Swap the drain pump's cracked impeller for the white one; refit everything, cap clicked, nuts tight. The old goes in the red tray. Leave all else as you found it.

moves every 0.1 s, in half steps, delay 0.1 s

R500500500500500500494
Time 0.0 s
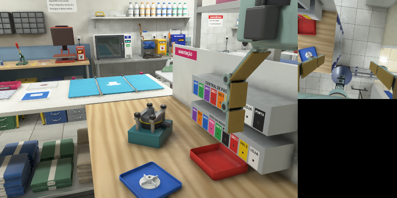C517 R541545322500600500526500403176e457380304

R498500507500502500500
R494502521500508500477
R489504544500516500500
R482506567500524500471
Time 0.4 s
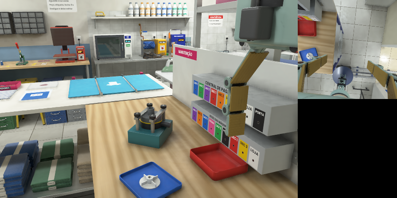C517 R541545325500600500522500402155e457380305

R476508588500530500500
R472508602500536500468
R472508606502538499500
R472508608503538501468
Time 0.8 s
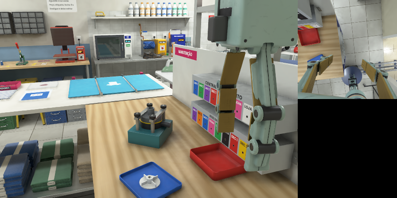C517 R536547344500600499498499400116e455381314

R472510608504538501500
R472510608504538501467
R472510606504538501500
R472510606504538501468
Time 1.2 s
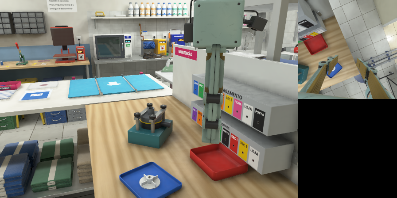C517 R530549367500600498470499405075e454383326

R472512606504538501500
R472510606504538501481
R474510607504538501500
R474512607504538501500
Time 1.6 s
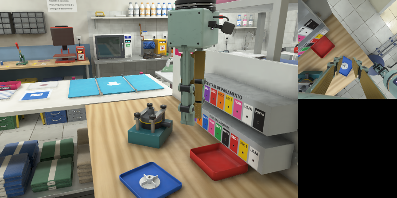C517 R524551389500600498444499417042e453386338

R472510608504538501500
R472510606504538501500
R472512608504538501500
R472512608504538501500
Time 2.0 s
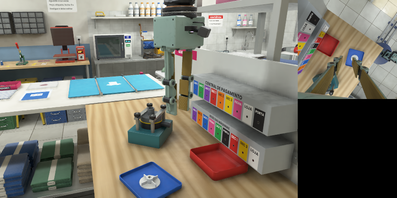C517 R518554412500600498423499436042e452391351

R474512607504538499500
R474514606504538499500
R472514606504538501500
R472516606504538501500
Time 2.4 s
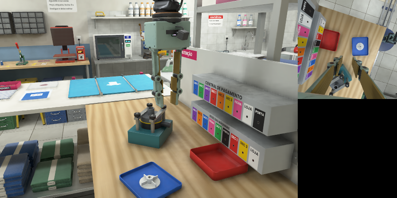C517 R512556434500600498408500461042e451397365

R474516607504538501500
R474518606504538499500
R478520594504532499500
R481520576504526501500
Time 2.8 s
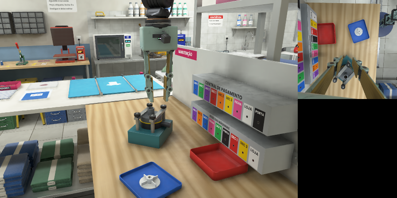C517 R506560457500600498401500488042e449406379

R490516552504520501500
R495514531504512501500
R496512514504506499500
R499510504
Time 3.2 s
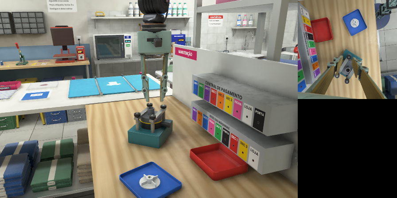C517 R504563467500600498400500501042e449413387

R501506502
hold
hold
hold
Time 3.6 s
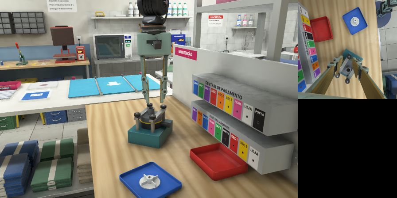C517 R504565467500600500400500501042e449413387

R496510499
R491524499
R491540499500502500500
R493550498
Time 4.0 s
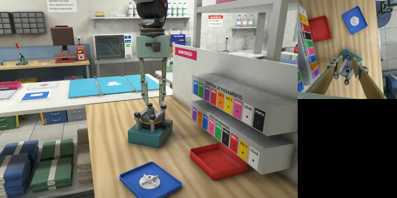C517 R502568467500600500400500501042e449413388

R494556500
R496552499
R500538500
R500524500
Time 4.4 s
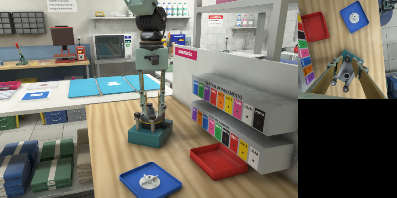C517 R501579467500600499400500502042e451418391

R500514500
R500508500
hold
R500502500
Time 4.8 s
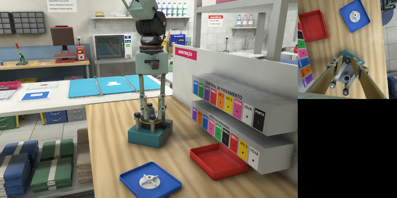C517 R502582467500600500400500502042e451420393

R500500500500500500473
hold
hold
hold
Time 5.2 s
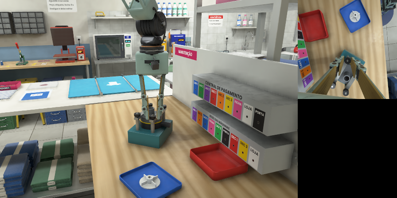C517 R501582467500600500400500502026e452420393

hold
hold
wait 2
R503500501502466499500
R503500501502430499500
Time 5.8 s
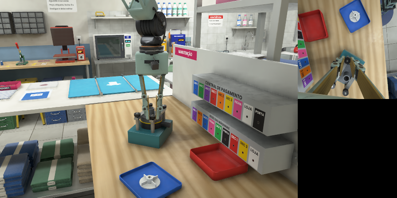C517 R501582467500600500400500502025e451420393

R502500499500414500500
R502500499500414500500
R502500499500416500500
R500500500500416500500
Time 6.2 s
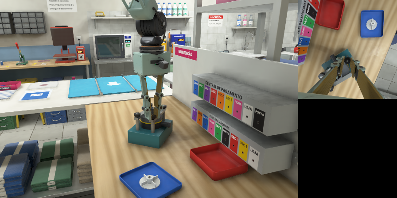C517 R501582467500600500414500449025e452420393

R500500500500414500500
R502500499500414500500
R502500499500416500500
R502500499500416500500
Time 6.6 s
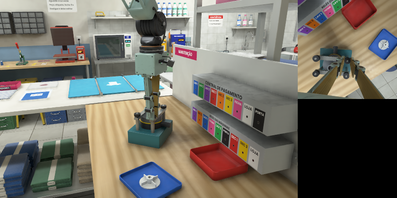C517 R501582467500600500461500408025e452420393

R500500500500416500500
R500500500500416500500
R500500500500416500500
R502500499500416500500
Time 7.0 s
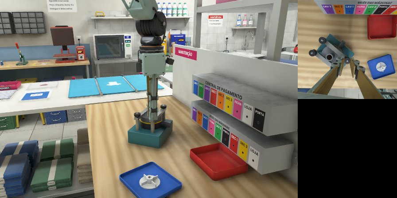C517 R501582467500600500522500402025e452420393

R500500500500416500500
R500500500500416500500
R500500500500416500500
R500500500500416500500
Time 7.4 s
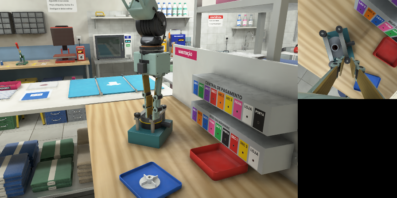C517 R501582467500600500575500434025e451420393

R500500500500416500500
R500500500500416500500
R500500500500416500500
R500500500500416500500
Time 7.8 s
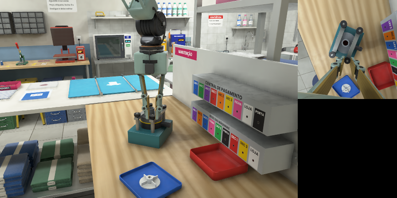C517 R501582467500600500600500491025e451420393

R500500500500416500500
R500500500500416500500
R500500500500416500500
R500500500500416500500
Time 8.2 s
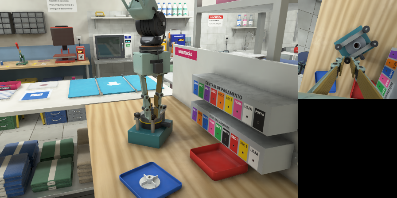C517 R501582467500600500586500551025e451420393

R500500500500416500500
R500500500500416500500
R500500500500416500500
R500500500500416500500
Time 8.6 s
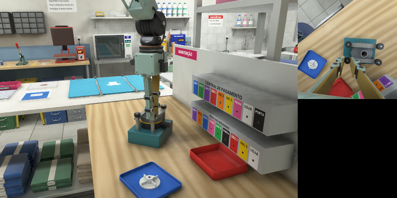C517 R501582467500600500540500592025e451420393

R500500500500416500500
R500500500500416500500
R500500500500416500500
R500500500500424500500
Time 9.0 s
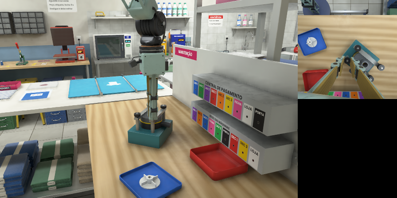C517 R501582467500600500479500598025e451420392

R500500500500442500500
R500500500500462500511
hold
R500500500500496500500
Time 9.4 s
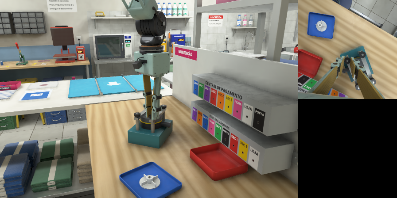C517 R501582467500600500439500579025e451420392

hold
R500500500500510500500
R500500500500542500500
R500500500500570500500
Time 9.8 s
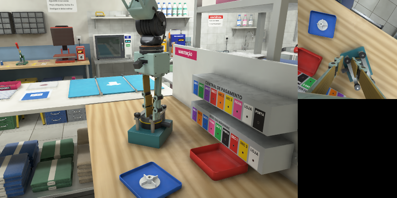C517 R501582467500600500439500579036e451420392

R500500500500582500500
R500500500500582500500
R500500500500582500500
R500500500500582500500
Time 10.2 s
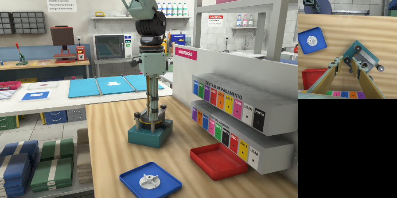C517 R501582467500600500491500600036e451420392

R500500500500582500500
R500500500500582500500
R500500500500582500500
R500500500500582500500
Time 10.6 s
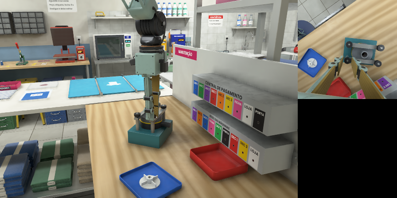C517 R501582467500600500550500587036e451420392

R500500500500582500500
R500500500500582500500
R500500500500582500500
R500500500500582500500
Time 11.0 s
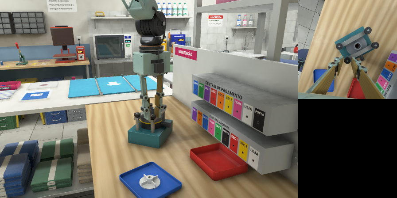C517 R501582467500600500591500542036e451420392

R500500500500582500500
R500500500500582500500
R500500500500582500500
R500500500500582500500
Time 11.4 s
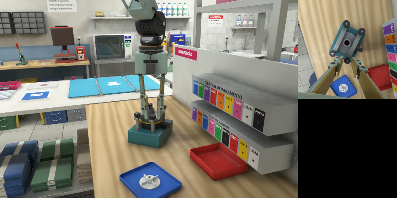C517 R501582466500600500598500483036e451420393

R500500500500582500500
R500500500500582500500
R500500500500582500500
R500500500500582500500
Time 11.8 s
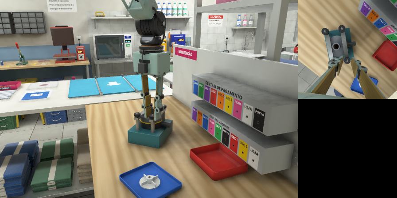C517 R501582466500600500570500429036e451420393

R500500500500582500500
R500500500500582500500
R500500500500582500500
R500500500500582500500
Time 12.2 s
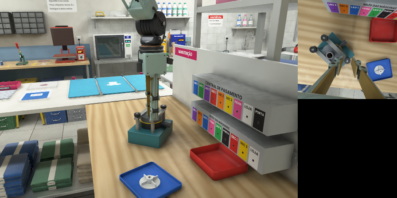C517 R501582466500600500517500401036e451420393

R500500500502582499500
R500500500502582499500
R500498500500582500500
R500500500500582500500
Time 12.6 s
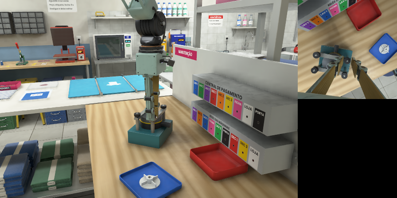C517 R501582466500600500457500410036e451419392

R498500501500582500500
R498500501500580500500
R500500500500582500500
R500500500500582500500
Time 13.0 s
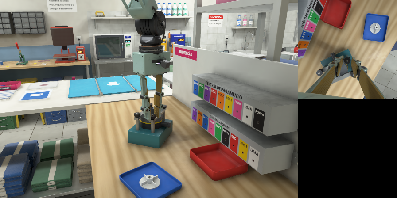C517 R501581467500600500413500450036e451419392

R500500500500578500500
R500500500500560500500
R500500500500538500500
R500500500500518500500
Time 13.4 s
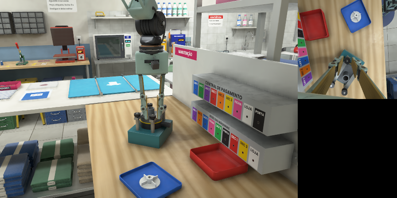C517 R501582467500600500400500503036e451420393

hold
hold
R500500500500498500480
hold
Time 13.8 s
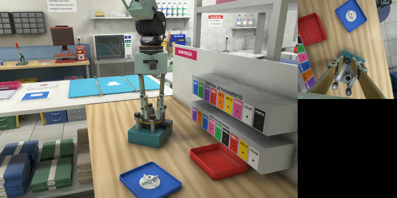C517 R501582467500600500401500511036e451420393

hold
hold
hold
hold
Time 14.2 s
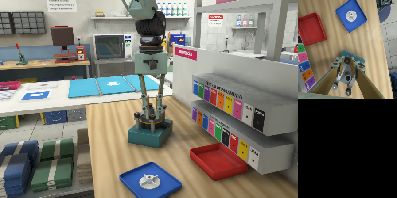C517 R501582467500600500401500511025e451420393

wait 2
R500500500500466500500
R500500500500432500500
R500498500500418500500
R500498500500418500500
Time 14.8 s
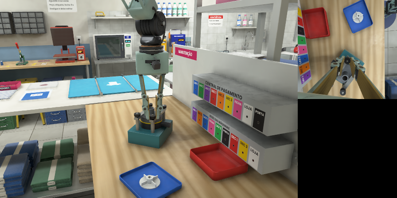C517 R501582467500600500401500486025e451420393

R500498500500418500500
R500498500500418500500
R500500500500418500500
R500500500500418500500
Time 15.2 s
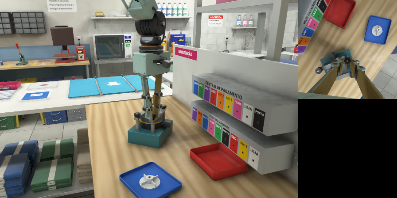C517 R501582467500600500427500432025e451420392

R500500500500418500500
R500500500500418500500
R500500500500418500500
R500500500500418500500
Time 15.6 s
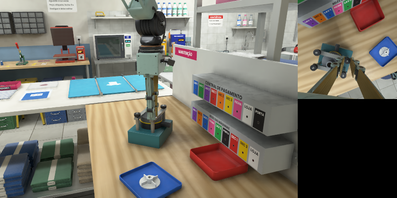C517 R501582467500600500479500402025e451420392

R500500500500418500500
R500500500500418500500
R500500500500418500500
R500500500500418500500
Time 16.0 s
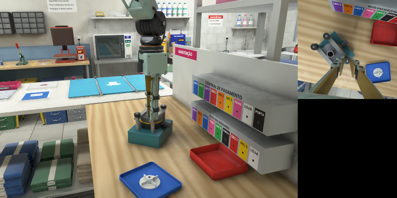C517 R501581467500600500539500408025e451419392

R500500500500418500500
R500498500500418500500
R500498500500418500500
R500498500500418500500
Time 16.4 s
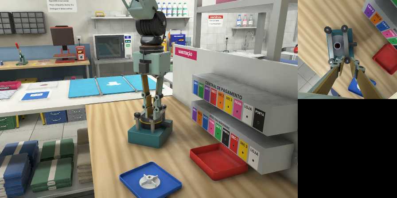C517 R501581467500600500585500447025e451420392

R500498500500418500500
R500498500500418500500
R500500500500418500500
R500500500500416500500
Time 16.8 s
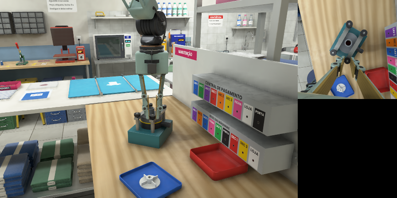C517 R501581467500600500600500505025e451420392

R500500500500418500500
R500500500500418500500
R500500500500418500500
R500500500500418500500
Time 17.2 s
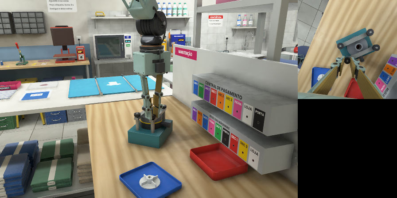C517 R501581467500600500578500562025e452420392

R500500500500418500500
R500500500500418500500
R500500500500418500500
R500500500500418500500
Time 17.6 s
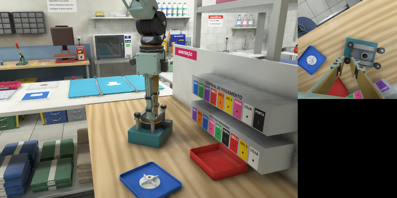C517 R501581467500600500528500596025e451420392

R500498500500418500500
R500498500500418500500
R500498500500420500500
R500500500500436500500
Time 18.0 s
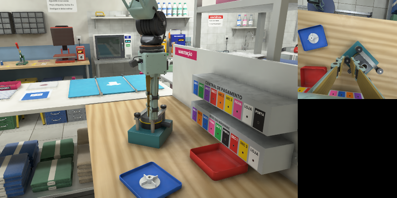C517 R501581467500600500468500595025e451420393

R500500500500456500511
R500500500500478500500
hold
hold
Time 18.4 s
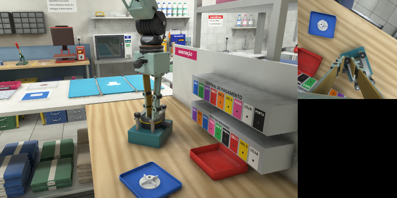C517 R501581467500600500437500578028e451420393

R500500500500504500500
R500500500500532500500
R500500500500564500500
R500500500500580500500
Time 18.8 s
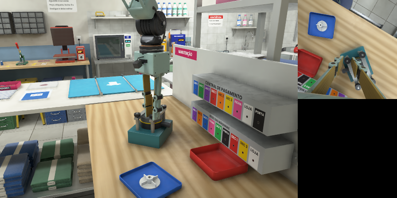C517 R501581467500600500445500583036e451420393

R500500500500582500500
R500500500500582500500
R500500500500582500500
R500500500500582500500
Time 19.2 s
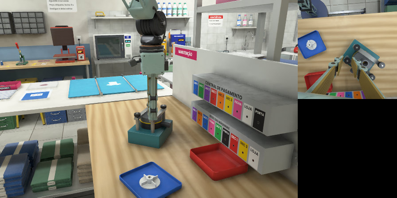C517 R501581467500600500501500600036e451420393

R500500500500582500500
R500500500500582500500
R500500500500582500500
R500500500500582500500
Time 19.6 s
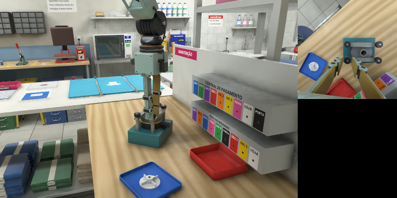C517 R501581467500600500559500581036e451420392

R500500500500582500500
R500500500500582500500
R500500500500582500500
R500500500500582500500
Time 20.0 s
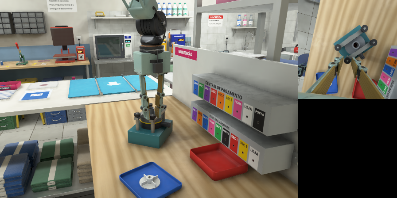C517 R501581467500600500595500532036e451419392

R500500500500582500500
R500500500500580500500
R500500500500582500500
R500500500500582500500
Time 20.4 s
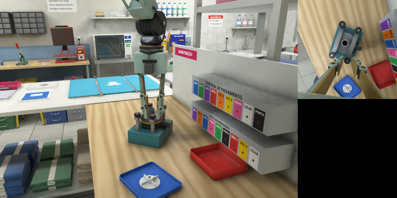C517 R501581467500600500596500472036e451419392

R500500500500582500500
R500500500500582500500
R500500500500582500500
R500500500500582500500
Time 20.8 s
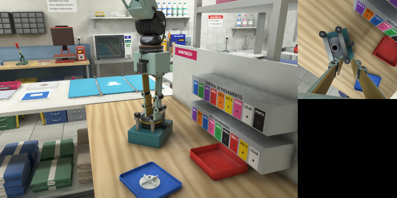C517 R501581467500600500563500422036e451419392

R500500500501582502500
R500500500501582502500
R500500500500582500500
R500500500500582500500
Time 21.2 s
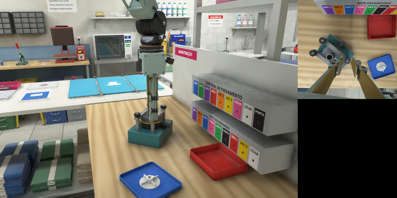C517 R501581467500600500506500400036e451419392

R500500500500582500500
R500500500500582500500
R498500501500582500500
R500500500500582500500
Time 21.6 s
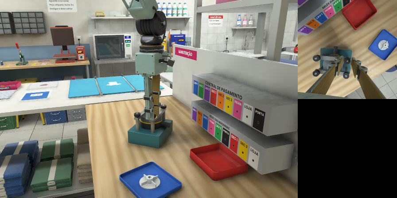C517 R501581467500600500448500415036e451419392

R500500500500582500500
R500500500500582500500
R500500500500582500500
R500500500500580500500
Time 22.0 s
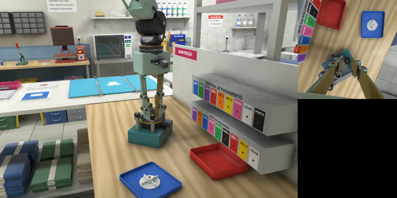C517 R501581467500600500408500460036e451419392

R500500500500566500500
R500500500500544500500
R500500500500522500500
R500500500500508500500
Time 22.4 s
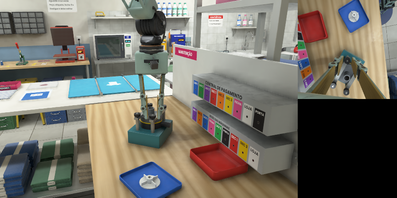C517 R501581467500600500400500507036e451420392

hold
R500500500500500500480
hold
hold
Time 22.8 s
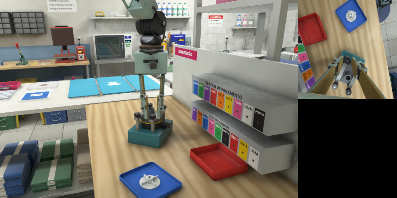C517 R501581467500600500401500511035e451420392

hold
hold
hold
R500500500500466500500
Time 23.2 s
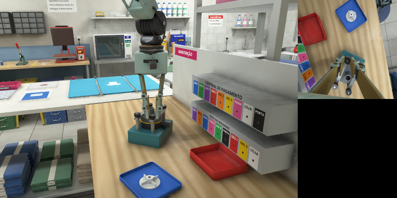C517 R501581467500600500401500511025e451420392

R500500500500432500500
R500500500500416500500
R500500500500418500500
R500500500500418500500
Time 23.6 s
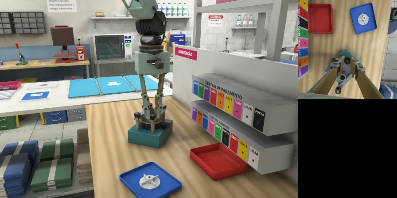C517 R501581467500600500404500471025e451420392

R500500500500418500500
R500500500500418500500
R500500500500418500500
R500500500500418500500
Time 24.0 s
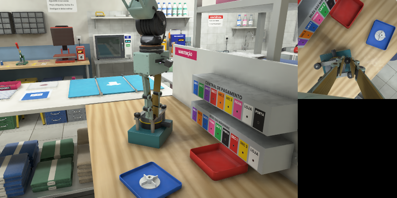C517 R501581467500600500438500422025e451419392

R500500500500418500500
R500500500500418500500
R500500500500418500500
R500500500500418500500
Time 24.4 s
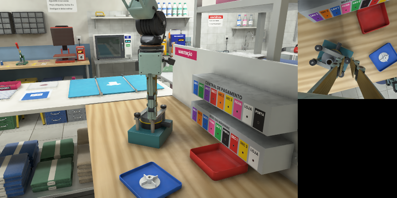C517 R501581467500600500494500400025e451419392

R500500500500418500500
R500500500500418500500
R500500500500418500500
R500500500500418500500
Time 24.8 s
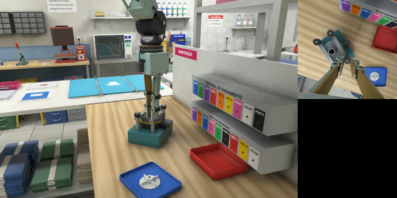C517 R501581467500600500553500415025e451419392

R500500500500418500500
R500500500500418500500
R500500500500418500500
R500500500500418500500
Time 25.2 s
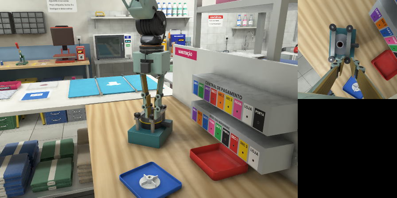C517 R501581467500600500592500461025e451419392

R500500500500416500500
R500500500500418500500
R500500500500418500500
R500500500500418500500
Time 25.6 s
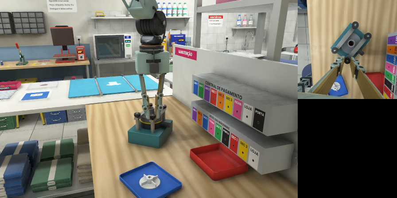C517 R501581467500600500598500521025e451419392

R500500500500418500500
R500500500500418500500
R500500500500418500500
R500500500500418500500
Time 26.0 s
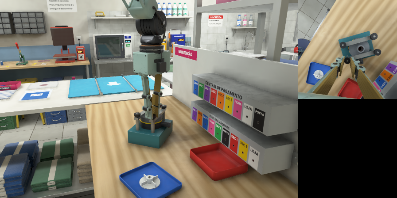C517 R501581467500600500568500573025e451419392

R500500500500418500500
R500500500500418500500
R500500500500418500500
R500500500500418500500
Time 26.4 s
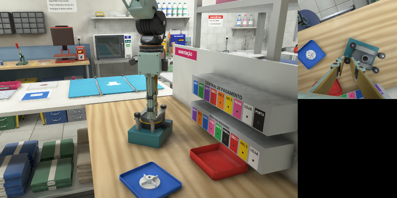C517 R501581467500600500513500599025e451419392

R500500500500418500500
R500500500500420500500
R500500500500436500500
R500500500500458500511
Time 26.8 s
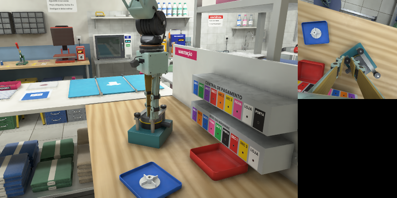C517 R501581467500600500455500589025e451419392

R500500500500478500500
hold
hold
R500500500500504500500
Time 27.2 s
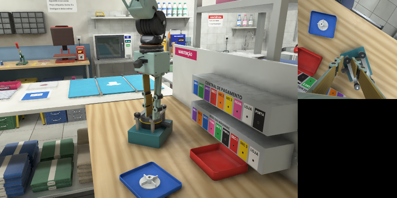C517 R501581467500600500437500578036e451419392

R500500500500530500500
R500500500500562500500
R500500500500580500500
R500500500500582500500
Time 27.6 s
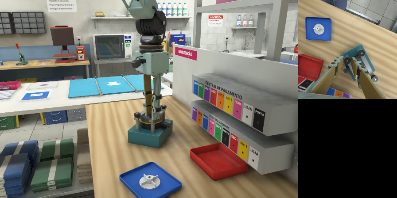C517 R501581467500600500456500590036e451419392

R500500500500580500500
R500500500500580500500
R500500500500582500500
R500500500500582500500
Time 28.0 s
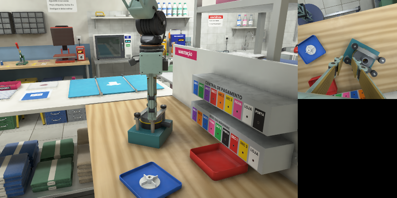C517 R501581467500600500515500599036e451419392

R500500500500580500500
R500500500500580500500
R500500500500580500500
R500500500500582500500
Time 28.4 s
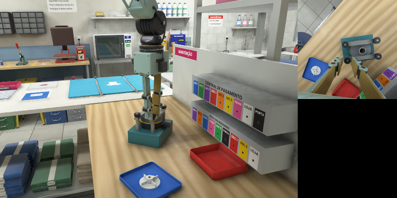C517 R501581467500600500569500573036e451419392

R500500500500582500500
R500500500500580500500
R500500500500580500500
R500500500500580500500
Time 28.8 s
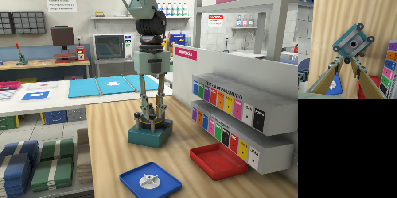C517 R501581467500600500598500520036e451419392

R500500500500580500500
R500500500500582500500
R500500500500582500500
R500500500500578500500
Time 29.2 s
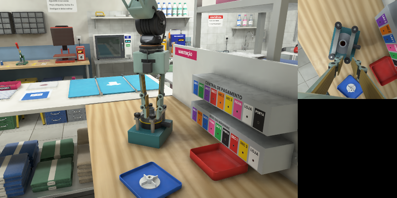C517 R501581467500600500592500461036e451419392

R500500500500562500500
R500500500500542500500
R500500500500522500500
hold
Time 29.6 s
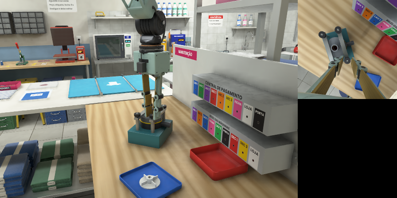C517 R501581467500600500565500424036e451419392

hold
R500500500500498500480
hold
hold
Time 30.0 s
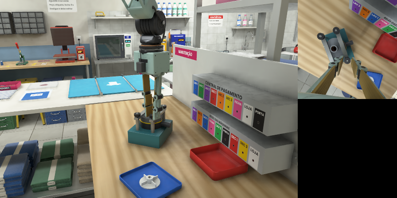C517 R501581467500600500563500422036e451419392

hold
hold
hold
R500500500500498500500
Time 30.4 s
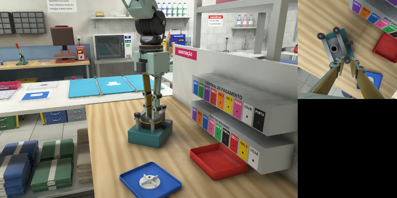C517 R501581467500600500563500422025e451419392

R500500500500470500500
R500498500500438500500
R500498500500420500500
R500498500500418500500
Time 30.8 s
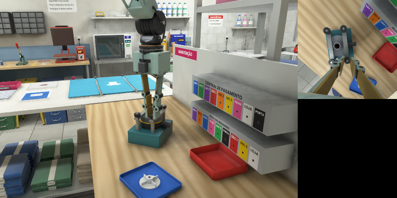C517 R501581467500600500583500444025e451419392

R500498500500418500500
R500498500500418500500
R500498500500418500500
R500498500500418500500
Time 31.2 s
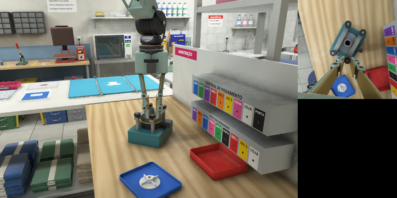C517 R501581467500600500600500502025e451419392

R500496500500416500500
R500496500500418500500
R500496500500418500500
R500496500500418500500
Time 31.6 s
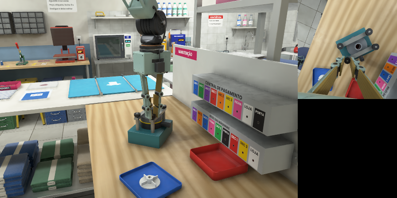C517 R501581467500600500580500559025e451419392

R500496500499418498500
R500496500500418500500
R500494500500418500500
R500494500500418500500
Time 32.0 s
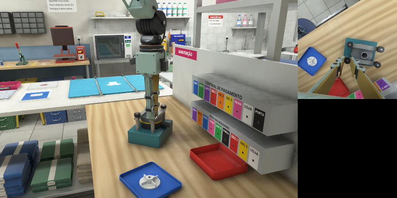C517 R501581467500600500532500595025e451419392

R500494500499418498500
R500494500500416500500
R500494500500418500500
R500500500500442500500
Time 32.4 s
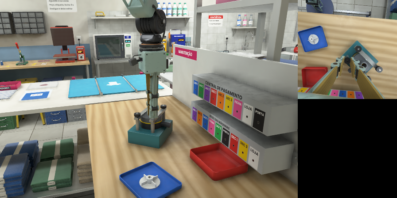C517 R501580467500600500471500596025e451419392

R499502498500476500500
hold
R500500500
hold
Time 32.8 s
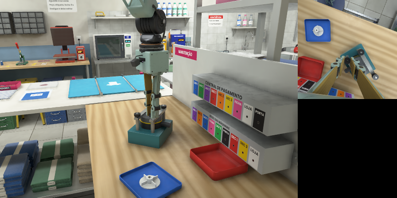C517 R501580466500600500454500589025e451419392

R500494500500506500500
R500482500500516500500
R501466496500534500500
R503454489500552500500
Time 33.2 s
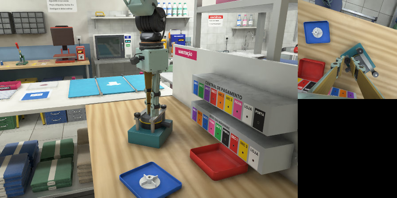C517 R501577466500600500462500592025e451418391

R510460472500566500500
R516476453499570503500
R519500443499572503500
R520512441499574503500
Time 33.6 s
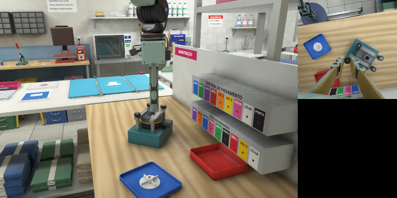C517 R504571459500600501509499600025e450412385

R517524442498576501500
R519534448497576499500
R515542455497576499500
R512550460497576499500
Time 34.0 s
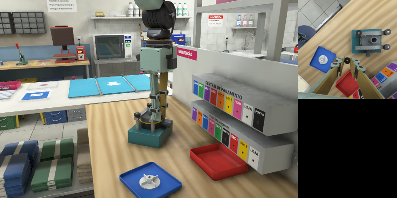C517 R507576448500600501561500579025e454410380

R510556467498574501500
R508560474500574500500
R506560481499576498500
R505562484499576498500
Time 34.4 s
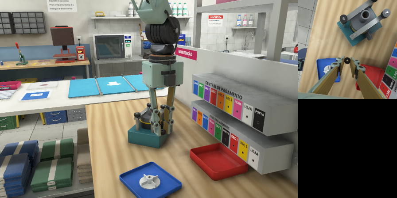C517 R510589441499600500594501534025e459415381

R503564491499574498500
R504564492500574500500
R501562496500572500500
R501556496502566499500
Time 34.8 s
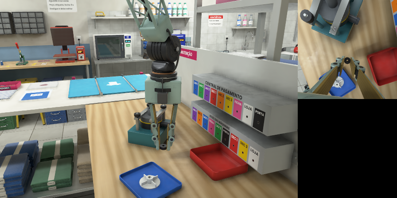C517 R510602439499600499598500479025e464422385

R499546498501552497500
R499532498499534498500
R498518501500516500500
R500510500
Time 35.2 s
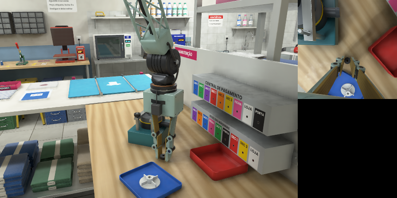C517 R510611439500600500585500448025e467428389

R500504500
R500502500500500500500
hold
hold
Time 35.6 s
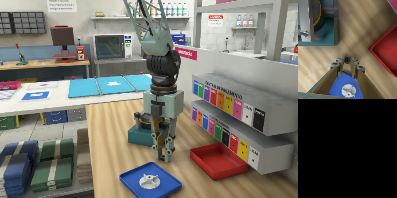C517 R510612439500600500585500447025e468429389

R500504500500500500514
hold
hold
R500502500
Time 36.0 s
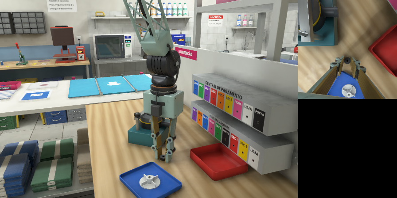C517 R510612439500600500585500447035e468429389

hold
hold
R500496500500502500500
R500484500500508500500
R500468500500520500500
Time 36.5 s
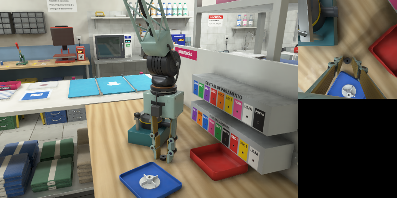C517 R510612439500600500585500447039e468429389

R499442503500542500500
R498424507500560500500
R498410513500570500500
R497408522500576500500
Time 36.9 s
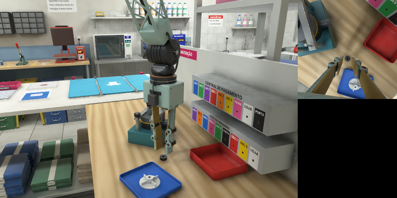C517 R510601439500600500566500425039e464422385

R494408533499578503500
R492416547499578503503
R490430560499576503500
R488442571500574500500
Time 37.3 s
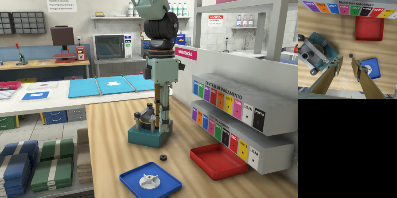C517 R509581446500600500515500401039e457413381

R487456582500574500500
R484468587500574500500
R484482592500572500500
R484492594502574499500
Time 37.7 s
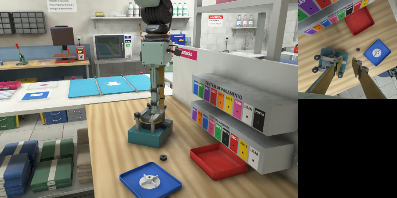C517 R506571462500600499461500408042e451414387

R485500595502574499500
R485504595503574501500
R483506596504572499500
R483508594504572499500
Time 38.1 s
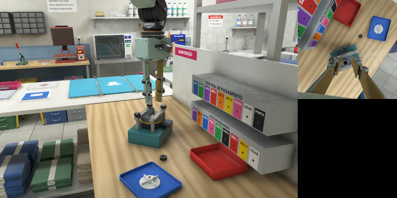C517 R503569482500600498418499442042e450424398

R484510585504568499500
R488514573504558499500
R492518551504542499500
R495518529504528499500
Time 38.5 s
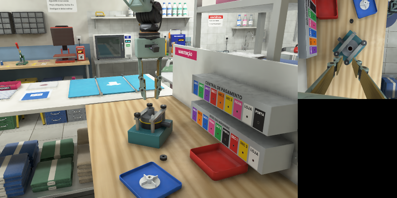C517 R500571500500600498401500488042e448435408

R500516513504514499500
R499512504504506501500
hold
hold
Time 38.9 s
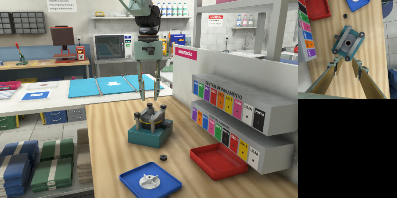C517 R499574504500600499400500502042e448439410

R500500500
hold
hold
R500506500
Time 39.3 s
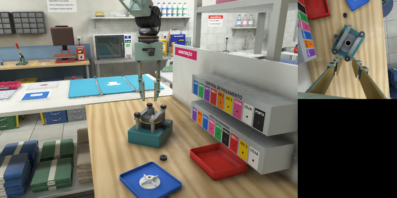C517 R499575504500600500400500502042e448438410

R500514500
R500524500
R500528500
R500526500
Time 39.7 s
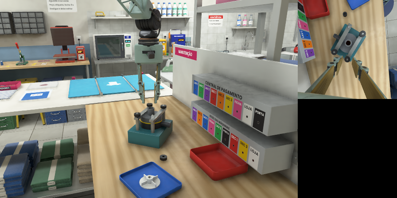C517 R499578504500600500400500502042e448440411

R500518500
R500510500
R500506500
R500504500
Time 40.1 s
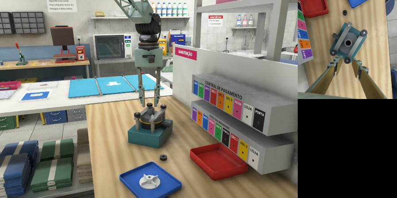C517 R499582504500600500400500502042e449442412

hold
R500500500500500500473
hold
hold
hold
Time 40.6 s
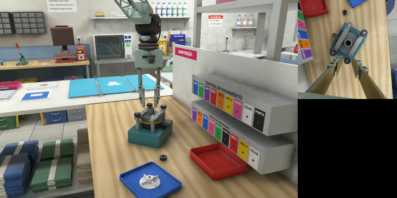C517 R499582503500600500400500502039e449442412

hold
hold
hold
hold
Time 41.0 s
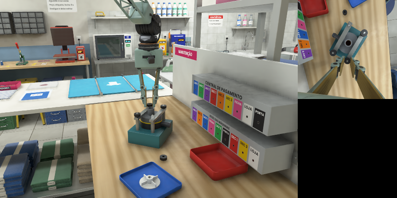C517 R499582503500600500400500502025e449442412

R500500500500466500500
R500500500500432500500
R500500500500416500500
R500500500500418500500
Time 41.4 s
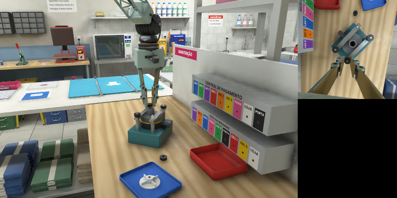C517 R499582503500600500404500471025e449442412

R500500500500418500500
R500500500500418500500
R500500500500418500500
R500500500500418500500
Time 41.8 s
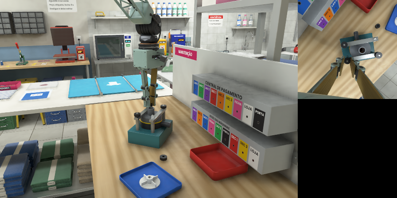C517 R499582504500600500439500421025e449442412

R500500500500416500500
R500500500500418500500
R500500500500418500500
R500500500500418500500
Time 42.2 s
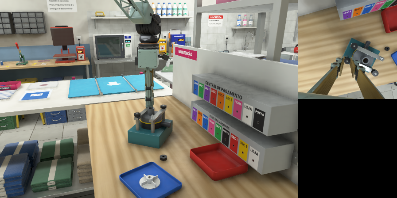C517 R499582504500600500495500400025e449442412

R500500500500418500500
R500500500500418500500
R500500500500418500500
R500500500500418500500
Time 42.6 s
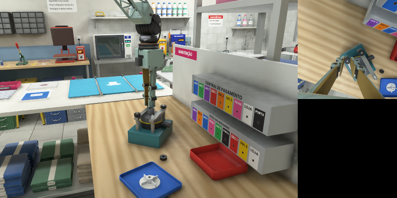C517 R499582504500600500554500416025e449442412

R499500498500418500500
R499500498500418500500
R499500498500418500500
R499500498500418500500
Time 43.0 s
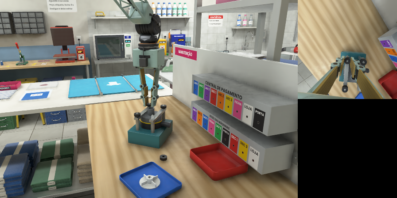C517 R499582504500600500592500462025e449442412

R499500498500418500500
R499500498500418500500
R499500498500418500500
R499500498500416500500
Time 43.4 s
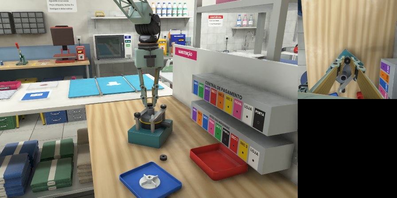C517 R499582504500600500598500522025e449442412

R500500500500416500500
R500500500500418500500
R500500500500418500500
R500500500500418500500
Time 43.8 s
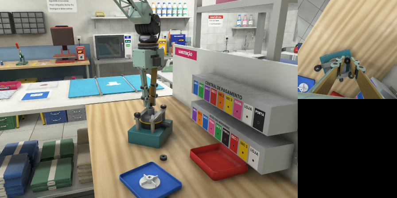C517 R499582504500600500567500574025e449442412

R500500500500418500500
R500500500500418500500
R500500500500418500500
R500500500500418500500
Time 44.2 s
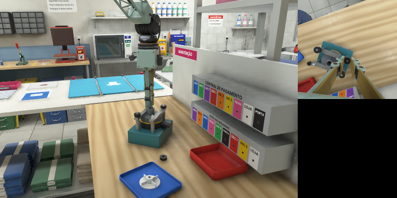C517 R499582504500600500512500599025e449442412

R500500500500418500500
R500500500500418500500
R500500500500420500500
R500500500500436500500
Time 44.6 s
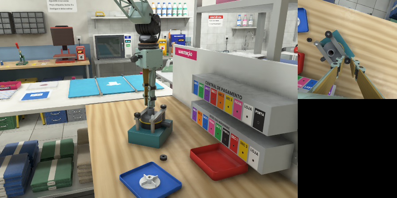C517 R499582504500600500453500588025e449442412

R500500500500456500511
R500500500500478500500
hold
hold
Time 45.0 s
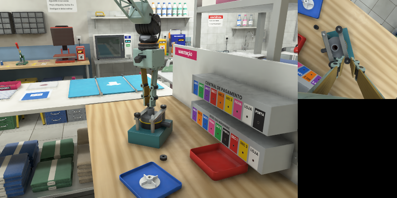C517 R499582504500600500430500572028e449442412

hold
hold
R500500500500504500500
R500500500500530500500
R500500500500562500500
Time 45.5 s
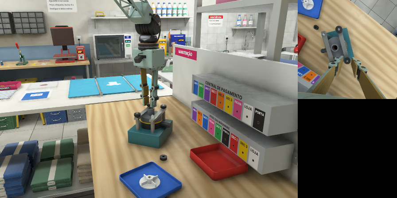C517 R499582504500600500431500573036e449442412

R500500500500580500500
R500500500500584500500
R500500500500582500500
R500500500500582500500
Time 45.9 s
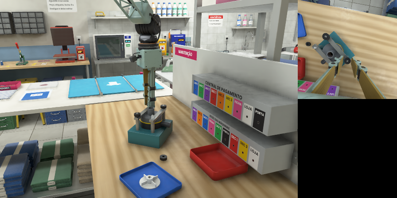C517 R499582504500600500477500597036e449442412

R500500500500582500500
R500500500500582500500
R500498500500582500500
R500498500500582500500
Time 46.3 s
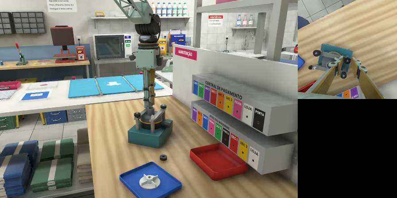C517 R499582503500600500537500593036e449442412

R500500500500582500500
R500502500500582500500
R500500500500582500500
R500500500500582500500
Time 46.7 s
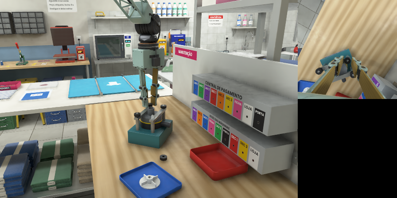C517 R499582503500600500584500554036e449442412

R500500500500582500500
R500500500500582500500
R500500500500582500500
R501500502500582500500
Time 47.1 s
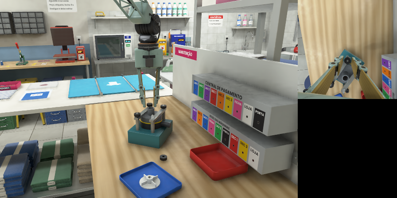C517 R499582503500600500600500496036e449442412

R501500502501582502500
R500500500501582502500
R499500498500582500500
R500500500500582500500
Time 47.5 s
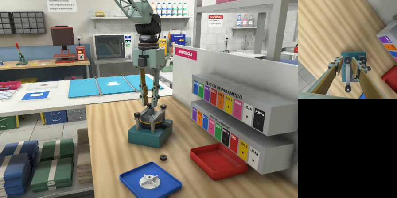C517 R499582504500600500580500439036e449442412

R500500500500582500500
R500500500500582500500
R500500500500582500500
R500500500500582500500
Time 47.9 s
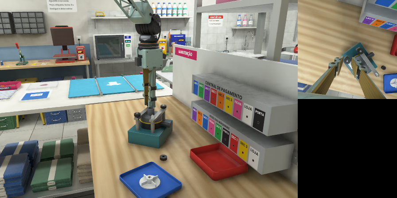C517 R499582504500600500530500405036e449442412

R500500500500582500500
R500500500500582500500
R500500500500582500500
R500500500500580500500
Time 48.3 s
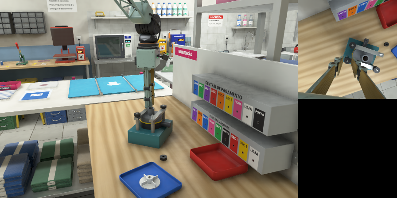C517 R499582504500600500470500405036e449442412

R500500500500580500500
R500500500500582500500
R500500500500582500500
R500500500500582500500
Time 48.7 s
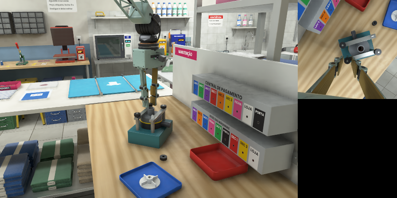C517 R499582504500600500421500439036e449442412

R500500500500580500500
R500500500500566500500
R500500500500546500500
R500500500500524500500
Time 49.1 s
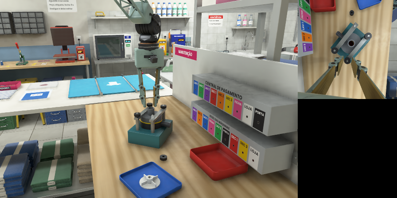C517 R499582504500600500400500491036e449442412

hold
hold
R500500500500500500480
hold
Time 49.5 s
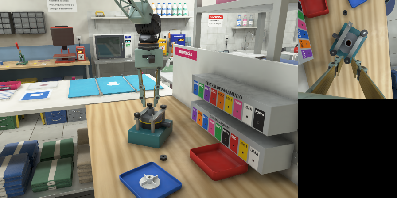C517 R499582504500600500400500502036e449442412

hold
hold
hold
hold
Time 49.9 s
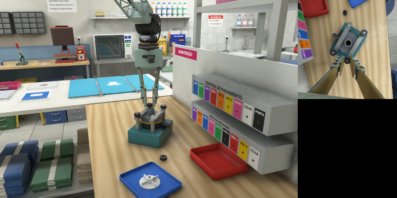C517 R499582504500600500400500502025e449442412

hold
hold
R500500500500464500500
R500500500500430500500
R500500500500418500500
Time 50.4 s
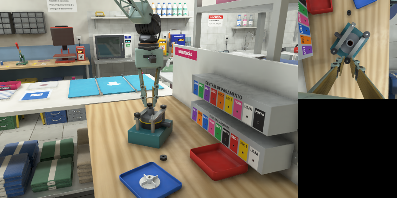C517 R499582504500600500401500485025e449442412

R500500500500418500500
R500500500500418500500
R500500500500418500500
R500500500500418500500
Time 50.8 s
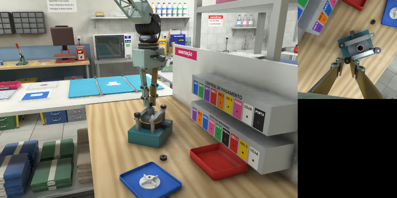C517 R499582504500600500428500431025e449442412

R500500500500418500500
R500500500500418500500
R500500500500418500500
R500500500500418500500
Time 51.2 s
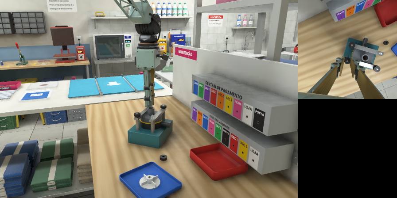C517 R499582504500600500481500402025e449442412

R500500500500418500500
R500500500500418500500
R500500500500418500500
R500500500500418500500
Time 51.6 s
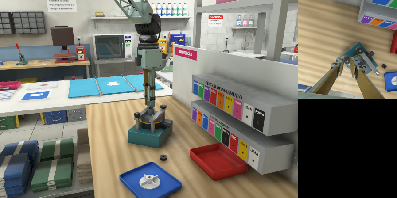C517 R499582504500600500540500409025e449442412

R500500500500418500500
R500500500500418500500
R500500500500418500500
R500500500500418500500
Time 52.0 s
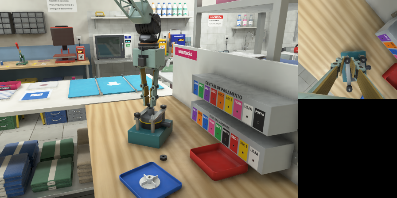C517 R499582504500600500586500448025e449442412

R500500500500416500500
R500500500500416500500
R500500500500418500500
R500500500500418500500
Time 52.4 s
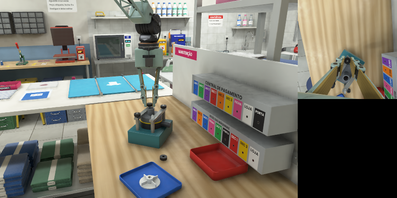C517 R499582504500600500600500508025e449442412

R500500500500418500500
R500500500500418500500
R500500500500418500500
R500500500500418500500
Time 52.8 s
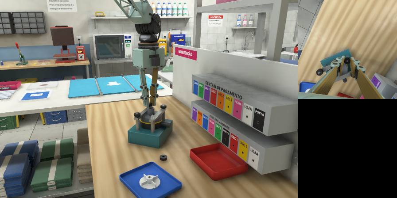C517 R499582504500600500577500563025e449442412

R500500500500418500500
R500500500500418500500
R500500500500418500500
R500500500500418500500
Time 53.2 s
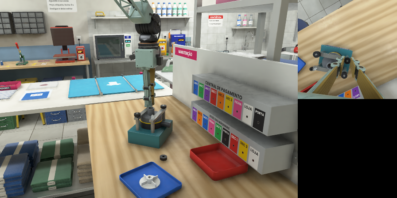C517 R499582504500600500527500596025e449442412

R500500500500418500500
R500500500500418500500
R500500500500418500500
R500500500500420500500
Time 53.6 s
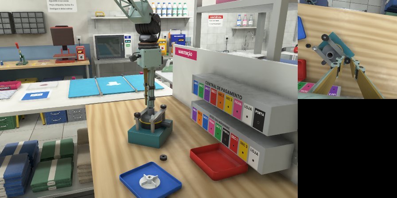C517 R499581504500600500467500594025e449442412

R500500500500436500500
R500500500500458500511
R500500500500478500500
hold
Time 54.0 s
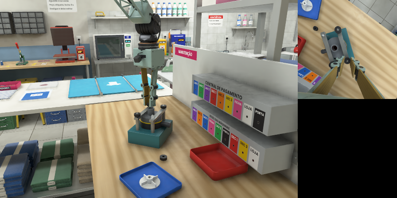C517 R499581504500600500432500573025e449442412

hold
R500500500500504500500
R500500500500530500500
R500500500500562500500
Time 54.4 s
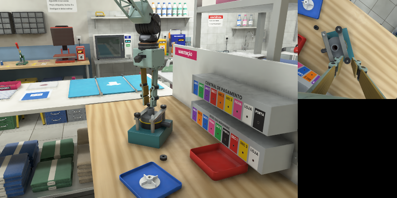C517 R499581504500600500433500574036e449442412

R500500500500580500500
R500500500500584500500
R500500500500584500500
R500500500500582500500
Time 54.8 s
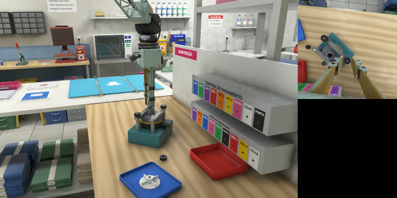C517 R499582504500600500485500599036e449442412

R500500500500582500500
R500500500500582500500
R500500500500582500500
R500500500500582500500
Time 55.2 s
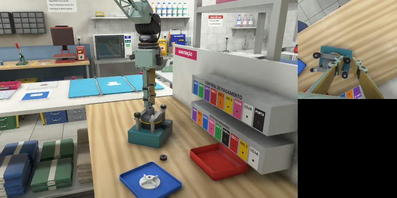C517 R499582504500600500544500590036e449442412

R500500500500582500500
R500500500500582500500
R500500500500582500500
R500500500500582500500
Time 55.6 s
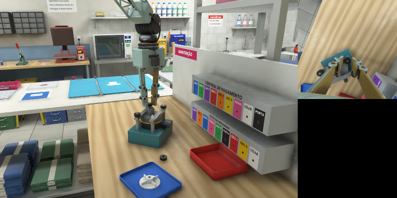C517 R499582503500600500588500548036e449442412

R500500500500582500500
R500500500500582500500
R500500500500582500500
R500500500500582500500
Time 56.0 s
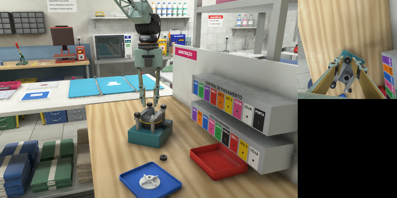C517 R499582503500600500599500488036e449442412

R500500500500582500500
R500500500500582500500
R500500500500582500500
R500500500500580500500
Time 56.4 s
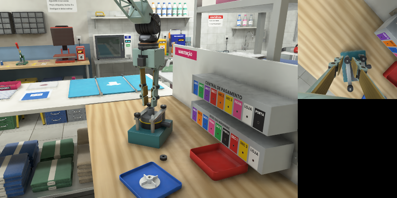C517 R499582503500600500575500433036e449442412

R500500500500582500500
R500500500500582500500
R500500500500582500500
R500500500500582500500
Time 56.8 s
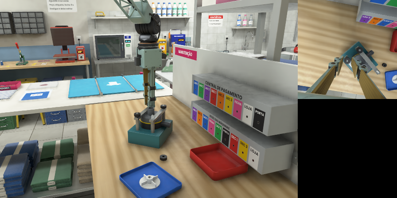C517 R499582503500600500523500403036e449442412

R500500500500582500500
R500500500500582500500
R500500500500582500500
R500500500500582500500
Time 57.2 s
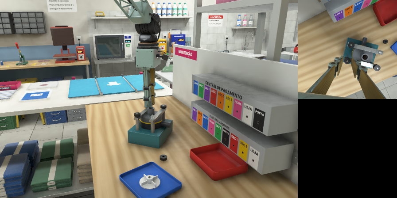C517 R499582503500600500463500407036e449442412

R500500500500582500500
R500500500500582500500
R500500500502582499500
R500500500502582499500
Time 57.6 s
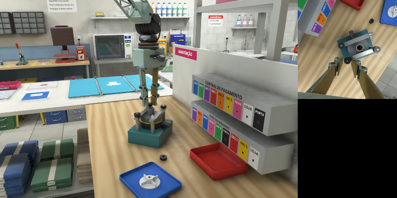C517 R499582504500600500416500446036e449442412

R500498500500580500500
R501500502500564500500
R498500501500544500500
R497500499500524500500
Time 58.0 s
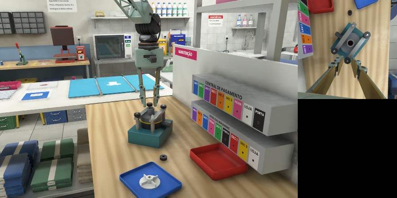C517 R499582504500600500400500495036e449442412

R500500500
hold
R500500500500500500480
hold
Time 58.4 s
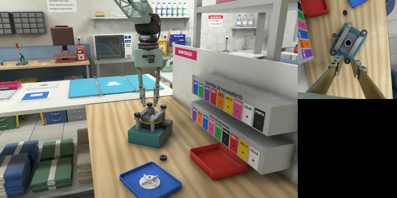C517 R499582504500600500400500502036e449442412

hold
hold
hold
hold
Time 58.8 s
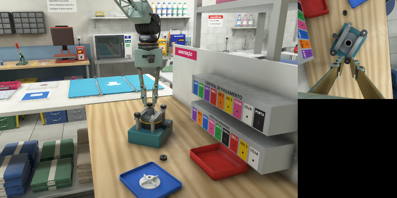C517 R499582503500600500400500502025e449442412

R500500500500464500500
R500500500500430500500
R500500500500418500500
R500500500500420500500
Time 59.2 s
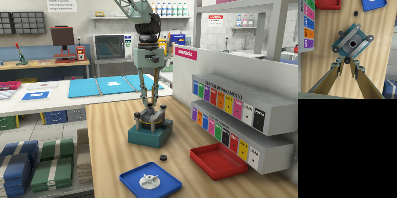C517 R499582503500600500405500470025e449441412

R498500501500418500500
R498500501500418500500
R498500501500418500500
R500500500500418500500
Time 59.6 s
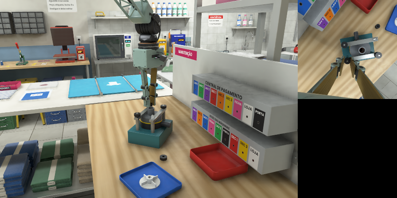C517 R499581504500600500439500421025e449441412

R498500501500418500500
R498500501500418500500
R498500501500418500500
R498500501500418500500
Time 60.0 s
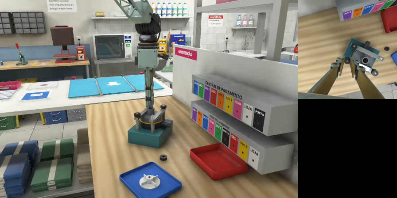C517 R499581504500600500496500400025e449441412

R498500501500418500500
R498500501500416500500
R497500499500418500500
R497500499500418500500
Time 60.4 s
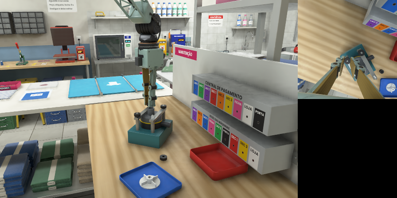C517 R499581504500600500554500416025e449442412

R497500499500418500500
R497500499500418500500
R499500498500418500500
R499500498500418500500
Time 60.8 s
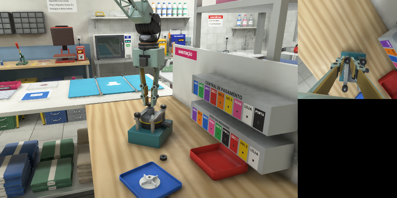C517 R499581504500600500592500462025e449442412

R499500498500418500500
R497500499500418500500
R499500498500418500500
R499500498500418500500
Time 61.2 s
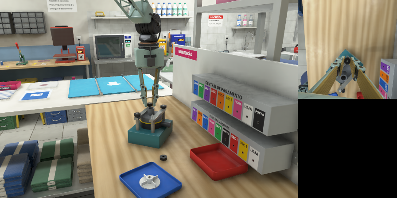C517 R499581504500600500598500522025e449442412

R499500498500416500500
R499500498500418500500
R500500500500418500500
R500500500500418500500
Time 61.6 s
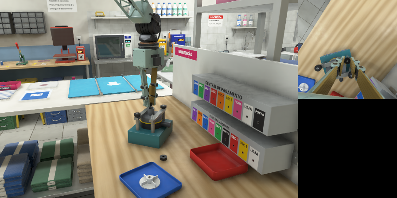C517 R499581504500600500567500574025e449442412

R500500500500418500500
R500500500500418500500
R500500500500418500500
R500500500500418500500
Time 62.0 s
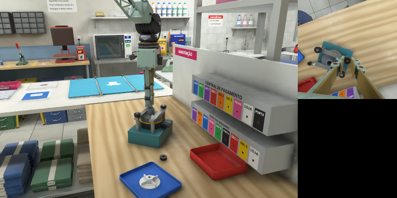C517 R499581504500600500512500599025e449442412

R500500500500418500500
R500500500500418500500
R500500500500420500500
R500500500500436500500
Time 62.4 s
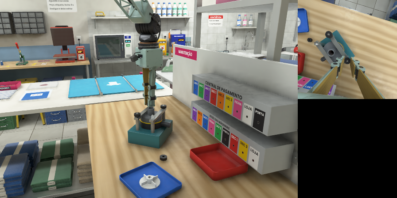C517 R499581504500600500453500588025e449442412

R500500500500456500511
R500500500500478500500
hold
hold
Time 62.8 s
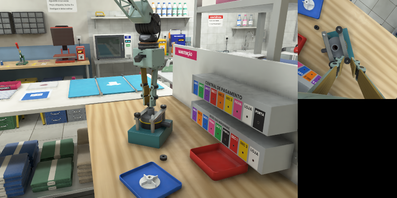C517 R499581504500600500430500572034e449442412

R500500500500504500500
R500500500500530500500
R500500500500562500500
R500500500500578500500
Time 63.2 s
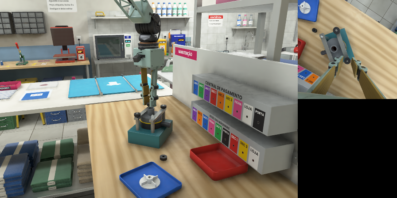C517 R499581504500600500442500581036e449442412

R500500500500582500500
R500500500500582500500
R500500500500582500500
R500500500500580500500
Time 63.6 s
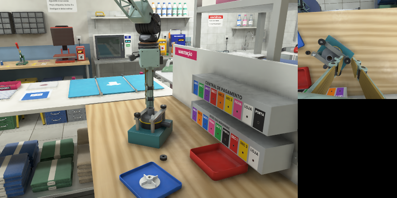C517 R499581504500600500499500600036e449442412

R500500500500580500500
R500500500500580500500
R500500500500582500500
R500498500500582500500
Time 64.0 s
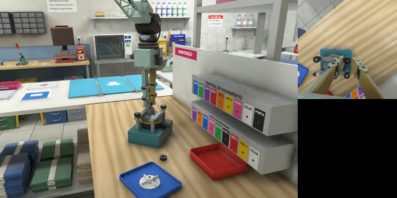C517 R499581503500600500556500583036e449442412

R500498500500580500500
R500500500500580500500
R501502502500580500500
R501500502500580500500
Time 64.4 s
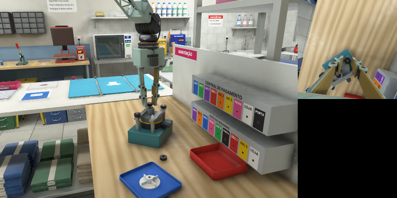C517 R499581503500600500593500537036e449441412

R500500500500582500500
R499500498500582500500
R500500500500580500500
R500500500500580500500
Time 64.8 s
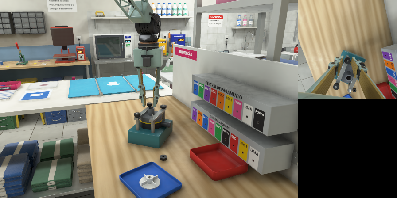C517 R499581503500600500597500477036e449441412

R500500500500578500500
R500500500500562500500
R500498500500542500500
R500500500500522500500
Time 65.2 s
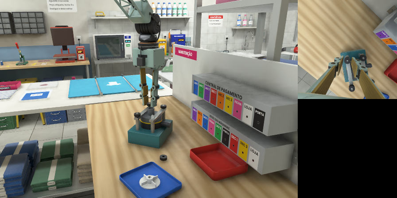C517 R499581503500600500574500433036e449441412

hold
hold
R500500500500500500480
hold
hold
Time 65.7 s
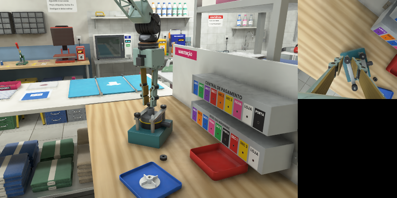C517 R499581503500600500569500428036e449441412

hold
hold
hold
R500498500500496500500
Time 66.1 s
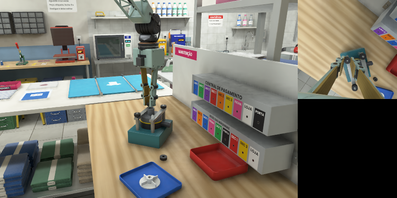C517 R499581504500600500569500428025e449441412

R500498500500468500500
R500498500500438500500
R500498500500422500500
R500498500500420500500
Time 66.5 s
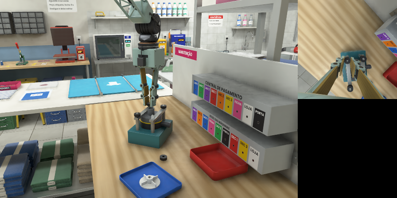C517 R499581503500600500584500446025e449441412

R500498500500418500500
R500496500500418500500
R500496500500420500500
R500496500500420500500
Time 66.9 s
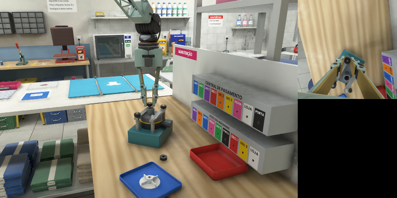C517 R499581503500600500600500503025e449441412

R500496500500420500500
R498496501500418500500
R498496501500418500500
R498494501500420500500
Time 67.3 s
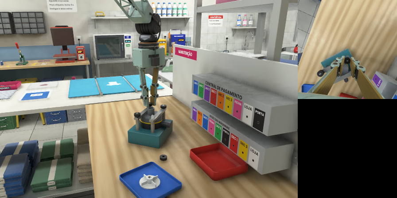C517 R499581503500600500581500559025e449441412

R500494500500420500500
R500494500500420500500
R498494501500418500500
R498494501500418500500
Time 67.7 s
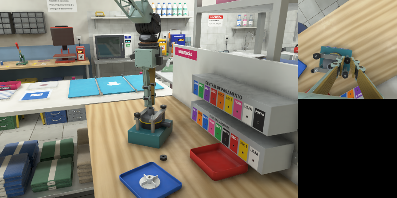C517 R499581504500600500533500594025e449442412

R498494501500418500500
R498492501500420500500
R499498498500426500500
R499502498500454500500
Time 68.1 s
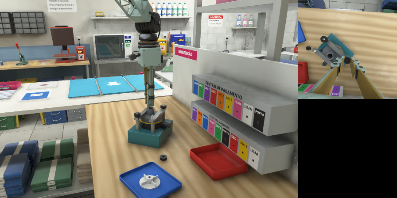C517 R499580504500600500473500596025e449441412

R500502500500482500500
R500500500
hold
R500498500500502500500
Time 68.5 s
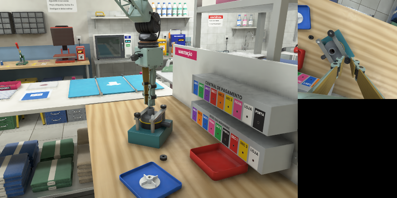C517 R499580504500600500454500589025e449441412

R500488500500510500500
R500476500500520500500
R499462503500538500500
R496456508500556500500
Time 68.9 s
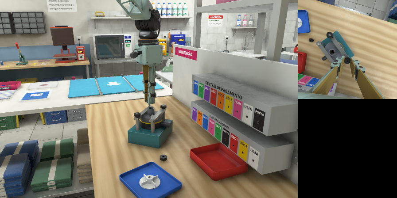C517 R499577504500600500463500593025e448440411

R490466527498566501500
R486482547498568501500
R483502563498572501500
R481516563500574500500
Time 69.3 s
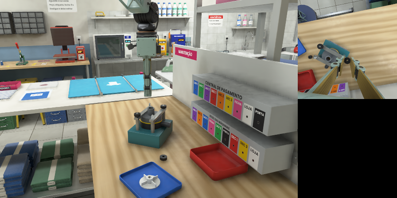C517 R497570511500600499512501599025e446441413

R482528561502576499500
R485538556504576499500
R487546549504576499500
R488552542504576499500
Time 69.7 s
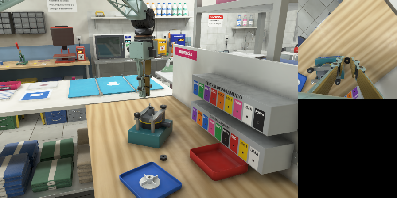C517 R493576523500600499563501577025e445454421

R492560532502576499500
R492566526502576499500
R494568521502576499500
R495566516502576499500
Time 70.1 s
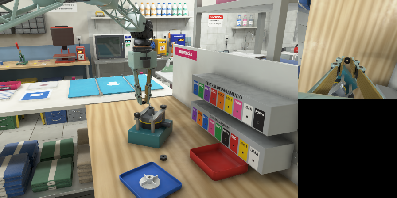C517 R491589529500600499595501531025e445467427

R497566511502576499500
R498566507502576499500
R497562505502572499500
R499556503502562499500
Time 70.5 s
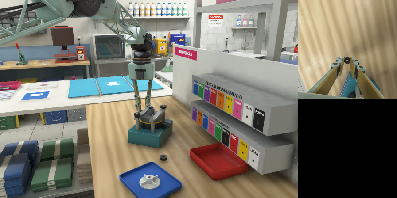C517 R490603531499600499597500475025e445477431

R501542502501546497500
R500528500501528497500
R500516500502514499500
R500510500
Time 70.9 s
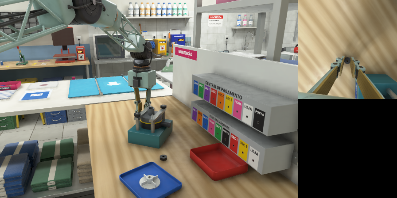C517 R490611532500600500585500448025e446482432

hold
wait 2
R500500500500500500514
hold
hold
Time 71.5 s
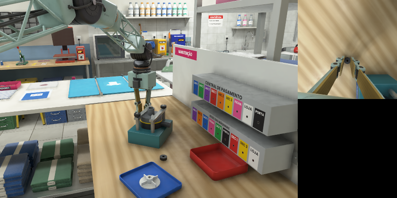C517 R490612532500600500585500447025e446482432

hold
hold
hold
R500498500
R500488500500508500500
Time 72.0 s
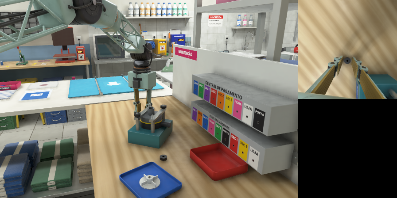C517 R490612532500600500585500447039e446482432

R500474500500520500500
R501454497500542500500
R501442497500562500500
R504430494498572501500
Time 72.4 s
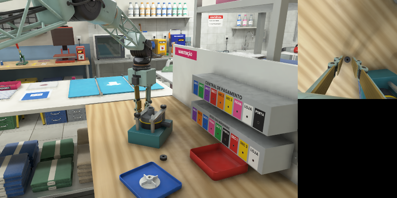C517 R490607532500600500575500434039e445478431

R505430490498574501500
R510432486498574501500
R513432481500574500503
R518438477500574500500
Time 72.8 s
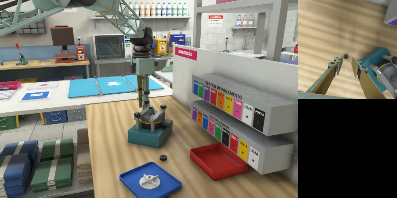C517 R492592530500600500530500405039e445469428

R520440470499574503500
R524446465499574503500
R530452456498576501500
R534460451498576501500
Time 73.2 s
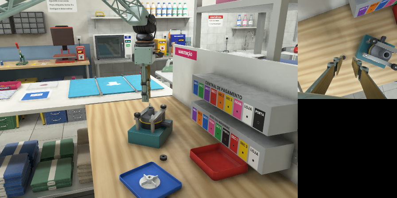C517 R496580524500600501476501403042e447458422

R536468448498574501500
R537478446498574501500
R539482445498574501500
R540488443498574501500
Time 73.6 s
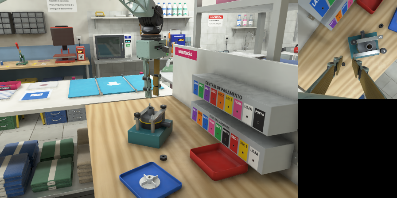C517 R503573513500600501428501431042e450447415

R540494443498574501500
R535500446498568501500
R532506456498560501500
R522512472498544501500
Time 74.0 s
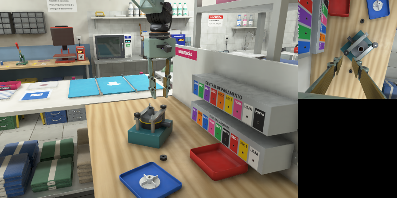C517 R511571501500600501402500478042e455440408

R510514484498528501500
R503514495497512499500
R502510499499504498500
R500504500
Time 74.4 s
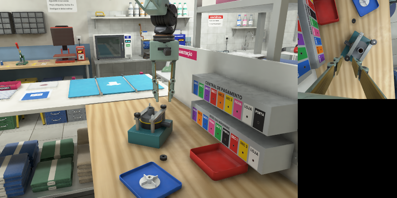C517 R514574497499600500400499502042e457440406

hold
hold
hold
R498508501
R498518501
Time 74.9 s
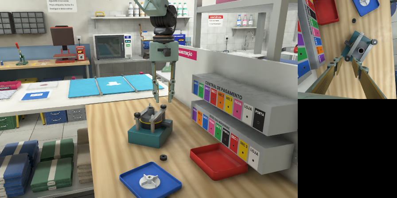C517 R515574497500600500400500502042e457440406

R500526500
R502528499
R500522500
R501516502
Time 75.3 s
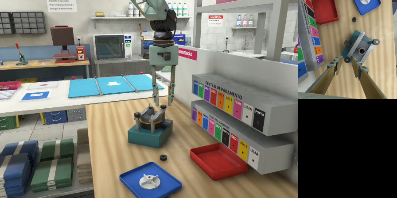C517 R514579497500600500400500502042e457442407

R500510500
R500508500
hold
hold
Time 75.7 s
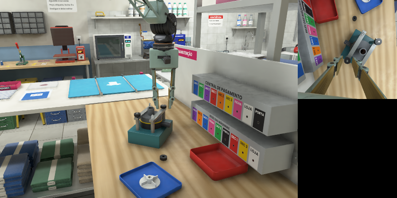C517 R514582497500600500400500502042e458444408

R500500500500500500473
hold
hold
hold
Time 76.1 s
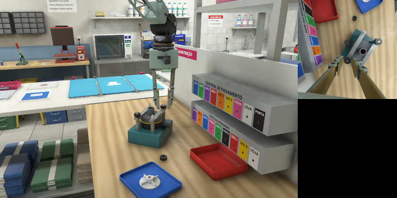C517 R514582497500600500400500502030e458444408

hold
hold
hold
hold
R500500500500466500500
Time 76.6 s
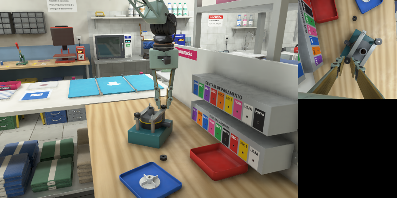C517 R515582497500600500400500502025e458444408

R500500500500432500500
R500498500500418500500
R500498500500420500500
R500498500500420500500
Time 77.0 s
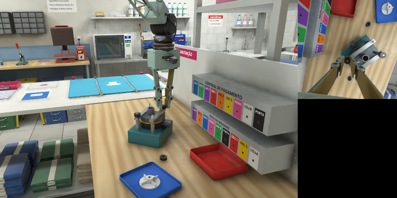C517 R515582497500600500410500456025e458444408

R500498500500418500500
R500500500500418500500
R500500500500420500500
R500500500500420500500
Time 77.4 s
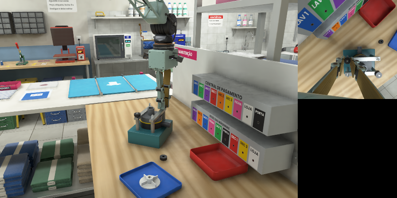C517 R515582497500600500451500413025e458444408

R500500500500418500500
R500500500500418500500
R500500500500418500500
R500500500500420500500
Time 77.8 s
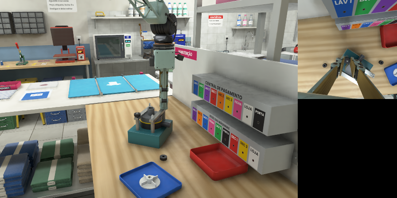C517 R515582497500600500509500400025e458444408

R500500500500420500500
R500500500500418500500
R500498500500418500500
R500498500500418500500
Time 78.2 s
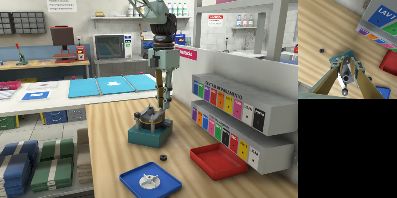C517 R515582497500600500564500423025e458444408

R500498500500420500500
R500498500500420500500
R500498500500420500500
R500498500500418500500
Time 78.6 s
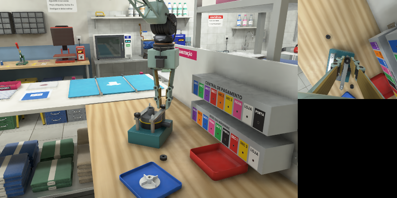C517 R515582497500600500596500473025e458444408

R500498500500418500500
R500498500500418500500
R500500500500418500500
R500500500500420500500
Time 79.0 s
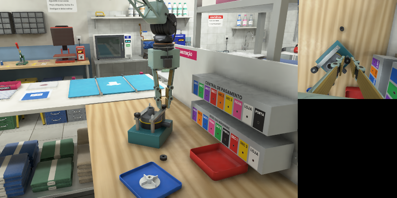C517 R515582497500600500594500533025e458444408

R500500500500420500500
R500500500500418500500
R500500500500418500500
R500500500500420500500
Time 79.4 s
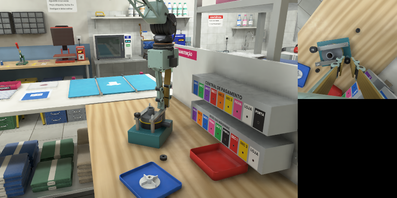C517 R515582497500600500559500581025e458444408

R500500500500420500500
R500498500500418500500
R500498500500418500500
R500498500500418500500
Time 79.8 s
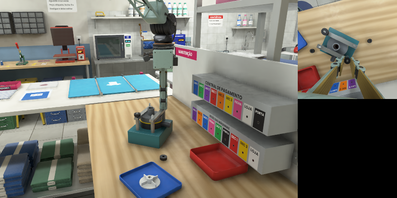C517 R515582497500600500502500600025e458444408

R500498500500420500500
R500498500500422500500
R500498500500438500500
R500500500500458500511
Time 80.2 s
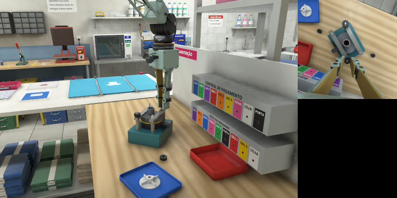C517 R515582497500600500447500585025e458444408

R500500500500478500500
R500500500500492500500
hold
R500500500500504500500
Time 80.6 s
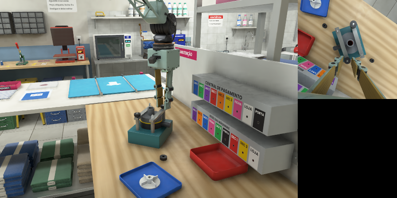C517 R515582497500600500435500576036e458444408

R500500500500532500500
R500500500500564500500
R500500500500580500500
R500500500500582500500
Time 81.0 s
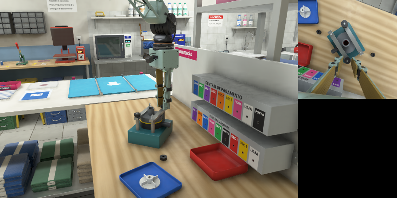C517 R515582497500600500462500592036e458444408

R500500500500582500500
R500500500500582500500
R500500500500582500500
R500500500500582500500
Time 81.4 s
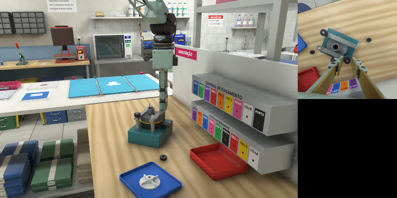C517 R515582497500600500522500598036e458444408

R500500500500582500500
R500500500500582500500
R500500500500582500500
R500500500500582500500
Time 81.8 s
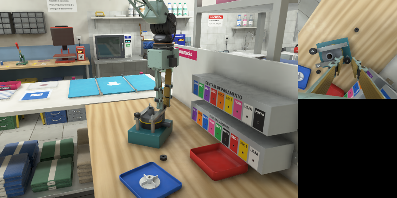C517 R515582497500600500574500567036e458444408

R500500500500582500500
R500500500500582500500
R500500500500582500500
R500500500500582500500
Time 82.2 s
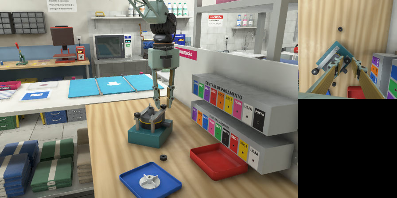C517 R515582497500600500599500512036e458444408

R500500500500582500500
R500500500500582500500
R500500500500582500500
R500500500500582500500
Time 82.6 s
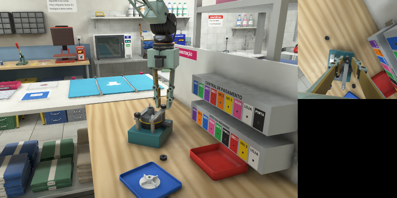C517 R515582497500600500588500453036e458444408

R500500500500582500500
R500500500500582500500
R500500500500582500500
R500500500500582500500
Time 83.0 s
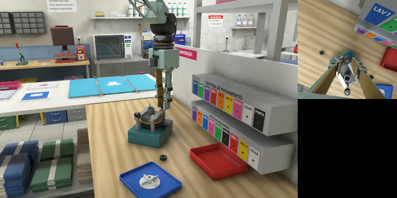C517 R515582497500600500545500411036e458444408

R500500500500582500500
R500500500500582500500
R500500500500582500500
R500500500500582500500
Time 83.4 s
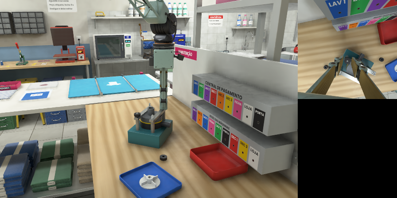C517 R515582497500600500486500401036e458444408

R500500500500582500500
R500500500500582500500
R500500500500582500500
R500500500500582500500
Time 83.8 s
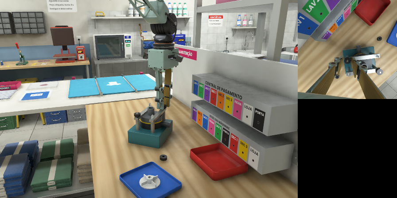C517 R515582497500600500431500427036e458444408

R500500500500582500500
R500500500500582500500
R500500500500580500500
R500500500500564500500
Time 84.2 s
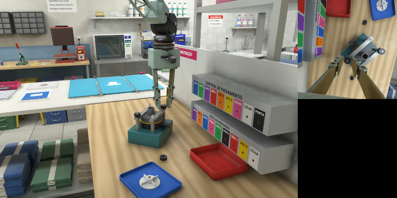C517 R515582497499600500402499480036e458444408

R500500500499544498500
R500500500499524498500
hold
hold
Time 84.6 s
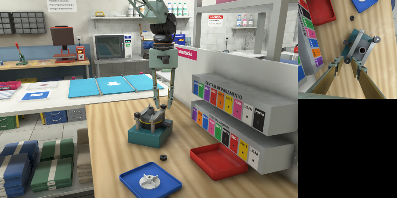C517 R514582497500600500400500509036e458444408

R500500500500498500480
hold
hold
hold
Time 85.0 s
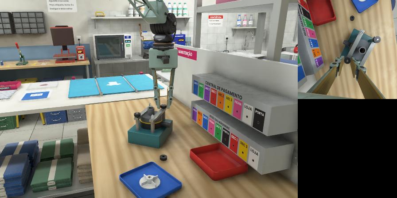C517 R515582497500600500400500509026e458444408

hold
hold
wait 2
R500500500500466500500
R500500500500432500500
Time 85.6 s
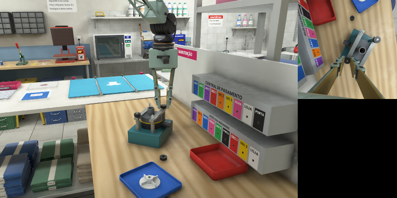C517 R515582497500600500400500508025e458444408

R500500500500418500500
R500500500500418500500
R500500500500418500500
R500500500500418500500
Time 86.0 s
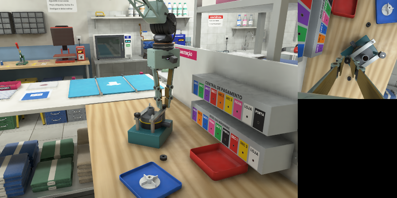C517 R514582497500600500411500455025e458444408

R500500500500418500500
R500500500500418500500
R500500500500418500500
R500500500500418500500
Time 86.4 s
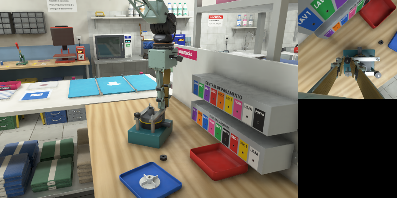C517 R514582497500600500453500412025e458444408

R500500500500418500500
R500500500500418500500
R500500500500418500500
R500500500500418500500
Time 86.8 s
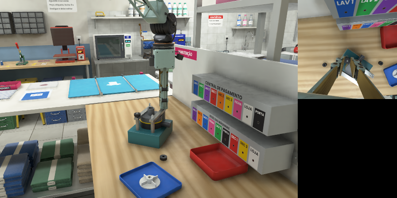C517 R514582497500600500512500401025e458443408

R500500500500418500500
R500500500500418500500
R500500500500418500500
R500500500500416500500
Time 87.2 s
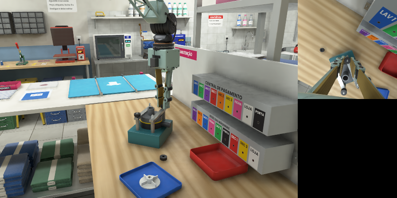C517 R514582497500600500567500425025e458443408

R500500500500418500500
R500500500500418500500
R500500500500418500500
R500500500500418500500
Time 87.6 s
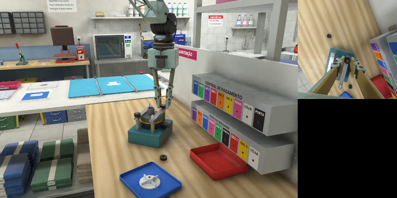C517 R515581497500600500597500478025e458444408

R500500500500418500500
R500500500500418500500
R500500500500418500500
R500500500500418500500
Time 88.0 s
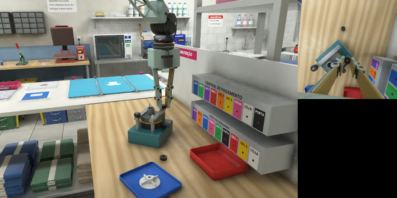C517 R515581497500600500593500538025e458444408

R500500500500418500500
R500500500500418500500
R500500500500418500500
R500500500500418500500
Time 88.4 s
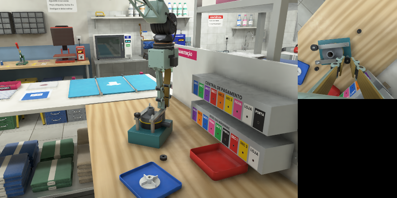C517 R515581497500600500554500584025e458444408

R500500500500418500500
R500500500500418500500
R500500500500416500500
R500500500500418500500
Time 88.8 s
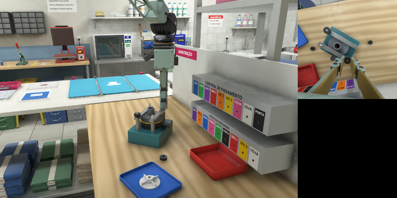C517 R515581497500600500496500600025e458444408

R500500500500420500500
R500500500500436500500
R500500500500458500511
R500500500500478500500
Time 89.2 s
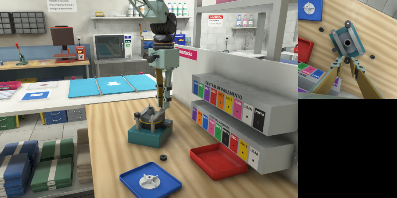C517 R515581497500600500443500582025e458444408

hold
hold
R500500500500504500500
R500500500500532500500
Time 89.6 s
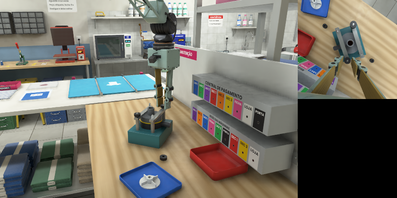C517 R515581497500600500435500576036e458444408

R500500500500564500500
R500500500500580500500
R500500500500582500500
R500500500500582500500
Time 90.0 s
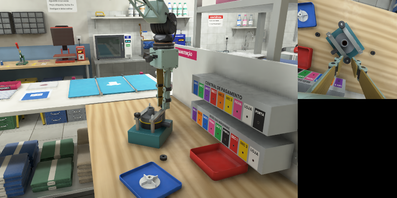C517 R515581497500600500469500595036e458444408

R500500500500582500500
R500500500500582500500
R500500500500582500500
R500500500500582500500
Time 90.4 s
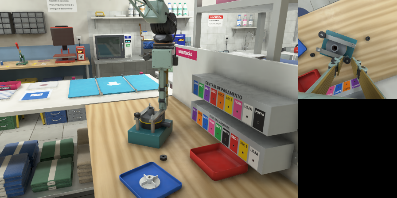C517 R515581497500600500529500596036e458444408

R500500500500582500500
R500500500500582500500
R500500500500582500500
R500500500500582500500
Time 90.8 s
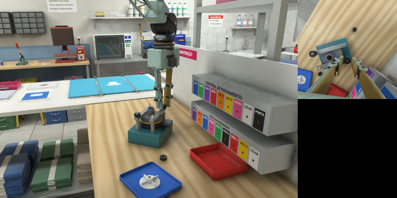C517 R515581497500600500579500561036e458444408

R500500500500582500500
R500500500500582500500
R500500500500582500500
R500500500500582500500
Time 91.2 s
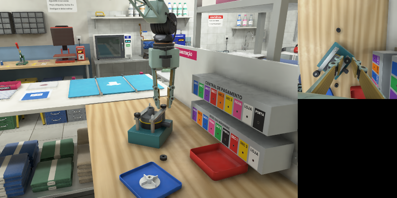C517 R515581497500600500600500505036e458443408

R500500500500582500500
R500500500500582500500
R500500500500582500500
R500500500500582500500
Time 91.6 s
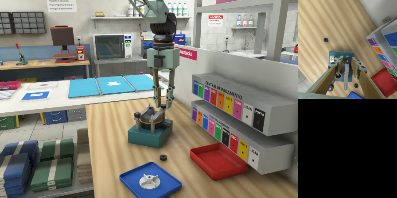C517 R515581497500600500584500446036e458443408

R500500500500582500500
R500500500500582500500
R500500500500582500500
R500500500500582500500
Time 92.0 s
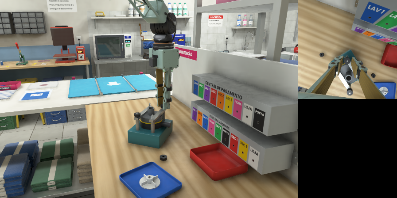C517 R515581497500600500538500408036e458443408

R500500500501582502500
R500500500501582502500
R500500500500582500500
R500500500500582500500
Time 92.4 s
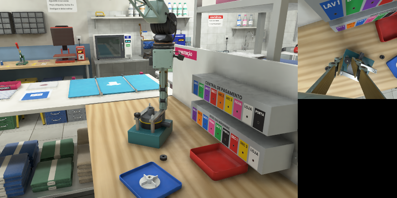C517 R515581497500600500478500402036e458444408

R500500500500582500500
R499500498500582500500
R498500501500582500500
R500500500500582500500
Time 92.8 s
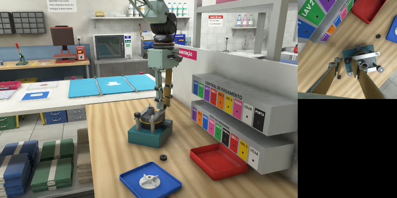C517 R515581497500600500426500433036e458443408

R500502500500582500500
R500500500500580500500
R500500500500564500500
R500500500500544500500
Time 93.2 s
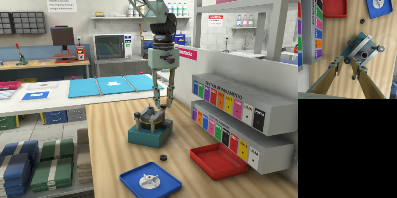C517 R514581497500600500401500487036e458444408

R500500500500524500500
hold
hold
R500500500500498500480
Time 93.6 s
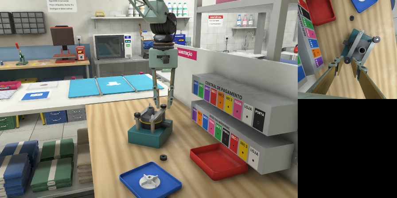C517 R514581497500600500400500509036e458444408

hold
hold
hold
hold
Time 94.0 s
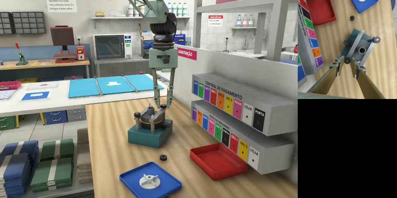C517 R515581497500600500400500508026e458444408

hold
hold
hold
R500500500500466500500
R500500500500432500500
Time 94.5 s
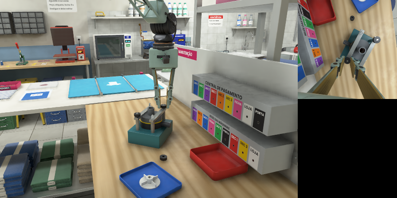C517 R515581497500600500400500508025e458444408

R500500500500418500500
R500500500500418500500
R500500500500418500500
R500500500500418500500
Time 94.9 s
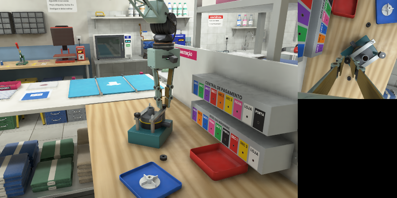C517 R515581497500600500411500455025e458443408

R500500500500418500500
R500500500500418500500
R500500500500418500500
R500500500500418500500
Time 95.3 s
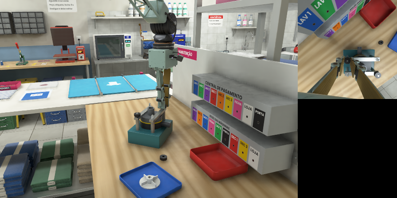C517 R515581497500600500453500412025e458443408

R500500500500418500500
R500500500500418500500
R500500500500418500500
R500500500500418500500
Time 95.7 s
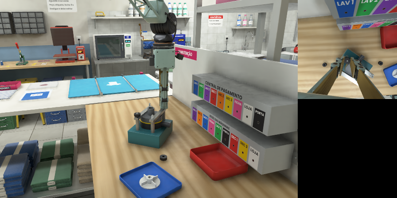C517 R515581497500600500512500401025e458443408

R500500500500418500500
R500500500500418500500
R500500500500418500500
R500500500500418500500
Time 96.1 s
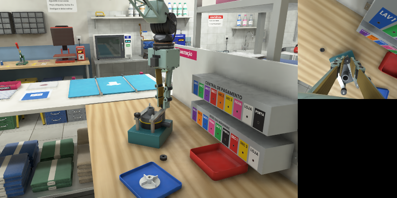C517 R515581497500600500567500425025e458444408

R500500500500418500500
R500500500500418500500
R500500500500418500500
R500500500500418500500
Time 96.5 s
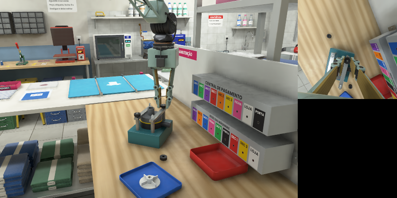C517 R515581497500600500597500477025e458444408

R500500500500418500500
R500500500500418500500
R500500500500418500500
R500500500500418500500
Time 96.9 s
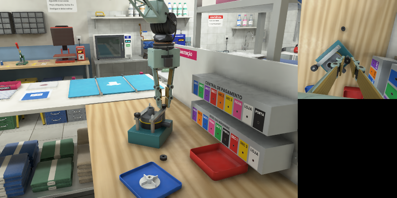C517 R515581497500600500593500537025e458444408

R500500500500418500500
R500500500500418500500
R500500500500416500500
R500500500500418500500
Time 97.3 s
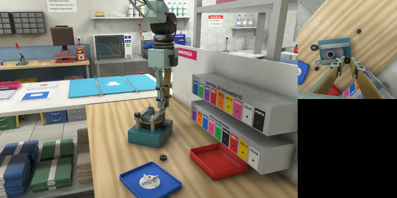C517 R515581497500600500554500584025e458444408

R500500500500418500500
R500500500500418500500
R500500500500418500500
R500500500500418500500
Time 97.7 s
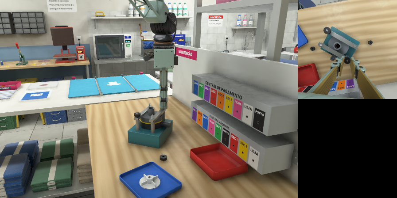C517 R515581497500600500496500600025e458444408

R500500500500420500500
R500500500500436500500
R500500500500456500511
R500500500500478500500
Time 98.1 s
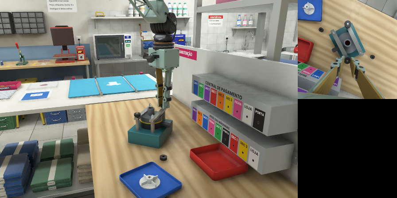C517 R515581497500600500444500583025e458443408

hold
R500500500500500500500
R500500500500504500500
R500500500500530500500
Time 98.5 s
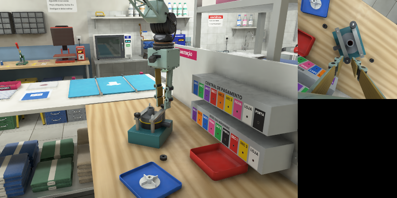C517 R514581497500600500435500576036e458443408

R500500500500562500500
R500500500500578500500
R500500500500582500500
R500500500500582500500
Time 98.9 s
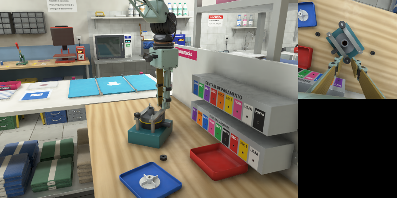C517 R514581497500600500468500595036e458443408

R500500500500582500500
R500500500500582500500
R500500500500580500500
R500500500500580500500
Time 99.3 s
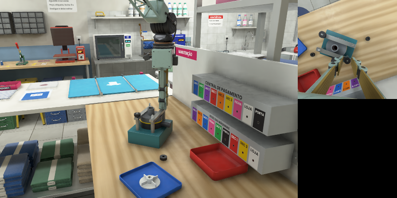C517 R514581497500600500528500596036e458443408

R500500500500580500500
R500500500500582500500
R500500500500582500500
R500500500500580500500
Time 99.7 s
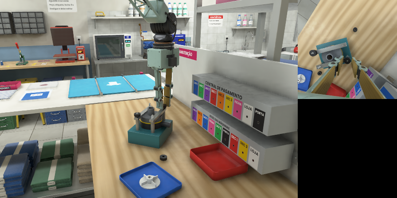C517 R515581497500600500578500563036e458443408

R500500500500580500500
R500500500500580500500
R500500500500582500500
R500500500500582500500
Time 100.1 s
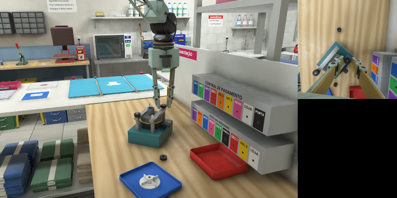C517 R515581497500600500600500508036e458443408

R500500500500580500500
R500500500500580500500
R500500500500578500500
R500500500500562500500
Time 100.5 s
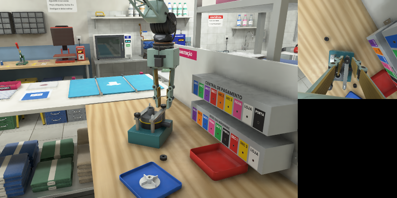C517 R515581497500600500587500450036e458443408

R500500500500542500500
R500500500500522500500
hold
hold
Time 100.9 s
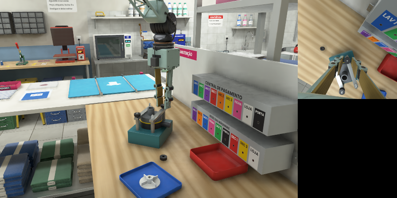C517 R515581497500600500564500424036e458443408

R500500500500498500480
hold
hold
hold
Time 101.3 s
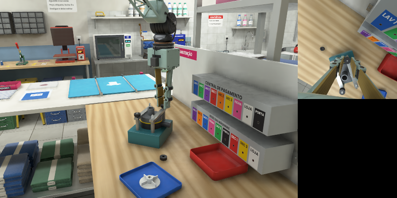C517 R515581497500600500565500424026e458443408

hold
hold
R500500500500498500500
R500500500500470500500
R500500500500438500500
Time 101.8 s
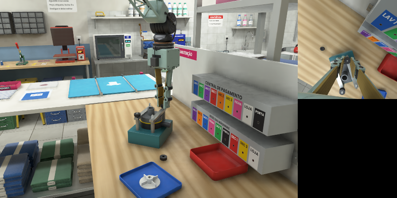C517 R515581497500600500565500424025e458443408

R500500500500420500500
R500500500500418500500
R500498500500418500500
R500498500500418500500
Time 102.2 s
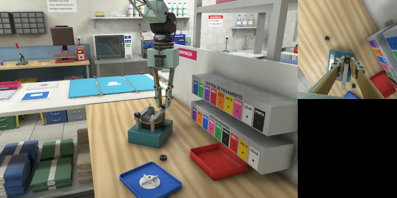C517 R515581497500600500594500467025e458443408

R500498500500420500500
R500498500500420500500
R500498500500418500500
R500498500500418500500
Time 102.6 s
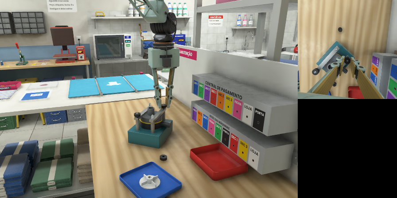C517 R515581497500600500596500526025e458443408

R500496500500418500500
R500496500500418500500
R500496500500418500500
R500496500500418500500
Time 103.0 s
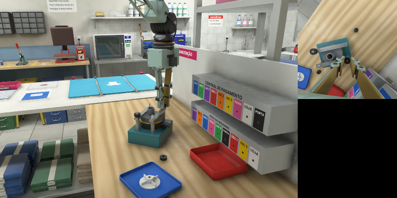C517 R515581497500600500564500577025e458443408

R500496500500418500500
R500496500500420500500
R500494500500418500500
R500494500500418500500
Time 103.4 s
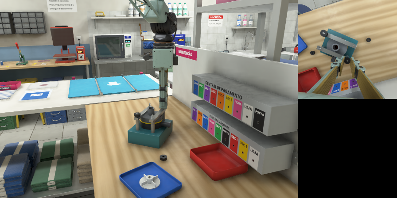C517 R515581497500600500508500600025e458444408

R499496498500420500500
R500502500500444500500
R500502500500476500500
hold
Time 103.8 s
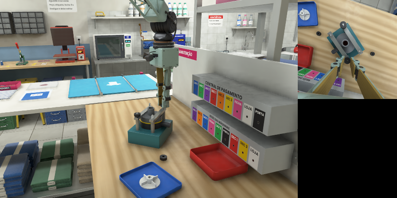C517 R515580497500600500456500590025e458443408

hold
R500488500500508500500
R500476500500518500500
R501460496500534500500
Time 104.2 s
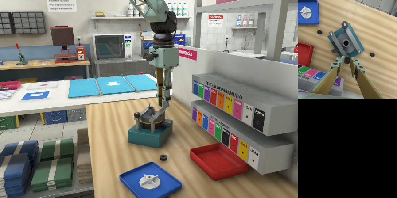C517 R515580497500600500456500590025e457443408

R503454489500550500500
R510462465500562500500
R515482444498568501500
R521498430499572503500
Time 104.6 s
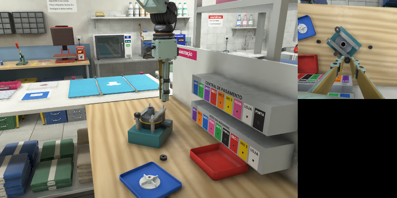C517 R515571494501600500488500599026e456437404

R522506425499576503500
R522516425498578501500
R521524428498578501500
R520534432497578499500
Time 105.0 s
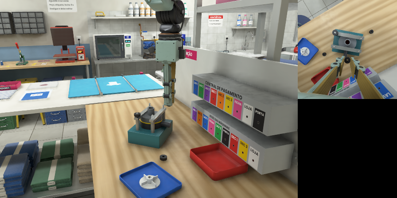C517 R520572478500600501543499590025e460429395

R519538437498578501500
R517550444498578501500
R515560451498576501500
R510568461498576501500
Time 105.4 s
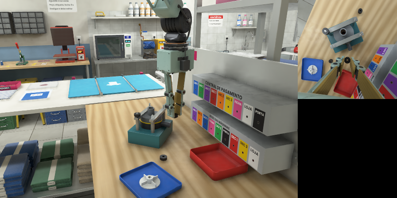C517 R524581465500600501586500551025e464427390

R508572468497578499500
R509572476499578498500
R505576482499578498500
R503572491500572500500
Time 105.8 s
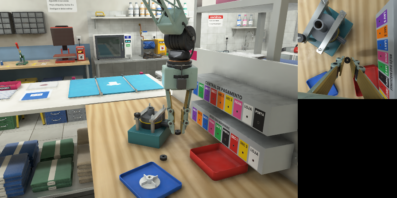C517 R526596457500600500600500496025e469432391

R501562496500562500500
R499546498499544498500
R500530500501528497500
R500518500502514499500
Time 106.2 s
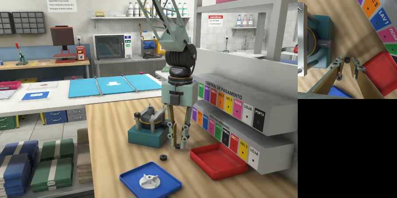C517 R526609456499600499588500453025e473440394

R500512500
hold
hold
R500500500
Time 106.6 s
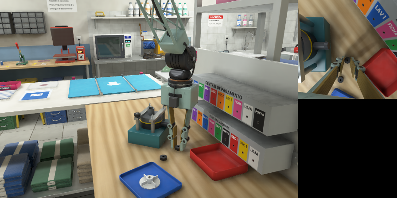C517 R526611456500600500585500447025e473441394

R501500502501500502500
hold
hold
R500500500500500500514
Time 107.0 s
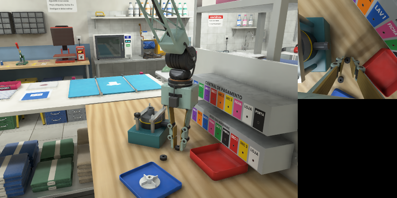C517 R526611456499600500585501447025e473441394

hold
hold
R500500500
R500498500500502500500
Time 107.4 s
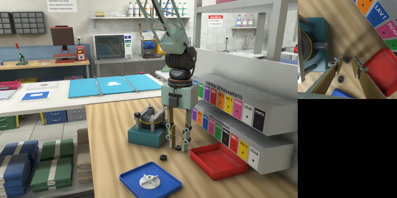C517 R526611456499600500585501447039e473441394

R499492498499510498500
R499478498499526498500
R496456501500548500500
R494440502498564501500
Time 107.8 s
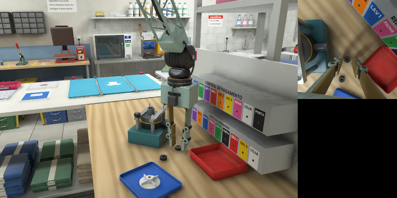C517 R526609456500600500579500439039e472439394

R492430502498572501500
R487428506500574500500
R484430508501574502500
R476434510499574503503
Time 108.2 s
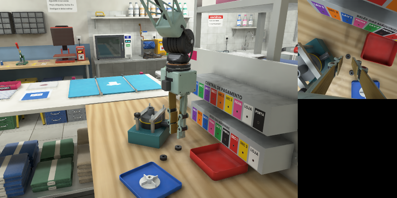C517 R525595457501600500540500408039e468430390

R471438514499576503500
R461444517498576501500
R454448519500574500500
R448456521499574503500
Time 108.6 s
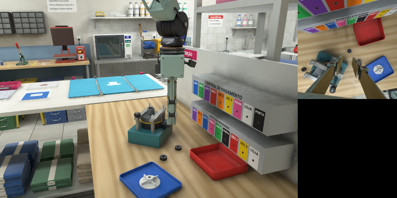C517 R518581459501600500485500401042e461422388

R445464524499576503500
R439474526499576503500
R435482528501574502500
R435486528500574500500
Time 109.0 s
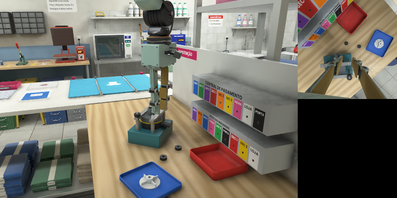C517 R507573464500600500434500425042e452416388

R435492528501572502500
R437498527501570502500
R444502523501566502500
R452508520501556502500
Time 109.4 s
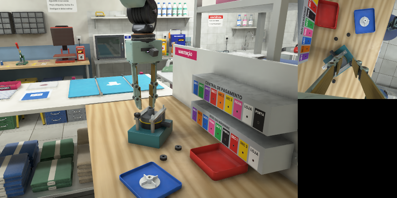C517 R493571470501600500405501469042e444413391

R471514514501540502500
R485516507501524502500
R496512501501512502500
R500508500
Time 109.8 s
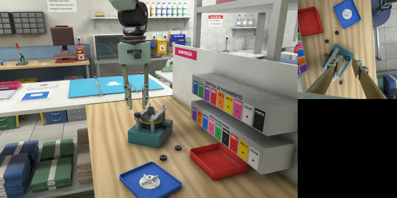C517 R486574473501600500400501500042e440414394

hold
hold
hold
R500508500
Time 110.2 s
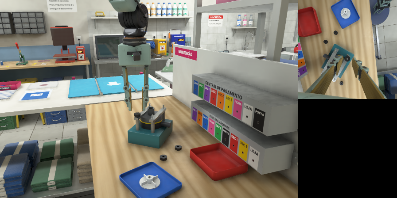C517 R486574473500600500400500502042e441415394

R500518500
R500526500
R500528500
R500522500
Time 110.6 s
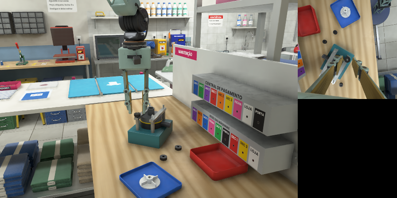C517 R486579473500600500400500502042e442416395

R500516500
R500510500
R500506500
R500504500
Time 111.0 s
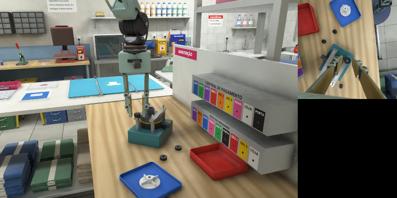C517 R486582473500600500400500502042e442418397

R500502500500500500473
R500500500
hold
hold
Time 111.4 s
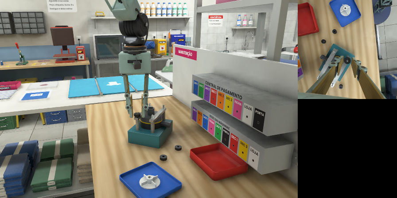C517 R486582473500600500400500502029e443419397

hold
hold
hold
hold
R500500500500466500500
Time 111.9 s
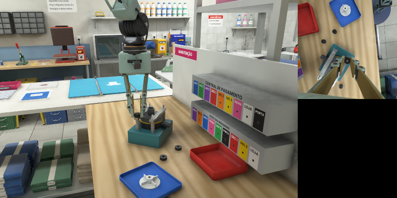C517 R486582473500600500400500502025e442418397

R500500500500432500500
R500500500500418500500
R500500500500418500500
R500500500500418500500
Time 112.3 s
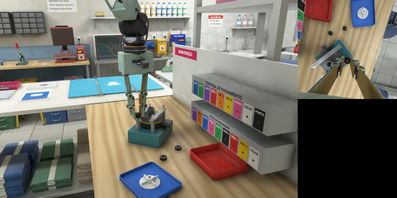C517 R486582473500600500410500456025e443418397

R500500500500418500500
R500500500500418500500
R500500500500418500500
R500500500500418500500
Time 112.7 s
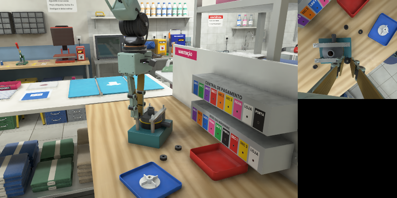C517 R486582473500600500451500413025e443418397

R500500500500418500500
R500500500500418500500
R500500500500418500500
R500500500500418500500
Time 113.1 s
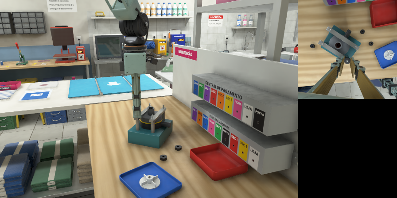C517 R486582473500600500510500401025e443418397

R500500500500418500500
R500500500500418500500
R500500500500418500500
R500500500500418500500
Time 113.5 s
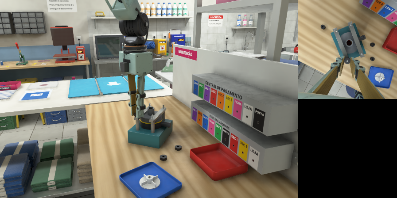C517 R486582473500600500566500425025e443419397

R500500500500418500500
R500500500500418500500
R500500500500418500500
R500500500500418500500
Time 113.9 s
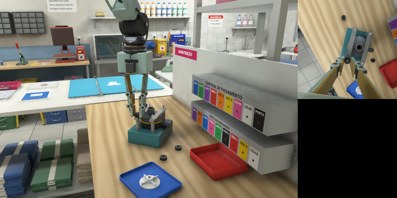C517 R486582473500600500597500476025e443419397

R500500500500418500500
R500500500500418500500
R500500500500418500500
R500500500500418500500
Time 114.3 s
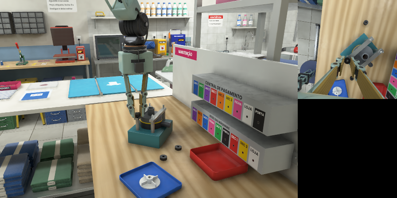C517 R486582473500600500593500536025e442418397

R500500500500418500500
R500500500500418500500
R500500500500418500500
R500500500500418500500
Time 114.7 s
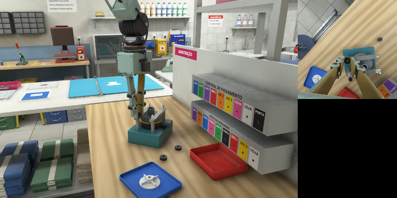C517 R486582473500600500556500583025e442418397

R500500500500418500500
R500500500500418500500
R500500500500418500500
R500500500500418500500
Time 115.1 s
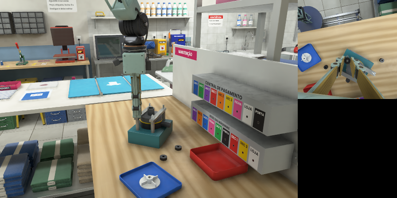C517 R486582473500600500498500600025e442418397

R500500500500418500500
R500500500500420500500
R500500500500436500500
R500500500500458500511
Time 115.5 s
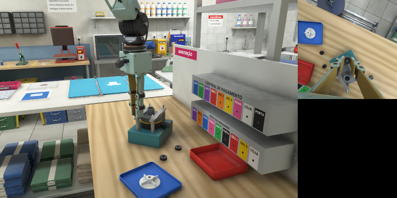C517 R486582473500600500442500582025e442418397

R500500500500478500500
hold
hold
R500500500500504500500
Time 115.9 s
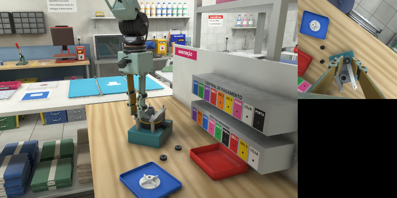C517 R486582473500600500431500573036e442418397

R500500500500532500500
R500500500500564500500
R500500500500580500500
R500500500500582500500
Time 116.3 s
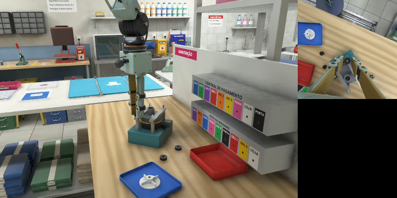C517 R486582473500600500457500590036e442418397

R500500500500582500500
R500500500500582500500
R500500500500582500500
R500500500500582500500
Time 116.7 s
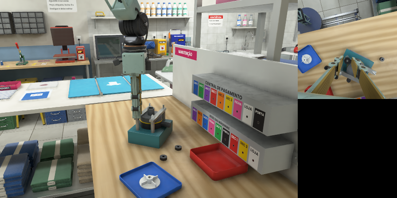C517 R486582473500600500516500599036e442418397

R500500500500582500500
R500500500500582500500
R500500500500582500500
R500500500500582500500
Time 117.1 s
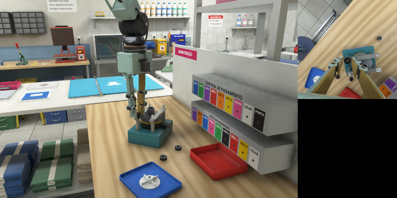C517 R486582473500600500570500571036e442418397

R500500500500582500500
R500500500500582500500
R500500500500582500500
R500500500500582500500
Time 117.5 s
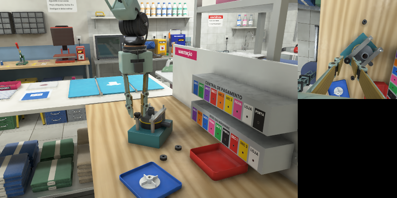C517 R486582473500600500598500518036e442418397

R500500500500582500500
R500500500500582500500
R500500500500582500500
R500500500500582500500
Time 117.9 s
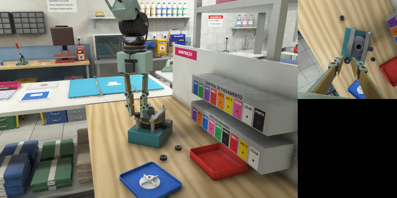C517 R486582473500600500591500458036e442418397

R500500500500582500500
R500500500500582500500
R500500500500582500500
R500500500500582500500
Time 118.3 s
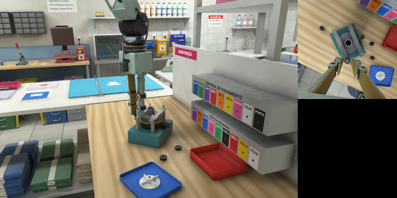C517 R486582473500600500550500413036e442418397

R500500500500582500500
R500500500500580500500
R500500500500580500500
R500500500500582500500
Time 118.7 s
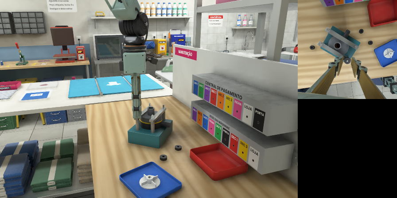C517 R486582473500600500492500400036e442418397

R500500500500582500500
R500500500500582500500
R500500500500582500500
R500500500502582499500
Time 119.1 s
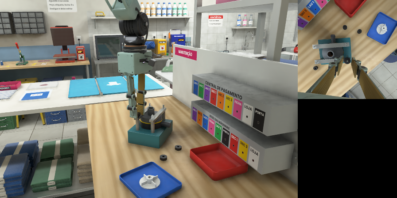C517 R486582473500600500436500423036e442419397

R500500500502582499500
R500500500500582500500
R500502500500580500500
R500502500500566500500
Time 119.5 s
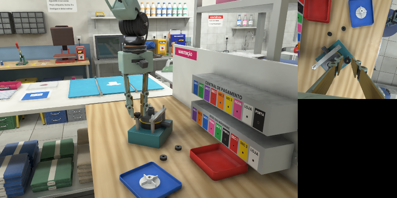C517 R486582473500600500403500474036e442418397

R500498500500544500500
R500500500500524500500
hold
hold
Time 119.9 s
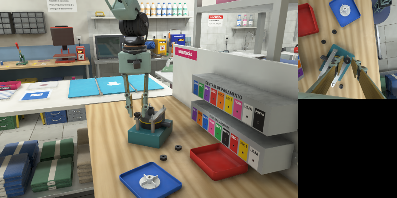C517 R486582473500600500400500504036e442418397

R500498500500498500480
hold
R500500500
hold
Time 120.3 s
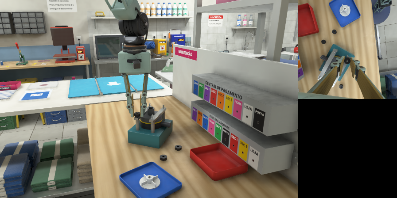C517 R486582473500600500400500503025e442418397

hold
hold
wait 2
R500502500500466500500
R500502500500432500500
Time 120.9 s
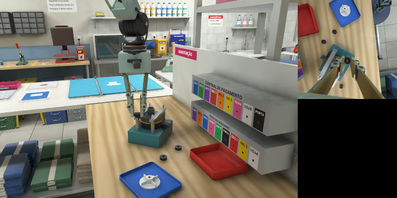C517 R486582473500600500400500501025e442418397

R500502500500418500500
R500502500500418500500
R500502500500418500500
R500502500500416500500
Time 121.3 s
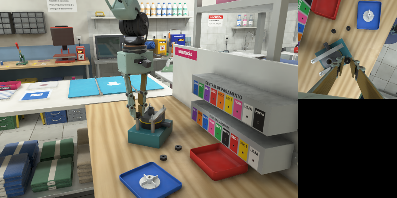C517 R486582473500600500417500444025e442418397

R500502500500416500500
R500502500500416500500
R498502501500418500500
R498502501500418500500
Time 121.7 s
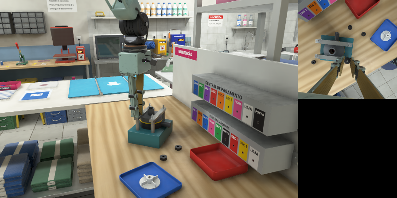C517 R486582473500600500465500406025e442418397

R500502500500418500500
R500502500500416500500
R500502500500416500500
R498502501500418500500
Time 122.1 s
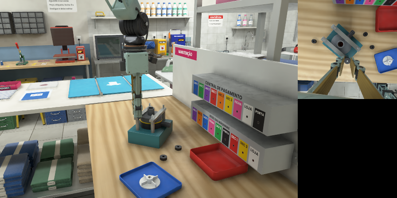C517 R486582473500600500525500403025e443418397

R498502501500418500500
R500502500500416500500
R500502500500416500500
R500502500500416500500
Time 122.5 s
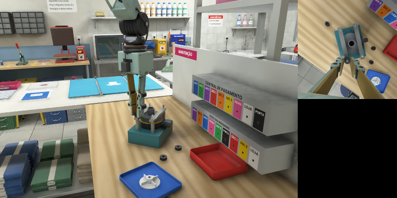C517 R486581473500600500576500435025e443418397

R500502500500418500500
R500502500500418500500
R500502500500418500500
R500502500500416500500
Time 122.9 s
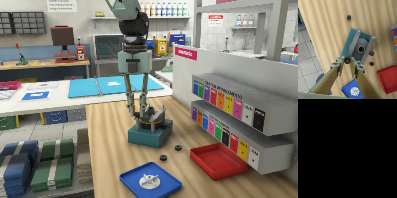C517 R486581473500600500600500490025e443418397

R500502500500416500500
R500502500500416500500
R500502500500418500500
R500502500500418500500
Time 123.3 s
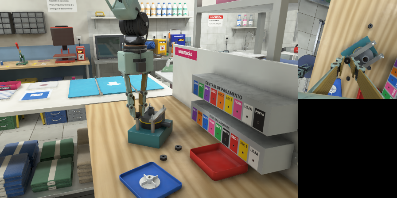C517 R486581473500600500587500550025e443418397

R500502500500418500500
R500502500500416500500
R500502500500416500500
R500502500500418500500
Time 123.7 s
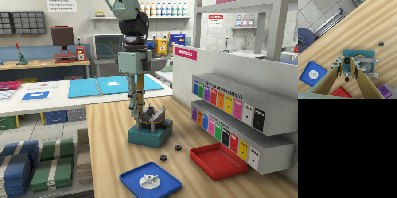C517 R486581473500600500542500591025e442418397

R500502500500418500500
R500502500500418500500
R500502500500416500500
R500502500500416500500
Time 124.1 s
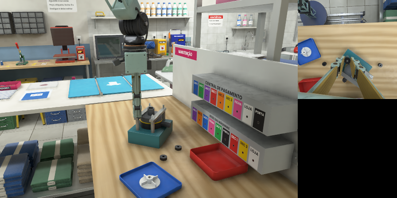C517 R486581473500600500483500599025e442418397

R500502500500420500500
R500502500500436500500
R500502500500456500511
R500502500500478500500
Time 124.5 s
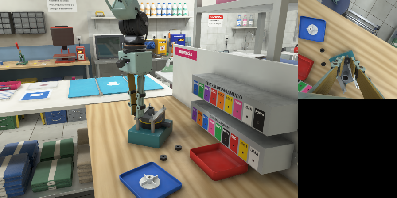C517 R486581473500600500436500577025e442418397

hold
hold
R500500500500504500500
R500498500500530500500
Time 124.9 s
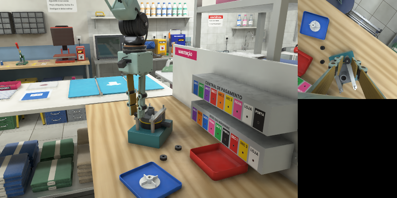C517 R486582473500600500432500573036e442418397

R500498500500562500500
R500500500500580500500
R500500500502584499500
R500500500500582500500
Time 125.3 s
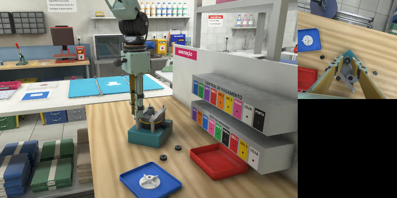C517 R486582473500600500471500596036e442418397

R500500500500582500500
R501502502500582500500
R500500500500582500500
R500498500500582500500
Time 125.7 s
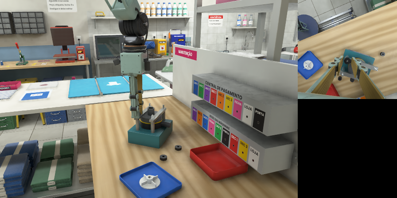C517 R486582473500600500531500595036e442418397

R500500500500582500500
R500500500500582500500
R500500500500582500500
R500500500500582500500
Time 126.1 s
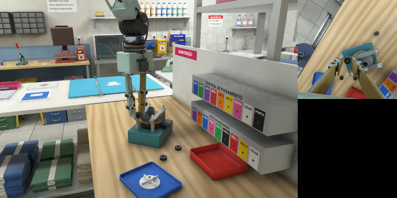C517 R486581473500600500580500560036e442418397

R500500500500582500500
R500500500500582500500
R500500500500582500500
R500500500500582500500
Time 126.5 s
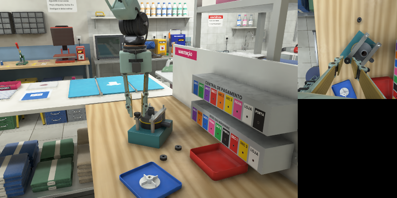C517 R486581473500600500600500503036e442418397

R500500500500582500500
R500500500500582500500
R500500500500582500500
R500500500500582500500
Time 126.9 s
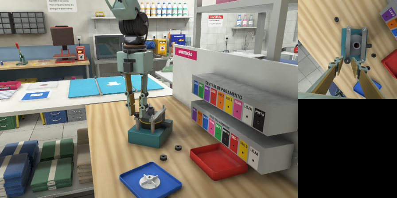C517 R486581473500600500583500445036e442418397

R500500500500582500500
R500500500500582500500
R500500500500582500500
R500500500500582500500
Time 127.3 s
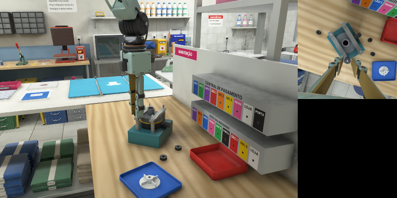C517 R486581473500600500536500407036e442418397

R500500500500582500500
R500500500500582500500
R500500500500582500500
R500500500500582500500
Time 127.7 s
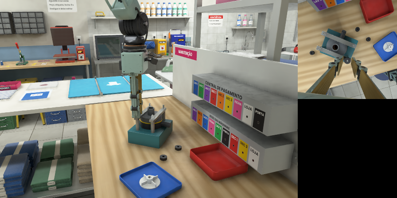C517 R486581473500600500476500403036e442418397

R500500500500582500500
R500500500500582500500
R500500500500582500500
R500500500500582500500
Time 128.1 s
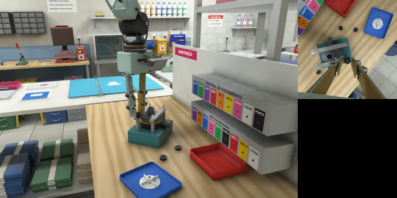C517 R486581473500600500425500434036e442418397

R500500500500582500500
R500500500500580500500
R500500500500564500500
R500500500500544500500
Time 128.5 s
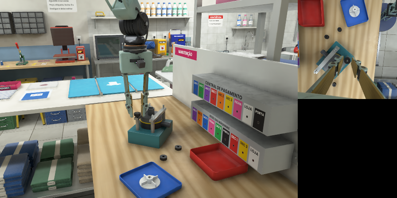C517 R486581473500600500401500488036e442418397

R500500500500524500500
hold
hold
R500500500500500500480
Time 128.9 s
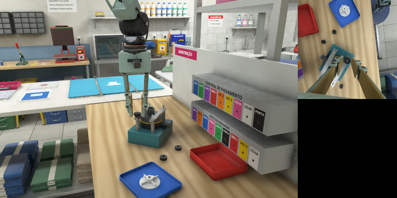C517 R486581473500600500400500503036e442418397

hold
hold
hold
hold
hold
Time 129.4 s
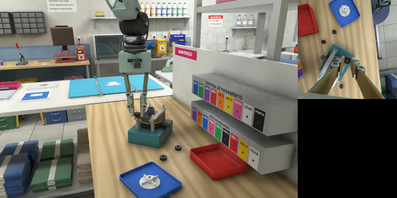C517 R486581473500600500400500503025e443418397

hold
hold
R500500500500466500500
R500500500500432500500
R500500500500418500500
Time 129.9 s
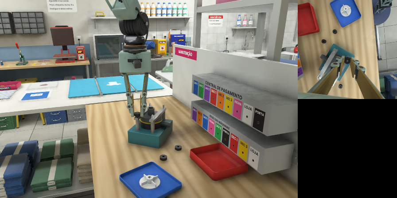C517 R486581473500600500400500494025e442418397

R500500500500418500500
R500500500500418500500
R500500500500418500500
R500500500500416500500
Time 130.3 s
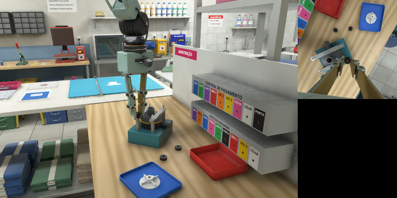C517 R486581473500600500422500438025e442418397

R500500500500418500500
R500500500500418500500
R500500500500418500500
R500500500500418500500
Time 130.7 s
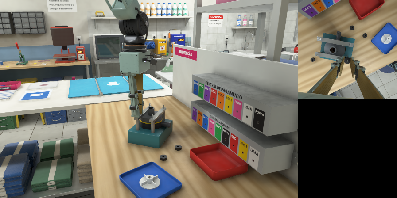C517 R486581473500600500472500404025e442418397

R500500500500418500500
R500500500500418500500
R500500500500418500500
R500500500500418500500
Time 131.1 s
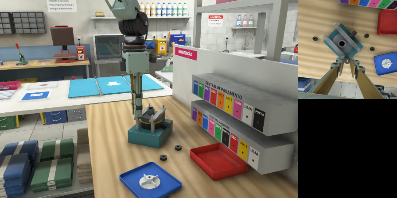C517 R486581473500600500532500405025e442418397

R500500500500418500500
R500500500500418500500
R500500500500418500500
R500500500500418500500
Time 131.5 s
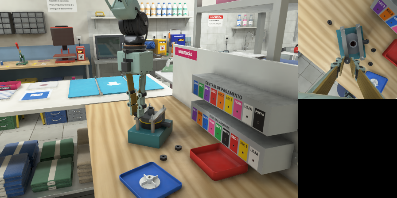C517 R486581473500600500581500441025e442418397

R500500500500416500500
R500500500500418500500
R500500500500418500500
R500500500500418500500
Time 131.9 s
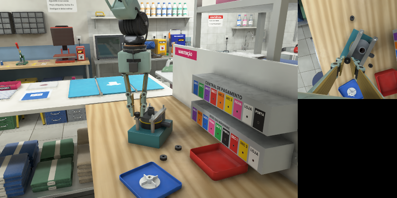C517 R486581473500600500600500498025e442418396

R500500500500418500500
R500500500500418500500
R500500500500418500500
R500500500500418500500
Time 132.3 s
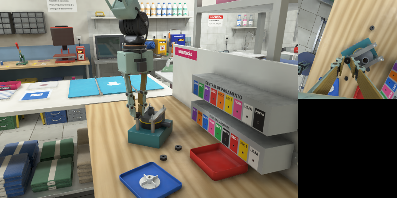C517 R486581473500600500583500556025e442418396

R500500500500418500500
R500500500500418500500
R500500500500418500500
R500500500500418500500
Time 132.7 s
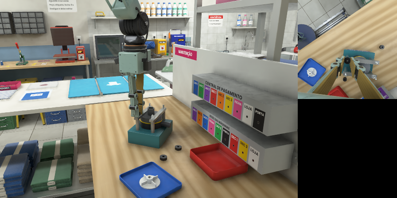C517 R486581473500600500536500593025e442418396

R500500500500418500500
R500500500499418498500
R500500500500418500500
R500500500500420500500
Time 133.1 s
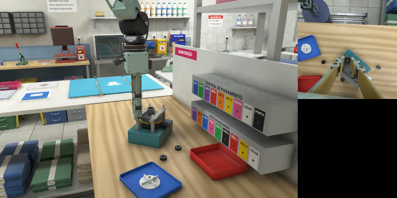C517 R486581473500600500475500597025e442418396

R500500500500436500500
R500500500500458500511
R500500500500478500500
hold
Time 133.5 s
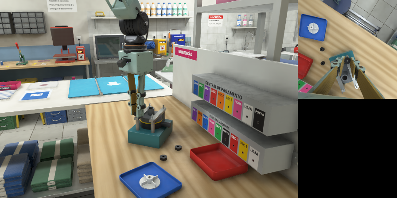C517 R486581473500600500434500575025e443418396

hold
hold
hold
R500500500500504500500
R500500500500530500500
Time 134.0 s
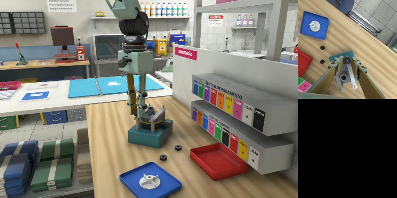C517 R486581473500600500432500573036e442418396

R500500500500562500500
R500500500500578500500
R500500500500580500500
R500500500500582500500
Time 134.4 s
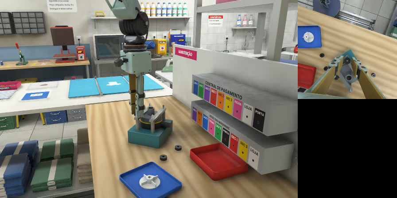C517 R486581473500600500463500593036e442418396

R500500500500582500500
R500500500500582500500
R500500500500580500500
R500500500500580500500
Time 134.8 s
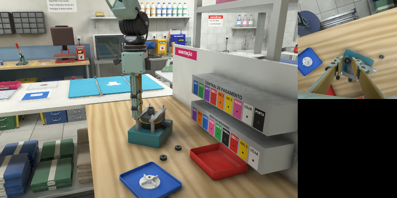C517 R486581473500600500523500597036e442418396

R500500500500580500500
R500500500500582500500
R500500500500582500500
R500500500500580500500
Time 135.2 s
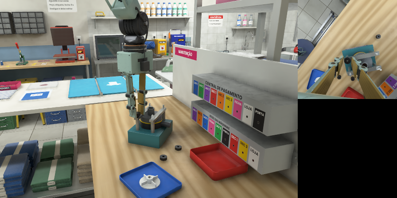C517 R486581473500600500574500567036e442418396

R500500500500580500500
R500500500500580500500
R500500500500580500500
R500500500500582500500
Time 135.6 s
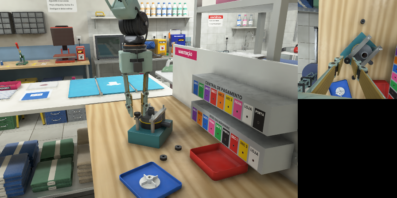C517 R486581473500600500599500514036e442418396

R500500500500582500500
R500502500500580500500
R500502500501578502500
R500500500501562502500
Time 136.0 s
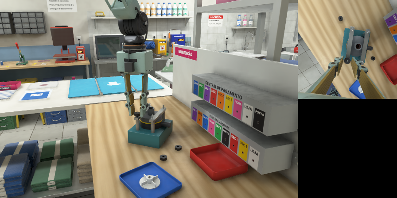C517 R486581473501600500589500455036e442418397

R500498500500542500500
R498500501500522500500
hold
hold
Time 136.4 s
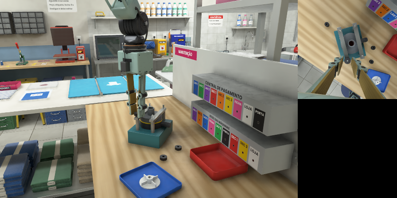C517 R486581473500600500569500427036e442418396

R500500500500498500480
hold
hold
hold
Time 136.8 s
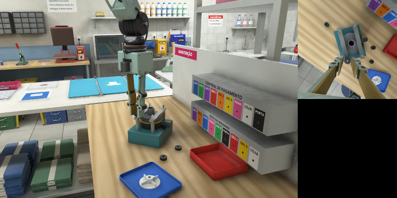C517 R486581473500600500569500427028e442418397

R500498500
hold
R500498500500498500500
R500498500500470500500
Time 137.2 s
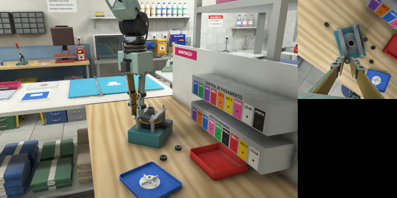C517 R486581473500600500569500428025e442418396

R500498500500438500500
R500498500500422500500
R500498500500420500500
R500496500500418500500
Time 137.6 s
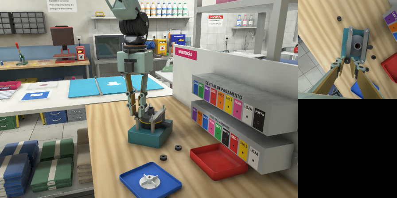C517 R486581473500600500594500465025e442418396

R500496500500418500500
R500496500500418500500
R500496500500418500500
R500496500500420500500
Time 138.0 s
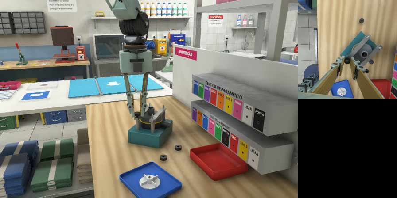C517 R486581473500600500597500525025e443418397

R500496500500420500500
R500496500500418500500
R500494500500418500500
R500494500500420500500
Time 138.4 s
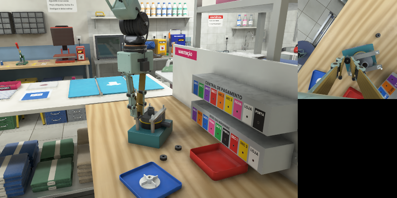C517 R486581473500600500566500575025e443418397

R500494500500420500500
R500494500500418500500
R500494500502418499500
R500492500502418499500
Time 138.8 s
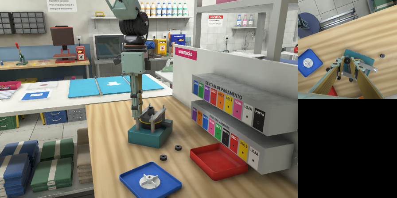C517 R486581473500600500511500599025e442418397

R500492500500420500500
R499496498500424500500
R500502500500452500500
hold
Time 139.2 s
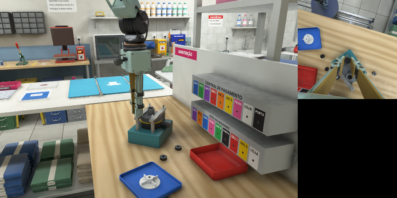C517 R486580473500600500456500590025e442417396

R500500500500498500500
hold
hold
R500488500500506500500
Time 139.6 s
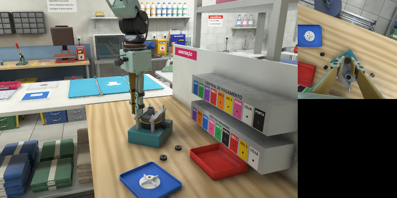C517 R486580473500600500454500589025e442418396

R497476499500512500500
R494458494500522500500
R485452486500530500500
R466464467498538501500
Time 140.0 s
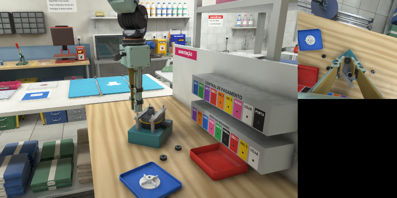C517 R485574473500600501465500593025e441415394

R448488450498546501500
R440524444498552501500
R441550443499556503500
R454582456499560503500
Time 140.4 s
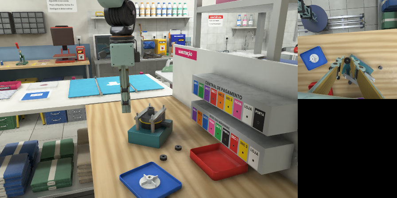C517 R474574462501600501499499600025e435406388

R467598469497562503500
R479610482499562503500
R487610487500560500500
R493594492502552499500
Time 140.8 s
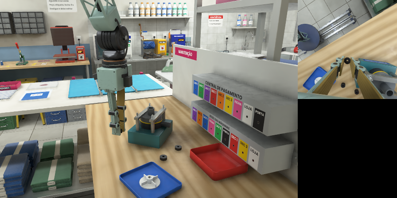C517 R468596456500600499544501590025e436413395

R497576497502542499500
R499552498500530500500
R500532500500518500500
R500516500
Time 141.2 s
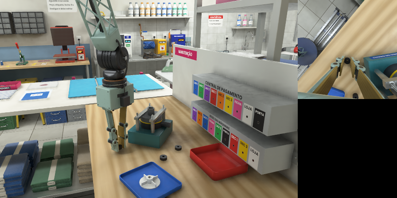C517 R467610455500600499567501574025e440423402

R500510500
hold
hold
hold
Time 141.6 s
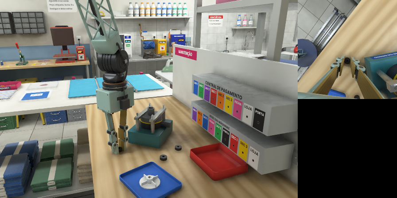C517 R467612455500600500568500573025e440425404

R500500500500500500514
hold
hold
hold
R501494502
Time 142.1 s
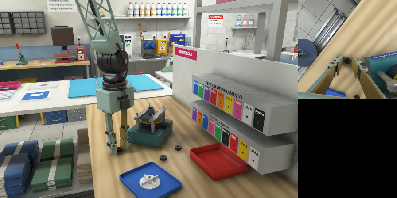C517 R467612455500600500568500573039e440425404

R500482500
R500462500500510500500
R501440502500528500500
R504422505500544500495
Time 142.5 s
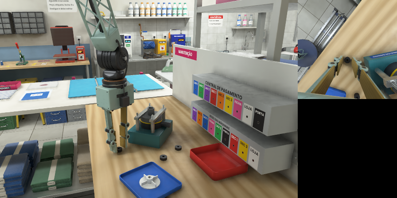C517 R467608455500600500570500571039e439422402

R510408511500554500500
R516402518500560500492
R526404527498562501500
R537414541498562501500
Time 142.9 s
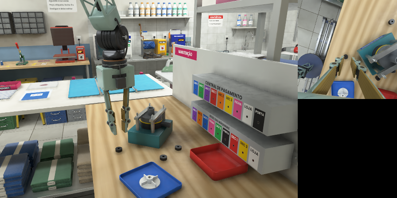C517 R469590458501600501591499541031e435411393

R547428554499562503500
R557448565499562503500
R564468572500560500500
R559490569499554498500
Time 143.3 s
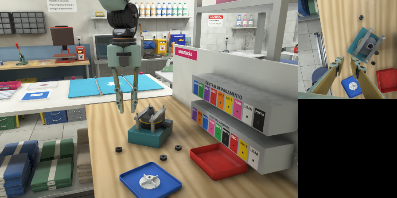C517 R478573468499600500600501495031e437410391

R545506555501544497500
R531518536502530499500
R516522516504516499500
R506520506503508497500
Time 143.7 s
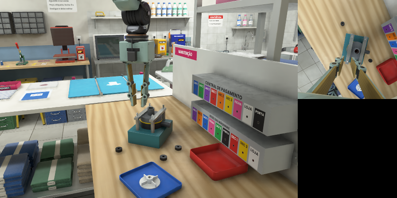C517 R488573479499600499593500463031e442419397

R500514500
R500508500
hold
hold
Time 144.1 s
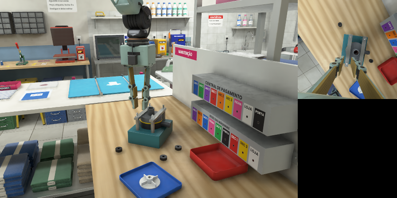C517 R489576480500600500592500460031e443420398

hold
R500510500
R500520500
R500530500
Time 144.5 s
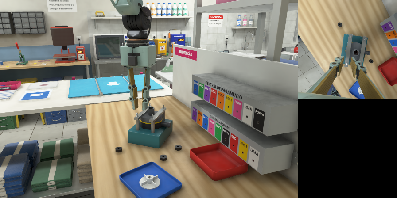C517 R489577480500600500592500460031e443420398

R500532500
R500528500
R500520500
R500512500
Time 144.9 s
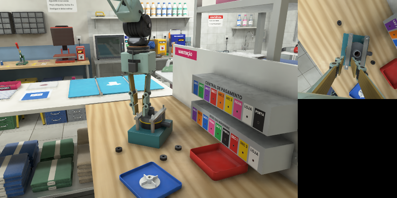C517 R489583480500600500592500460031e444423401

R500506500
R500504500
hold
R500500500500500500479
hold
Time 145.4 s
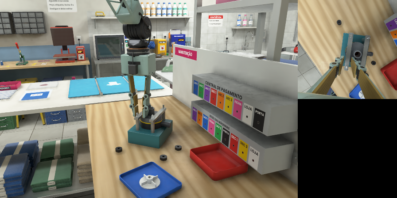C517 R489585480500600500592500460031e444424401

hold
hold
hold
hold
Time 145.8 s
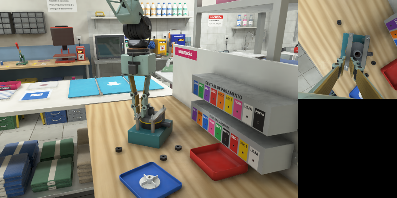C517 R489585480500600500592500460017e444424401

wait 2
R500490500
R500478500
R499466498
R500462500
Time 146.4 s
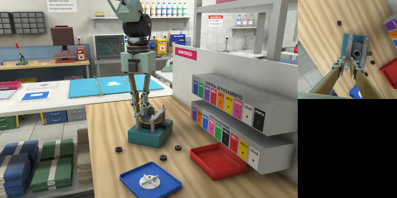C517 R489582480500600500592500460017e444423401

R498456501500496500500
R493452504500492500500
R475462513500490500500
R453480524498488501500
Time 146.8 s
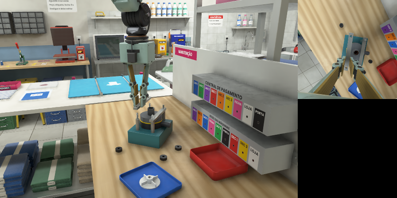C517 R488572481500600501593500463017e442418397

R428498536498484501500
R413506543500480500500
R408520547500480500500
R411534544501480502500
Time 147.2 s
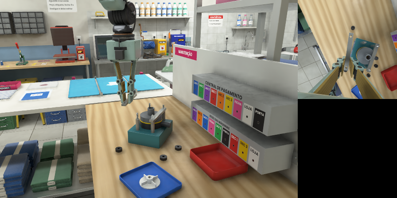C517 R472572488501600500597499475017e434418401

R419550541501480502500
R426562537503480501500
R439576531503480503500
R451590524503480503500
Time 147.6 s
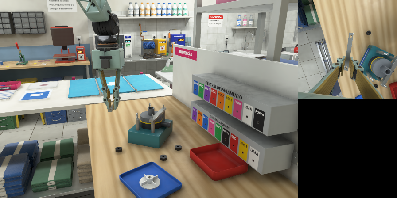C517 R455583497501600499599499490017e425424410

R465596516503480501500
R478596511503480501500
R489582506504484501500
R496562501504488501500
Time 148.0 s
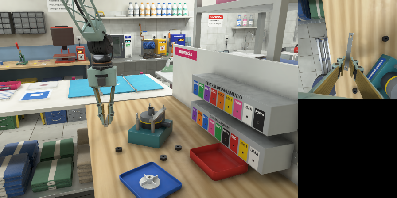C517 R448603501500600499600500505017e422436419

R499540498
R502526499
R500516500500500500500
R500508500
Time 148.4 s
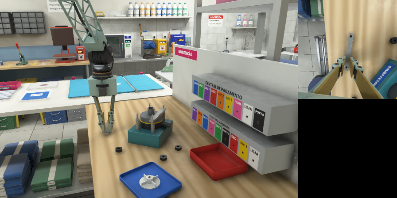C517 R448612500500600500600500509017e423441422

hold
hold
R500500500500500500514
hold
hold
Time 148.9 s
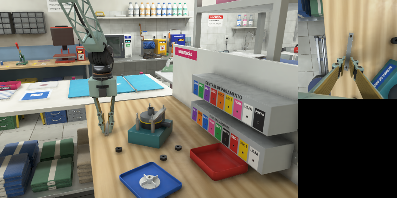C517 R448612500500600500600500509018e424442423

hold
hold
R500488500
R500472500
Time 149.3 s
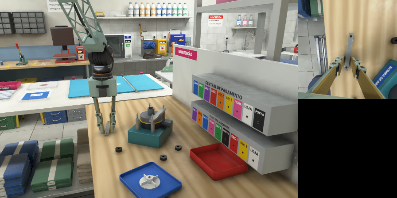C517 R448612500500600500600500509031e423442423

R504444499500506500500
R508422498500512500500
R514406491500516500500
R523400488498518501500
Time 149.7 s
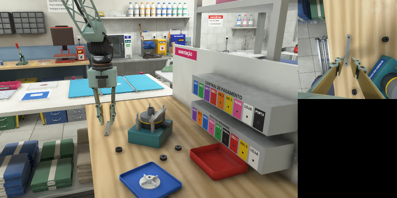C517 R449599500500600501600500503031e423435419

R538404481498518501500
R553412476498518501500
R569426467498518501500
R582442461498518501500
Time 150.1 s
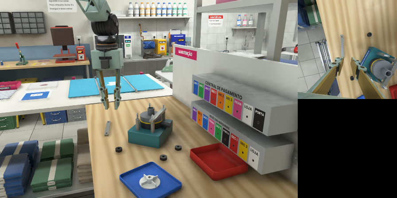C517 R458579496501600501599499490031e424423409

R591464457498518501500
R595478456498518501500
R597490455498518501500
R598496453498518501500
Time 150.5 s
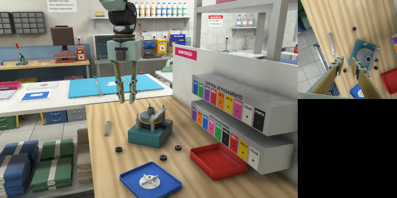C517 R477572487500600501597501476031e434418401

R598502451497518499500
R594508454499516498500
R580510461499514498500
R560512472499512496500
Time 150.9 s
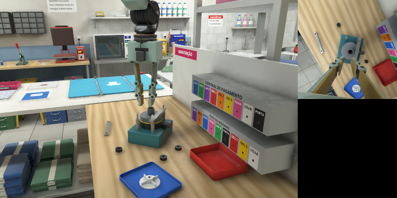C517 R497572477499600501593502464031e446419395

R535514484
R516516492499504496500
R506512498
R500510500
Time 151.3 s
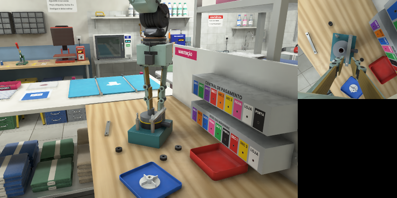C517 R504575473499600500591501460031e452421394

hold
hold
hold
R500510500
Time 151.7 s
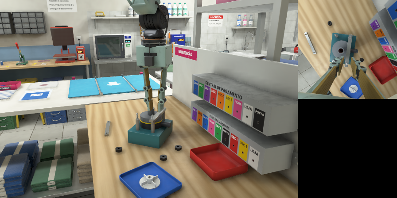C517 R504576473500600500592500460031e451421394

R500520500
R500530500
R500532500
R500528500
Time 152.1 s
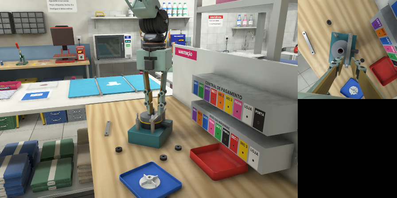C517 R504581473500600500592500460031e452423395

R500520500
R500510500
R500506500
R500504500
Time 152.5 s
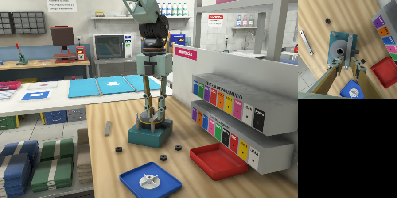C517 R504584473500600500592500460031e453426397

hold
R500500500500500500478
hold
hold
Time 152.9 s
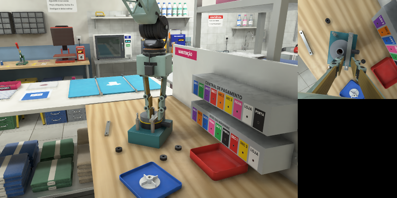C517 R504585473500600500592500460031e453426397

hold
hold
hold
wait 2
R500488500
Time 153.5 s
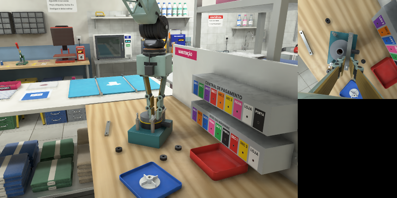C517 R504585473500600500592500460017e453426397

R500476500
R500464500
R500460500
R499452498
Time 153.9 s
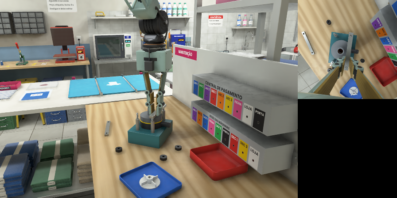C517 R504579473500600500592500460017e452423396

R495448491
R479456469
R462470443
R449486422
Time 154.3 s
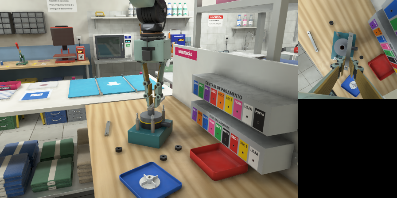C517 R501570469501600500592500460017e449417391

R442496412
R440510408
R442524412
R448546418
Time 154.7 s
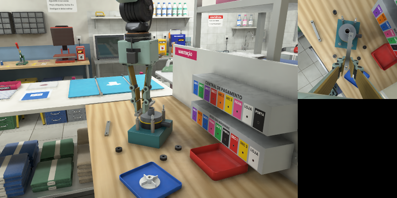C517 R489570451502600502592499460017e442404380

R454566429
R462584443
R471596457
R480602471
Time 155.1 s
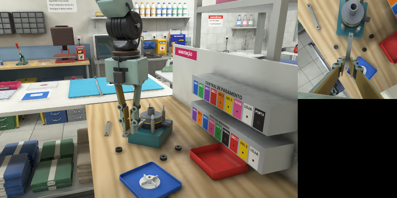C517 R480585436501600501592500460017e442403379

R487604481
R492590490500498500500
R496570495
R499546498
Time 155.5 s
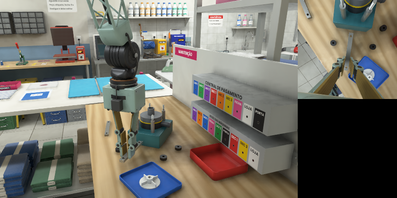C517 R478606433500600499592500460017e448414389

R500530500
R499516498
R500508500
R499504498
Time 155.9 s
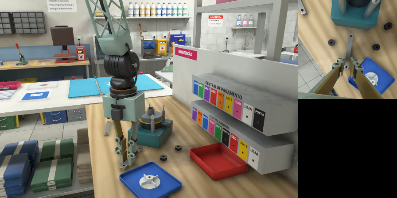C517 R477612433501600501592500460017e451419392

hold
hold
R500504500496500501514
hold
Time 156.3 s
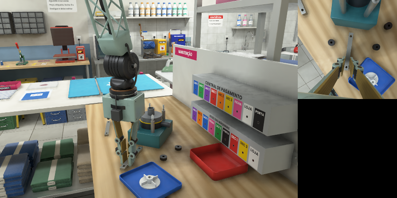C517 R477612433501600501592500461017e451419392

hold
hold
hold
hold
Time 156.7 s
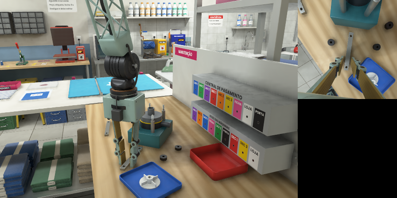C517 R477612433500600500592500461031e451420393

R500498500
R500488500
R500474500500500500503
R501450502
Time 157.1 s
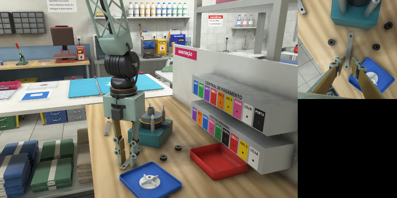C517 R477611433500600500592500461031e450419393

R502428506500500500507
R506410513
R509404520501502502503
R516406535
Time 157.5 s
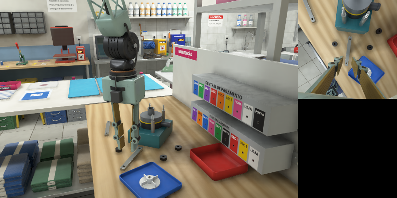C517 R478595434501600500592500460041e446410386

R519410546498500501504
R527424563
R531438576
R539456586
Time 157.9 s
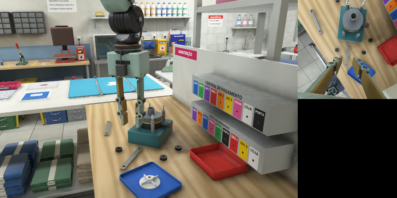C517 R483577445500600500592500460045e441403380

R541472592
R542488596
R543496598
R541504598
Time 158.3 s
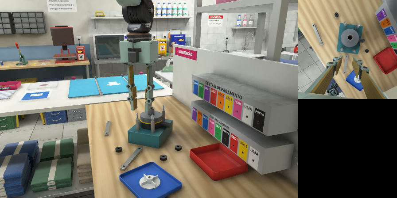C517 R491571464500600499592500460045e443409387

R539508593
R531514576
R525516557
R516518535
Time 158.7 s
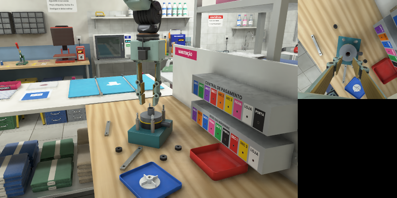C517 R498572482499600498592500460045e447422398

R508518516
R504514505
R503510501
R500506500
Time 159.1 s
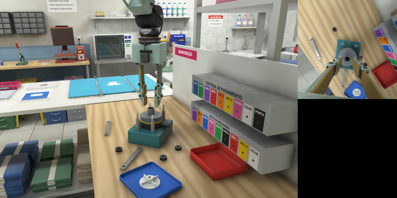C517 R500575485500600499592500460045e449427401

hold
R500500500
hold
R500502500
R500510500
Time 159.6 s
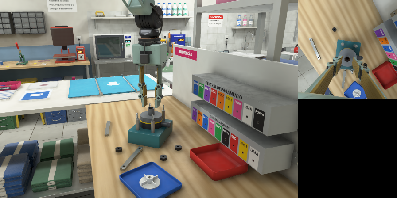C517 R500576485500600500592500460045e449426400

R500518500
R501526502
R498526501
R498522501
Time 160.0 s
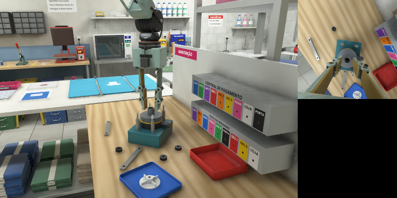C517 R500580485500600500592500460045e449428402

R500516500
R502510499
R500508500
hold
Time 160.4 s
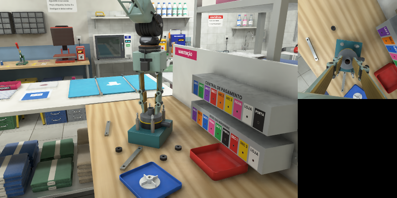C517 R500583485500600500592500460045e450430403

hold
R500500500500500500476
hold
hold
hold
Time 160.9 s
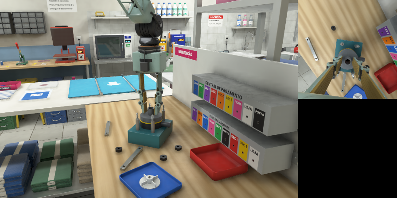C517 R500583485500600500592500460042e450430403

hold
hold
hold
hold
R500490500
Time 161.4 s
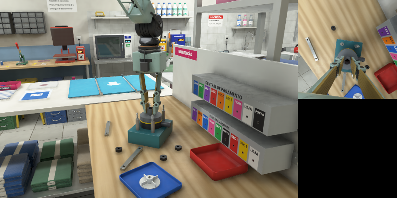C517 R500583485500600500592500460029e450430403

R500476500
R500458500
R498444501
R490440508
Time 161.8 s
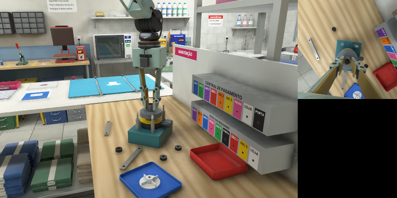C517 R500577485500600500592500460029e449428401

R479444520
R456460540
R435474557
R423494565
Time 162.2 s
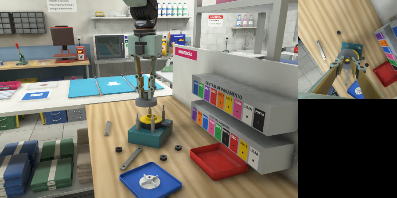C517 R493567491500600500592500460029e445424400

R421510568
R428536562
R439562552
R454584540
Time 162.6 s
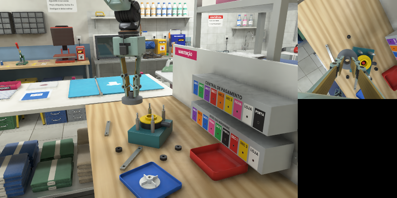C517 R477571505501600498592499460029e436429409

R468594530
R479602520
R489602510
R495586504
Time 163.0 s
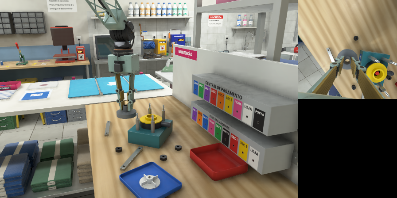C517 R471591511500600498592499460029e433441419

R498566501
R499542498
R501528497
R502516499
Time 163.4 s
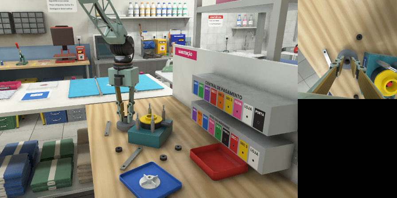C517 R470604511500600500592500460029e435449423

R500508500
R500504500
hold
hold
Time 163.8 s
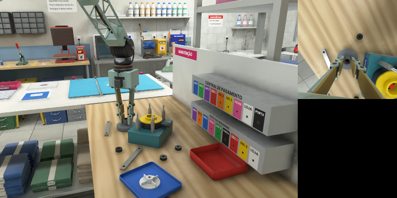C517 R470606511500600500592500460029e435450423

R500500500500500500514
hold
hold
hold
hold
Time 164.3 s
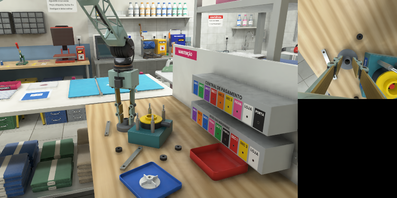C517 R470606511500600500592500460043e435450423

hold
R500494500
R500484500
R500470500
R502456499500500500503
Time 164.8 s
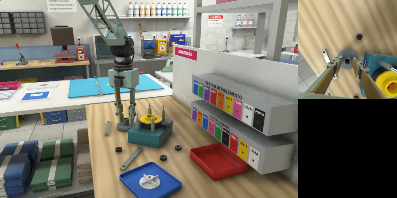C517 R470604511500600500592500460043e435449423

R506440494500500500512
R517424486
R533422472500500500515
R549432457
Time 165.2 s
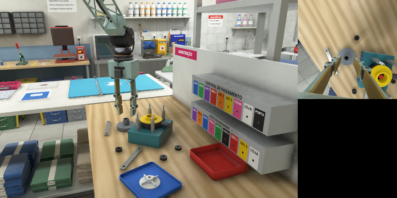C517 R472592510501600501592500460055e434441419

R562450446
R571462441
R574478438
R574488438
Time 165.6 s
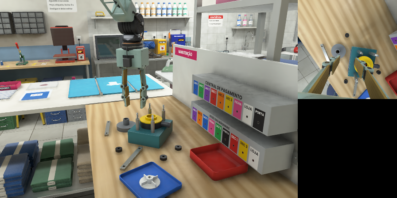C517 R484580499501600501592500460066e440431409

R565498443
R553504455
R532508470
R517514486
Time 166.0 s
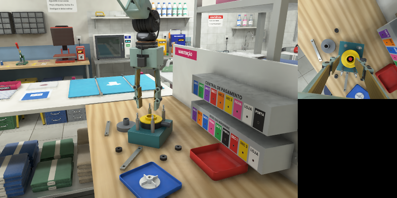C517 R498579487500600501592501460066e448428402

R507516496
R502512499
hold
hold
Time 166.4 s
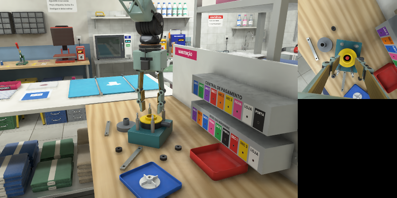C517 R500582485500600500592500460066e450429402

hold
R500508500
R498518501
R498528501
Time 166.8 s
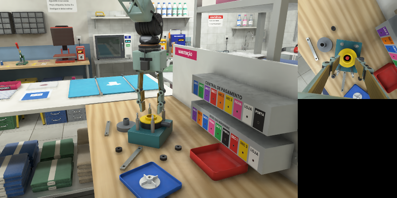C517 R500582485500600500592500460066e450430402

R500528500
R500524500
R500516500
R500510500
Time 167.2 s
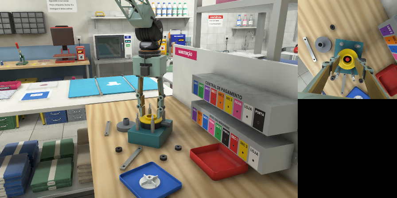C517 R500588485500600500592500460066e451433404

hold
R501502502
R500500500500500500478
hold
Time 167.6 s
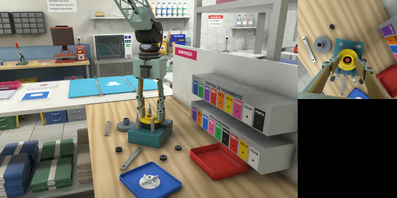C517 R500589485500600500592500460066e451433405

hold
hold
hold
hold
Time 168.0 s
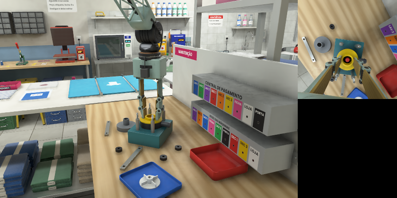C517 R500589485500600500592500460051e451433405

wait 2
R500490500500500500490
R500476500
R500456500
R501442502
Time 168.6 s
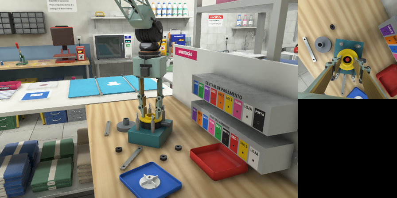C517 R500587485500600500592500460051e451432404

R496432508
R487428519
R471446541
R455470563498500501500
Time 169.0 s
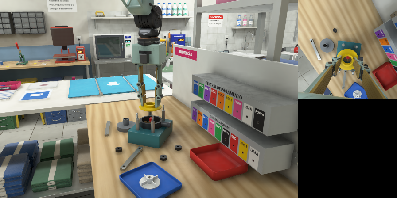C517 R499573487500600501592500460051e448426400

R445492581
R439500590
R436506595
R436510595
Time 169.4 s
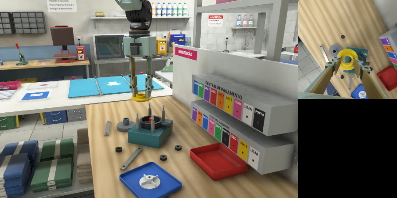C517 R488569502500600499592499460051e441432409

R438518594
R440526591
R442542586
R447554581
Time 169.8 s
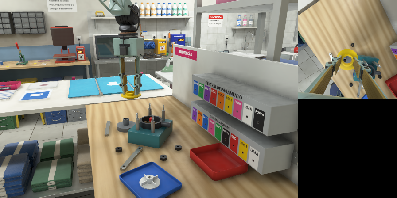C517 R475572522500600498592499460051e434445421

R452572571
R459584560
R469596546
R481602532
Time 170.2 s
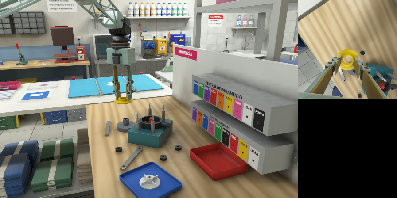C517 R465586537500600498592499460051e429464432

R491592518
R495574510
R499548504
R500532500
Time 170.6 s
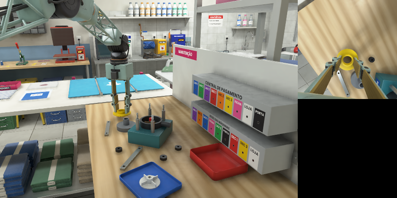C517 R462604542500600499592499460051e428478438

R500516500
R499510498
R499506498
R500502500
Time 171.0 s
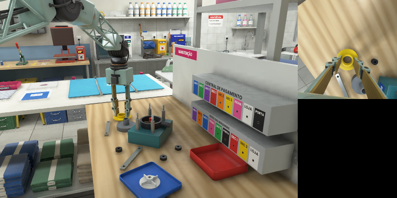C517 R462609542500600500592500460051e429480438

hold
hold
R500500500500500500514
hold
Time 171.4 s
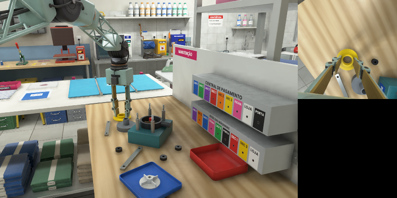C517 R462610542500600500592500460051e429480438

hold
hold
R500498500
R500488500
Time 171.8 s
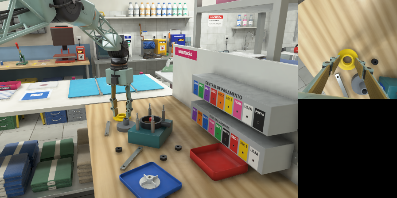C517 R462610542500600500592500460065e429480438

R499472498500500500492
R503442495
R506418492500500500484
R515402480
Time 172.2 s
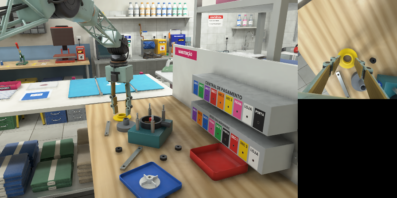C517 R462604542500600500592500460057e428476437

R523400467498500501491
R534408449
R544422435499500503492
R554444421
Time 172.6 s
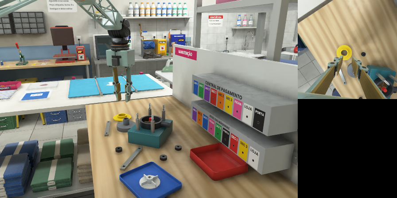C517 R466583535501600501592500460040e430458430

R560460413
R563478410
R564490407
R564500405
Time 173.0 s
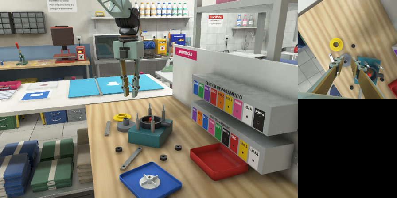C517 R478574517500600502592501460032e436440417

R564504405
R564510407
R562518412
R551528424
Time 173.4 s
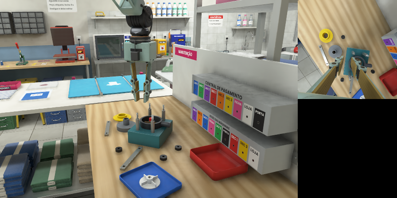C517 R492575498499600502592501460032e444430406

R537534446
R520532470
R509526489
R501518497
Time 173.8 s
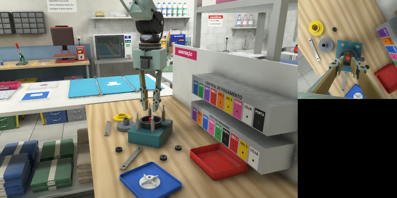C517 R500581485499600501592502460032e450429402

R500512500
hold
hold
hold
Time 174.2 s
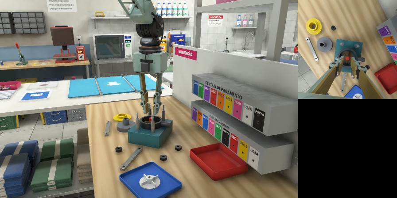C517 R500584485499600500592501460032e451430403

R500510500
R500520500
R500530500
R500530500
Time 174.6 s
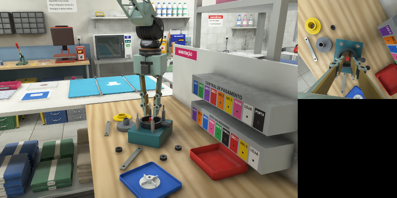C517 R500587485499600500592501460032e451432403

R500526500
R500518500
R500510500
R500506500
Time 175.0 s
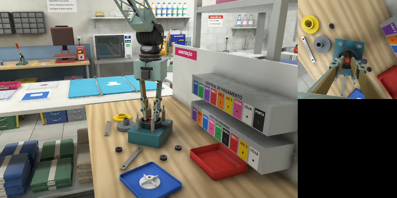C517 R500591485499600500592501460032e452435405

R500504500
hold
R500500500499500498468
hold
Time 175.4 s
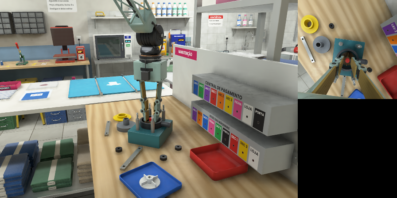C517 R500592485500600500592500460032e452435405

hold
hold
hold
hold
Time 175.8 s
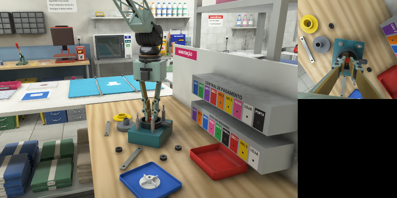C517 R500592485500600500592500460017e452435405

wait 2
R500494500
R500488500
R500482500
R500474500
R500466500
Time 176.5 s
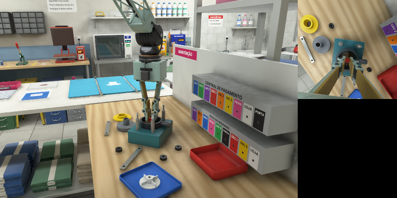C517 R500592485500600500592500460017e452435405

R500474500
R500494500
R500498500
R500500500
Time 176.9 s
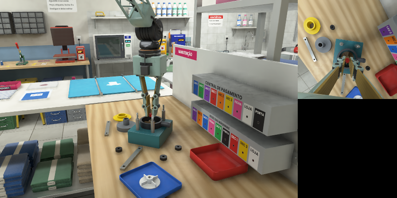C517 R500587485500600500592500460017e451432404

hold
R497498499
R494490500
R485480501
R456480500
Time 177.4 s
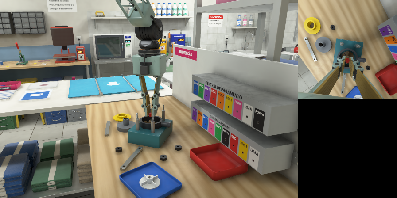C517 R500586485500600500592500460017e450431403

R426488499
R401500501
R392512500
R394534499499500503500
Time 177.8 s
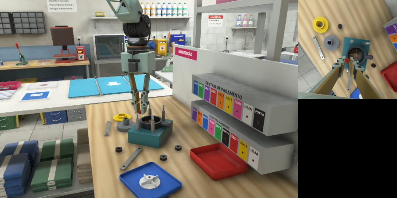C517 R486583485501600501592499460017e442425403

R405552500
R426576499
R448592500
R471588501
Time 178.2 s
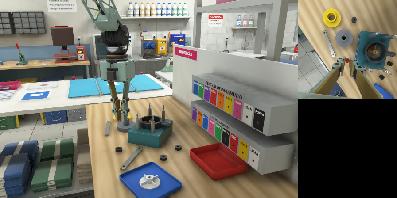C517 R466594485501600500592499460017e432426408

R485572501
R495550497
R499532498
R499518498
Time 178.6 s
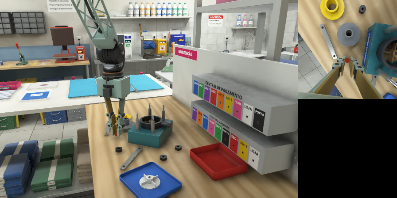C517 R462610485500600499592500460017e433435415

R500510500
hold
hold
R500502500500500500514
hold
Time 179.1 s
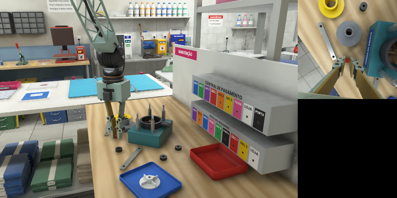C517 R462612485500600500592500460017e433436416

hold
hold
hold
hold
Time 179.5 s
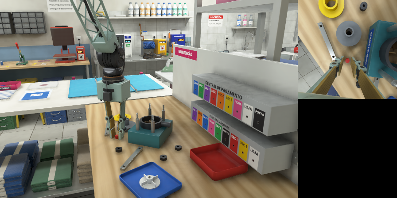C517 R462612485500600500592500460031e433436416

R500498500
R500486500
R500470500
R503444501
R509424501500500500504
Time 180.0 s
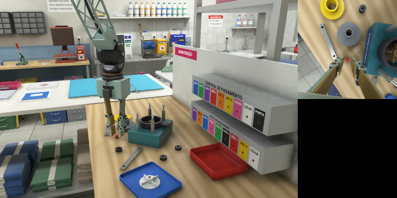C517 R461608485500600500592500460031e433434415

R521406499
R534400500498500501505
R553408501
R570420502
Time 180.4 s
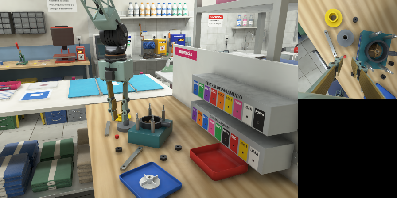C517 R467588485500600501592500460036e432424407

R590442500
R601458500
R604478502
R597494502
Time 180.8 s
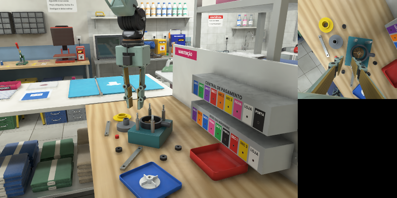C517 R486576485500600500592500460036e440422401

R574518501
R548536499
R523538501
R509530501
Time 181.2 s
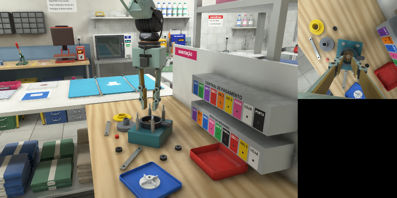C517 R499580485499600499592501460036e449428402

R502518499
R499512498
hold
hold
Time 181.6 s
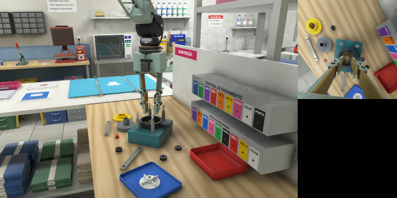C517 R500584485500600500592500460036e450431403

hold
R500512500
R500524500
R500536500
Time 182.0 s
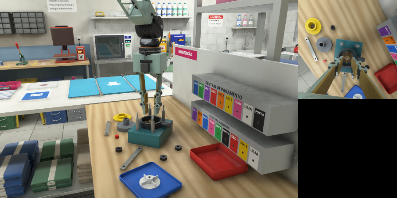C517 R500585485500600500592500460036e451431403

R500538500
R500532500
R501524502
R500514500
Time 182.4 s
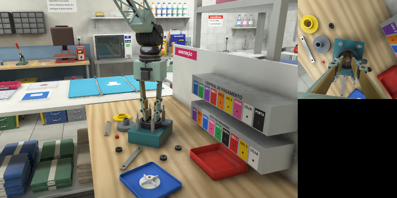C517 R500592485500600500592500460036e452435405

R500508500
hold
R500500500
R500500500500500500464
hold
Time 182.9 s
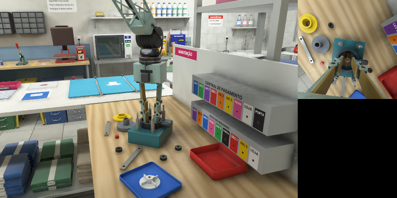C517 R500594485500600500592500460036e452436406

hold
hold
hold
hold
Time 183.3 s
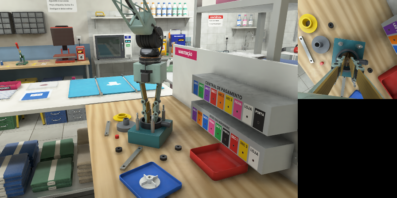C517 R500594485500600500592500460021e452436406

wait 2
R500494500
R500488500
R500482500
R500474500
R500466500
R500460500
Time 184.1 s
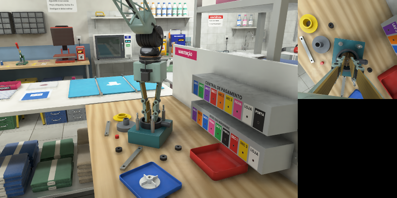C517 R500593485500600499592500460020e452435406

R500462500
R500474500
R500492500
hold
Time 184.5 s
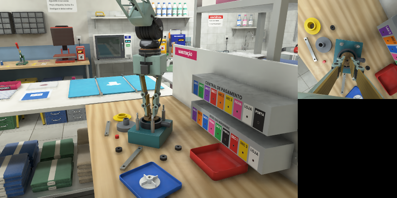C517 R500586485500600500592500460020e451431404

hold
hold
hold
R500488500500504500500
R501472497500506500500
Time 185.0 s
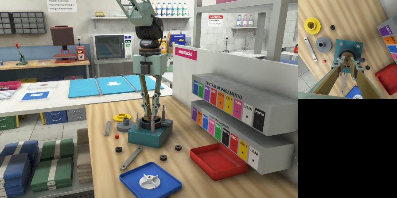C517 R500586485500600500592500460020e451432404

R508450491500512500500
R515438482500518500500
R531444465500522500500
R544462450501522497500
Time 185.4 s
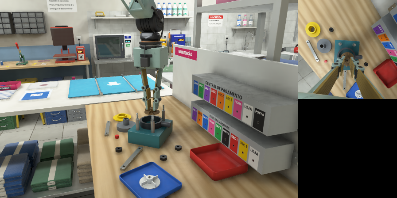C517 R502577483501600500588500452020e450426400

R561484436501524497500
R569494423499526496500
R572500419501528496500
R570500418501528496500
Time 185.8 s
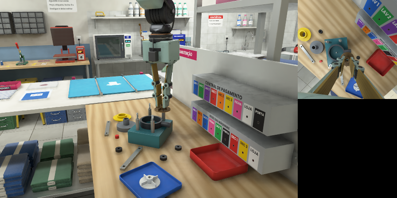C517 R514572470502600501578499437020e455420390

R572500419500528494500
R572504419500528494500
R571510420500528494500
R571514420502528493500
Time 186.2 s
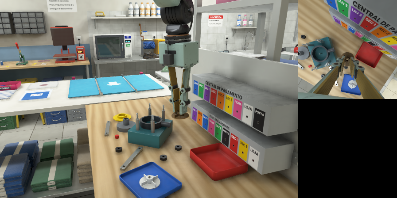C517 R529572453506600502563498422020e462416380

R569526423501528496500
R568534425501528496500
R560552434503526495500
R551562443503526495500
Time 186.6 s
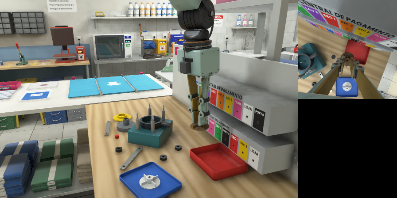C517 R544577436508600503545499411020e471416372

R534566463503522495500
R518560479501518497500
R506542492501512497500
R501528497499506498500
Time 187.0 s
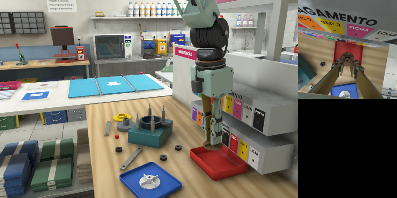C517 R552590427510599504530500404020e479422371

R499516503499502498500
R499510503
hold
hold
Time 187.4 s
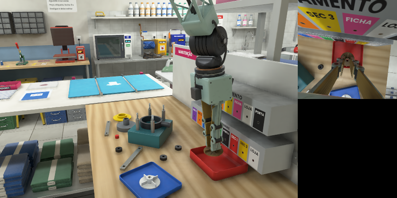C517 R552595427511599503527500404020e480425372

hold
R501512497
R501526496
R501542497
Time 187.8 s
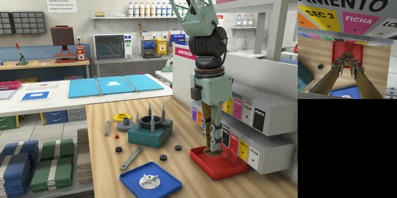C517 R552595427511599503527500404020e481425372

R499548498
R500544500
R500530500
R500516500
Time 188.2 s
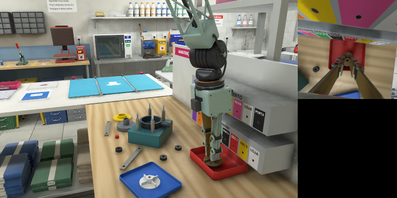C517 R552605426511599503527500404020e484431375

R500510500
hold
hold
hold
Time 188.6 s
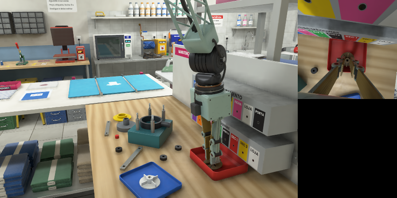C517 R552607426511599503527500404020e485432375

R500500500500500500514
hold
hold
hold
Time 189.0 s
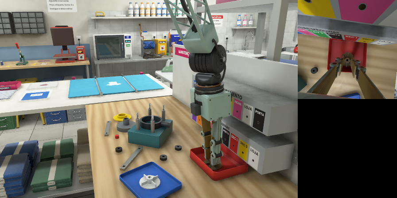C517 R552607426511599503527500404035e485432375

R500494500
R500484500
R497466499500498500500
R495450497500494500500
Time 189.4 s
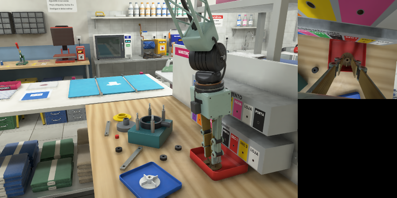C517 R552605426512599503527500404035e484431375

R480448492498490501500
R457460485497490503500
R432476474497488505500
R415488467496488506500
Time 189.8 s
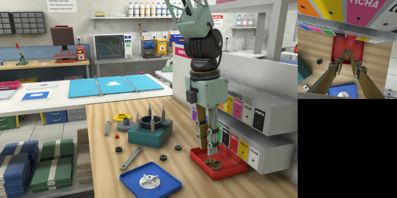C517 R545596424511599503534499406035e479423372

R405494462496486508500
R403500462496486508500
R402502458494486508500
R401504461495484510500
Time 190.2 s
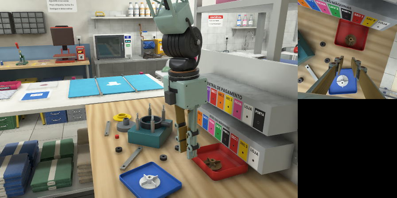C517 R526594416508600503543499410035e471414369

R403508462495484510500
R407510461495486510500
R418512468497488509500
R437516474496490508500
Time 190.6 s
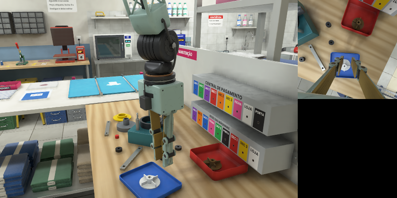C517 R505596408504600501553499415035e463408368

R460520481498494507500
R478520490497496505500
R492516496
R498512501
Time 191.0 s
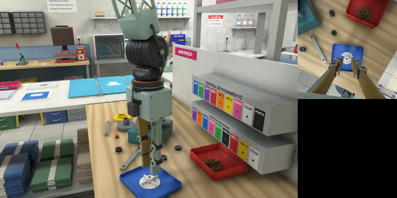C517 R498599405501600500557500418035e462407369

R500508500
R500502500501500502500
hold
hold
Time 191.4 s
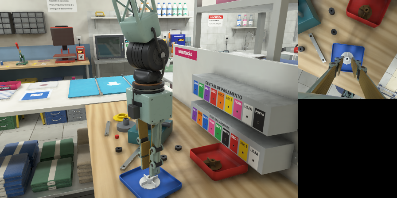C517 R498601405500600500557500418035e463409370

hold
R498508501
R496516499
R496524499
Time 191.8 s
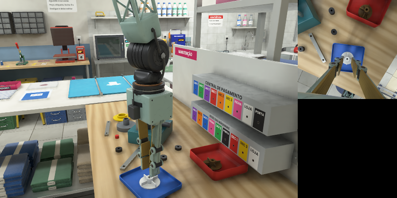C517 R497602405500600500557500418035e463409371

R497526499500498500500
R500524500
R500518500
R500510500
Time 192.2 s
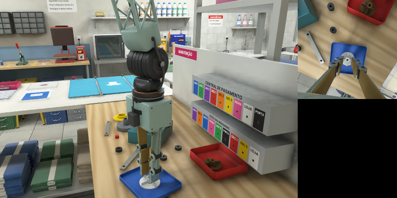C517 R497607405500600500557500418035e465413373

R500506500
hold
hold
R500500500500500500465
hold
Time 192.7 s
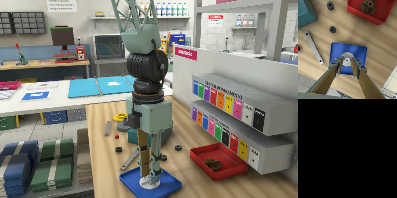C517 R497608405500600500557500418035e466414374

hold
hold
hold
hold
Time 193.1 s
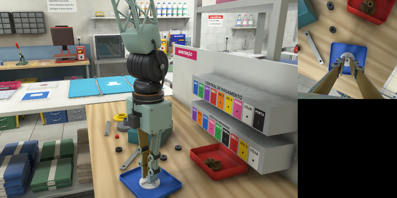C517 R497608405500600500557500418021e466414374

hold
hold
R500486500
R500470500
R500448500500496500500
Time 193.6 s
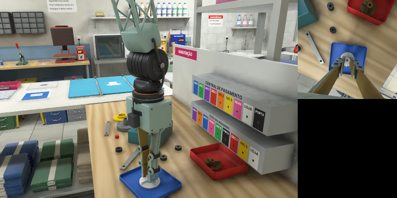C517 R497606405500600500557500418020e466413373

R499432504500492500500
R500412513498490501500
R500400525498486501500
R502398544498484501500
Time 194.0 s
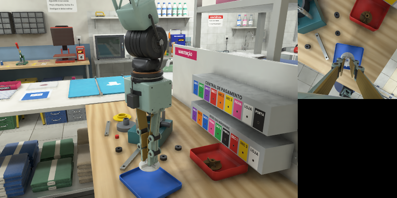C517 R497590407501600501562500422020e459404367

R503408560499484503500
R503426581499484503500
R504446596501484502500
R504466608500484500500
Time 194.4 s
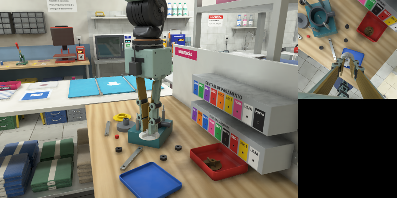C517 R498572421500600499571500430020e449396364

R505480612502484499500
R504492614502484499500
R504498614504484499500
R505502616506484498500
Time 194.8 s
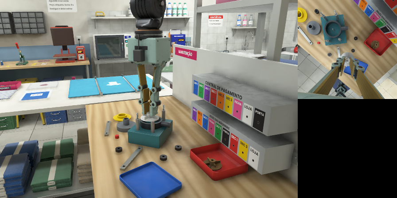C517 R498567444500600498579499439020e447402375

R505504616504484501500
R505506616504484501500
R506512614504484499500
R504532602506484498500
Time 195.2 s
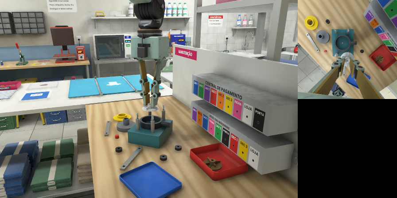C517 R500568468499600498586500448020e447413388

R503550587506484498500
R503566560506486498500
R500566534506490498500
R500554513506494498500
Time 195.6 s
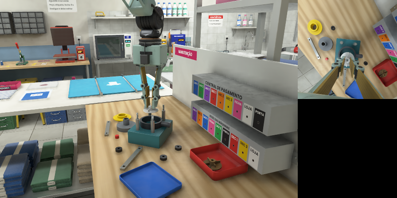C517 R500578484499600498591500458020e449427401

R501536504504496499500
R500520500
R500512500
R499506498
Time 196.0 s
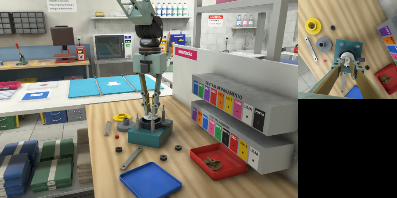C517 R500585485500600500592500460020e450431403

hold
hold
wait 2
R500502500
R500504500
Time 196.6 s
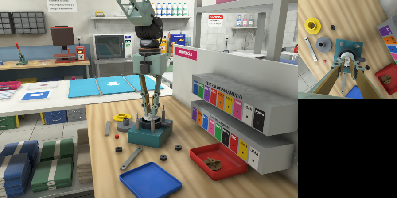C517 R500585485500600500592500460020e451431403

R500506500
R500508500
R500510500
R500510500
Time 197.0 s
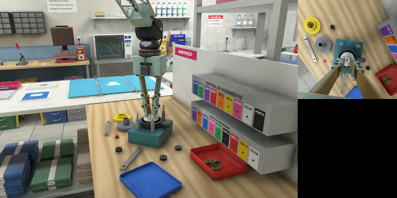C517 R500587485500600500592500460020e451432404

R501510502
R501510502
R500510500
R500510500
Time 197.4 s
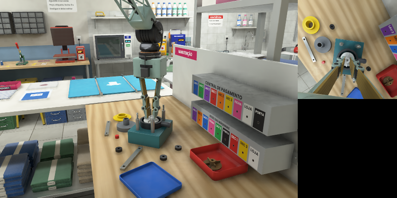C517 R500589485500600500592500460020e451433405

R500510500
R500512500
R500512500
R500510500
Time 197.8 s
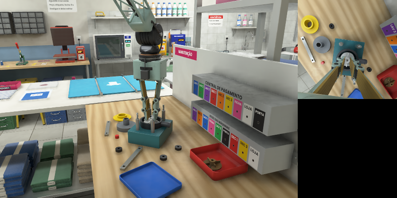C517 R500591485500600500592500460020e452434405

R500512500
R500500500
hold
hold
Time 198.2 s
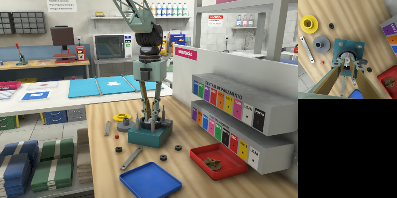C517 R500592485500600500592500460020e452435405

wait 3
R499500498
R499504498
R499508498
R500512500
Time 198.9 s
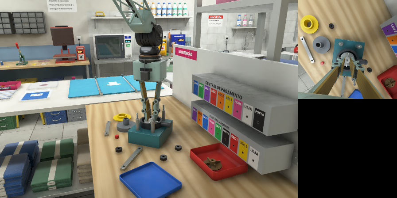C517 R500592485501600500592500460020e452435405

R500516500
R500520500
R499520498
R499522498
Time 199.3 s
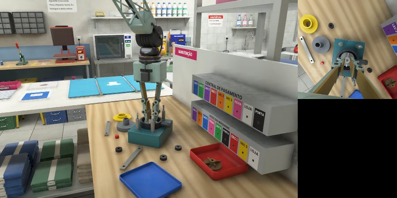C517 R500593485500600500592500460020e452436406

R500520500
R500522500
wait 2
R500512500
R500504500
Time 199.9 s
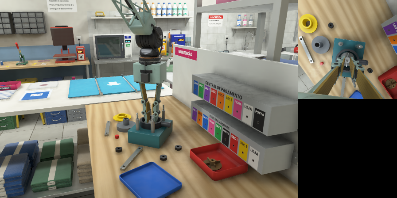C517 R500594485500600500592500460020e452436406

R500500500
R500498500500500500514
R500496500
hold
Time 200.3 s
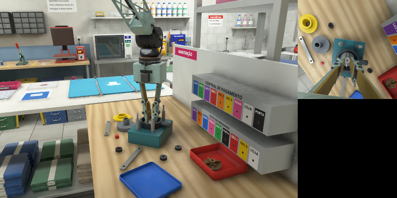C517 R500594485500600500592500460021e452436406

R500498500
R500500500
R500490500
R500474500
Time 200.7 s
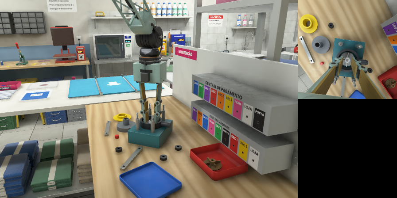C517 R500594485500600500592500460035e452436406

R494456500
R485446499
R462450500
R439464499498500501497
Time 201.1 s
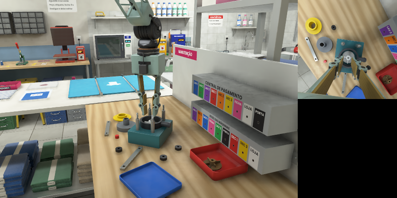C517 R498584485501600501592500460035e450430403

R414486501
R401502501
R397520500
R403534498
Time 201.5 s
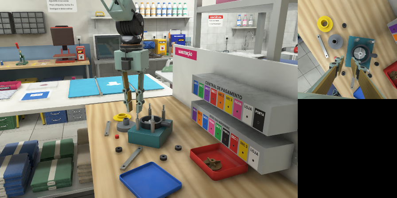C517 R479582485501600500592499460032e439423403

R415556498
R435570500
R460572500
R481560500
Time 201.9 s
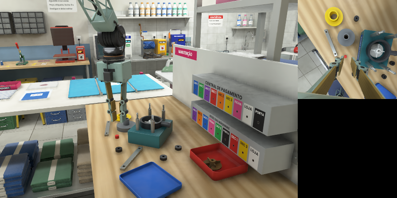C517 R463594485501600499592499460032e431424408

R493542498
R497528499
R500514500
R502508499
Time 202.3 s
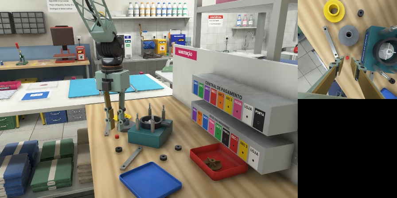C517 R461602485500600499592499460032e431430412

hold
R500502500
hold
hold
R500510500
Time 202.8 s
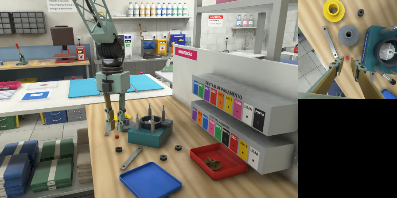C517 R462603485500600500592500460032e432431412

R500520500
R500530500
R498534501
R498528501
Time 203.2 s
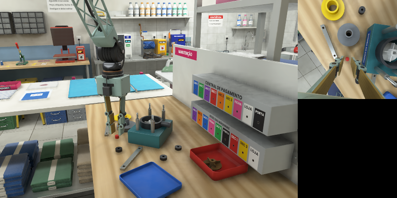C517 R462608485500600499592500460032e432433414

R500520500
R502512499
R500508500
R500504500
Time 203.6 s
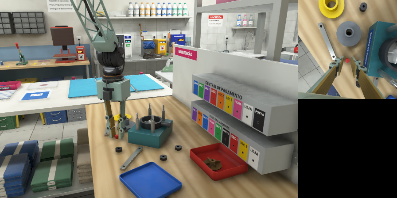C517 R462612485500600499592500460032e433436416

hold
R500500500500500500468
hold
hold
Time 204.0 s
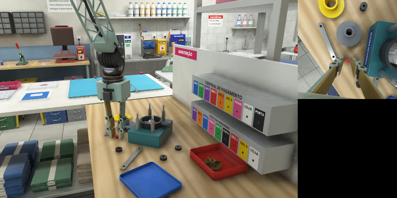C517 R461612485500600500592500460032e433436416

hold
hold
hold
hold
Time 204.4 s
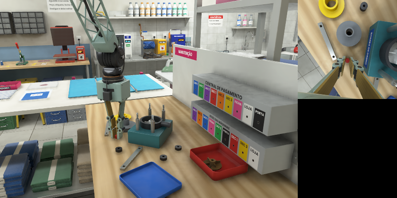C517 R461612485500600500592500460017e433436416

hold
R500488500
R502474499
R504450499
R511434501
R525418500
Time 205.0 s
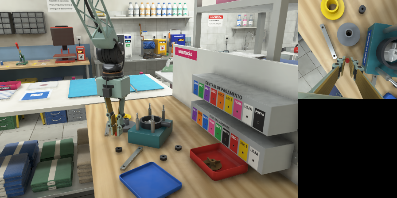C517 R462607485500600500592500460017e432433414

R542414501
R561424501
R576438500
R590458500
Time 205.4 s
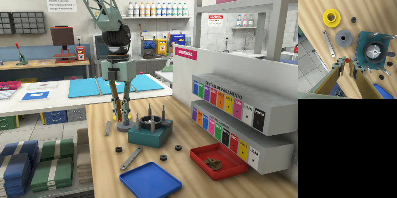C517 R470589485500600500592500460017e434424406

R595472500500502500500
R595488502
R590498500
R570514500
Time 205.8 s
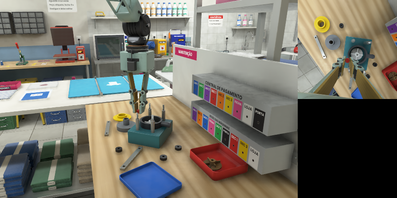C517 R489582485499600500591501459017e445427403

R544524500
R521526501
R506524500
R500516500
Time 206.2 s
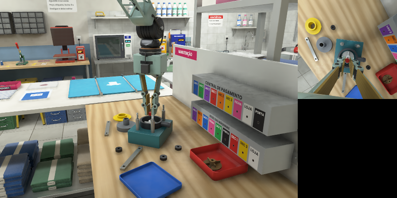C517 R500586485499600500591501459017e451432404

R500510500
hold
hold
hold
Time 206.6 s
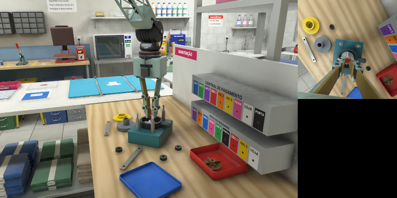C517 R500589485500600500591500459017e451433404

hold
R498502501
hold
R500504500
R500506500
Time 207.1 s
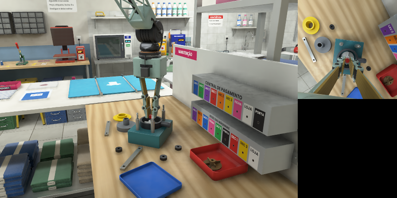C517 R500589485500600500591500459017e451433405

R500508500
R500510500
R500510500
R500510500
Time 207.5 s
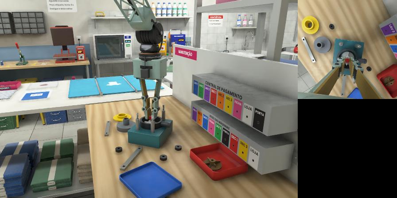C517 R500590485500600500591500459017e452434405

R500510500
R500510500
hold
R500500500
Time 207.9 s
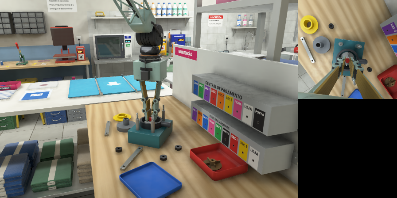C517 R500592485500600500591500459017e452435406

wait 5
R500504500
R500508500
R500512500
R500516500
R500518500
R500522500
R499526498
R499528498
hold
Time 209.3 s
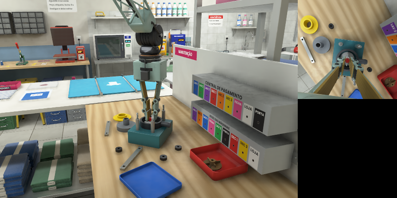C517 R500592485500600500591500459017e452435406

R500526500
hold
hold
R500518500
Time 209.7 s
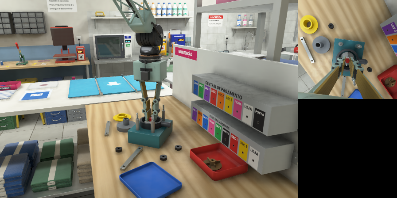C517 R500592485500600500591500459017e452435406

R500510500
R500502500
R500498500
R500496500
hold
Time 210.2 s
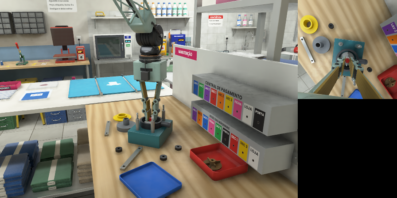C517 R500592485500600500591500459017e452435405

hold
R500498500
R500500500500500500514
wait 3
R500498500
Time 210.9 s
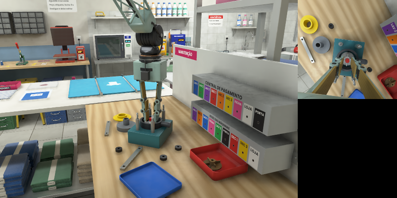C517 R500592485500600500591500459031e452435405

R500490500
R498476501500500500506
R494454506
R489438516500500500508
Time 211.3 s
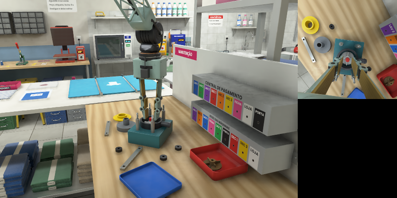C517 R500589485500600500591500459037e451434405

R475434538
R461444559500498500509
R448462578
R443474582498500501509
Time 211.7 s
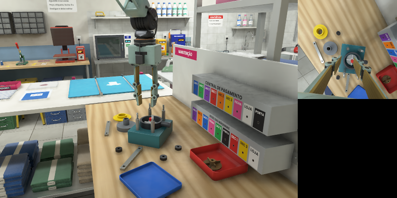C517 R494576495500600500592500460054e446430405

R440486587
R441494589500500500503
R439502590
R439510590
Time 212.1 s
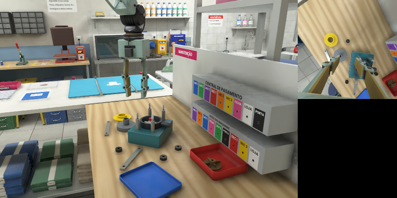C517 R482572513500600499592499460066e439437414

R442520586
R443528584
R446546579
R452562571504500501500
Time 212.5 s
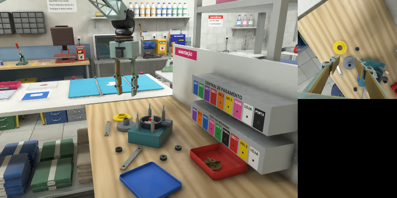C517 R469576531500600498592499460066e432451425

R464580556
R473588540
R485582524
R493566511
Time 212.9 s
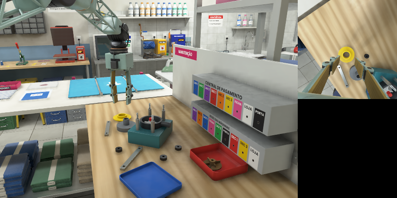C517 R462592541500600498592499460066e428469435

R497542505
R499528503
R500516500
R500510500
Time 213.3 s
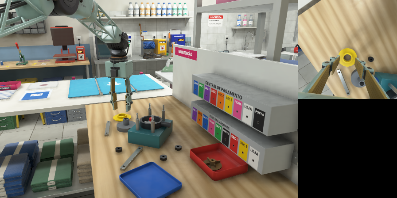C517 R462601542500600500592500460066e428475437

R500504500
hold
hold
hold
R500510500
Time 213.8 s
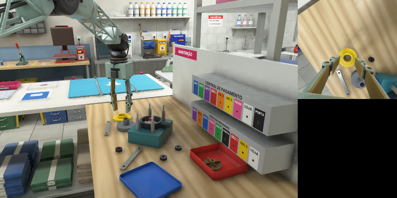C517 R462602542500600500592500460066e428475437

R500518500
R501528502
R500532500
R500528500
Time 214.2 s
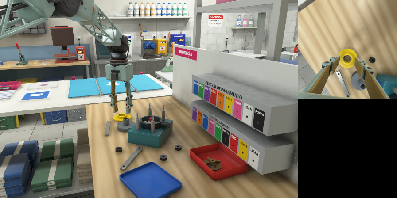C517 R462605542500600500592500460066e428477437

R500518500
R500508500
R500508500
hold
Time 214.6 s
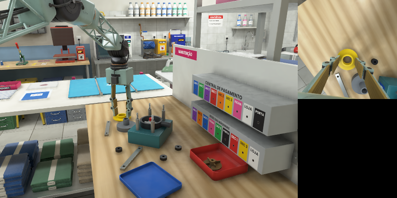C517 R462609542500600500592500460066e429480438

hold
R500500500500500500478
hold
R500500500
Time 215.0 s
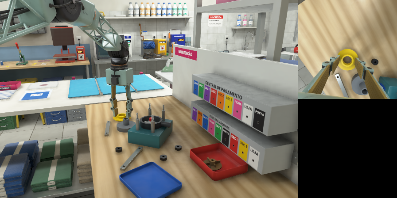C517 R462610542500600500592500460065e429480438

hold
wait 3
R500500500500500500490
hold
hold
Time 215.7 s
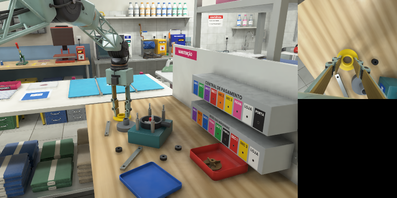C517 R462610542500600500592500460051e429480438

hold
hold
R500488500
R500472500
R501444497
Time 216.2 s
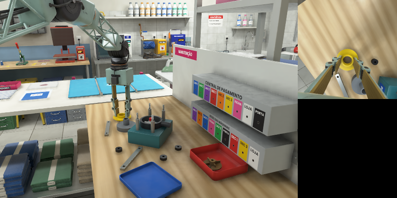C517 R462609542500600500592500460051e429480438

R504422494
R510406484
R515402476
R524406463
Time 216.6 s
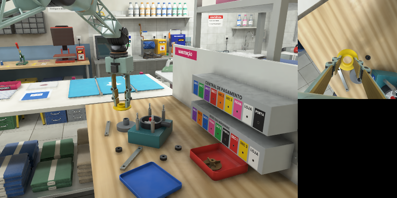C517 R463592540500600501592500460051e428469434

R532412451
R543428438
R552444426
R557462418
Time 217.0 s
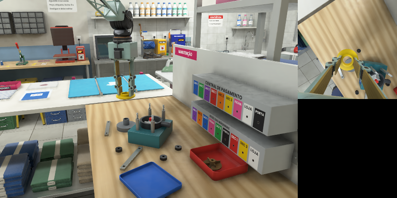C517 R470575529500600502592500460051e431451425

R560476413
R560488413
R559496411
R561498410
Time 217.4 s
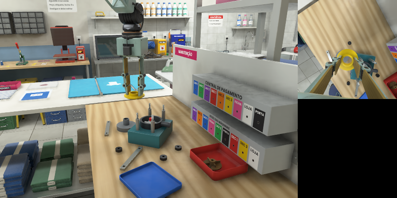C517 R483570511500600502592501460051e437436414

R559500411
R557500416
R551504424
R539520445
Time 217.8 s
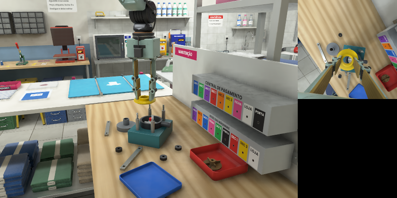C517 R495570493500600502592501460051e445427403

R526542464
R515556480
R508556491
R503542497
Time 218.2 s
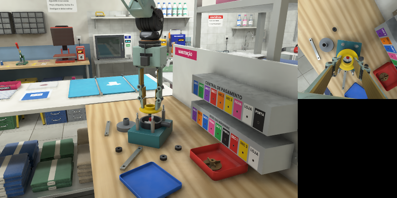C517 R500579485499600500592501460051e449428401

R500528500
R497514499
R500510500
R500504500
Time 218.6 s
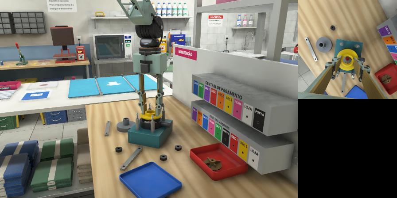C517 R500585485500600500592500460051e451431403

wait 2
R500500500
R500502500
R500504500
R500504500
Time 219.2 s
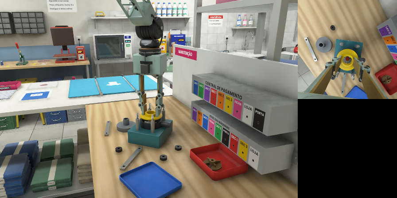C517 R500585485500600500592500460051e451431403

R500506500
R500508500
R500510500
R500510500
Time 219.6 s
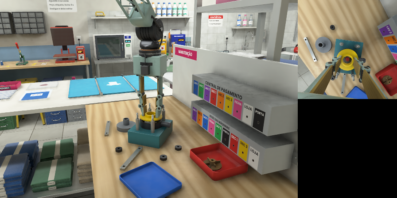C517 R500587485500600500592500460051e451432404

R500508500
R500508500
R500508500
R500510500
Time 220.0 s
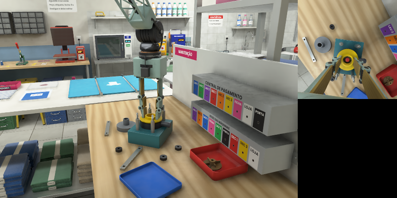C517 R500589485500600500592500460051e451433404

R500508500
R500500500
hold
hold
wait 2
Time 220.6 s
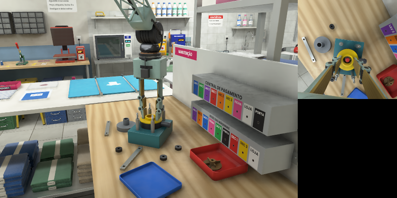C517 R500590485500600500592500460051e452434405

hold
R500500500500500500514
hold
hold
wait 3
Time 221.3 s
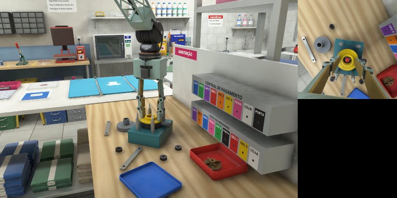C517 R500590485500600500592500460065e452434405

R500498500
R500486500
R499474503500500500494
R489462510
R475464521500500500486
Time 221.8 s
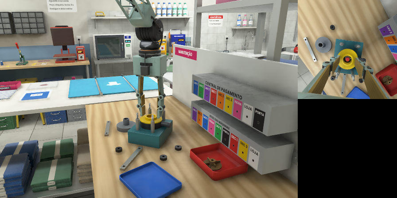C517 R500586485500600500592500460065e451432404

R454478538
R436496555498500501495
R423508565
R419512567
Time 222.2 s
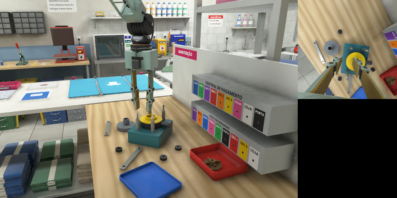C517 R489582495500600500592500460046e445431407

R421518566
R428528562
R446540547
R465542528
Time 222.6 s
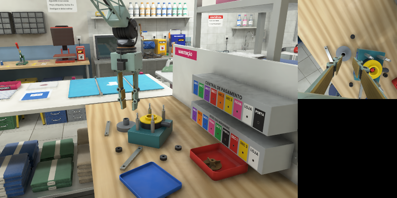C517 R473587508500600498591499460046e435438416

R485534513
R497524503
R502514499
R500510500
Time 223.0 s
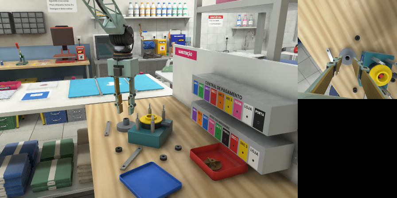C517 R470593511500600499592500460046e433443420

R500504500
hold
hold
R500512500
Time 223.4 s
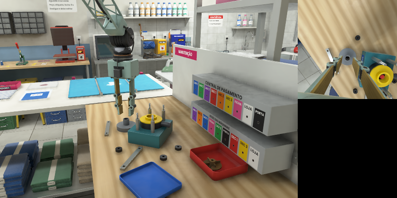C517 R470594511500600500592500460046e434443420

R500526500
R500540500
R500544500
R501536502502500499500
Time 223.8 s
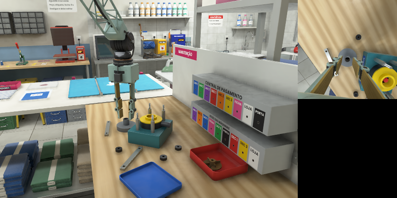C517 R470600511500600499592500460046e434446422

R501526502
R500514500
R500508500
R500504500
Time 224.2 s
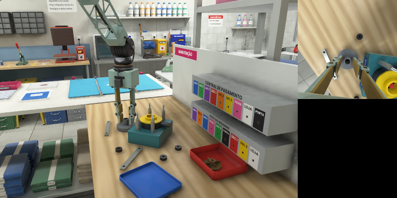C517 R470605511500600500592500460046e435450423

hold
R500500500500500500476
hold
hold
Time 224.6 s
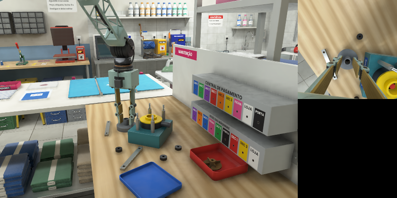C517 R470606511500600500592500460045e435450423

hold
hold
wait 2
R500500500500500500490
hold
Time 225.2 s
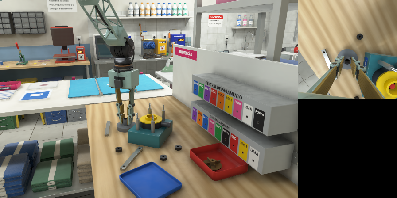C517 R470606511500600500592500460029e435450423

hold
hold
hold
R500488500
R500470500
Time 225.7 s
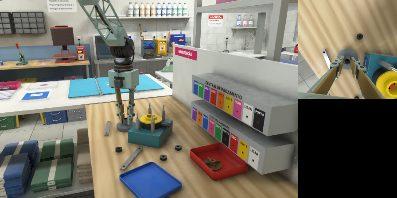C517 R470606511500600500592500460029e435450423

R501442497
R503420497
R506402494
R513394489
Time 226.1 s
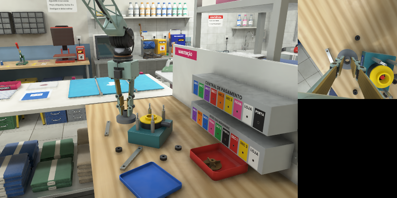C517 R470592510500600501592500460029e434443420

R523396480
R534402470
R550424458
R563448448
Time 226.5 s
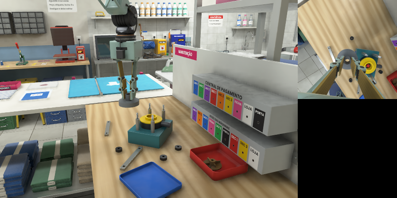C517 R476571505500600501592500460029e434430411

R576478437
R581494431
R576512437
R565524447
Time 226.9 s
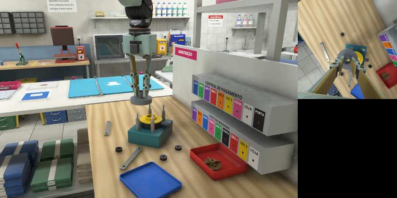C517 R492567492499600501592501460029e442424402

R543540465
R523550480
R510542491
R503528497
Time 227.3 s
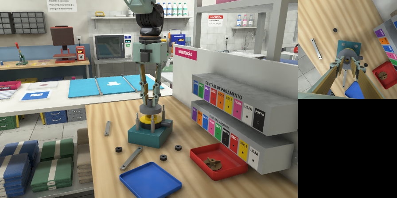C517 R500575485499600500592501460029e449426400

R500516500
R498510501
R500504500
R500500500
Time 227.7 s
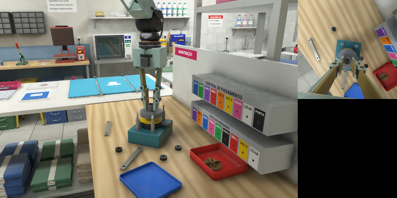C517 R500579485500600500592500460029e450428401

hold
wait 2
R500500500
R500502500
R500504500
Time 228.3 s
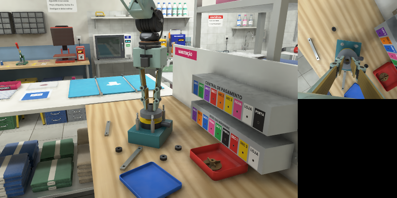C517 R500579485500600500592500460029e450428401

R500506500
R500506500
R500508500
R499508498
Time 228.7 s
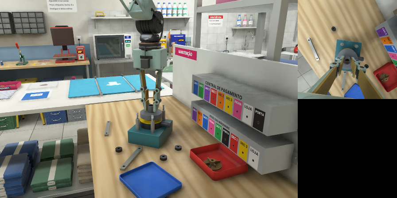C517 R500580485500600500592500460029e450429402

R499510498
R500510500
R501510502
R500508500
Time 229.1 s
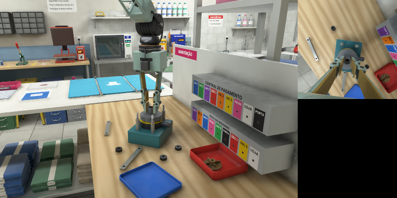C517 R500583485500600500592500460029e450430402

R500508500
hold
R500500500
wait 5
R500500500500500500514
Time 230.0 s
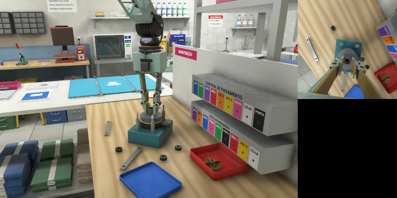C517 R500583485500600500592500460029e450430403

hold
hold
hold
hold
R500494500
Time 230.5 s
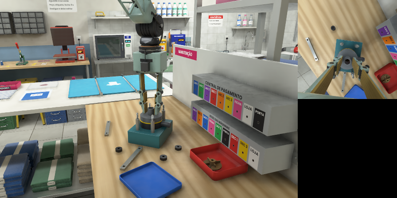C517 R500583485500600500592500460043e450430403

R500482500
R499466498
R498454494500500500496
R490454476
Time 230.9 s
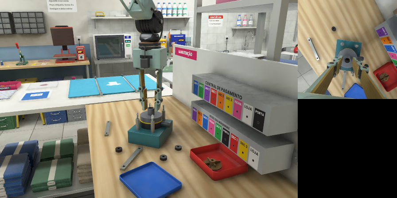C517 R500578485500600500592500460043e450428401

R477466451500500500492
R468482428
R462494411498500501496
R460504404
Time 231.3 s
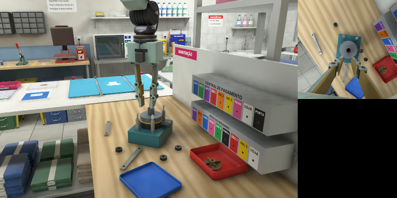C517 R495572473501600501592500460032e446418394

R457510402
R458520404
R459530406
R462544411
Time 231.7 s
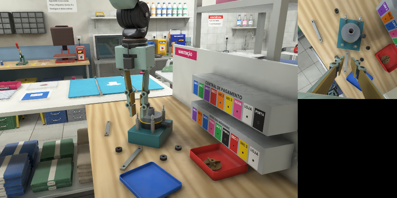C517 R486576453501600502592500460031e442406384

R465556419
R471572432496498501500
R479584448
R485582467
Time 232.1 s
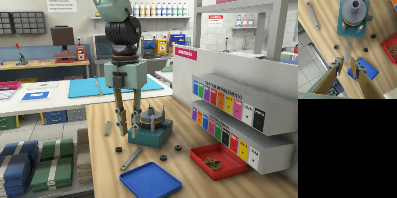C517 R479589437501600501592500461031e442404381

R492570484
R496550493
R499532496
R499518498
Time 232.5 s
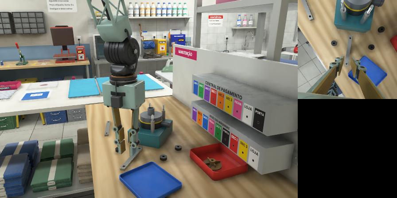C517 R478602433500600500592500461031e447412387

R500510500
R500506500
hold
hold
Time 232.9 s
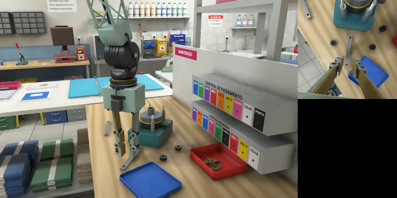C517 R478604433500600500592500461031e448414389

R500502500
R500510500
R500518500
R500526500
R500528500
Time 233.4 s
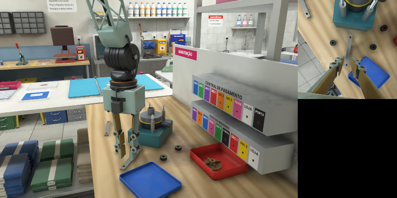C517 R478606433500600500592500461031e449416390

R500524500
R500516500
R500510500
R500508500
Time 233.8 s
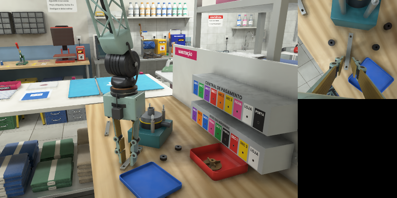C517 R478611433500600500592500461031e451419393

hold
hold
R500498500500500500478
R500500500
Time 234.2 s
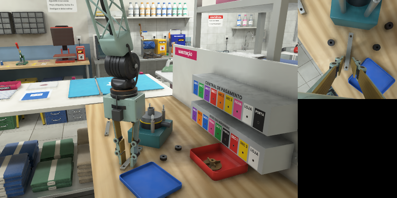C517 R478612433500600500592500461031e451420393

hold
hold
hold
hold
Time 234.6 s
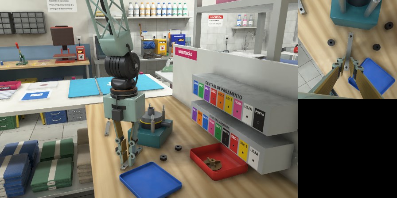C517 R478612433500600500592500461017e451420393

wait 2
R500488500
R501470502
R501442502
R501420504
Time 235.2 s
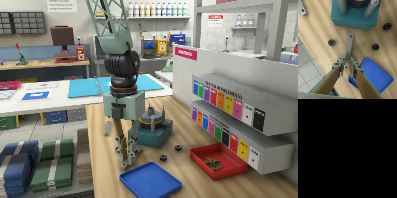C517 R478609433500600500592500461017e450418392

R504400507
R509394514
R516396524
R525404536
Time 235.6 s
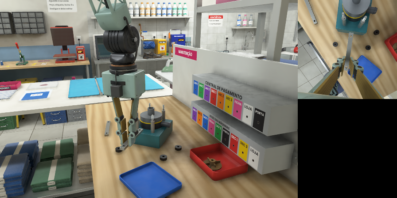C517 R479590435501600501592499461017e443405382

R535424554
R546448571
R555476583500502500500
R560496592
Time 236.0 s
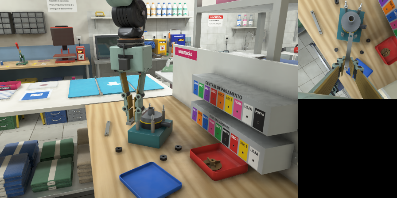C517 R485573445500600499592500461017e441402379

R562506593
R560510592
R551512578
R540514563
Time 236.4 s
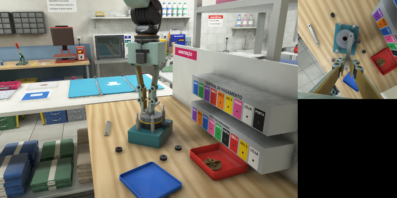C517 R498572464499600498592500460017e448414389

R525516538
R515516520
R507514508
R501510504
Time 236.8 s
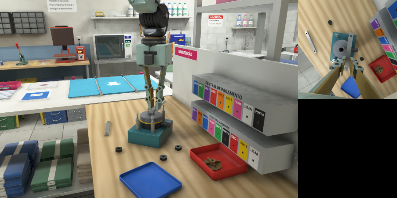C517 R504575473500600499592500460017e451421394

hold
hold
hold
hold
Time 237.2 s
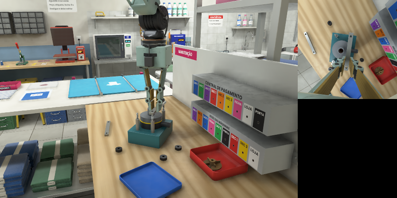C517 R504577473500600500592500460017e452422394

R500502500
R500504500
R500506500
R500506500
R500508500
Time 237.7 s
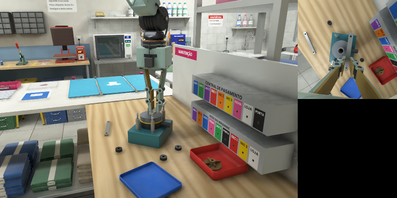C517 R504578473500600500592500460017e452422395

R500510500
R500510500
R500510500
R500510500
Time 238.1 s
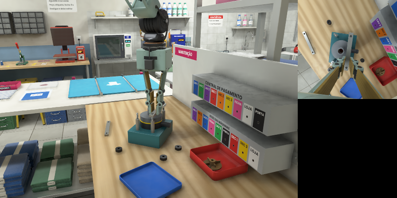C517 R504580473500600500592500460017e452423395

R500510500
R500508500
R500508500
R500510500
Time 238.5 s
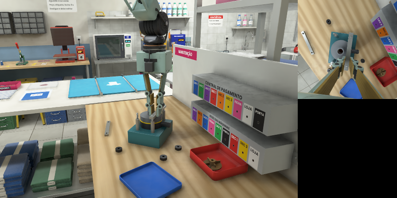C517 R504582473500600500592500460017e453424396

R499510498
R499510498
R500510500
R501510502
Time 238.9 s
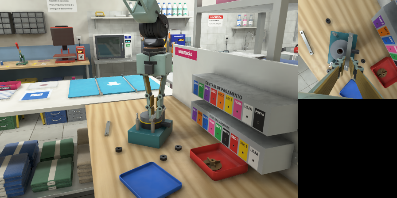C517 R504584473500600500592500460017e453425397

R500510500
R500506500
hold
R500500500
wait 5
R500500500500500500514
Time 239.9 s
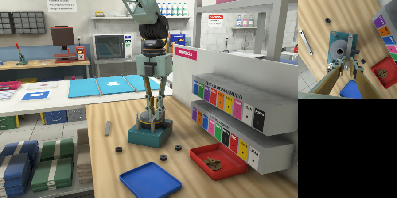C517 R504585473500600500592500460017e453426397

hold
hold
hold
hold
hold
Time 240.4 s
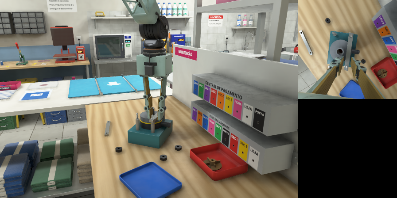C517 R504585473500600500592500460031e453426397

R500494500
R500482500
R498464501500496500500
R495446504500492500500
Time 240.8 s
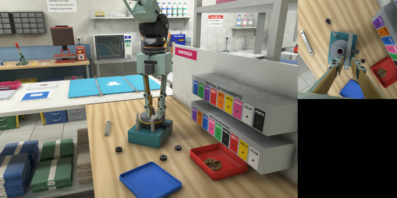C517 R504582473500600500592500460031e453425397

R478442511500488500500
R451454523500486500500
R423474536500486500500
R407490545498484501500
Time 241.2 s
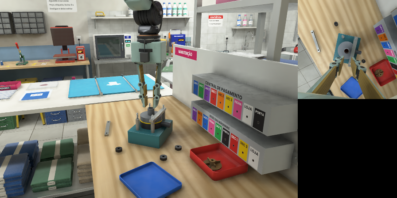C517 R497572477500600501595500468031e448419394

R400500550498482501500
R399508550499482503500
R398514548501482502500
R402526547501480502500
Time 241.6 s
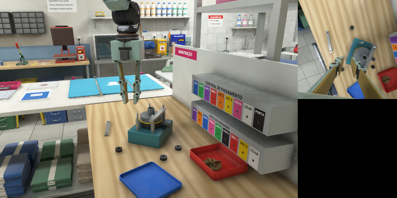C517 R476572487501600500598499481031e436418400

R406540546501480502500
R411552544501482502500
R424566538503482501500
R438584529503482503500
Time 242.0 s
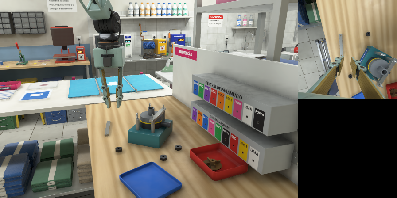C517 R456581497501600499600499495031e425423409

R456590521503484503500
R477584512503486501500
R489564506503490501500
R496542501503494501500
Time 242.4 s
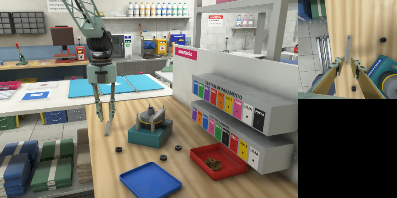C517 R448599501501600499600499506031e422433418

R500526500503496501500
R500514500
R502508499
hold
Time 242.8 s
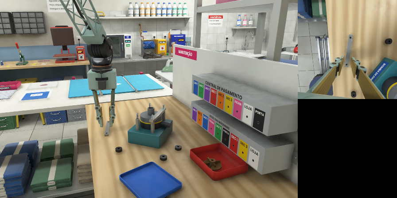C517 R448604501500600500600500509031e422437420

R500500500
hold
hold
R500508500
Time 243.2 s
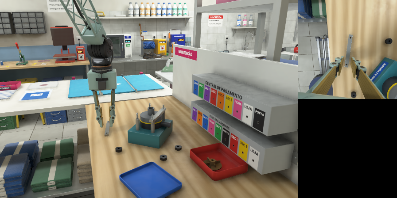C517 R448604501500600500600500509031e423437420

R500518500
R502528499
R502530499
R499524498
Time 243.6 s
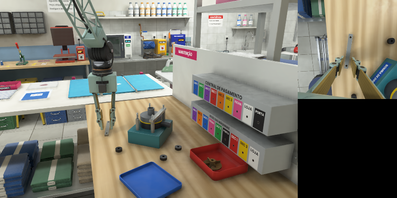C517 R448608501500600500600500509031e423439421

R500516500
R500510500
R500508500
hold
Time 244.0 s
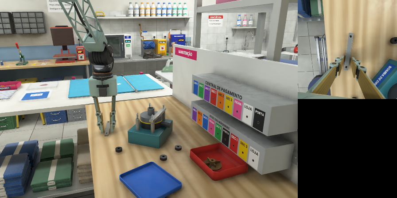C517 R448612500500600500600500509031e424442423

hold
R500498500500500500478
hold
R500500500
hold
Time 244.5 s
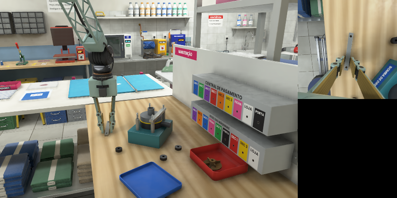C517 R448612500500600500600500509020e424442423

hold
hold
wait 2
R500488500500502500500
R500470500500504500500
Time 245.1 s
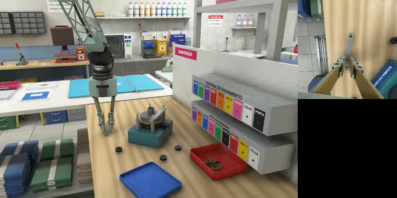C517 R448612500500600500600500509017e424442423

R504440499500510500500
R509416497500516500500
R520400489498520501500
R530396484498522501500
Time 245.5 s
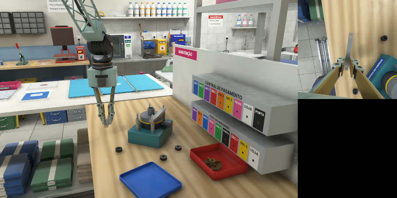C517 R449598500501600501600499500017e423434418

R547406476498524501500
R565416468498524501500
R580436461499524503500
R591452455498522501500
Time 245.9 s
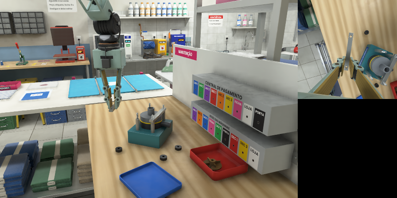C517 R460579494500600501598500483017e426422408

R598472453498522501500
R596484452497522499500
R586498459499520498500
R567506467499516498500
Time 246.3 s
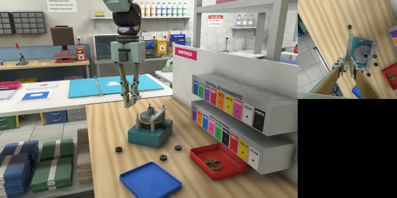C517 R480573484499600501594501466017e437418400

R544512479499510496500
R523514488499506496500
R509512495
R502508499
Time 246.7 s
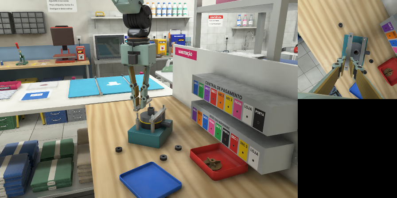C517 R489575480500600500592500460017e443420398

R498506501500500500500
hold
hold
R500498500
hold
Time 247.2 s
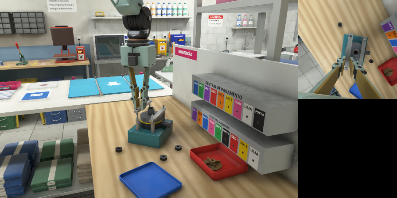C517 R489576480500600500592500460017e443420398

R500500500
R500502500
R500506500
R500506500
R500508500
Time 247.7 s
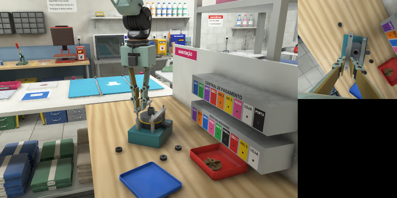C517 R489577480500600500592500460017e443420398

R500508500
R500510500
R500510500
R500510500
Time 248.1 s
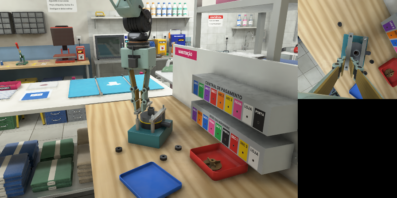C517 R489579480500600500592500460017e443421399

R500512500
R500512500
R500510500
R500510500
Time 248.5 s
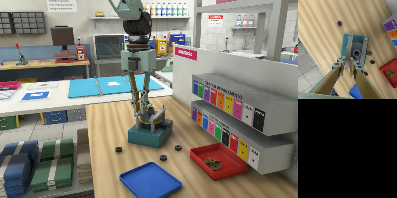C517 R489581480500600500592500460017e444423400

R500510500
R500510500
R500510500
R500510500
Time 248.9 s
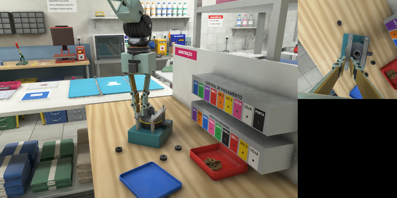C517 R489584480500600500592500460017e444424401

R500508500
R500506500
hold
R500500500
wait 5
R500500500500500500514
hold
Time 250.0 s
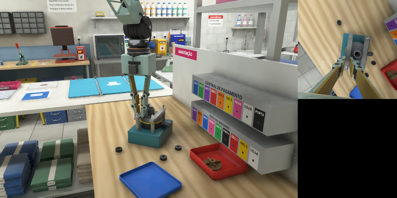C517 R489585480500600500592500460017e444424401

hold
hold
hold
hold
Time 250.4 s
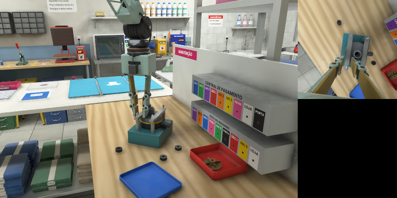C517 R489585480500600500592500460031e444424401

R500498500
R500486500500494500500
R501470497500486500503
R502446493500474500500
R508436485500462500505
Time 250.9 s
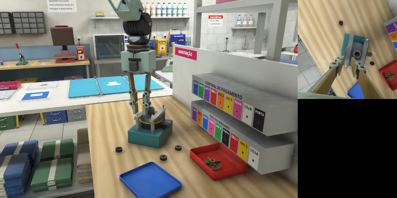C517 R489580480500600500594500466032e444423400

R517448467500458500500
R527472449498458501504
R540496428498454501500
R547508411498446501500
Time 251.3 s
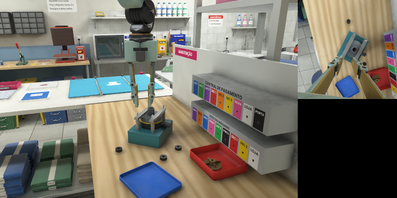C517 R493571472500600501600500497040e444415393

R550520403500442500500
R550530408498440501500
R545548414498440501500
R542564423497440499503
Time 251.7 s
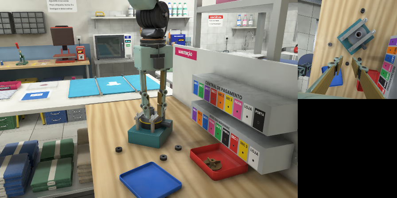C517 R503576452500600501592500539040e451411383

R532582437497440499500
R523588455497442499500
R514584472497452499500
R508568487499462496500
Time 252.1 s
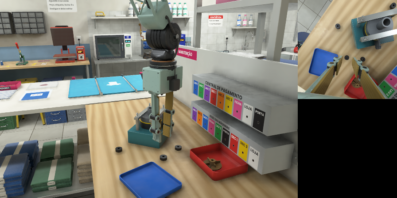C517 R510594440499600500567501574043e461416382

R501546496499474496500
R500528500499484498500
R499516498
R500510500
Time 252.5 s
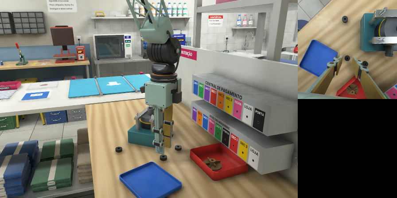C517 R510602439500600500553500585043e465423385

hold
hold
hold
hold
R500510500
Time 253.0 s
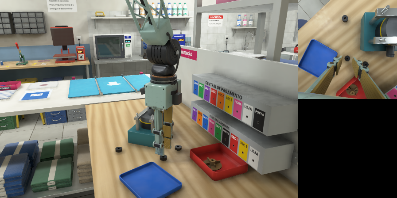C517 R510603439500600500553500585043e465423386

R500520500500498500500
R498530501
R498532501
R500528500
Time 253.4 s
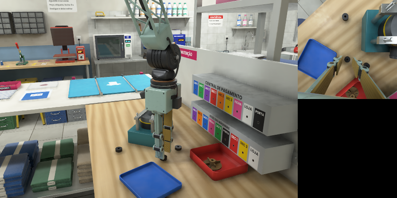C517 R510608439500600500553500585043e466426387

R502520499
R500510500
R500506500
hold
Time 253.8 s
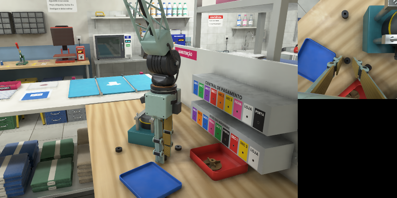C517 R510612439500600500553500585043e468429389

hold
R500500500500500500475
hold
hold
hold
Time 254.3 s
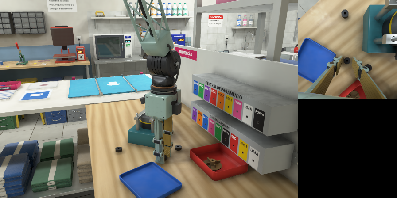C517 R510612439500600500553500585038e468429389

hold
hold
hold
hold
R498486501500494500490
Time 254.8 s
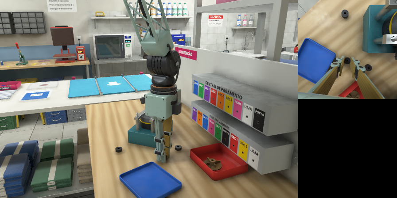C517 R510612439500600500553500585025e468429389

R498470501500486500500
R499442503500470500500
R500420506500452500500
R496402514498440501500
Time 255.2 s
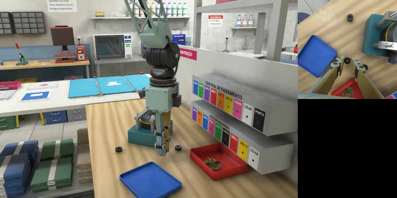C517 R510604439500600500538500593025e465425387

R493396523498434501500
R488402540498434501500
R483410556499432503500
R476432575499432503500
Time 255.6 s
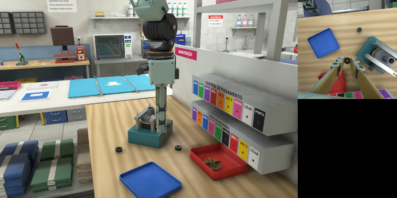C517 R508582445501600500490500600025e457413381

R472454587498434501500
R473478585500444500500
R478496568502456499500
R487510544504470501500
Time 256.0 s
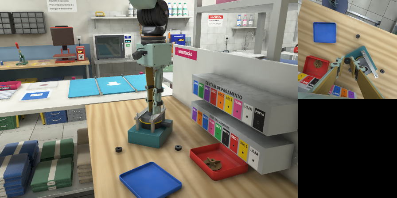C517 R503573462500600498448502585025e450414387

R495518523503480501500
R499516509503490501500
R499512503
hold
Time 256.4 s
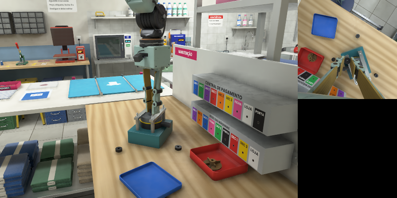C517 R501576467500600499437500578025e450417391

hold
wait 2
R500502500
R500504500
R500506500
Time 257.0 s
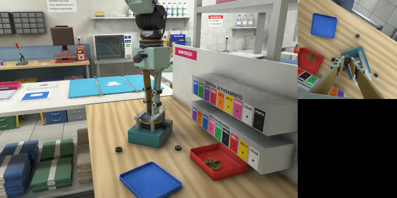C517 R501577466500600500438500578025e450417391

R500506500
R500508500
R500510500
R500512500
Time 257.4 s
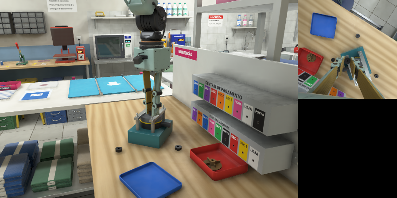C517 R501578466500600500438500578025e451418391

R500510500
R500510500
R500510500
R500510500
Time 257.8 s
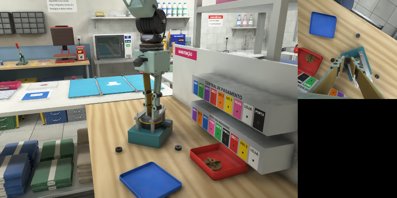C517 R501580467500600500438500578025e451419392

R500510500
R500500500
hold
hold
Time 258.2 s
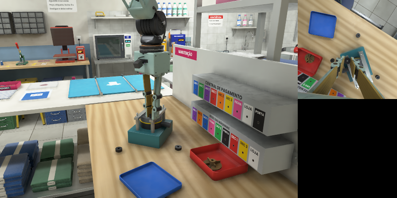C517 R501581467500600500438500578025e451420392

hold
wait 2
R500500500500534500500
R500502500500568500500
R500502500500580500500
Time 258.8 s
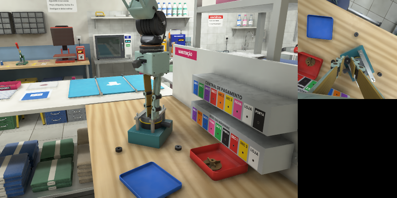C517 R501581467500600500452500588025e451420392

R500502500500580500500
R500502500500582500500
R500502500500582500500
R500502500500582500500
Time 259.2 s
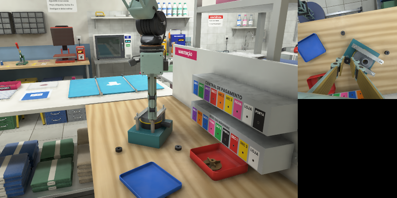C517 R501581467500600500510500599025e451420392

R500502500500582500500
R500502500500582500500
R500502500500582500500
R500502500500582500500
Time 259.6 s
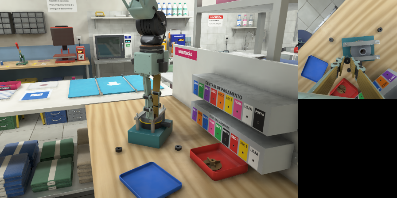C517 R501581467500600500565500576025e451420392

R500502500500582500500
R500502500500582500500
R500502500500582500500
R500502500500582500500
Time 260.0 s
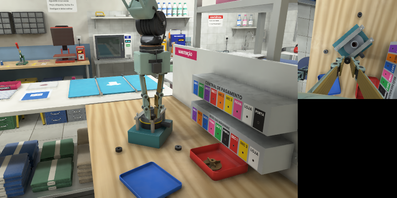C517 R501581467500600500597500524025e451419392

R500502500500582500500
R500502500500582500500
R500502500500582500500
R500502500500582500500
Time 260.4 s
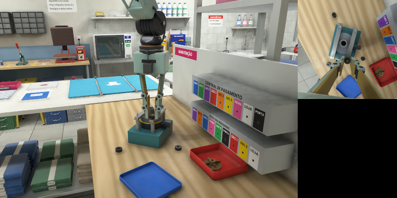C517 R501581467500600500593500464025e451419392

R500502500500582500500
R500502500500582500500
R500502500500582500500
R500502500500582500500
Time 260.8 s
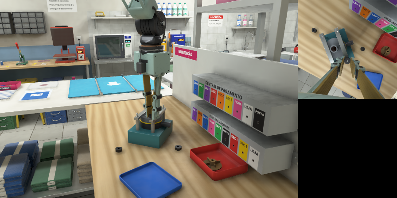C517 R501581467500600500556500417025e451419392

R500502500500582500500
R500502500500582500500
R500502500500582500500
R500502500500582500500
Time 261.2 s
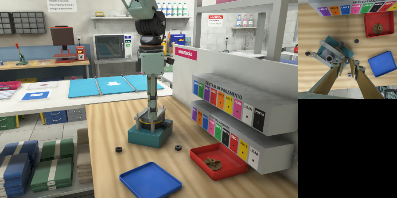C517 R501581467500600500498500400025e451420392

R500502500500582500500
R500502500500582500500
R500502500500582500500
R500502500500582500500
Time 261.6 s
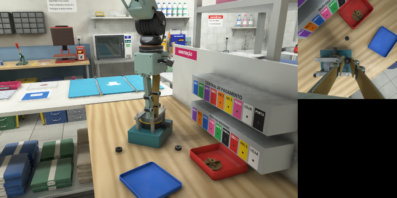C517 R501581467500600500441500419025e451419392

R500502500500582500500
R500502500501580502500
R500502500500582500500
R500502500500582500500
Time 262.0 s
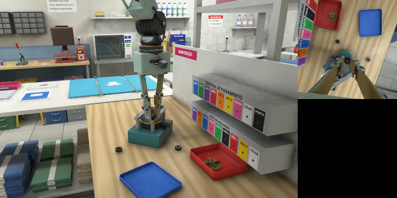C517 R501581467500600500406500467025e451420393

R500502500500582500500
R500502500500568500500
R500502500500550500511
R500502500500528500500
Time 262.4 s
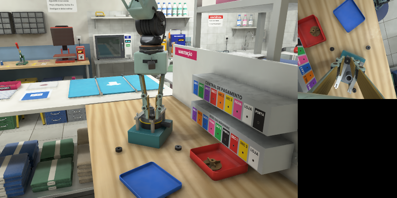C517 R501581467500600499402500521025e451420393

hold
R501500502500502500500
hold
R500498500500478500500
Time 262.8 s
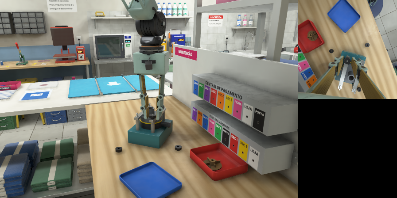C517 R501582467500600500404500529036e451420393

R500500500500444500500
R500500500500424500500
R500500500500418500500
R500500500500418500500
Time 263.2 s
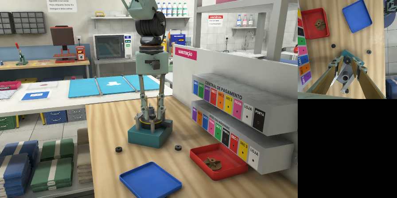C517 R501582467500600500401500488036e451420393

R500500500501418502500
R500500500501418502500
R502500499500418500500
R500500500500418500500
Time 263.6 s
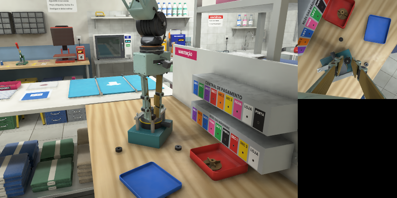C517 R501582467500600500426500433036e452420393

R500500500500418500500
R500500500500418500500
R500498500500418500500
R500500500500418500500
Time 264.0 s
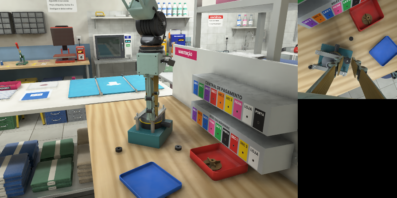C517 R501582467500600500478500403036e451420393

R500502500500418500500
R500500500500418500500
R500500500500418500500
R500500500500418500500
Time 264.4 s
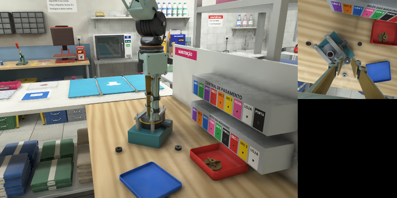C517 R501582467500600500538500407036e451420393

R500500500500418500500
R500500500500418500500
R500500500500418500500
R500500500500418500500
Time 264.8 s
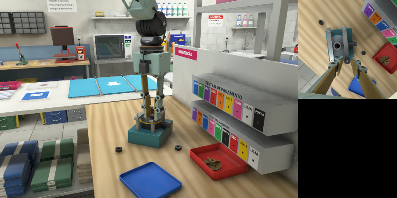C517 R501582467500600500584500446036e451420393

R500500500500418500500
R500500500500418500500
R500500500500418500500
R500500500500418500500
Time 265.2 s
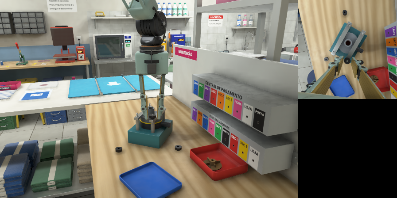C517 R501582467500600500600500504036e451420392

R500500500500418500500
R500500500500418500500
R500500500500418500500
R500500500500418500500
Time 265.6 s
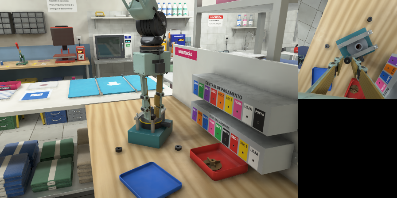C517 R501582467500600500579500561036e452420393

R500500500500418500500
R500500500500418500500
R500500500500418500500
R500500500500418500500
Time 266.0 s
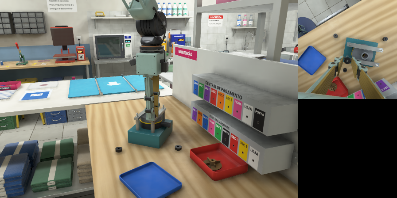C517 R501582467500600500529500596036e452420393

R500500500500418500500
R500500500500418500500
R500498500500430500500
R500500500500450500500
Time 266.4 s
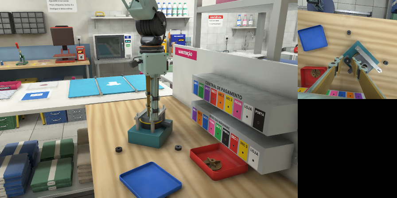C517 R501582466500600500470500595036e451420393

R500500500500470500500
hold
hold
hold
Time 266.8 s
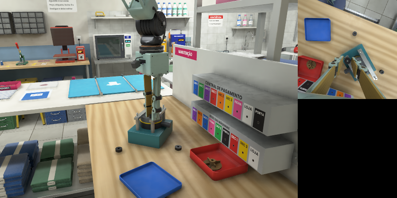C517 R501582467500600500453500588036e451420393

R500500500500500500480
hold
hold
hold
hold
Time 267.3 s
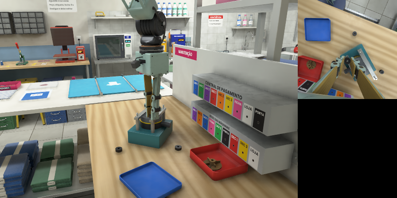C517 R501582467500600500452500588025e451420393

hold
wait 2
R500500500500534500500
R500500500500568500500
R500500500500582500500
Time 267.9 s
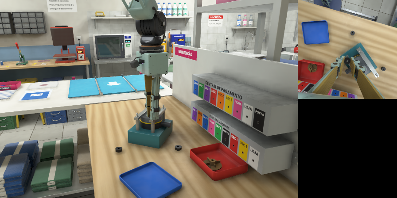C517 R501582467500600500468500595025e451420393

R500500500500582500500
R500500500500582500500
R500500500500584500500
R500500500502582499500
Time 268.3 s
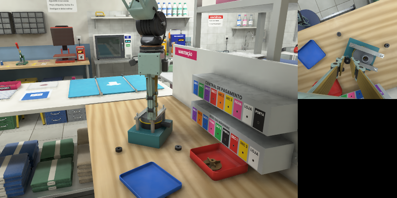C517 R501582467500600500528500596025e452420393

R500500500500582500500
R500500500500582500500
R500500500500582500500
R500500500500582500500
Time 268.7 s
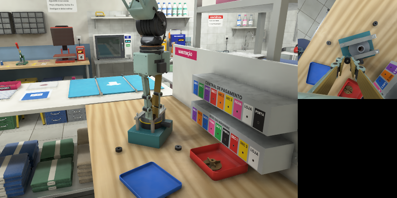C517 R501582467500600500578500562025e452420393

R500500500500582500500
R500500500500582500500
R500500500500582500500
R500500500500582500500
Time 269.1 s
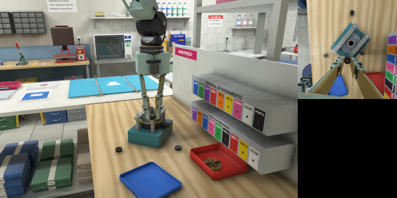C517 R501582467500600500600500506025e452420392

R500500500500582500500
R500500500500582500500
R500500500500582500500
R500500500500582500500
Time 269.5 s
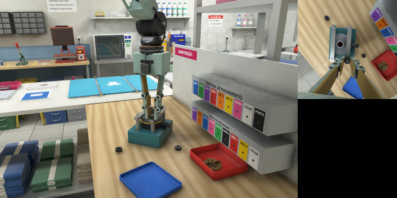C517 R501582467500600500585500447025e452420392

R500500500500582500500
R500500500500582500500
R500500500500582500500
R500500500500582500500
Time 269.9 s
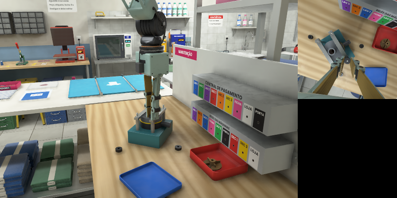C517 R501582467500600500540500408025e451420392

R500500500500584500500
R500500500500582500500
R500500500500582500500
R500500500500582500500
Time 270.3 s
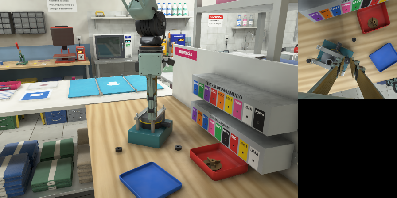C517 R501582467500600500479500402025e451420392

R500500500500582500500
R500500500500582500500
R500500500500582500500
R500500500500582500500
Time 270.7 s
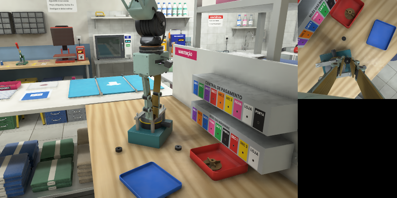C517 R501582467500600500427500432025e451420393

R500500500500584500500
R500500500500584500500
R500500500500582500500
R500500500500580500500
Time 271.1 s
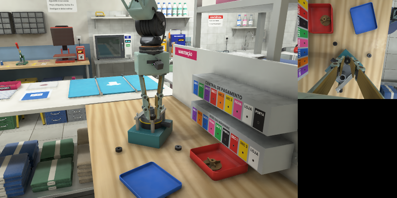C517 R501582467500600500401500487025e451420393

R500500500500562500500
R500500500500542500511
R500500500500522500500
hold
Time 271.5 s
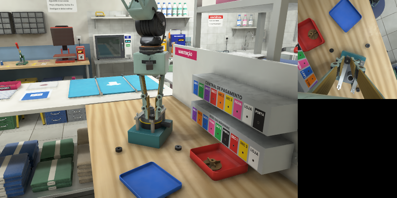C517 R501582467500600500404500528031e451420393

hold
R500500500500496500500
R500500500500470500500
R500500500500438500500
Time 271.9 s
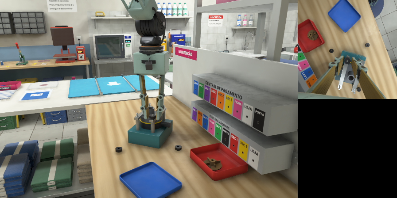C517 R501582467500600500403500526036e451420393

R500500500500420500500
R500500500500416500500
R500500500500416500500
R500500500500418500500
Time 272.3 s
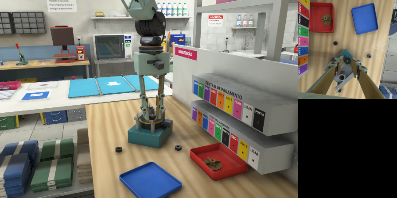C517 R501582467500600500405500468036e451420393

R500500500500418500500
R500500500500418500500
R500500500500418500500
R500500500498418501500
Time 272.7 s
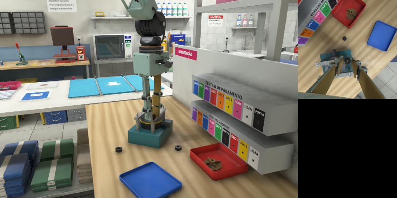C517 R501582467500600500441501420036e451420393

R500500500498418501500
R500500500500418500500
R500500500500418500500
R500498500500418500500
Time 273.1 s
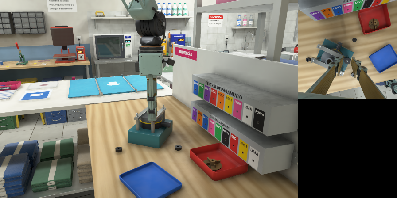C517 R501582467500600500498500400036e451420393

R500500500500418500500
R500500500500418500500
R500500500500418500500
R500500500500418500500
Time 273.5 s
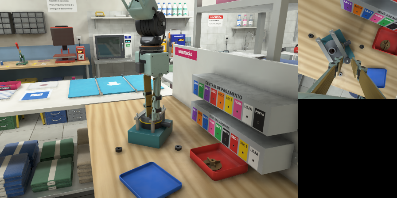C517 R501582467500600500556500417036e451420393

R500500500500418500500
R500500500500418500500
R500500500500420500500
R500500500500420500500
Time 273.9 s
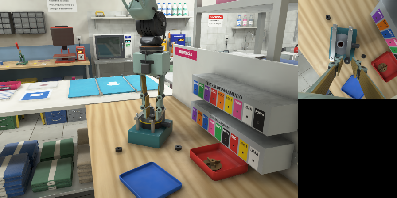C517 R501582467500600500593500464036e451420393

R500500500500418500500
R500500500500418500500
R500500500500418500500
R500500500500418500500
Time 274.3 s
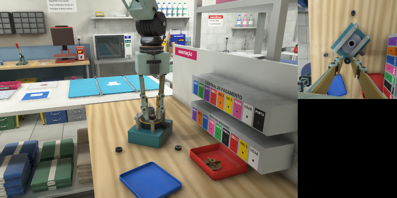C517 R501582467500600500597500524036e452420392

R500500500500418500500
R500498500500418500500
R500498500500418500500
R500500500500418500500
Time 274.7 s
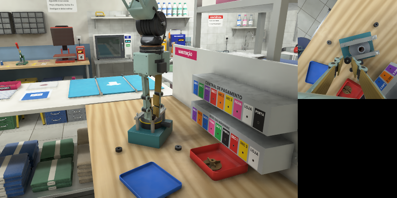C517 R501581467500600500566500575036e452420393

R500500500500418500500
R500500500500418500500
R500500500500418500500
R500500500500418500500
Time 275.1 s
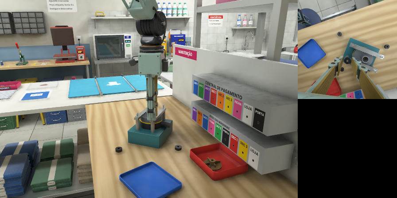C517 R501582467500600500510500599036e452420393

R500500500500418500500
R500500500500434500500
R500500500500456500500
R500500500502478499500
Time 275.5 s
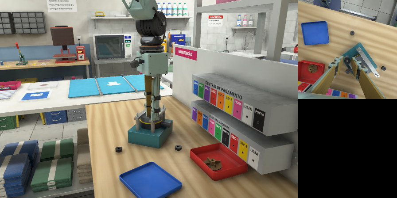C517 R501582467500600500458500591036e451420393

R500500500502492499500
hold
R500500500498500501480
hold
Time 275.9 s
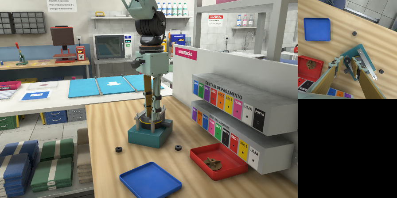C517 R501581467500600500452500588036e451419392

hold
hold
hold
hold
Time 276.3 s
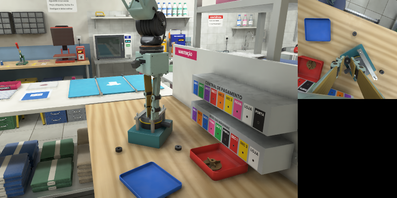C517 R501582467500600499452500588025e451420393

hold
hold
R500500500502534499500
R500500500502568499500
R500500500500582500500
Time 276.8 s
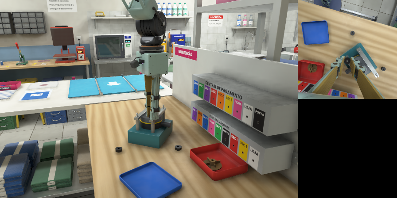C517 R501582467500600500468500595025e451420393

R500500500500582500500
R500500500500582500500
R502500499500582500500
R502500499500582500500
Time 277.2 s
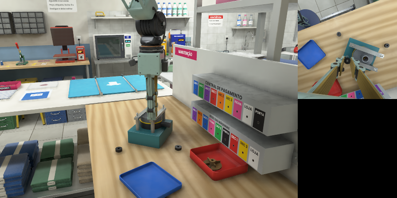C517 R501582467500600500528500596025e451420393

R500500500500582500500
R500500500500582500500
R500500500500584500500
R502500499500582500500
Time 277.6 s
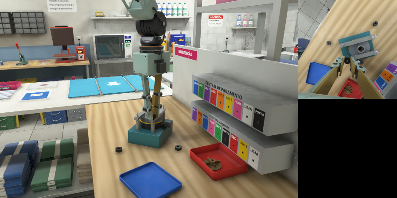C517 R501582467500600500578500562025e451420393

R500500500500582500500
R500500500500582500500
R500500500500582500500
R500500500500582500500
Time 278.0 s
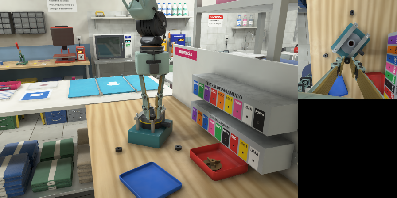C517 R501582467500600500600500506025e452420393

R500500500500582500500
R500500500500582500500
R500500500500582500500
R500500500500584500500
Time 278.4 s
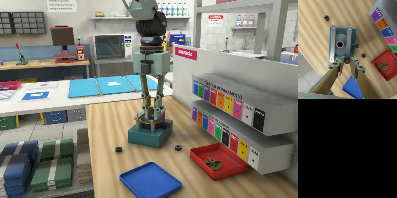C517 R501582467500600500585500448025e452420393

R500500500500582500500
R500500500500582500500
R500500500500582500500
R500500500500582500500
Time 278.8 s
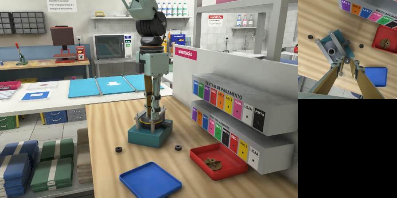C517 R501582467500600500539500408025e452420393

R500500500500582500500
R500500500500582500500
R500500500500582500500
R500500500500582500500
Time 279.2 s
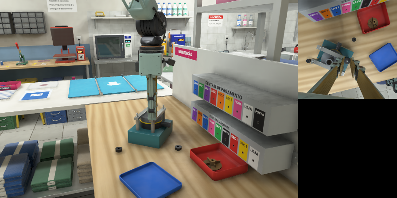C517 R501582467500600500479500402025e452420393

R500500500500582500500
R500500500500582500500
R500500500500584500500
R500500500500582500500
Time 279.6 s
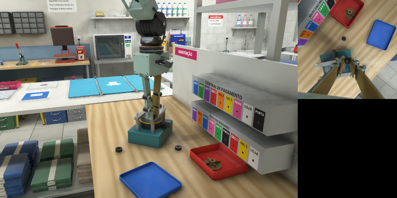C517 R501582466500600500427500432025e451420393

R500500500500582500500
R500500500500582500500
R500500500500582500500
R500500500500580500500
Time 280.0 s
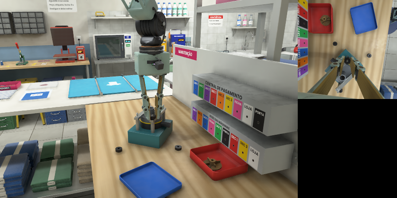C517 R501582466500600500401500486025e451420393

R500500500500564500500
R500500500500542500511
R500500500500522500500
hold
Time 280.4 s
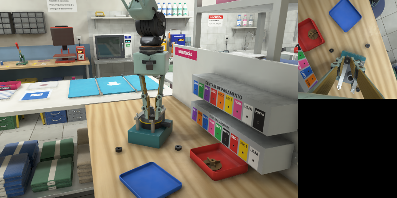C517 R501582466500600500404500528025e451420393

hold
R500500500500496500500
R500500500500470500500
R500500500500438500500
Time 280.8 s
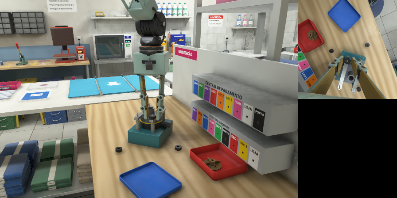C517 R501582466500600500403500526036e451420393

R500500500500422500500
R500500500500418500500
R500500500500418500500
R500500500500418500500
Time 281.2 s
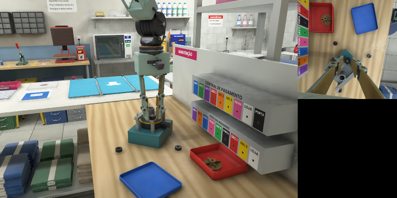C517 R501582467500600500405500469036e451420393

R500500500500420500500
R500500500500420500500
R500500500500418500500
R500500500500418500500
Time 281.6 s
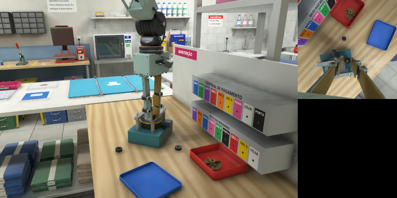C517 R501582467500600500439500421036e451420393

R500500500500420500500
R500500500500420500500
R500500500500420500500
R500498500500420500500
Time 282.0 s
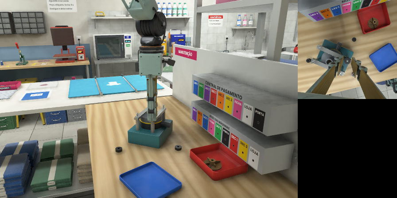C517 R501582467500600500495500400036e451420392

R500498500500418500500
R500500500500418500500
R500502500500420500500
R500500500499420498500
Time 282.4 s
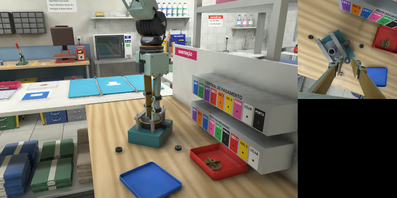C517 R501582467500600500553501415036e452420392

R500498500499418498500
R500500500500420500500
R500502500500438500500
R500500500500458500500
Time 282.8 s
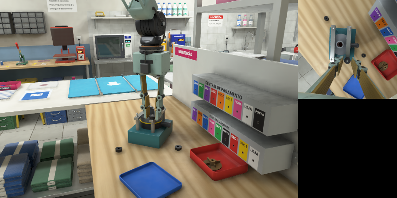C517 R501582467500600500591500458036e451420392

R500498500500478500500
hold
hold
R498500501500502500479
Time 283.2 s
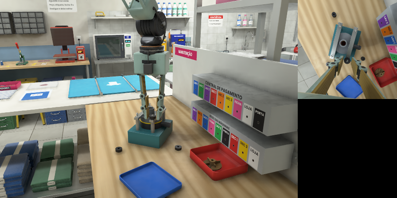C517 R501582466500600500596500472036e452420392

hold
R500500500
hold
hold
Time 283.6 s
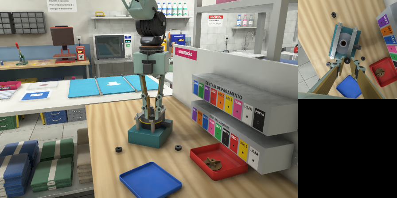C517 R501582467500600500596500471025e451420393

hold
hold
hold
R500500500500534500500
R500500500500566500500
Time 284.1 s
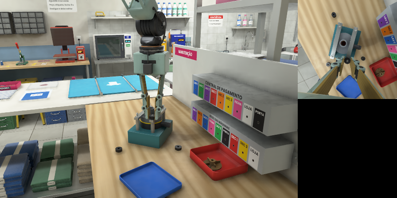C517 R501582467500600500595500469025e451420392

R500500500500580500500
R500500500500580500500
R500500500500580500500
R500500500500582500500
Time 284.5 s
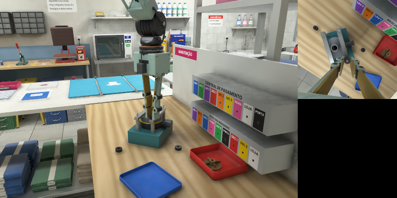C517 R501582467500600500562500421025e451420393

R500500500500582500500
R500500500500580500500
R500500500500580500500
R500500500500582500500
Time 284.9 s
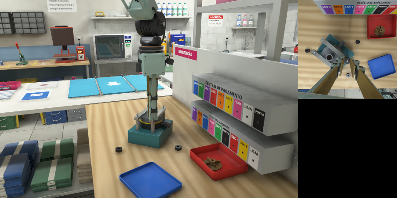C517 R501582467500600500506500400025e451420393

R500500500500582500500
R500500500500580500500
R500500500500580500500
R500500500500576500500
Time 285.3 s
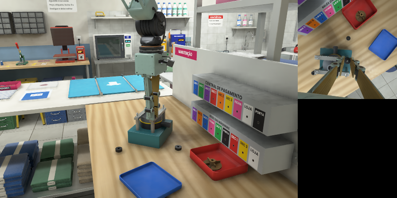C517 R501582467500600500448500415025e451420393

R500500500500562500500
R500500500500548500500
R500500500500540500500
R500500500500540500500
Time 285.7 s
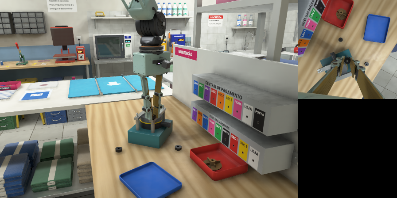C517 R501582467500600500417500444025e451420393

R500500500500542500500
R500500500500538500500
R500500500500528500500
R500500500500520500500
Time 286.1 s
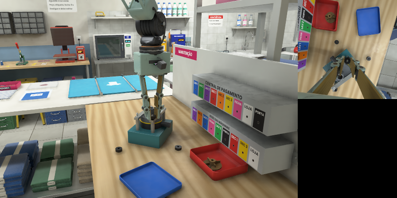C517 R501582467500600500405500468025e451420393

R500500500500518500500
R500500500500518500500
R500500500500518500500
R500500500500516500500
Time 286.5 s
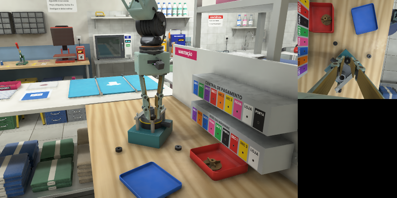C517 R501582467500600500403500478025e451420393

hold
hold
R500500500500504500514
hold
hold
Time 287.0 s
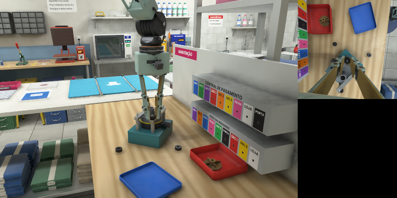C517 R501582467500600500402500482025e451420393

hold
hold
hold
hold
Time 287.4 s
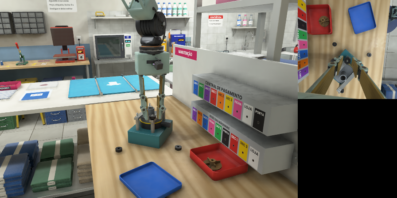C517 R501582467500600500401500483039e451420393

R500492500500496500500
R500480500500490500500
R497466511500476500500
R495460529500460500500
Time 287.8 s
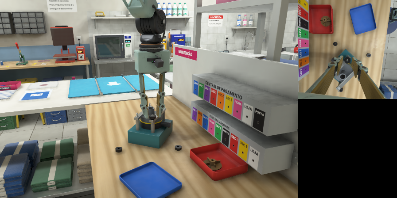C517 R501579467500600500402500478039e451419392

R490466554500444500500
R487476576500434500500
R486488591500428500500
R484494598500426500503
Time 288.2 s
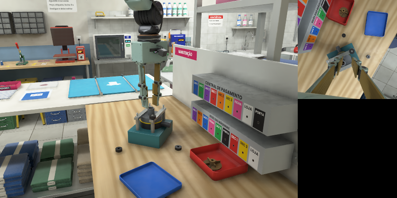C517 R499572479500600500421500439039e448420395

R484498600500424500500
R484500600502424499500
R484506598503424501500
R483508596504426501500
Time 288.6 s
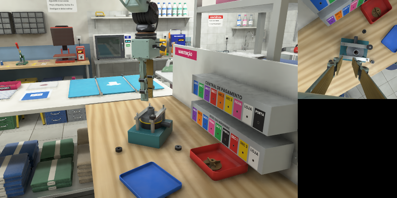C517 R496571500500600498465498406042e446432407

R483522596504426499500
R484534592504424499500
R486552585504424501500
R491566575504426501500
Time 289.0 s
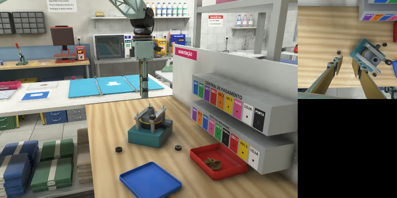C517 R492576520500600498520498402042e444450419

R493580557504426499500
R493590542504426499500
R495586525504434501500
R500572513504446501500
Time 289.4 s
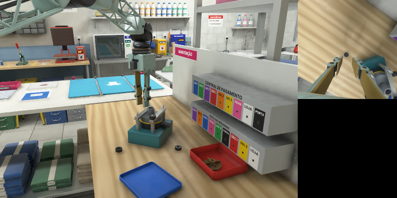C517 R490592531500600498568499427042e444470429

R501552504504462499500
R501532504504476499500
R500520500504488499500
R502512499502496499500
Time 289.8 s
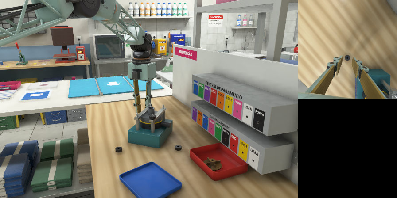C517 R490602532500600499585500447042e445477431

R500506500
hold
hold
hold
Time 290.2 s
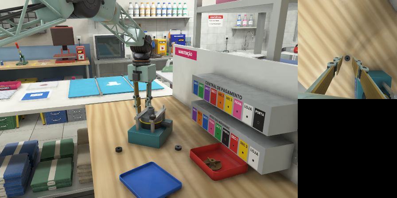C517 R490603532500600500585500447042e445478431

R500508500
R500520500
R501530502
R501532502
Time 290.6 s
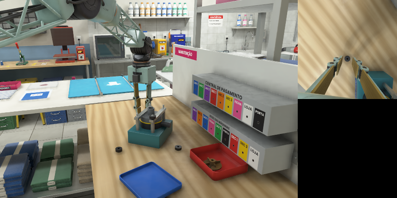C517 R490606532500600500585500447042e445479431

R500526500
R500520500
R500512500
R500508500
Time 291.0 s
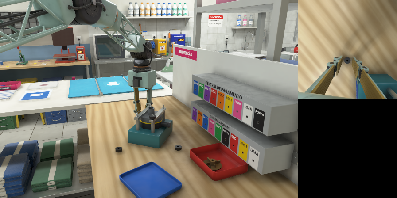C517 R490611532500600500585500447042e446482432

hold
hold
R500500500
R500500500500500500476
hold
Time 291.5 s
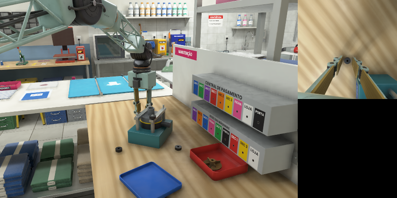C517 R490612532500600500585500447042e446483432

hold
hold
hold
hold
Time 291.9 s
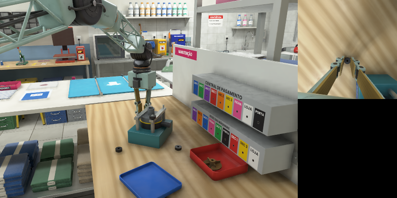C517 R490612532500600500585500447025e446483432

hold
R500500500500500500490
hold
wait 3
R500488500500486500500
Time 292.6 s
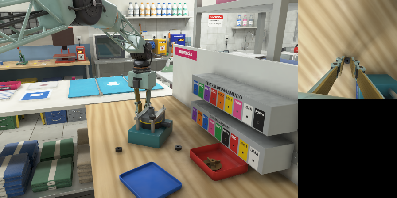C517 R490612532500600500585500447025e446483432

R500474500500470500500
R499456498500448500500
R501450497500432500500
R501444496500424500500
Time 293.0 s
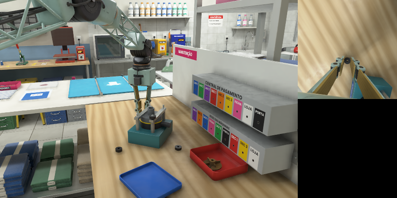C517 R490607532500600500594500467025e445479431

R502444493498420501500
R503446491498420501500
R505446490498420501500
R504448486498422501500
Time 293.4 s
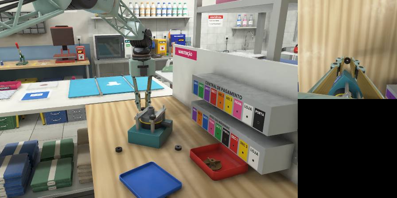C517 R491595531500600501597499524025e445471429

R505448482498422501500
R505450477498420501500
R508452474500420500500
R510456467498422501500
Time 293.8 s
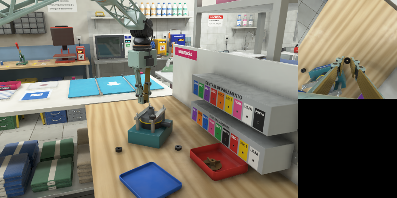C517 R492584527500600500567500574025e445462425

R511462463498422501500
R513468456498420501500
R514474453498420501500
R515480451498420501500
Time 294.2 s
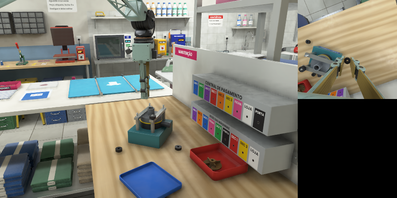C517 R494576519500600501514499599025e445450419

R515490449498422501500
R515496449498424501500
R515500451498428501500
R510508467497444499500
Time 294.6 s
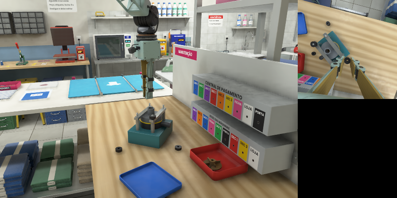C517 R497573508500600501457499590025e447441412

R505514482497460499500
R501516496497478499500
R502510499498492501500
R500504500500498500500
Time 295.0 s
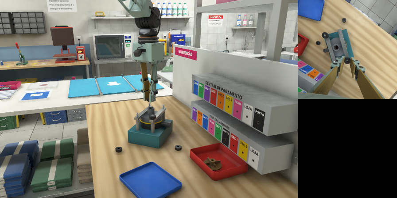C517 R499576503500600500431500573025e448439410

hold
hold
hold
hold
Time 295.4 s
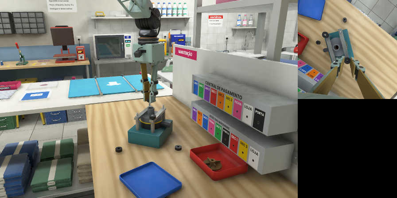C517 R499576503500600500430500572025e448439411

R500502500
R500504500
R500506500
R500506500
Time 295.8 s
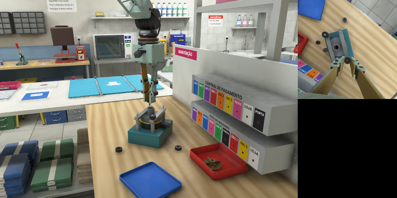C517 R499577503500600500431500572025e448439411

R500508500
R500510500
R500510500
R500510500
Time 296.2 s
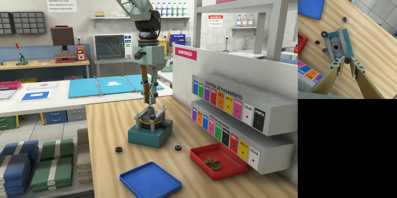C517 R499579503500600500431500572025e448440411

R500510500
R500510500
R500510500
R500508500
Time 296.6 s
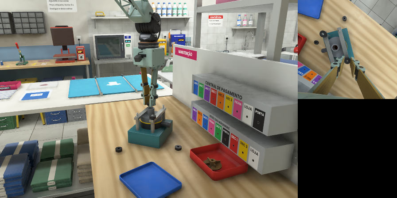C517 R499581504500600501431499572025e449441412

R500500500500500500500
hold
hold
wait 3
R500500500500534500500
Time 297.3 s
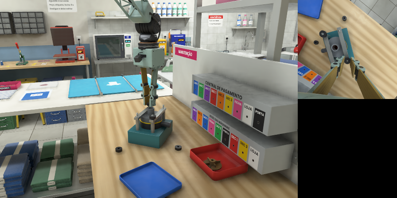C517 R499581504500600500431500572025e449441412

R500500500500568500500
R500502500500582500500
R500502500498580501500
R500502500498580501500
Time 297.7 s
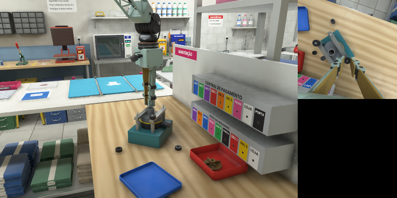C517 R499581504500600501464500593025e449441412

R500502500500582500500
R500502500500582500500
R502502499500582500500
R502502499500582500500
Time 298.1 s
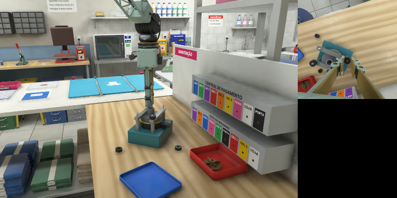C517 R499581504500600500523500597025e449441412

R500502500500582500500
R500502500500582500500
R500502500500582500500
R500502500500582500500
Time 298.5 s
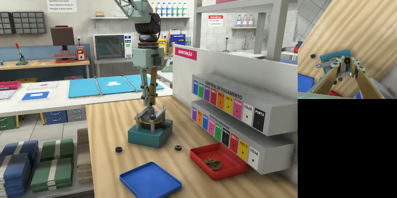C517 R499581504500600500575500566025e449441412

R500502500500582500500
R500502500500582500500
R502502499500582500500
R500502500500582500500
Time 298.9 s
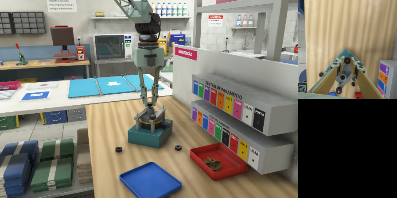C517 R499581504500600500599500511025e449441412

R500502500500582500500
R500502500500582500500
R500502500501582502500
R500502500500582500500
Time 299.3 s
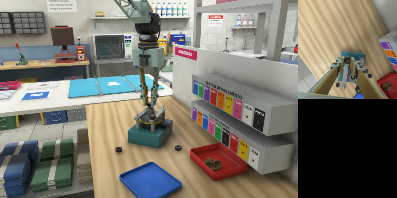C517 R499581504500600500588500452025e449442412

R500502500500582500500
R500502500501582502500
R500502500500582500500
R500502500500582500500
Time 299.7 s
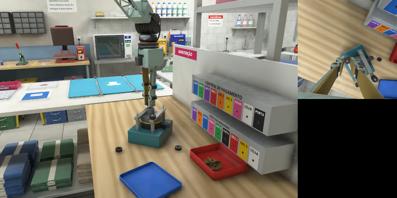C517 R499581504500600500544500410025e449442412

R500502500500582500500
R500502500500582500500
R500502500500582500500
R500502500500582500500
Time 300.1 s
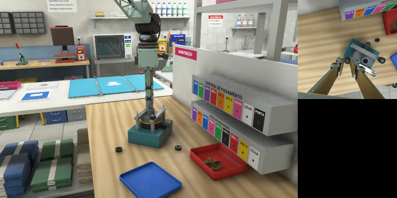C517 R499581504500600500485500401025e449442412

R500502500500582500500
R500502500500582500500
R500502500500582500500
R500502500500582500500
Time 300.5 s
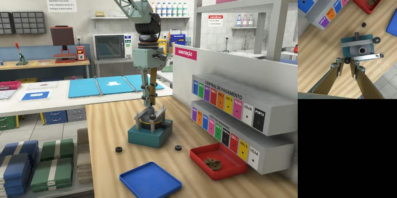C517 R499581504500600500431500428025e449442412

R500502500500582500500
R500502500500582500500
R500502500500582500500
R500502500500568500500
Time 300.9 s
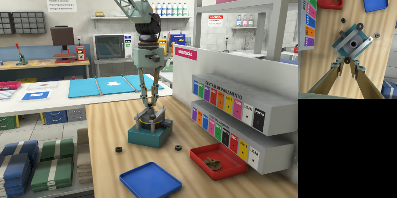C517 R499581504500600500402500480025e449442412

R500502500500548500511
R500502500500528500500
R500502500500512500500
R500500500
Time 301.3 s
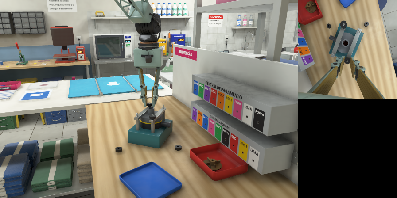C517 R499581504500600500402500519028e449442412

hold
R500498500500478500500
R500500500500444500500
R500500500500424500500
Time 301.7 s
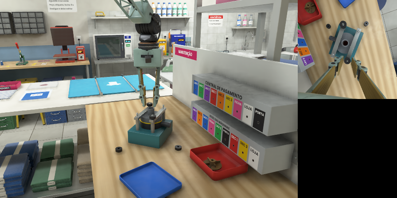C517 R499581503500600500401500515036e449442412

R500500500500418500500
R501500502500418500500
R501500502500418500500
R500500500500418500500
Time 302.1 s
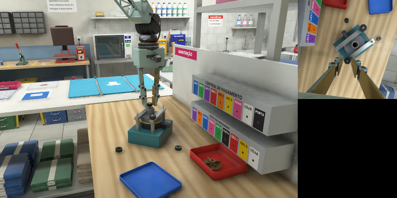C517 R499581504500600500410500457036e449442412

R499500498500418500500
R500500500500418500500
R500500500500418500500
R500500500500418500500
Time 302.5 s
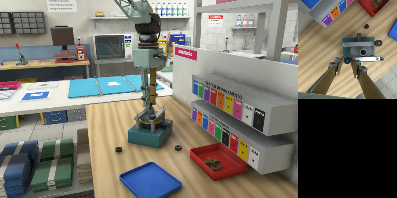C517 R499581504500600500451500413036e449442412

R500500500500418500500
R500500500500418500500
R500500500500418500500
R500500500500418500500
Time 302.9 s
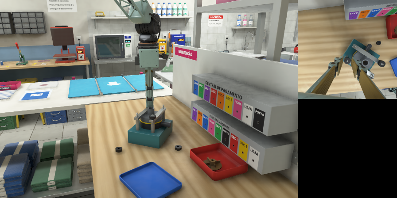C517 R499582504500600500510500400036e449442412

R501500502500418500500
R501500502500418500500
R500500500500418500500
R499500498500418500500
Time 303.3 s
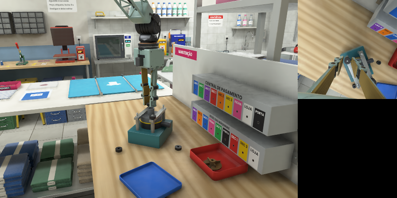C517 R499581504500600500565500424036e449442412

R500500500500418500500
R500500500500418500500
R500500500500418500500
R500500500500418500500
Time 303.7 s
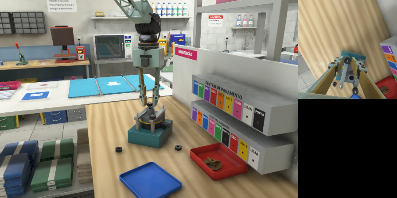C517 R499581504500600500597500476036e449442412

R500500500500418500500
R500500500500418500500
R500500500500418500500
R500500500500418500500
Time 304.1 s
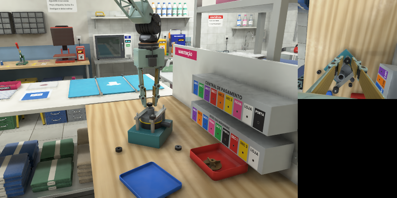C517 R499582504500600500593500536036e449442412

R500500500500418500500
R500500500500418500500
R500500500500418500500
R500500500500418500500
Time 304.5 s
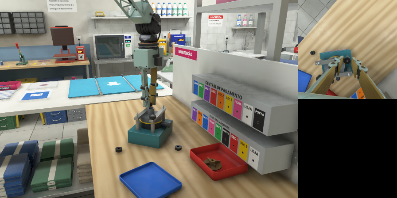C517 R499581504500600500556500583036e449442412

R500500500500418500500
R500500500500418500500
R500500500500418500500
R500502500500418500500
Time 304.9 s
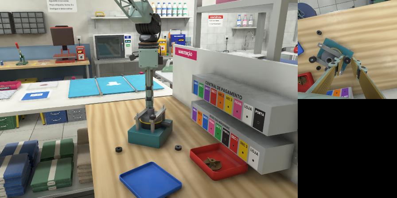C517 R499581504500600500498500600036e449442412

R499500498500430500500
R500500500500450500500
R500500500500470500500
hold
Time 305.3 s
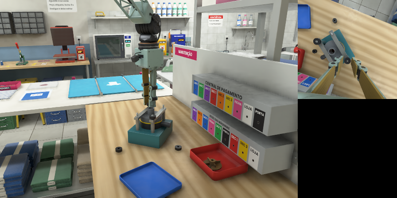C517 R499581504500600500449500586036e449442412

hold
hold
R500500500500500500480
hold
hold
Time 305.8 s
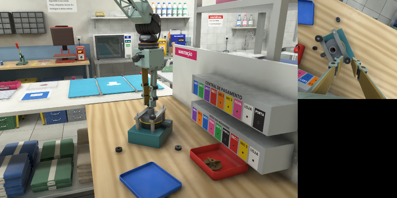C517 R499582504500600500445500583036e449442412

hold
hold
hold
hold
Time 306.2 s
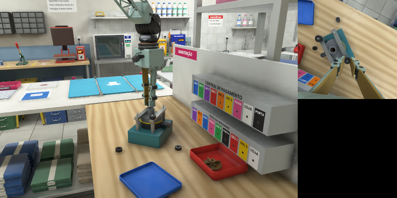C517 R499582504500600500445500583025e449442412

hold
R500500500500534500500
R500500500500568500500
R500500500500582500500
R500500500500582500500
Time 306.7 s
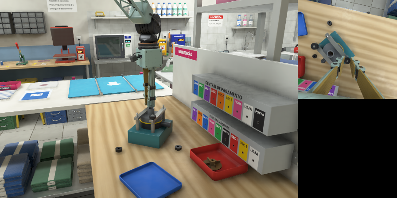C517 R499582504500600500474500596025e449442412

R500500500500582500500
R500500500500582500500
R500500500500582500500
R500500500500582500500
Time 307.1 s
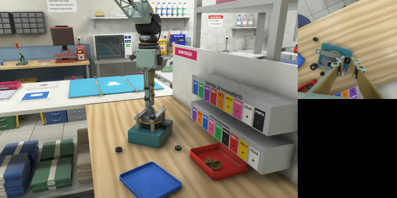C517 R499582504500600500534500594025e449442412

R500500500500582500500
R500500500500584500500
R500500500500582500500
R500500500500582500500
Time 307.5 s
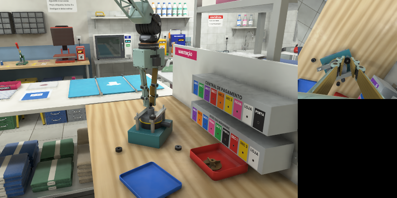C517 R499582504500600500582500557025e449442412

R500500500500582500500
R500500500500582500500
R500500500500582500500
R500500500500582500500
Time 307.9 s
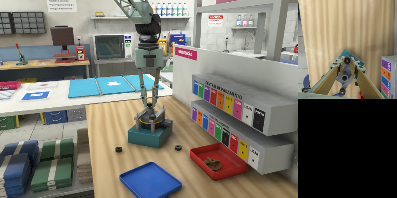C517 R499582504500600500600500500025e449442412

R500500500500582500500
R500500500500582500500
R500500500500582500500
R500500500500582500500
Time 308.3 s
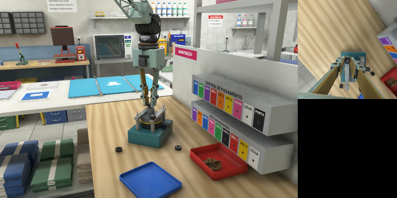C517 R499582504500600501582500442025e449441412

R500500500500582500500
R500500500500584500500
R500500500500584500500
R500500500500582500500
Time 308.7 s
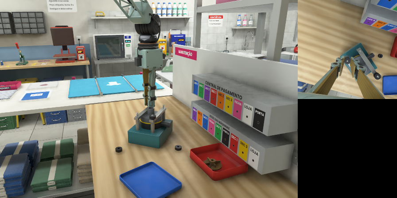C517 R499582504500600500533500406025e449441412

R500500500500582500500
R500500500500582500500
R500500500500582500500
R502500499501582502500
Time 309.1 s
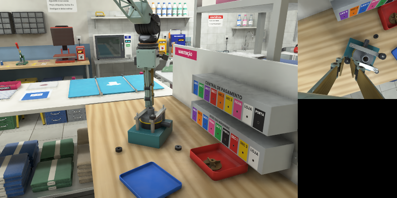C517 R499582504501600500473500404025e449441412

R502500499501582502500
R500500500500582500500
R500500500500582500500
R500500500500582500500
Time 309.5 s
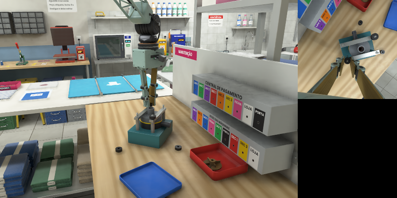C517 R499582504500600500423500437025e449442412

R502500499500582500500
R500500500500582500500
R500500500500580500500
R500500500500564500500
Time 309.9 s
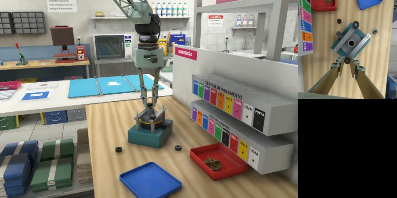C517 R499582504500600500400500492025e449442412

R502500499500542500511
R502500499500522500500
hold
R500498500
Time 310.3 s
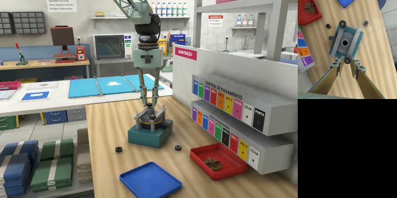C517 R499582504500600500402500520034e449442412

R498498501500494500500
R498500501500468500500
R500500500500438500500
R500500500500420500500
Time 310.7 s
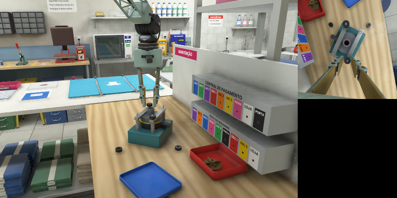C517 R499582504500600500400500505036e449442412

R500500500500416500500
R500500500500418500500
R500500500500418500500
R500500500500418500500
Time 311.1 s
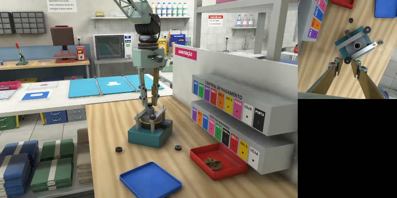C517 R499582504500600500416500446036e449442412

R500500500500418500500
R500500500500418500500
R500498500500418500500
R500500500500418500500
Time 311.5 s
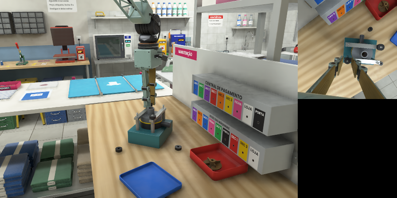C517 R499582504500600500462500408036e449441412

R500500500500418500500
R500500500500418500500
R500500500498418501500
R500500500500418500500
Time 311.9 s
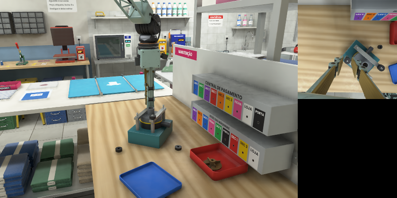C517 R499582504500600500522500402036e449441412

R500500500500418500500
R500500500500418500500
R501500502500418500500
R500500500500418500500
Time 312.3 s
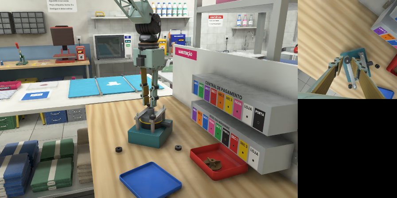C517 R499582504500600500574500433036e449442412

R499498498500420500500
R500500500500418500500
R500502500500418500500
R500500500500418500500
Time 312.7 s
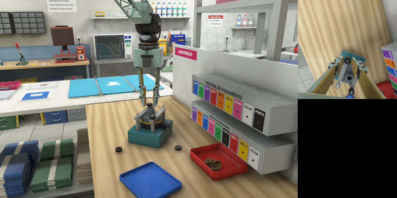C517 R499582504500600500599500488036e449442412

R500500500500418500500
R500500500500418500500
R500500500500418500500
R500498500500418500500
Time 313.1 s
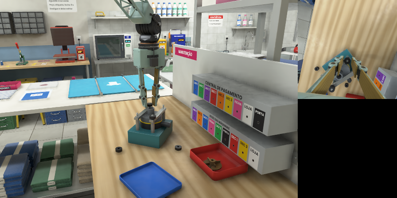C517 R499582504500600500588500547036e449442412

R500500500500418500500
R500502500500418500500
R500500500500418500500
R500500500500418500500
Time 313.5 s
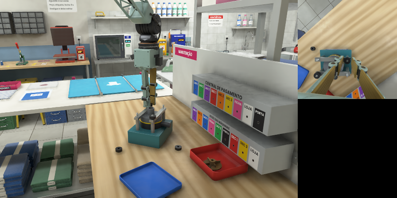C517 R499582504500600500545500589036e449442412

R500500500500418500500
R500500500500418500500
R500500500500418500500
R499500498500420500500
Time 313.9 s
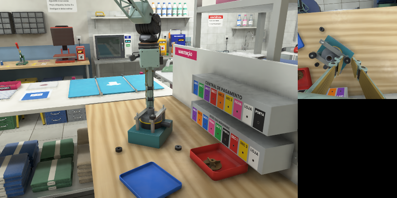C517 R499582504500600500486500599036e449442412

R500500500500434500500
R500500500500456500500
R500500500500476500500
hold
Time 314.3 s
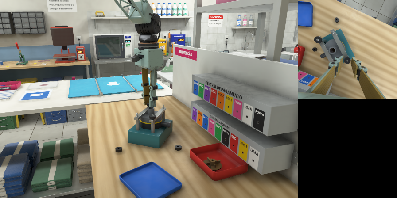C517 R499582504500600499446501584036e449442412

hold
R500500500500502500480
hold
hold
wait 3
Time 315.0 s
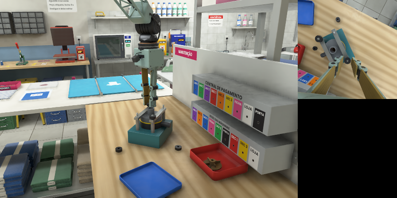C517 R499582504500600499445501583036e449442412

hold
hold
hold
hold
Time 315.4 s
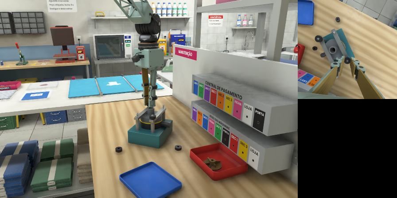C517 R499582504500600500445500583025e449442412

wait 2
R500500500500534500500
R500500500500568500500
R500500500500582500500
R500500500500582500500
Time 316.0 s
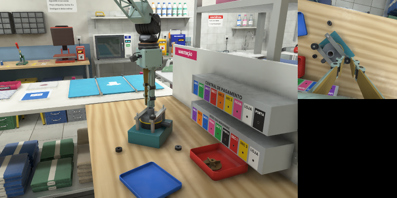C517 R499582504500600500474500597025e449442412

R500500500500582500500
R500500500500582500500
R500500500500582500500
R500500500500582500500
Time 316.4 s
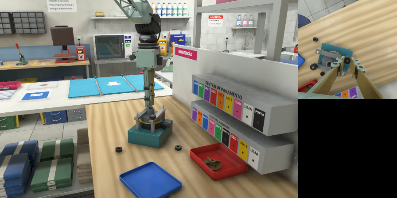C517 R499582504500600500534500594025e449442412

R500500500500582500500
R500500500500582500500
R500500500500582500500
R500500500500582500500
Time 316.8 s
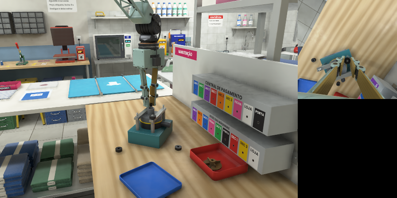C517 R499582504500600500582500557025e449442412

R500500500500582500500
R500500500500582500500
R500500500500582500500
R500500500500582500500
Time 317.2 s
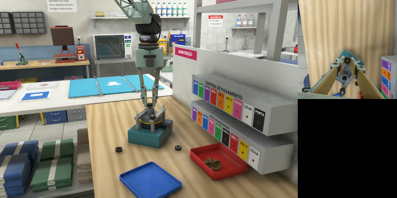C517 R499582504500600500600500500025e449442412

R500500500500582500500
R500500500500582500500
R500500500500582500500
R500500500500582500500
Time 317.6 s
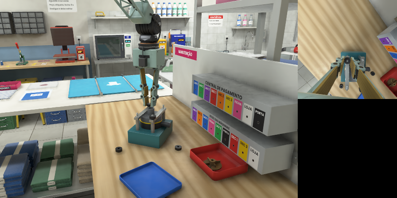C517 R499582504500600500582500443025e449442412

R500500500500582500500
R500500500500582500500
R500500500500582500500
R500500500500582500500
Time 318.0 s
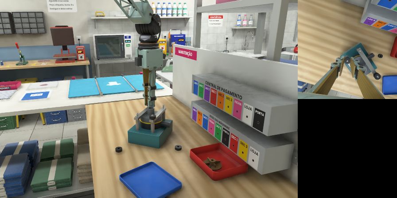C517 R499582504500600500534500406025e449442412

R500500500500582500500
R500500500500584500500
R500500500500584500500
R500500500500582500500
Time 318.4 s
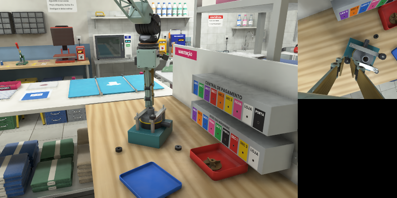C517 R499582504500600500473500404025e449442412

R500500500500582500500
R500500500500582500500
R500500500500582500500
R500500500500582500500
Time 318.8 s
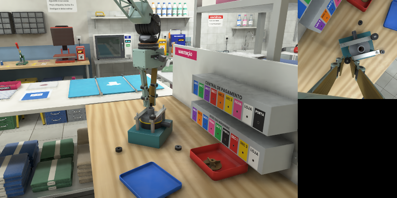C517 R499582504500600500423500437025e449442412

R500500500500582500500
R500500500500582500500
R500500500500580500500
R500500500500562500500
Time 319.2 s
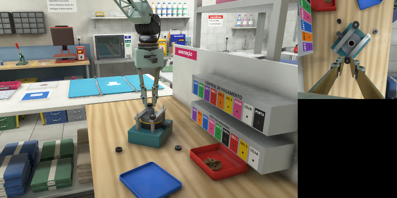C517 R499582504500600500400500493025e449442412

R500500500500542500511
R500500500500522500500
hold
hold
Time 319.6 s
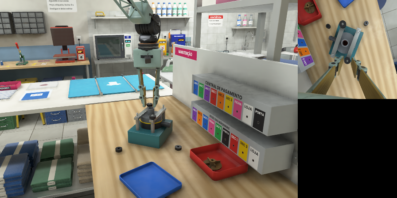C517 R499582504500600500402500520036e449442412

R500500500500496500500
R500500500500470500500
R500500500500438500500
R500500500500422500500
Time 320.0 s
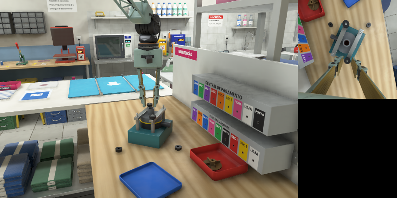C517 R499582504500600500400500505036e449442412

R500500500500418500500
R500498500500418500500
R500498500500420500500
R500500500500420500500
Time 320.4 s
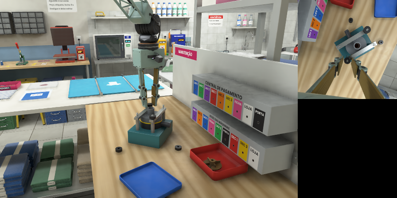C517 R499582504500600500415500447036e449442412

R500500500500420500500
R500500500500418500500
R500500500500418500500
R500500500500420500500
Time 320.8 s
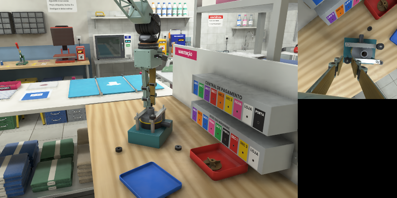C517 R499582504500600500460500408036e449441412

R500500500500420500500
R500500500500418500500
R502500499500418500500
R502500499500420500500
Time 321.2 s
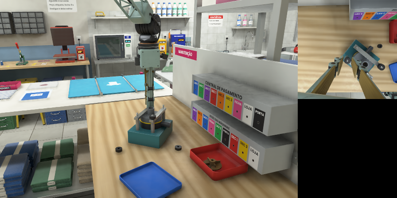C517 R499582504500600500520500402036e449441412

R500498500500420500500
R500500500500420500500
R500500500499420498500
R500500500499418498500
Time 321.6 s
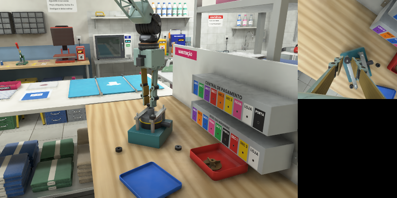C517 R499582503500600500571500430036e449442412

R498500501500420500500
R500500500500438500500
R500500500500458500500
R500500500500478500500
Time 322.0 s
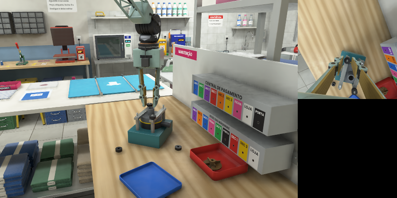C517 R499582503500600500597500474036e449441412

hold
hold
R500498500500502500479
hold
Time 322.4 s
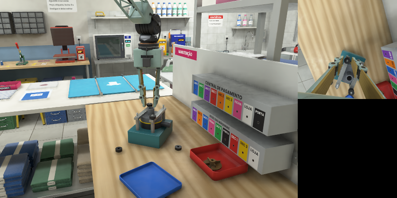C517 R499582503500600500598500480036e449442412

hold
hold
hold
hold
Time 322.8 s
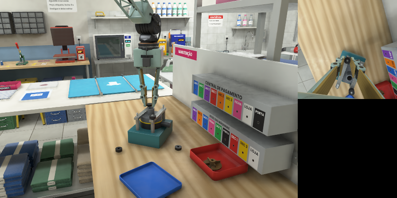C517 R499582504500600500598500480025e449442412

hold
hold
R500500500500532500500
R500502500500566500500
R500502500500582500500
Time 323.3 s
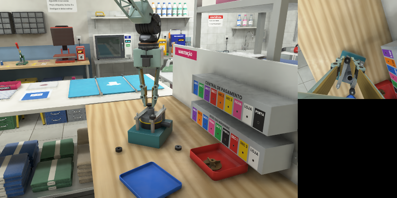C517 R499582504500600500596500472025e449441412

R500502500500582500500
R500502500500580500500
R500502500500580500500
R500502500500582500500
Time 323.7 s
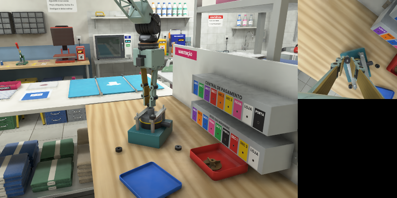C517 R499582504500600500563500422025e449441412

R502502499500582500500
R502502499500580500500
R502502499500580500500
R500502500500582500500
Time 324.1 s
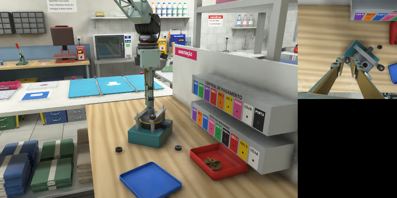C517 R499582504500600500508500400025e449442412

R500502500500582500500
R500502500500580500500
R502502499500576500500
R502502499500562500500
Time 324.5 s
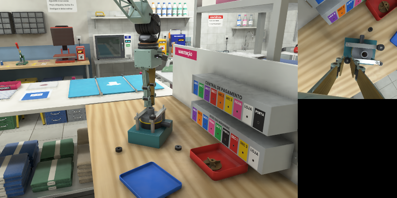C517 R499582504500600500449500414025e449442412

R502502499500546500500
R500502500500540500500
R500502500500540500500
R502502499500542500500
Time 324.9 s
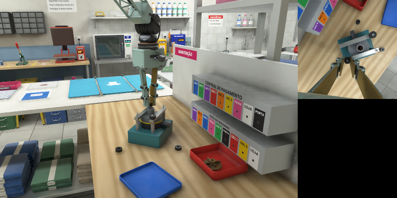C517 R499582504500600500421500439025e449442412

R502502499500542500500
R502502499500542500500
R500502500500538500500
R500502500500524500500
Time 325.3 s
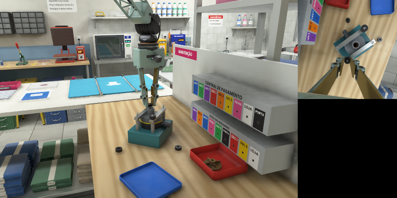C517 R499582504500600500407500464025e449442412

hold
hold
R500500500500504500514
hold
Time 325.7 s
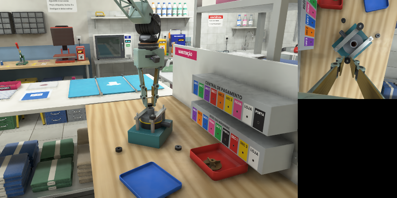C517 R499582504500600500404500473025e449442412

hold
hold
R500496500500500500500
R500486500500492500500
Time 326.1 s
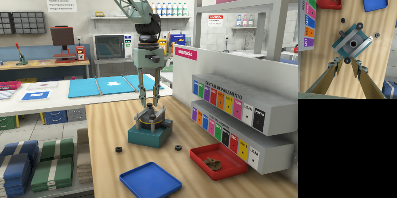C517 R499582504500600500403500474039e449442412

R503470497500478500500
R508456487500460500500
R516452472500448500500
R530468450500436500500
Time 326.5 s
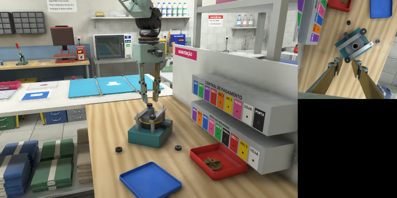C517 R500575502500600500411500454039e448439410

R539484434500430500503
R543498425498428501500
R543502425498428501500
R541510427498428501500
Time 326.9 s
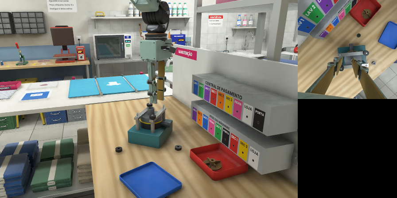C517 R508572488501600501445501416042e452430401

R542514429498428501500
R540518430498430501500
R540526430497430499500
R539538434497428499500
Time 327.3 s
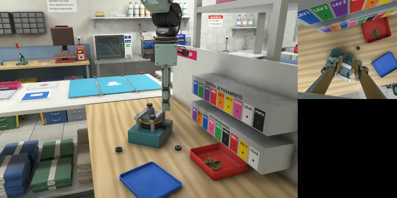C517 R517575473500600501495501400042e458425394

R536546438497426499500
R532558445497424499500
R527570453497424499500
R518576467497426499500
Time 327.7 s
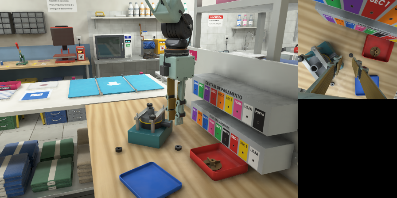C517 R524586460500600501549501413042e465426389

R512574479499434498500
R505560490499448498500
R501540497499466498500
R500524500499480498500
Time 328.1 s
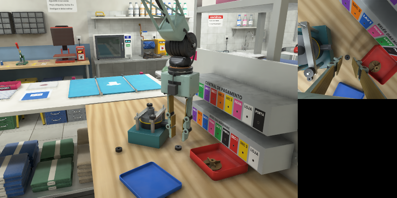C517 R526600456500600500581500442042e470434391

R499514498500490500500
R500508500
R500504500
hold
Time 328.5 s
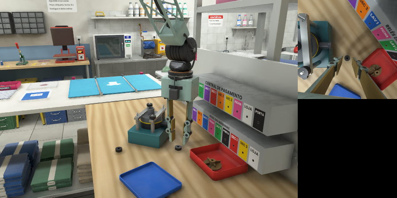C517 R527603456500600500585500448042e471436392

hold
hold
R499508503
R499518504
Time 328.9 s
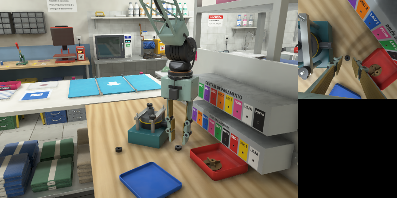C517 R526603456500600500585500447042e471436392

R499530503
R500532500
R500528500
R500520500
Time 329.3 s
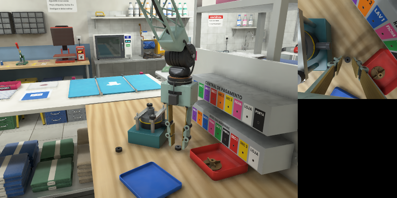C517 R526609456500600500585500447042e473440394

R500510500
R500506500
hold
R500502500
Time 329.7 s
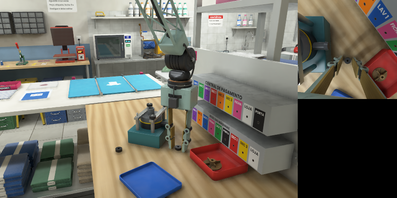C517 R526612456500600500585500447042e473442395

R500500500500500500476
hold
hold
hold
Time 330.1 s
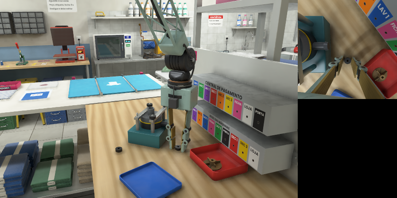C517 R526612456500600500585500447029e473442395

hold
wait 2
R500500500500500500490
hold
hold
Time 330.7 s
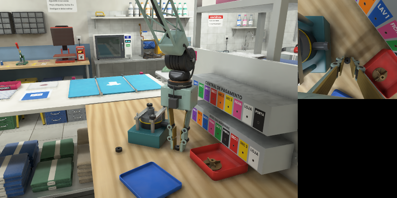C517 R526612456500600500585500447025e473442395

hold
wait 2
R500486500500488500500
R501472502502474499500
R501452502500452500500
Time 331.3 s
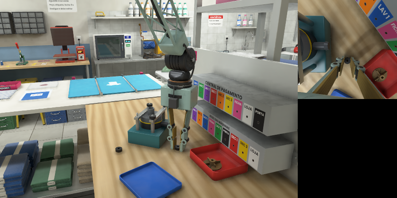C517 R526611456500600500587500450025e473441395

R499442504500432500500
R496436508498424501500
R496434512498422501500
R495438516498422501500
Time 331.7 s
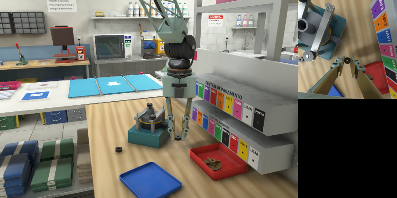C517 R526599457500600501600500493025e470434392

R495440523500422500500
R492442528500422500500
R490448535500422500500
R488452542498422501500
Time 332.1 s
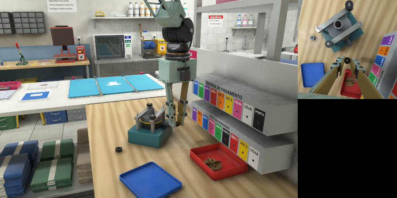C517 R525586462500600500587500549025e465428390

R486458547500422500500
R484466554500422500500
R483472556500420500500
R482480561500422500500
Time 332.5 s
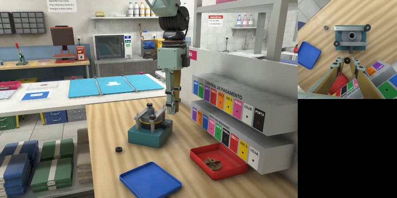C517 R522577472500600500546500589025e461428393

R483484563503422501500
R483490563503422501500
R483496563503422501500
R482502561502426499500
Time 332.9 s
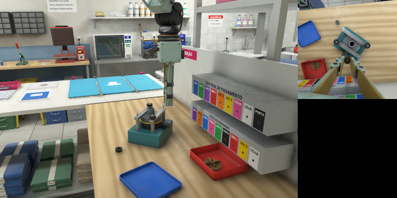C517 R518573485500600499488501599025e459433400

R485506556502432499500
R490512539502448499500
R494514521502464499500
R498514507504480501500
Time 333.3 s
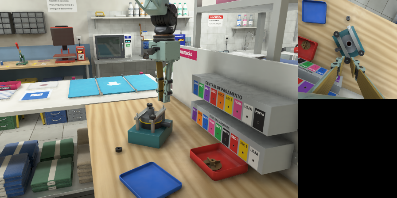C517 R515574496500600498443501582025e457441407

R501508502
hold
R500502500500500500500
hold
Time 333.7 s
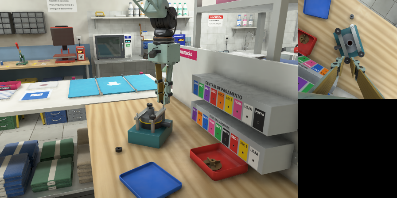C517 R515576497500600500436500577025e457441407

hold
hold
hold
R499502498
R499506498
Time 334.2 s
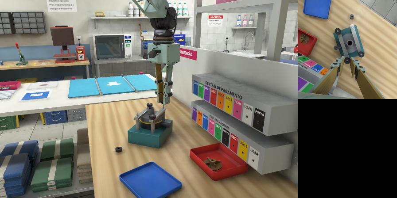C517 R515576497500600500436500577025e457441407

R500508500
R500508500
R500510500
R500510500
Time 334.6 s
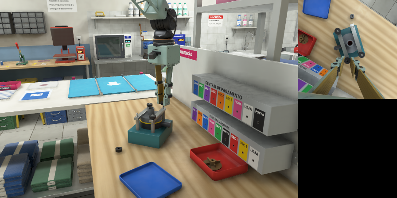C517 R515578497500600500436500577025e457442407

R500512500
R500510500
R500510500
R500510500
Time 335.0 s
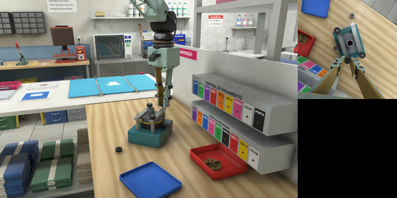C517 R515580497500600500436500577025e458443408

R500510500
R500506500
R500500500
hold
hold
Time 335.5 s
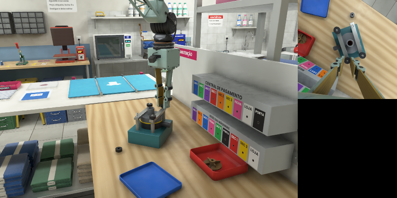C517 R515581497500600500436500577025e458443408

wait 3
R500500500500534500500
R500502500500568500500
R500502500500580500500
R500502500500580500500
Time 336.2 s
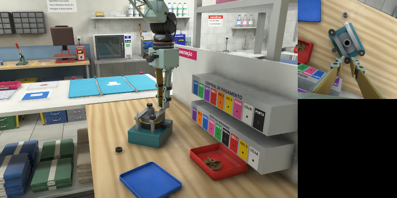C517 R515581497500600500456500590025e458443408

R500502500500582500500
R500502500500582500500
R500502500500582500500
R500502500500582500500
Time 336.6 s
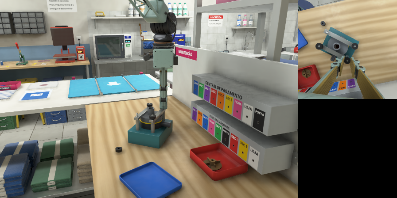C517 R515581497500600500515500599025e458443408

R500502500500582500500
R500502500500582500500
R500502500500582500500
R500502500500582500500
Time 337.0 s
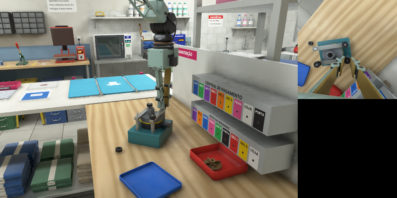C517 R514581497500600500569500572025e458443408

R500502500500582500500
R500502500500582500500
R500502500500582500500
R500502500500582500500
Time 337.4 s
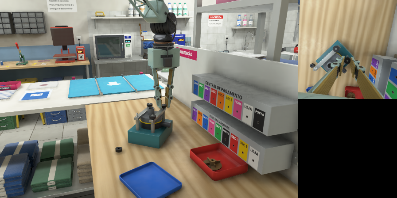C517 R514581497500600500598500519025e458443408

R500502500500582500500
R500502500500582500500
R500502500500582500500
R500502500500582500500
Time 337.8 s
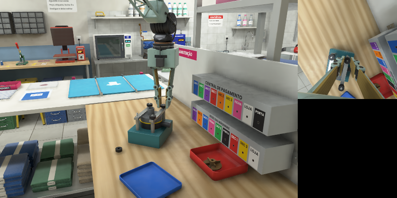C517 R514581497500600500591500460025e458444408

R500502500500582500500
R500502500500582500500
R500502500500582500500
R500502500500582500500
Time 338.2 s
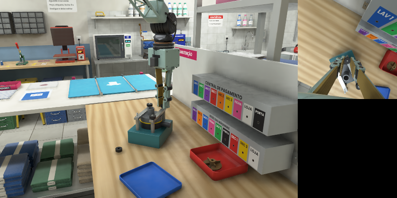C517 R514581497500600500551500414025e458444408

R500502500500582500500
R500502500500582500500
R500502500500582500500
R500502500500582500500
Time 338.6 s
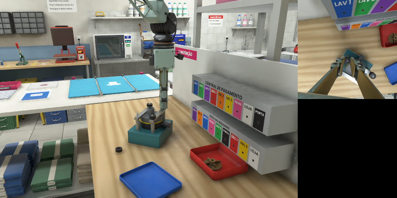C517 R514581497500600500493500400025e458444408

R500502500500582500500
R500502500500582500500
R500502500500582500500
R500502500500582500500
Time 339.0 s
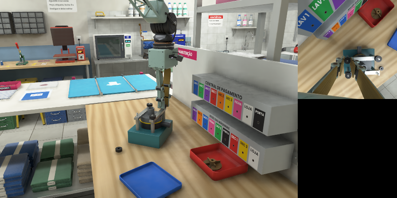C517 R514581497500600500437500422025e458443408

R500502500500580500500
R500502500500582500500
R500502500500582500500
R500502500500582500500
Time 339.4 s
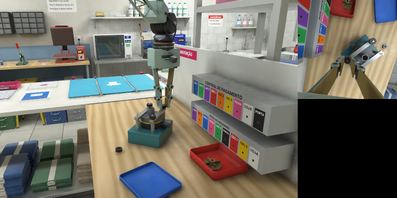C517 R515581497500600500404500472025e458443408

R500502500500570500500
R500502500500550500511
R500502500500528500500
hold
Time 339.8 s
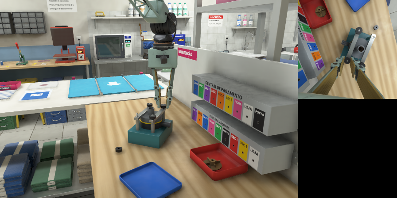C517 R515581497500600500402500522025e458443408

hold
hold
R500498500500478500500
R500500500500446500500
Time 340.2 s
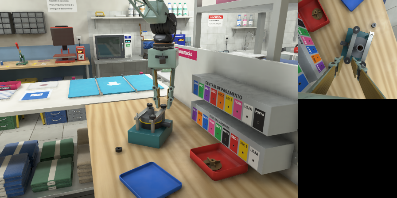C517 R514582497500600500404500527036e458444408

R500500500500424500500
R500500500500418500500
R500500500500416500500
R500500500500418500500
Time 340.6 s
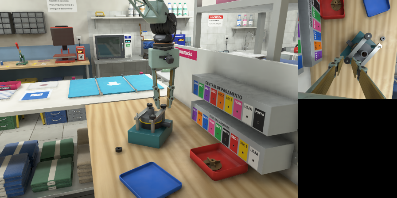C517 R514582497500600500402500478036e458444408

R500500500500418500500
R500500500500418500500
R500500500500418500500
R500500500500418500500
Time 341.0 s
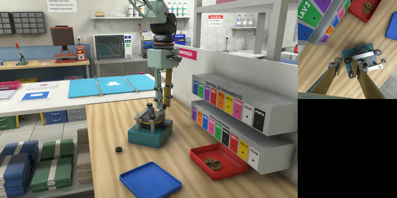C517 R514581497500600500433500426036e458444408

R500500500500418500500
R500500500500418500500
R500500500500418500500
R500500500500418500500
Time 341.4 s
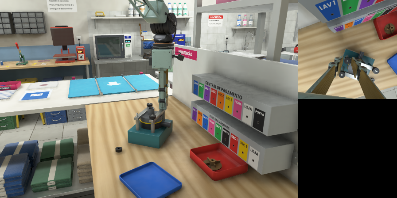C517 R514581497500600500488500401036e458443408

R500500500500418500500
R500500500500418500500
R500500500500418500500
R500500500500418500500
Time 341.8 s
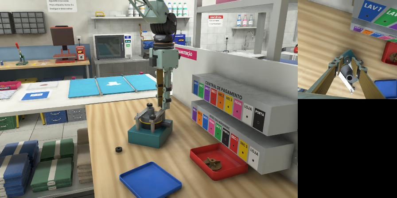C517 R514581497500600500547500412036e458443408

R500500500500418500500
R500500500500418500500
R500500500500418500500
R500500500500420500500
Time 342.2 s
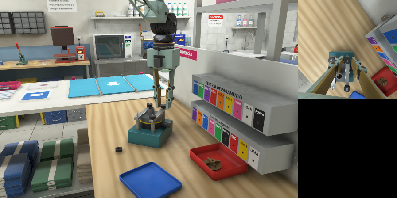C517 R514581497500600500589500455036e458444408

R500502500500420500500
R500502500500418500500
R500500500500418500500
R500500500500418500500
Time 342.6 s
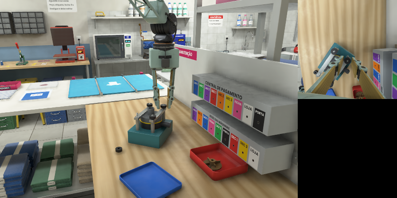C517 R514582497500600500599500514036e458444408

R500500500500418500500
R500500500500418500500
R500500500502418499500
R500500500502418499500
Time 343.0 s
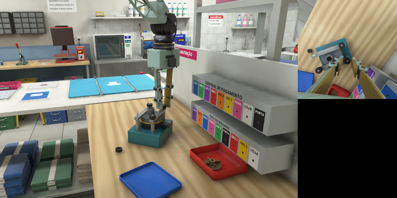C517 R514582497500600500573501569036e458444408

R502500499500418500500
R500500500500418500500
R500500500500418500500
R500500500500418500500
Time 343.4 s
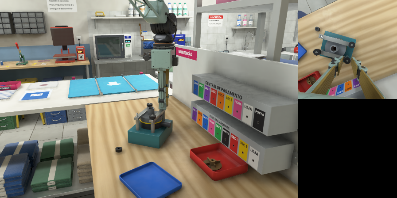C517 R515582497500600500520500598036e458444408

R500500500500418500500
R500500500500430500500
R500500500500448500500
R500500500500470500500
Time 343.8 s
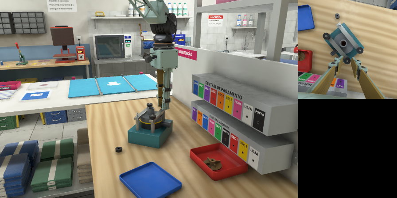C517 R514582497500600500463500593036e458444408

R500500500500488500500
hold
hold
R500502500500502500480
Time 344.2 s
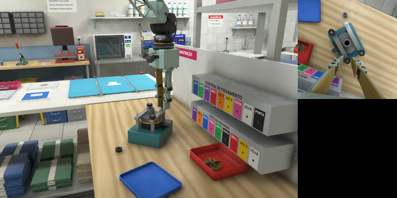C517 R515581497500600500450500587036e458444408

hold
R500500500
hold
hold
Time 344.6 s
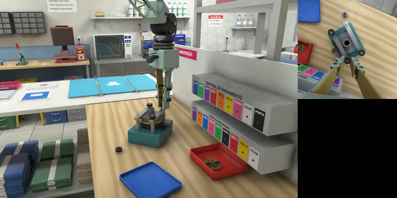C517 R515582497500600500451500587025e458444408

hold
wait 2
R500500500500534500500
R500500500500568500500
R500500500500582500500
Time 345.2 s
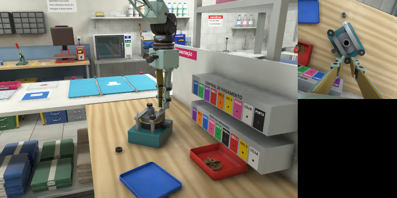C517 R515582497500600500459500591025e458444408

R500500500500582500500
R500500500500582500500
R500500500500582500500
R500500500500582500500
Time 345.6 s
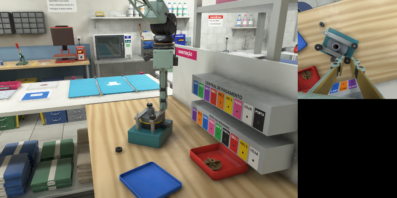C517 R515582497500600500519500598025e458444408

R500500500500582500500
R500500500500582500500
R500500500500582500500
R500500500500582500500
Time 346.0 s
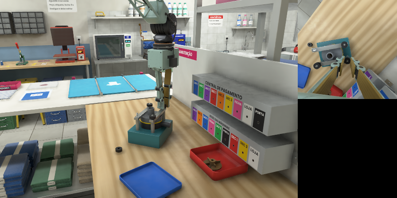C517 R515582497500600500572500570025e458444408

R500500500500582500500
R500500500500582500500
R500500500500582500500
R500500500500582500500
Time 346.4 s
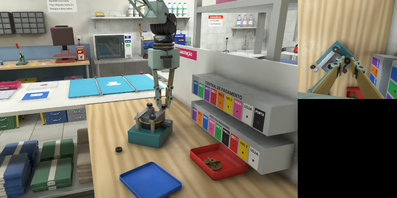C517 R515582497500600500599500516025e458444408

R500500500500582500500
R500500500500582500500
R500500500500582500500
R500500500500582500500
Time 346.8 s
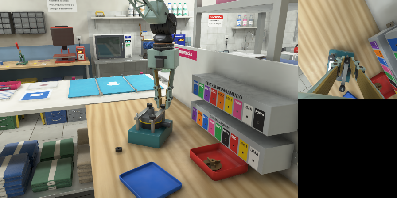C517 R514582497500600500590500456025e458444408

R500500500500582500500
R500500500500582500500
R500500500500582500500
R500500500500582500500
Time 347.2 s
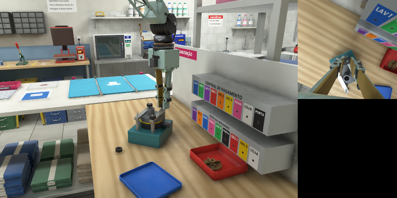C517 R514582497500600500548500412025e458444408

R500500500500582500500
R500500500500582500500
R500500500500582500500
R500500500500582500500
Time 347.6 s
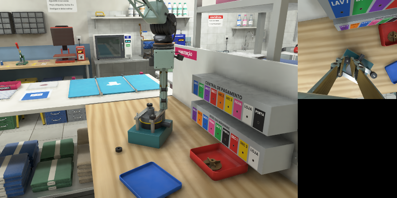C517 R514582497500600500489500401025e458444408

R500500500500582500500
R500500500500584500500
R500500500500582500500
R500500500500582500500
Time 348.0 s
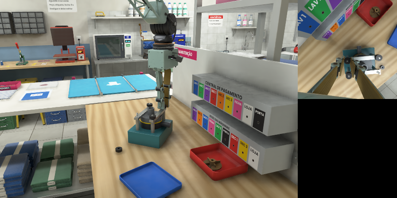C517 R514582497500600500434500425025e458444408

R500500500500582500500
R500500500500582500500
R500500500500582500500
R500500500500580500500
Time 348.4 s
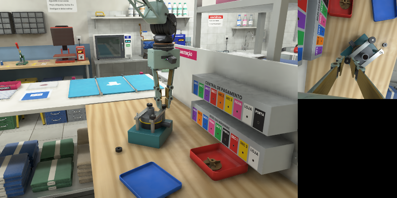C517 R515582497500600500403500477025e458444408

R500500500500564500500
R500500500500544500511
R500500500500522500500
hold
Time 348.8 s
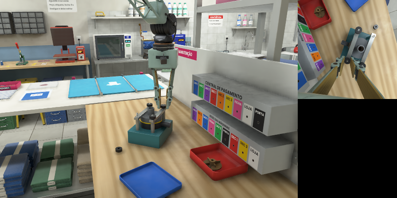C517 R515582497500600500403500524025e458444408

hold
R500498500500496500500
R500500500500468500500
R500500500500436500500
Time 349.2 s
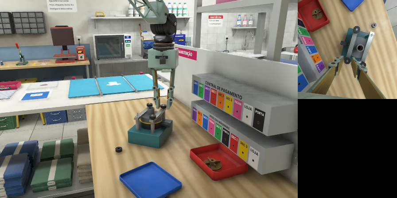C517 R515582497500600500403500526036e458444408

R500500500500420500500
R500500500500418500500
R500500500500418500500
R500500500500418500500
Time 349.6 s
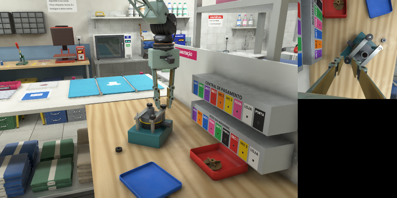C517 R515582497500600500404500474036e458444408

R500500500500418500500
R500500500500418500500
R500500500500418500500
R500500500500418500500
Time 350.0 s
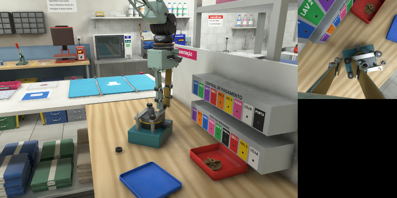C517 R515582497500600500436500423036e458444408

R500500500500418500500
R500500500500418500500
R500500500500418500500
R500498500500418500500
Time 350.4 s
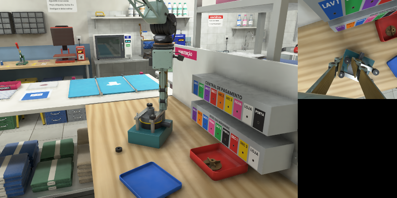C517 R515582497500600500492500400036e458444408

R500500500500418500500
R500500500500418500500
R500500500500418500500
R500500500500418500500
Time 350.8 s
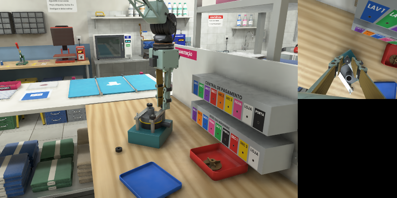C517 R514582497500600500551500414036e458444408

R500500500500418500500
R500500500500418500500
R500500500500418500500
R500500500500418500500
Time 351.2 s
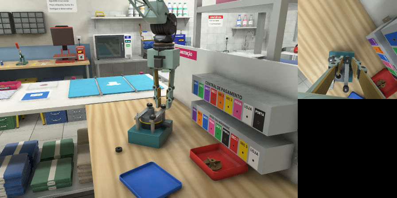C517 R514582497500600500591500459036e458444408

R500500500500420500500
R500500500500418500500
R500500500500418500500
R502500499499418498500
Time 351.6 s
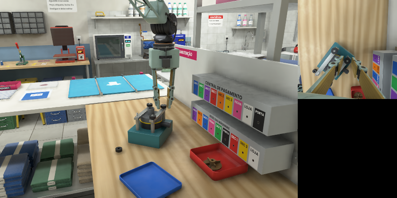C517 R514582497499600500598500519036e458444408

R500500500500418500500
R500498500500418500500
R500500500500418500500
R500500500500418500500
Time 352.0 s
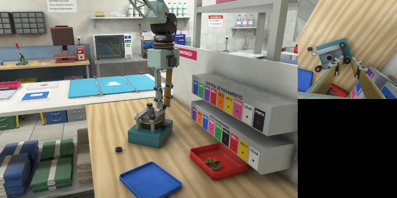C517 R515582497500600500569500572036e458444408

R500500500500418500500
R500500500500418500500
R500500500500418500500
R500500500500418500500
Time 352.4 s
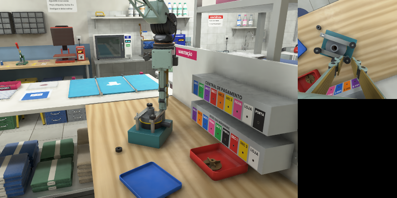C517 R515582497500600500515500599036e458444408

R500500500500420500500
R500500500500436500500
R500500500500456500500
R500500500500476500500
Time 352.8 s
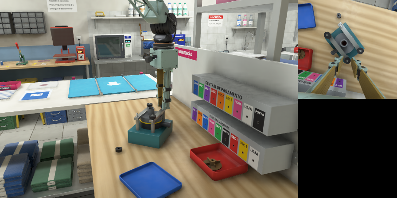C517 R515582497500600500460500592036e458444408

hold
hold
R500500500500502500480
hold
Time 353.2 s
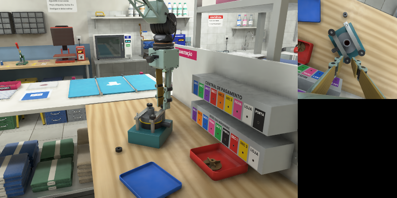C517 R515582497500600500450500587036e458444408

hold
hold
hold
hold
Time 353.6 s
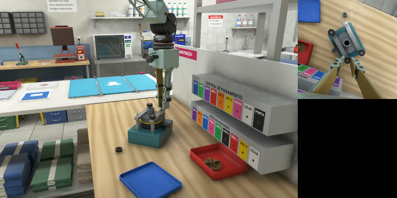C517 R515582497500600500451500587025e458444408

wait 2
R500500500500534500500
R500500500500568500500
R500500500500582500500
R500500500500582500500
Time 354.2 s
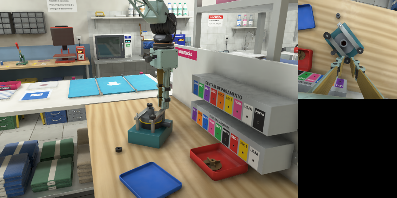C517 R515582497500600500473500596025e458444408

R500500500500582500500
R500500500500582500500
R500500500500582500500
R500500500500582500500
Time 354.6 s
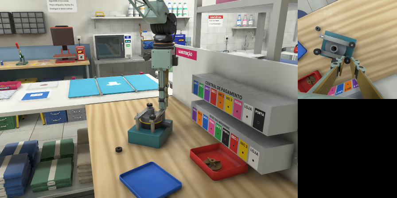C517 R515582497500600500533500594025e458444408

R500500500500582500500
R500500500500582500500
R500500500500582500500
R500500500500582500500
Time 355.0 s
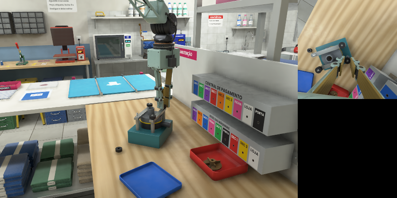C517 R515582497500600500582500558025e458444408

R500500500500582500500
R500500500500582500500
R500500500500582500500
R500500500500582500500
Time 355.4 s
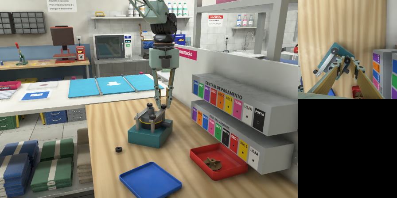C517 R515582497500600500600500500025e458444408

R500500500500582500500
R500500500500582500500
R500500500500582500500
R500500500500582500500
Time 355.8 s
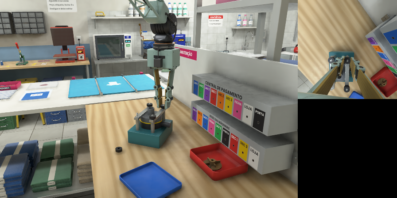C517 R514582497500600500582500443025e458444408

R500500500500582500500
R500500500500582500500
R500500500500582500500
R500500500500582500500
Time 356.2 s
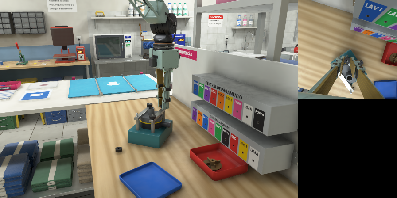C517 R514582497500600500534500406025e458443408

R500500500500582500500
R500500500500582500500
R500500500500582500500
R500500500500582500500
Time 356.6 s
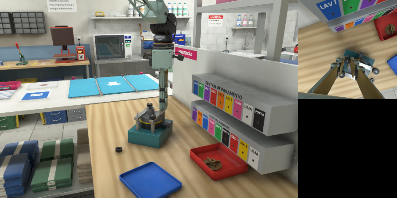C517 R514582497500600500474500403025e458443408

R500500500500582500500
R500500500500582500500
R500500500500582500500
R500500500500582500500
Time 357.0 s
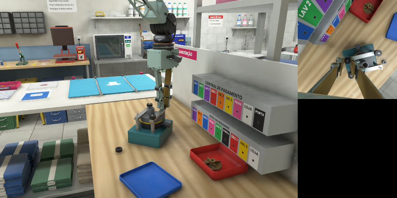C517 R514582497500600500423500436025e458443408

R500500500500582500500
R500500500500582500500
R500500500500580500500
R500500500500564500500
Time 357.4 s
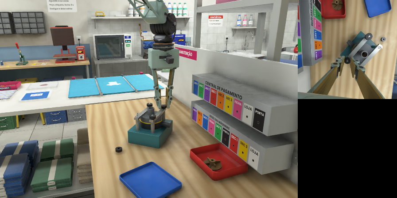C517 R514582497500600500400500492025e458444408

R500500500500544500511
R500500500500522500500
hold
hold
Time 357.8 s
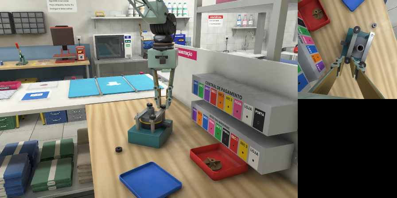C517 R514582497500600500404500526025e458444408

hold
hold
R500500500500496500500
R500500500500470500500
R500500500500438500500
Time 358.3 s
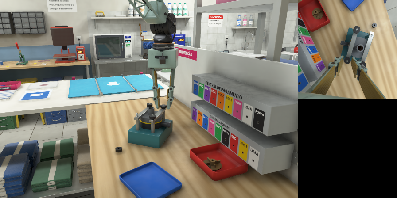C517 R514582497500600500403500525036e458444408

R500500500500422500500
R500500500500418500500
R500500500500420500500
R500500500500420500500
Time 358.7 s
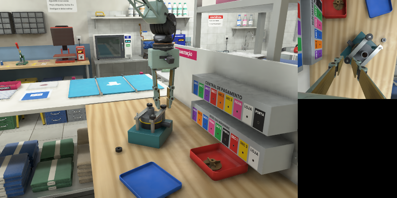C517 R514582497500600500403500474036e458444408

R500500500500420500500
R500500500500418500500
R500500500500418500500
R500500500500420500500
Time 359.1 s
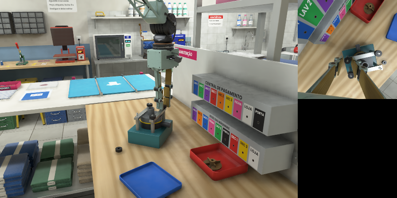C517 R514582497500600500435500424036e458443408

R500500500500420500500
R500500500500418500500
R500500500498418501500
R502500499498420501500
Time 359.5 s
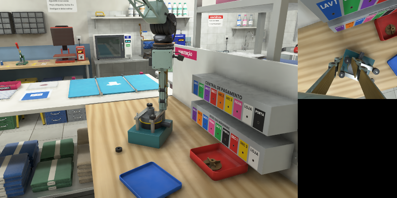C517 R514582497500600501490501401036e458443408

R500500500500420500500
R500500500500420500500
R500500500500420500500
R500502500500418500500
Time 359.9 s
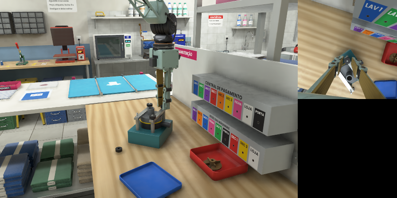C517 R515582497500600500548500412036e458444408

R499500498500418500500
R500498500500422500500
R500500500500438500500
R500500500500458500500
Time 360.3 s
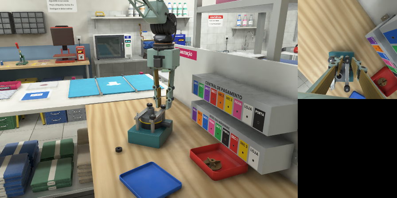C517 R515582497500600500589500455036e458444408

R500500500500478500500
hold
hold
R500500500500502500479
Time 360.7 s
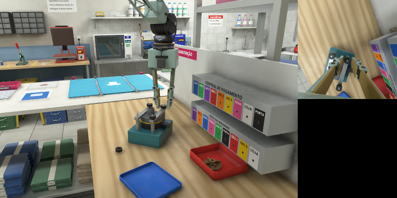C517 R515582497500600500597500474036e458444408

hold
hold
hold
hold
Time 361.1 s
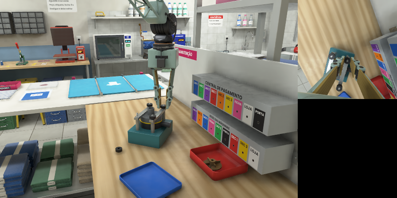C517 R515582497500600500596500473025e458444408

hold
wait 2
R500500500500532500500
R500500500500566500500
R500500500500580500500
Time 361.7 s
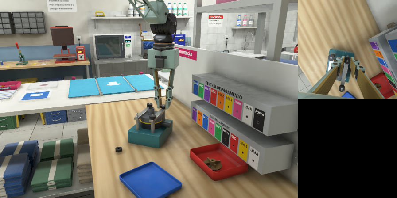C517 R515582497500600500591500458025e458444408

R500500500500582500500
R500500500500582500500
R500500500500582500500
R500500500500580500500
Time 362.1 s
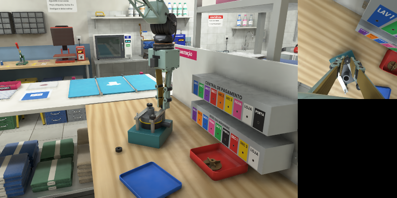C517 R515582497500600500551500414025e458444408

R500500500500580500500
R500500500500580500500
R500500500500582500500
R500500500500582500500
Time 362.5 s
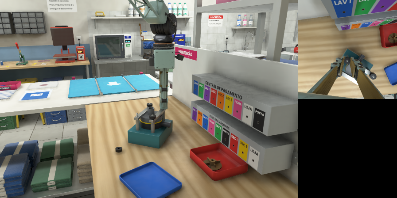C517 R515582497500600500493500400025e458444408

R500500500500580500500
R500500500500580500500
R500500500500576500500
R500500500500562500500
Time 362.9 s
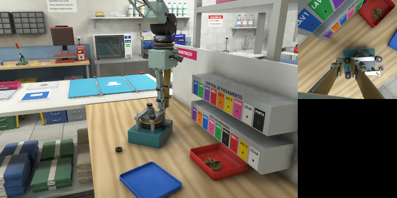C517 R515582497500600500438500422025e458444408

R500500500500548500500
R500500500500540500500
R500500500500540500500
R500500500500540500500
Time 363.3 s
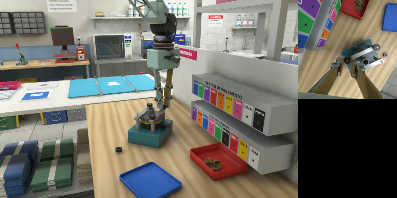C517 R515582497500600500415500448025e458444408

R500500500500538500500
R500500500500530500500
R500500500500522500500
R500500500500518500500
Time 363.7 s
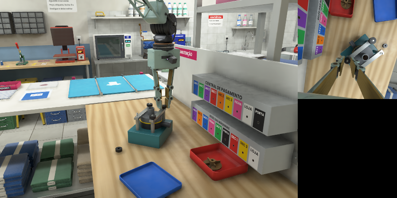C517 R514582497500600500405500468025e458444408

R500500500500516500500
R500500500500516500500
R500500500500516500500
hold
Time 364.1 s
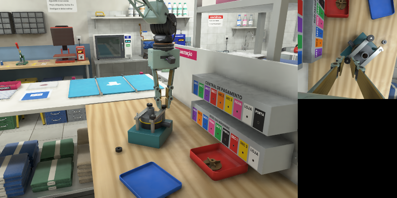C517 R514582497500600500403500477025e458444408

hold
R500500500500504500514
hold
hold
hold
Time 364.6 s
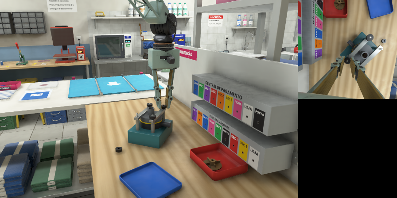C517 R514582497500600500402500480027e458444408

hold
R500490500500494500500
R500478500500484500500
R491464492500468500500
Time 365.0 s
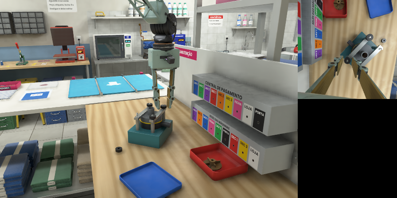C517 R515581497500600500402500479039e458443408

R479460482500450500500
R464466468500434500500
R450480456498426501500
R441494450498422501500
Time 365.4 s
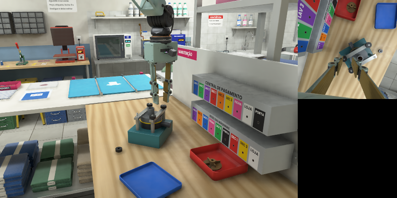C517 R510574493500600501415501447039e454435404

R436498447498422501503
R438498447498422501500
R441498448496422501500
R441500448496422501500
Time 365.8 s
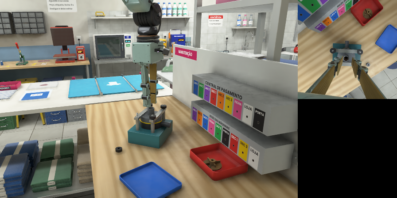C517 R498573482501600501458502409039e447422398

R439502449497422503500
R438504447497422503500
R441508448496422501500
R443518449496422501500
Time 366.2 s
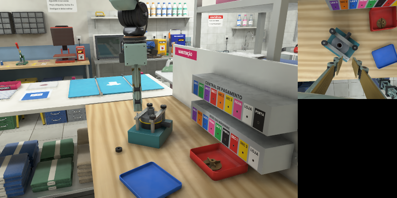C517 R485574471501600501515501401042e440412392

R446530452496422501500
R452544457497422503500
R457552464497422503500
R467564471498422501500
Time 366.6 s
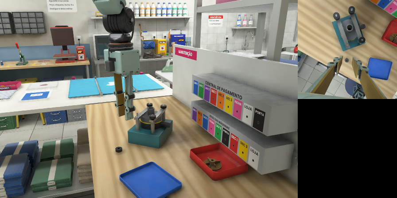C517 R473580461501600501567500426042e435408390

R474572479498422501500
R483570487498426501500
R491566492498434501500
R496552495501448502500
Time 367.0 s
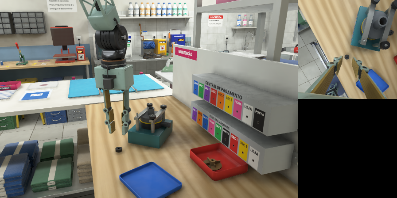C517 R467594456501600500597500474042e436413395

R499536498501466502500
R500520500500482500500
R500510500
R500506500500498500500
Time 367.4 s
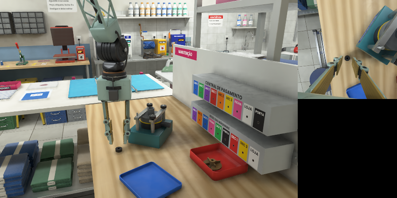C517 R467603455500600500600500503042e438418399

hold
hold
hold
R500508500
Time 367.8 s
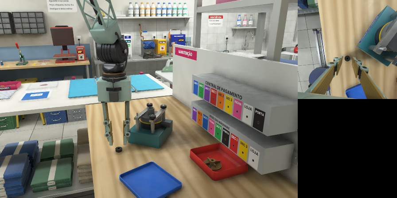C517 R467603455500600500600500504042e438419399

R498520501
R498530501
R500532500
R500526500
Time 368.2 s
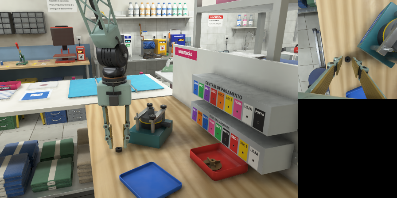C517 R467608455500600500600500503042e439421401

R500520500
R500512500
R500506500
hold
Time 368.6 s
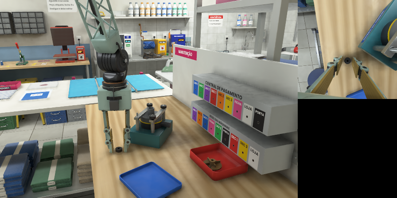C517 R467612455500600500600500503042e440424404

R500500500502500499476
hold
R500500500500500500500
hold
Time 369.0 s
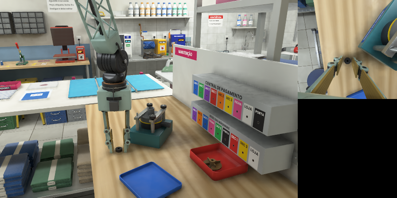C517 R467612455500600500600500503036e440424403

hold
hold
hold
hold
R501486502500488500490
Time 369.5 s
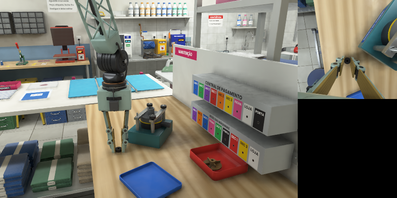C517 R467612455500600500600500503025e440425404

R501472502500472500500
R502452499500450500500
R503440501500432500500
R503432503498422501500
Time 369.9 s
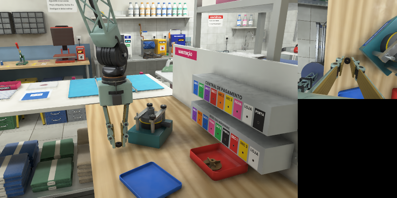C517 R467605456500600501595500530025e439421401

R506434506498420501500
R509436510498420501500
R512436511498420501500
R518438515500420500500
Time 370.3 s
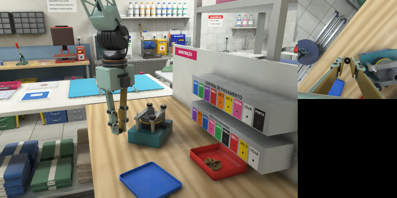C517 R468590457500600500562500579025e436413394

R521442518500422500500
R527448525500422500500
R531452532500420500500
R540464537500420500500
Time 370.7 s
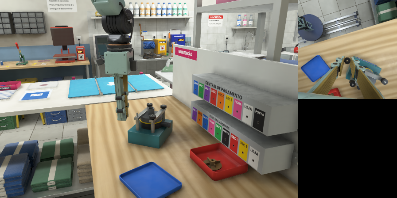C517 R473578462500600500508500600025e435408390

R543476541500420500500
R546488544502422499500
R543498541501430497500
R530510528501446497500
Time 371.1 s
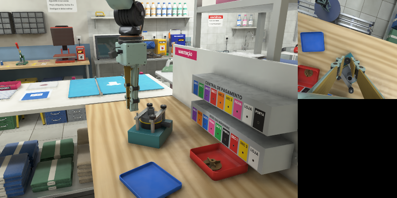C517 R482573470499600499451500587025e439411392

R516516516503462497500
R506516506504480499500
R503512501502492499500
R500506500
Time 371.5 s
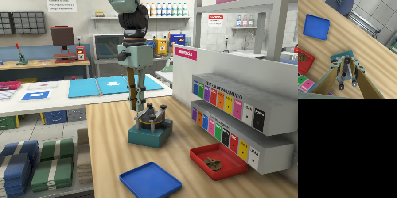C517 R486576473500600500432500573025e441415395

hold
hold
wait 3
R500502500
R500506500
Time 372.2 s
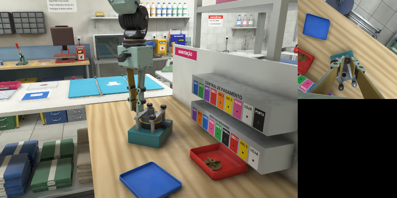C517 R486576473500600500432500573025e441416395

R500508500
R500508500
R500508500
R500510500
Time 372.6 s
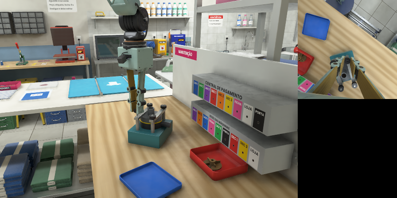C517 R486578473500600500432500573025e442416395

R500512500
R500510500
R500510500
R500510500
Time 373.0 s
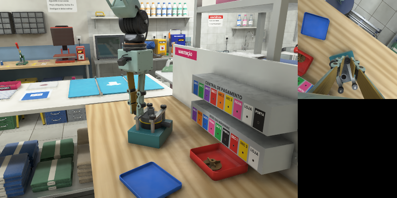C517 R486580473500600500432500573025e442417396

R500510500
R500500500
hold
hold
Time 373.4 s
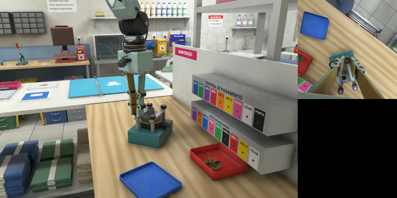C517 R486581473500600500432500573025e442418397

hold
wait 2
R500500500500504500500
R500500500500534500500
R500502500500564500500
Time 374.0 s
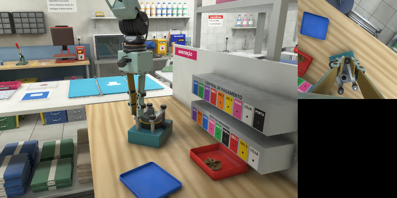C517 R486581473500600500433500574025e442418397

R500502500500578500500
R500502500500582500500
R500502500500582500500
R500502500500582500500
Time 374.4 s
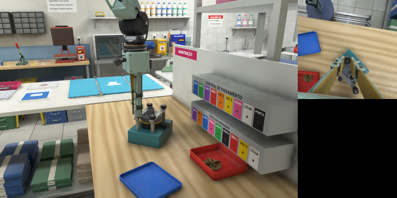C517 R486581473500600500479500598025e442418397

R500502500500582500500
R500502500500582500500
R500502500500582500500
R500502500500582500500
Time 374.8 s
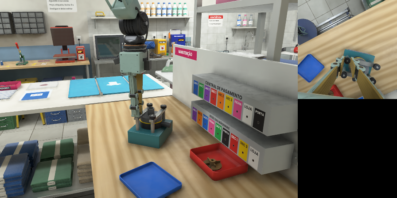C517 R486581473500600500539500592025e442418397

R500502500500582500500
R500502500500582500500
R500502500500582500500
R500502500500582500500
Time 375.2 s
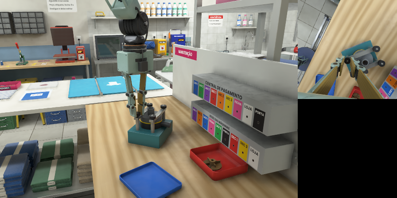C517 R486581473500600500585500553025e442418396

R500502500500582500500
R500502500500582500500
R499502498500582500500
R499502498500582500500
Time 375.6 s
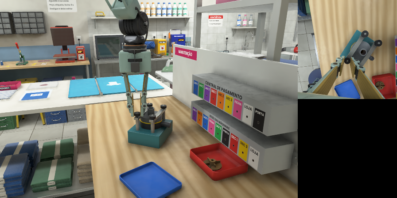C517 R486581473500600500600500495025e442418397

R499502498500582500500
R500502500500582500500
R500502500500582500500
R500502500500582500500
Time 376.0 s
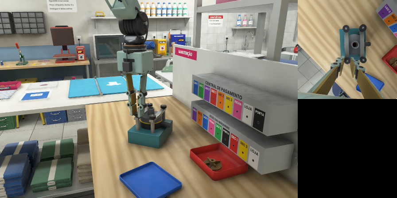C517 R486581473500600500579500438025e442418396

R500502500500582500500
R500502500500582500500
R500502500500582500500
R500502500500582500500
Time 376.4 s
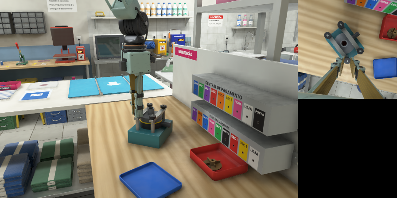C517 R486581473500600500529500404025e442418397

R500502500500582500500
R500502500500582500500
R500502500500582500500
R500502500500582500500
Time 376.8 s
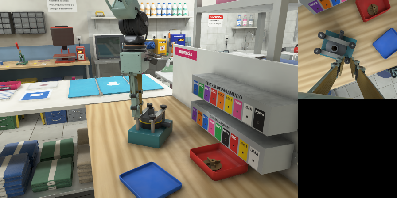C517 R486581473500600500469500405025e442418397

R500502500500582500500
R500502500500582500500
R500502500500582500500
R500502500500582500500
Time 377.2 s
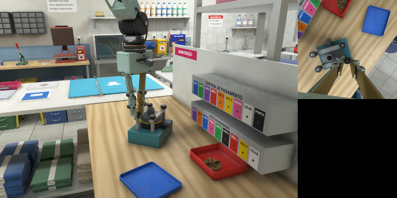C517 R486581473500600500420500440025e442418397

R500502500500582500500
R500502500500582500500
R500502500500568500500
R500502500500548500511
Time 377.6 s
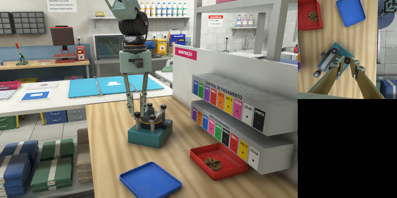C517 R486581473500600500400500497025e442418397

R500502500500528500500
hold
hold
hold
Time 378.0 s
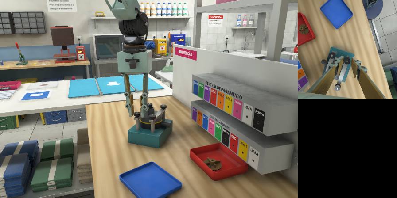C517 R486582473500600500402500521036e442418397

R501500502500478500500
R500500500500446500500
R500500500500424500500
R500500500500418500500
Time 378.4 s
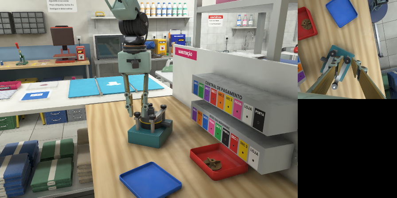C517 R486582473500600500400500503036e442418397

R500500500500418500500
R500500500500418500500
R500498500500418500500
R500500500500418500500
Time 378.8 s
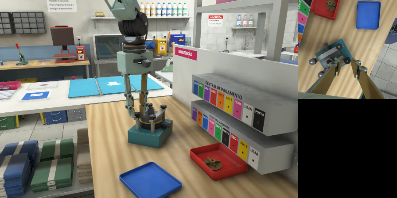C517 R486582473500600500416500445036e442418397

R500500500500418500500
R500500500500418500500
R500500500500418500500
R500502500500418500500
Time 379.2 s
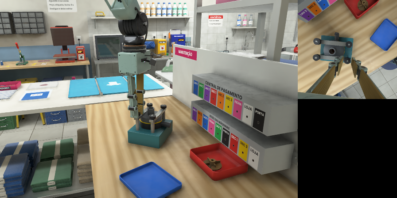C517 R486581473501600500463500407036e442418397

R500500500500418500500
R500500500498418501500
R500500500498418501500
R500502500500418500500
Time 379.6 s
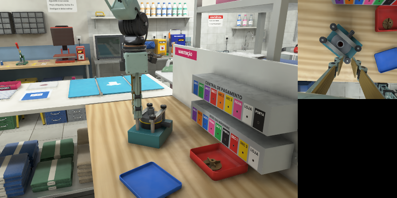C517 R486581473500600500524500403036e442418397

R500500500500418500500
R500498500500418500500
R500500500500418500500
R500500500500418500500
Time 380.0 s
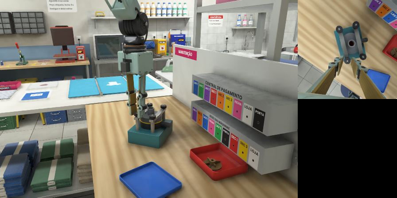C517 R486582473500600500575500434036e442418397

R500500500500418500500
R500500500500418500500
R500500500500418500500
R500500500500418500500
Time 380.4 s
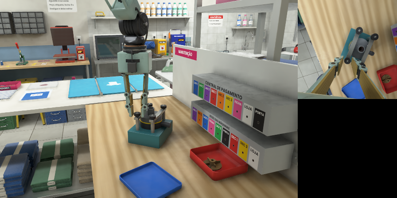C517 R486582473500600500599500489036e442418397

R500502500500418500500
R500500500500418500500
R500500500500418500500
R500500500500418500500
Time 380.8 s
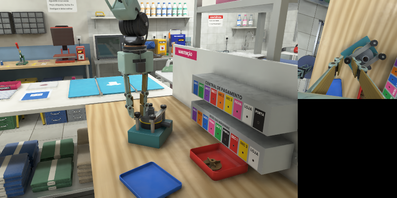C517 R486582473500600500587500549036e442418397

R500500500500418500500
R500500500500418500500
R500500500500418500500
R500500500500418500500
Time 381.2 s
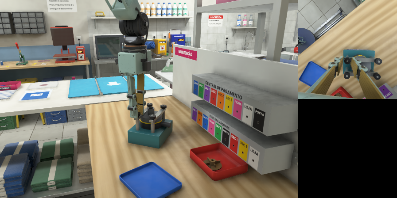C517 R486582473500600500543500590036e442418397

R500500500500418500500
R500500500500418500500
R500500500500418500500
R500500500500430500500
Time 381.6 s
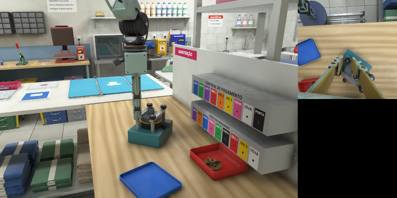C517 R486582473500600500484500599036e442418397

R500500500500450500500
R500500500500470500500
hold
hold
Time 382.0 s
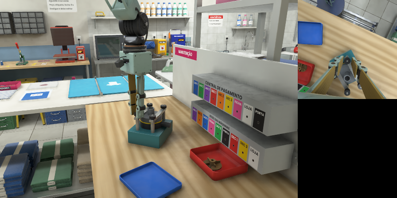C517 R486582473500600500447500584036e442418397

hold
R500500500500500500480
hold
hold
hold
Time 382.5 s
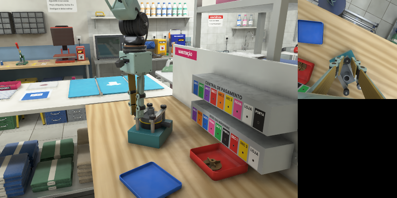C517 R486582473500600500446500584026e442418397

hold
hold
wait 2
R500500500500534500500
R500500500500568500500
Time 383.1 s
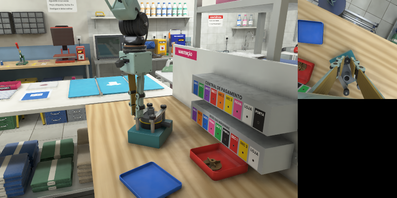C517 R486582473500600500446500584025e442418397

R500500500500582500500
R500500500500582500500
R500500500500582500500
R500500500500582500500
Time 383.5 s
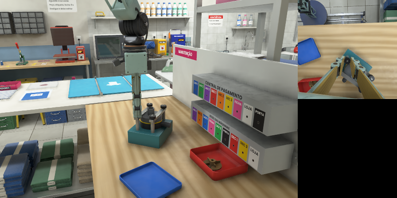C517 R486582473500600500498500600025e442418397

R500500500500582500500
R500500500500582500500
R500500500500582500500
R500500500500582500500
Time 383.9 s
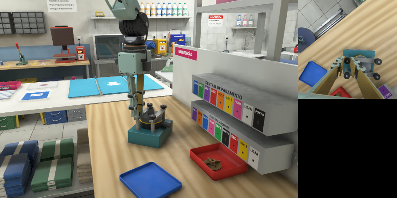C517 R486582473500600500556500583025e442418397

R500500500500582500500
R500500500500582500500
R500500500500582500500
R500500500500582500500
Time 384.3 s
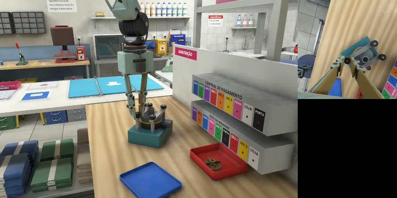C517 R486582473500600500593500536025e442418397

R500500500500582500500
R500500500500582500500
R500500500500582500500
R500500500500584500500
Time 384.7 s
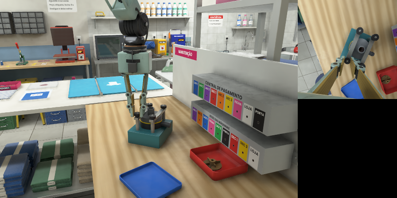C517 R486582473500600500597500476025e442418397

R500500500500582500500
R500500500500582500500
R500500500500582500500
R500500500500582500500
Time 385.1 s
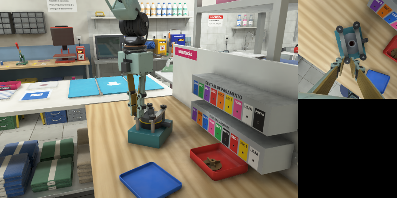C517 R486582473500600500565500424025e443418397

R500500500500582500500
R500500500500582500500
R500500500500582500500
R500500500500582500500
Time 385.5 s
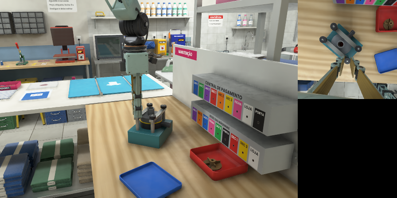C517 R486582473500600500510500401025e443418397

R500500500500582500500
R500500500500582500500
R500500500500584500500
R500500500500582500500
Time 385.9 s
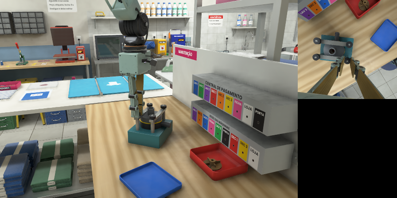C517 R486582473500600500451500413025e443418397

R500500500500582500500
R500500500500582500500
R500500500500582500500
R500500500500582500500
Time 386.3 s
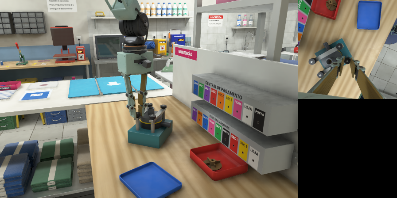C517 R486582473500600500410500457025e442418397

R500500500500580500500
R500500500500564500500
R500500500500544500511
R500500500500522500500
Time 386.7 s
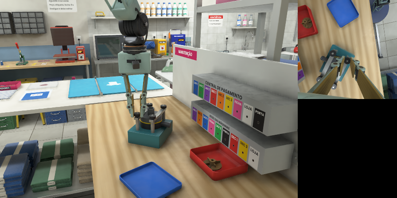C517 R486582473500600500401500511025e442418397

hold
hold
hold
hold
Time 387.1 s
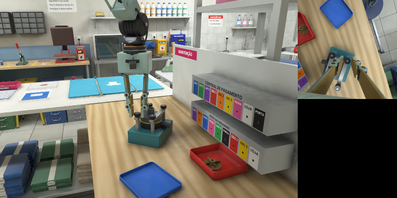C517 R486582473500600500402500521036e442418397

R500500500500496500500
R500500500500470500500
R500500500500438500500
R500500500500420500500
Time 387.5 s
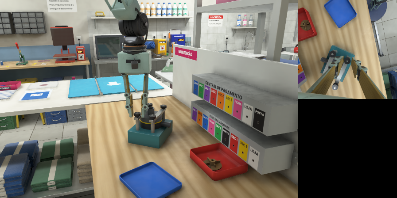C517 R486582473500600500400500506036e442418397

R500500500500418500500
R500500500500418500500
R500500500500418500500
R500500500500418500500
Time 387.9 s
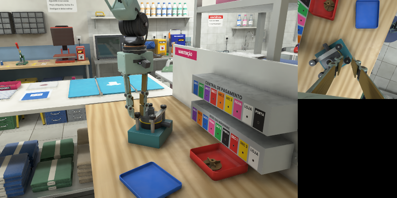C517 R486582473500600500415500448036e442418397

R500500500500418500500
R500500500500418500500
R500500500500418500500
R500500500500418500500
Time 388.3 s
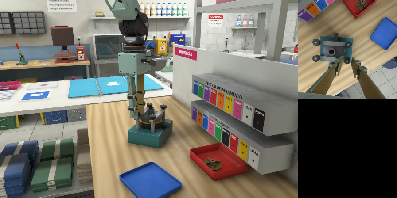C517 R486582473500600500460500408036e442418397

R500500500500418500500
R500500500500418500500
R500500500500418500500
R500500500500418500500
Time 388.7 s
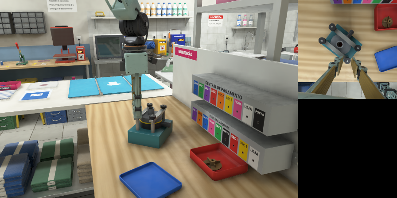C517 R486582473500600500520500402036e443418397

R500500500499418498500
R500500500499418498500
R500500500500418500500
R500500500500418500500
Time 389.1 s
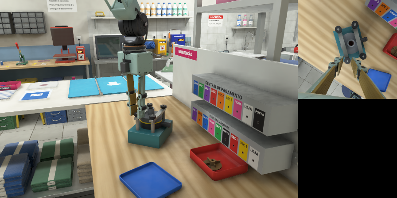C517 R486582473500600500573500432036e442418397

R500500500500418500500
R500498500500418500500
R500500500500418500500
R500500500500418500500
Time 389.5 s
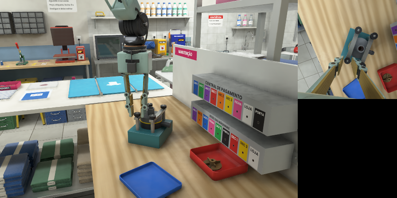C517 R486582473500600500599500486036e442418397

R500500500500418500500
R500500500500418500500
R500500500500418500500
R500500500500418500500
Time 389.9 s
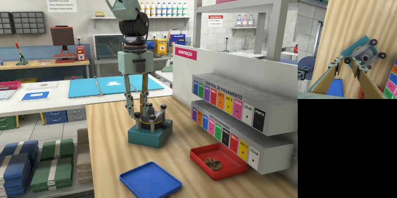C517 R486582473500600500589500546036e443418397

R500500500500418500500
R500500500500418500500
R500500500500418500500
R500500500500418500500
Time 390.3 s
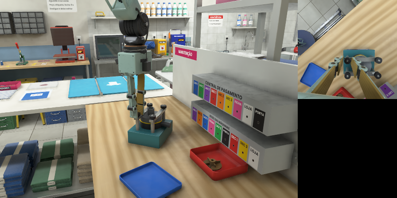C517 R486582473500600500546500589036e443418397

R500500500500418500500
R500500500500418500500
R500500500500418500500
R500500500500420500500
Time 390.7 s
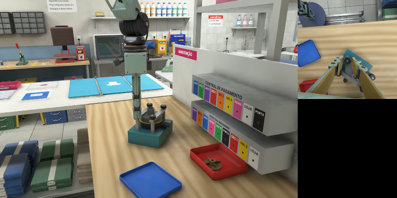C517 R486582473500600500487500599036e443418397

R500500500500436500500
R500500500500456500500
R500500500500476500500
hold
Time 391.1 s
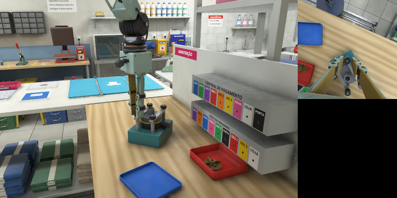C517 R486582473500600500447500585036e442419397

hold
R500500500500500500480
hold
hold
hold
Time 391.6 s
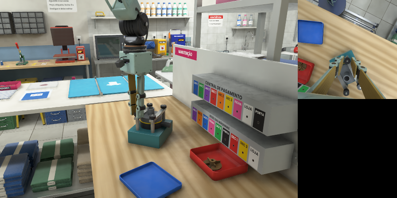C517 R486582473500600500445500584027e442419397

hold
hold
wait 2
R500500500502534499500
R500500500500568500500
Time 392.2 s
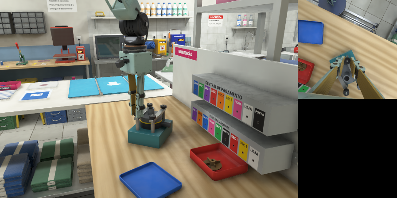C517 R486582473500600500446500584025e442419397

R500500500500582500500
R500500500500584500500
R500500500500582500500
R500500500500582500500
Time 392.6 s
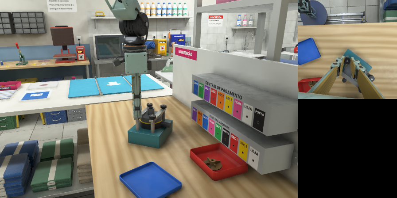C517 R486582473500600500498500600025e442418397

R500500500500582500500
R500500500500582500500
R500500500500582500500
R500500500500582500500
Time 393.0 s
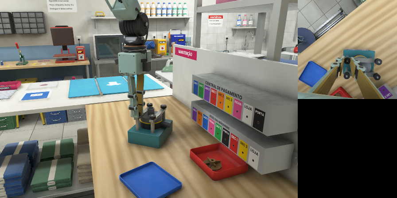C517 R486582473500600500556500583025e443418397

R500500500500582500500
R500500500500582500500
R500500500500582500500
R500500500500582500500
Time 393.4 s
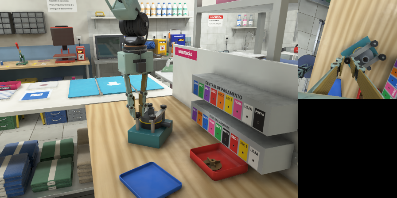C517 R486582473500600500593500536025e443418397

R500500500500582500500
R500500500500584500500
R500500500500582500500
R500500500500582500500
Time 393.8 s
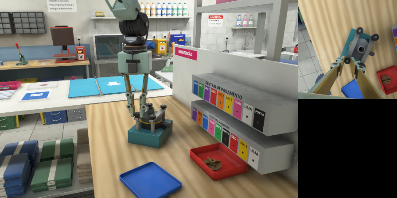C517 R486582473500600500597500476025e443418397

R500500500500582500500
R500500500500582500500
R500500500500582500500
R500500500500582500500
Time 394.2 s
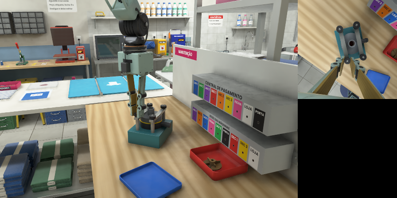C517 R486582473500600500565500424025e442418397

R500500500500582500500
R500500500500582500500
R500500500500582500500
R500500500500582500500
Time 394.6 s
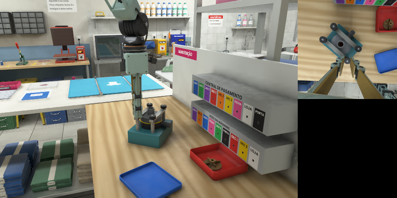C517 R486582473500600500510500401025e442418397

R500500500500582500500
R500500500500582500500
R500500500500582500500
R500500500500582500500
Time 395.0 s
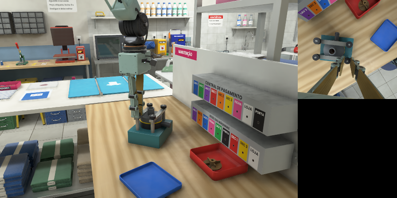C517 R486582473500600500451500413025e442418397

R500500500500582500500
R500500500500582500500
R500500500500582500500
R500500500500582500500
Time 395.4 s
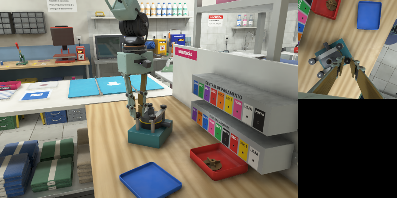C517 R486582473500600500410500457025e442419397

R500500500500580500500
R500500500500564500500
R500500500500542500511
R500500500500522500500
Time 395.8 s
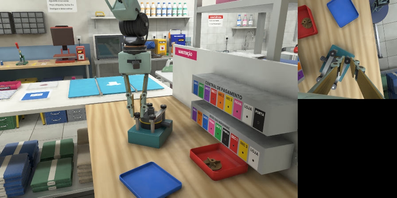C517 R486582473500600500401500511025e443419397

hold
hold
R500500500500496500500
R500500500500470500500
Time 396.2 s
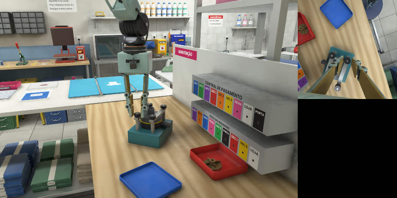C517 R486582473500600500402500521036e443419397

R500500500500438500500
R500500500500420500500
R500500500500418500500
R500500500500420500500
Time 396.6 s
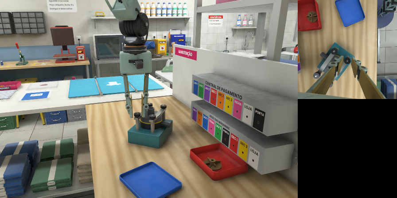C517 R486582473500600500401500483036e443419397

R500500500500420500500
R500498500500418500500
R500498500500418500500
R500500500500420500500
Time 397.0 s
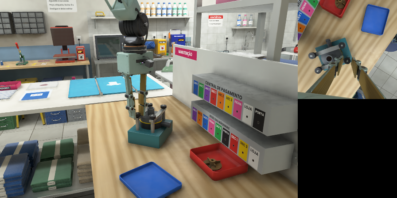C517 R486582473500600500428500430036e442418397

R500502500500420500500
R500500500500418500500
R500500500500418500500
R500500500500420500500
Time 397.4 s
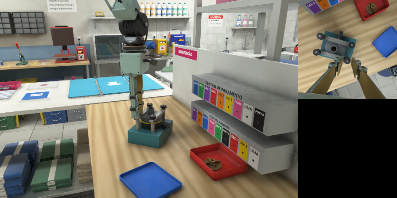C517 R486582473500600500481500402036e442418397

R500500500500420500500
R500500500500420500500
R500500500500420500500
R500500500500420500500
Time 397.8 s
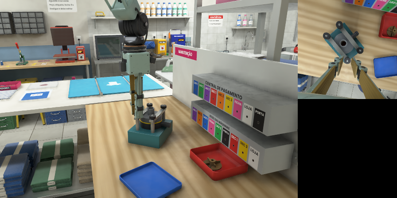C517 R486582473500600500540500408036e442418397

R500500500500418500500
R500500500500418500500
R500500500500422500500
R500500500500438500500
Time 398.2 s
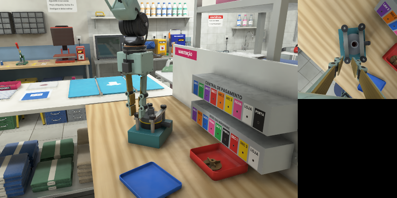C517 R486582473500600500585500447036e442418397

R500500500500458500500
R500500500500478500500
hold
hold
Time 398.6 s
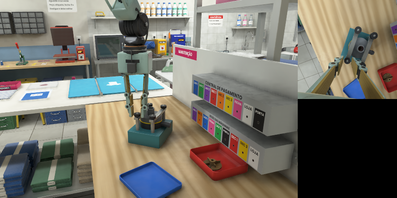C517 R486582473500600500598500479036e443418397

R500500500500502500479
hold
hold
hold
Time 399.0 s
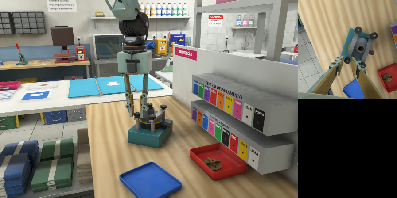C517 R486582473500600500598500479026e442418397

hold
hold
hold
hold
R500500500500532500500
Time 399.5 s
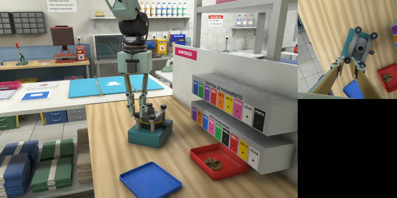C517 R486582473500600500598500479025e442418397

R500500500500566500500
R500500500500580500500
R500500500500582500500
R500502500500582500500
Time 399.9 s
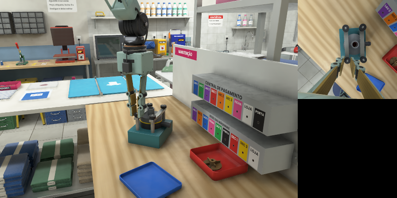C517 R486582473500600500578500437025e442418397

R500502500500582500500
R500502500500580500500
R500502500500580500500
R500502500500580500500
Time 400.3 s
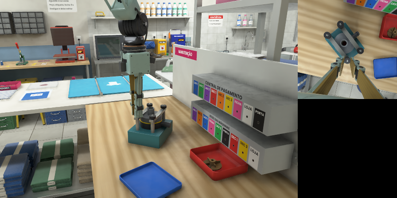C517 R486582473501600500528500404025e442418397

R500502500501582502500
R500502500501582502500
R500502500500582500500
R500502500500580500500
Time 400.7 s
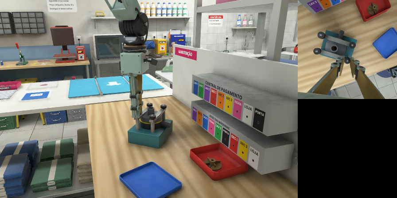C517 R486582473500600500469500405025e442418397

R500502500500576500500
R500500500500560500500
R500500500500546500500
R500500500500542500500
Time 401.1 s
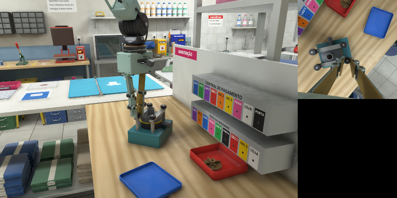C517 R486582473500600500427500432025e442418397

R500500500500542500500
R500500500500540500500
R500500500500538500500
R500500500500530500500
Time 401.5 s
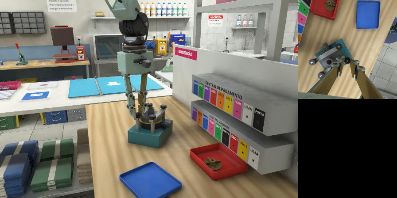C517 R486582473500600500411500455025e442419397

R500500500500520500500
R500500500500516500500
R500500500500518500500
R500500500500518500500
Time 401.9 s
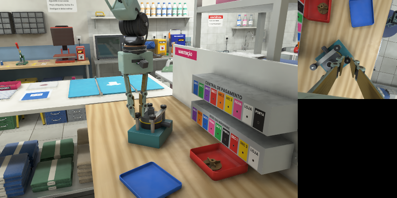C517 R486582473500600500405500467025e442419397

R500500500500496500500
hold
hold
hold
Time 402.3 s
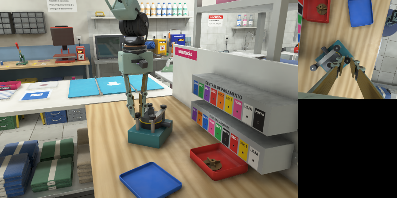C517 R486582473500600500405500468025e442419397

hold
R500500500500498500514
R500498500
R500490500
R500476500500498500517
R500460500
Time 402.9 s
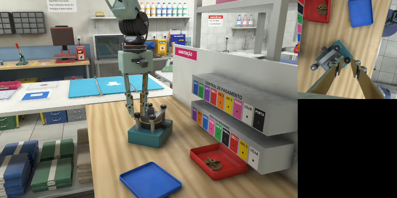C517 R486580473500600500405500468041e442418397

R499446498500500500521
R496426493
R491412486500500500534
R486408477
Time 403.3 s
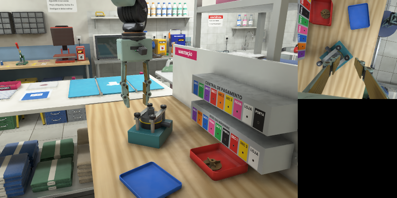C517 R485567472500600500405500468066e440412392

R483412468498500501518
R480422464
R480434464
R485456473
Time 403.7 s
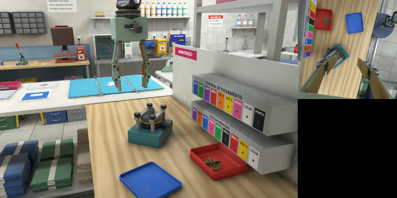C517 R481549466501600501405501467090e433400381

R490474482
R495492491
hold
hold
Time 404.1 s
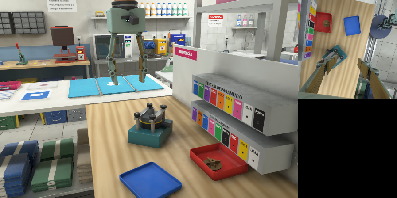C517 R479544462501600500405501467090e430395376

hold
hold
hold
hold
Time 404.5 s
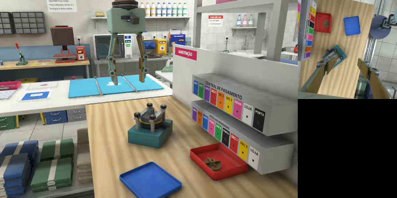C517 R479544463500600500405500467090e431396376

hold
hold
hold
hold
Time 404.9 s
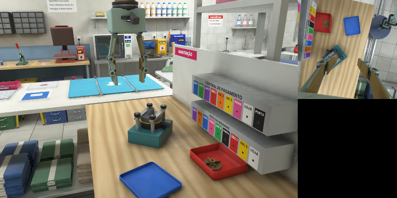C517 R479544463500600500405500467090e431396376

hold
hold
hold
hold
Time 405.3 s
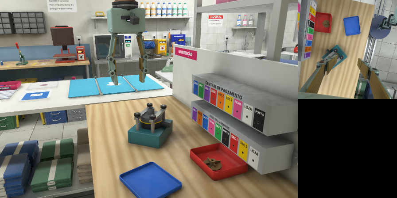C517 R479544463500600500405500467090e431396376

done
